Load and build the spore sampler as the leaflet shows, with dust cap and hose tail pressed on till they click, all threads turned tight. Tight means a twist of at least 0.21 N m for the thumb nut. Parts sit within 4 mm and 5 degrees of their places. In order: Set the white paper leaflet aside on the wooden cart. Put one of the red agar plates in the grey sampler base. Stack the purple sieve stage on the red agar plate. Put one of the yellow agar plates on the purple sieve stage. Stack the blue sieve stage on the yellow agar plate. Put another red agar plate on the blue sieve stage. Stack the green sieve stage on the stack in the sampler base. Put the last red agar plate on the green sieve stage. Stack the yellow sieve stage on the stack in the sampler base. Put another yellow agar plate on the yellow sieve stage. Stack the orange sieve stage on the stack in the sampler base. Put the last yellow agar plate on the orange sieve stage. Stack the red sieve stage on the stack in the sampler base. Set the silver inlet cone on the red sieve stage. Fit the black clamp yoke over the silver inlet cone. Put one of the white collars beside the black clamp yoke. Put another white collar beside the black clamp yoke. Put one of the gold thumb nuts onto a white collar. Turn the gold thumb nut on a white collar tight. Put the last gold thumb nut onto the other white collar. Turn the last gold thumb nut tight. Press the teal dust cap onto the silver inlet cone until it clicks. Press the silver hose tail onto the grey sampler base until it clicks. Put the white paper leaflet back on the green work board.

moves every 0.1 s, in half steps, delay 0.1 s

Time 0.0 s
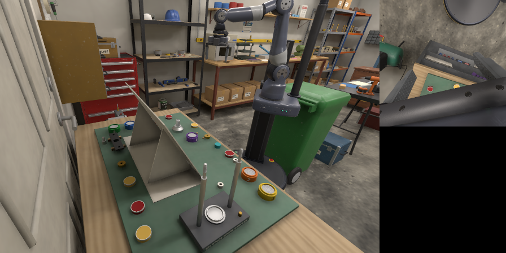C529 R541545553500600500593500464110e623469554

hold
B503500499
B511499498
B523497496
B534496494
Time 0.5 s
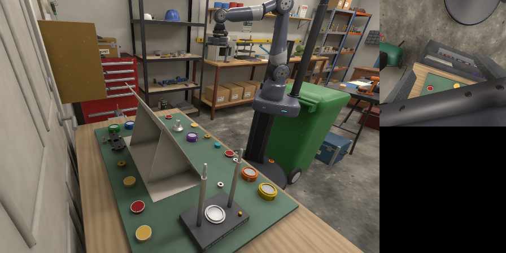C529 R539545550500600500593500464110e621469550

B544494492
B551493491
B557493490
B562493489
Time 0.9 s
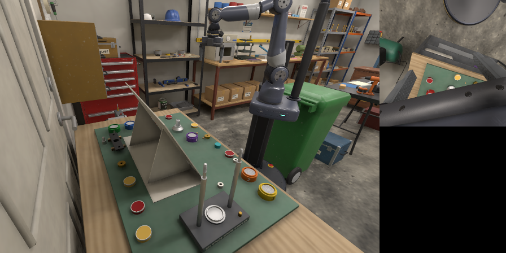C529 R527545533500600500592500461110e610469532

B565492488
R499500497 B565491488
B564491488
B562492489
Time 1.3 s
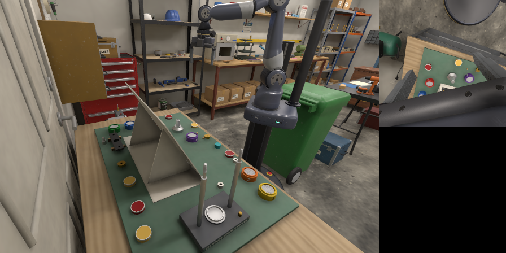C529 R512545512500600500591500458110e595469508

B556493490
B549494491
B540495492
B530497494
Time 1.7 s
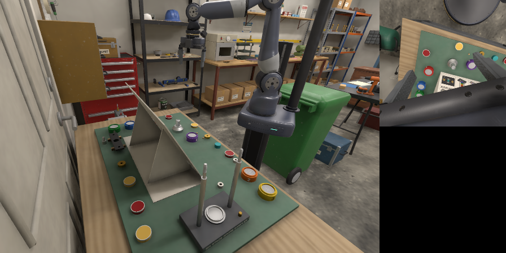C529 R500545496500600501589500455110e582469491

B519498497
B509499499
hold
hold
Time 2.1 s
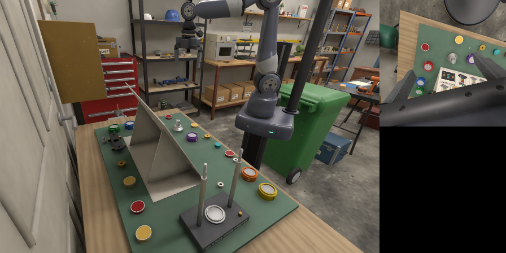C529 R497545493500600500589500455110e580469486

hold
hold
R495500487500498500500
R488500468500496500500
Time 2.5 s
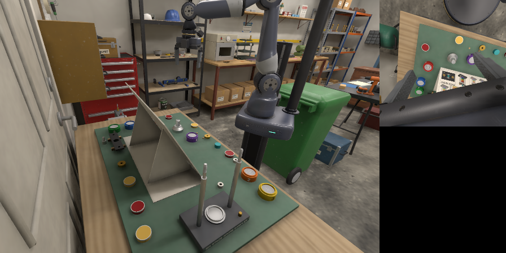C529 R497545492500600500589500455110e579469486

R477500444500490500500
R467498422500484500460
R456492406500476500460
R453488400500470500460
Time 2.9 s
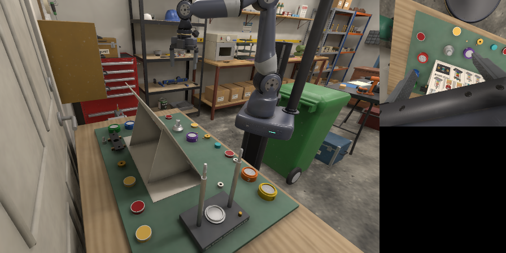C529 R490544477500600501594500466097e572471483

R451486399499466502460
R454486403499464502464
R455486404497462501500
R457488404498462499500
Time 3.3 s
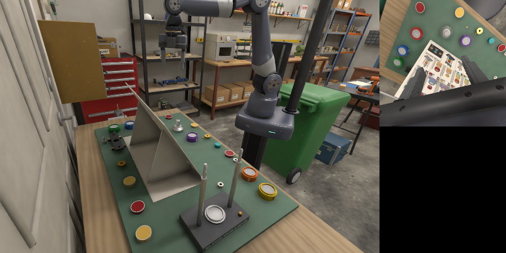C529 R479541455500600501600500493061e561476475

R459492405500462500500
R460494403499462502500
R464500399499460502500
R467506398497462501500
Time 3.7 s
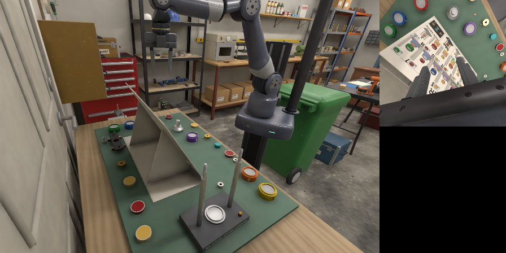C529 R469541431500600501597500525052e549484465

R468516394498466499500
R474526396500468500500
R479538405499474502500
R484542418497480501500
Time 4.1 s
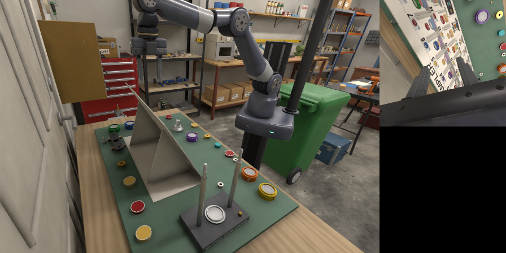C529 R464546411500600501590500544052e538499451

R488538442497488501500
R494526469499494502500
R499510488
hold
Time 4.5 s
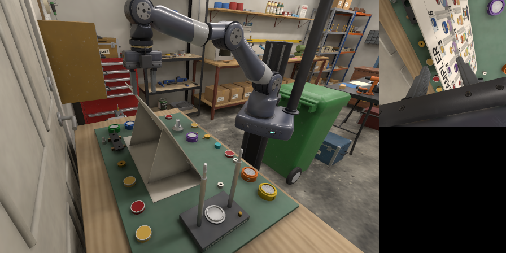C529 R462552402499600500587501550052e534507446

hold
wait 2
R503498503
R504496506
hold
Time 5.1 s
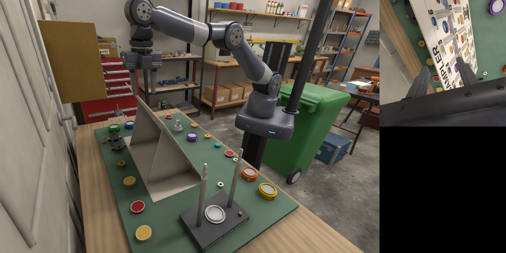C529 R462552403499600500587501550052e534507446

hold
hold
R500512500
R500526500501500498500
R500538500
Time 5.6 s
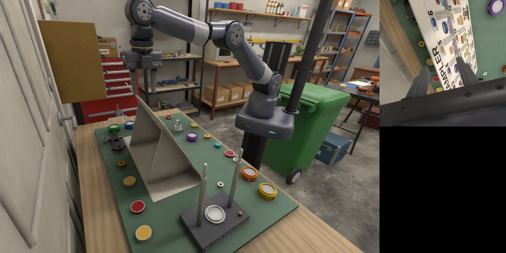C529 R462555403500600500587500550052e534507446

R500542500
R501538503
R503532503
R510520507
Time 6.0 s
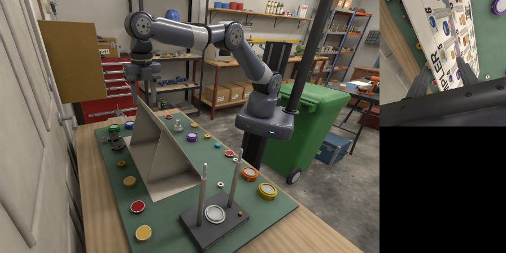C529 R462563403500600500587500550052e534506446

R516510509
R521498512
R523490512
R524486515
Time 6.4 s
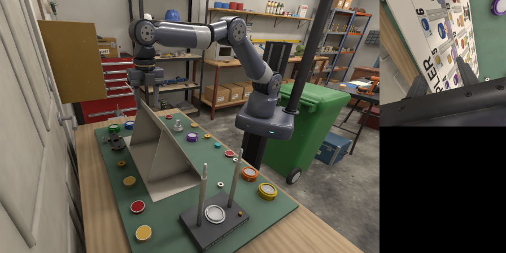C529 R465565404500600500587500550052e538501448

R526486516
R526486516
R528484517
R528486517
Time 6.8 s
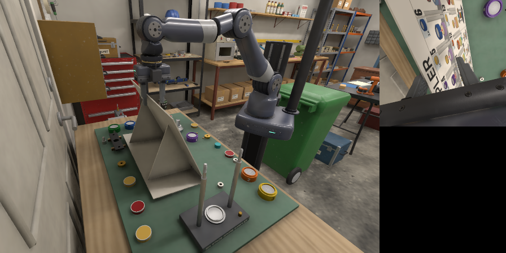C529 R470562407500600500587500550052e543494451

R528486517
R529488517
R531488518
R531488518
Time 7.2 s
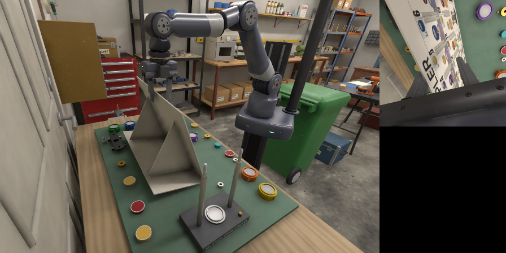C529 R476560411500600500587500550052e549488454

R531488518
R532488521
R534490522
R534490522
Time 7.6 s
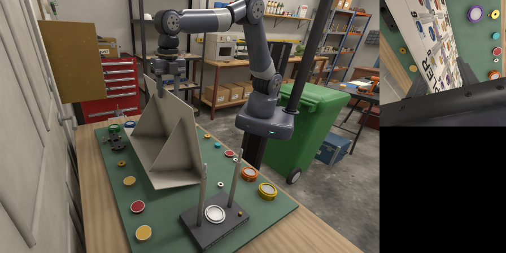C529 R483557415500600500587500550052e555483458

R535492520
R533492519
R528494517498500499460
R516496509498500499460
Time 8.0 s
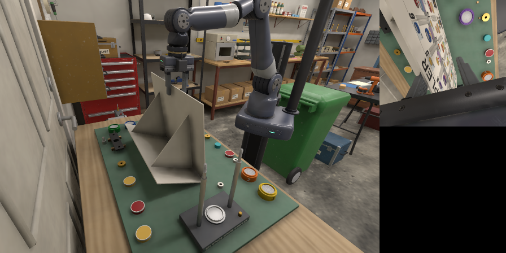C529 R490556419500600500587500550052e561478462

R505498504500500500460
R500500500500500500460
hold
hold
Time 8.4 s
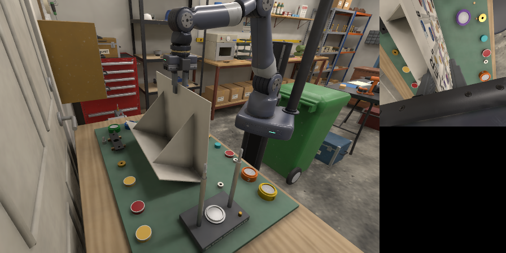C529 R491556419500600499587500550018e561478462

hold
hold
R499496502
R499486502
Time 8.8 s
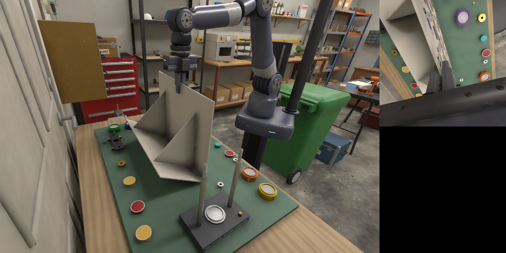C529 R491556419501600500587500550003e561478462

R502470501
R508448501
R518432504
R543414506
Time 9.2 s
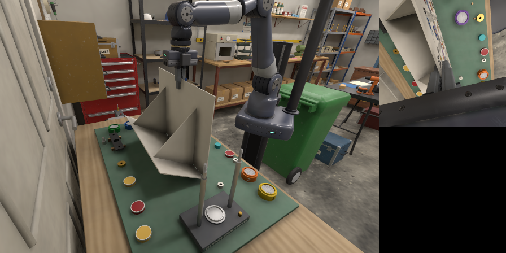C529 R492548419500600500587500550003e564477463

R571404508
R595408503
R605422496
R614432485500500500500
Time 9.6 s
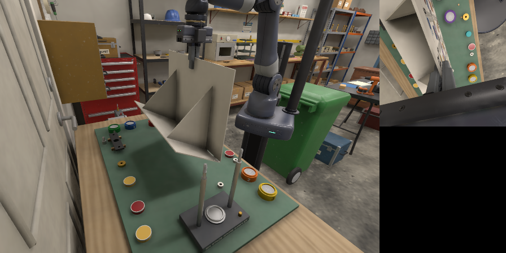C529 R508530420500600500587500549003e579470470

R619442479
R621452469
R618460461
R616468451
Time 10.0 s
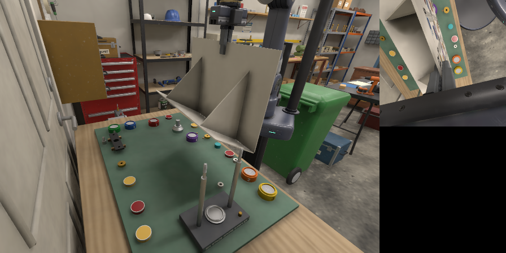C529 R533518414500600500587500549003e591468476

R615478444499504497500
R607490436501514494500
R596498427501524492500
R584508419505532489500
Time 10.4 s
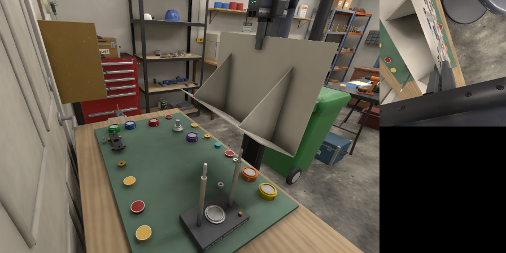C529 R557514402502600501590498543003e594468474

R573516414504536486500
R557526412502540486500
R542532411502542486500
R529538410502544486500
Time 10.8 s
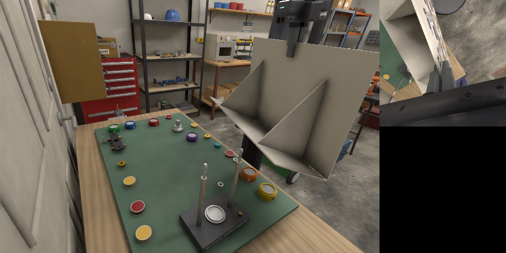C529 R572518383512599502598488515003e590471459

R518542410500546485500
R508544414498546486500
R502548413496546485500
R496548415496548485500
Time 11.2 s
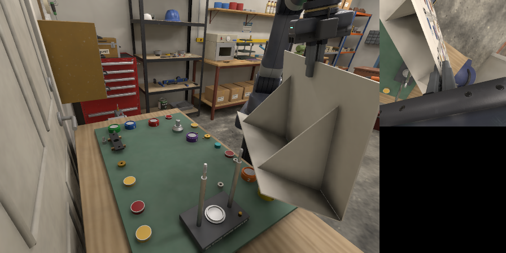C529 R575527364523597495596477482003e586477445

R490548414496548485500
R485550417493546486500
R478552416491546485500
R476552417490544487500
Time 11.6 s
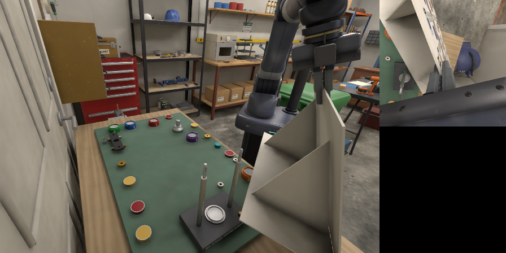C529 R573538345529594482580465451003e582484435

R472556415492542488500
R466558415491540490500
R461560415491538491500
R459558420490532493500
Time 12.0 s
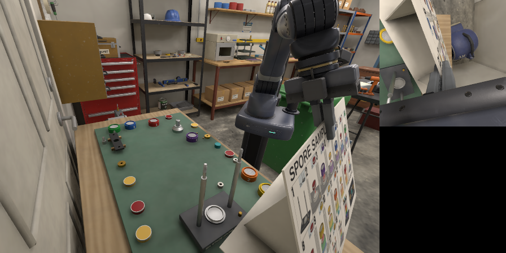C529 R567551326529590466559456432003e577494424

R462554428492524494500
R470540449495516496500
R479526469496510498500
R489508486
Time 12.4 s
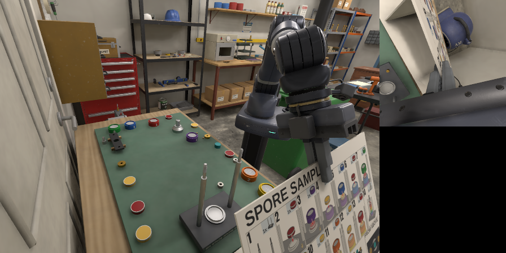C529 R559562312525587458545451426003e574504416

hold
hold
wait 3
R498496504
hold
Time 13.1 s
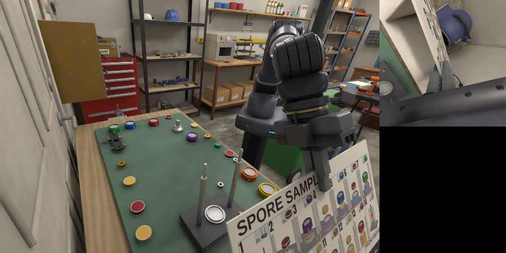C529 R559562311525587458545451425003e573505415

hold
R499496502
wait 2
R499506502499500497500
R500514504
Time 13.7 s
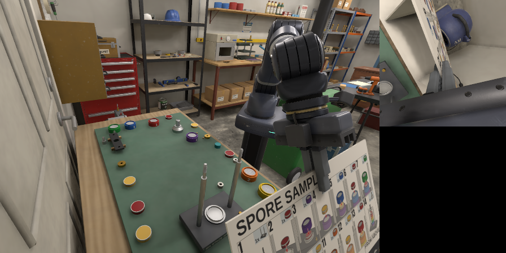C529 R559563311525587457545450426003e573505415

R500518504
R500514504
R501512503
R499506502
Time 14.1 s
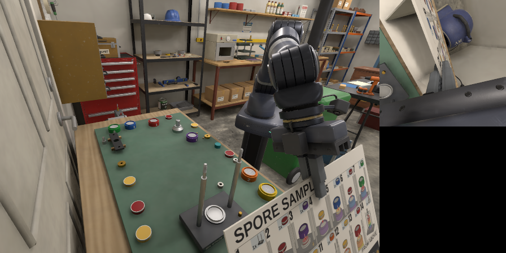C529 R559567311525587457545450426003e573505415

R500502504
hold
hold
R501502503502500496537
hold
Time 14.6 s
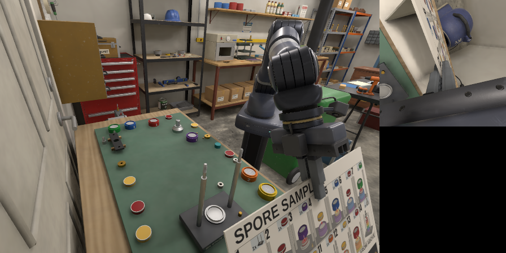C529 R559567311525587457545450426003e573505415

hold
hold
hold
hold
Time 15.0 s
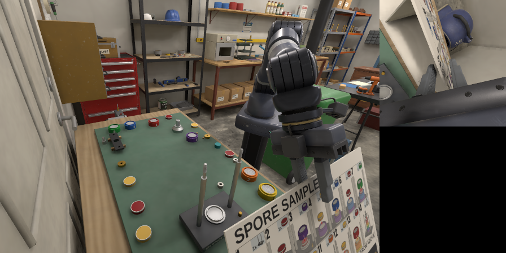C529 R559568311526587457544450426040e573506415

R499496502
R498490505
R495484511
R493476515
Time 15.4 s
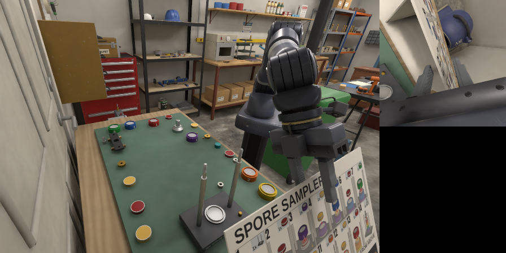C529 R559567312526587458544450425040e573505415

R491470516
R490464517
R487458525
R477450538499498502500
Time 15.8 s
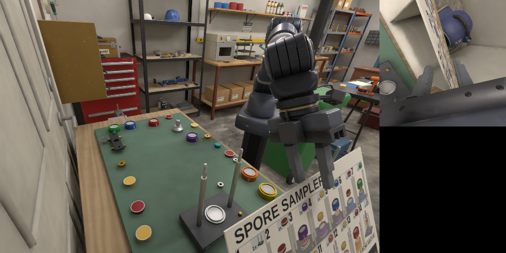C529 R557560315526587458544450426040e572501419

R467446555500498504500
R453456582502496505500
R438470604501492507500
R433486615500490509500
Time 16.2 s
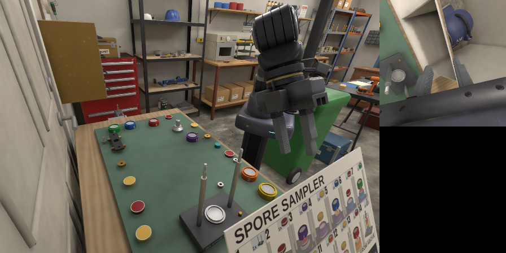C529 R548550329524588458548452427040e571490431

R436498618502490510500
R439506617502488510500
R441514618503486512513
R443518619502486514500
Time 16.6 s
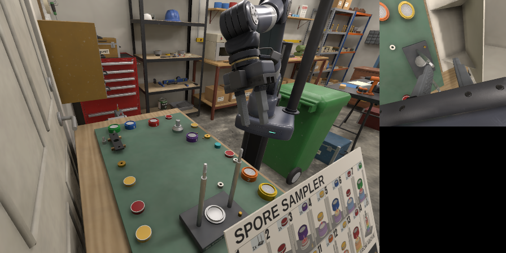C529 R533551357521590461559457432043e570481446

R444522620502486514500
R448526617502486516500
R448530617500486515500
R451530616500486515500
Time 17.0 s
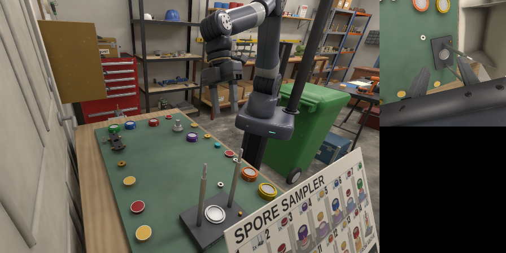C529 R523556379515592463569463437053e571475459

R451534616499486517500
R453534615499486517500
R453536615499484517500
R455536611499484517500
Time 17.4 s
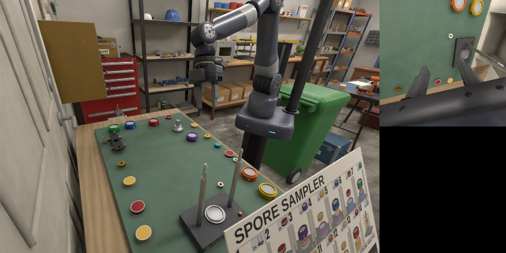C529 R513563405509593463579471446053e572473468

R454538613499486517500
R454538613497486516500
R456540614497486516500
R457540610495488515500
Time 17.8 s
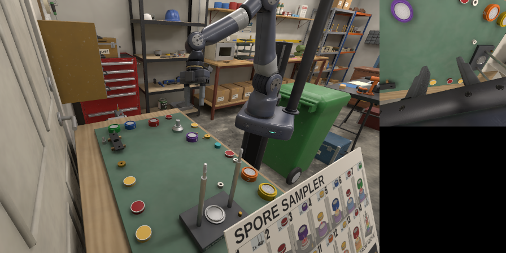C529 R502573432501592461588481457053e569472476

R455542611495488515500
R456544609496488514500
R456546609496488514500
R457548610494488513500
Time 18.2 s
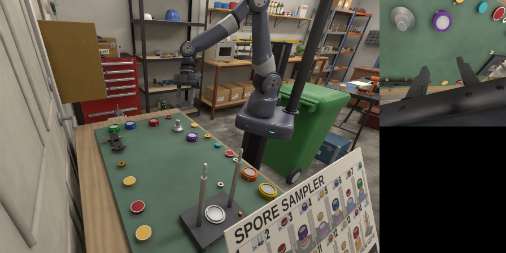C529 R494581453496590458593488465053e560475483

R457550610495490511500
R458552608495492511500
R459554607495492511500
R459560607496492509500
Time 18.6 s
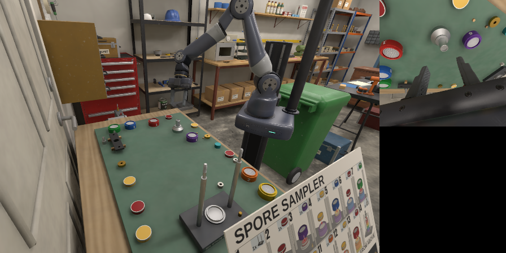C529 R485592477492588453596494472053e548483496

R460564605497492507500
R464562596498494505500
R470558583498496505500
R478544558
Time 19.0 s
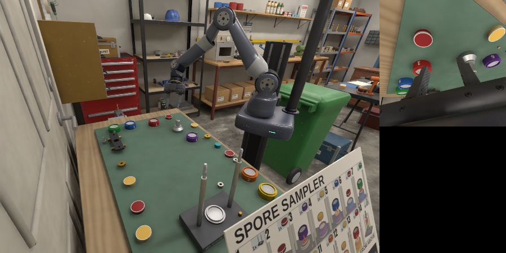C529 R477606499490586449597498478053e536496509

R486526536
R494510513
hold
hold
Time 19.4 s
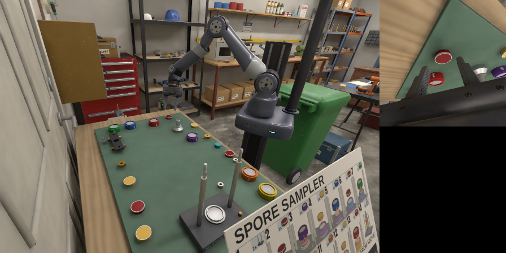C529 R474611506490585449598499478053e534500512

hold
R503500499499500502500
hold
R501502494
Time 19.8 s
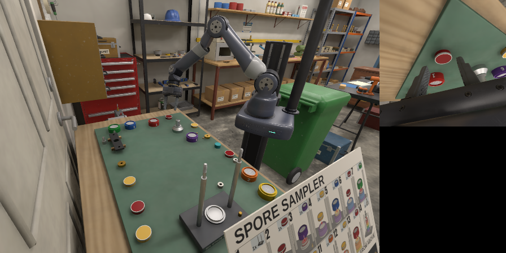C529 R474611506489585449598499478053e534500513

R497510483
R496522474499498502500
R495534467
R496532470
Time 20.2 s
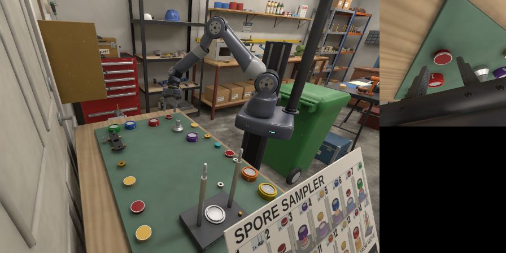C529 R473616501489585448598500479053e531502511

R497524481
R500514491499500502483
R500506496
R501500498500500500500
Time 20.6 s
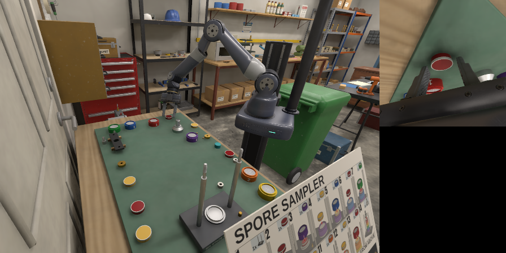C529 R472620498488585448598501479047e529504510

hold
hold
hold
R501492498500500500497
R501478498
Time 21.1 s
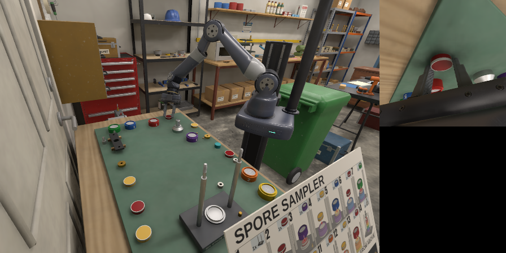C529 R472619498489585448598500479038e529504510

R504458486500498500500
R509436465500496500500
R515428437500492500500
R521432409500488500500
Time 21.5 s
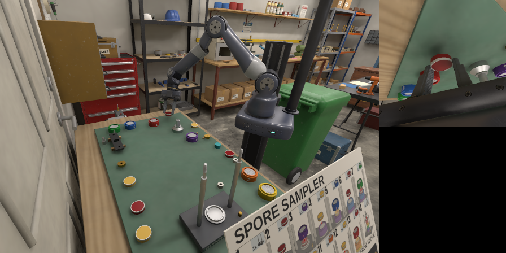C529 R473609493490585448598500481038e535496504

R525444391500484500500
R528454379500482500500
R529466381500480500500
R529474381498478499500
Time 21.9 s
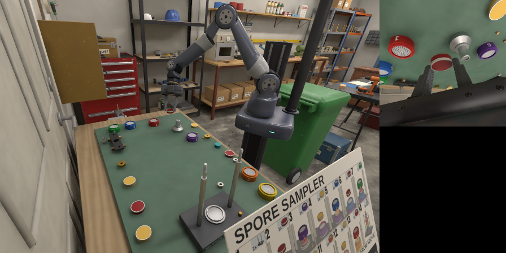C529 R478598469496585447600501493038e541488490

R531482380498478499500
R531488380500478500500
R532490379500476500500
R531494380497476501500
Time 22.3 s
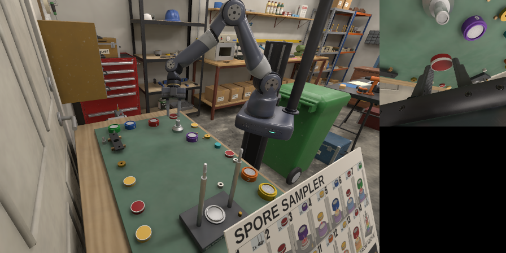C529 R485594440506585448599500512038e543486478

R534496379497476501500
R534498384500476500500
R536500380500474500500
R538502381498476499500
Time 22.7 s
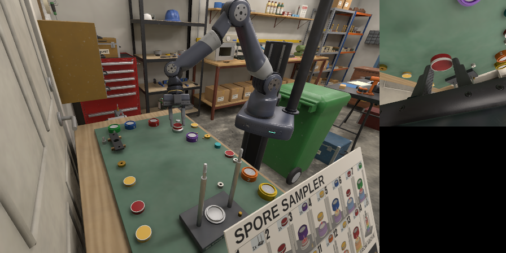C529 R492594417515585450596500528038e543489464

R539502384498478499500
R541502384498480499500
R542504381498482499500
R541508383499484502500
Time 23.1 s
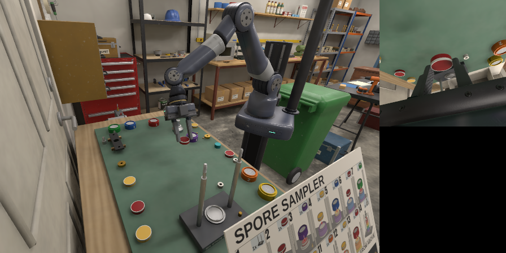C529 R500595390523585452590500544038e544494450

R544510382499484502500
R546514382498486499500
R545518384498492499500
R545524384
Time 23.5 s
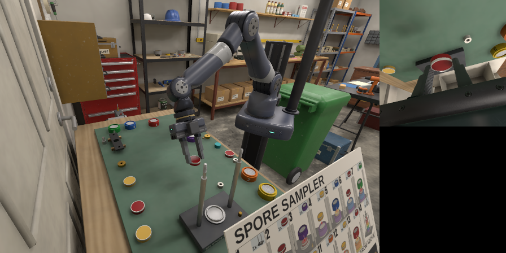C529 R509598364529585455584500554038e546503435

R548528388
R544532401
R534528423498500499500
R521520453
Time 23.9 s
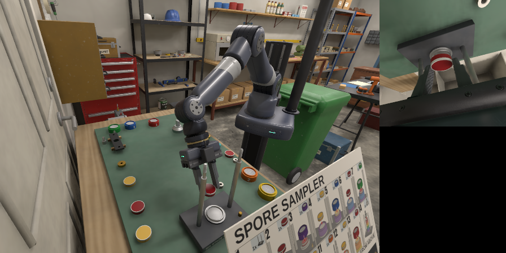C529 R519604340529585456584500554038e549514423

R509510475
R504502491
hold
hold
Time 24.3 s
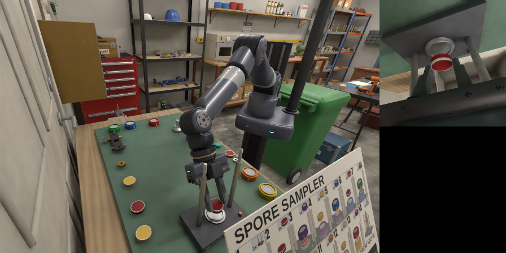C529 R521606335529585455584500554038e550516420

hold
R500512504
R499522506502500501500
R499526506
R501520503
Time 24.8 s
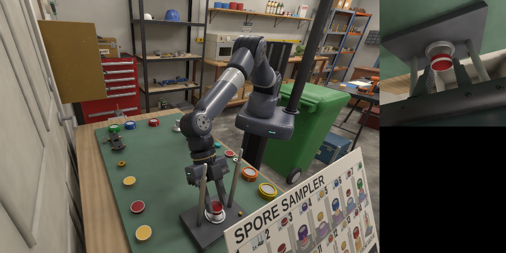C529 R521611336529585456584500554038e549518420

R501514503
R501510503
hold
hold
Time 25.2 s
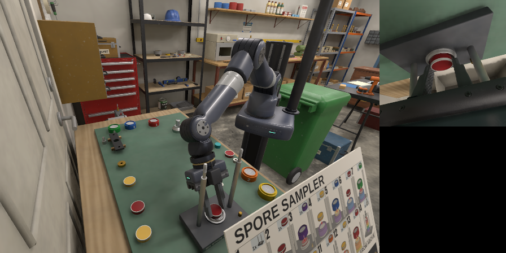C529 R521613336529585455584500554038e549519419

hold
R499498502500500500500
hold
hold
hold
R501498503
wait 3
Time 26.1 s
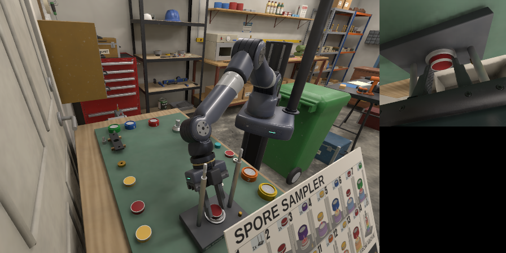C529 R521613336529585455584500554038e549519419

R499498502500500500508
hold
hold
hold
R501496503
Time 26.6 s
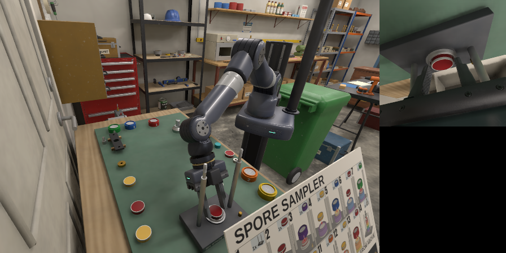C529 R521613336529585456584500554046e549519419

R496488509
R491476520
R480460539
R473448560
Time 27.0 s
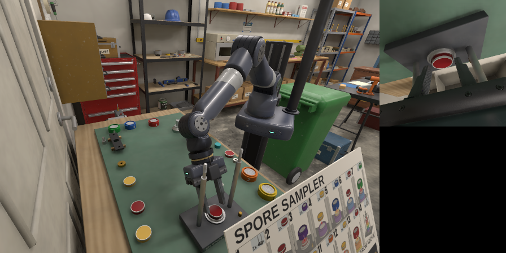C529 R519608340529585455584500554046e548515423

R465448587
R464456606500500500526
R463464617
R464472624
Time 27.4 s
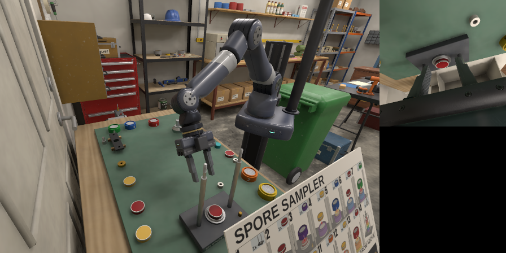C529 R510598365528585455584501554061e546502436

R467480628
R472486626502500501500
R476490627
R480494629
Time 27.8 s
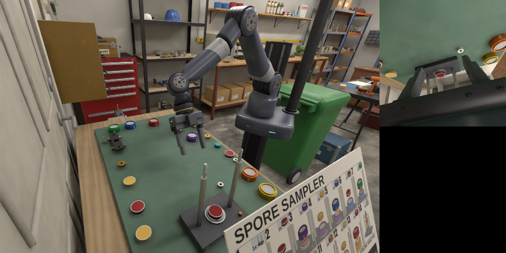C529 R505595389528585455584501554072e545493451

R484500629
R487502628
R488506630
R491512628
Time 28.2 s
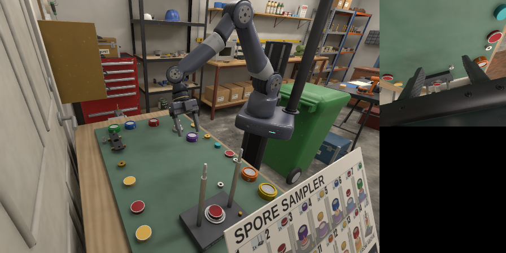C529 R502595417528585455584501554072e544488465

R493520628
R497528624
R502538608
R507544593
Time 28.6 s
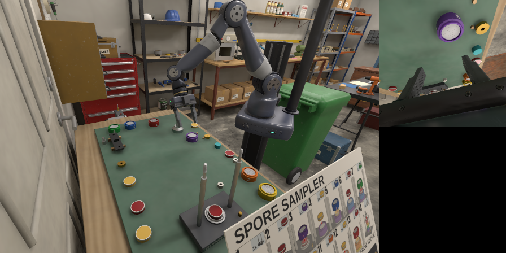C529 R501601444528585455584501554072e540488477

R506536560
R505526533
R503514512
hold
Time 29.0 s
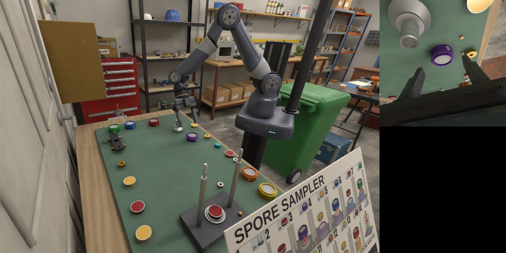C529 R502607452528585455584500554072e537491481

hold
hold
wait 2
R503500497
hold
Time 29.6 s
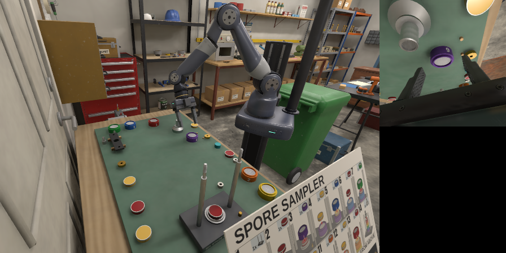C529 R502608452528585456584500554072e537491481

hold
hold
R502508490
R505518478501500498500
R511530474
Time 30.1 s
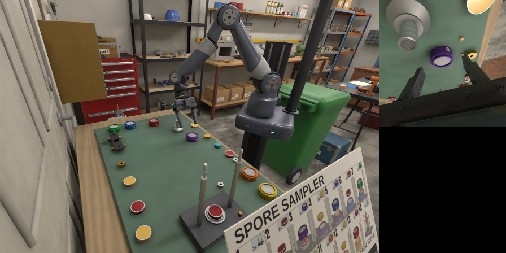C529 R503609451528585456584500554072e536492480

R514538473
R514538478
R512532483
R508522488
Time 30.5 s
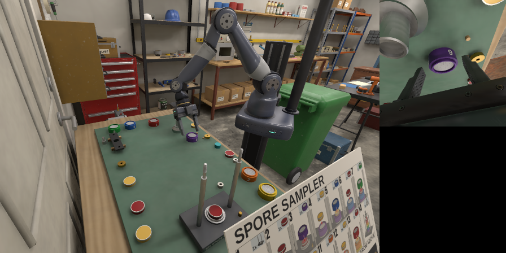C529 R506617445529585456584499554072e533496476

R507516490500500500481
R504508495
hold
hold
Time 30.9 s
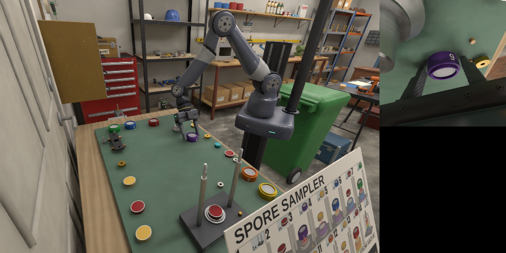C529 R506620444529585456584499554058e532497475

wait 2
R502496501500500500494
R502484501
R502466496
R501444474
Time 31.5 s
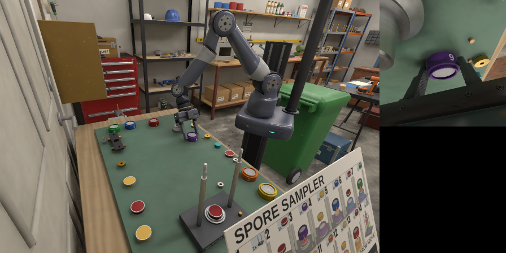C529 R506618444529585456584499554057e534495475

R502426446
R503426414
R505436391
R505450375
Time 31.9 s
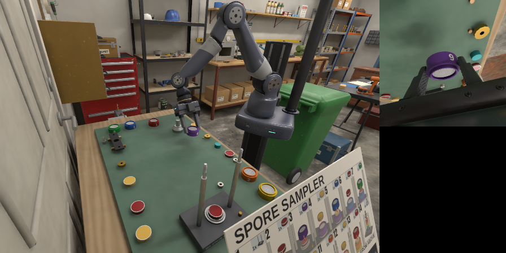C529 R507603429529585456584499554057e543488468

R508464370
R507478365
R508488364
R512494365
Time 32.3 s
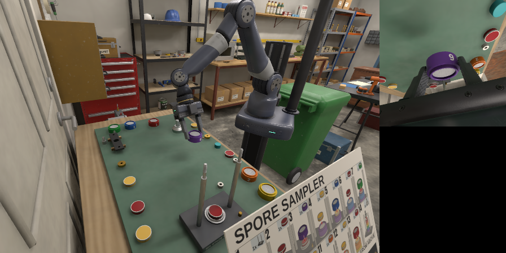C529 R508596397529585457584499554057e546490454

R516498367
R518502366
R523506366
R526510369
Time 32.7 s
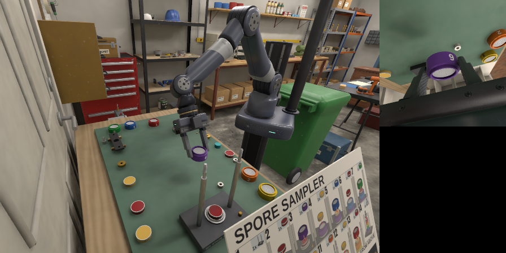C529 R511596371529585457584499554057e547498439

R530516373
R533526386
R534534399
R524532432
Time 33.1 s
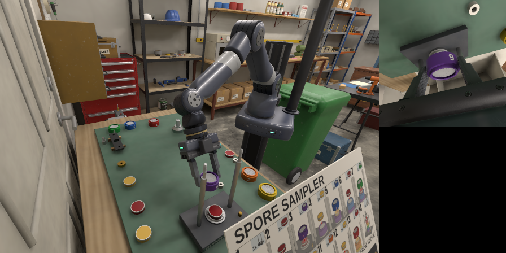C529 R518601344529585457584499554057e549511425

R514524463
R505512485
R501504498
hold
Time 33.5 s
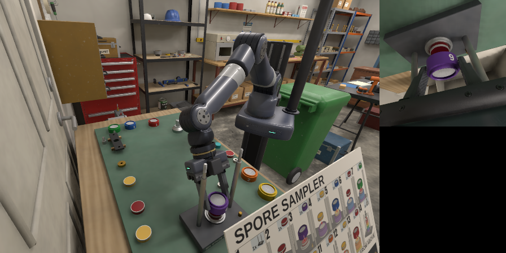C529 R521605336529585456584499554057e550515421

hold
hold
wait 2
R500498504
hold
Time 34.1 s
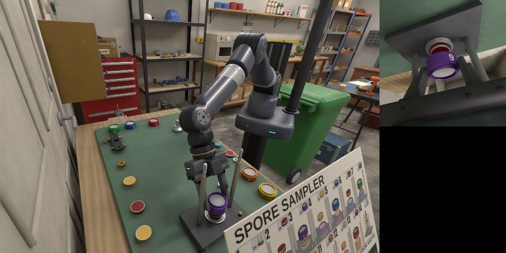C529 R521605337529585456584499554057e550515421

hold
hold
R499510502497500501500
R499522502
R501524503
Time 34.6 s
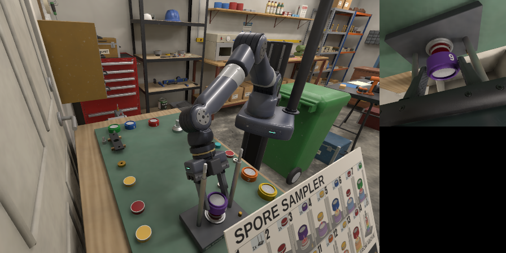C529 R520607337528585455584500554057e549516421

R502520501
R502518501
R500516500
R499512502
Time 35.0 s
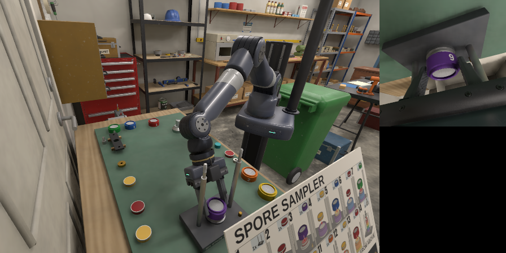C529 R520612337529585455584500554057e548518420

R501510503
hold
hold
R499500502500500500510
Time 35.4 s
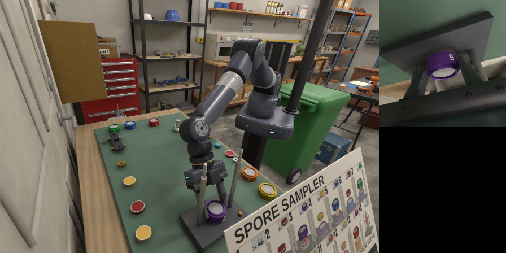C529 R521613337529585455584500554057e548519420

R499500502500500500508
hold
hold
hold
hold
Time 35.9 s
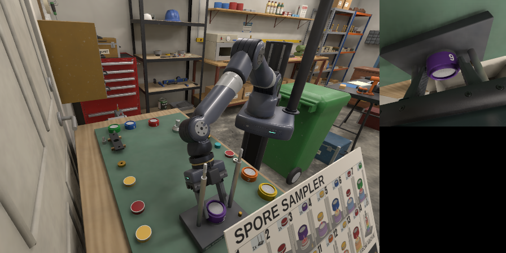C529 R521613337529585455584500554059e548519420

hold
hold
R501496503
R499488508
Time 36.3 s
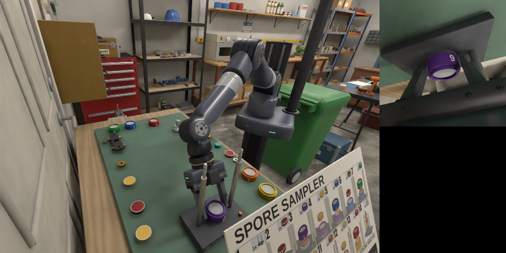C529 R520613337529585455584500554065e548519420

R494478513
R490468517
R486460522
R480452539
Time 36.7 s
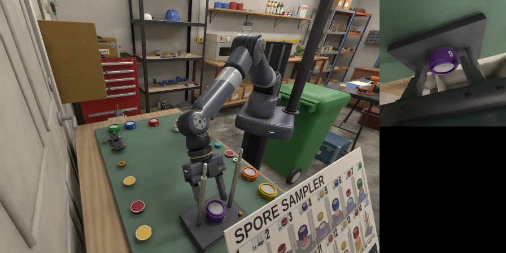C529 R518607340529585455584500554065e548515423

R475448561
R472450588
R470460607500500500488
R470470620
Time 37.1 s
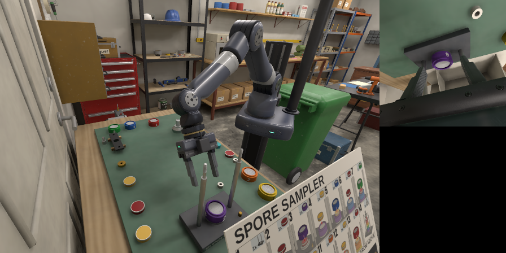C529 R512597358528584455584501554061e547502434

R474478622
R479484626
R483492626
R485496627
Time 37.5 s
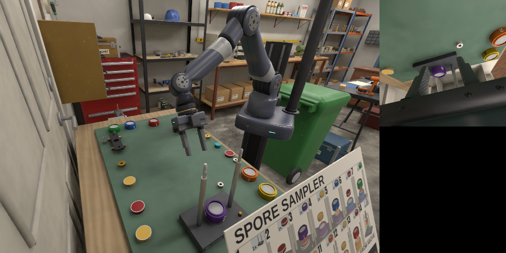C529 R508594385528584455584501554053e546493449

R488498626500502500500
R490502625500506500500
R493506628502508501500
R494508627502510501500
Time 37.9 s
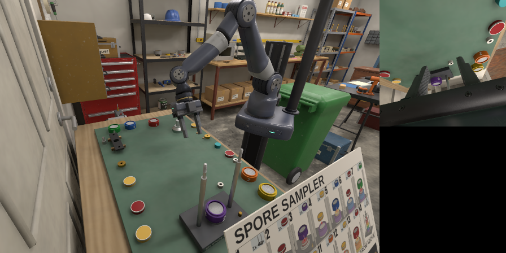C529 R505594412527584453586501551053e546487463

R497510625503510499500
R498514622503512499500
R499516624502514501500
R502518623502514501500
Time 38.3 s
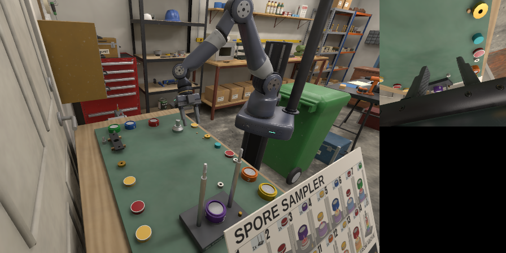C529 R505597439522585451591501542053e547484476

R505522622500512500500
R505530621500512500500
R508538615503512499500
R509546603503508499500
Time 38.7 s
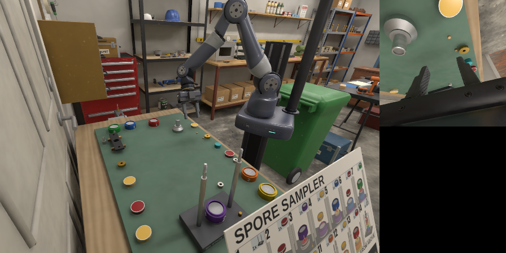C529 R507603465518584449594500534053e545485490

R510550586502506501500
R509542559
R507528534
R502514514
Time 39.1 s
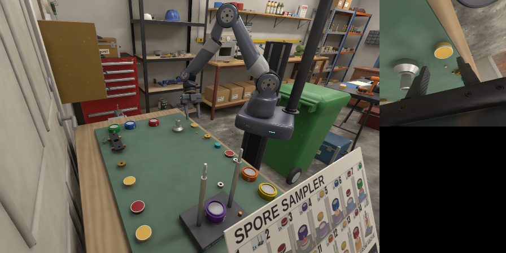C529 R509612479516585449595500531053e540489499

hold
hold
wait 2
R501500498500502500500
R502500496
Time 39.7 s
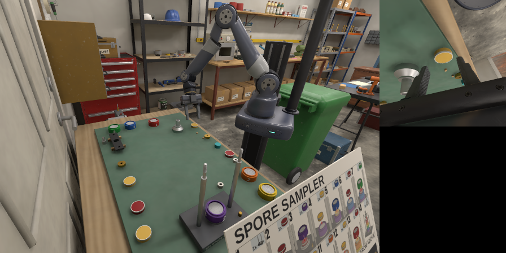C529 R508612479516585449595500531053e540490499

hold
hold
hold
R505506494
R509516489501498498500
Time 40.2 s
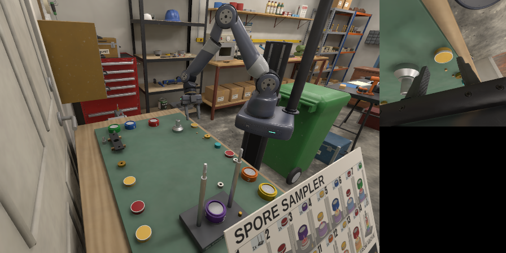C529 R509613479516585449595500530053e540490499

R511524485
R509528484
R507524485
R504516491500500500483
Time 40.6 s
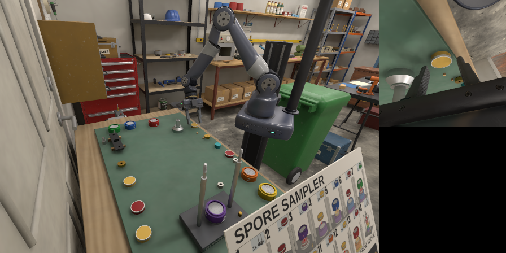C529 R511619475517585450595499531053e536493497

hold
R501500498
hold
R500498500499500502496
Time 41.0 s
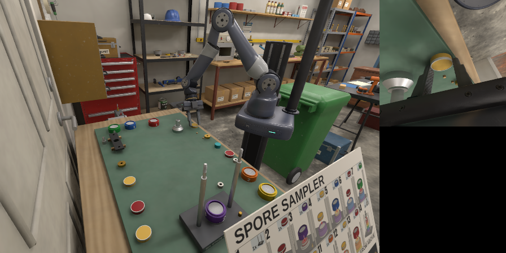C529 R511619475517585450595499531038e536493497

R500486500
R502470496
R501448478502498501500
R501432454501496498500
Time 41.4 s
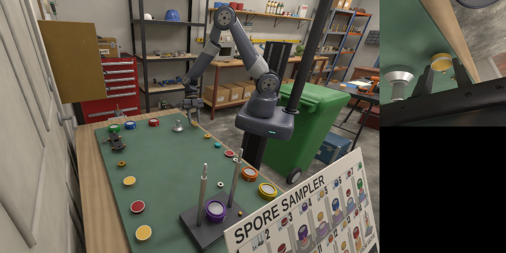C529 R511613473517585450595500532038e540489495

R498428425500492500500
R496432402500490500500
R496442386498488499500
R497456383498486499500
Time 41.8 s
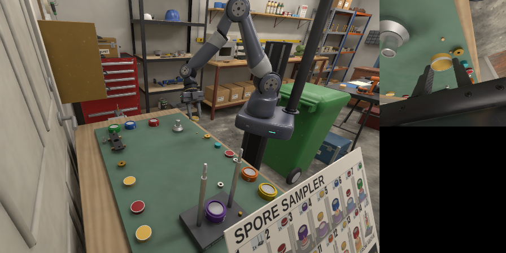C529 R510599453521585452592499538038e549482483

R496466380498486499500
R497474378498486499500
R501480376497486501500
R502484374497488501500
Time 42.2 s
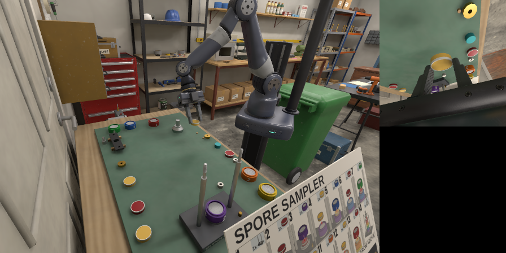C529 R509593427526585454588499548038e550482470

R502490372500490500500
R503494375500490500500
R506496373
R509498372
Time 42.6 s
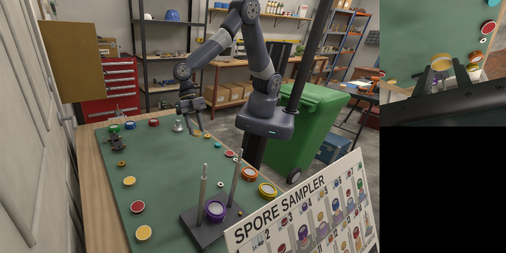C529 R510591396529585457584499554038e549487457

R511500371498500499500
R514502370
R519506375
R522512372
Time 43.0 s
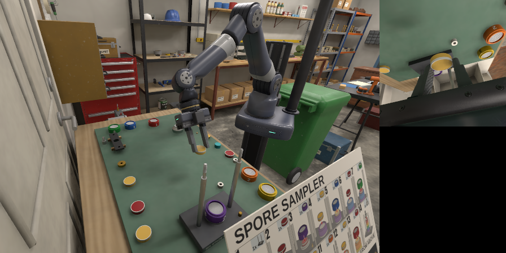C529 R513592368529585457584499555038e549494442

R525518375
R526524382
R528530394
R528534407
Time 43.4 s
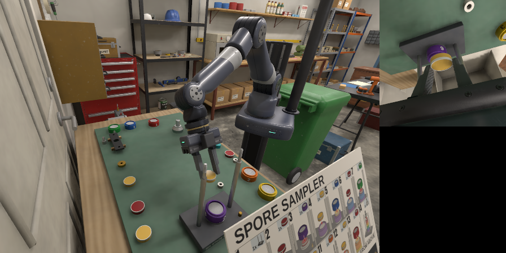C529 R518596345529585457584499555038e550507428

R520530435
R512522464
R504510486
hold
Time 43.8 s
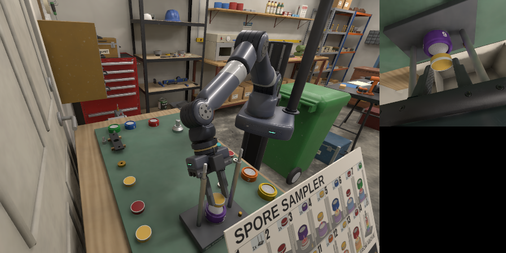C529 R522601335529585456584499554038e551514421

hold
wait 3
R500498504
hold
R500498504
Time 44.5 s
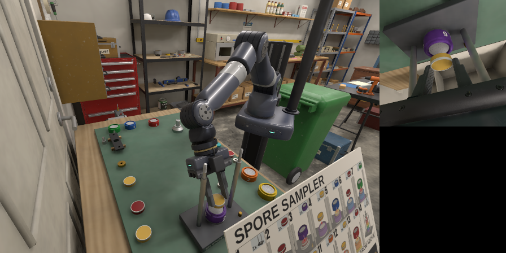C529 R521601335529585456584499554038e551514421

hold
R499498502
hold
R499504502
R499516502497500501500
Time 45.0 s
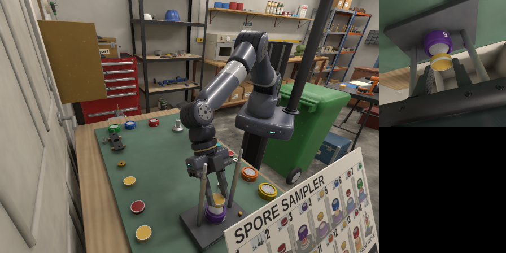C529 R521601336529585456584499554038e550514421

R499522502
R499520502
R499516502
R499512502
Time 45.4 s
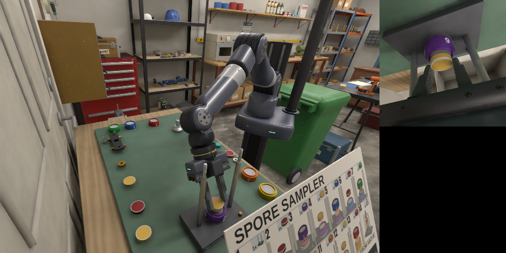C529 R521606336529585455584500554038e550516421

R501508503
hold
hold
R501500503500500500510
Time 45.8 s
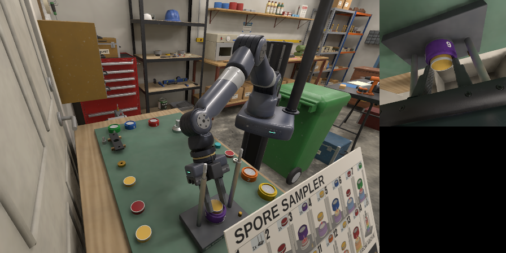C529 R521607336529585455584500554038e549516420

R501500503500500500508
hold
hold
R499496502
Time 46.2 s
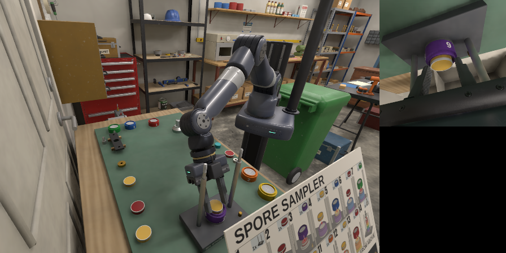C529 R521607336529585455584500554046e549516421

R497488507
R491474516
R479460532500502500500
R466448551500504500500
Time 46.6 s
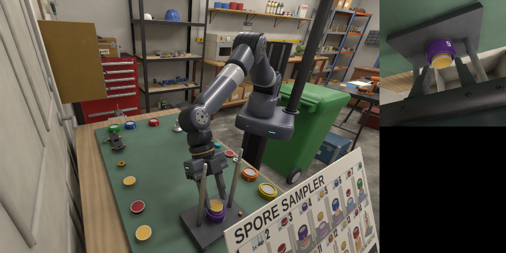C529 R519603339528585455584500554046e549513423

R448450573500508500500
R437458588500510500500
R428468597500512500500
R426476598500514500526
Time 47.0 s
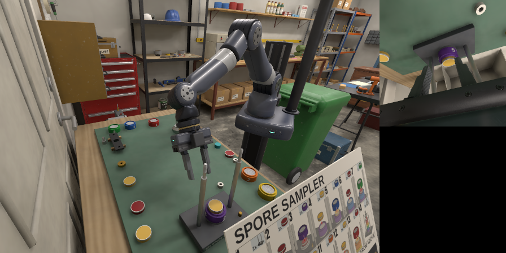C529 R506594357525584453588500547046e545503435

R425484600502516501500
R426488598502516501500
R426492598500518500500
R425494600500520500500
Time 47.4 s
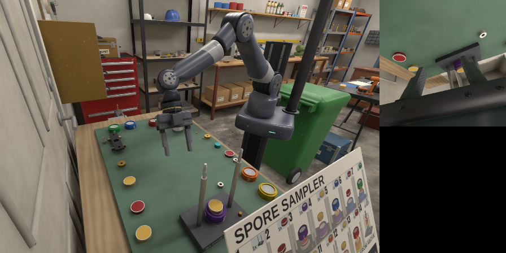C529 R487591381518585450594500534072e540499447

R427496601500520500500
R428496597502520501500
R428498597502520501500
R427500599500522500500
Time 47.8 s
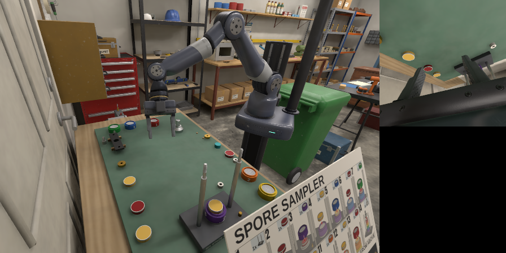C529 R473591400511585448598500521072e535499458

R428504602500522500500
R431506601500520500500
R431508601502520501500
R432508603502520501500
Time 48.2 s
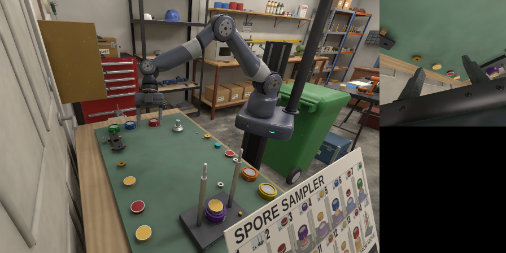C529 R458592422503585447600500505072e529502469

R434510604500520500500
R435514607500520500500
R438518604500518500500
R439520607502516501500
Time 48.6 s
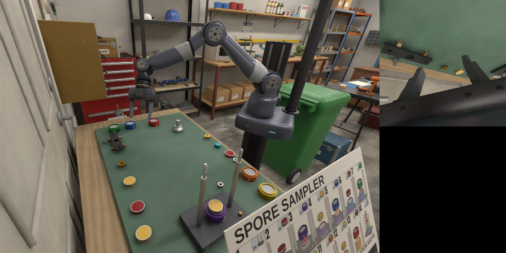C529 R443595445496585447600499491072e522509480

R440528605502514501500
R442536601500514500500
R449544591500512500500
R458544575501508503500
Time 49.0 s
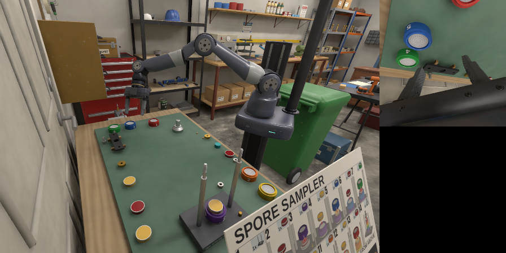C529 R431603467491585448598499481072e515522491

R471536551
R483524529500502500500
R492510512500502500500
hold
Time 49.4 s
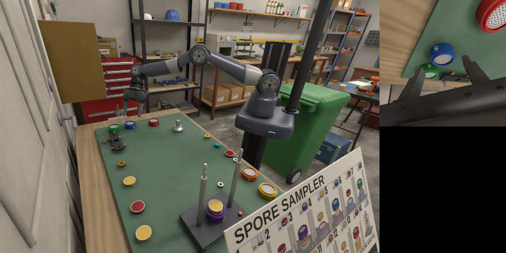C529 R426609475490585448598499479072e512532495

hold
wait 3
R503498499
R503498497
hold
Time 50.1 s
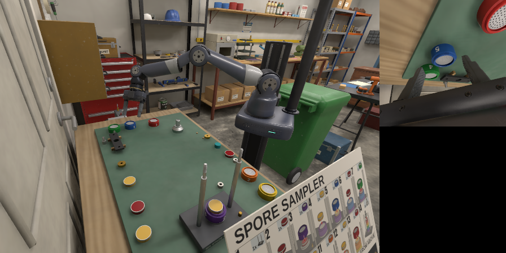C529 R426609475489585448598500479072e512531495

hold
hold
R502508495
R501518487
R499528482
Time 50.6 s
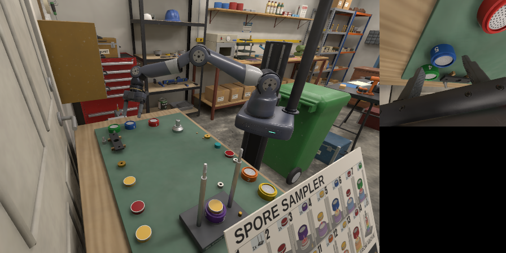C529 R426612473489585448598500479072e512532494

R498532479499500502500
R498530479
R499524482
R499518487
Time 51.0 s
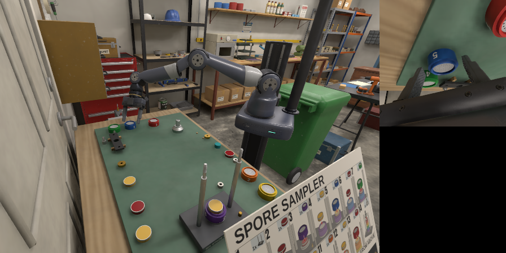C529 R425618469489585448598500479072e510537492

R500514491500500500481
hold
hold
hold
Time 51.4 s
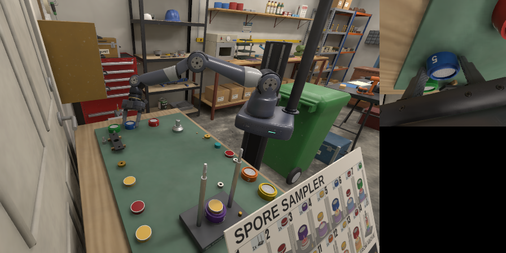C529 R425620468489585448598500479058e510538492

R503498499
hold
R503496499500500500494
R503484499
R503468497
R510448483500498500500
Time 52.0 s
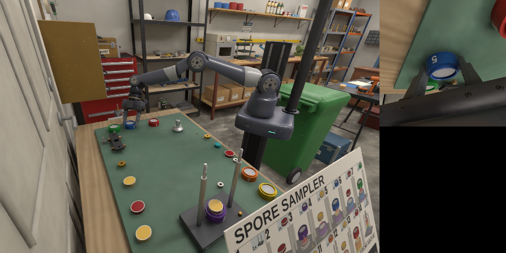C529 R425618468489585448598500479057e510536492

R519430462500494500500
R533424436500492500500
R546432417500490500500
R555440402500486500500
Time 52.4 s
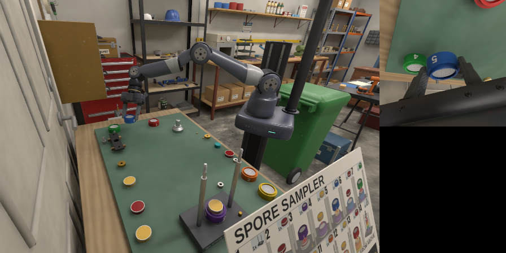C529 R430604458491585448599500483057e515521485

R560452400500484500500
R563462399500484500500
R566468400500484500500
R570474402500482500500
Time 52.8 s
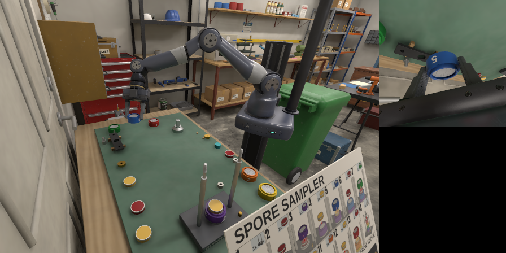C529 R443594436497585447600500494057e522509474

R573480399498480499500
R574486404498480499500
R575488404500480500500
R577490405500478500500
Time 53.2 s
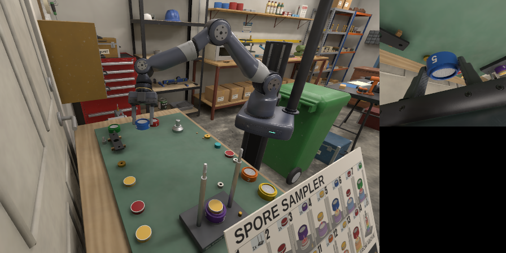C529 R458591414505585447600500509057e529503464

R577492405500478500500
R577494405500478500500
R579496406500480500500
R578498408498480499500
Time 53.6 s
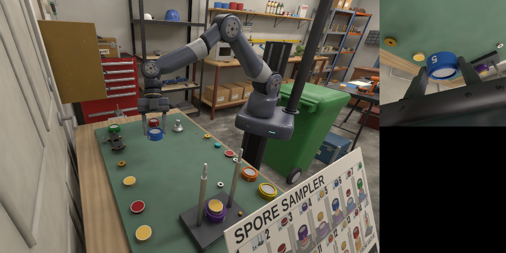C529 R474590393513585449597500525057e536500453

R578498408498480499500
R577500410500482500500
R581502407500482500500
R581506407498482499500
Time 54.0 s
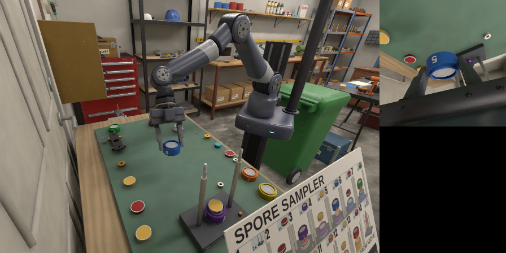C529 R491590372520585452592500539057e542501442

R580510409498484499500
R580518409500486500500
R577522412500488500500
R572526418498490499500
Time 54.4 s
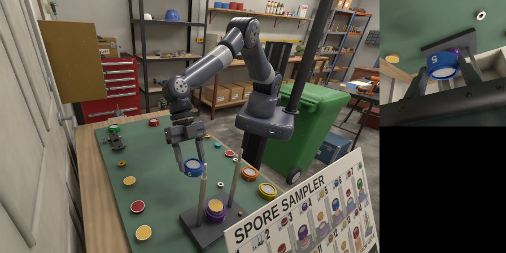C529 R508593351526585455587500549057e547506430

R563526427498492499500
R544520450
R526514472500498500500
R511506490
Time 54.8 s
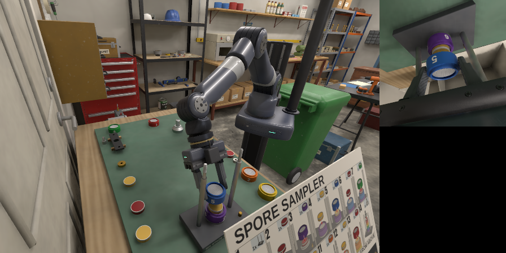C529 R520599337529585456584500554057e551512423

hold
hold
hold
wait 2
R498498504
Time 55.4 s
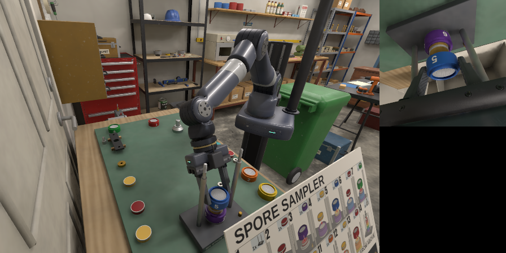C529 R521600336529585456584500554057e551512422

hold
hold
hold
R501508503497498501500
R500520504
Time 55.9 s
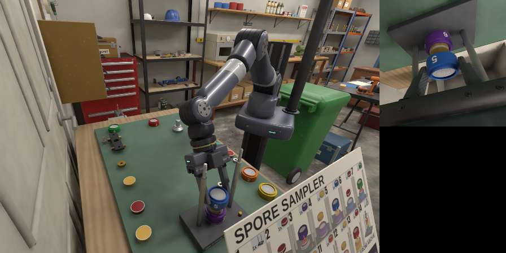C529 R521600337529585456584500554057e550512422

R498524504
R499522502
R502518501
R502516501
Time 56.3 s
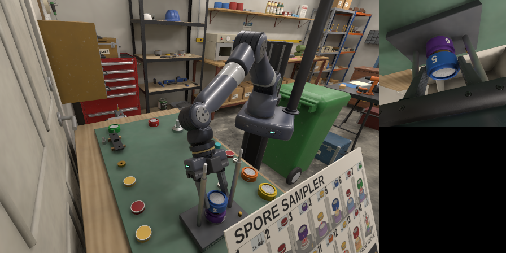C529 R520605337529585455584500555057e549515422

R502510501
R501506503
R501504503
hold
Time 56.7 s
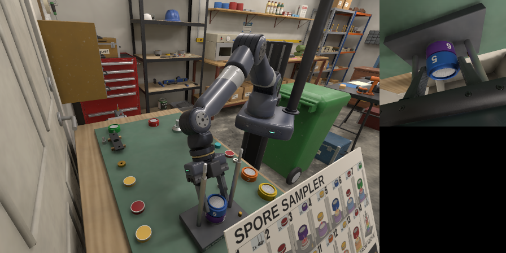C529 R521608337529585455584501555057e549516421

R502498501
hold
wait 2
R501498503500500500510
R501498503500500500508
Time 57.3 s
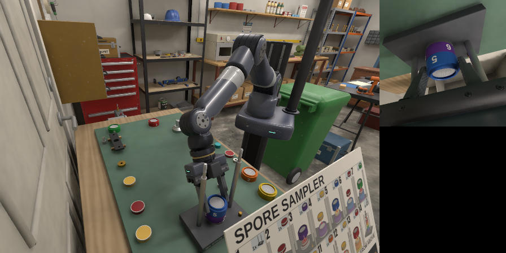C529 R521608337529585455584500555057e549516421

hold
hold
R498494504
R496484509
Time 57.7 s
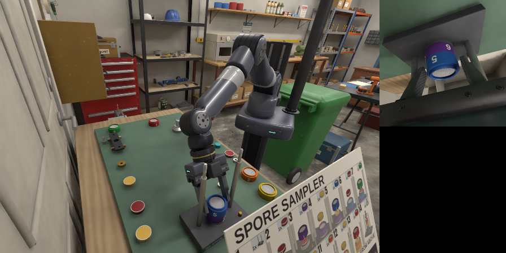C529 R521608337529585455584500555065e549516421

R491474516
R489464519
R489460530
R489452550
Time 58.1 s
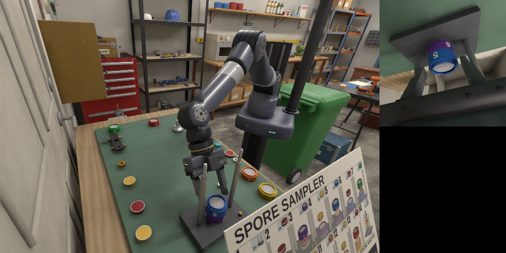C529 R518601341529585455584501555065e549510425

R493454574500500500488
R504460598
R513474618
R521490621
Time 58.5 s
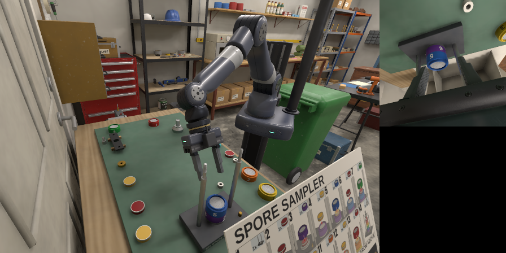C529 R518593358529584455584501554053e552496437

R528504620
R534516620502500501500
R539526618
R545532614
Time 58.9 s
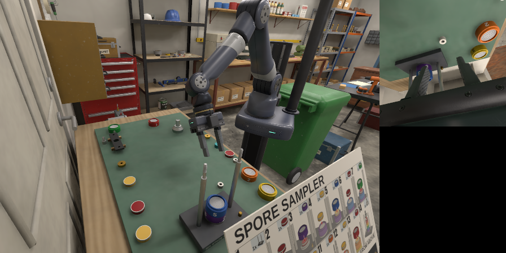C529 R525595383528585455584501554053e556486450

R550536608
R553542602503500499500
R555548592
R554550575
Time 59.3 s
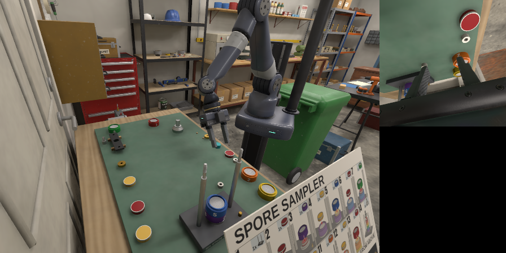C529 R538605408528585455584500554053e557482458

R544544553
R530534531
R518520514
hold
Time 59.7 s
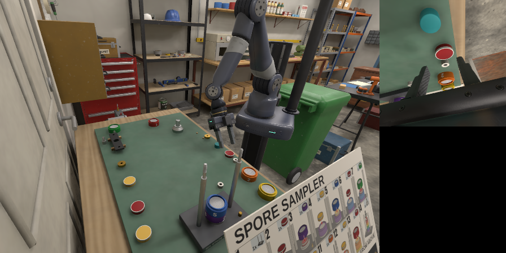C529 R544612416528585455584500554053e554484458

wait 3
R500500500
hold
R501500498
hold
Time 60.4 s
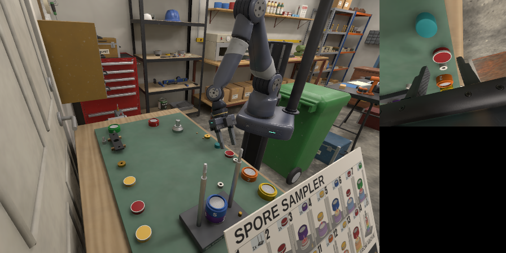C529 R545612416529585456584500554053e554484457

hold
hold
R503508499
R506518496
R509524491
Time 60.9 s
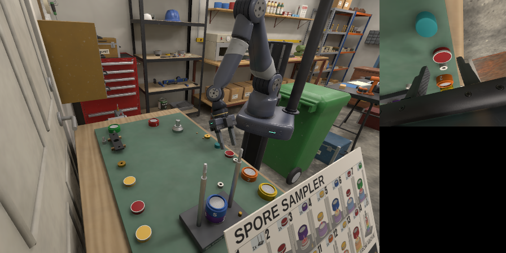C529 R545614415529585456584500554053e553485456

R510528487
R509522489
R505514494500502500482
R503506497
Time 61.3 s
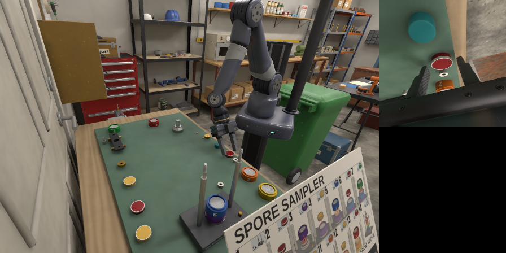C529 R547619413528585456584500554050e550488452

hold
hold
R500496500
R500486500
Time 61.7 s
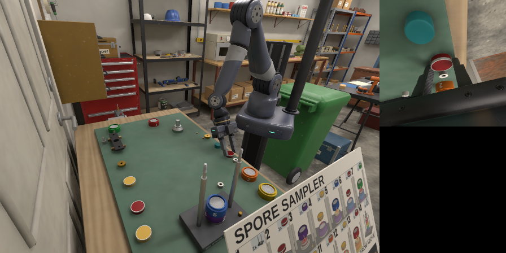C529 R547619413528585455584500554038e550488452

R498470499500500500497
R490448487
R477430468
R461424441
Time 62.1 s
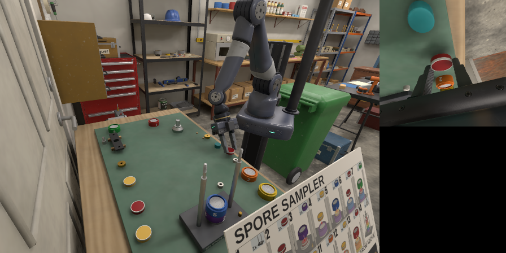C529 R546611410528585456585500553038e557483455

R448428420498498499500
R442440409
R439452401
R441462393
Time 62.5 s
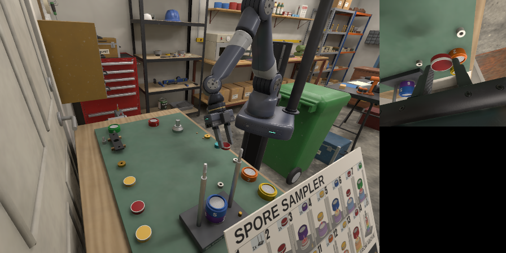C529 R534597393529585456584500554038e559483452

R446470386
R455478386
R458484383
R469492379
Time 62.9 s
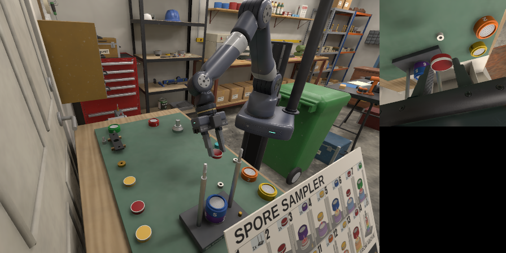C529 R523591368529585456584499554038e554493440

R480500377
R498512387
R511522406
R516524435
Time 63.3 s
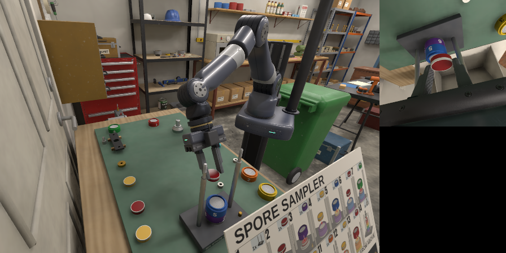C529 R520593341529585456584499554038e551507426

R514518463
R507508485
R502500496
hold
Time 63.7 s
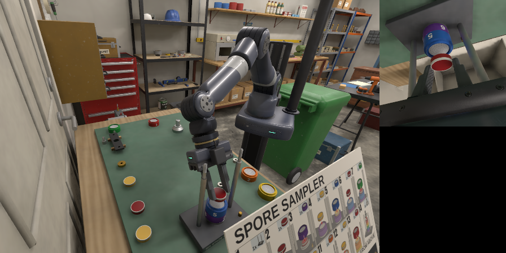C529 R521596335529585456584500554038e552511423

hold
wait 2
R500498504
hold
hold
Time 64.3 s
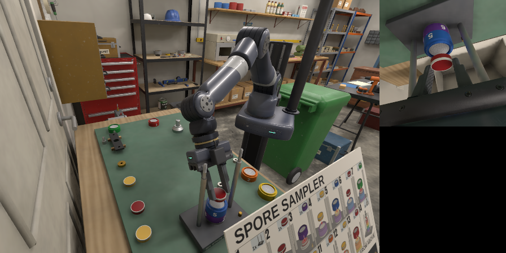C529 R521596336529585455584500554038e552511423

R501498503
hold
R501500503
R499510502
R499520502
R499522502
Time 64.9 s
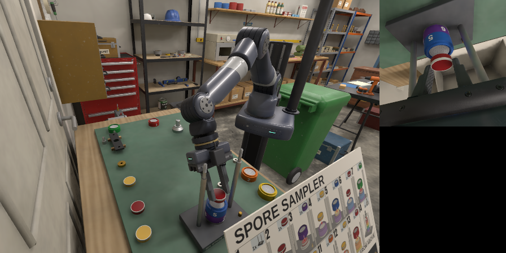C529 R521598336529585455584500554038e551512422

R501520503
R501516503
R501510503
hold
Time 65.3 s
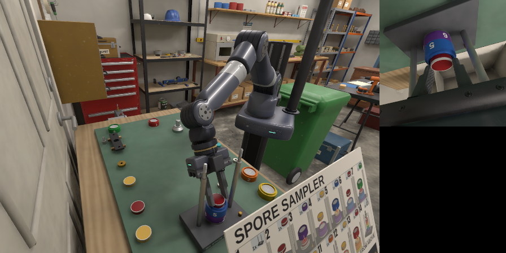C529 R521602336529585455584500554038e551513422

hold
R499500502500500500508
hold
hold
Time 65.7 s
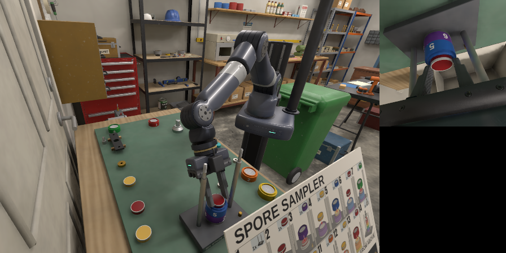C529 R521602336529585455584500554046e550513422

hold
hold
R497490507
R491476516
R476458535500504500500
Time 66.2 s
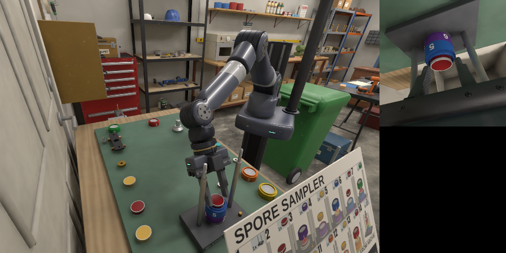C529 R520600337529585455584500554046e550512423

R461450553500510500500
R441452572500514500500
R429462586500518500500
R419474593500522500500
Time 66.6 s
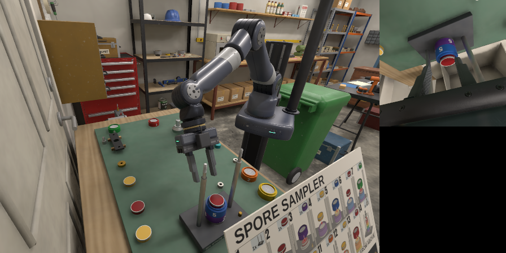C529 R508591352524585452589500545046e548503433

R419482593500524500526
R420490591502526501500
R418492590502528501500
R421496589500530500500
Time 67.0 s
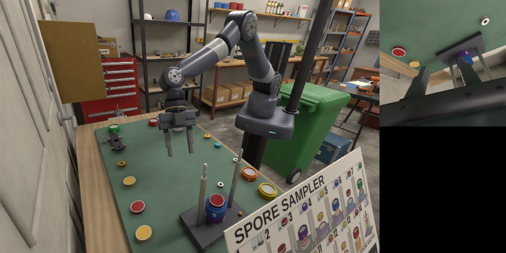C529 R491588372514585449596500527065e543498445

R418498590500532500500
R421502589500532500500
R422504588502534501500
R422506588502534501500
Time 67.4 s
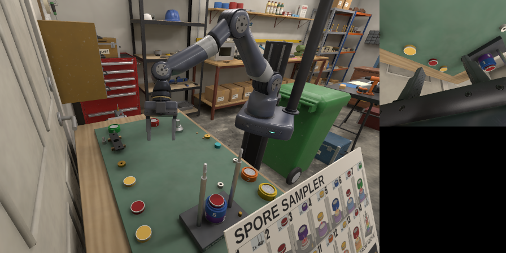C529 R473589391502585447600500503072e538497455

R421506589500534500500
R423508588500534500500
R423510590500534500500
R424512591502534501500
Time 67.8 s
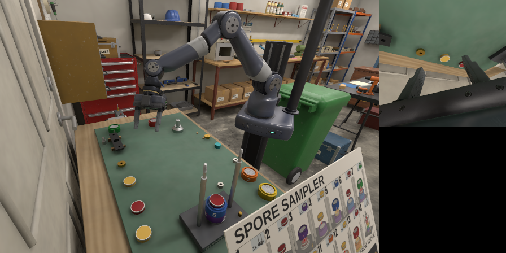C529 R456591411489585448597499477072e533499463

R424512591501532503500
R424514591499532502500
R424516593500530500500
R425520594502528501500
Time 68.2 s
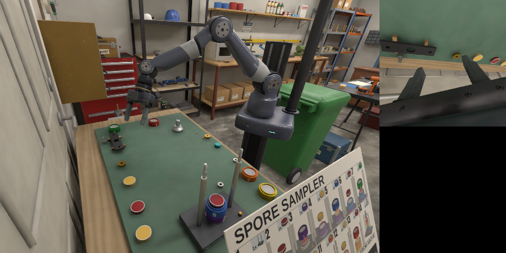C529 R437595433475585453588500452072e526504472

R425524594502528501500
R426530592500526500500
R424538591499522502500
R431542581499518502500
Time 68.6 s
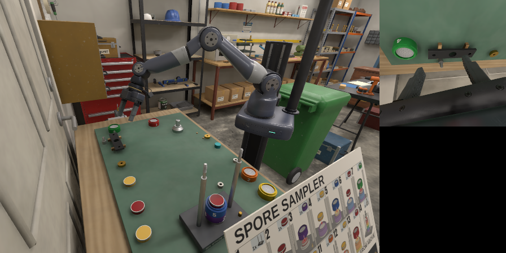C529 R423601451468585458579500439072e518516480

R441542568500514500500
R457534547502510501500
R474522528
R491508511
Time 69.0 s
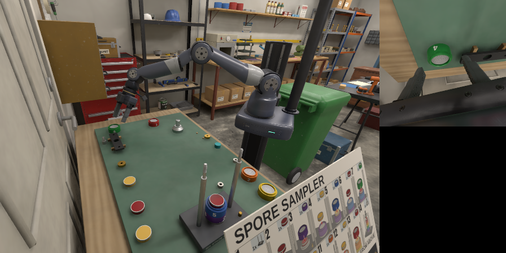C529 R412609462465585461574500433072e512529485

R498502504
hold
hold
hold
hold
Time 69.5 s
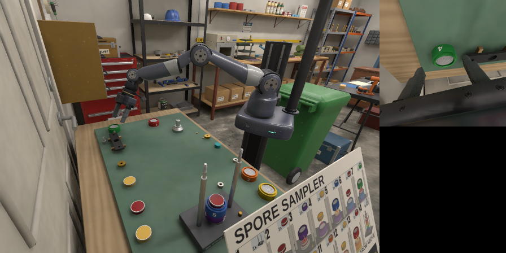C529 R412609463465585461574500433072e512530485

R503496497
hold
R503498497
hold
hold
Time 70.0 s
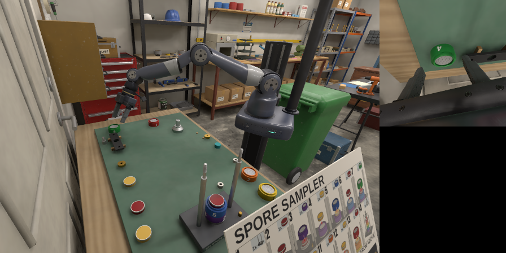C529 R412609462465585461574500433072e512529485

hold
R499506497
R495518491497502501500
R490528487
R487530485
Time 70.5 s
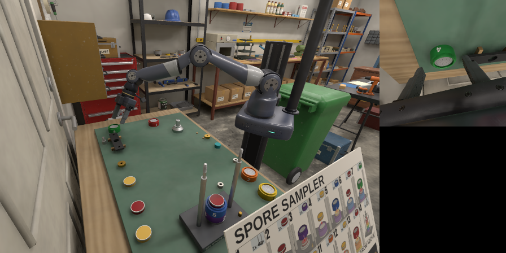C529 R411612461464585460574499432072e511533484

R489528486
R490524487
R493518490
R497512492500500500481
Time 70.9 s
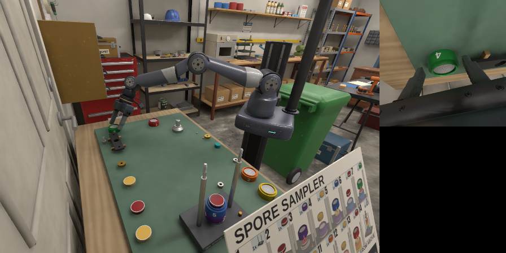C529 R408619458464585460574499432072e509541483

R500506496
hold
hold
hold
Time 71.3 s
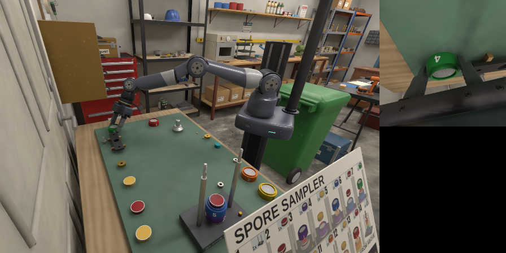C529 R408620457464585460574499432057e509542482

hold
R502494501501500503494
R502482501
R504466495500498500500
R513442482500494500500
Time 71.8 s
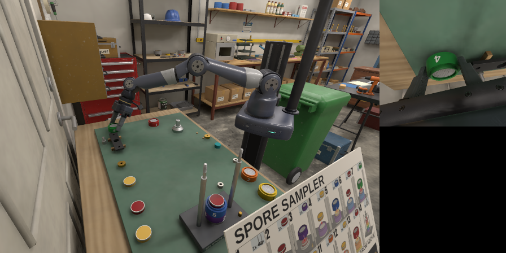C529 R408616457464585461574500433057e509540482

R526424461500490500500
R544420436500486500500
R558426419500482500500
R567438409500478500500
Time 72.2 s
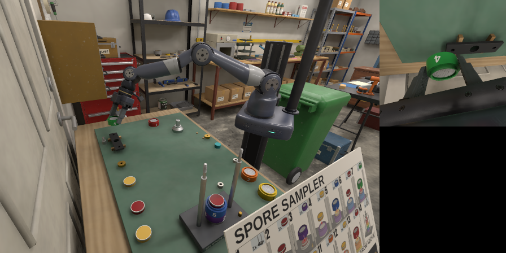C529 R418599442468584457582501442057e515523477

R573448405499476497500
R579460406499472497500
R583466408500470500500
R583474412500470500500
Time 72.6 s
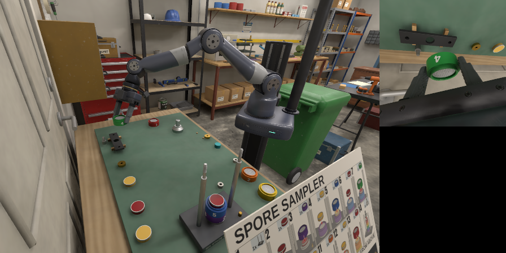C529 R434591422479585451592500460057e522511468

R586478411500468500500
R589484413500466500500
R588486416500468500500
R588488415498466499500
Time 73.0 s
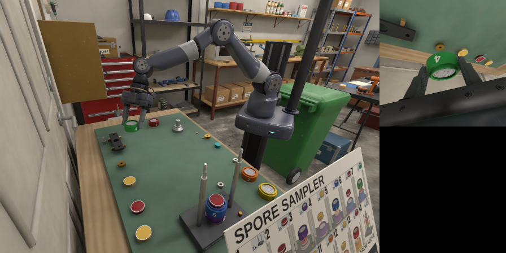C529 R451588405489585448598501481057e530503460

R587490418498466499500
R589490419500466500500
R592492416500466500500
R589494419500468500500
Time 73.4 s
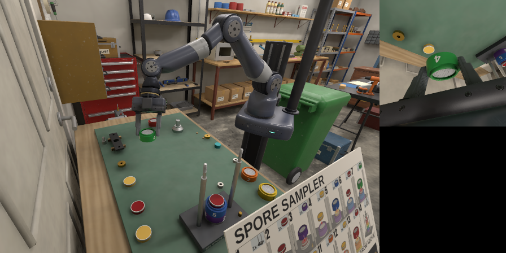C529 R470587386503585447600500506057e536501452

R589494419498468499500
R589494417498468499500
R589498417500470500500
R592502416500472500500
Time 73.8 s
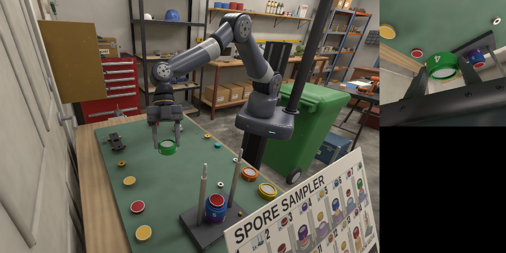C529 R489586368515585449596500529057e542501443

R593506414500472500500
R590512415500474500500
R589518419498478499500
R584520424498484499500
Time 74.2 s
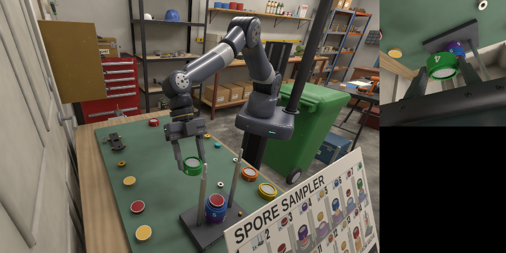C529 R508589349525585453588500547057e547505432

R577524431500486500500
R553520449500490500500
R533514471
R514504489
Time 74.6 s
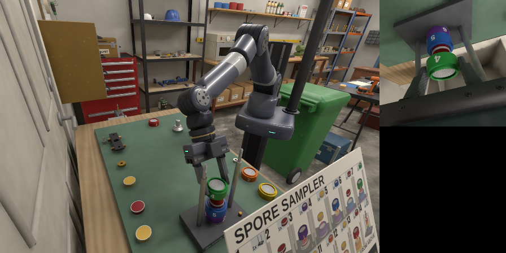C529 R520594337528585455584500554057e551509424

R505500498498500499500
hold
hold
hold
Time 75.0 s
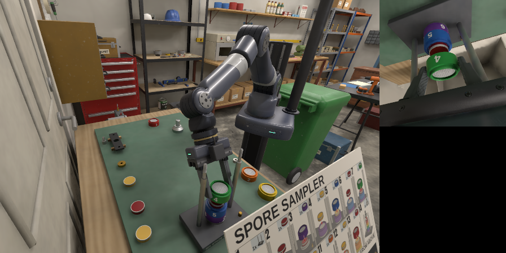C529 R521594337529584455584500554057e552509424

hold
R498498504
hold
R498498504
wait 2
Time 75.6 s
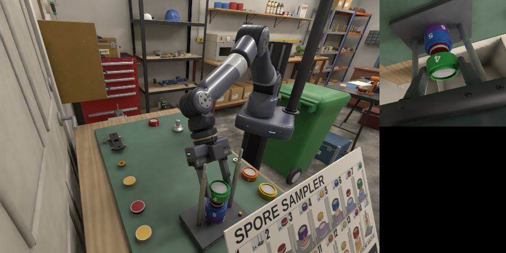C529 R520594337529584455584500554057e551509424

R499510502
R499522502502498501500
R499526502
R502522501
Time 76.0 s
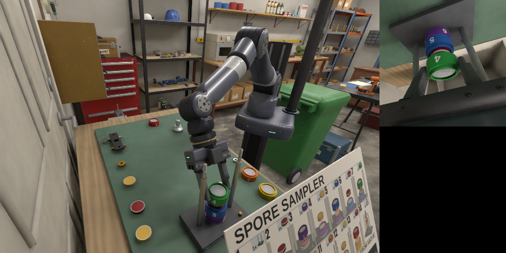C529 R520599337529585456584500554057e551512423

R502518501
R502514501
R501510503
R501508503
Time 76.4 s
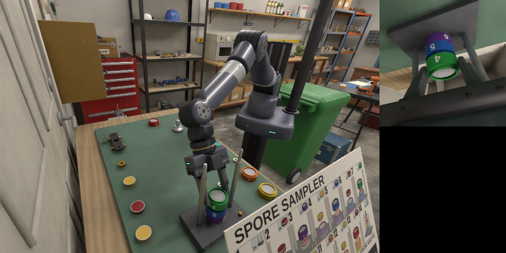C529 R520602337529585456584500554057e550513422

R501504503
hold
R503500503
hold
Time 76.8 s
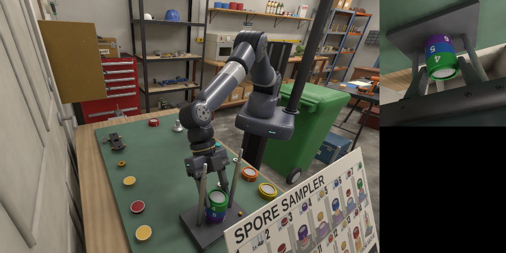C529 R521602337529585456584500554057e550513422

hold
hold
R502500501500500500510
R502500501500500500508
hold
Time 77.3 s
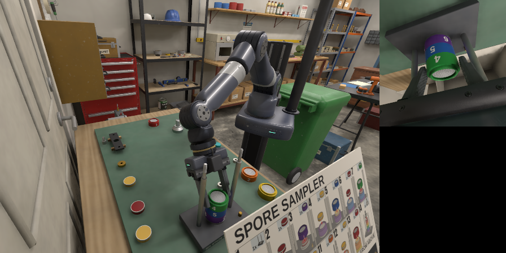C529 R521603337529585456584500554065e550514422

R499498502
R498492505
R495484511
R492474514
R488464517
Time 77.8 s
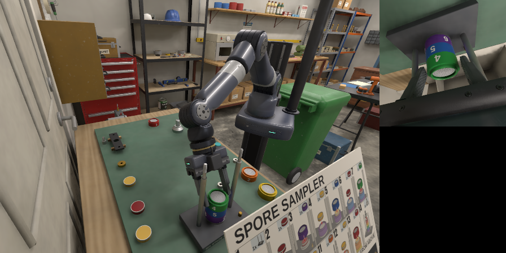C529 R520601338529585456584500554065e550512423

R479458523500504500500
R464454532500510500500
R441460533500518500488
R420474532500528500500
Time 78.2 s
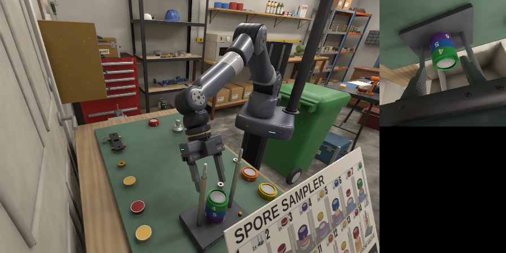C529 R514592343527585454587500550065e549507429

R406492530500538500500
R404510523500542500500
R406524515499542502500
R410534510499542502500
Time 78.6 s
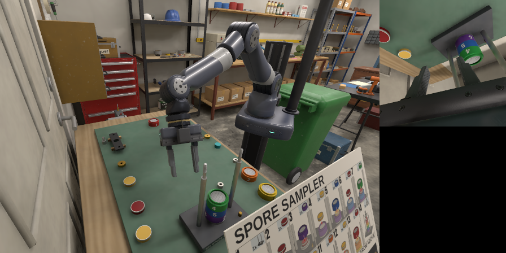C529 R494592349513585449597499524053e542510432

R413542507500544500500
R415552504500542500500
R422556498499536502500
R433560494499530502500
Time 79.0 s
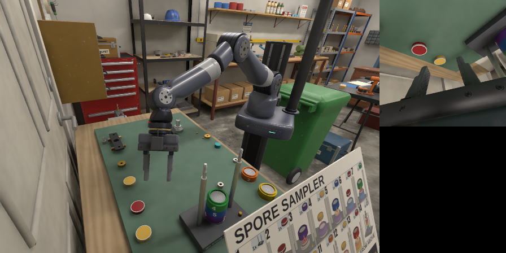C529 R474602350497585447600500493053e535521431

R452550494499520502500
R469538495500512500500
R484520497500506500500
hold
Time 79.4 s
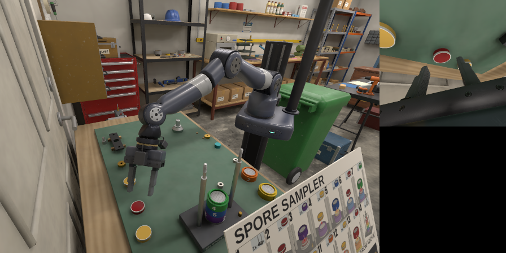C529 R465612348489585448598500479053e532532429

R502498501
hold
hold
hold
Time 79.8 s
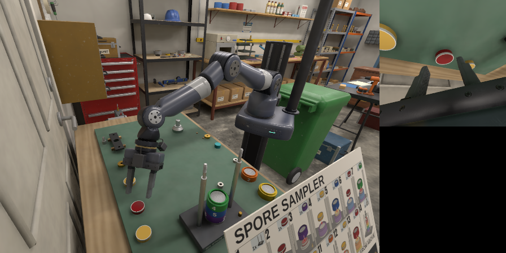C529 R465613348489585448598500479053e532532429

hold
R502498501
R503498499
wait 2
R501498503
R502498501
R501504494
R502512486
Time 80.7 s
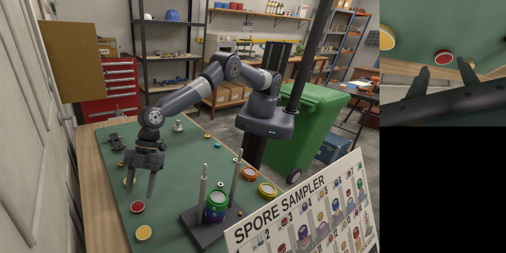C529 R465613348489585448598500479053e532533428

R500522480
R498526479
R498524484
R500514491499500502482
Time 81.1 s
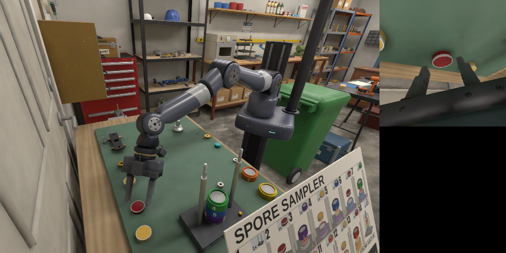C529 R464619343489585448598500479053e531541426

R500504496
hold
R502498501
R501496503
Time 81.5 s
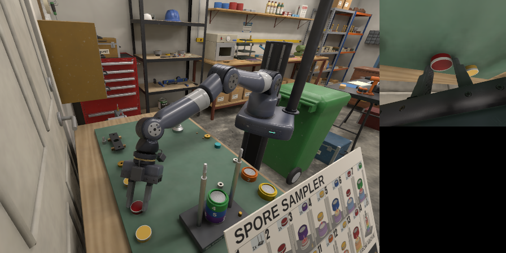C529 R464619342488585448598500479038e531542425

R502484501
R504468502500498500500
R516442503500492500500
R531424505500484500500
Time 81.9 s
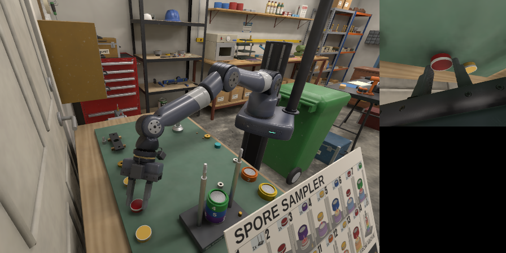C529 R465615342489585448598500480038e532537426

R553414508500474500500
R576420512500466500500
R590430514500462500500
R596440515500460500500
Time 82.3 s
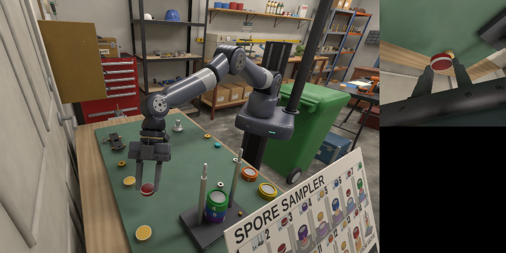C529 R478598344500585447600501501038e538518429

R600454512501458498500
R605462505501456498500
R607472495500458500500
R609482485500460500500
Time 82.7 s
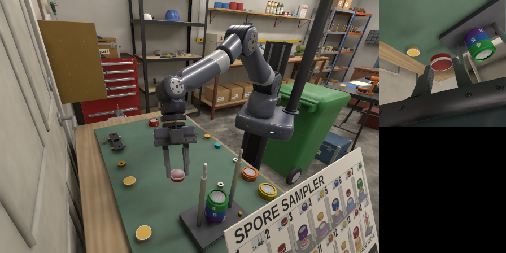C529 R499588345516585450595501532038e547506431

R598498471500468500500
R583510460501474498500
R556514463501484498500
R531512474500492500500
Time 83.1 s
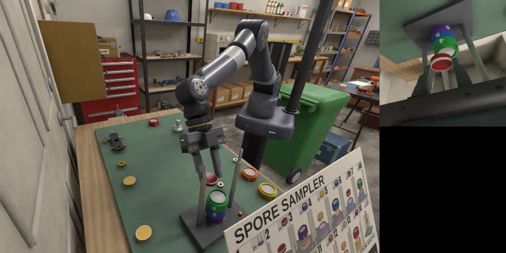C529 R520589337528585455585500553038e552507425

R513506490
R503500497
hold
hold
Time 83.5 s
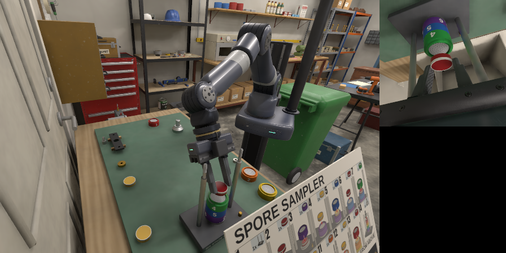C529 R522590335528585455584500554038e553508424

hold
hold
hold
R498498504
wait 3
R501510503500498500500
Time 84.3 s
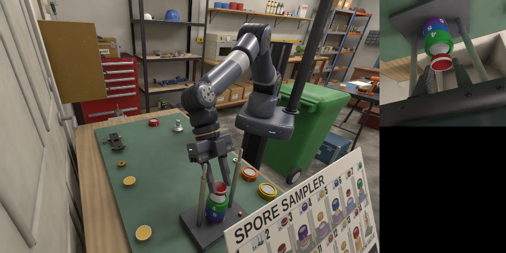C529 R521590336528585455584500554038e553508424

R500522504
R500526504
R501520503
R500514500
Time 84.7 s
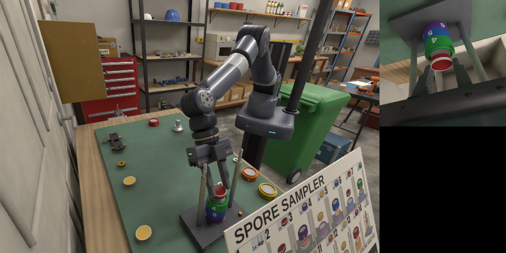C529 R521595336529585456584500555038e552510423

R500510500
hold
R501500503
hold
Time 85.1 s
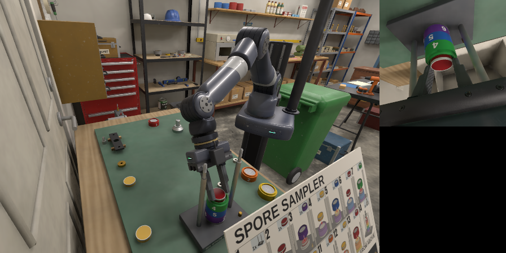C529 R521596336529585455584500554038e551511423

hold
R501500503501500498508
hold
R501500503500500500500
hold
R498494505
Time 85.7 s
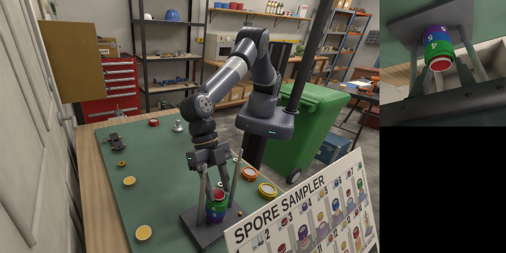C529 R521596336529585456584500554046e551511423

R495482511
R493466530
R494454557
R513458580500500500526
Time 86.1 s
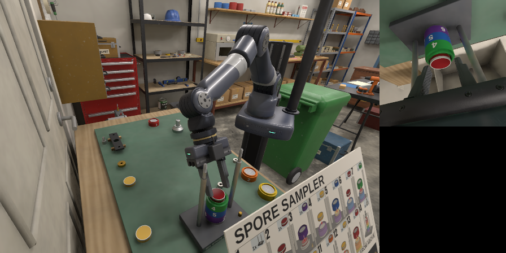C529 R520592340529585456584500554046e552505428

R543476591
R575502588
R596524575
R609542560
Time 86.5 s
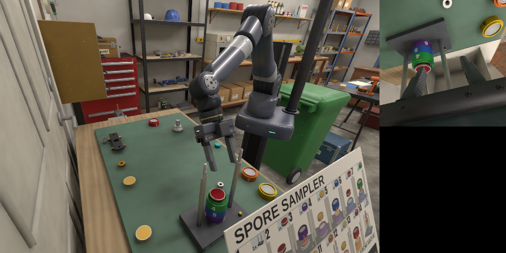C529 R532589359529585455584500554072e561489438

R613552546501500498500
R609560535
R596564521
R577556510
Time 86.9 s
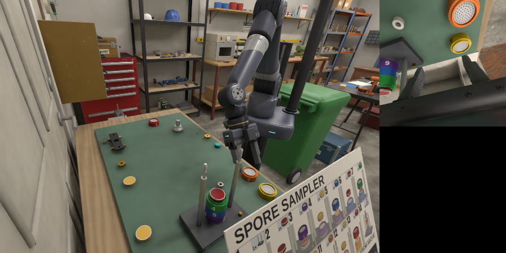C529 R558603367529584455584500554072e568487437

R550540505
R525522502
hold
R502500501
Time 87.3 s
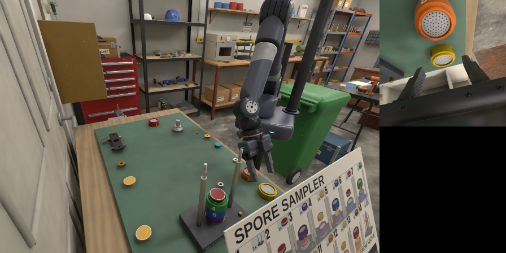C529 R565609368529585456584499554072e570488434

hold
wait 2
R502508495
R503518488501500503500
R507528484
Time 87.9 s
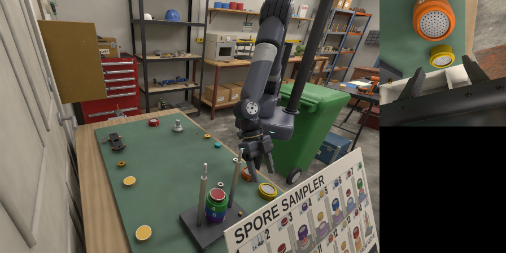C529 R565610367529585456584499554072e570490432

R510532483
R509532484
R508526488
R509520491
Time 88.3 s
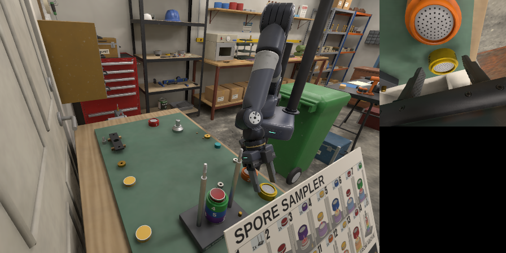C529 R567617363529585456584500554072e569495426

R505512494498500499481
R503506499
hold
hold
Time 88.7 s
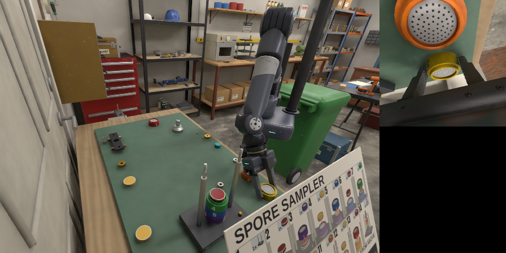C529 R568620361529585456584500554058e569496425

R499496502
R499484502500500500494
R497468501
R483446503
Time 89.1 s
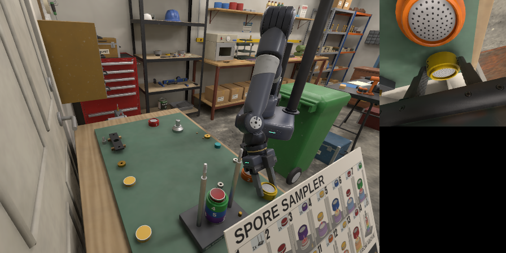C529 R568617361529585456584500554057e570494426

R463426505
R432416505
R411420504
R393428500
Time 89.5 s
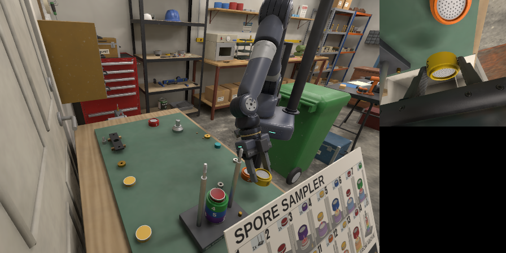C529 R554600362529585456584500554057e568488436

R386440495
R385450484
R386456471
R402464450
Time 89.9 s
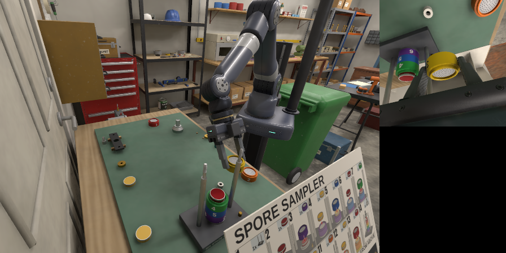C529 R529589359529585456584499554057e558491438

R424474429
R460492417
R491508417
R509512436
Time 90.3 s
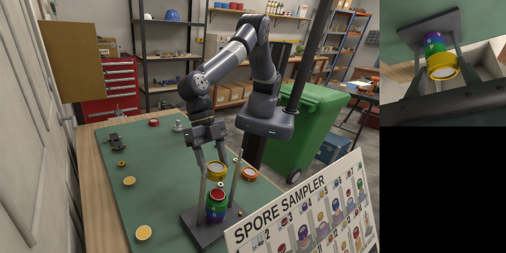C529 R519587342529585456584499554057e552504428

R513510462
R507504484
hold
hold
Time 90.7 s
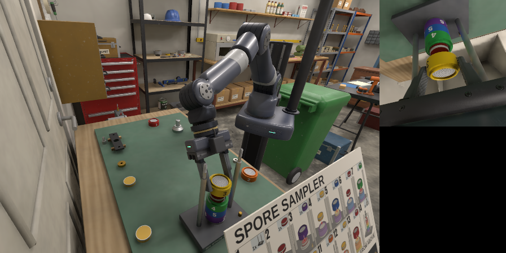C529 R520589337529585456584500554057e552508425

R501498503
R501500503
R501510503
R499520502
R499524502
R499522502
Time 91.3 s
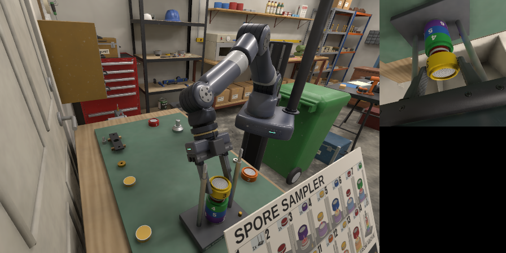C529 R520592337529585456584500554057e552509424

R501518503
R501514503
R501510503
R501508503
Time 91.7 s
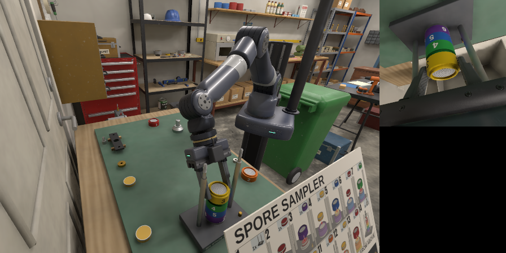C529 R520596337529585456584500554057e551511423

R502504501
R504500502
hold
R501500503
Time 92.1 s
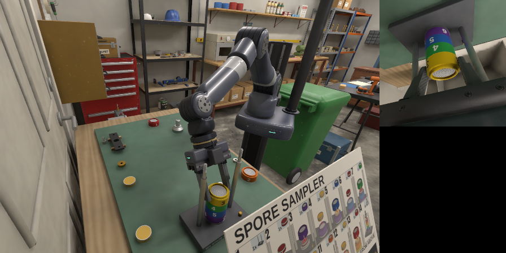C529 R521597337529585456584500554057e551511423

hold
hold
R501500503500500500510
R501500503500500500508
hold
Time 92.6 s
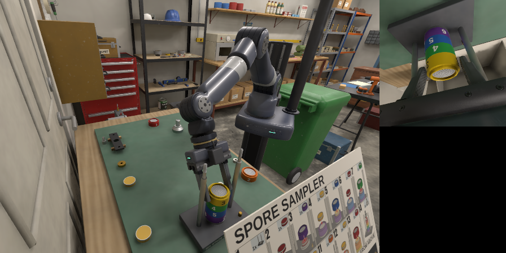C529 R521597337529585456584500554065e551511423

hold
R498492504
R496482509
R491472516
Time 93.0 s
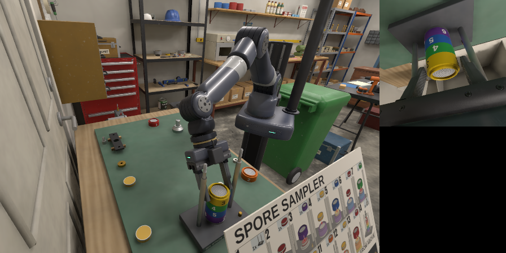C529 R520596338529585456584500554065e551510424

R489464519
R477458527498504499500
R461452539500508500500
R438458551500516500488
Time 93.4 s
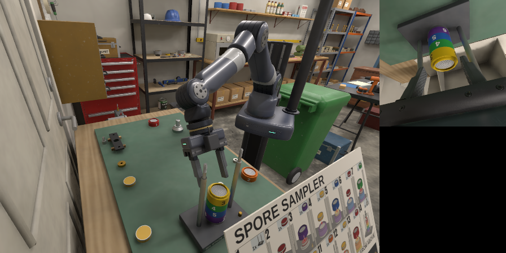C529 R515587344527585455586500552065e550505429

R418474556500524500500
R404492558500530500500
R399506556499534502500
R403520551499536502500
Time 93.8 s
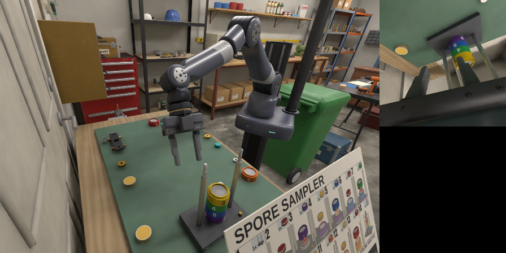C529 R495585355517585450595500532053e544503437

R405530545500536500500
R407538542500536500500
R410544541500538500500
R410550541500536500500
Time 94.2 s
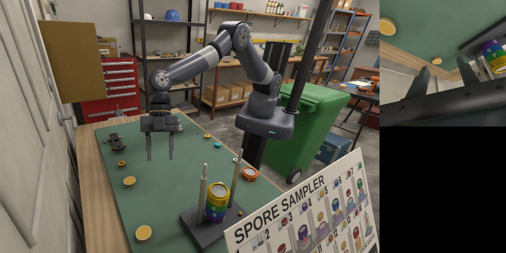C529 R472594366501585447600500501053e536509441

R410556539499534502500
R415562532499530502500
R426564524502524501500
R445558515502516501500
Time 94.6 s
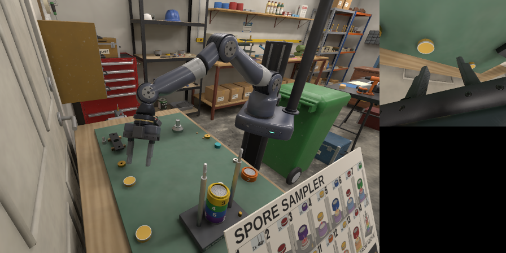C529 R456607372491585448599500483053e527521442

R466540507499508502500
R483522503499504502500
hold
hold
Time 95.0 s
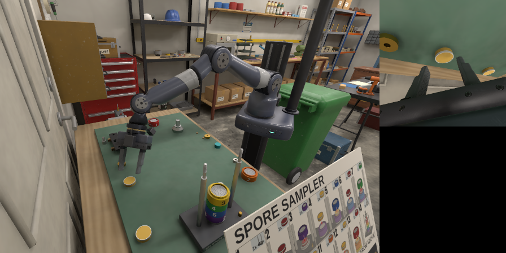C529 R451613373488585448598500479053e525527442

hold
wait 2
R503498499
hold
hold
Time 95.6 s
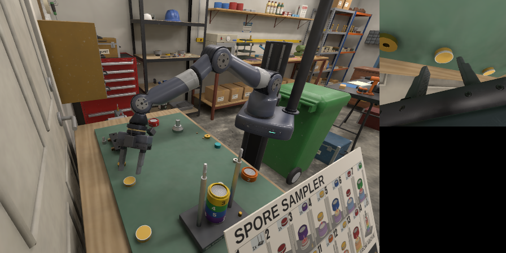C529 R451613372488585448598500479053e525527441

hold
R504504495
R505512489
R503522484
R498526484
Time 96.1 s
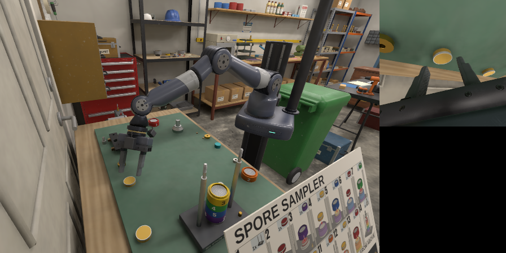C529 R452615370488585448598500479053e524530440

R499522487
R500512491498500499483
hold
R502500501500500500500
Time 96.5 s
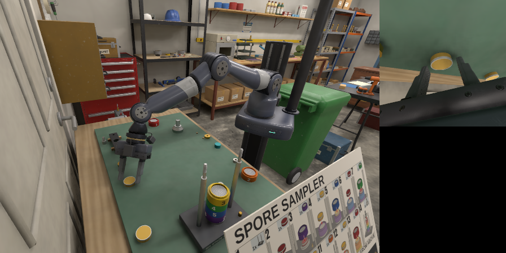C529 R451619368489585448598500479043e524535439

hold
R502496501500500500496
R502484501
R504466500
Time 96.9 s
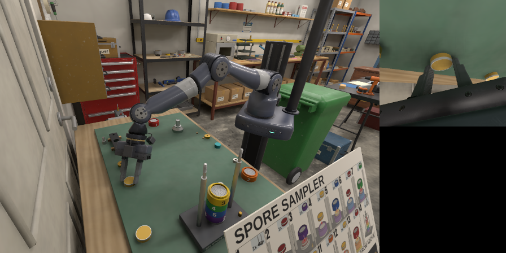C529 R451619368489585448598500479038e524534439

R517440497500494500500
R535422489500486500500
R561412481500478500500
R581416475500474500500
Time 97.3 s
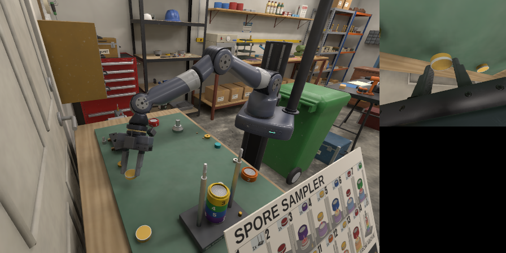C529 R457606366492585447599500486038e529522439

R594426472500470500500
R600436468500464500500
R602448469500462500500
R604454468501462498500
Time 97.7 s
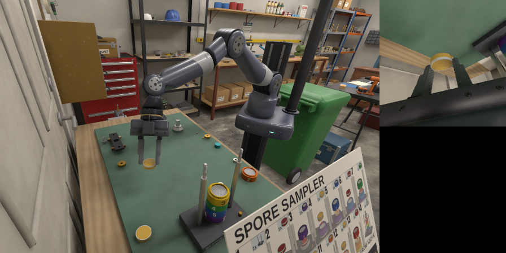C529 R477591359505585447600501510038e538509437

R608460465501462498500
R607466460500464500500
R610474455498466499500
R608480450498468499500
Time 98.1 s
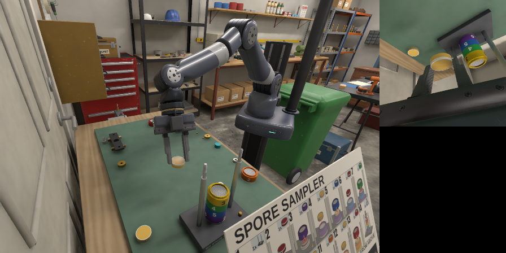C529 R500583350519585451593500536038e547503433

R597496445500474500500
R582508444500480500500
R557516455500488500500
R530514472498494499500
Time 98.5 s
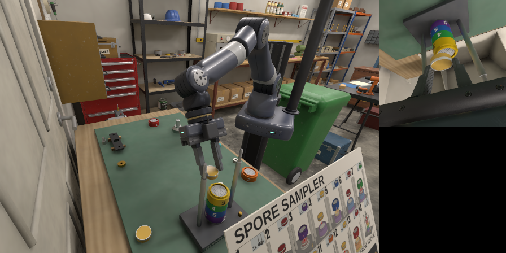C529 R519583338528585455585500553038e553505426

R512506488
R503500499
R501498503500500500500
hold
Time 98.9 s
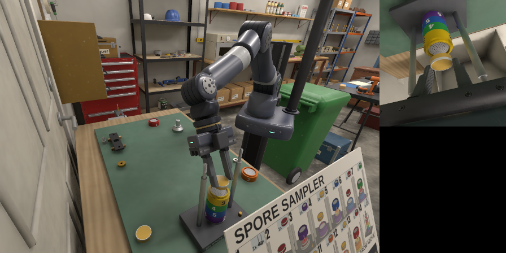C529 R522585335529585455584500554038e553506425

R499500502
R498510504
R496520505
R498524505502500501500
R498520504
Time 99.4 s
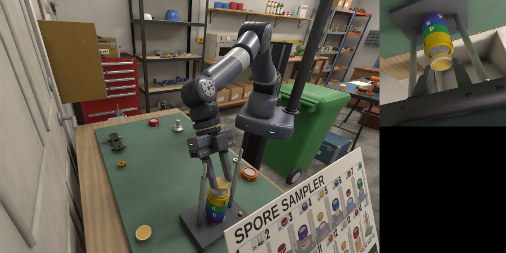C529 R521588336529585455584500554038e552508424

R501512503
R501510503
hold
hold
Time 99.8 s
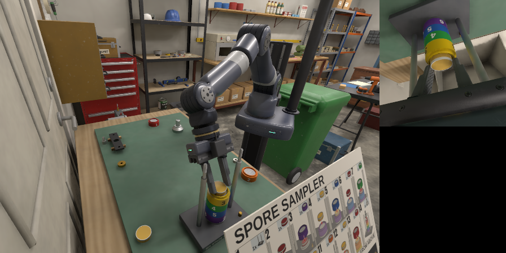C529 R521591336529585456584500554038e552509424

hold
hold
R499500502
R498500504
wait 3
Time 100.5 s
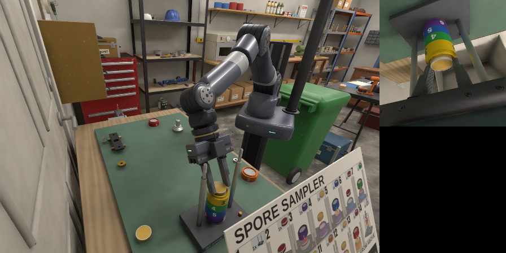C529 R521591336529585456584500554038e552509424

R499500502500500500510
R499500502500500500508
hold
hold
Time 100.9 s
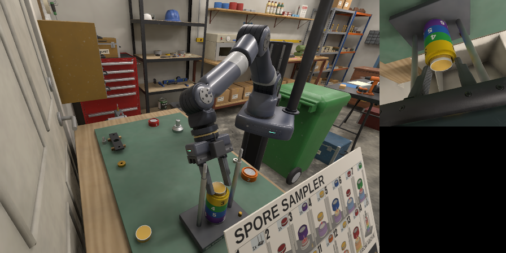C529 R521591336529585456584500554046e552509424

R500494504
R496484509
R493470525
R492458547
R502458573499500502526
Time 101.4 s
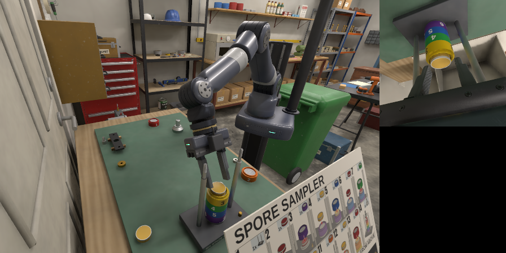C529 R519586341529585456584500554046e552504428

R518472598
R537494608
R549518605
R562536598
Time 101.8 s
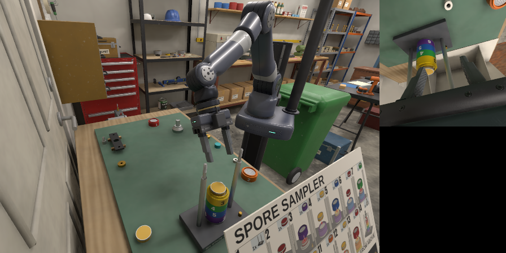C529 R527584363528585455584501554072e559489441

R569548590
R574558584
R575562573
R574564559
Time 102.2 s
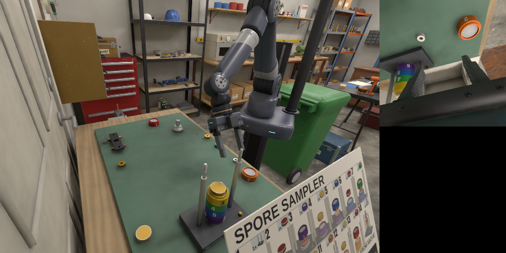C529 R542596380528585455584501554072e564483447

R568566548
R552554532
R536538518
R519520506
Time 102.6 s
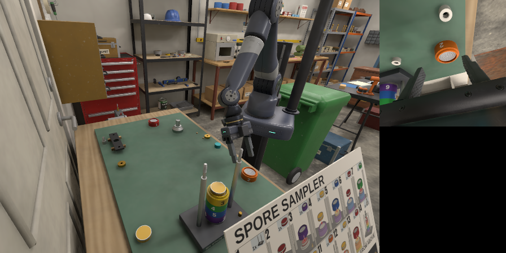C529 R554608388528585455584500554072e564484445

R507508503
hold
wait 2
R500500500
hold
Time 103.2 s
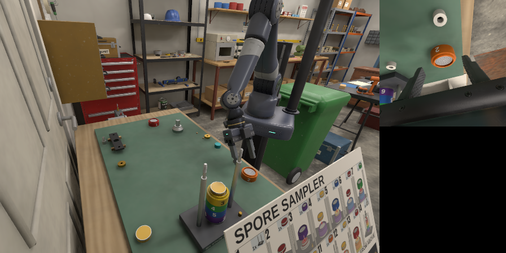C529 R555609388528585456584500554072e564484444

R504508495
R508518488
R510528483
R513534482498500499500
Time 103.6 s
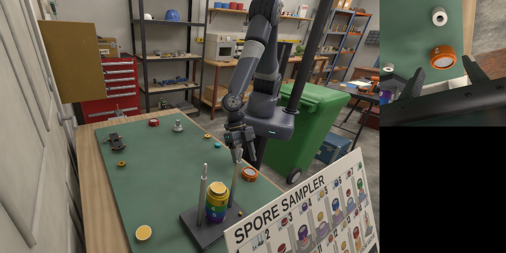C529 R556613385528585456584500554072e563487440

R511530485
R509524489
R507520490
R505514494500500500481
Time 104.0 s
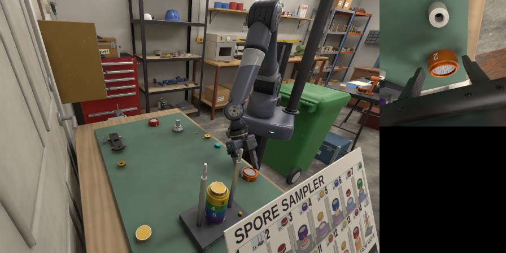C529 R558619382529585455584500554072e561492435

R503506497
hold
hold
hold
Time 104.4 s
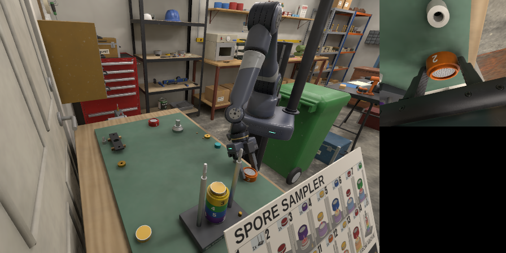C529 R559620382529585455584500554057e561492434

hold
R499498502500500500494
R499486502
R497470501
R485446495
R469426486
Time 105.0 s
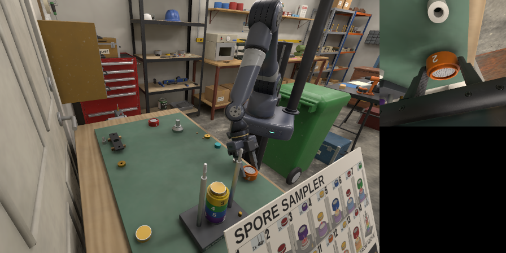C529 R557614381529585455584500554057e563488438

R445414476
R423414466
R412422456
R409430449
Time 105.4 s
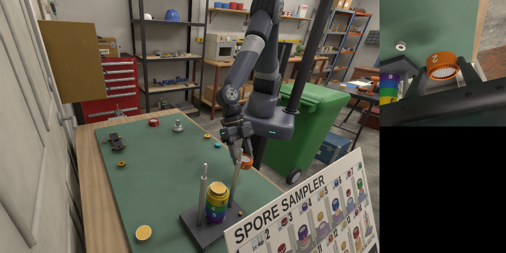C529 R544597375529585455584500554057e563485444

R409438438
R412444428
R426456415
R441464401
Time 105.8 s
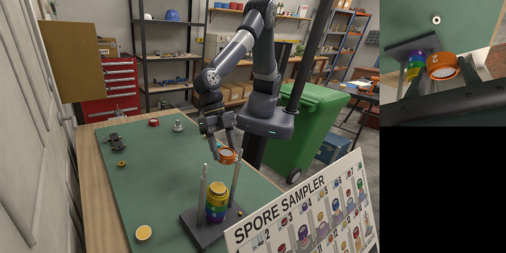C529 R523584358529585456584499554057e556492438

R469482397
R494496405
R509506432
R511508461
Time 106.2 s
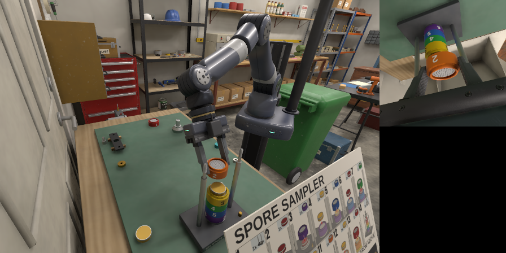C529 R520583339529585456584499554057e553504427

R508502482
hold
hold
hold
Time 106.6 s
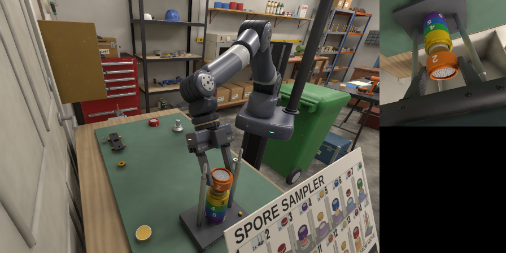C529 R521583337529585455584500554057e553506426

R498510504
R498522504
R498526504498498499500
R499522502
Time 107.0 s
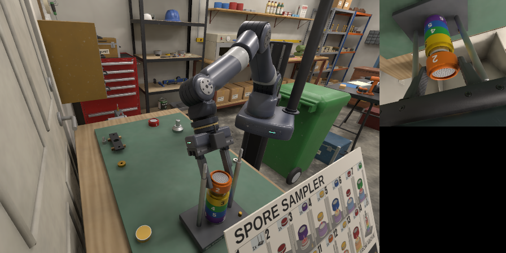C529 R520588337529584455584500555057e552507425

R499518502500500500500
R501514503
R503510503
R504506502
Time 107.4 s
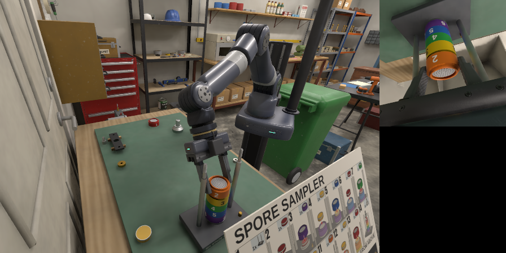C529 R520591337529585455584500555057e552509425

R504504502
hold
hold
R502500501500500500510
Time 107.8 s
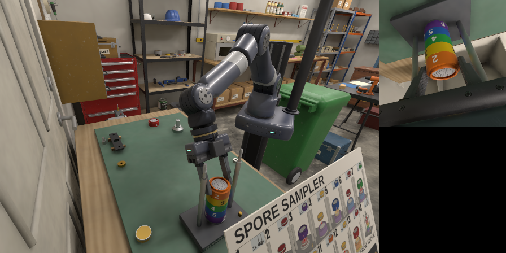C529 R520591337529585455584500554057e552509424

R502500501500500500508
hold
R501498503
R499492506
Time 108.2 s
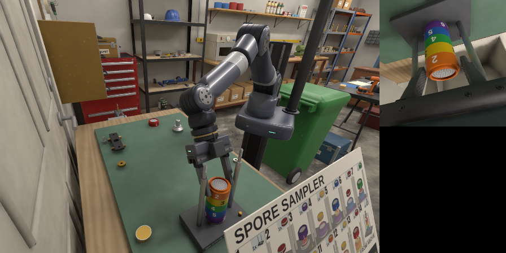C529 R521592337529585455584500554065e552509424

R496484509
R492472514
R489464519
R477460523498504499500
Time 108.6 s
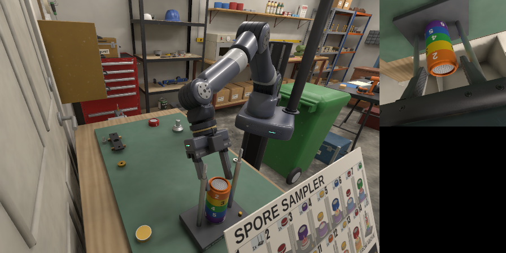C529 R519586340529585455584500554065e552506427

R460458526498510499500
R435466523496520498488
R416488513495528498500
R405514502493536497500
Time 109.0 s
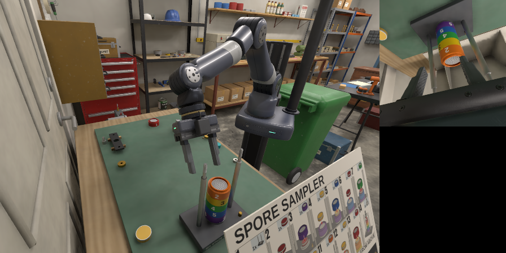C529 R506581343523583449591501542054e548505431

R410536491491542496500
R420548482490544498500
R430558475490544498500
R437564470491544500500
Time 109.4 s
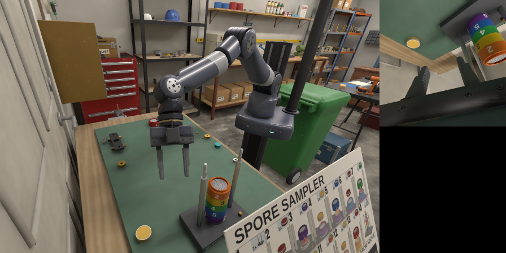C529 R488591340508579439599500512053e541514430

R443572466491542500500
R453572464491536500500
R462570463493530501500
R473558466495522502500
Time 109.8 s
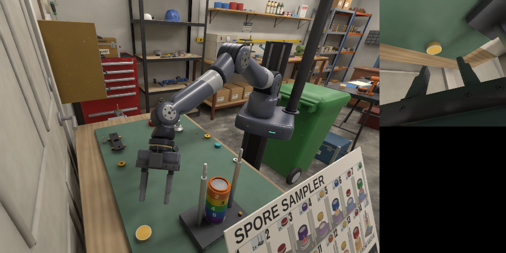C529 R477606332490575435599499485053e538528424

R486540476497512503500
R493522486499506502500
hold
hold
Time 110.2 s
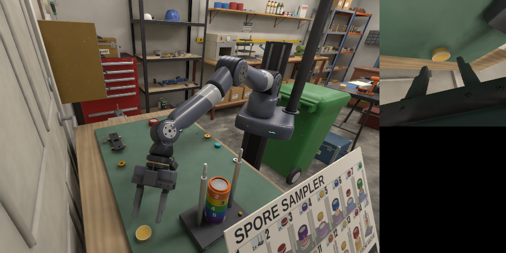C529 R474612328486575435598500479053e537535422

hold
hold
R500508496
R496516489
R495524482
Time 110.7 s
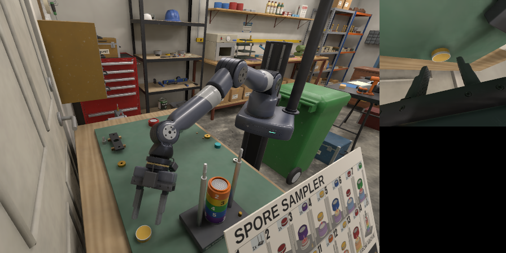C529 R474614327486575435598500479053e537538421

R495524478497500501500
R497522481
R499512488
R500504496
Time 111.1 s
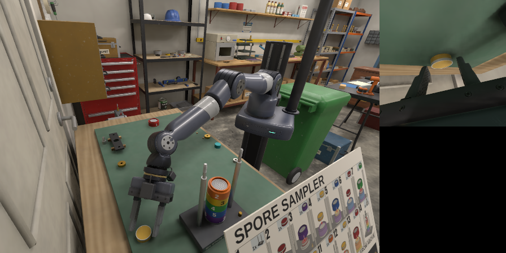C529 R473619323486574434598500479053e536547419

hold
hold
R501498503500500500483
hold
hold
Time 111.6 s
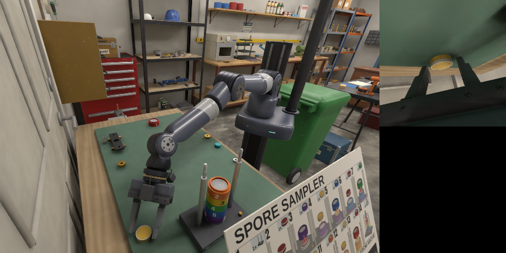C529 R473619323486574434598500479044e536547419

hold
R500496500500500500496
R500484500
R504470502
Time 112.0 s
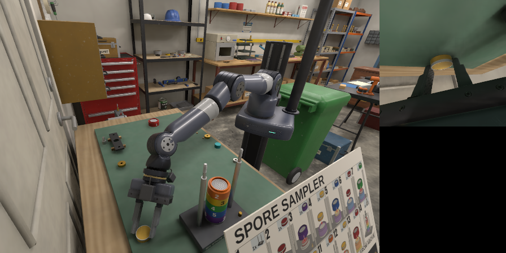C529 R473618323486574434598500479038e536547419

R509446509500496500500
R519430515500490500500
R534412526500484500500
R548410535500478500500
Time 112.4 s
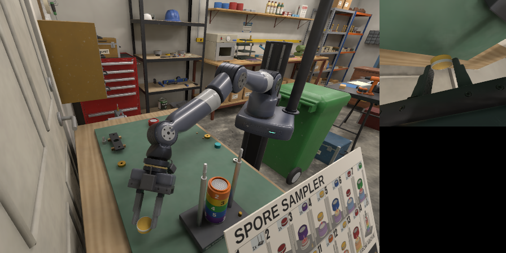C529 R476607325489574434599500484038e538532422

R560410542500474500500
R569420546501470498500
R575430547500470500500
R583438544500470500500
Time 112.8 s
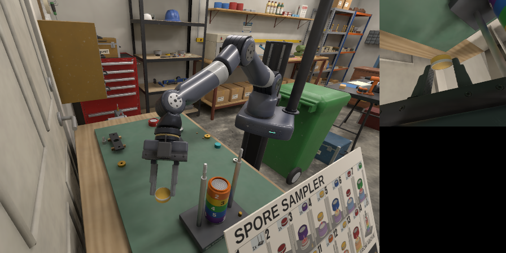C529 R491587335504574433600501506038e544510430

R596448536501470498500
R603456524501472498500
R597476504500478500500
R589492487500482500500
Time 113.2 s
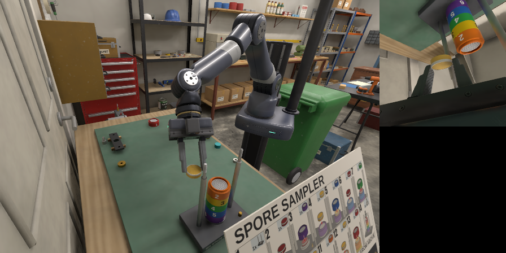C529 R509578339516574434597500523038e553498434

R564502480
R533506484500496500500
R514504493
hold
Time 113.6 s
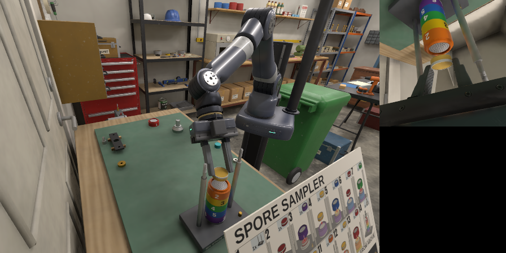C529 R521579336520574436595500530038e557497432

hold
hold
R498510505501498498500
R497520507
R498522505
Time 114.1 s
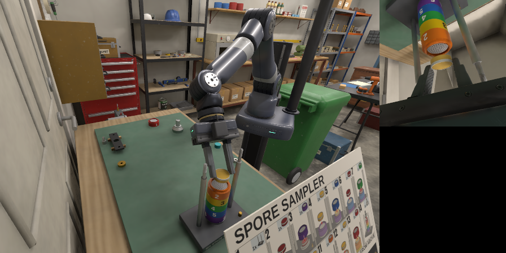C529 R521581336521574436595500531038e556498431

R500518504
R500514504
R501510503
R501506503502500501500
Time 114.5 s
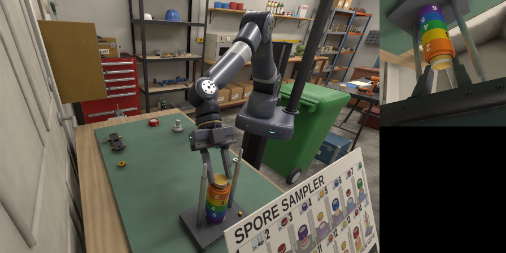C529 R521585336521574436595500531038e555499431

R501502503
hold
hold
R501500503500500500510
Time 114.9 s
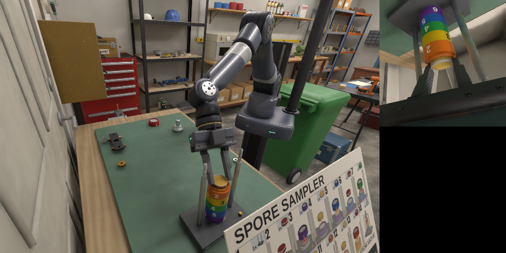C529 R521585336521574437595500531038e555499431

R501500503500500500508
hold
hold
R498494505
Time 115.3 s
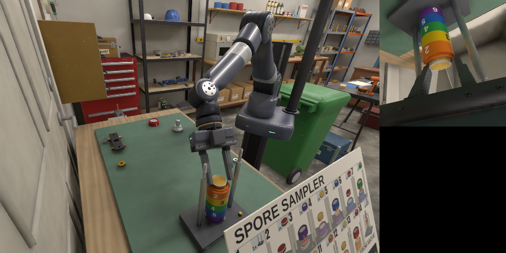C529 R521585336521574437595500531046e555499431

R496484514
R489472530
R482462551502502501500
R468462576505504502500
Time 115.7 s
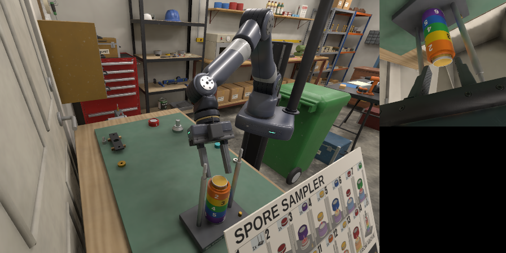C529 R518580343520575437595500530046e555495435

R455470596510506502500
R446484612512508503500
R444496615514510504500
R444504615515512505526
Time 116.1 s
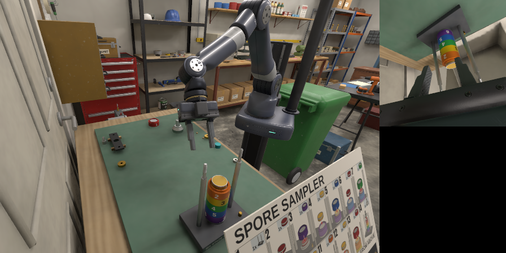C529 R508577365515580442597500524046e555488447

R442510614518512504500
R443514613518514504500
R443518613520514504500
R443520613523514503500
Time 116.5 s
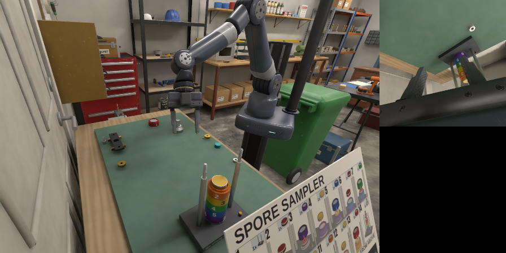C529 R495579390507587452599500514072e553485456

R446524612523514503500
R446526612521516503500
R446526612522516501500
R447526608522516501500
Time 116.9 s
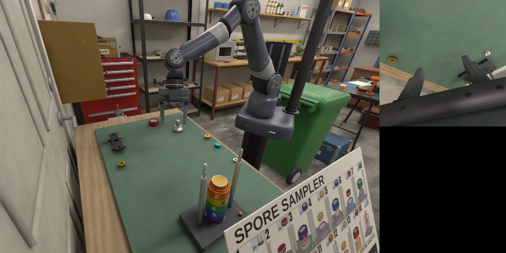C529 R482586417501595468600499501072e549485463

R447526610523514502500
R449528611522514499500
R449530611521514498500
R448532612520514500500
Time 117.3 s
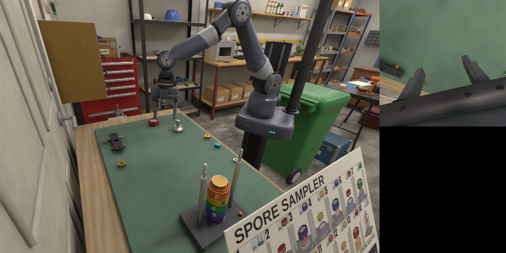C529 R472591438499598481600499492072e542489469

R449536611520512500500
R452540608518512499500
R452544608516512498500
R454548602513510499500
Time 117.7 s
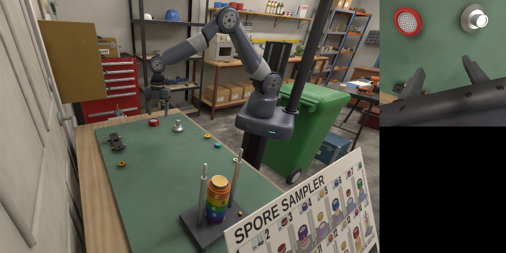C529 R461600462500600494598499483072e533496475

R461552592509506500500
R471544570507504499500
R481532546
R492518523
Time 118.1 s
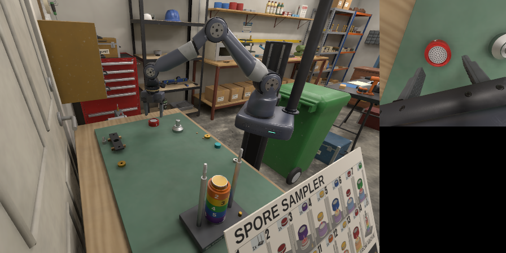C529 R455609478501600499598499479072e525504481

R499506508502500501500
hold
hold
hold
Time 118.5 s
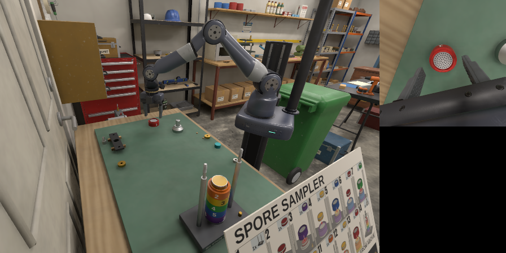C529 R454610479501600500598499479072e524505482

hold
hold
R503498497
hold
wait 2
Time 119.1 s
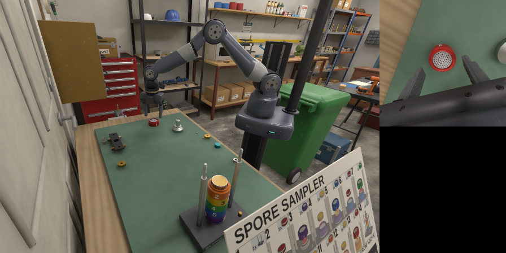C529 R454610479500600500598500479072e525505481

R500514500
R500530500499500502500
R500538500
R502540501
R502532501
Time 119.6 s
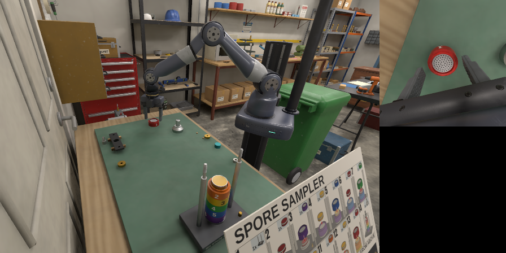C529 R454617479500600499598500479072e522509481

R502522501502500501481
R502510501
hold
hold
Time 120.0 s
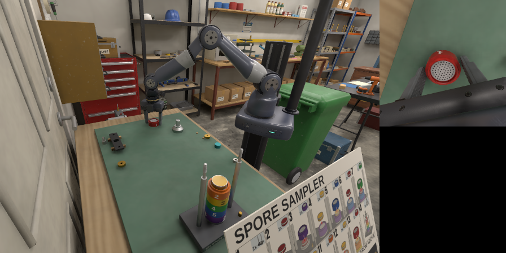C529 R454621479500600500598500479058e521510481

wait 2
R503496499500500500494
R503484499
R502466496
R507442479
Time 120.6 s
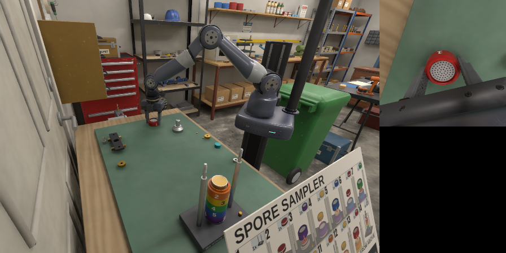C529 R454619478500600500598500479057e522508481

R515424456
R524418427
R532422405
R535432391
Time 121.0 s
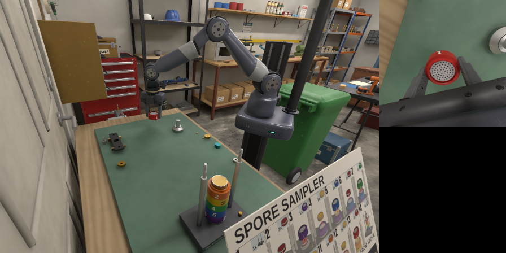C529 R457603467499600500598501479057e530499474

R537438387
R539446384498500499500
R539452384
R541456378
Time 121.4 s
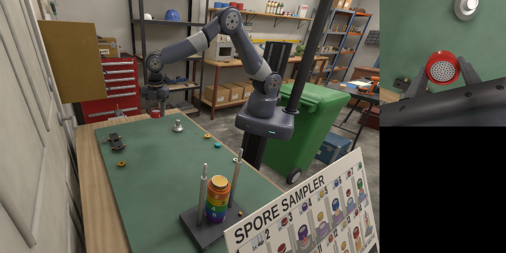C529 R466589438499600500598501479057e538493463

R544460377
R546466378
R547468379
R551470380
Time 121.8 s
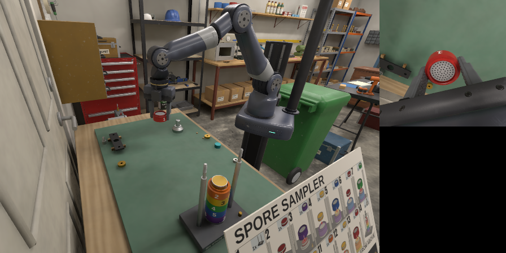C529 R476582411499600500598501479057e544493452

R554474384
R558476384
R561476383
R563480388
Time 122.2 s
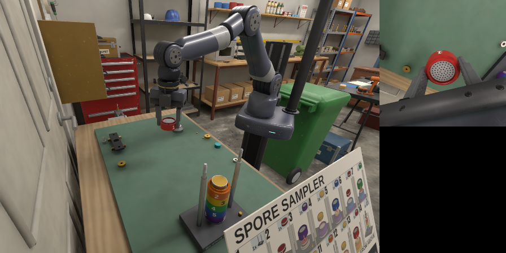C529 R486577389499600500598501479057e549496440

R568484386
R572488388
R574494388
R575500391
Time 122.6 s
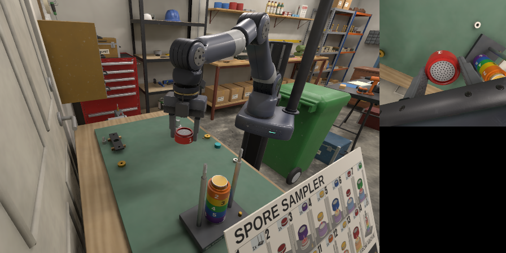C529 R500574364499600500598501479057e554504427

R576506394
R572514403
R562520416
R545516439
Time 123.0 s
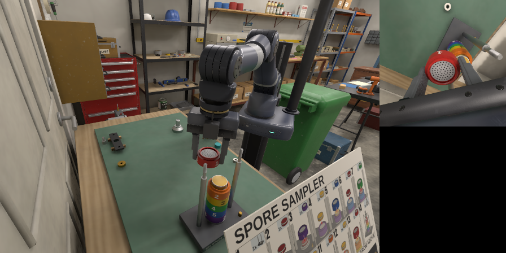C529 R516577341499600500598501479057e559519413

R527510464
R513504486
hold
hold
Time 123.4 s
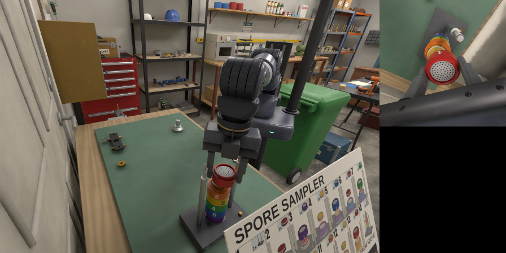C529 R521579334499600500598501479057e560525409

hold
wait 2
R498498504
R498498505
hold
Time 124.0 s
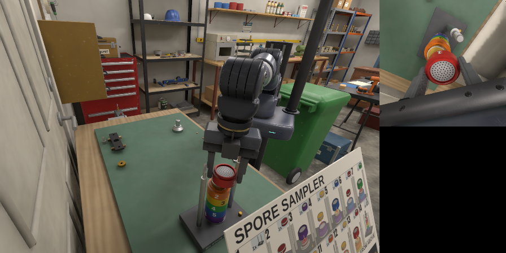C529 R521579334499600500598501479057e560525409

hold
hold
R497502512501500498500
R493508521
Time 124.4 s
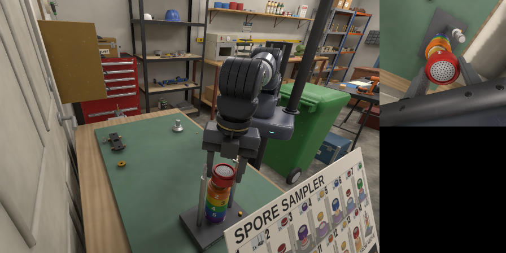C529 R521579335500600500598500479057e560524410

R494516519
R500520511
R500522504
R500518504
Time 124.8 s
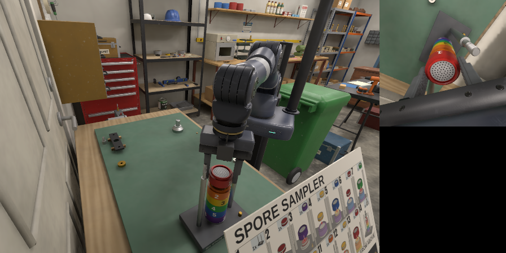C529 R520584337500600500598500479057e560521411

R501514503
R501510503
R502506501
R502504501
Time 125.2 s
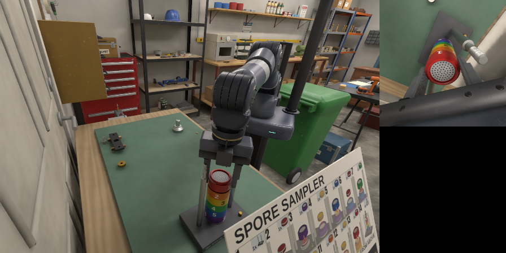C529 R520587337500600500598500479057e560521411

hold
R502500501
hold
R502498501
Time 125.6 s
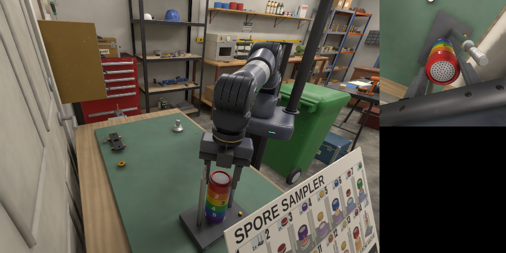C529 R520587337500600500598500479057e560521411

hold
hold
R501498503500500500510
R501498503500500500508
hold
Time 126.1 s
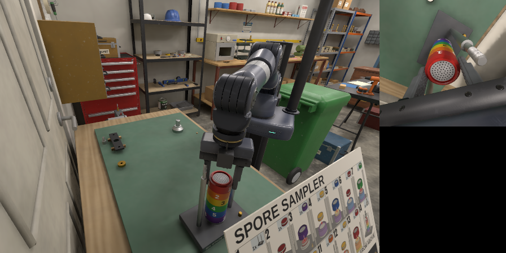C529 R520587337500600500598500479067e560521411

hold
R499496502
R499486502
R500476504
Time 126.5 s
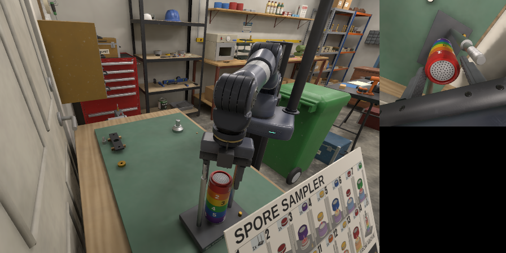C529 R520586337500600500598500479065e560521411

R499466506
R495462511
R478464530498498499500
R463470554496496500500
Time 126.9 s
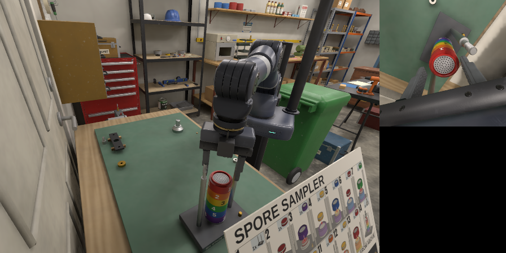C529 R519579339500600500598500479065e559517414

R448470578493494501500
R441470592493490501500
R440472600491488500500
R443478604490488502471
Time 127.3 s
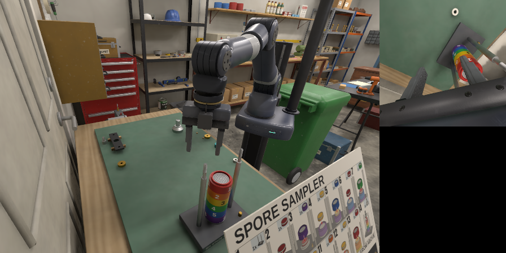C529 R505573361500600493599499487065e557500428

R448482608488486501500
R455488611488486501500
R462498614488486501500
R471506619489486500500
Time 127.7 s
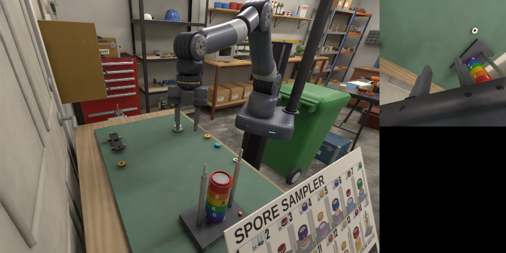C529 R496571382500599485600500497036e556488445

R480512618491488500500
R486518619493490501500
R491524623
R494530622498498499500
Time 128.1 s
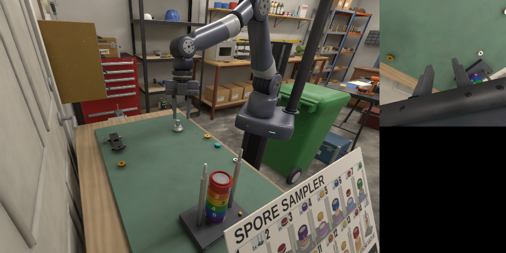C529 R493575408501598479600500504036e557481460

R493532624500498500500
R492534621
R490536620
R488538620
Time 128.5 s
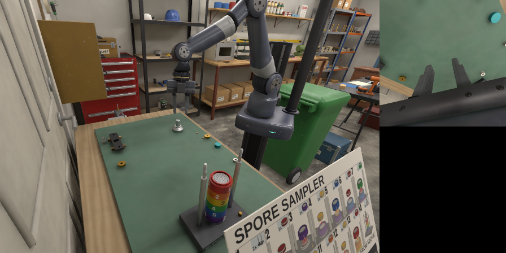C529 R491584438501598479600500505036e557478470

R487544617
R486552614
R488556602
R492554582
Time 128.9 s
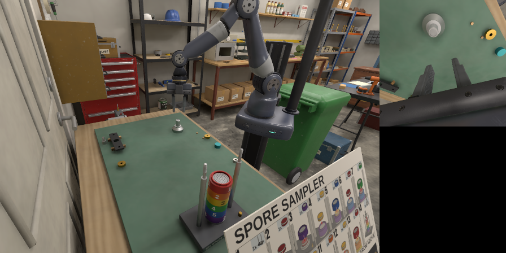C529 R489594459502598479600499505036e551481479

R495544555
R499530532
R501514513
hold
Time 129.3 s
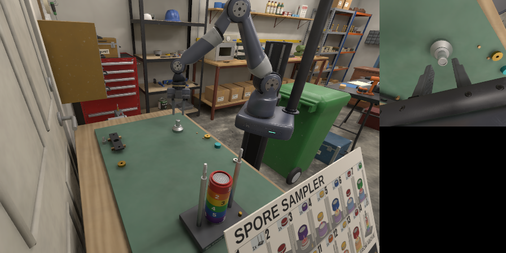C529 R488601467502598479600499505036e546483482

hold
hold
hold
R503500499
R503500497
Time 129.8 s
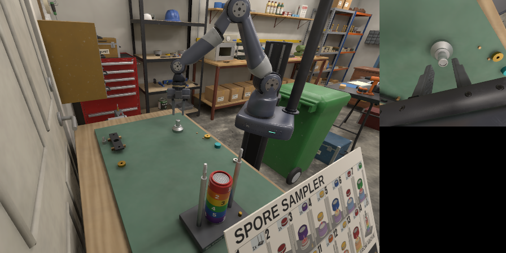C529 R488601467502598479600500505036e547483482

hold
hold
hold
R498510499
R497522497
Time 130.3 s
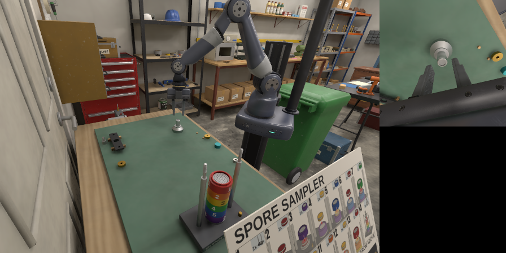C529 R488602467501598479600500505036e546484482

R499534493
R500538491499502502500
R501534494
R502528496
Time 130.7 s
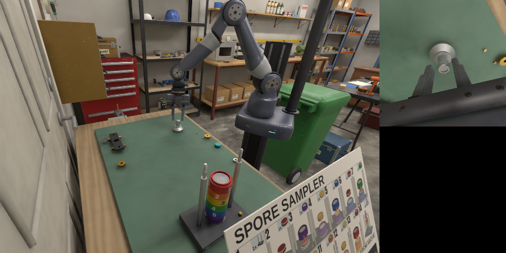C529 R488609465501598479600500504036e541487481

R502522496
R502518496500498500481
hold
R501502498
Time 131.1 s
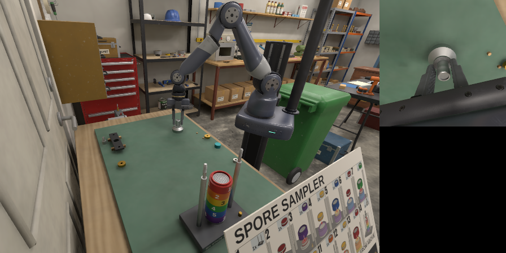C529 R488613464501598479600500505022e539489480

hold
R500496500
R500486500500502500494
R501470498
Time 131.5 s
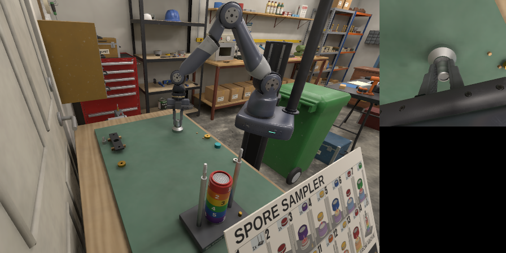C529 R488612464501598479600500504021e540489480

R503446484
R505428465
R507418435
R509420412
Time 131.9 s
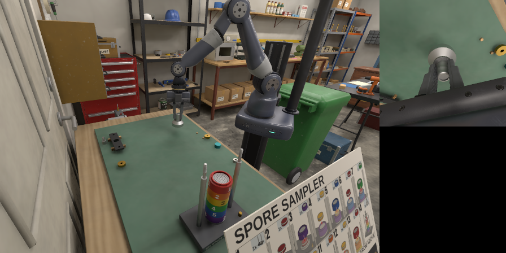C529 R488598456500598479600500504021e548482477

R509430397
R509438390
R511446387
R513452383
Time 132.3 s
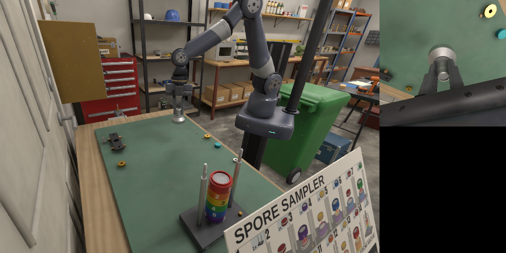C529 R490584433500598480600500504021e555479469

R516458380
R518462381
R519466379
R523468379498498499500
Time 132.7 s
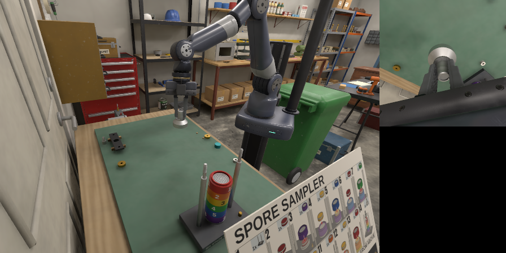C529 R493576406500598480600500504021e557481459

R526470382
R531472382
R534474384
R538476386
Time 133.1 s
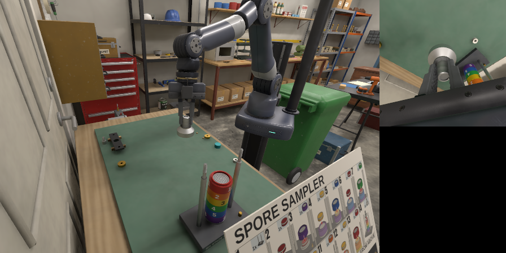C529 R500570380501598479600500505021e558486447

R543478383
R546484387
R552488388
R555492391
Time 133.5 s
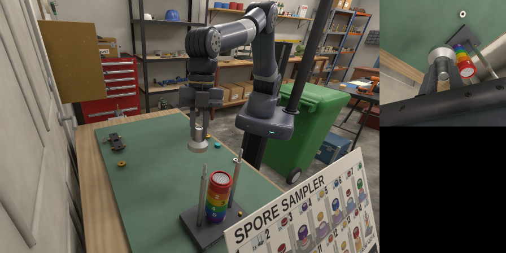C529 R509567355501598479600500505021e559494433

R554496399
R548502416
R537502442
R524502465
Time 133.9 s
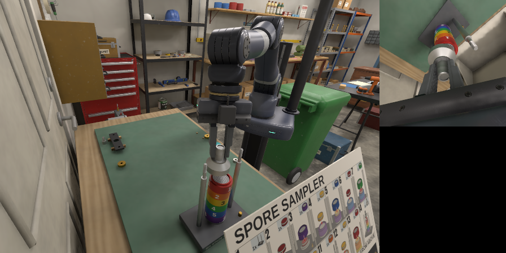C529 R520567336501598479600500505021e562505421

R508500486
hold
hold
hold
R501498503
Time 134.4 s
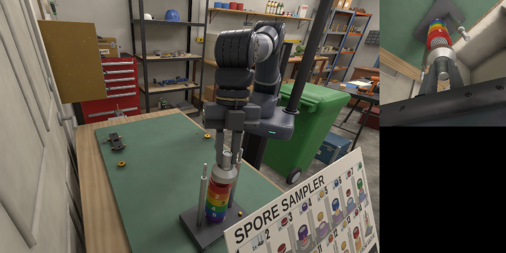C529 R521567334501598479600500505021e562506420

hold
R500498504
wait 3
R499502513
R499506522
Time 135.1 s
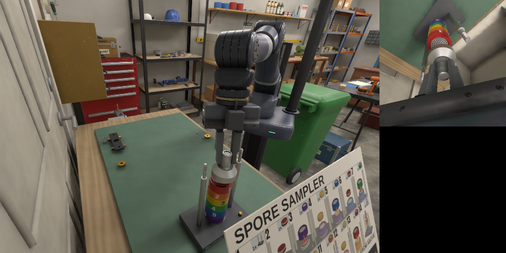C529 R521567334501598479600500505021e562505420

R498512519500500500500
R499518513
R499520506
R500514504
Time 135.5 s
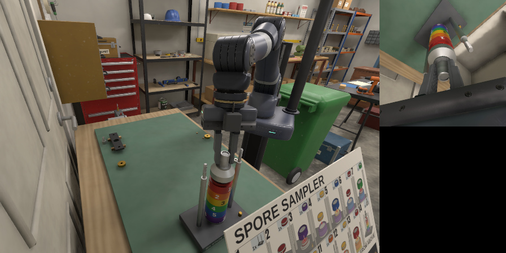C529 R520571337501598479600500505021e562503422

R501510503
R501506503
hold
R499500502
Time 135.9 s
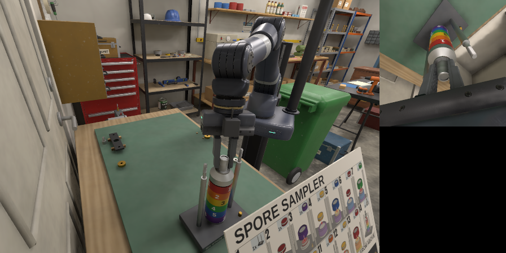C529 R520574337501598479600500505021e562503422

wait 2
R501498503
hold
R501498503500500500510
R501498503500500500508
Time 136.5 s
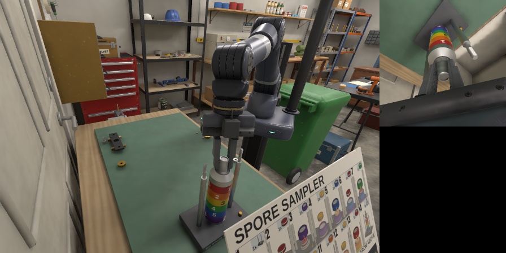C529 R520574337501598479600500505023e562503422

hold
hold
R499496502
R500488504
R499476508
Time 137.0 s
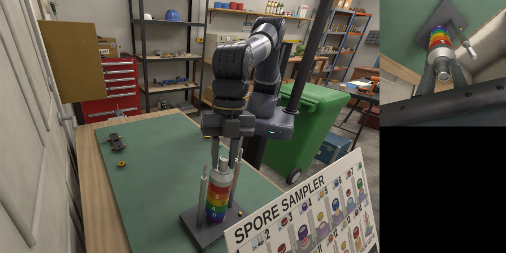C529 R520573337501598479600500505029e562503422

R500464511
R499456513
R488450523502498501500
R472448538502496501517
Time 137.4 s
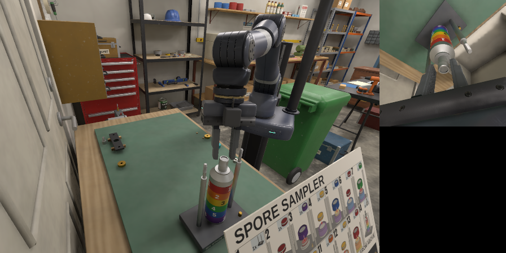C529 R520565339501598479600500505029e562500425

R452468553504494502500
R435498563504490502500
R427536561505486504500
R426564557506486505500
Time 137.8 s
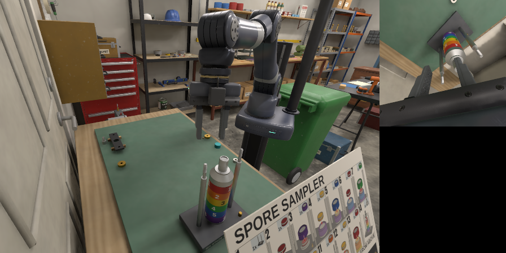C529 R508562351501598482599501511046e557498430

R436578546506488505500
R450574533503490503500
R466556522501494503500
R481532513
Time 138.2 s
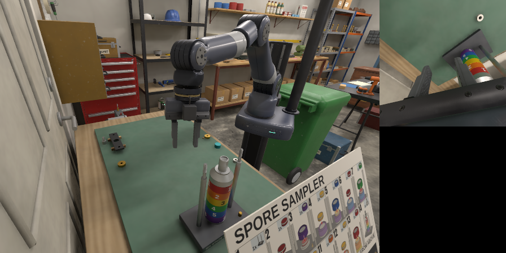C529 R496578360500599485598503520046e550503430

R493514506
hold
hold
hold
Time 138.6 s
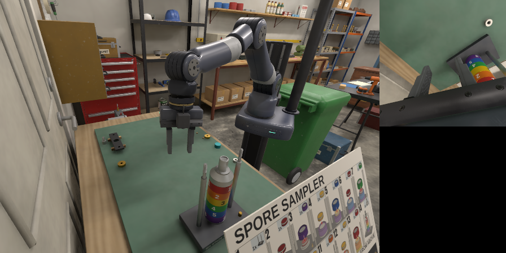C529 R494581360499599485598504520046e550504430

R501498503 B500499500
B496491500
B490478500
B484464499
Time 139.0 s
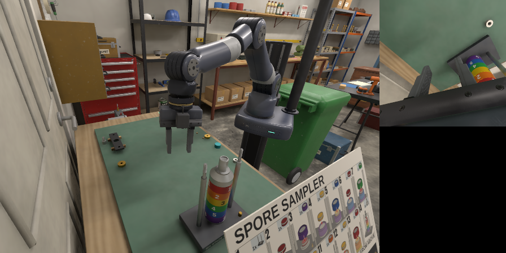C529 R490581366499599486598504520046e547504434

B480456499
B479454499
B481459499
B487471499
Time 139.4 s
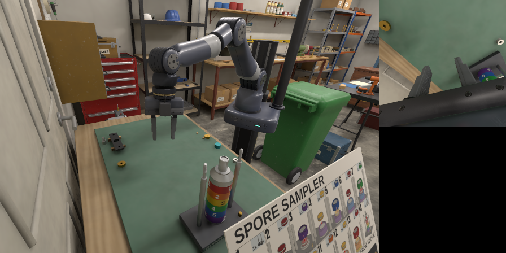C529 R477581381499599485598504520046e534504450

B494486500
hold
R506498496502498501500
hold
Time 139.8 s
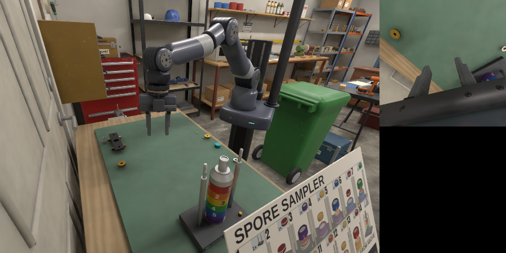C529 R476581383499599486598504520046e531504453

hold
R491502511
R480510520
R460520535500498500500
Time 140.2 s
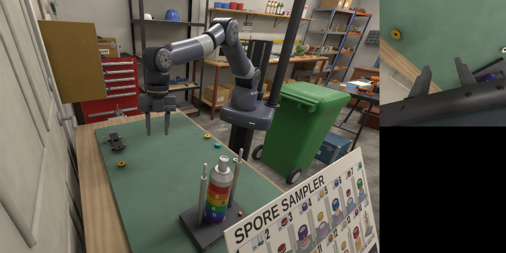C529 R473582385499599486598504520046e530504454

R441526548502496501500
R422530562503492503500
R415532569504488506500
R414534571504486506500
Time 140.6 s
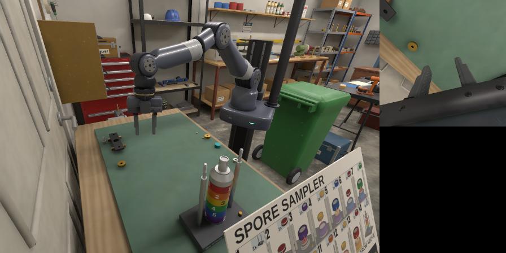C529 R458589398498599488596505526046e522509458

R412534570506482507500
R414534567506480507500
R415536568505480509500
R417542568505482509500
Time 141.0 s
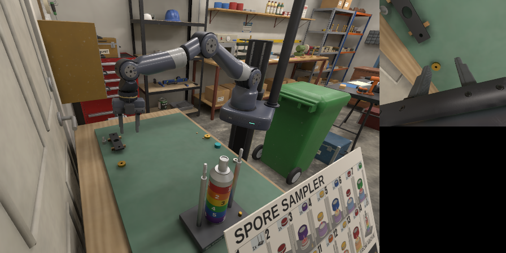C529 R439597413495599491591508540046e511520462

R423548566505484509500
R432552560503486508500
R448550549502490505500
R466538533502494505500
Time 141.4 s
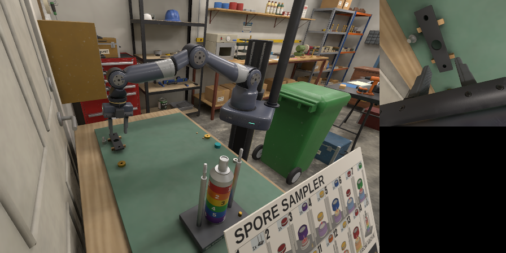C529 R424608426491599493586511550046e503532467

R481526518
R492510508
R498502504500500500500
hold
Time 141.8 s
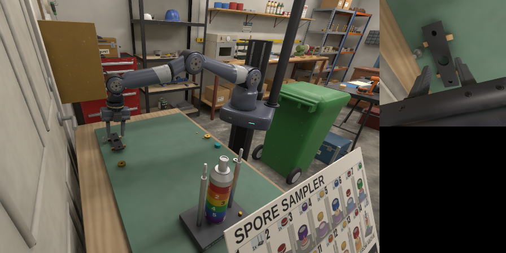C529 R421612428490599494585512551046e501536468

hold
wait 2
R504498500
R505496498
hold
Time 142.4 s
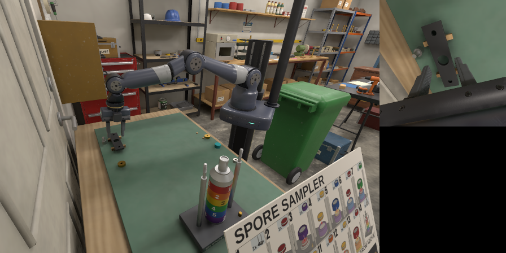C529 R421611427490599494585512551046e501536468

R502498501
hold
hold
R501506503
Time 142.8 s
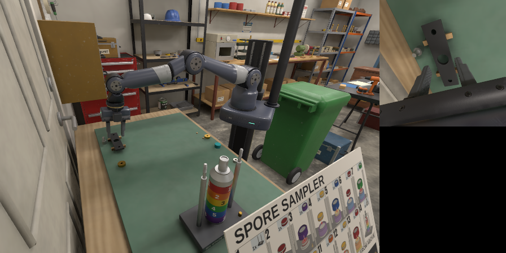C529 R421611427490599494585512551046e501536468

R500516504
R498526504500498500500
R497530501
R498526499
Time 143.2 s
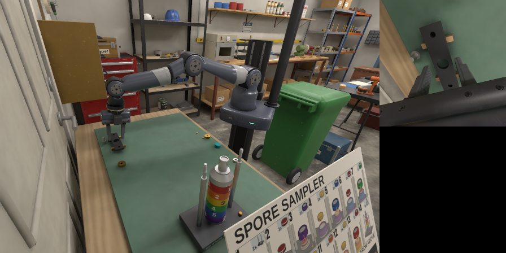C529 R421617428490599494585512552046e500540468

R500514500499500502484
R502506501
hold
hold
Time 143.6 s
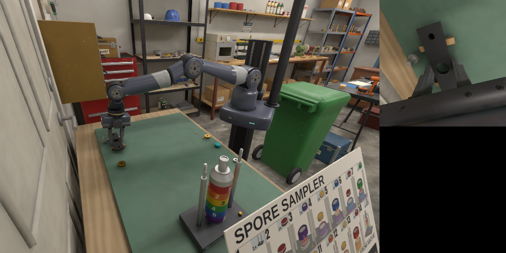C529 R420619428489599493585512552036e500540468

R502496501
R502484501500500500492
R504466502500502500500
R512440499500510500500
R525420493500520500500
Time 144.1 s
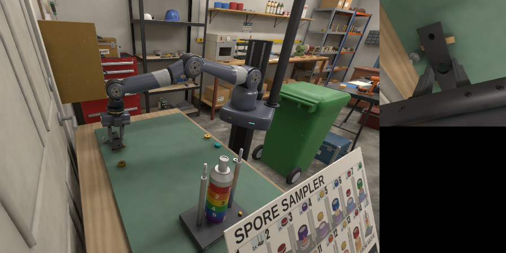C529 R421613427489599494586512549035e501536468

R543412486500530500500
R556414483500540500500
R565416481500546500500
R565428481501548498500
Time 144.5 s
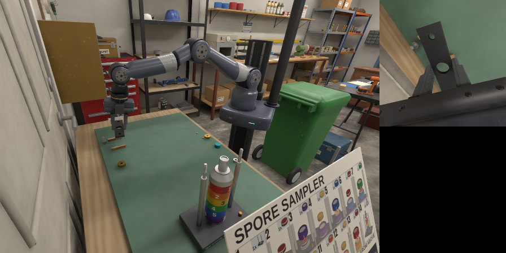C529 R430596424488599496595513527035e510516467

R568434480501552498500
R568440480501552498500
R570442481500552500500
R571444479500554500500
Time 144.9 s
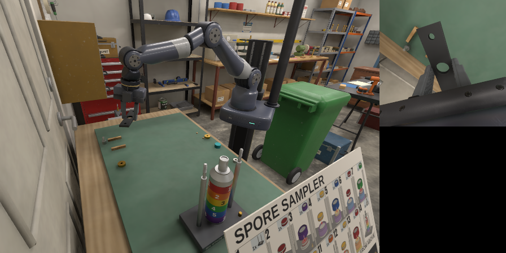C529 R445583419488599501599512489035e521503465

R571448477501554498500
R571450477501552498500
R573448478500550500500
R578444477500552500500
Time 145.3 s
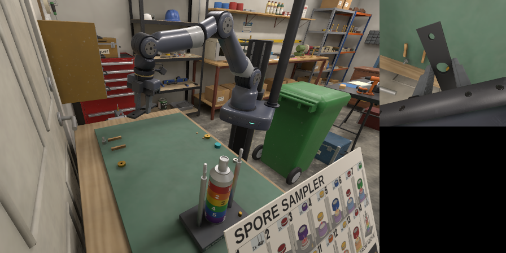C529 R462570413489599507584513447035e531495464

R579444474500550500500
R582444473499546497500
R579444474499538497500
R574446476500530500500
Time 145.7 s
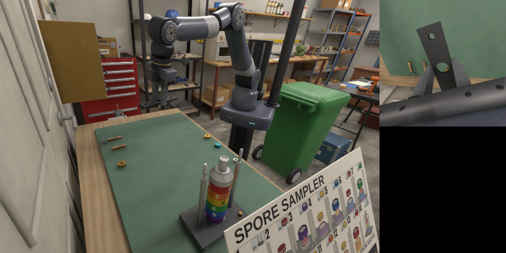C529 R479558407493599510562512422035e540489463

R556460481500520500500
R536474488500512500500
R515488496
hold
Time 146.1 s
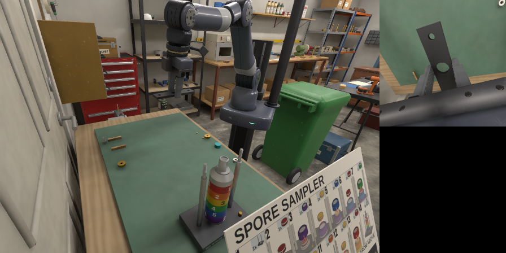C529 R488552404493599511553513416035e545487463

R501498503
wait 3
R498500504
hold
hold
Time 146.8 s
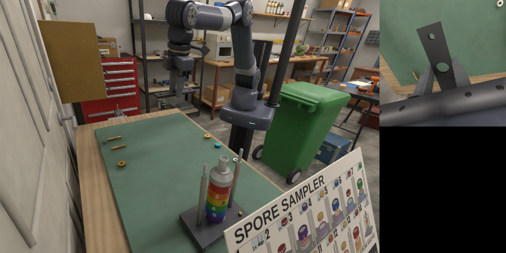C529 R488552404493599511554513417035e545487463

hold
B502503500
B506511500
B513522500
B519532500
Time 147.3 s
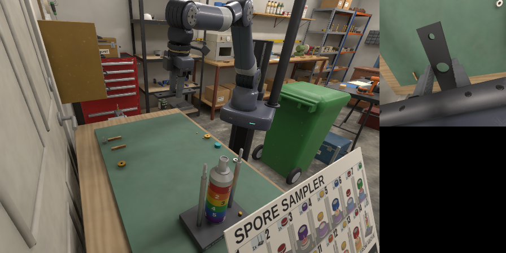C529 R489552402493599510554512417035e548487459

R503500497 B524541500
B528548500
B531552500
B532555499
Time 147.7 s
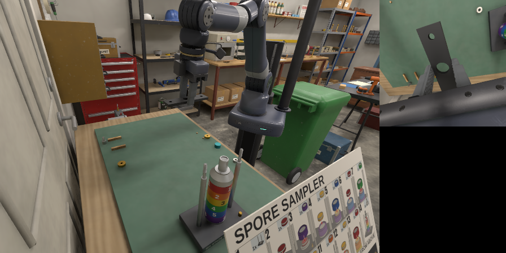C529 R501552383493599511554513417035e560487439

B531553499
B529550500
B527545500
B521536500
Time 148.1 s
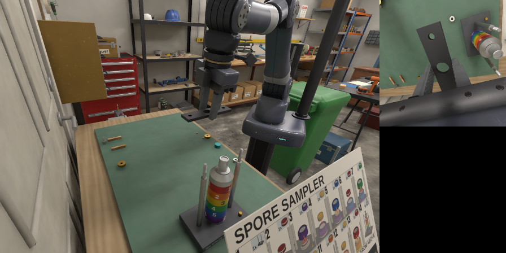C529 R515553360493599511554513417035e573487417

B516527500
B509516500
hold
hold
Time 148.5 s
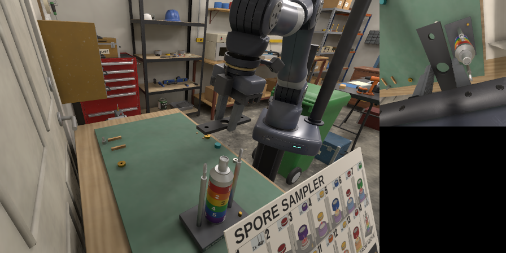C529 R522552350493599511553513417035e579487410

hold
hold
hold
hold
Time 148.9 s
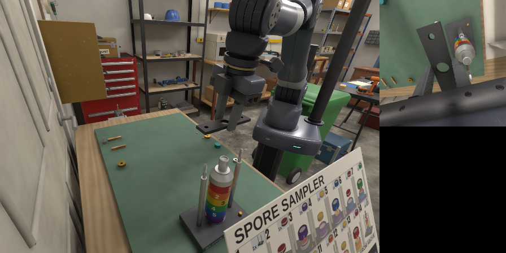C529 R521552351493599511554513416035e578487410

hold
R500500489
R500500476
R500506465
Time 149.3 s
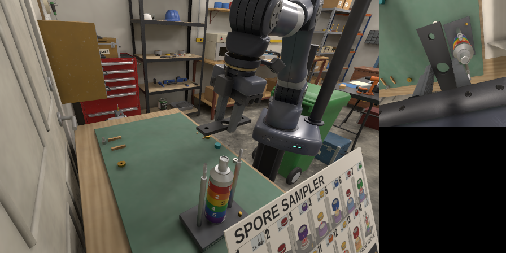C529 R521553348493599511554513416035e577489408

R500510461
R501518463498498499500
R499522471
R500524480
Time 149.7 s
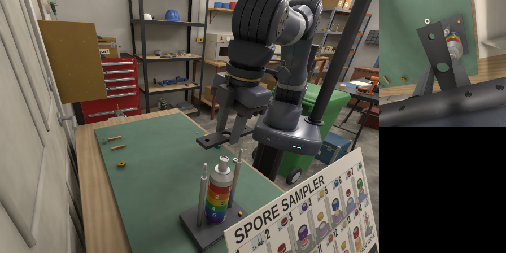C529 R521556340494599510554512417035e575495402

R499526487
R501526492
R502524496
R500520500
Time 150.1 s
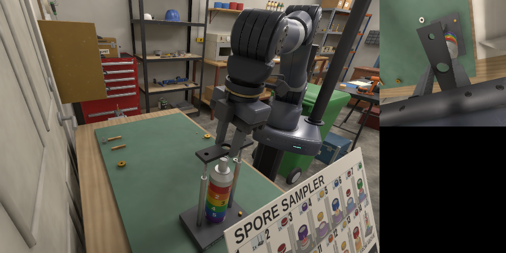C529 R521562337493599510554512417035e574497400

R499516502
R499508502
hold
hold
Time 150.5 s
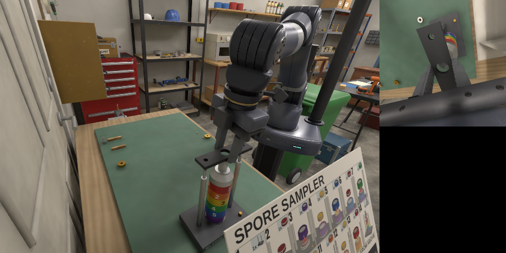C529 R520565337493599510554512417035e574497399

hold
R501500503
hold
R499504502
R499508502
R501510503
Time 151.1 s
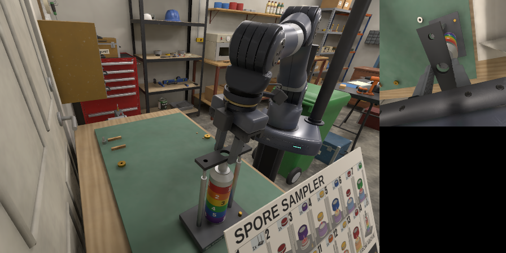C529 R520566337493599510554512417035e574498399

R501510503
R501508503
R501508503
R499510502
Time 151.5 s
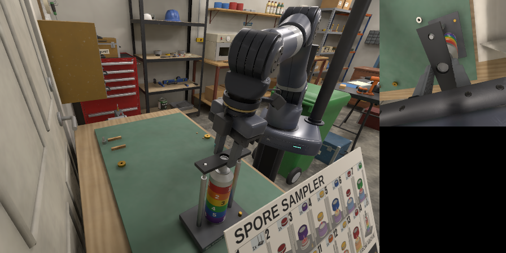C529 R521568337493599510554512417035e574498399

R499510502
R501510503
R501508503
R501508503
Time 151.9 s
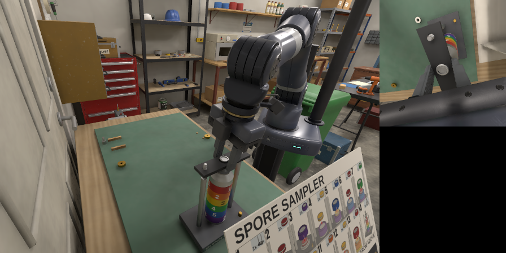C529 R520571337493599510554512417035e574498399

R501510503
R501514503
R501514503
R499512502
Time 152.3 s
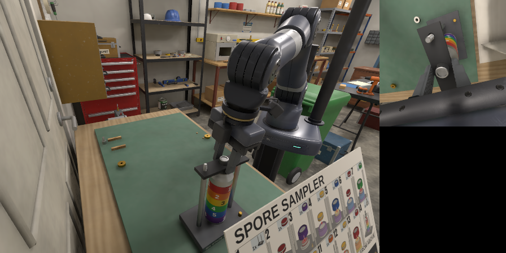C529 R520574337493599510554512417035e573499398

R501508503
R501504503
hold
hold
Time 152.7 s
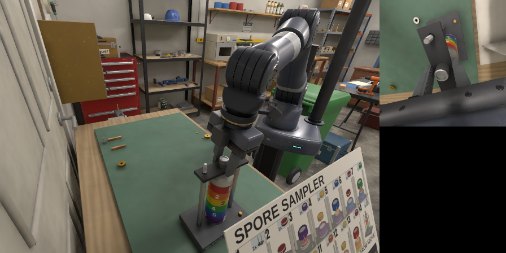C529 R520574337494599510554512417035e573499398

R501498503500500500504
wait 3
R501498503500500500510
R501498503500500500508
hold
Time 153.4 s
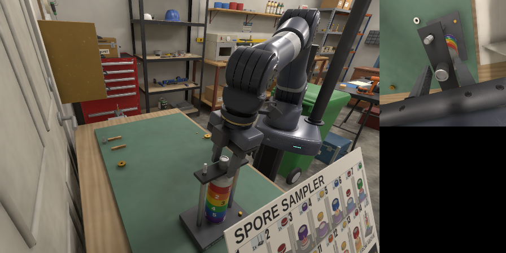C529 R520574337494599510554512417043e573499398

hold
R499494502
R500486500
R503474499499500502500
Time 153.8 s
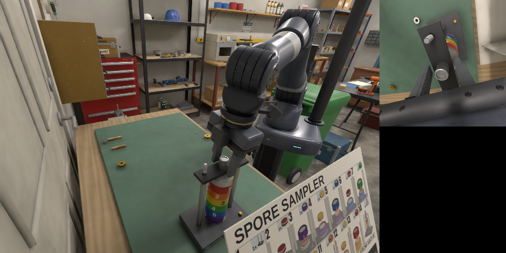C529 R520573337494599510554512417043e573499398

R503462497
R507452503
R512450518
R522450540
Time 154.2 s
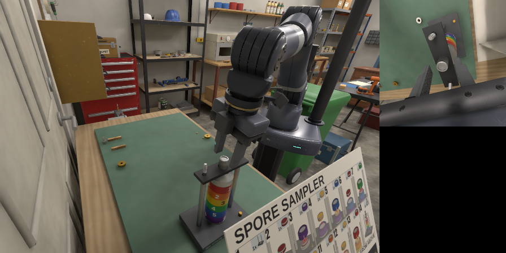C529 R522563339493599510554512417043e575496400

R536454568
R545470592500502500491
R546502603
R543536602499500497500
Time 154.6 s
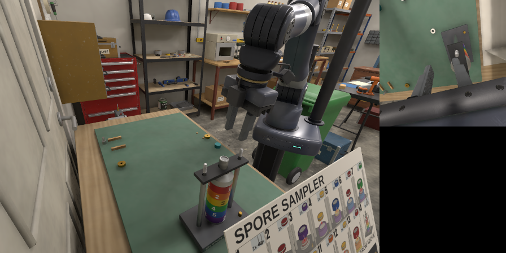C529 R532560359493599510554512417034e585481415

R540562594495500496500
R537578590492502494500
R535586585490502493500
R534590582490500493500
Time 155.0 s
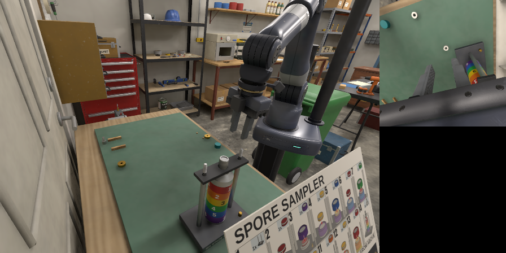C529 R539575375497600504554505416034e590474427

R533590580493500495500
R533592580497502497500
R532594577
R528594571
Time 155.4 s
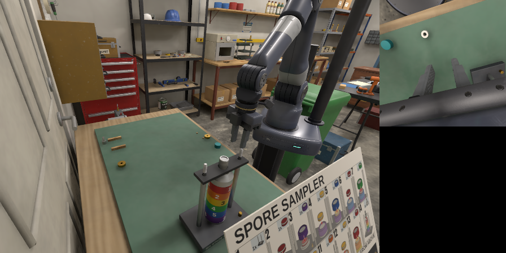C529 R546596392499600500553501415034e588474430

R525592561500500500500
R519576546
R513554530
R506530516
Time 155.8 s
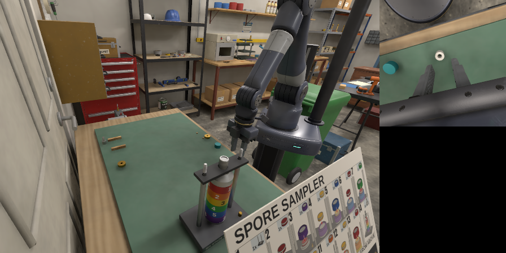C529 R550613403499600500553500415034e580478426

R501512507
R501502503
hold
hold
R500508500
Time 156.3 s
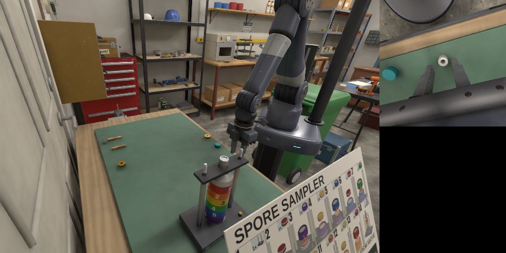C529 R551614403499600500553501415034e579479426

R500518500500498500500
R500526500
R500530500
R500526500498500499500
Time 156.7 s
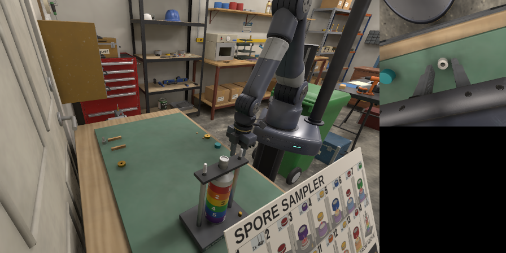C529 R551620403500600500554500416034e575482422

R500516500498500499482
R499506502
hold
hold
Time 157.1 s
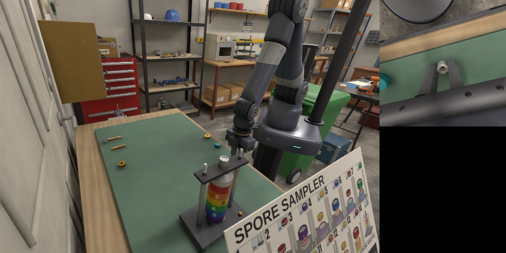C529 R551622403500600500554500416019e573484421

R502498501
R502486501
R500472500500500500496
R494448493
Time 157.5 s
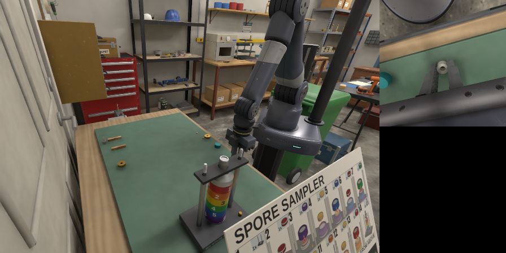C529 R551619403500600500554500416019e576482423

R488428482
R480410465
R470402450
R464402438
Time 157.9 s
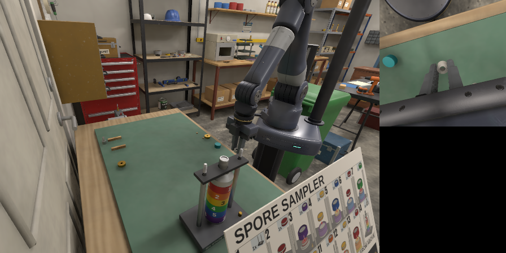C529 R546600396500600500554500416019e586475430

R462406433
R462410428
R461410424
R464416423
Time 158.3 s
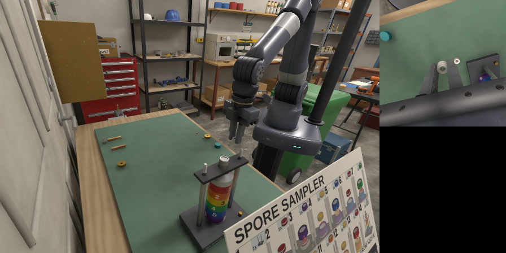C529 R538580381500600500554500416019e588474429

R466420418
R470426410
R474436405
R482454407
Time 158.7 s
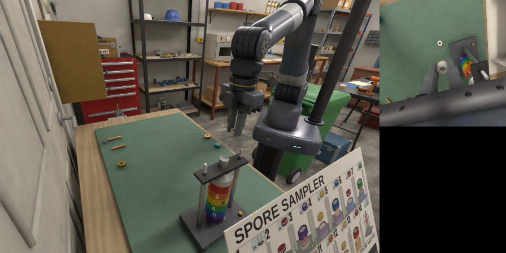C529 R531564361500600500554500416019e585478421

R488472412
R495490437
R500498461
R501500483
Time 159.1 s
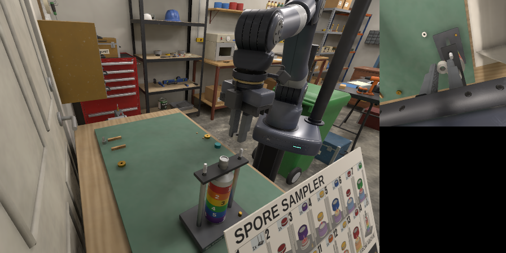C529 R529560347500600500554500416019e581485412

hold
hold
hold
hold
hold
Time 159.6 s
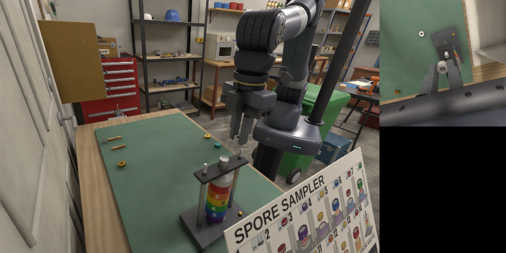C529 R529560346500600500554500416019e581485411

R510504498
R518510493
R516520494
R507526499501500498500
R502528501
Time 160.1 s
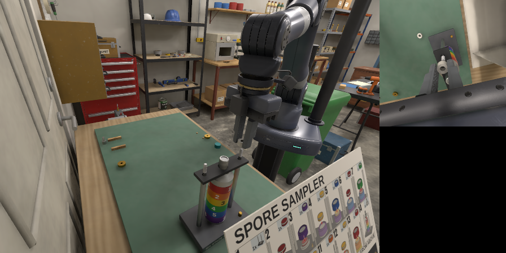C529 R532564345500600500554500416019e581485410

R501524503
R501524503
R501522503
R499518502
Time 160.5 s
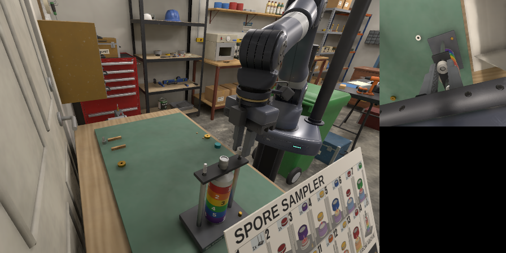C529 R532569345500600500554500416019e581486409

R499514502
R499512502
R499510502
hold
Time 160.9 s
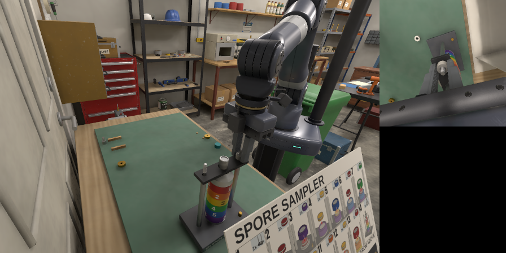C529 R532572345500600500554500416019e580487409

hold
R499498502
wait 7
R499498502500500500510
R499498502500500500508
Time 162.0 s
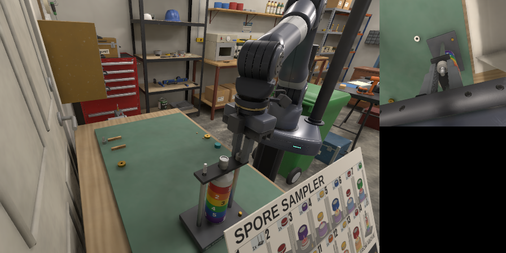C529 R532572345501600500554500416029e580487409

R501500503
hold
R501496503
R501486503
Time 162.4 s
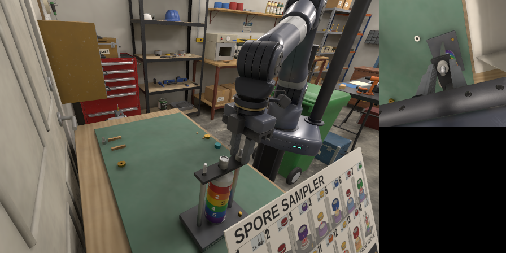C529 R532572345501600500554500416027e580487409

R501476503
R502464501
R499452506499498502500
R498446525498496504500
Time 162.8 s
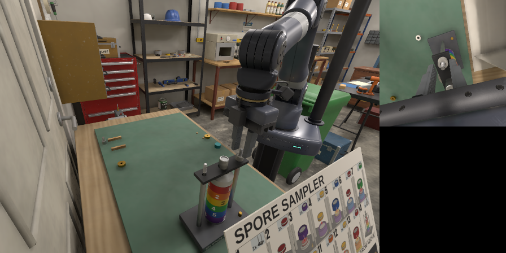C529 R532565345500600500554500416027e581485410

R494452548497494503507
R493480571496492505500
R492516584495490507500
R492556582493486510500
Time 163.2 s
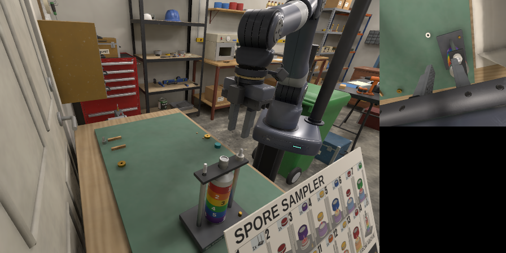C529 R531561359496600497559500419034e586478421

R492586568491482511500
R496608549491482511500
R502616531491482511500
R505620518491484511500
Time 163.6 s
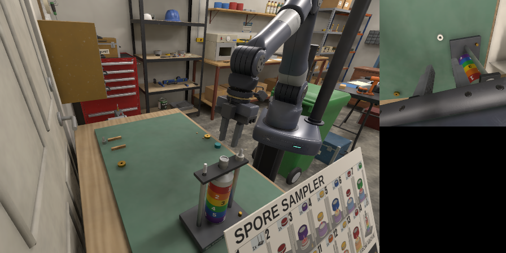C529 R530583370489599489570500428034e585477425

R505622509492488508500
R504614502496494505500
R503600497
R503572497499498502500
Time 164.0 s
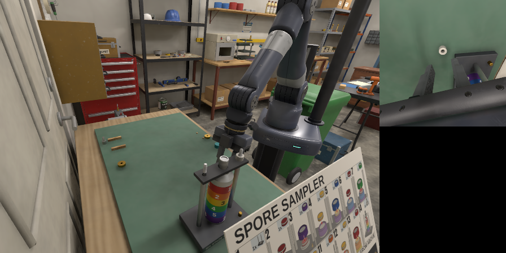C529 R531608370486598485574500432034e576485416

R501540498
R500516500
hold
R501500503
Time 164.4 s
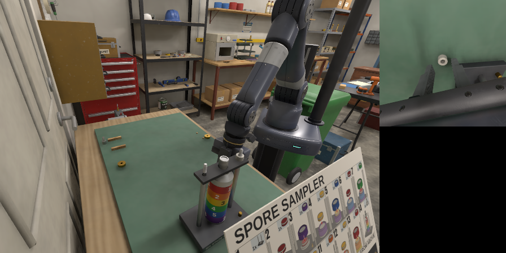C529 R531614370486598485574500433034e574487413

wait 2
R500508500
R498518499
R495526498500502500500
R495526496
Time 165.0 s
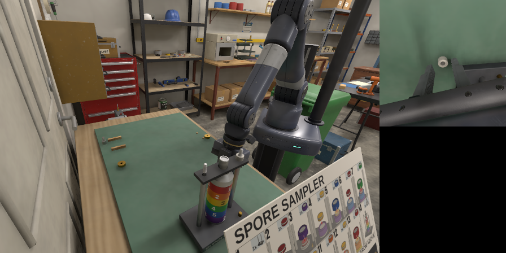C529 R531617370486598485574500433034e572490411

R497522497
R498514499498500499482
hold
R501500503500500500500
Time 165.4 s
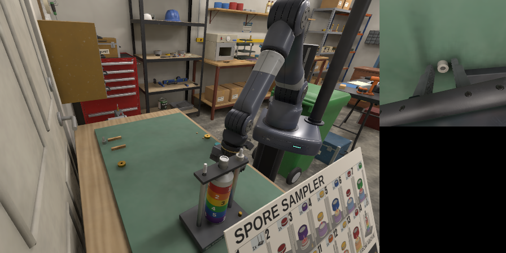C529 R530621369486598484573500432029e570492410

hold
R500496500
R500484500
R497466501500500500496
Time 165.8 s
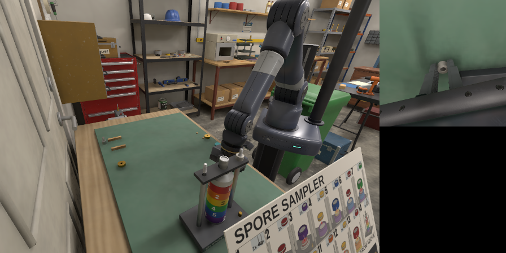C529 R530621369486598485574500432019e570491410

R489440504
R479414504
R465396500
R455386489
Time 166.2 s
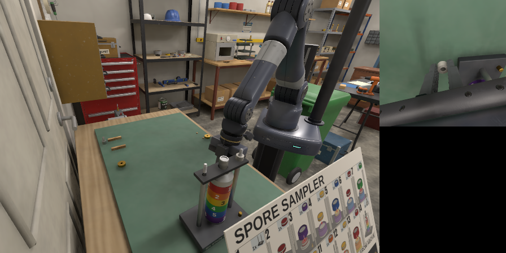C529 R526606369486598485574500432019e576484418

R456386472
R461390454
R466392437
R470400424
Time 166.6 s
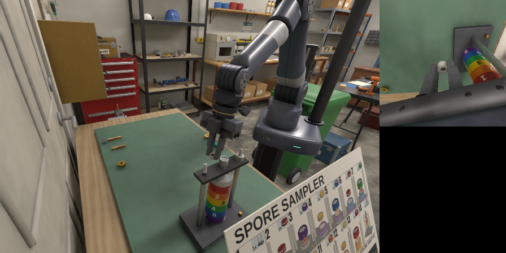C529 R517581362486598485573500432019e578482420

R473410412
R476422404
R479440403
R484464412
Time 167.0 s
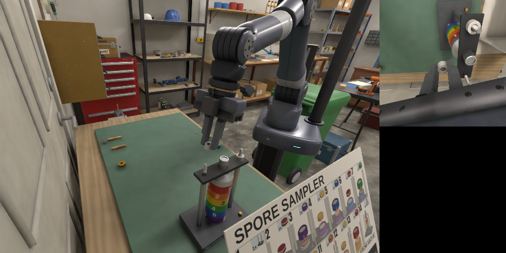C529 R511563342486598485573500432019e575489410

R490484434
R492496459
R496500483
hold
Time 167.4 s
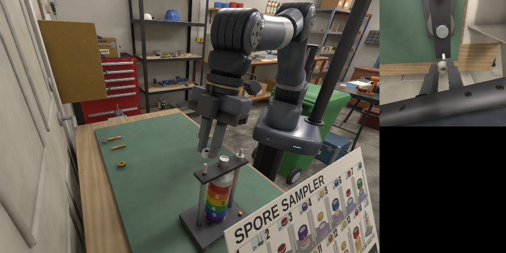C529 R509560330486598485573500432019e571496403

R502498501
hold
R499502502
R499512502499498502500
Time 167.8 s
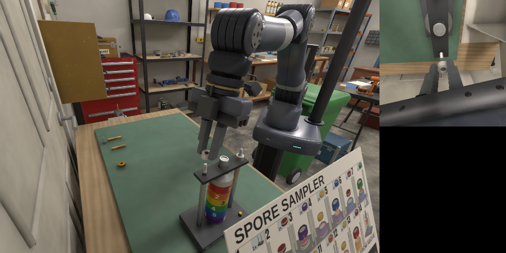C529 R509560329486598485573500432019e571496403

R501522503
R501526503
R501528503
R501526503
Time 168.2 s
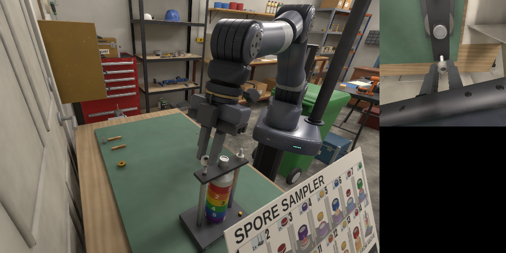C529 R509565329485598485574500433019e571496403

R501528503
R499520502498500499500
R499518502
R501514503
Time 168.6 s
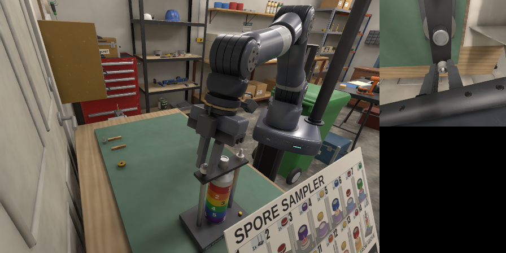C529 R509571329486598484574500433019e571497402

R501510503
hold
R499500502
hold
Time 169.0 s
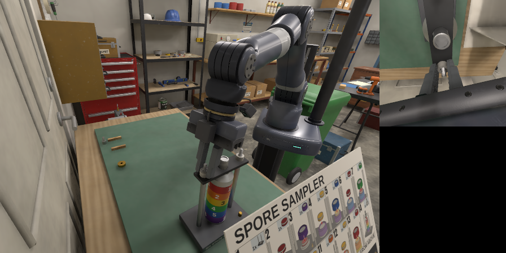C529 R509572329486598484574500433019e571497402

hold
R499500502500500500510
R499500502500500500508
hold
hold
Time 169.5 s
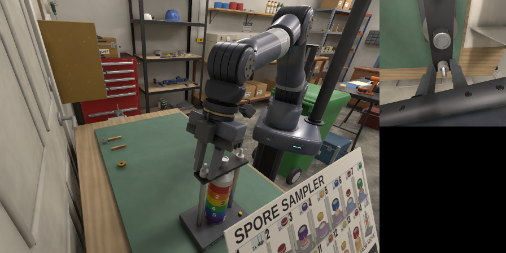C529 R509572329486598484574500433027e570498402

R504496502
R505486504
R506472507
R505460509
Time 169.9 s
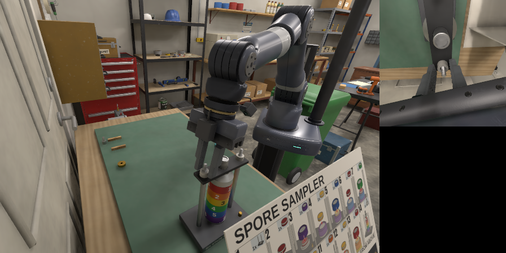C529 R509568330486598484574500433027e571496403

R507452514
R509444534
R513442560
R514456592503500499500
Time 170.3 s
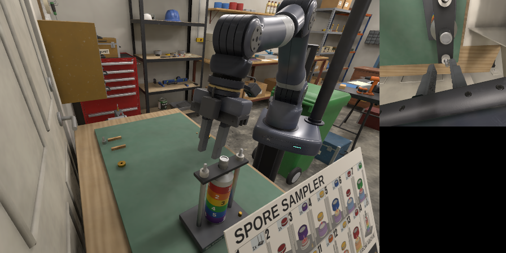C529 R511558337486598484574500433027e575489409

R514478618503500497516
R511502629504500495500
R510522627506500496500
R508540626506500496500
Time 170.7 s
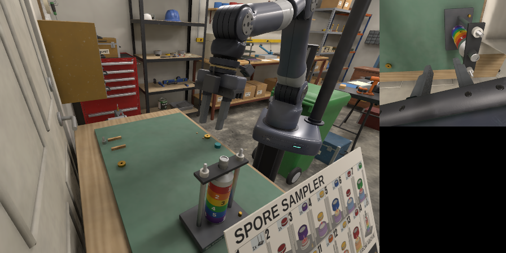C529 R514558363488598487574500433043e582478425

R508548621506500496500
R509556620507500494500
R510560616507500494500
R511564614507500494500
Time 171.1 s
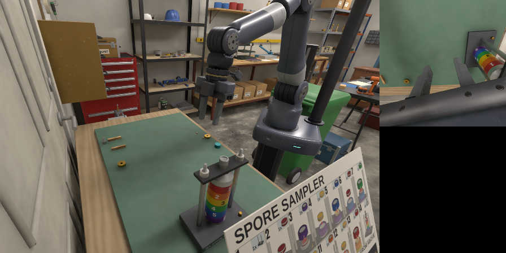C529 R516572392492599491574500433043e584474435

R512566612507500494500
R513566610506500496500
R514566611506500496500
R518568608507500494500
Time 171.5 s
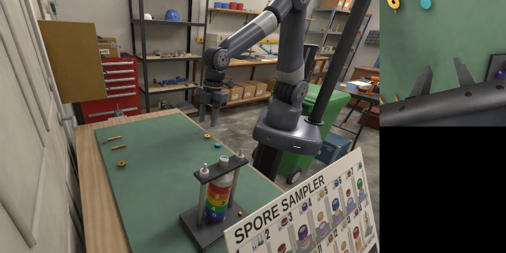C529 R519585414496600495574499433043e582474441

R519572607506500496500
R518576604506500496500
R519576600506500496500
R517576590505502498500
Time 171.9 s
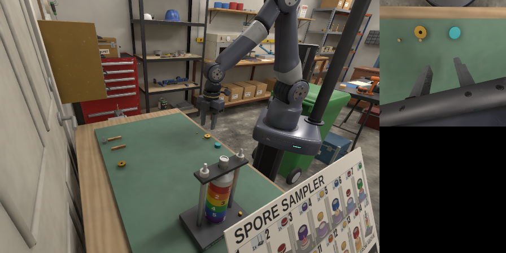C529 R523601436499600498574499433043e575476447

R514568574
R509550550503500499500
R507532529
R503514512
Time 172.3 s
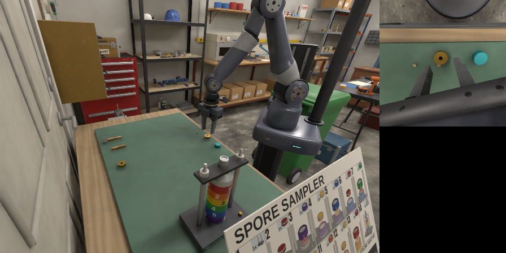C529 R526613448500600500574499433043e566481451

hold
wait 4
R501500498
hold
hold
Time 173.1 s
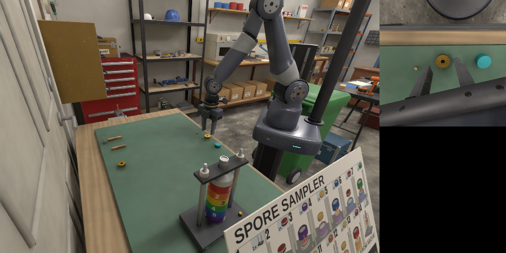C529 R526614448500600500574500433043e566481451

R500500500
R500508500
R500518500
R500528500
R500532500
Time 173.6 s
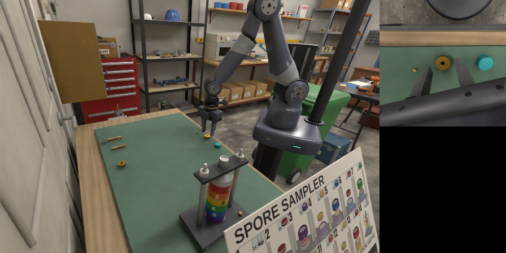C529 R525617448500600500574500433043e563483451

R500526500
R500516500499500502481
R500508500
hold
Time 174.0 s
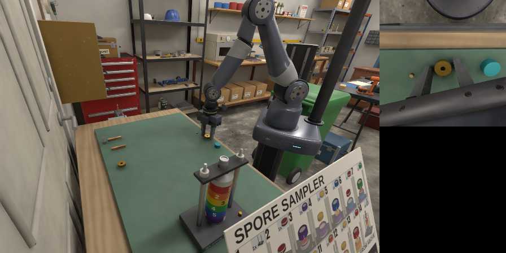C529 R525621448500600500574500433032e559485450

hold
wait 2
R502496501502500501493
R502484501500500500504
R502468496500498500500
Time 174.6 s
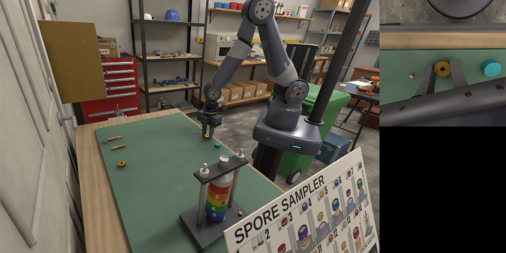C529 R525620448500600500574500433029e560485450

R502444486500494500500
R507426470501486498500
R509414449500476500500
R513412431500470500500
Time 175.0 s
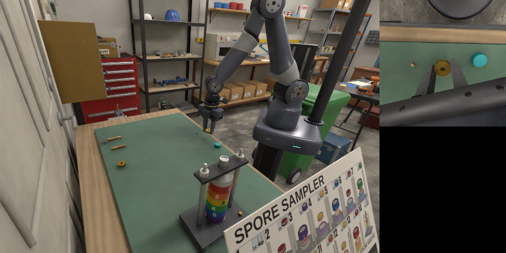C529 R526605442500600500581501441029e573477448

R515420421500466500500
R514428419498462499500
R513432416498458499500
R513436416498458499500
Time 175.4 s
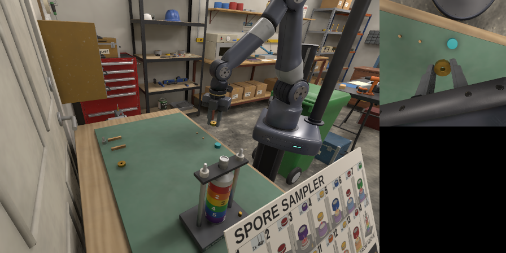C529 R529591427499600500592501462029e587472444

R512442418500456500500
R513444416500454500500
R514446414498454499500
R512448413498454499500
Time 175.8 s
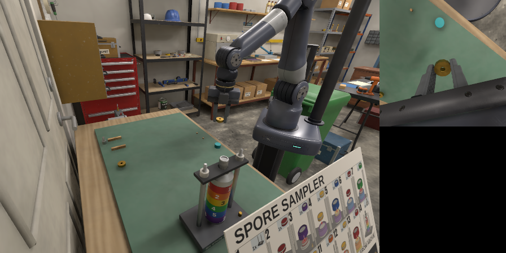C529 R531578408499600500600501495029e592471441

R511452415500456500500
R512454413500456500500
R511456411498454499500
R510458408498456499500
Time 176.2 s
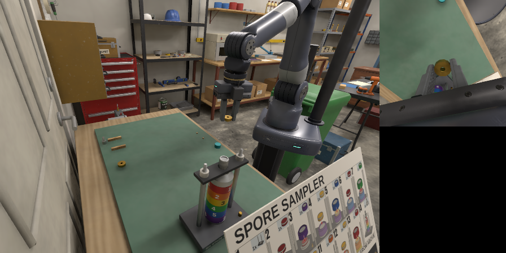C529 R534567389499600500596501528029e593471436

R510462404500458500500
R511464400500458500500
R508470397498462499500
R505478395498466499500
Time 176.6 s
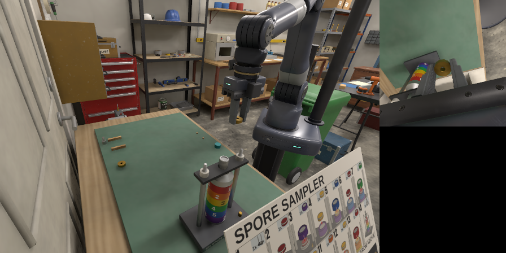C529 R536559367499600500582500558029e589475425

R499492399498472499500
R495504408498478499500
R492510433500486500500
R492512459499492502500
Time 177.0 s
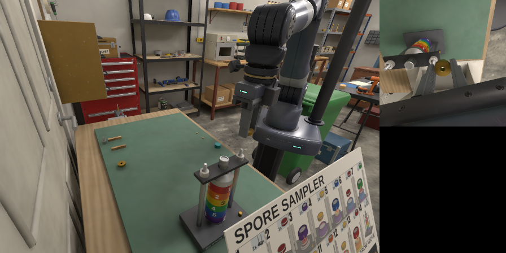C529 R535559345500600501568499573029e584484412

R496506485
R499500497
hold
hold
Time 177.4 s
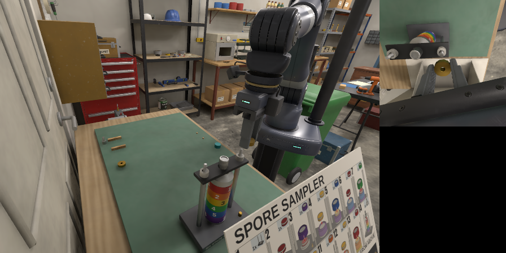C529 R534560342499600500567500574029e583485410

hold
hold
R500498504
R499498506
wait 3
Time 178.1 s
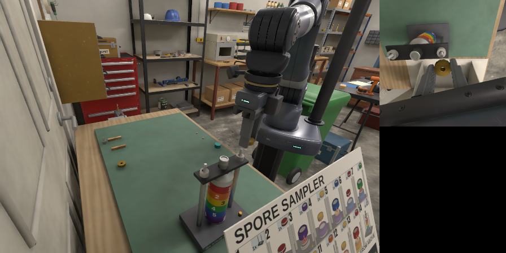C529 R534560343499600500567500574029e583485410

R494502508501500498500
R490508513
R491516511
R495520507
R498518504
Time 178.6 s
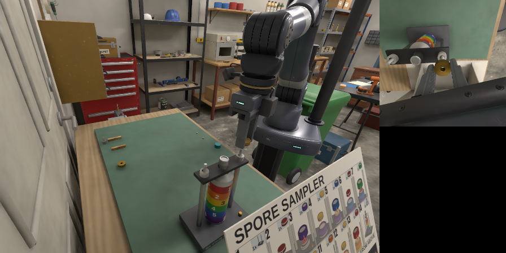C529 R532562345500600500567500574029e581485410

R501516503
R501516503
R501514503
R501510503
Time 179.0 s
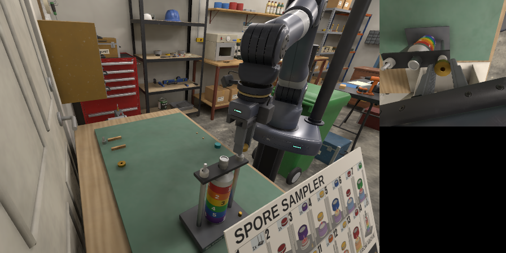C529 R532566345500600500567500574029e581486410

R501508503
hold
hold
hold
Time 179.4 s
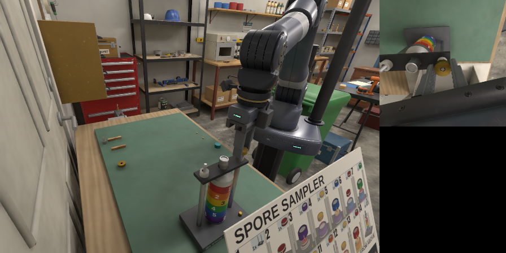C529 R532568345500600500567500574029e581486410

R499498502500550500500
R499498502500598500500
R499498502500618500500
R499498502500618500500
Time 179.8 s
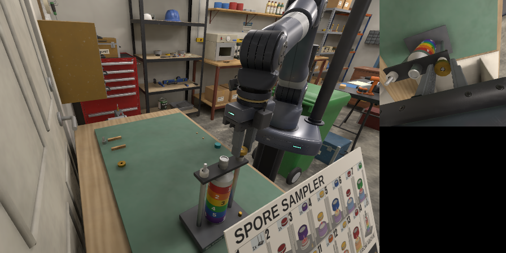C529 R532568345500600500593500536029e581486410

R501498503500618500500
R501498503500616500500
R501498503500616500500
R501498503500616500500
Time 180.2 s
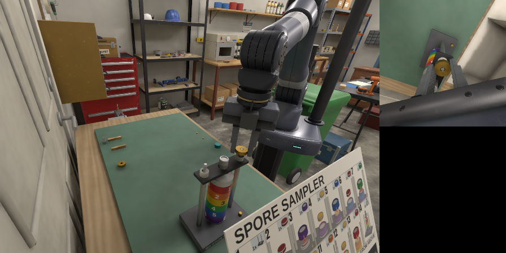C529 R532568345500600500587500450029e581486410

R499498502498616499500
R499498502498618499500
R499498502500616500500
R501498503500616500500
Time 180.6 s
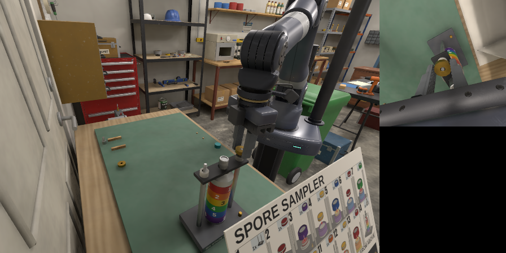C529 R532568345499600500518500402029e581486410

R501498503498618499500
R501498503498618499500
R499498502500618500500
R499498502500618500500
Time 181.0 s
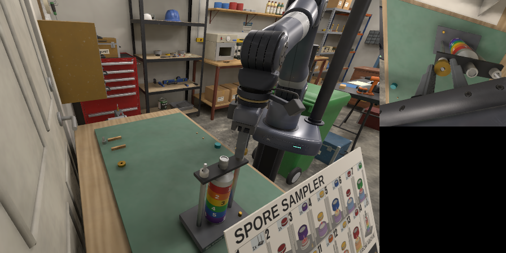C529 R532568345499600500427500431029e581486410

R499498502500616500500
R499498502500618500500
R499498502500620500500
R499498502500608500500
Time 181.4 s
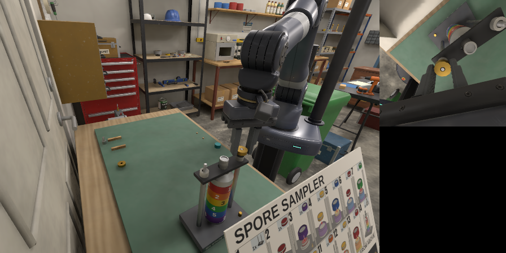C529 R532568345499600501400499501029e581486410

R499498502500568500500
R499498502498524499500
hold
R499498502500500500500
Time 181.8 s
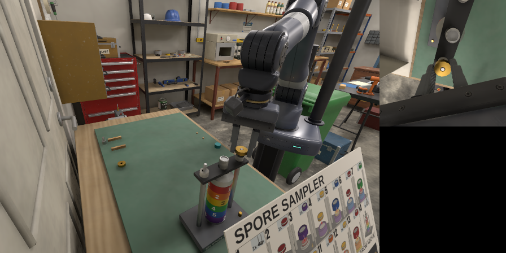C529 R532568345500600500409500541029e581486410

hold
hold
R499498502500452500510
R499498502500404500500
R499498502500386500500
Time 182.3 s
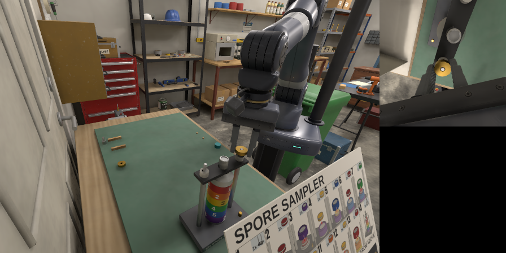C529 R532568345499600501402499519035e581486410

R501500503500386500500
R501500503500386500500
R502498501500386500500
R502498501498386499500
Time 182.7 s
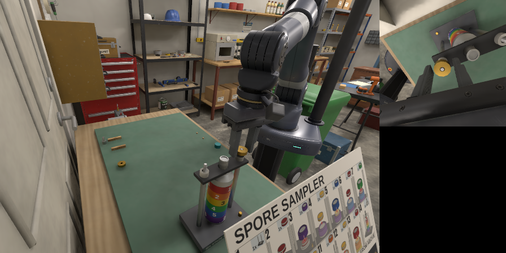C529 R532568345499600500421500438039e581486410

R501498503498384499500
R501498503500386500500
R501498503500388500500
R499500502500388500500
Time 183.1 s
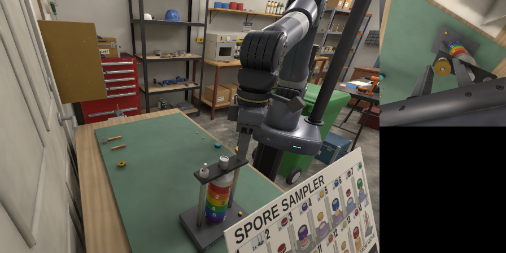C529 R532568345500600500506500400039e581486410

R499500502500386500500
R501498503499386502500
R501498503499386502500
R501498503500386500500
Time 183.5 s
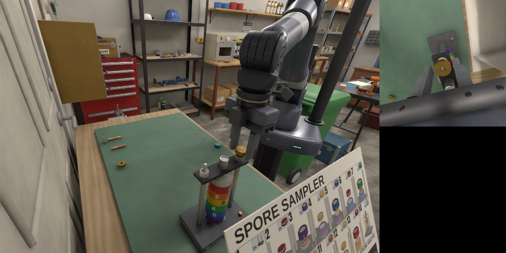C529 R532568345500600500579500439039e581486410

R502498501500384500500
R501498503500386500500
R501498503500384500500
R499500502500386500500
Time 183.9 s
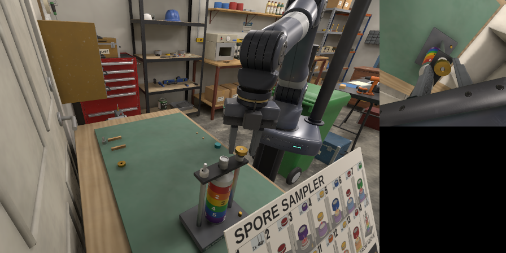C529 R532568345500600500600500509039e581486410

R499500502500386500500
R501498503500386500500
R501498503500392500487
R501498503498436499500
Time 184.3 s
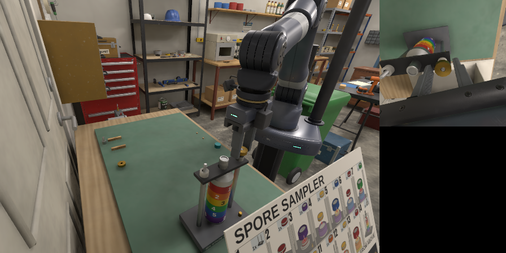C529 R532568345501600501550499587035e581486409

R502498501498490499500
R501498503500546500500
R501498503500590500500
R501498503500610500496
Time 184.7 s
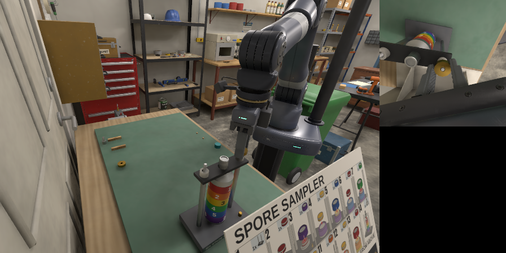C529 R532568345501600500563499577029e581486410

R499498502500612500500
R499498502500614500500
R499498502500614500500
R499498502500614500500
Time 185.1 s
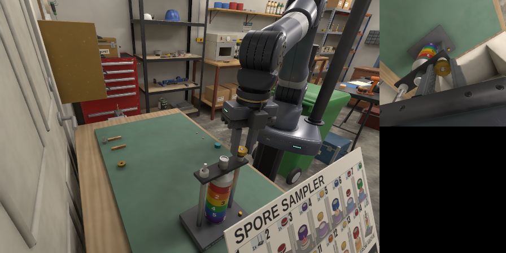C529 R532568345500600499600500504029e581486410

R499498502501614498500
R499498502501616498500
R499498502500614500500
R499498502500612500500
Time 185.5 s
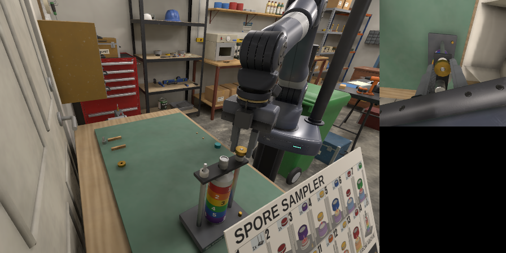C529 R532568345500600500568500427029e581486410

R499498502500612500500
R499498502500614500500
R499498502500614500500
R499498502500614500500
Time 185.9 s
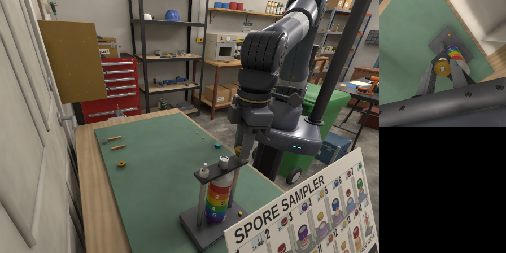C529 R532568345500600500490500400029e581486410

R499498502500612500500
R499498502500614500500
R499498502500616500500
R499498502500614500500
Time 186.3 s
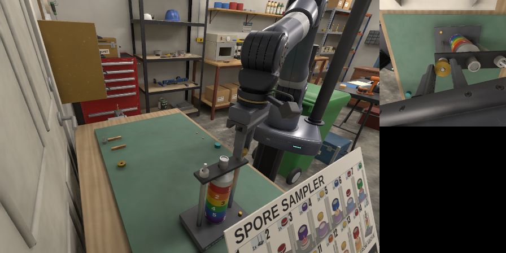C529 R532568345499600500419500442029e581486410

R499498502500612500500
R499498502500614500500
R501498503500608500500
R501498503500566500500
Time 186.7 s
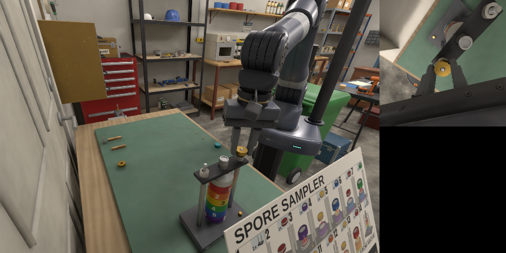C529 R532568345499600501405499531029e581486409

R501498503500524500500
hold
hold
R499498502498452499511
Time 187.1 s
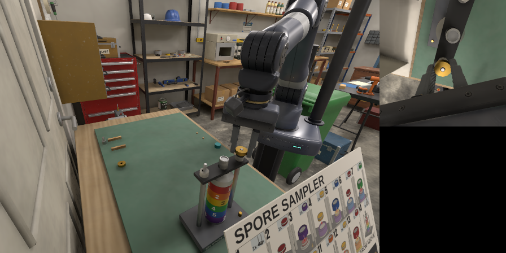C529 R532568345499600501409499541029e581486409

R499498502498404499500
R501500503500388500500
R501500503500386500500
R501498503500386500500
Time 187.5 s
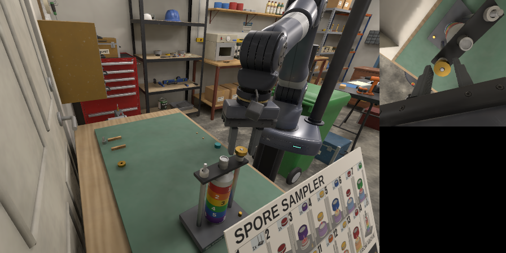C529 R532569345500600500403500476040e581486410

R501498503500384500500
R502498501500386500500
R502498501500386500500
R499500502500386500500
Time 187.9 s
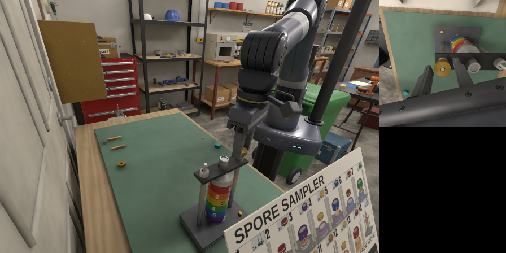C529 R532568345500600500455500411040e581486410

R499500502498384499500
R501498503498386499500
R501498503499388502500
R501498503499386502500
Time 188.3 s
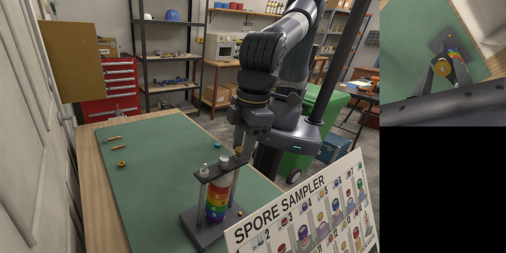C529 R532569345500600500548500412040e581486410

R501498503500386500500
R499498502500386500500
R499500502500386500500
R501500503500388500500
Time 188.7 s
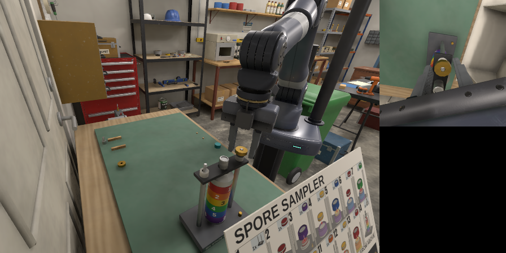C529 R532568345500600500595500469040e581486410

R501498503500386500500
R501498503499384502500
R501498503499386502500
R502498501500386500500
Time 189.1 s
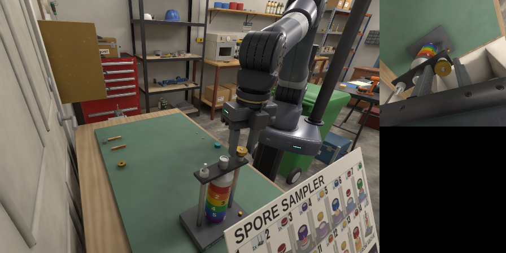C529 R532569345500600500586500551040e581486410

R500498500500392500486
R499500502500436500500
R501498503500488500500
R499498502500548500500
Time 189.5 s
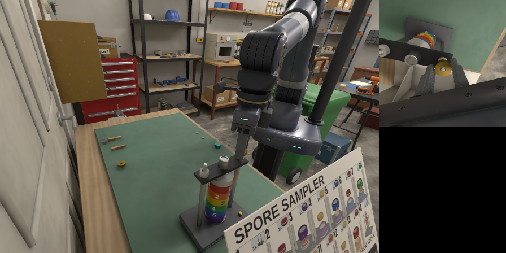C529 R532569345500600501542499591029e581486409

R499498502500592500500
R499498502500608500496
R499498502500612500500
R501498503500614500500
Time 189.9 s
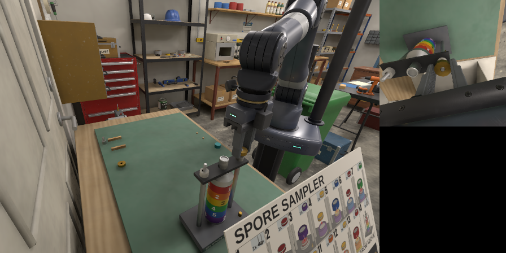C529 R532569345500600500589499546029e581486409

R501498503500614500500
R499498502500614500500
R499498502500616500500
R499498502500614500500
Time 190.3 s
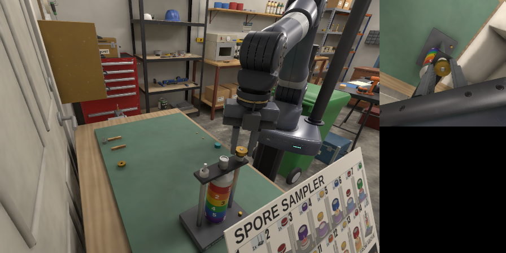C529 R532569345500600500593500463029e581486410

R499498502500614500500
R499498502500614500500
R499498502500612500500
R499498502500614500500
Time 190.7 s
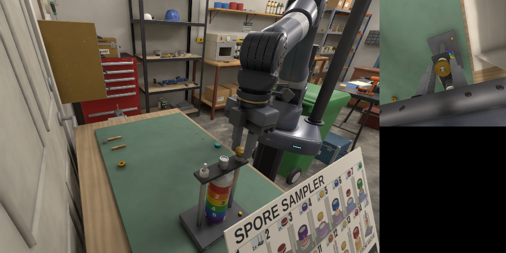C529 R532569345500600500533500406029e581486410

R499498502500614500500
R499498502500616500500
R499498502500614500500
R499498502500612500500
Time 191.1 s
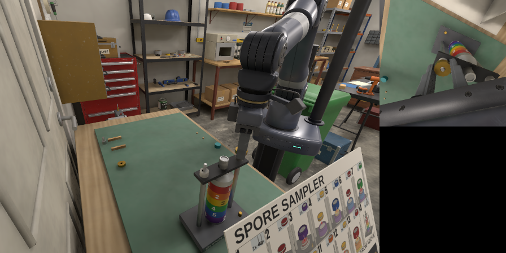C529 R532569345500600500450500413029e581486410

R499498502500612500500
R499498502500616500500
R499498502500614500500
R499498502500614500500
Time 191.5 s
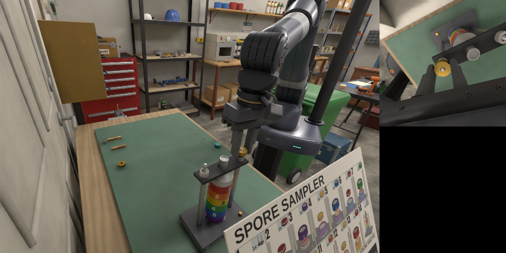C529 R532569345499600500402499479029e581486410

R499498502500608500500
R499498502500566500500
hold
hold
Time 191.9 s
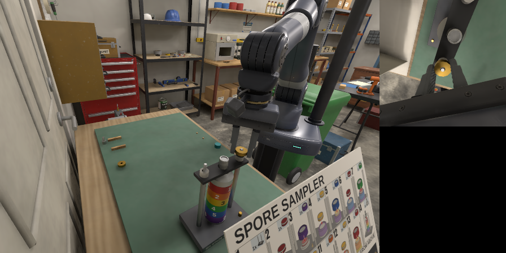C529 R532569345500600500408499540029e581486409

R499498502500500500500
hold
R499498502500492500510
R499498502500452500500
R499498502500408500500
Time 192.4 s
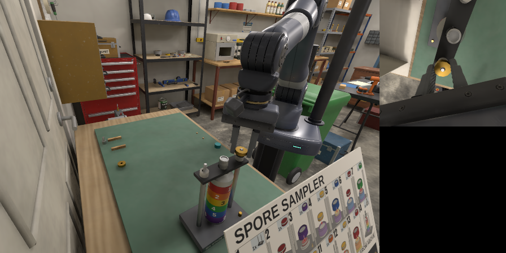C529 R532569345499600500401499517039e581486409

R501500503500388500500
R501500503500386500500
R501498503500386500500
R502498501500388500500
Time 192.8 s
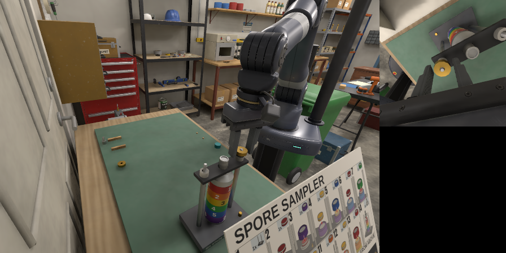C529 R532569345499600500423500437039e581486410

R502498501500386500500
R501500503498388499500
R501500503498386499500
R499498502500386500500
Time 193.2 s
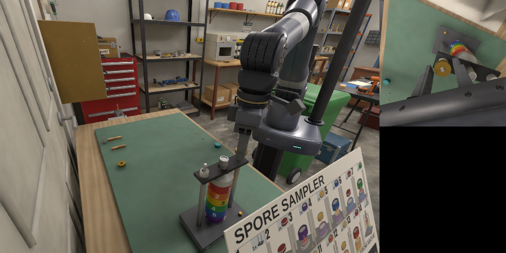C529 R532569345500600499485499401039e581486410

R499498502500384500500
R501498503500386500500
R501498503499388502500
R501498503499386502500
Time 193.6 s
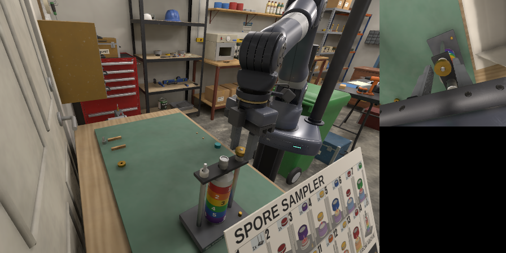C529 R532569345500600499574500432039e581486410

R501500503500386500500
R501500503500388500500
R500498500500386500500
R501498503500386500500
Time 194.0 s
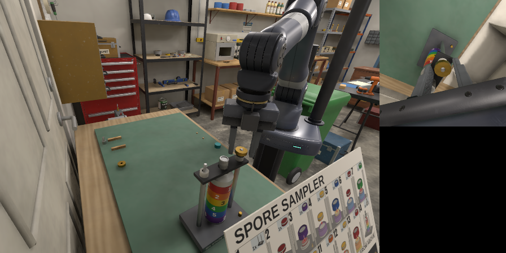C529 R532569345500600500599500511039e581486410

R501498503500384500500
R501498503500386500500
R499498502499386502500
R499498502497396501487
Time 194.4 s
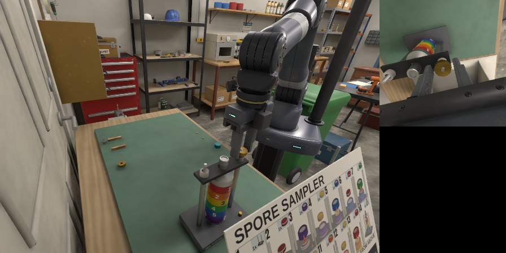C529 R532569345500600500557500582039e581486409

R501498503500436500500
R501500503500486500500
R502500501500546500500
R502500501500592500500
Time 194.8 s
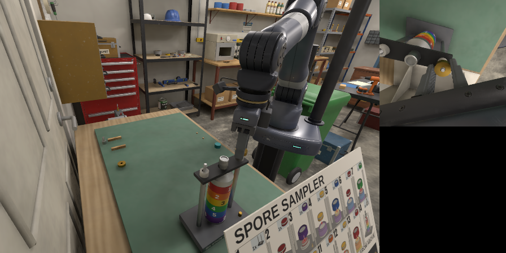C529 R532569345500600500554500584029e581486410

R502500501500612500495
R502500501500614500500
R502500501500612500500
R500500500500616500500
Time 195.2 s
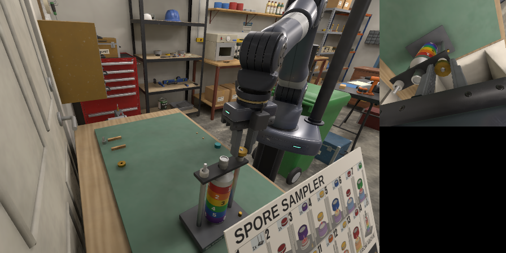C529 R532569345500600500599500516029e581486410

R500500500498616499500
R500500500498616499500
R500500500500612500500
R500500500500612500500
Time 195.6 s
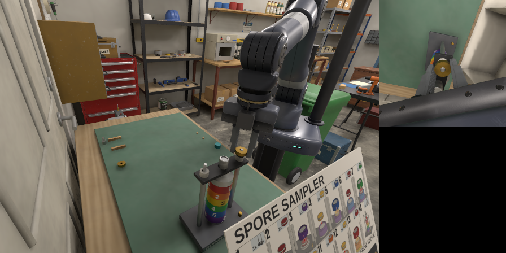C529 R532569345500600500577500436029e581486410

R500500500498614499500
R499500502498614499500
R499500502500614500500
R499500502500614500500
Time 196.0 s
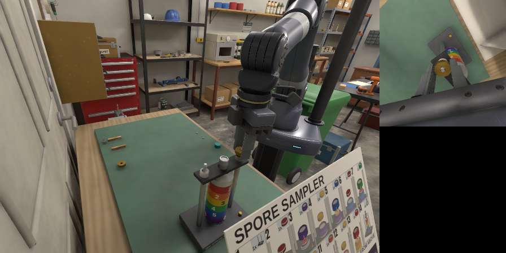C529 R532569345500600500502500400029e581486410

R499500502500614500500
R499500502500616500500
R499500502500614500500
R499500502500614500500
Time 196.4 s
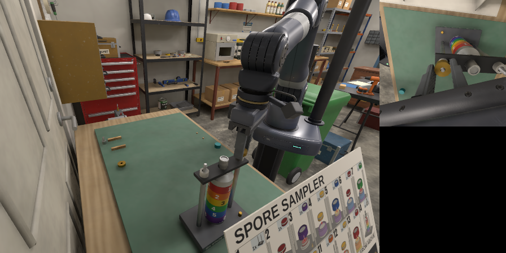C529 R532569345499600500426500433029e581486409

R498500504500614500500
R498500504500616500500
R500500504500614500500
R500500504500606500500
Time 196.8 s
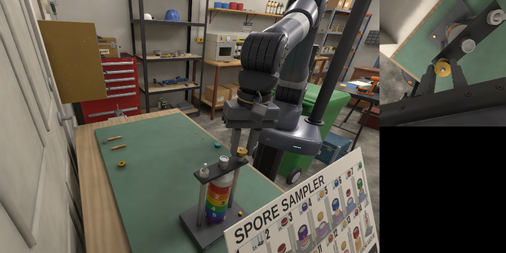C529 R532569345499600500401499511029e581486409

R501500503500568500500
hold
hold
hold
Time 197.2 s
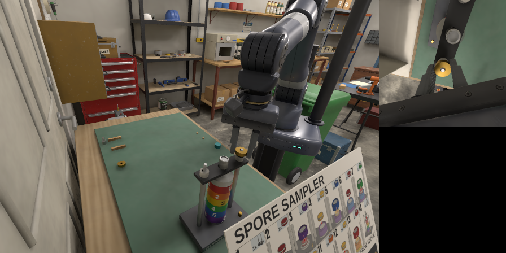C529 R532569345499600501409499540029e581486409

R500500504500452500510
R500500504500404500500
R501500503500386500500
R500498500500386500500
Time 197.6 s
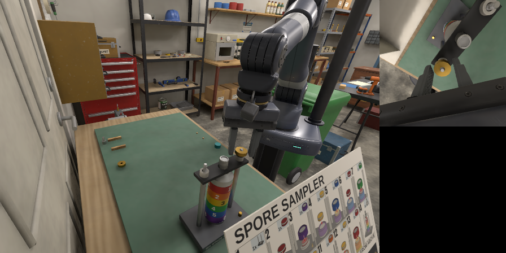C529 R532569345499600501401499485039e581486409

R500498500500386500500
R499498502500386500500
R501498503498386499500
R501498503498388499500
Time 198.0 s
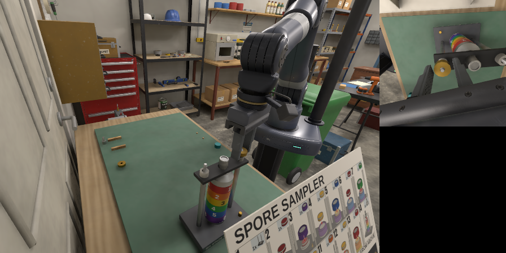C529 R532569345500600500446500416039e581486410

R501498503500386500500
R501498503500386500500
R502500501500386500500
R499500502500386500500
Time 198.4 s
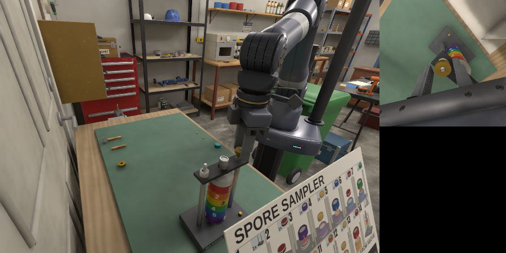C529 R532569345500600500528500404039e581486410

R499498502499386502500
R501498503499386502500
R501498503500384500500
R501498503500386500500
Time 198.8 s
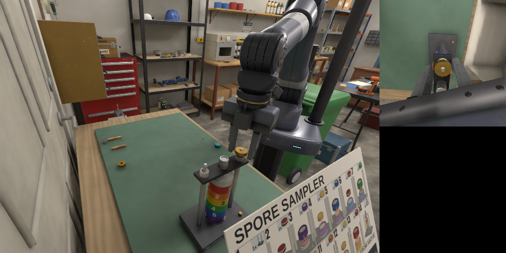C529 R532569345500600500591500458039e581486410

R499498502500386500500
R502498501500386500500
R502500501500384500500
R501500503500386500500
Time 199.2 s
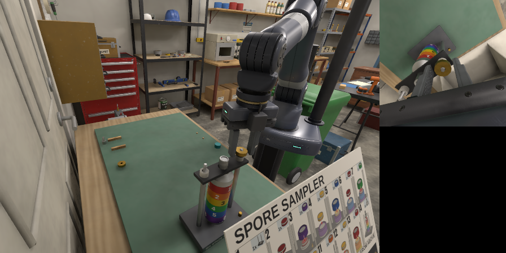C529 R532569345500600500591500541039e581486409

R499498502500384500500
R499498502500394500487
R501498503500436500500
R501498503498488499500
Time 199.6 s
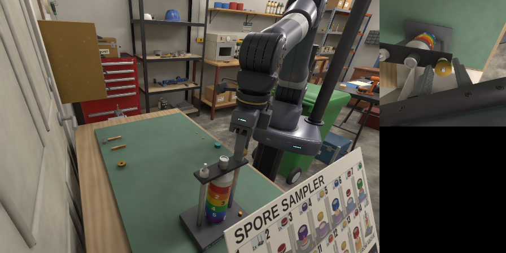C529 R532569345501600501542499591030e581486409

R501498503497546501500
R501498503499590502500
R501498503500610500495
R501498503500614500500
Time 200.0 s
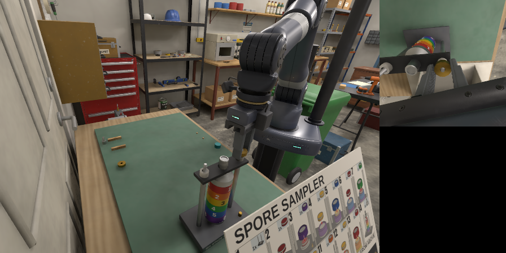C529 R532569345500600500584500555029e581486410

R499498502500614500500
R499498502501614498500
R499498502501614498500
R499498502500614500500
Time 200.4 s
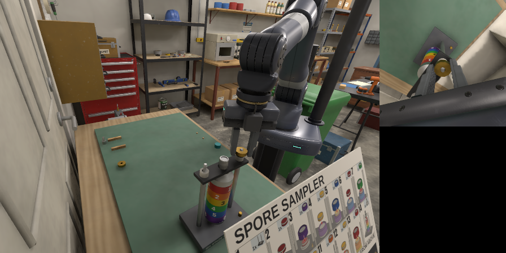C529 R532569345500600500596500473029e581486410

R499498502500614500500
R499498502500614500500
R499498502500614500500
R499498502500614500500
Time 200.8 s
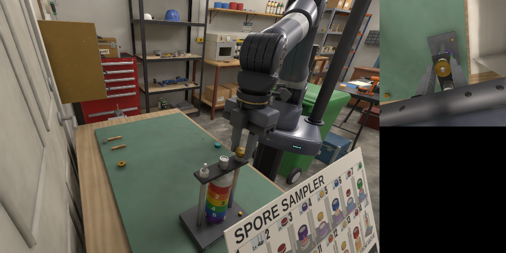C529 R532569345500600500533500406029e581486410

R499498502500614500500
R499498502500614500500
R499498502500614500500
R499498502500614500500
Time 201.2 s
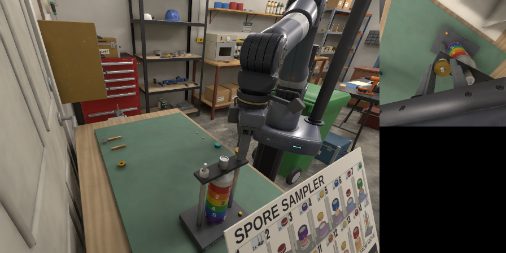C529 R532569345500600500460500408029e581486410

R499498502500612500500
R499498502500614500500
R499498502500612500500
R499498502500614500500
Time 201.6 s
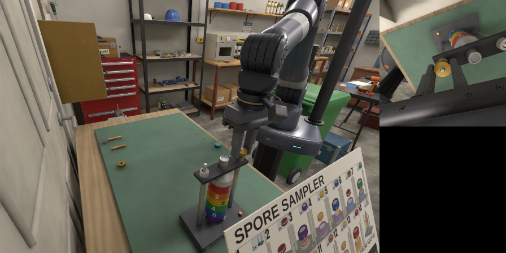C529 R532569345499600500402499480029e581486410

R501498503501616498500
R501498503501606498500
R501498503500566500500
hold
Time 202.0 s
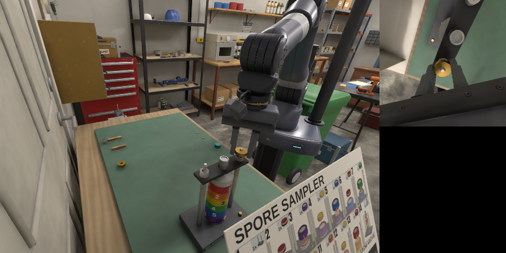C529 R532569345500600501408500540029e581486409

R499498502500504500500
hold
hold
R499498502500452500510
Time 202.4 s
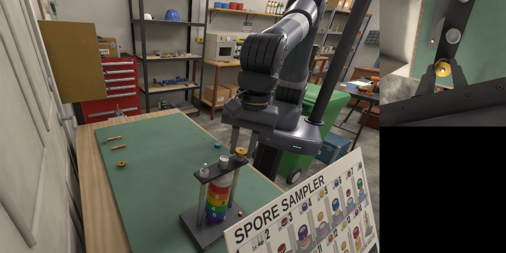C529 R532569345500600501409500541029e581486409

R499498502500404500500
R501498503500386500500
R501500503500386500500
R501498503498386499500
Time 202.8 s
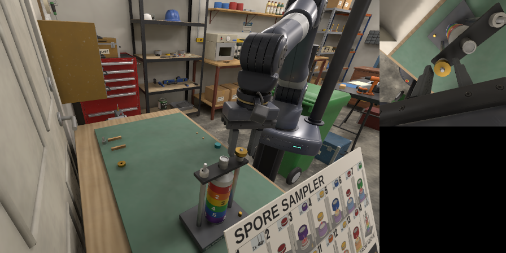C529 R532569345499600501406500465039e581486409

R501498503498386499500
R501498503500386500500
R502500501500386500500
R500500500500386500500
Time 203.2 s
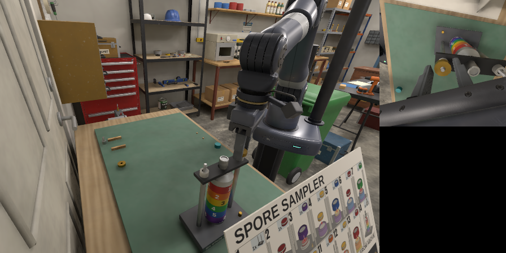C529 R532569345500600500466500406039e581486409

R499498502499388502500
R501498503499388502500
R501498503500384500500
R501500503500386500500
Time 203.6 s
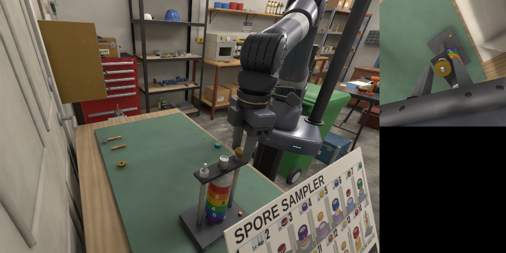C529 R532569345500600500549500413039e581486410

R501500503500388500500
R501498503500384500500
R499498502500386500500
R499498502500384500500
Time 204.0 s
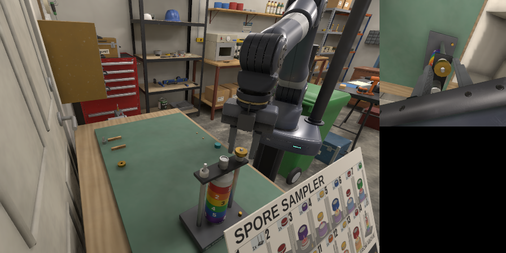C529 R532569345500600500598500479039e581486410

R501498503500386500500
R501498503500388500500
R501498503500386500500
R502500501500388500500
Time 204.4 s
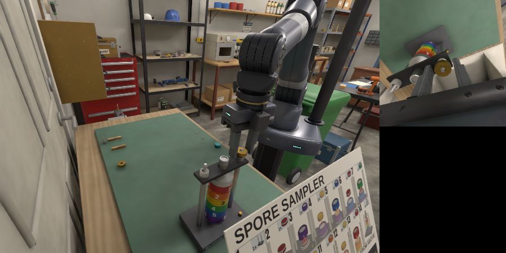C529 R532569345501600500580499560039e581486409

R502500501498394499500
R499498502498432499500
R498498504499476502500
R501498503
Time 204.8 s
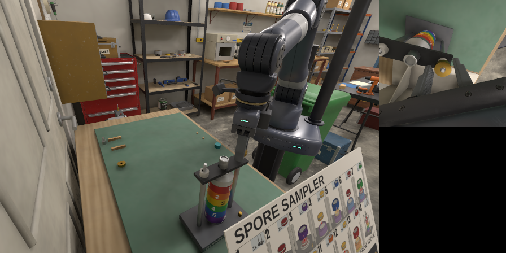C529 R532569345501600500540500592039e581486409

hold
hold
hold
R499498502500502500486
R499498502500512500500
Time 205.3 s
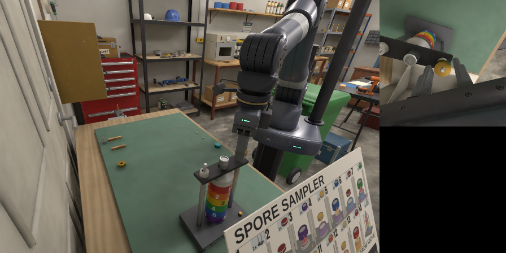C529 R532569345500600500541500591039e581486409

R501500503500552500500
R501500503500592500500
R501498503500610500500
R499498502500612500500
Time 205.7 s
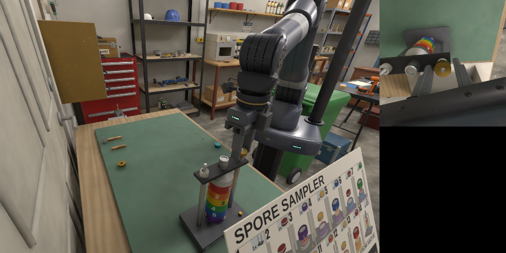C529 R532569345500600500584500554030e581486409

R500498500500612500500
R500498500498610499500
R500498500498584499500
R499498502500554500495
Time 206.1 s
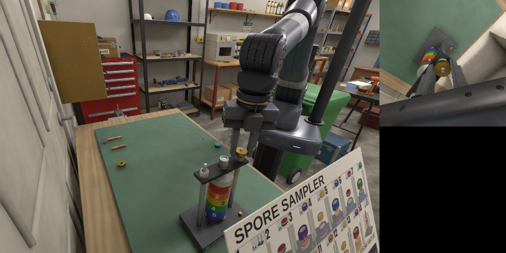C529 R532569345500600500598500482029e581486410

R499498502500540500500
R499498502500538500500
R499498502500538500500
R499498502500542500500
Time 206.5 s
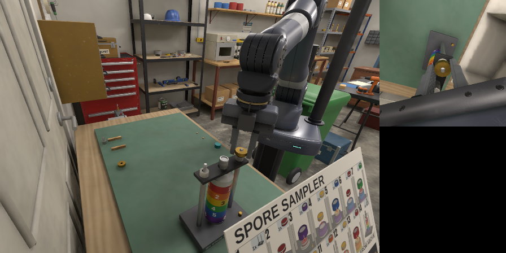C529 R532569345500600500589500454029e581486410

R499498502500568500500
R499498502500596500500
R499498502500612500500
R499498502500610500500
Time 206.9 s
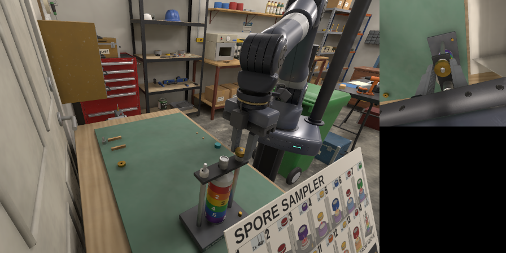C529 R532569345500600500542500409029e581486410

R499498502500580500500
R499498502500552500500
R499498502500542500500
R499498502500538500500
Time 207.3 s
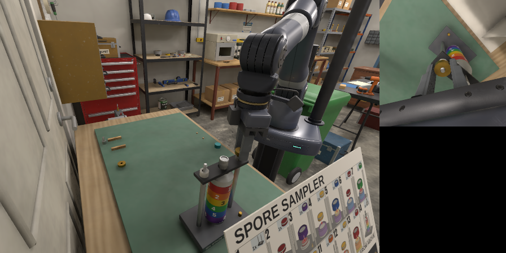C529 R532569345500600500496500400029e581486409

R499498502500536500500
R499498502500538500500
R501498503500538500500
R501498503500538500500
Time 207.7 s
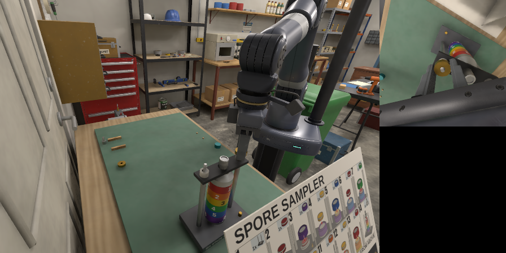C529 R532570345500600500469500405029e581486409

R501498503500490500500
hold
hold
hold
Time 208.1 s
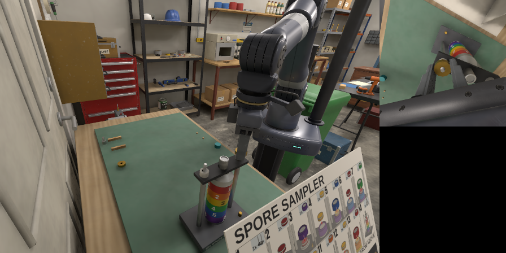C529 R532569345500600500472500404029e581486409

hold
R501498503500500500490
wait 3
R501498503500502500500
R501498503500510500500
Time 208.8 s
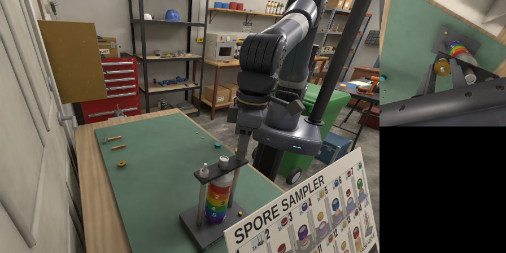C529 R532569345500600500472500404028e581486409

R501498503500520500500
R501498503500522500500
R501498503500520500500
R501498503500514500500
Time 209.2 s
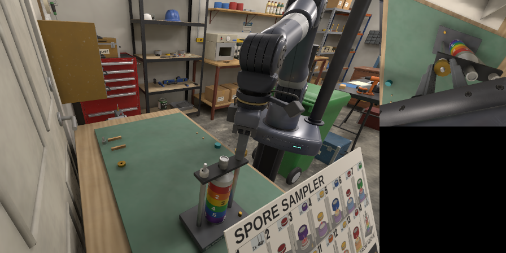C529 R532569345500600500459500409028e581486409

R501498503500510500500
hold
hold
R501498503500502500510
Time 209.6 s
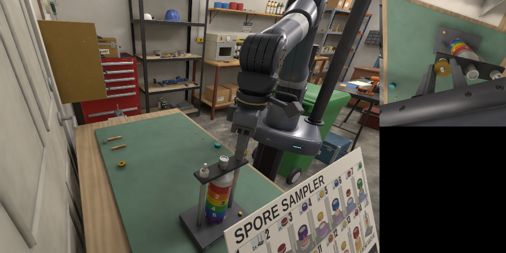C529 R532569345500600500456500410028e581486409

hold
hold
hold
R499496502
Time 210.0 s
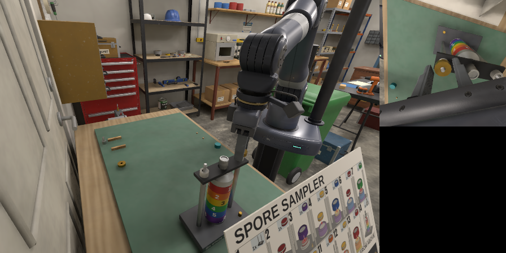C529 R532569345500600500455500410038e581486409

R499484502
R497472503
R490464507500498500500
R474462515499496502500
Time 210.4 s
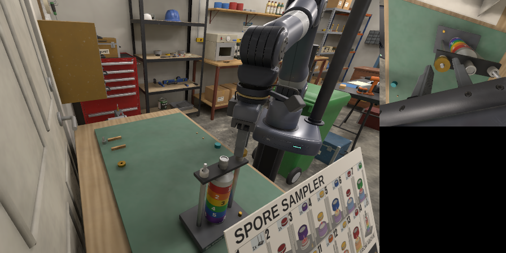C529 R531565345500600500456500410038e581485410

R446460529501492503500
R421462542502486505500
R405470548503480508500
R398482553503476508505
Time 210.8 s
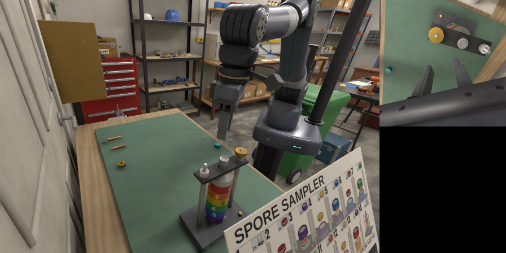C529 R515557353496600501465500406038e575487413

R398498553502474510500
R397514555501472512500
R406528550501470512500
R408542549501468513500
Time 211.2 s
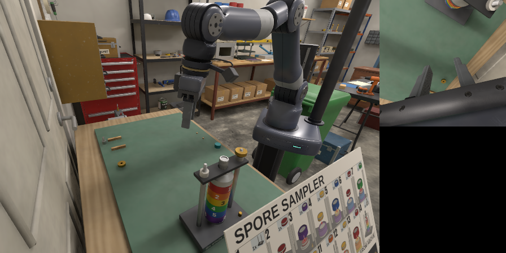C529 R494560364489599501486500401043e566491416

R414548547501468513500
R416556546501468513500
R422558542498468514500
R422562542498468514500
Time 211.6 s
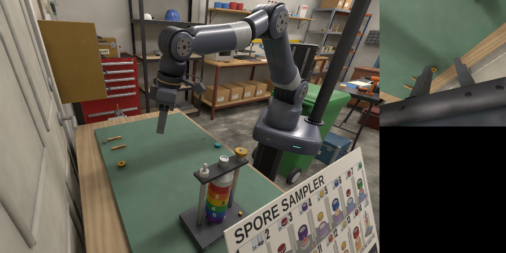C529 R473573375478598496513499401043e558496419

R423566545498468514500
R424568543497468512500
R427570542497470512500
R428572540495472511500
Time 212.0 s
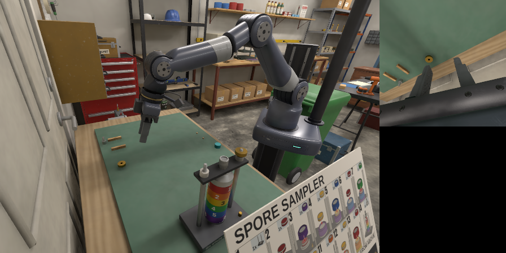C529 R458587383473596490533500406043e547504423

R430578539495474511500
R435580535496476509500
R442580527497482507500
R454570519498488505500
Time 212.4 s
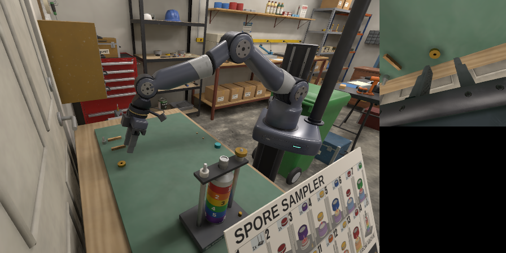C529 R444605391469594482550500413043e536519427

R470550513498492504500
R484528506
R494512504499498502500
hold
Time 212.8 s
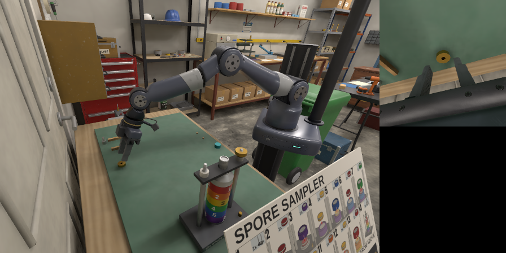C529 R439613393469593480553500415043e532527428

hold
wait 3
R503496499
R505496498
hold
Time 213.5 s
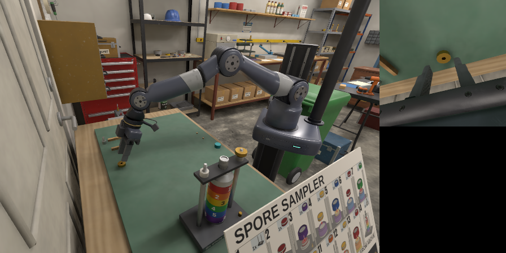C529 R439612393469593480553500415043e533527428

R502498501
hold
hold
R500506500
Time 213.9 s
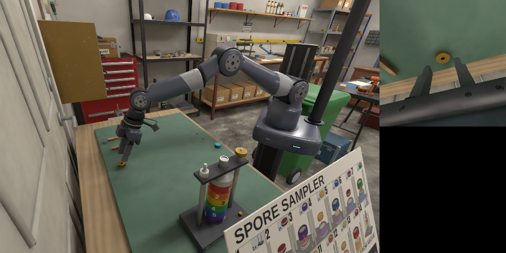C529 R439612392469593480553500415043e533527428

R499516497
R498524495
R494530493499498502500
R493528495
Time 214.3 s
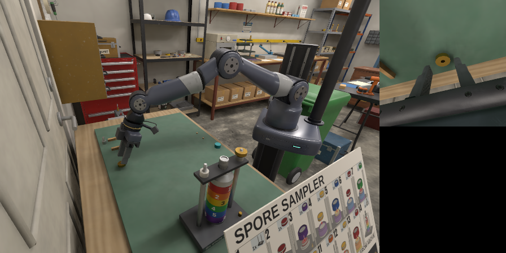C529 R438617391469593480553500415043e531531427

R495518498500500500481
R498508499
hold
hold
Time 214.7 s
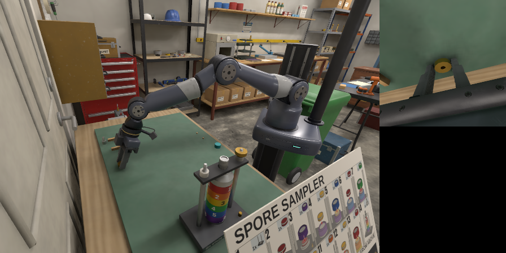C529 R437621391469593480554500416029e530535427

hold
R502488501500500500494
R502474501
R509450495499494502500
R520428489499484502500
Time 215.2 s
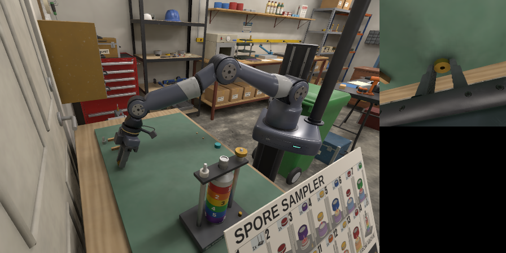C529 R437617391469593480554500416028e531531427

R535416480500474500500
R549412469501466498500
R559416460500460500500
R562424457500456500500
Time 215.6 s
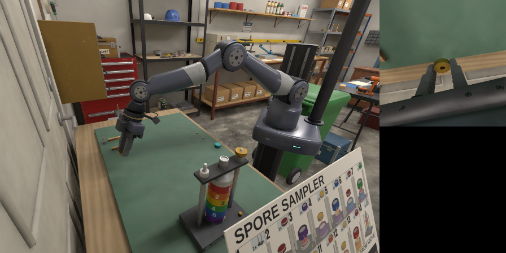C529 R445600385473593474571500429028e538517427

R564432458500452500500
R563438460500452500500
R566440459498450499500
R564446458499450497500
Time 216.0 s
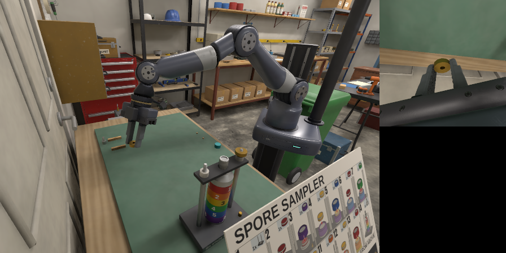C529 R459585376484593466591500459028e544507426

R564450458500448500500
R567450457500448500500
R567450457500448500500
R568454455500448500500
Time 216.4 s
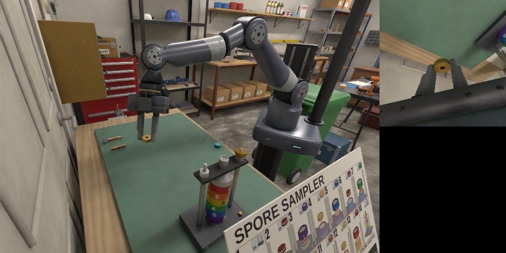C529 R473575366499593462600500496028e549503423

R568456455500448500500
R571456453500448500500
R570460450498452499500
R573462447498452499500
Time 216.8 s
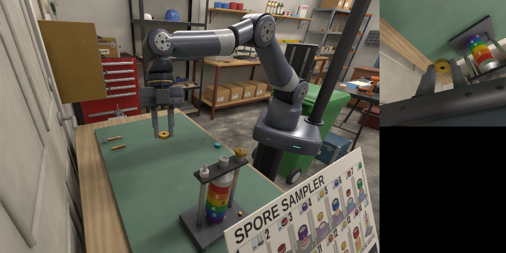C529 R489564354514593465592500539028e553501418

R573466443500454500500
R573468438500456500500
R571478433501464498500
R562490433501472498500
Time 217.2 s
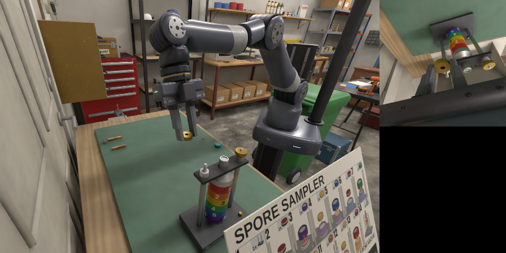C529 R503558342524593471577500564028e557504409

R548498445500480500500
R529502463498488499500
R515502480498494499500
hold
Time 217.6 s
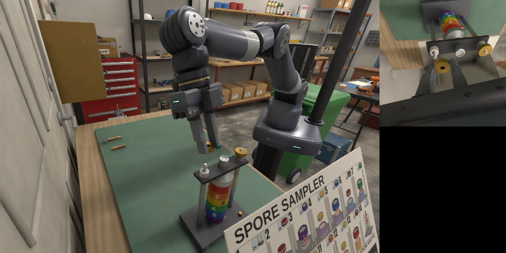C529 R512558331528593475568499574028e558509403

hold
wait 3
R498500504
hold
hold
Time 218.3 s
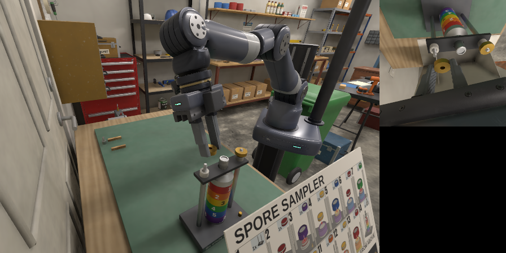C529 R511559331528593475568500574028e557509403

hold
R496502494
R492508488499500502500
R494516489
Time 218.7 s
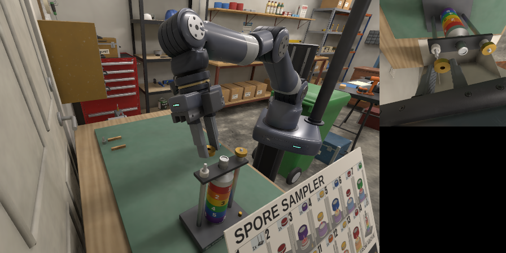C529 R510560329528593475567500574028e556512401

R498518495
R500518500
R501518503
R501516503
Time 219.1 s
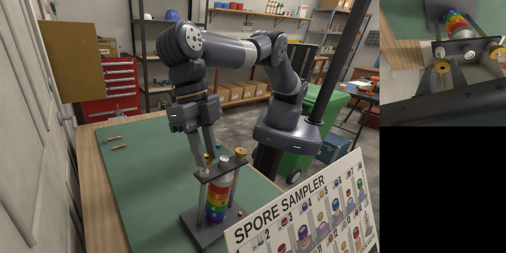C529 R510564329528593475567500574028e556513401

R501512503
R501510503
R501506503
hold
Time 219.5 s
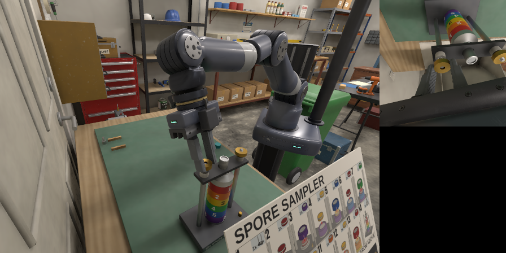C529 R510567329528593474568500574028e556512401

R501500503
hold
hold
R501498503500500500511
hold
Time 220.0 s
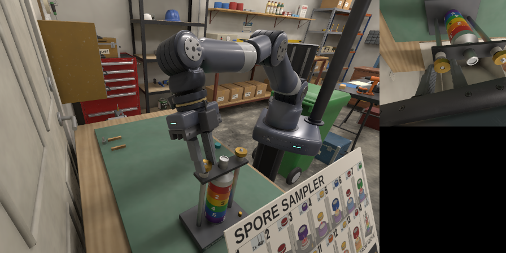C529 R510567329528593474568500574028e556513401

hold
hold
R502500501503498503500
R501500503507496510500
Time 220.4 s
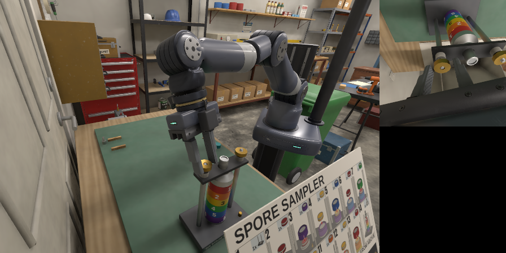C529 R510567329527593475567500574039e556513400

R501500503511484516500
R498498505515466520500
R496500505515448522500
R498502504512436523500
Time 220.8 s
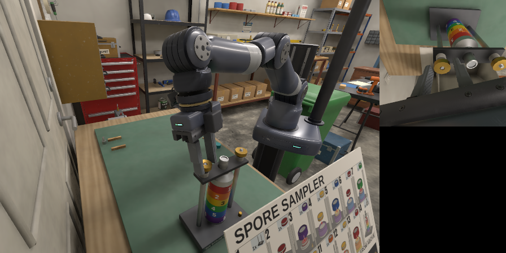C529 R509567329519597488553500585039e557518395

R501500503507432523500
R501500503505430519500
R501500503502430516500
R501500503498436514500
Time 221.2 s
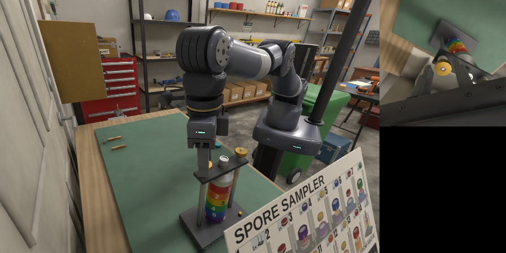C529 R509568329507600500504500600039e561517393

R501498503498452510500
R502498501499468506500
R500500500500482504500
R501498503499492502500
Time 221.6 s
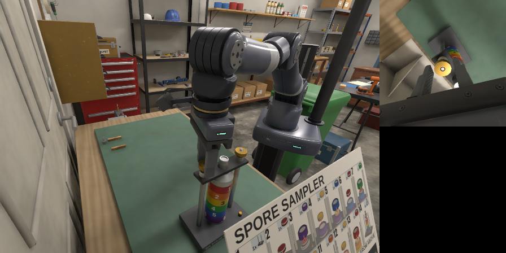C529 R509568329500600501472500596039e564513394

hold
R501498503
hold
R502498501500502500486
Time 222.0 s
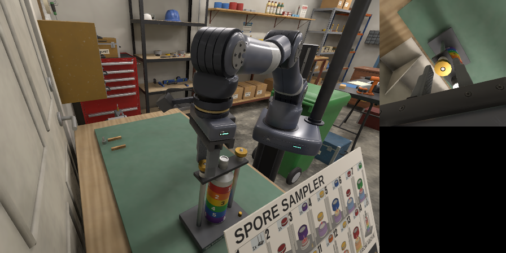C529 R509568329500600500470500595039e564512394

R501498503500504500500
R501498503500530500500
R500498500500572500500
R500498500500600500500
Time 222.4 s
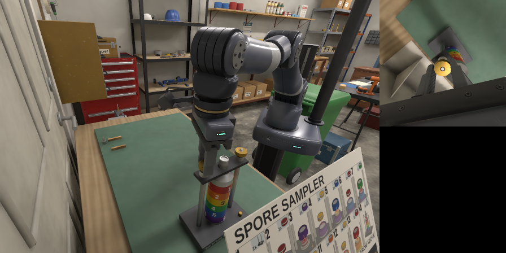C529 R509568329500600501495499600029e564513394

R500498500499612502496
R502498501500614500500
R502498501500612500500
R501498503500614500500
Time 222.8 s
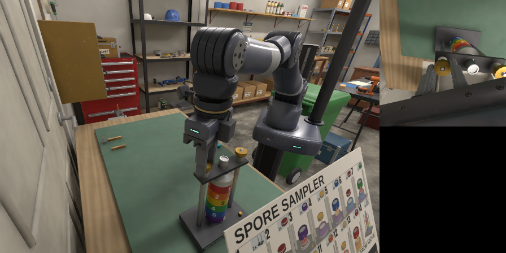C529 R509568329500600501578500562029e564512394

R501500503500614500500
R501500503500612500500
R501500503500612500500
R502500501500612500500
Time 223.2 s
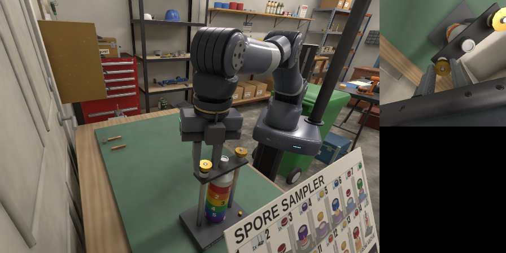C529 R509568329500600500600500494029e564512394

R502500501500614500500
R502500501500614500500
R502500501500612500500
R502500501500612500500
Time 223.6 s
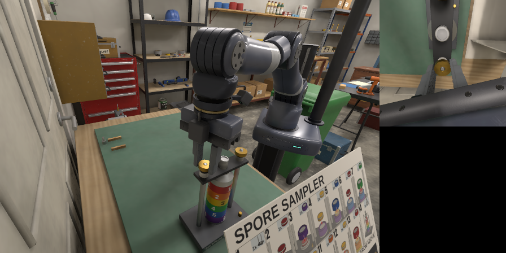C529 R509568329500600500562500422029e563513394

R502500501500614500500
R502500501500614500500
R502500501500612500500
R502500501501612498500
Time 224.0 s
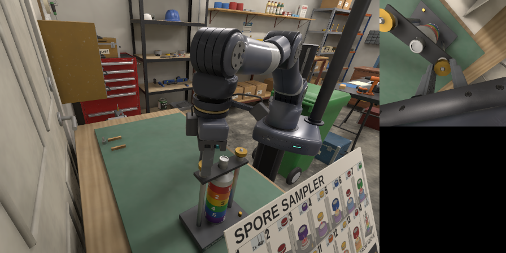C529 R509568329500600500482500402029e563513394

R502500501498612499500
R502500501500614500500
R502500501500612500500
R502500501500610500500
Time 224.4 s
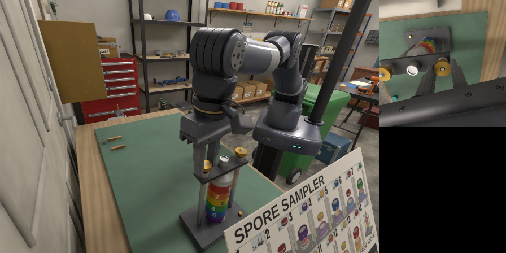C529 R509568330500600500415500448029e563512394

R502500501500612500500
R502500501500612500500
R502500501500612500500
R502500501500586500500
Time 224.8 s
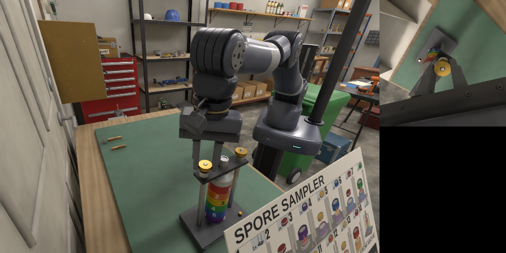C529 R509568330500600500407500537029e564512394

R502500501500544500500
hold
hold
R502498501500450500511
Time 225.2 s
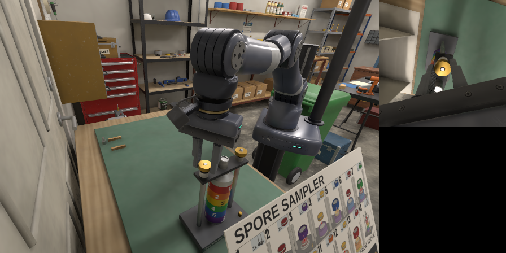C529 R509568330500600500412500547029e564512394

R502498501498402499500
R502498501498384499500
R501498503499380502500
R501498503499380502500
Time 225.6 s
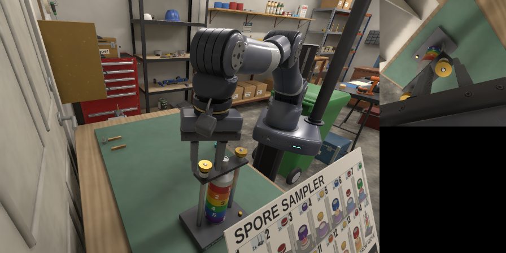C529 R509568329500600500405500469040e564512394

R501498503500382500500
R499498502500384500500
R499500502500380500500
R501498503500380500500
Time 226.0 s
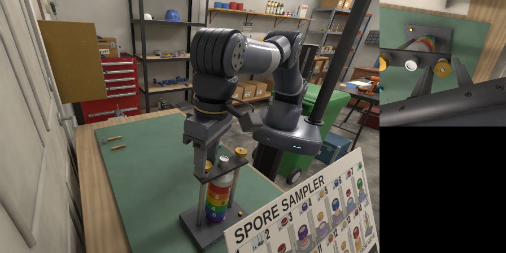C529 R509568329500600500465500406040e563513394

R501498503500384500500
R501498503499380502500
R501498503500380500500
R501498503500380500500
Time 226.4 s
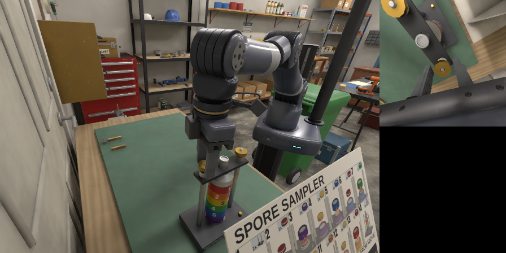C529 R509568329500600501550501413040e564513394

R501500503500382500500
R501498503498384499500
R502498501500382500500
R499498502500382500500
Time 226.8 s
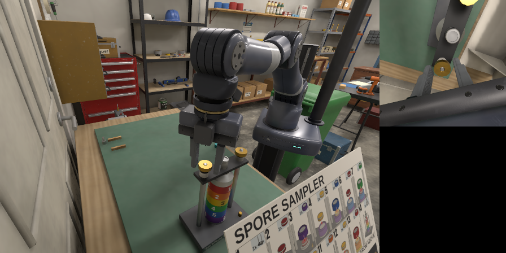C529 R509568329500600501600500494040e564513394

R501498503500382500500
R501498503499382502500
R502498501499380502500
R501498503500382500500
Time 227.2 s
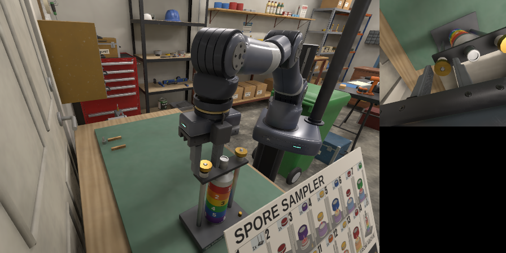C529 R509568329499600500575500566040e564512394

R499500502500384500500
R501500503500382500500
R501498503500382500500
R502498501498380499500
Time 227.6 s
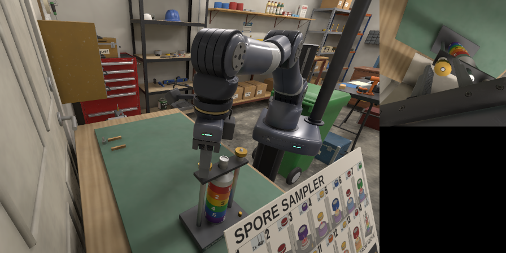C529 R509568329500600500497500600040e564512394

R501498503498390499486
R501498503500434500500
R501498503499488502500
R502500501500548500500
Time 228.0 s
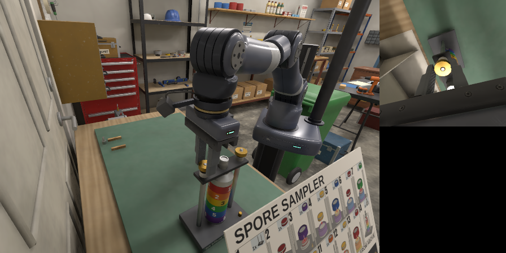C529 R509568329500600500454500589029e564512394

R502500501500594500500
R502500501500614500496
R502500501500620500500
R502500501500618500500
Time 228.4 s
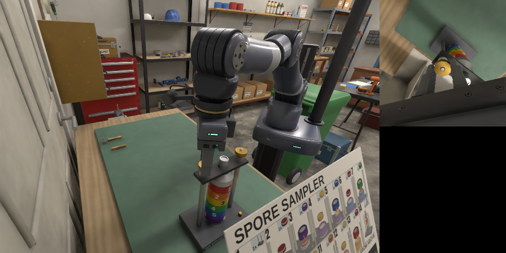C529 R509568329499600500524500597029e564512394

R502500501500620500500
R502500501501618498500
R502500501501618498500
R501500503500618500500
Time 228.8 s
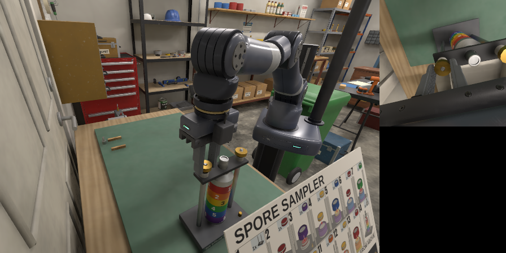C529 R509568329500600501591500542029e563513393

R501500503500618500500
R501500503500618500500
R502500501500620500500
R502500501500620500500
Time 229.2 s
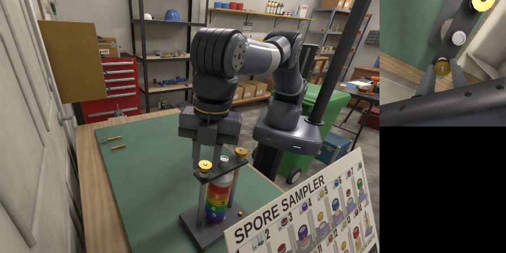C529 R509568329500600501590500457029e563513393

R502500501500618500500
R502500501500616500500
R502500501500616500500
R502500501500618500500
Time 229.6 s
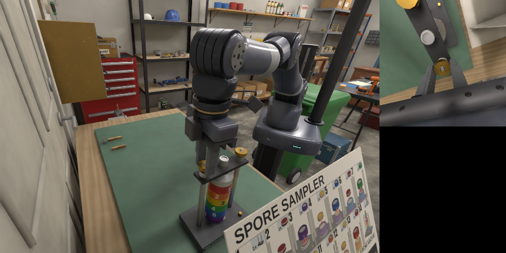C529 R509568329500600501524501403029e563513393

R502500501500618500500
R502500501500618500500
R502500501500618500500
R502500501500618500500
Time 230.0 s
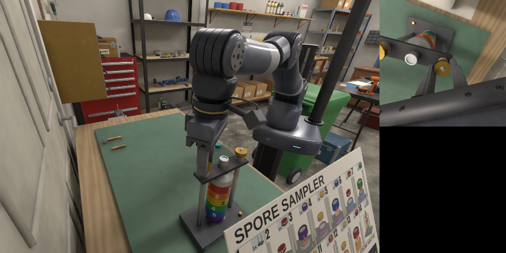C529 R509568329500600500440500420029e563513394

R502500501500616500500
R502500501500618500500
R502500501500616500500
R502500501500616500500
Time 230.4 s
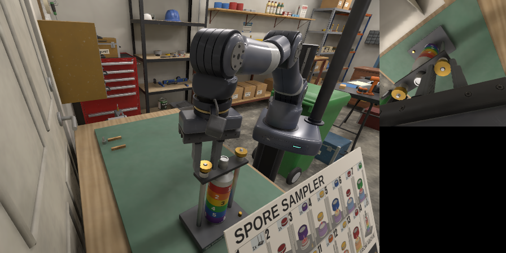C529 R509568330500600500400500495029e564512394

R502500501500610500500
R502500501500568500500
R502500501500526500500
hold
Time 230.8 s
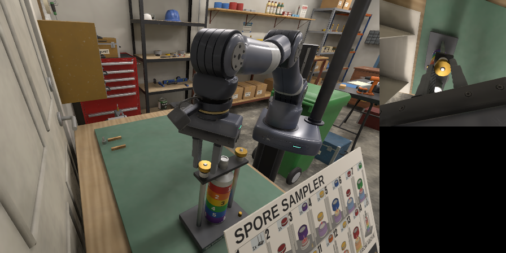C529 R509568330500600500411500546029e564512394

hold
R502500501500450500511
R502500501500400500500
R502498501500380500500
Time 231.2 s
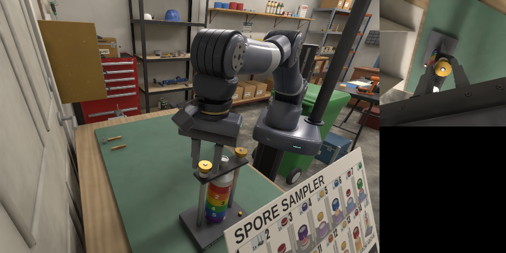C529 R509569329500600500401500512040e564512394

R501496503498382499500
R501498503498382499500
R498498504500382500500
R501498503499384502500
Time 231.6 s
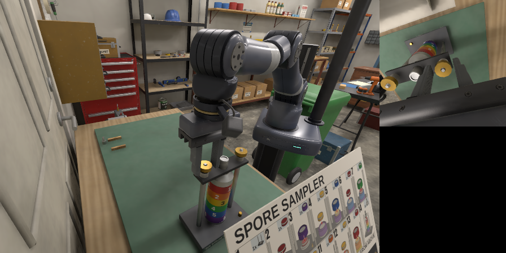C529 R509569329501600500427500431040e563513394

R501498503499380502500
R501498503500380500500
R500500500500384500500
R501500503500384500500
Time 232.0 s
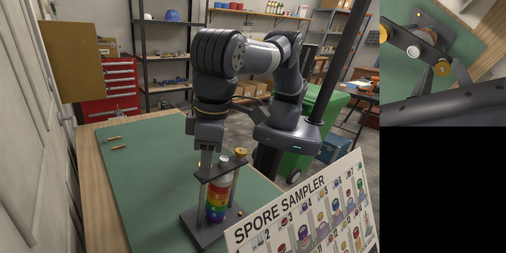C529 R509569329500600500508500400040e563513394

R503498503500382500500
R501498503500382500500
R499498502500384500500
R501498503500382500500
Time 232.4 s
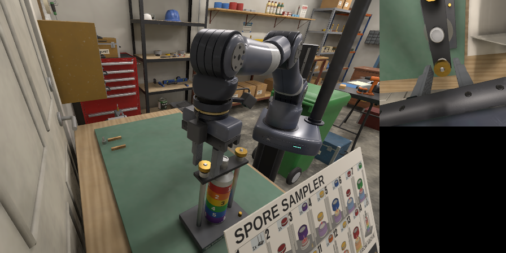C529 R509569329500600501588500452040e563513394

R501498503500384500500
R502498501499382502500
R502498501500382500500
R501498503500382500500
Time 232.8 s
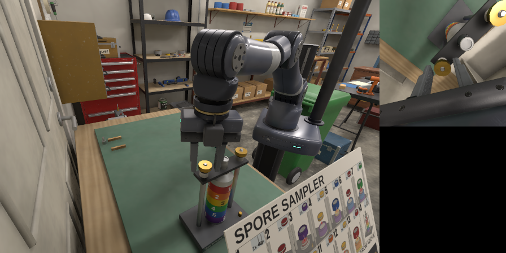C529 R509568329500600501592500538040e564512394

R499500502498382499500
R501498503498382499500
R501498503499382502500
R501498503499380502500
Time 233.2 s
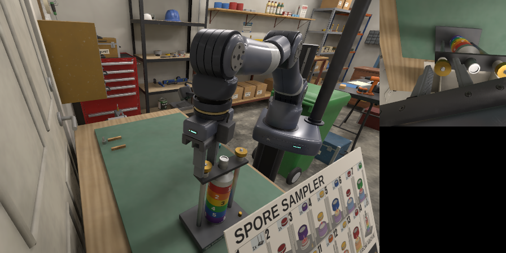C529 R509569329500600500529500596040e564512394

R502498501500382500500
R500500500500382500500
R501498503499392502486
R501498503499434502500
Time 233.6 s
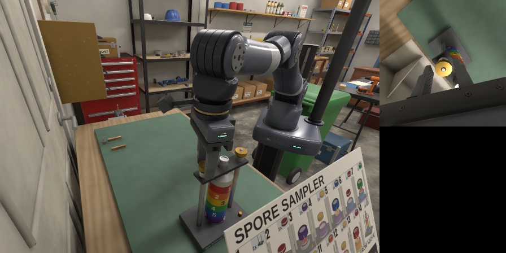C529 R509569329500600500455500590037e564512394

R501498503500488500500
R500500500500548500500
R500500500500594500500
R500500500500616500495
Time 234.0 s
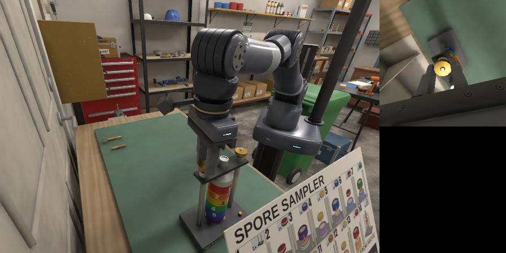C529 R509568329500600500480500598029e564512394

R500500500500620500500
R500500500500620500500
R501500503500618500500
R501500503500620500500
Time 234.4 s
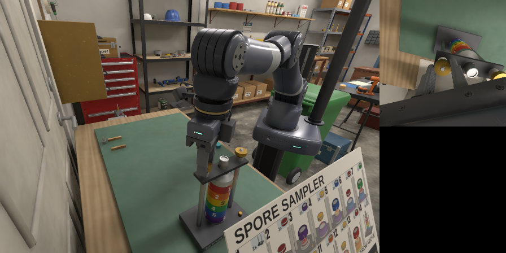C529 R509568329500600500563500578029e564512394

R501500503500620500500
R501500503500620500500
R501500503500618500500
R501500503500616500500
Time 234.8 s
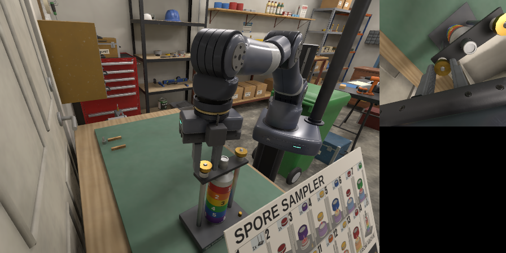C529 R509569329500600501599500489029e564512394

R501500503500618500500
R501500503500618500500
R502500501500618500500
R504500502500616500500
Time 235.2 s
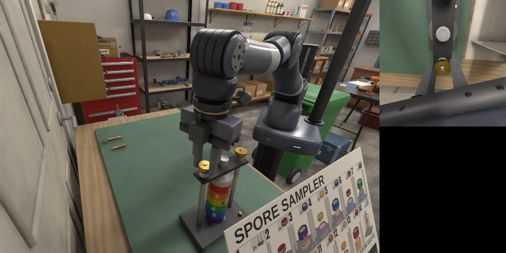C529 R509569329500600501563500423029e563513394

R504500502500618500500
R504500502500616500500
R504500502500618500500
R502500501498618499500
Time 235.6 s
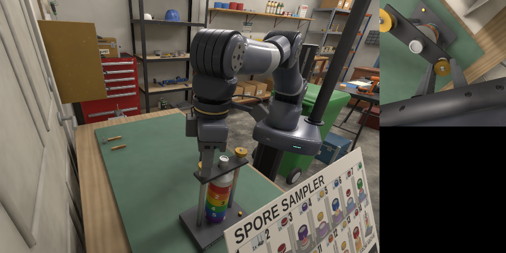C529 R509569329500600500480500402029e564512394

R502500501498616499500
R502500501500620500500
R502500501500618500500
R503500499500618500500
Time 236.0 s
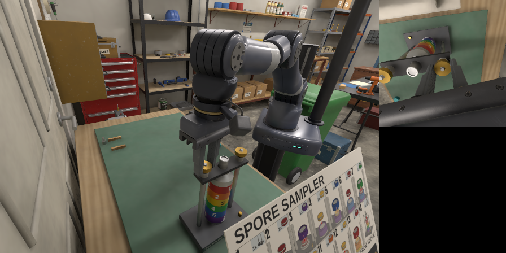C529 R509569330500600500412500453029e564512394

R503500499498618499500
R503500499498618499500
R502500501498610499500
R502500501500570500500
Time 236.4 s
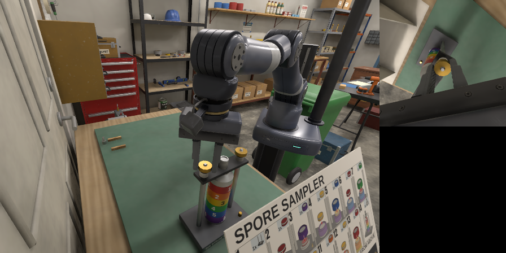C529 R509569330500600500406500535029e564512394

R502500501500526500500
hold
hold
R502500501498450499510
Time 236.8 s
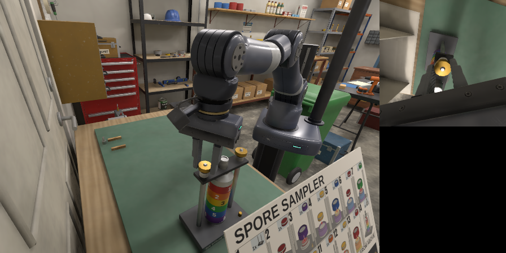C529 R509569330500600500411500546029e564512394

R502500501498402499500
R499498502500382500500
R499498502499382502500
R501498503499384502500
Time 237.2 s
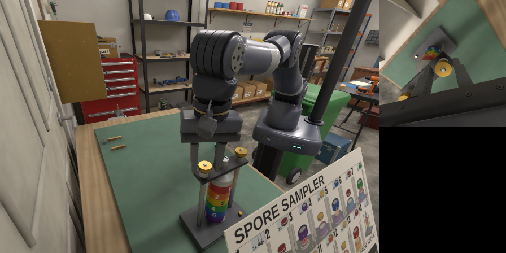C529 R509569329500600500409500458039e564512394

R501496503500382500500
R502498501500380500500
R501500503500384500500
R501498503500382500500
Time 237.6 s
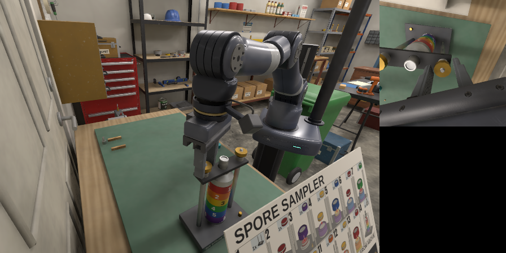C529 R509569329500600500475500403039e564512394

R501498503500382500500
R501498503500382500500
R501498503500380500500
R501498503500382500500
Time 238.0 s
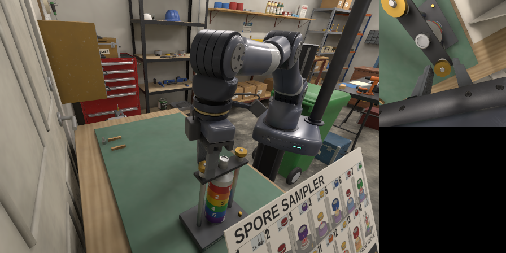C529 R509569329500600501551500414039e563513394

R501498503498384499500
R502498501498382499500
R499498502499382502500
R501500503499382502500
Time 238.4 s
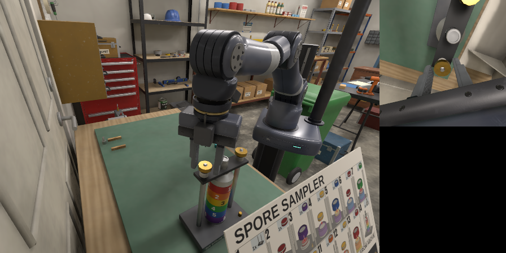C529 R509569329500600500599500484039e564512394

R501498503500382500500
R502498501500382500500
R500500500499382502500
R501498503499382502500
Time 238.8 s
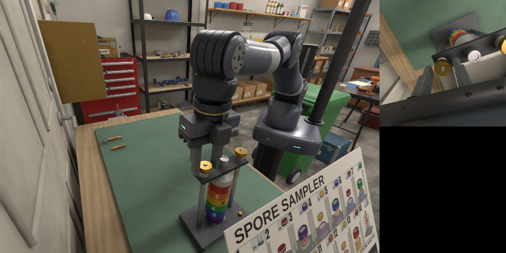C529 R509569329500600500575500566039e564512394

R501498503500380500500
R501498503500382500500
R499500502500384500500
R501498503499382502500
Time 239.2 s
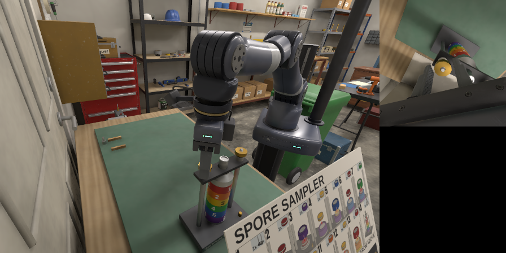C529 R509569329500600500496500600039e564512394

R501498503500390500487
R502496501500434500500
R500500500498486499500
R502498501498548499500
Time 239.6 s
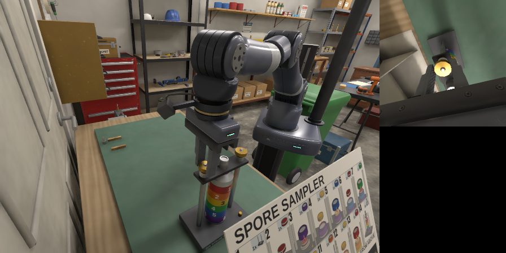C529 R509569329500600500449500586029e564512394

R502498501500594500500
R502498501500614500500
R502498501500616500495
R502498501500618500500
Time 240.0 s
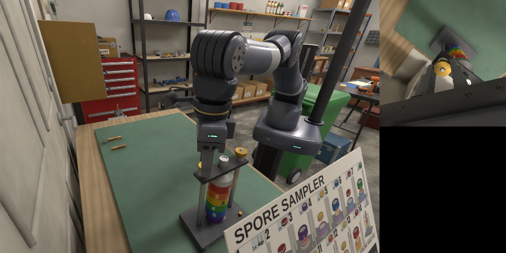C529 R509569329500600500524500597029e564512394

R502498501500620500500
R502498501500620500500
R502498501500618500500
R502498501500616500500
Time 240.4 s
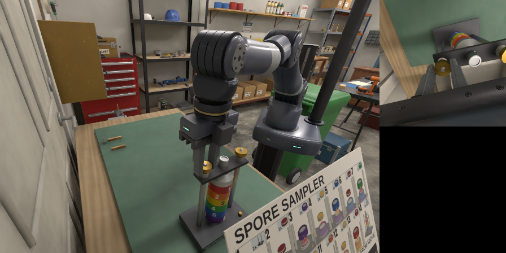C529 R509569329499600500595500532029e564512394

R502498501500618500500
R502498501500618500500
R502498501500616500500
R502498501498618499500
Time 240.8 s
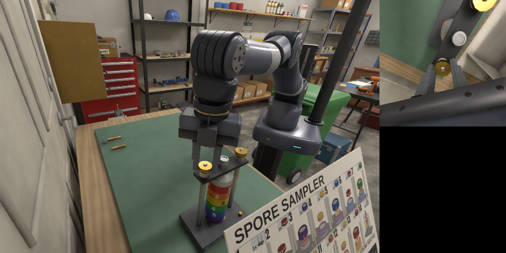C529 R509569329500600501590501457029e564512394

R502498501498616499500
R502498501501618498500
R502498501499618497500
R502498501498618499500
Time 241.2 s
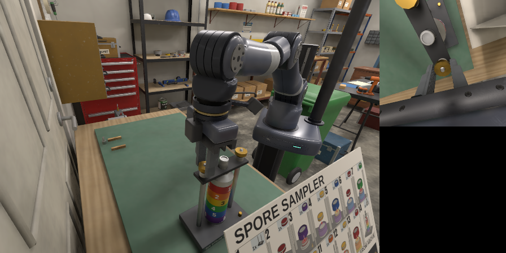C529 R509569329501600501525500403029e563513394

R502498501500618500500
R502500501500618500500
R502500501500618500500
R502500501500618500500
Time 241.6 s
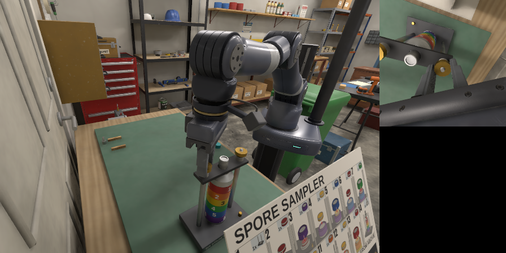C529 R509569329500600500432500427029e563513394

R502500501500616500500
R502500501500616500500
R502500501500616500500
R502500501500616500500
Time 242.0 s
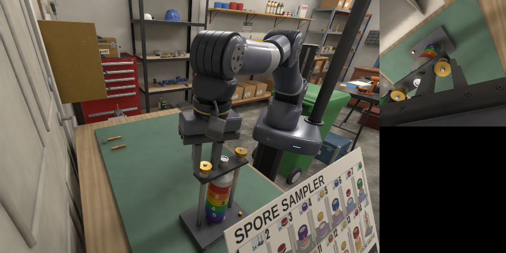C529 R509569329500600500400500495029e564512394

R502500501500608500500
R502498501500570500500
R502498501500526500500
hold
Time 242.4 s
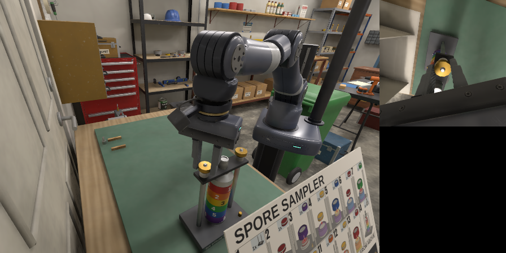C529 R509569329500600500411500546029e564512394

hold
R502498501500450500510
R502498501500402500500
R502500501500386500500
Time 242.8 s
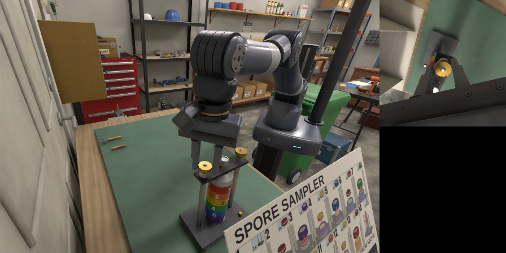C529 R509569329500600500401500513039e564512394

R501500503500384500500
R501498503500384500500
R501498503500384500500
R501498503498384499500
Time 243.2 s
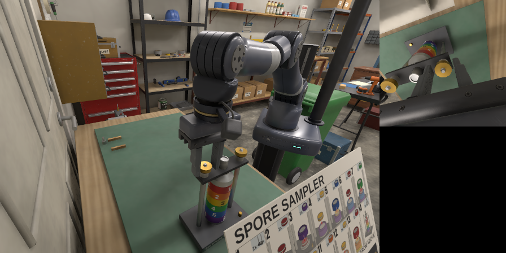C529 R509569329500600500426500433039e564512394

R501498503498382499500
R498498504500384500500
R499498502499384502500
R501498503500384500500
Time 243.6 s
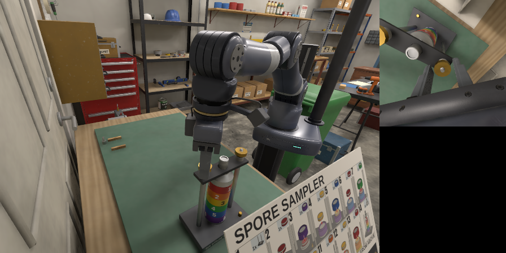C529 R509569329500600500505500400039e563513394

R503498503500384500500
R501500503500382500500
R501498503500382500500
R501498503500384500500
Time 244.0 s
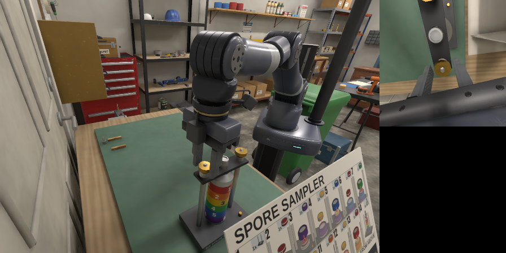C529 R509569329500600501580500440039e563513394

R502498501499384502500
R502498501499386502500
R501498503500384500500
R499500502500382500500
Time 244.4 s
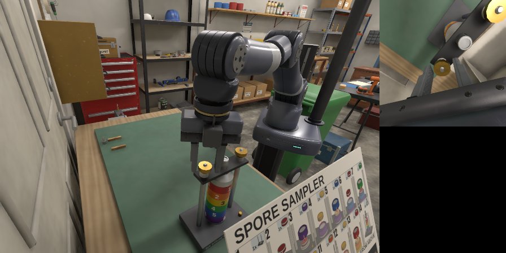C529 R509569329500600501598500522039e564512394

R499500502500384500500
R501498503500382500500
R501498503500384500500
R501498503498382499500
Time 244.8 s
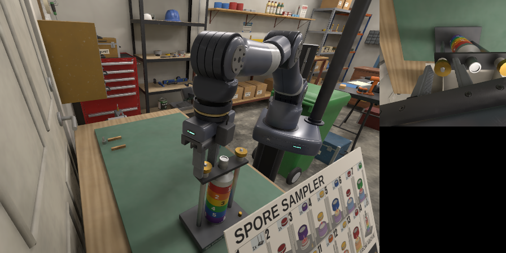C529 R509569329500600501546500589039e564512394

R502498501498390499500
R502498501499432502500
hold
R501498503500496500500
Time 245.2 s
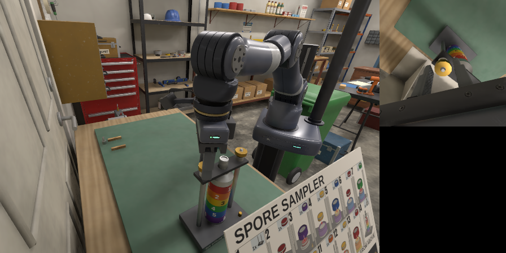C529 R509569329499600500495500600039e564512394

hold
hold
R499498502500504500487
R499498502500512500500
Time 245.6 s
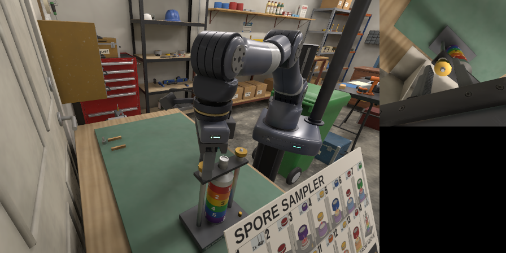C529 R509569329500600500496500600037e564512394

R501498503500552500500
R502498501500592500500
R502498501500612500500
R502498501500616500495
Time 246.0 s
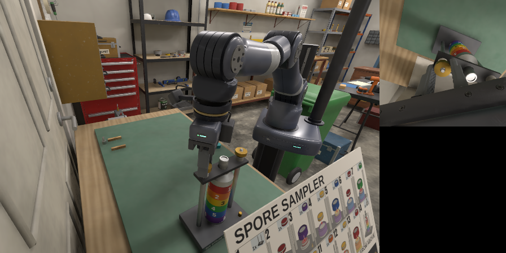C529 R509569329500600500551500586029e564512394

R502498501500616500500
R502498501500616500500
R502498501500614500500
R502498501500616500500
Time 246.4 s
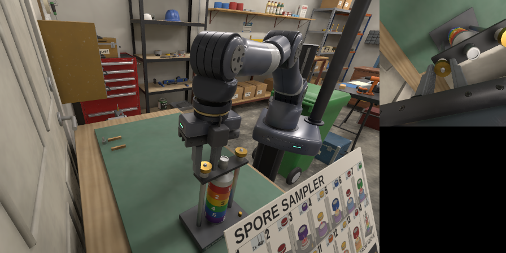C529 R509569329500600500600500505029e564512394

R502498501500618500500
R502498501500614500500
R502498501500616500500
R502498501500616500500
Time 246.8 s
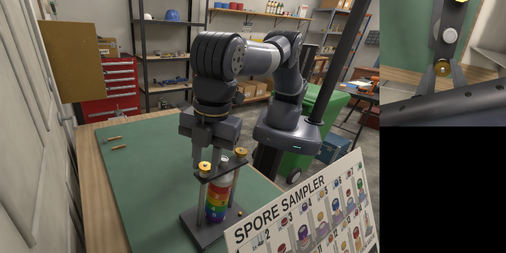C529 R509569329500600501576500435029e564512394

R502498501500616500500
R502498501500616500500
R501498503500486500500
hold
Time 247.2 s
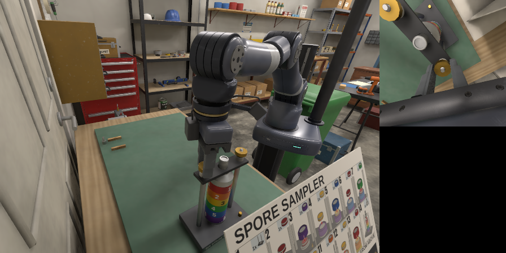C529 R509569329500600501535500406029e563513394

hold
hold
hold
R501498503500500500490
hold
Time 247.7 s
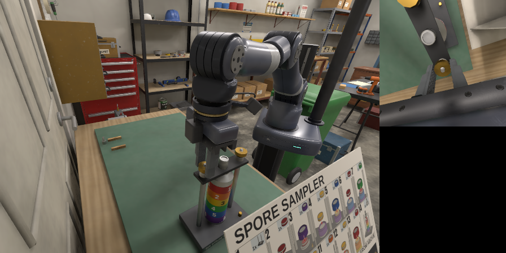C529 R509569329500600501547501412028e563513394

hold
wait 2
R501498503500508500500
R501498503500516500500
R501498503500520500500
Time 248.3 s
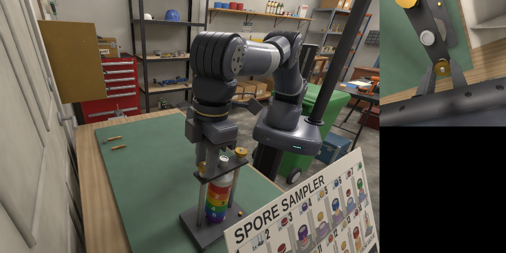C529 R509569329500600501542500409028e563513394

R501498503500522500500
R501498503500516500500
R501498503500510500500
hold
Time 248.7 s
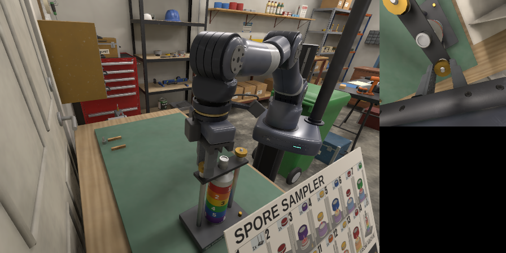C529 R509569329500600501532500405028e563513394

hold
R501498503500510500500
R501498503500520500500
R501498503500524500500
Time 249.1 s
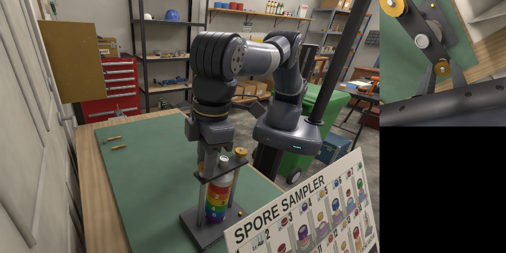C529 R509569329500600501525500403028e563513394

R501498503500524500500
R501498503500518500500
R501498503500510500500
hold
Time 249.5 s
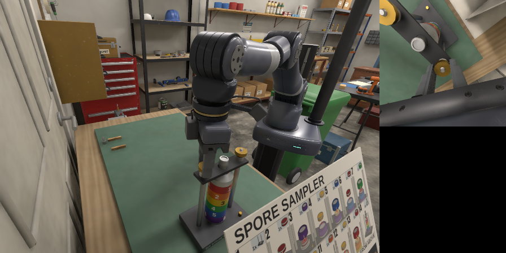C529 R509569329500600501514500401028e563513394

R501498503500504500500
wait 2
R501498503500504500510
hold
R502498501500502500500
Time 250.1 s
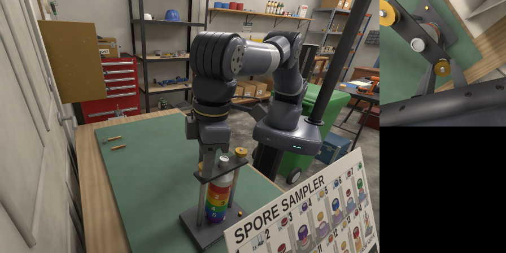C529 R509569330500600501513500401038e563513394

hold
R502492501
R501480503
R501466507
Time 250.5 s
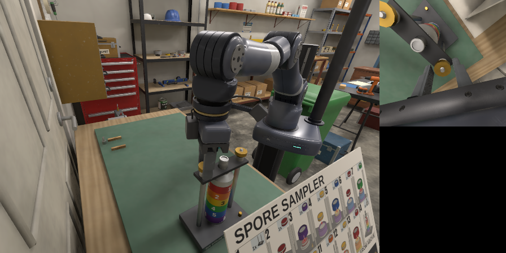C529 R509568329500600501512501401038e563513394

R504452515
R509444539
R515442574
R520460603
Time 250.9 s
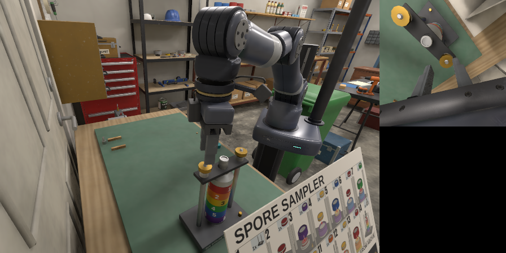C529 R510558335500600501512501401038e567502401

R525488618500498500500
R525520618500496500505
R523542617500494500500
R523554613501492498500
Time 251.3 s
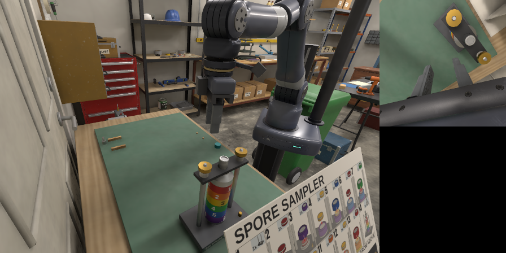C529 R516560363500600500515500401043e576483419

R524560609501492498500
R526564605502490501500
R527566603502490501500
R529570602500490500500
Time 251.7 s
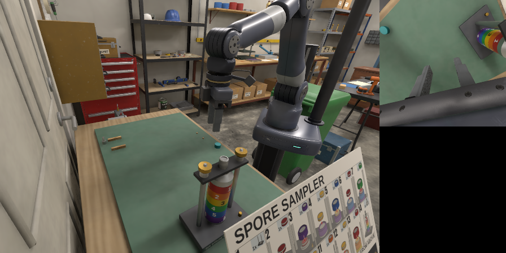C529 R520572383500600500521500402043e582476430

R528570600500492500500
R531570599500492500500
R531572599500492500500
R531576594502494501500
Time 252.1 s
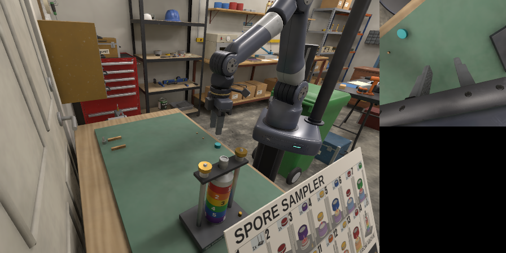C529 R527587404500600499528499404043e583474437

R531580592
R531578584
R527572573
R521560557
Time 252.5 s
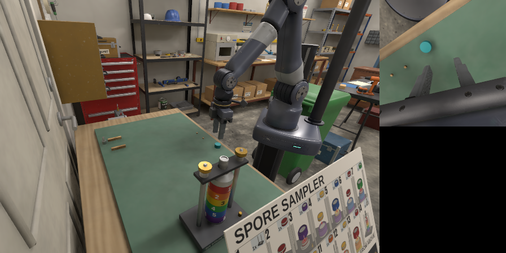C529 R534606425500600500530500404043e576476440

R513542536
R507522518
R503508508
hold
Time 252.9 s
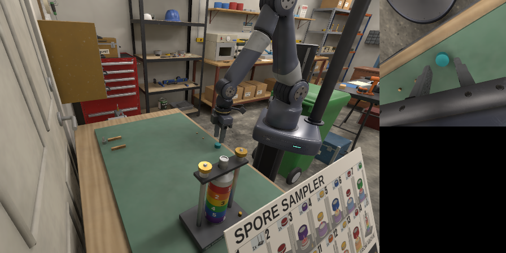C529 R536612430500600500530500404043e572478441

hold
hold
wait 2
R499500497
hold
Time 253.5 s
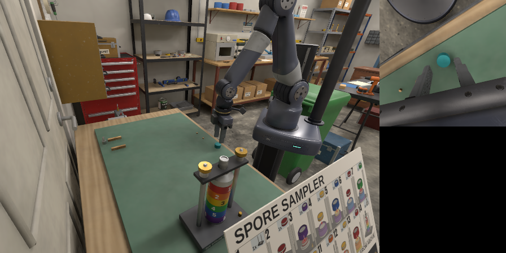C529 R536613430500600500530500404043e572478441

hold
R500498500
hold
R500500500
R500512500500498500500
R500522500501496498500
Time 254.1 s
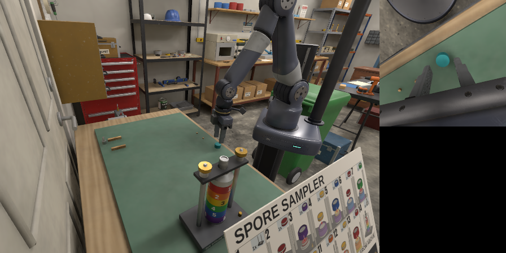C529 R536613430500600500530500405043e571479441

R500532500
R499536502500498500500
R499530502
R502518501500500500473
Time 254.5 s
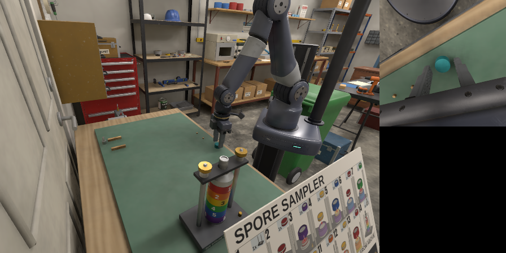C529 R536620430501600500532500405043e565483439

R502508501
hold
R500500500
hold
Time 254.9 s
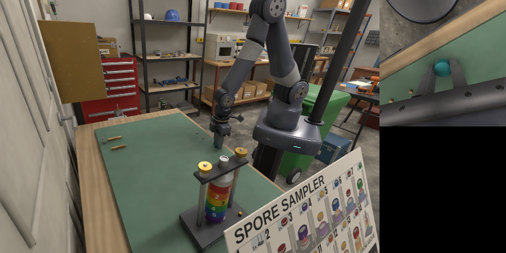C529 R536622430501600500532500405028e564484438

hold
R500498500
R500484500
R501466498
R496440483
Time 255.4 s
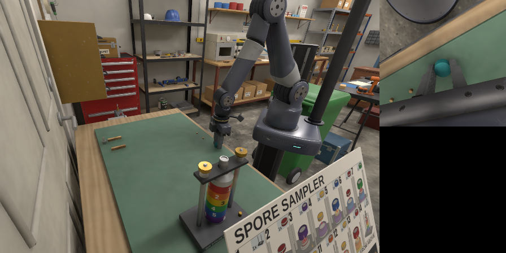C529 R536618430501600500532500405028e567482439

R487418464
R480408441
R474406421
R470410408
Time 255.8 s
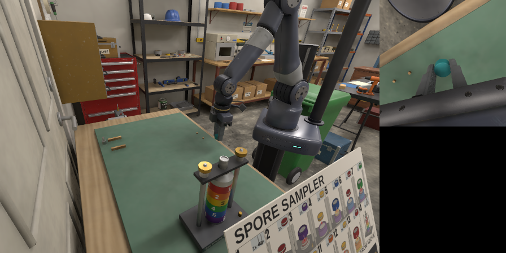C529 R531599418500600501532501405028e580475439

R467412400
R470420399
R472422396
R473424392
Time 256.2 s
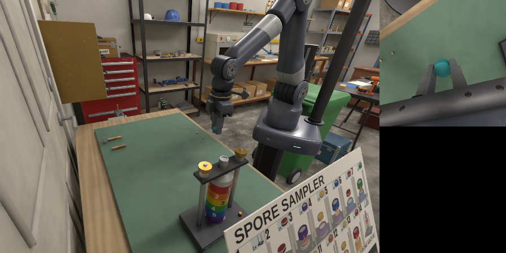C529 R525583398500600501532501405028e583475433

R476428391
R479432388
R481436385
R484442382
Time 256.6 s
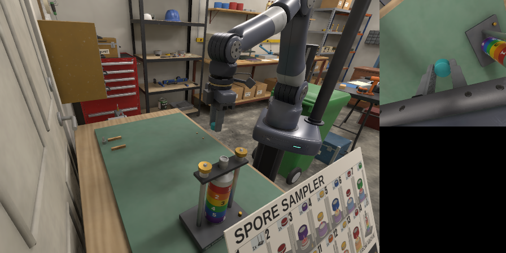C529 R520567374501600501531501405028e579480423

R489450381
R494466384
R501482393
R503496423
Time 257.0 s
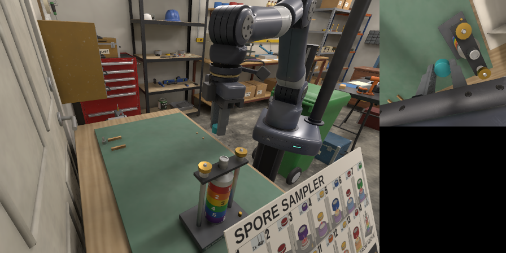C529 R518558345501600501531501405028e573491408

R503502453
R503502479
hold
hold
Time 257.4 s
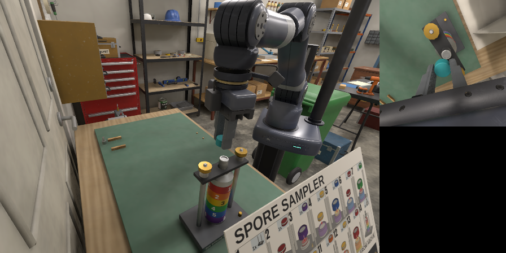C529 R518558339500600501531500405028e572495403

hold
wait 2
R500498504
hold
R500498504
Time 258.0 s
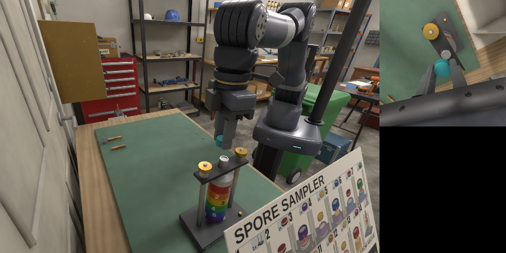C529 R518558339500600501531500405028e572495404

hold
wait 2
R508506497
R515514491497498501500
R514522493
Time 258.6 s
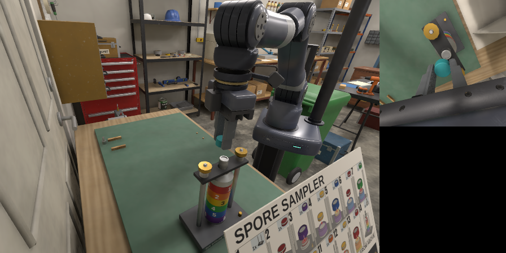C529 R519559338500600500532500405028e573495403

R508526497
R504526500
R502522501
R501518503
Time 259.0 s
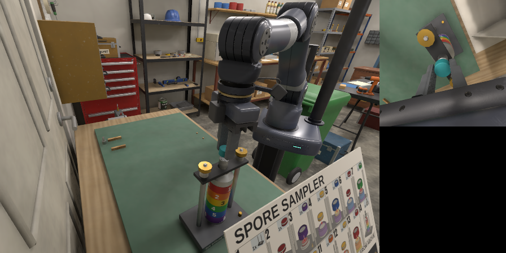C529 R521565337500600500532500405028e573495403

R501518503
R501516503
R501514503
R501512503
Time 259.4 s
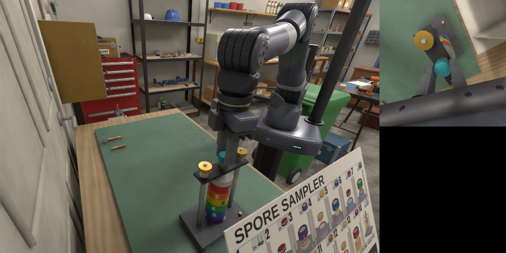C529 R521569337500600499532500405028e573495402

R501514503
R501520503
R501524503
hold
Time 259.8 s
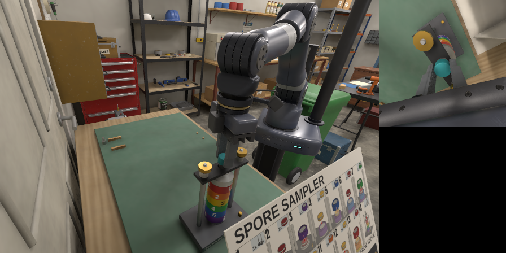C529 R521569337499600499532499405028e573495403

R501524503
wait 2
R501528503
R501534503
R501536503
R501540503
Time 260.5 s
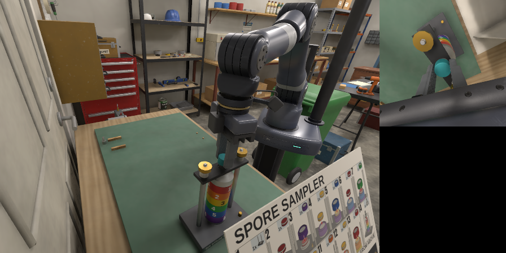C529 R521570337499600498532499405028e573495403

hold
hold
R501526503
R501512503
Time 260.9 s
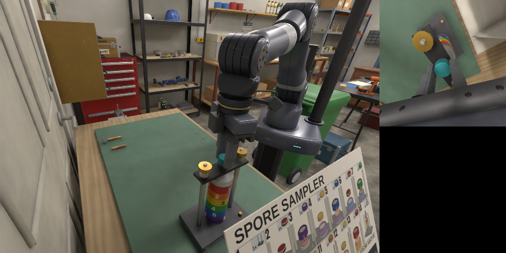C529 R521570337499600498532499405028e573495403

R501504503
R501496503
hold
R501496503
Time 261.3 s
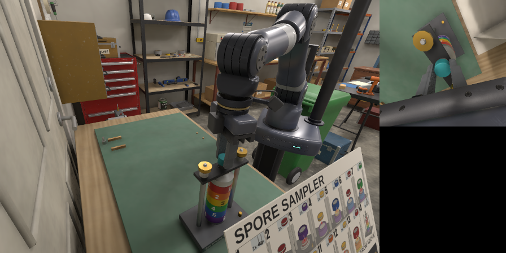C529 R521570337500600499532500405028e573496402

R501496503
hold
R501496503500500500510
hold
hold
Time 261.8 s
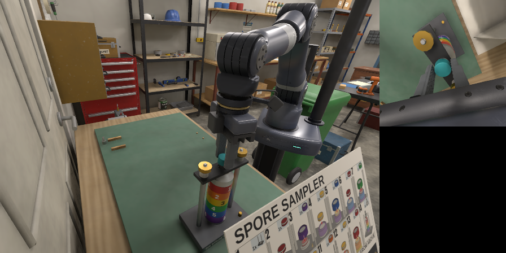C529 R521569337500600500532500405038e573495403

hold
R501498503
R501486503
R498472504
R489460510
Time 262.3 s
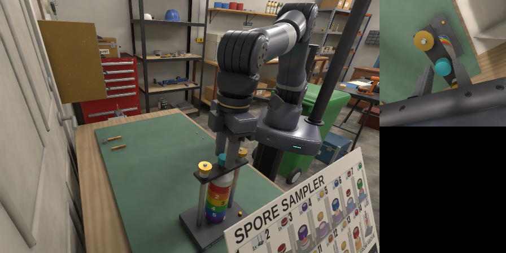C529 R521567337500600500532500405038e573495403

R475452522499498502500
R449448541498494505500
R424450558496492509495
R407472568494490513500
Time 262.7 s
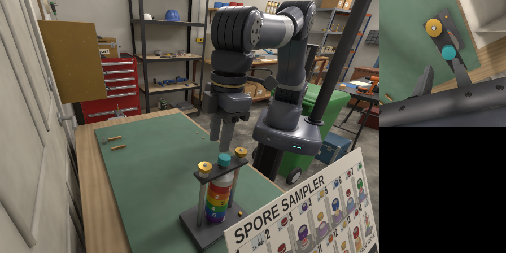C529 R512557344497600498535499406037e570493408

R400502569494486513500
R400526569494484515500
R404542565493484516500
R407552562492484518500
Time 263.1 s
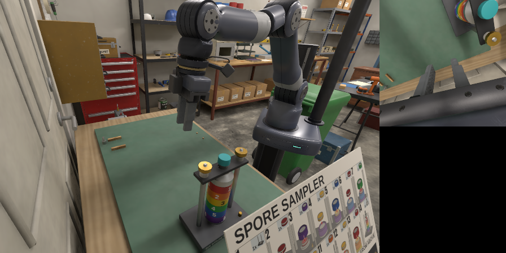C529 R491559358488599493545499411033e563493415

R411558559489482519500
R414562556489482519500
R415562554490482518500
R415564554488482517500
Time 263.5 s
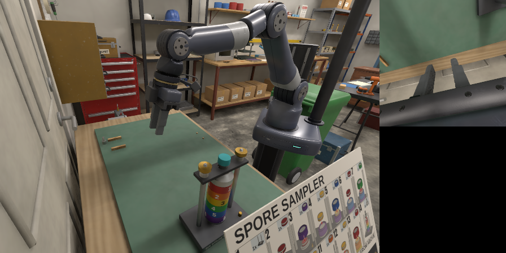C529 R472572371477596484557500417033e555496422

R417566555486482516500
R420566557486484516500
R420566557489486515500
R421570561490486513500
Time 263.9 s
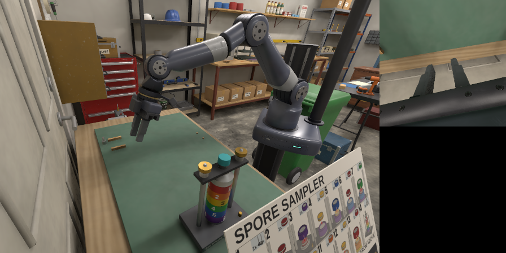C529 R453587383469591471567499426033e544506429

R426570559489486510500
R432568560492490509500
R442558553494492508500
R461542540496496505500
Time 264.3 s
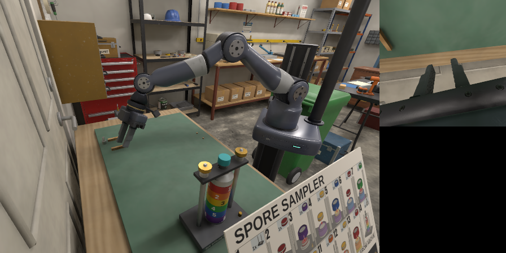C529 R436603397466586462574500433033e533521436

R478526525497498503500
R491510511
hold
hold
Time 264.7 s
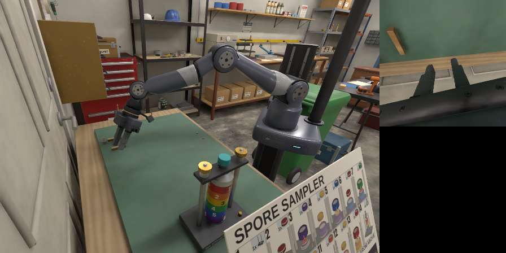C529 R432607401465585460575500434033e530526438

hold
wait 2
R505496498
hold
hold
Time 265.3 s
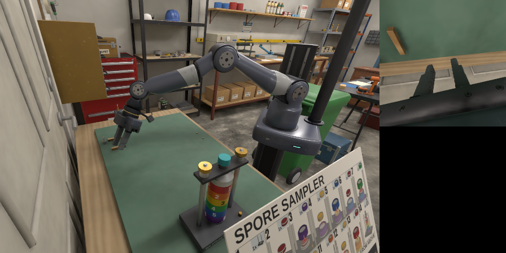C529 R433607400465585460575500433033e531525438

hold
B498497500
B493487500
B485473499
B479462499
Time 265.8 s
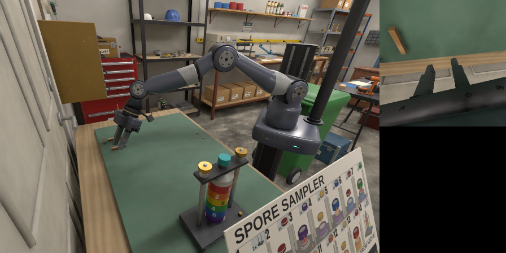C529 R431607403465585461575500433033e527525443

B475455499
B473452499
B474454499
B478460499
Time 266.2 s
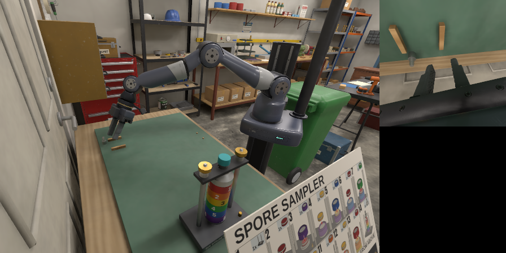C529 R418607423465585461574500433033e514525463

R503498499 B485472499
B492486500
hold
hold
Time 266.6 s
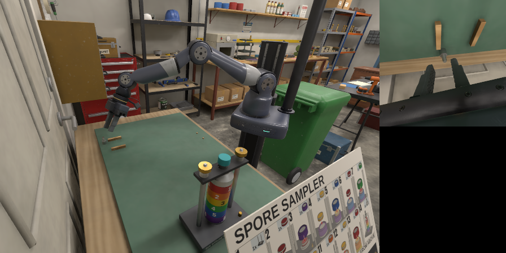C529 R411607434465585460574499433033e509525470

hold
hold
hold
hold
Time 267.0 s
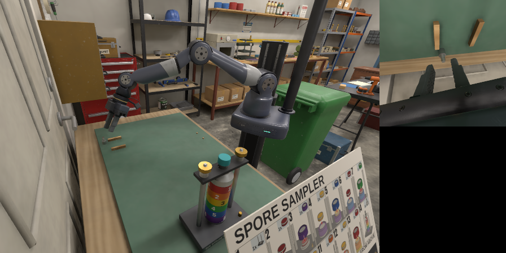C529 R411607433465585461574500433033e509526470

R502500501
R498512495
R493524491
R489536484
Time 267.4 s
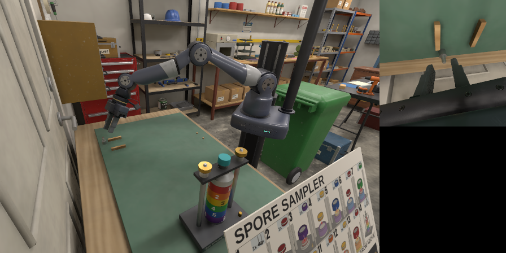C529 R411610432465585461574500433033e508529470

R486538483
R487536484
R489528484
R492522488
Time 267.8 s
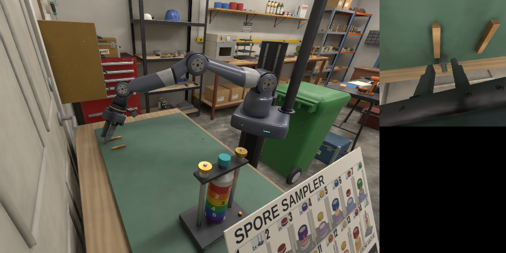C529 R407618428465585461574500433033e506539468

R495518491499498502475
R497508497
hold
hold
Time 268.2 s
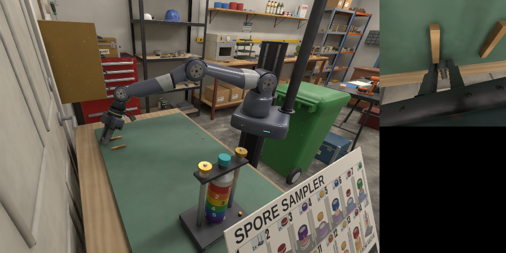C529 R406620427465585460575500434018e505543467

hold
hold
R502494501
R502484501
R504470500
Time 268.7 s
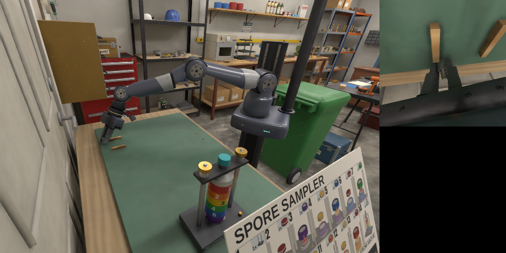C529 R406619427465585460575500434017e505542467

R516448489500502500500
R530432476500504500500
R551424457502504501500
R572426440501506498500
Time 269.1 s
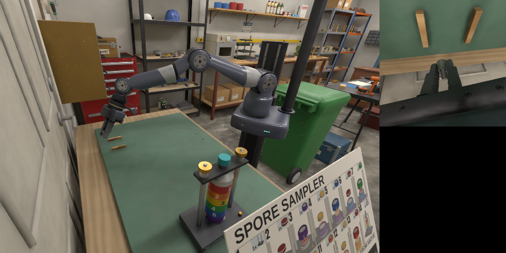C529 R412607422464585461573500432017e510527464

R588434433501508498500
R594444434500508500500
R597454437500508500500
R603458438500510500500
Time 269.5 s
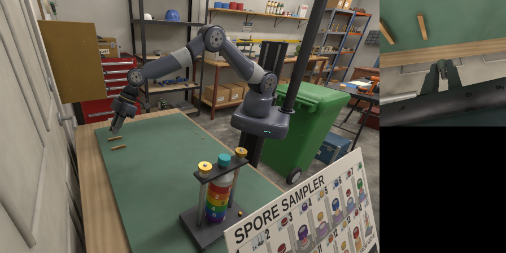C529 R431594407461585463569500428017e524506457

R608464442501512498500
R608472447501512498500
R611478450500512500500
R614480453500512500500
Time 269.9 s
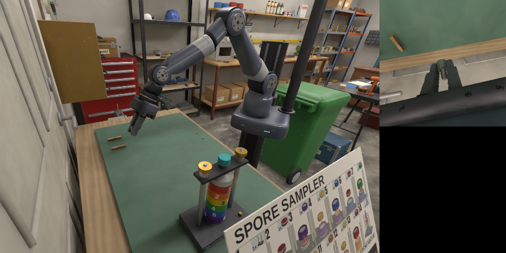C529 R455588395458585467562501421017e540493452

R615484456498512499500
R617488457499512497500
R616492459501514498500
R618496460500514500500
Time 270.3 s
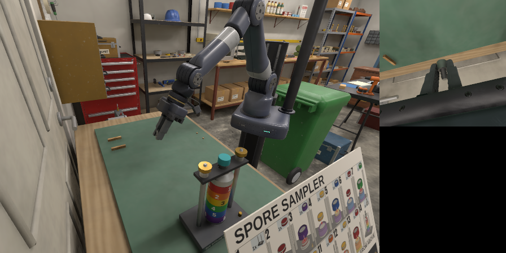C529 R480586385455585472554501416017e554485449

R615500461498514499500
R615502461499514497500
R615506461501512498500
R617510457500512500500
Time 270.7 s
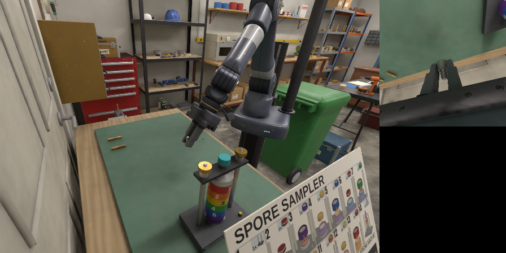C529 R505586376453585476546500411017e567482444

R614514453500512500500
R608520451501512498500
R601528443499512497500
R595536432498510499500
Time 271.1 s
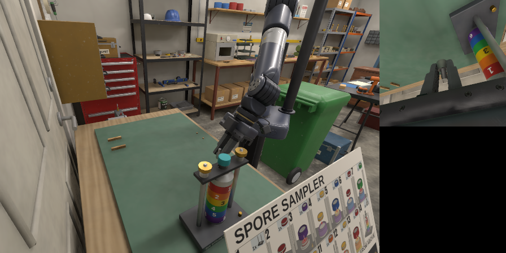C529 R529591364451585480538500407017e577484435

R572546420500508500500
R550554410500506500500
R520554413498506499500
R494544428498504499500
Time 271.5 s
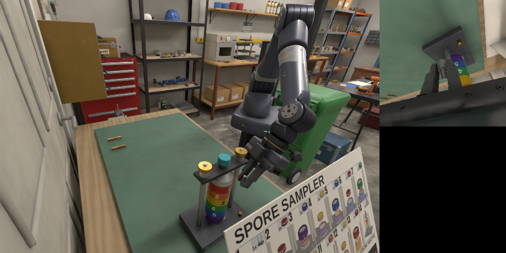C529 R540602345449585483532501405017e581498419

R486532448
R487518470
R492506488
hold
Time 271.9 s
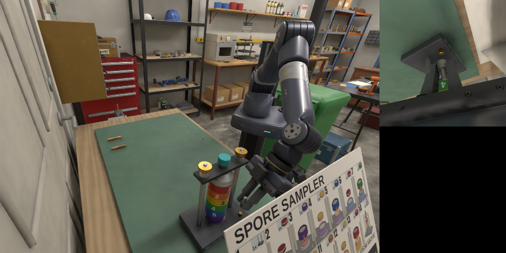C529 R538607337450585484532500405017e580506413

hold
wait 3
R496498505
hold
hold
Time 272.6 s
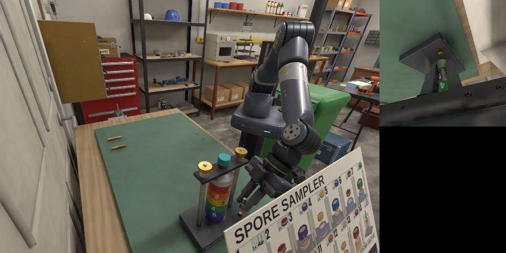C529 R537607337450585483532500405017e580506413

hold
R500508500
R498518499498502499500
R498522499
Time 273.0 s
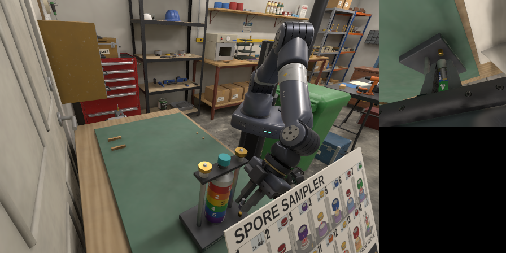C529 R537609337450585483531500405017e579507412

R499520502
R499518502
R501516503
R501514503
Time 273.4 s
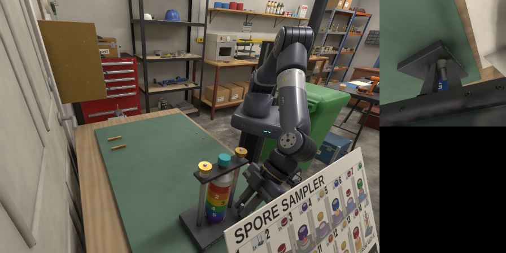C529 R537614337450585483531500405017e579510410

R500512504
R500512504
R500514504
R500520504
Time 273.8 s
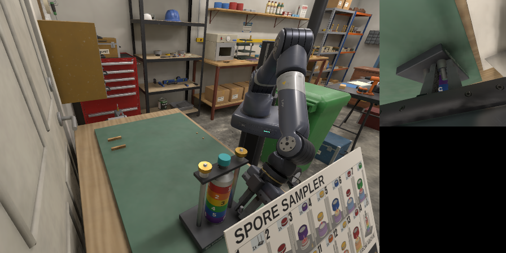C529 R537615337449584483531499405017e579510410

R500524504
R500526504
R500524504
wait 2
R500514504
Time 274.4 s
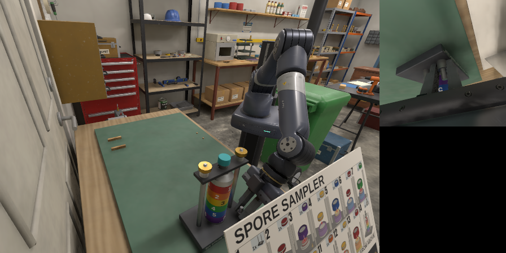C529 R537615337449584482531499405017e579511410

R500506504
R500500504
R500496504
R500494504
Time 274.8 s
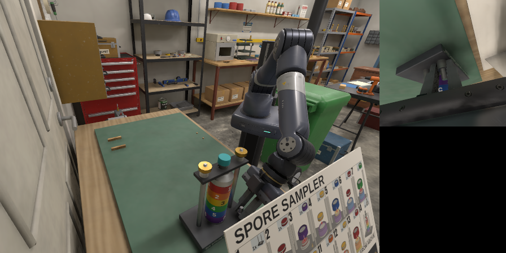C529 R537615337449585483531499405017e579511410

hold
hold
R501498503
hold
hold
hold
R499498502
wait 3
R499498502500500500510
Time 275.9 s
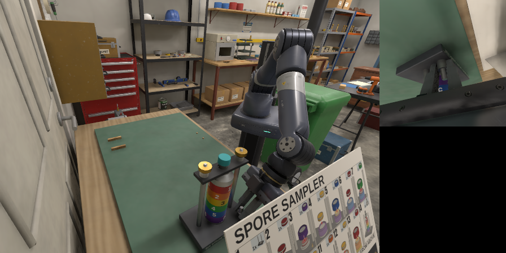C529 R537615337450585483531500405017e579511410

hold
hold
hold
R503496503
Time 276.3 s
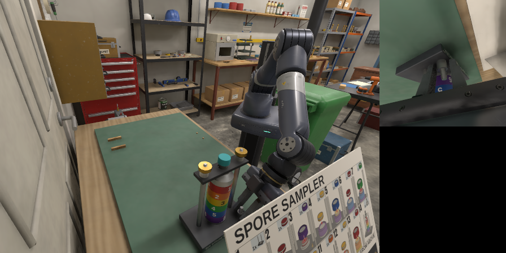C529 R537615337450585483531500405027e579511410

R508484506
R514472508
R519462511
R523460512
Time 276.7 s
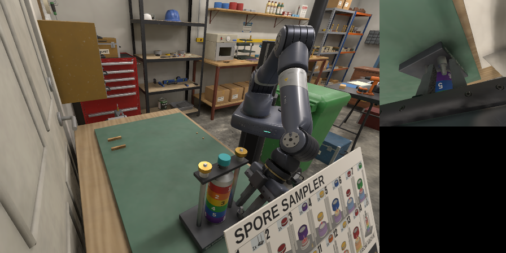C529 R540609338449585483531500405027e581507412

R528450512499498497500
R532438512497494492513
R537418514495488482500
R538404512492482473500
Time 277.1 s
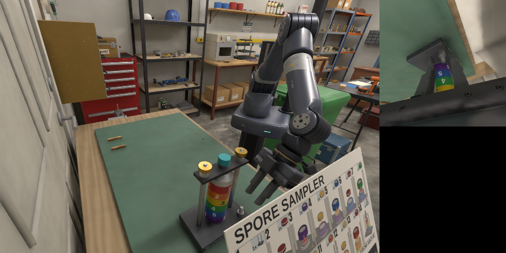C529 R548594340459588477537494407040e583496420

R531396509488478467500
R520394504488478462500
R513392495488478458500
R510394482488478458500
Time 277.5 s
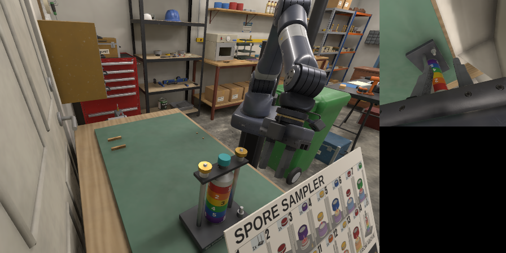C529 R553572340489593465547473416040e580484434

R507398459488480458500
R505410439490482458500
R507438423491486466500
R508462416494490473500
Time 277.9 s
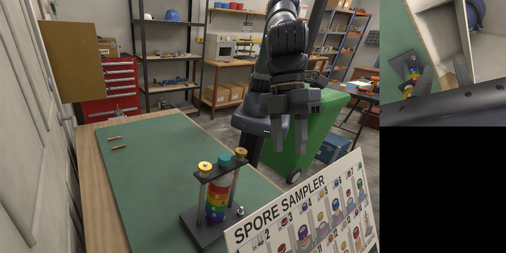C529 R554555326519589458547454424040e573489431

R508486431497494481500
R507502459498498490500
R505502485
R502500496
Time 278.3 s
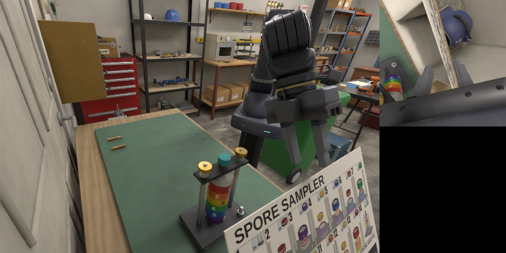C529 R555554318526587458545451426040e570498422

hold
hold
R502512496
R504526491
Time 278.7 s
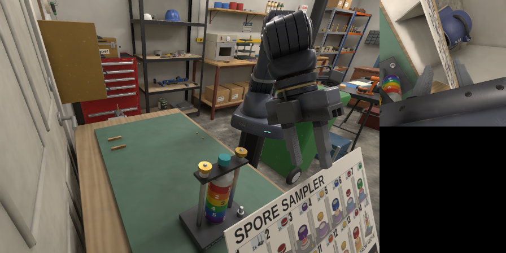C529 R556555317526587458545451426040e570499421

R508536486
R511538485500502500500
R511534485
R510530487
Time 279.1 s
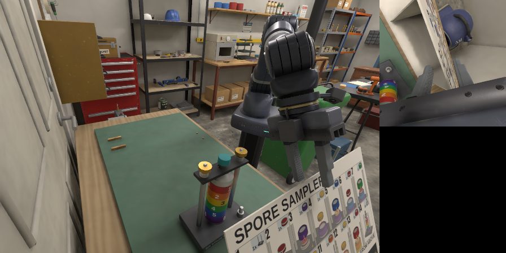C529 R558564313525587458544451425040e570503418

R507522490
R504514495500500500460
R501508498
hold
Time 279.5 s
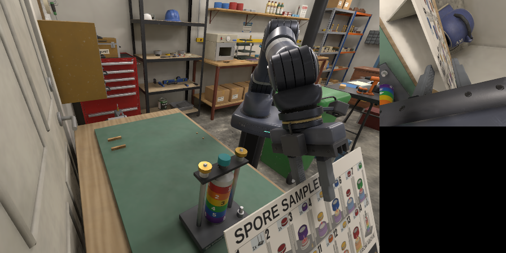C529 R559568311525587458545451425027e570505416

hold
hold
hold
R500498504
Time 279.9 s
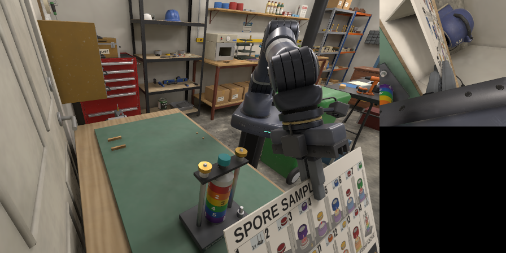C529 R559567311525587458545451425003e570505416

R498486504
R500472504
R507458514500498500500
R517450527500492500500
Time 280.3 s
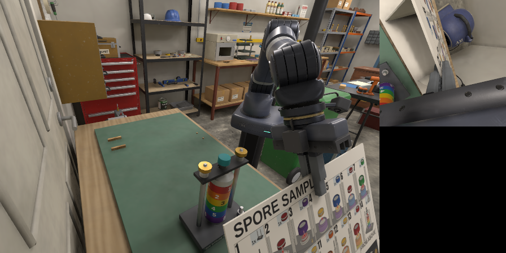C529 R559563312525588459545452425003e571504417

R527442553501484503500
R535440574505478504500
R540440589507470505500
R537448595508464508500
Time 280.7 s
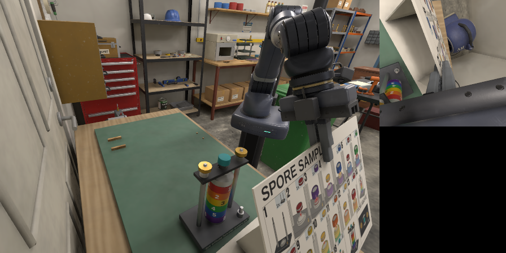C529 R568550329529590469561457434003e575492427

R534456598507460509500
R531462600509458510500
R526470601509458510500
R520478600508456512500
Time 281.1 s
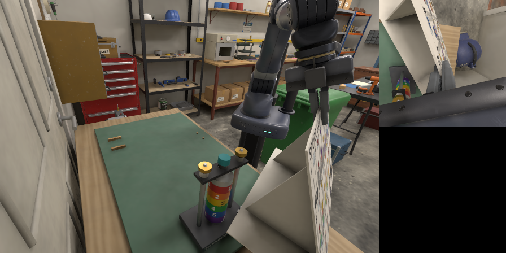C529 R573543347529594482580466451003e580481439

R515482602505454513500
R509488604504452515500
R503492604504454515500
R497496603504454515500
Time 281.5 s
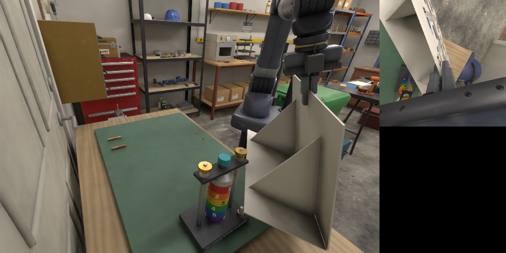C529 R576541372521598496596479485003e584474453

R489498602503454514500
R480500601500454515500
R470500600498456514500
R458502597498458514500
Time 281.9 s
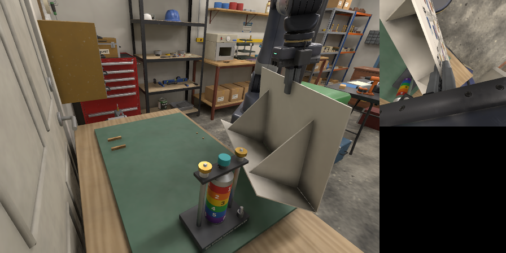C529 R572541391512599501598488515003e588468470

R443502591498462514500
R430502585497464512500
R416502577496468509500
R401502568496474509500
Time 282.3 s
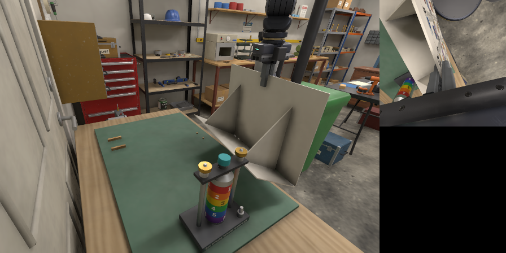C529 R558542409503600500591497542003e592467484

R386502557499484508500
R376504549500492504500
R369508537
R367512525
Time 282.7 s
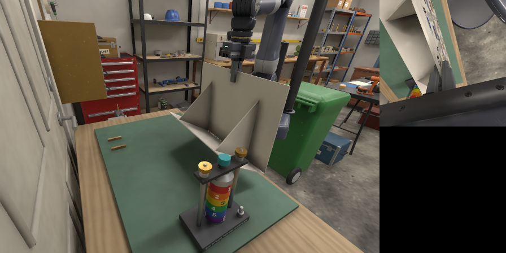C529 R533544420501600499587500550003e588467481

R365514515
R368516508
R376520501
R391520496
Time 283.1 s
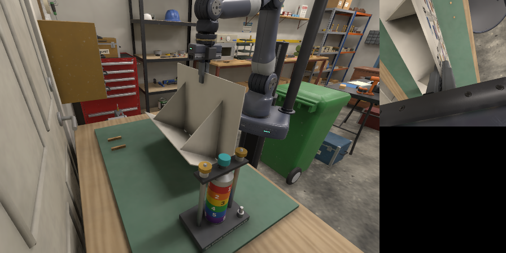C529 R506548423501600500587500550003e572471471

R420514494
R450508494
R477504497
R492500499
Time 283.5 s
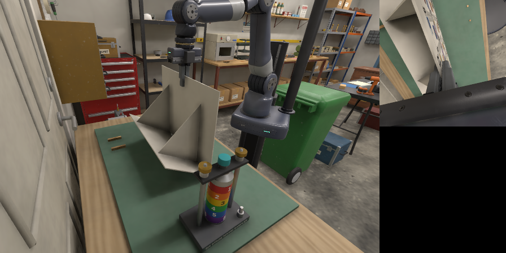C529 R493550422500600500587500550003e563474467

hold
R500498500499500502500
hold
R502496501
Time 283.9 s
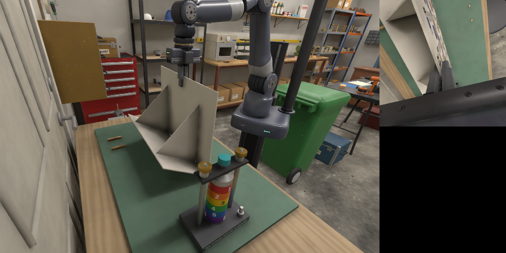C529 R493550421500600500587500550003e563474467

hold
hold
R502498501
hold
R502498501
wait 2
R502506501
R502514501
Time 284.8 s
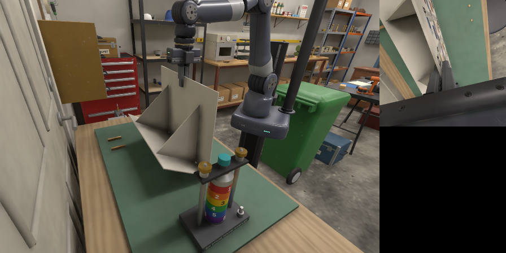C529 R494551421499600500587501550003e563474467

R502518501
R502516501
R502512501
R502508501
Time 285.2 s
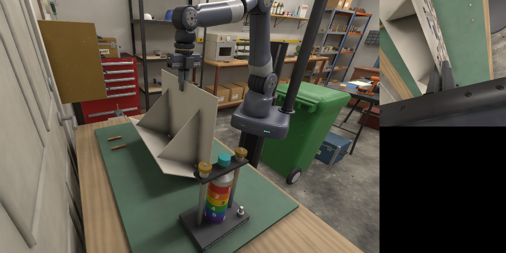C529 R494555421500600500587500550003e562475466

hold
hold
hold
R499498502500500500540
R499500502500500500540
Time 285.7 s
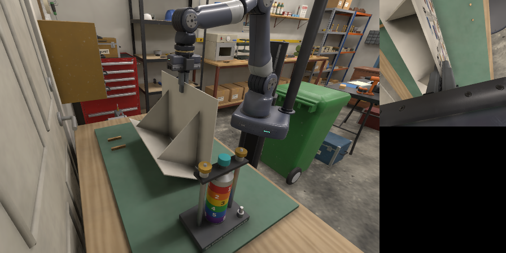C529 R494556421500600500587500550003e562475466

R501498503499500502540
R502498501499500502540
hold
R502500501
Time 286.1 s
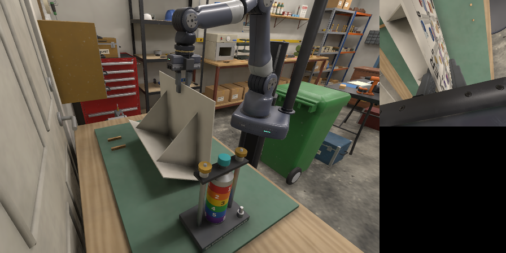C529 R494555421499600499587501550035e563475466

hold
hold
R494500498
R483502493
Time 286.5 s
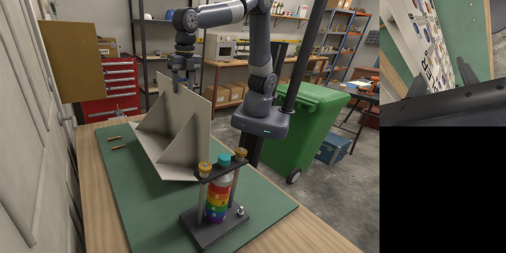C529 R494556421499600500587501550053e562475466

R475504487
R469506482
R467506481
R467508481
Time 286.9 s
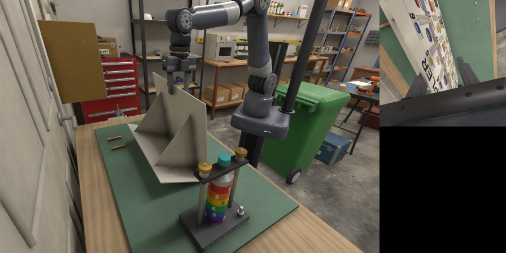C529 R487557417499600500587501550053e556478462

R469508482
R469508482
R470510483
R472510484
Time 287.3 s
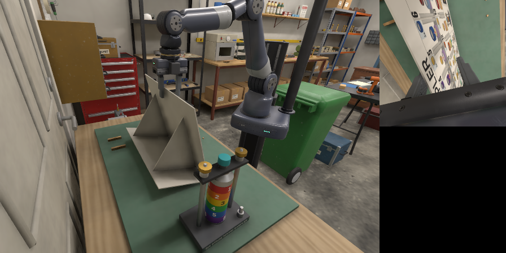C529 R480559414499600500587501550053e550483458

R473510486
R473510486
R473510486
R475512487
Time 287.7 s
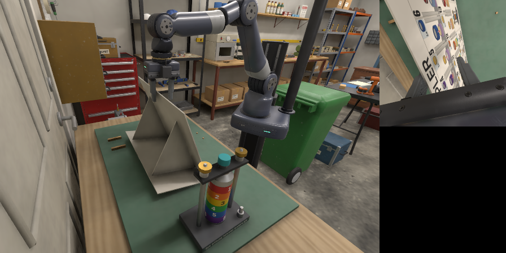C529 R474561410499600500587501550053e544488455

R477512488
R477512488
R479510489
R481510489
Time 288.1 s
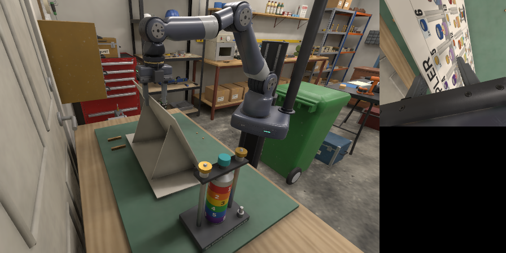C529 R468564407499600500587501550053e539493452

R484502491
R486490492
R492474494
R498466499
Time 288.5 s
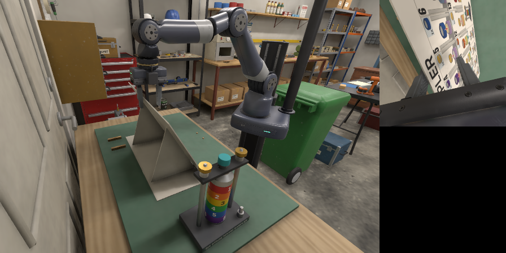C529 R465564405499600500587501550053e536497450

R501456503
R501446503
R512430507
R527410518
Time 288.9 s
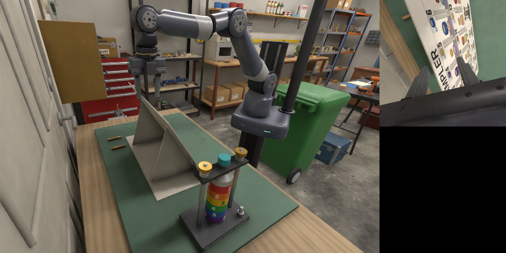C529 R465553405499600500587501549053e537495451

R542402529
R553408534
R549428528
R537452520
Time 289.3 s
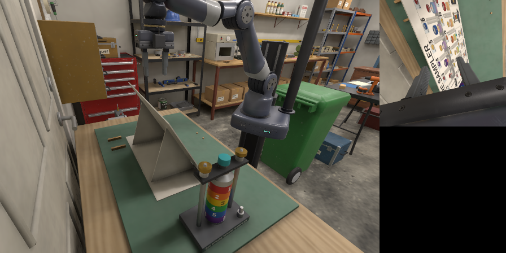C529 R474534410499600499587501549053e546486456

R519476512
R508490506
hold
hold
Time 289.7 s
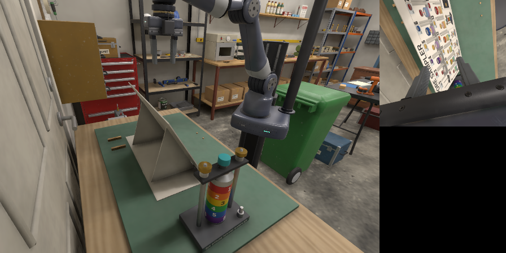C529 R478529412499600500587501549053e549484458

hold
hold
hold
hold
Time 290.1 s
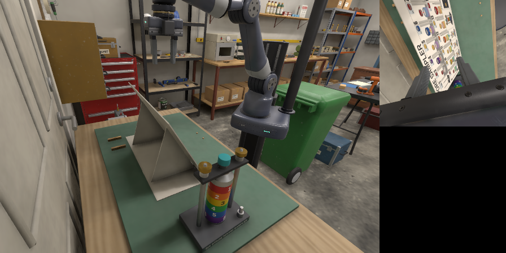C529 R478529412499600500587501549053e549484458

hold
hold
hold
hold
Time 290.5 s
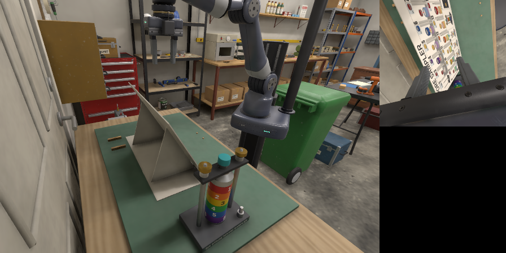C529 R478529412499600500587501549053e548484458

done
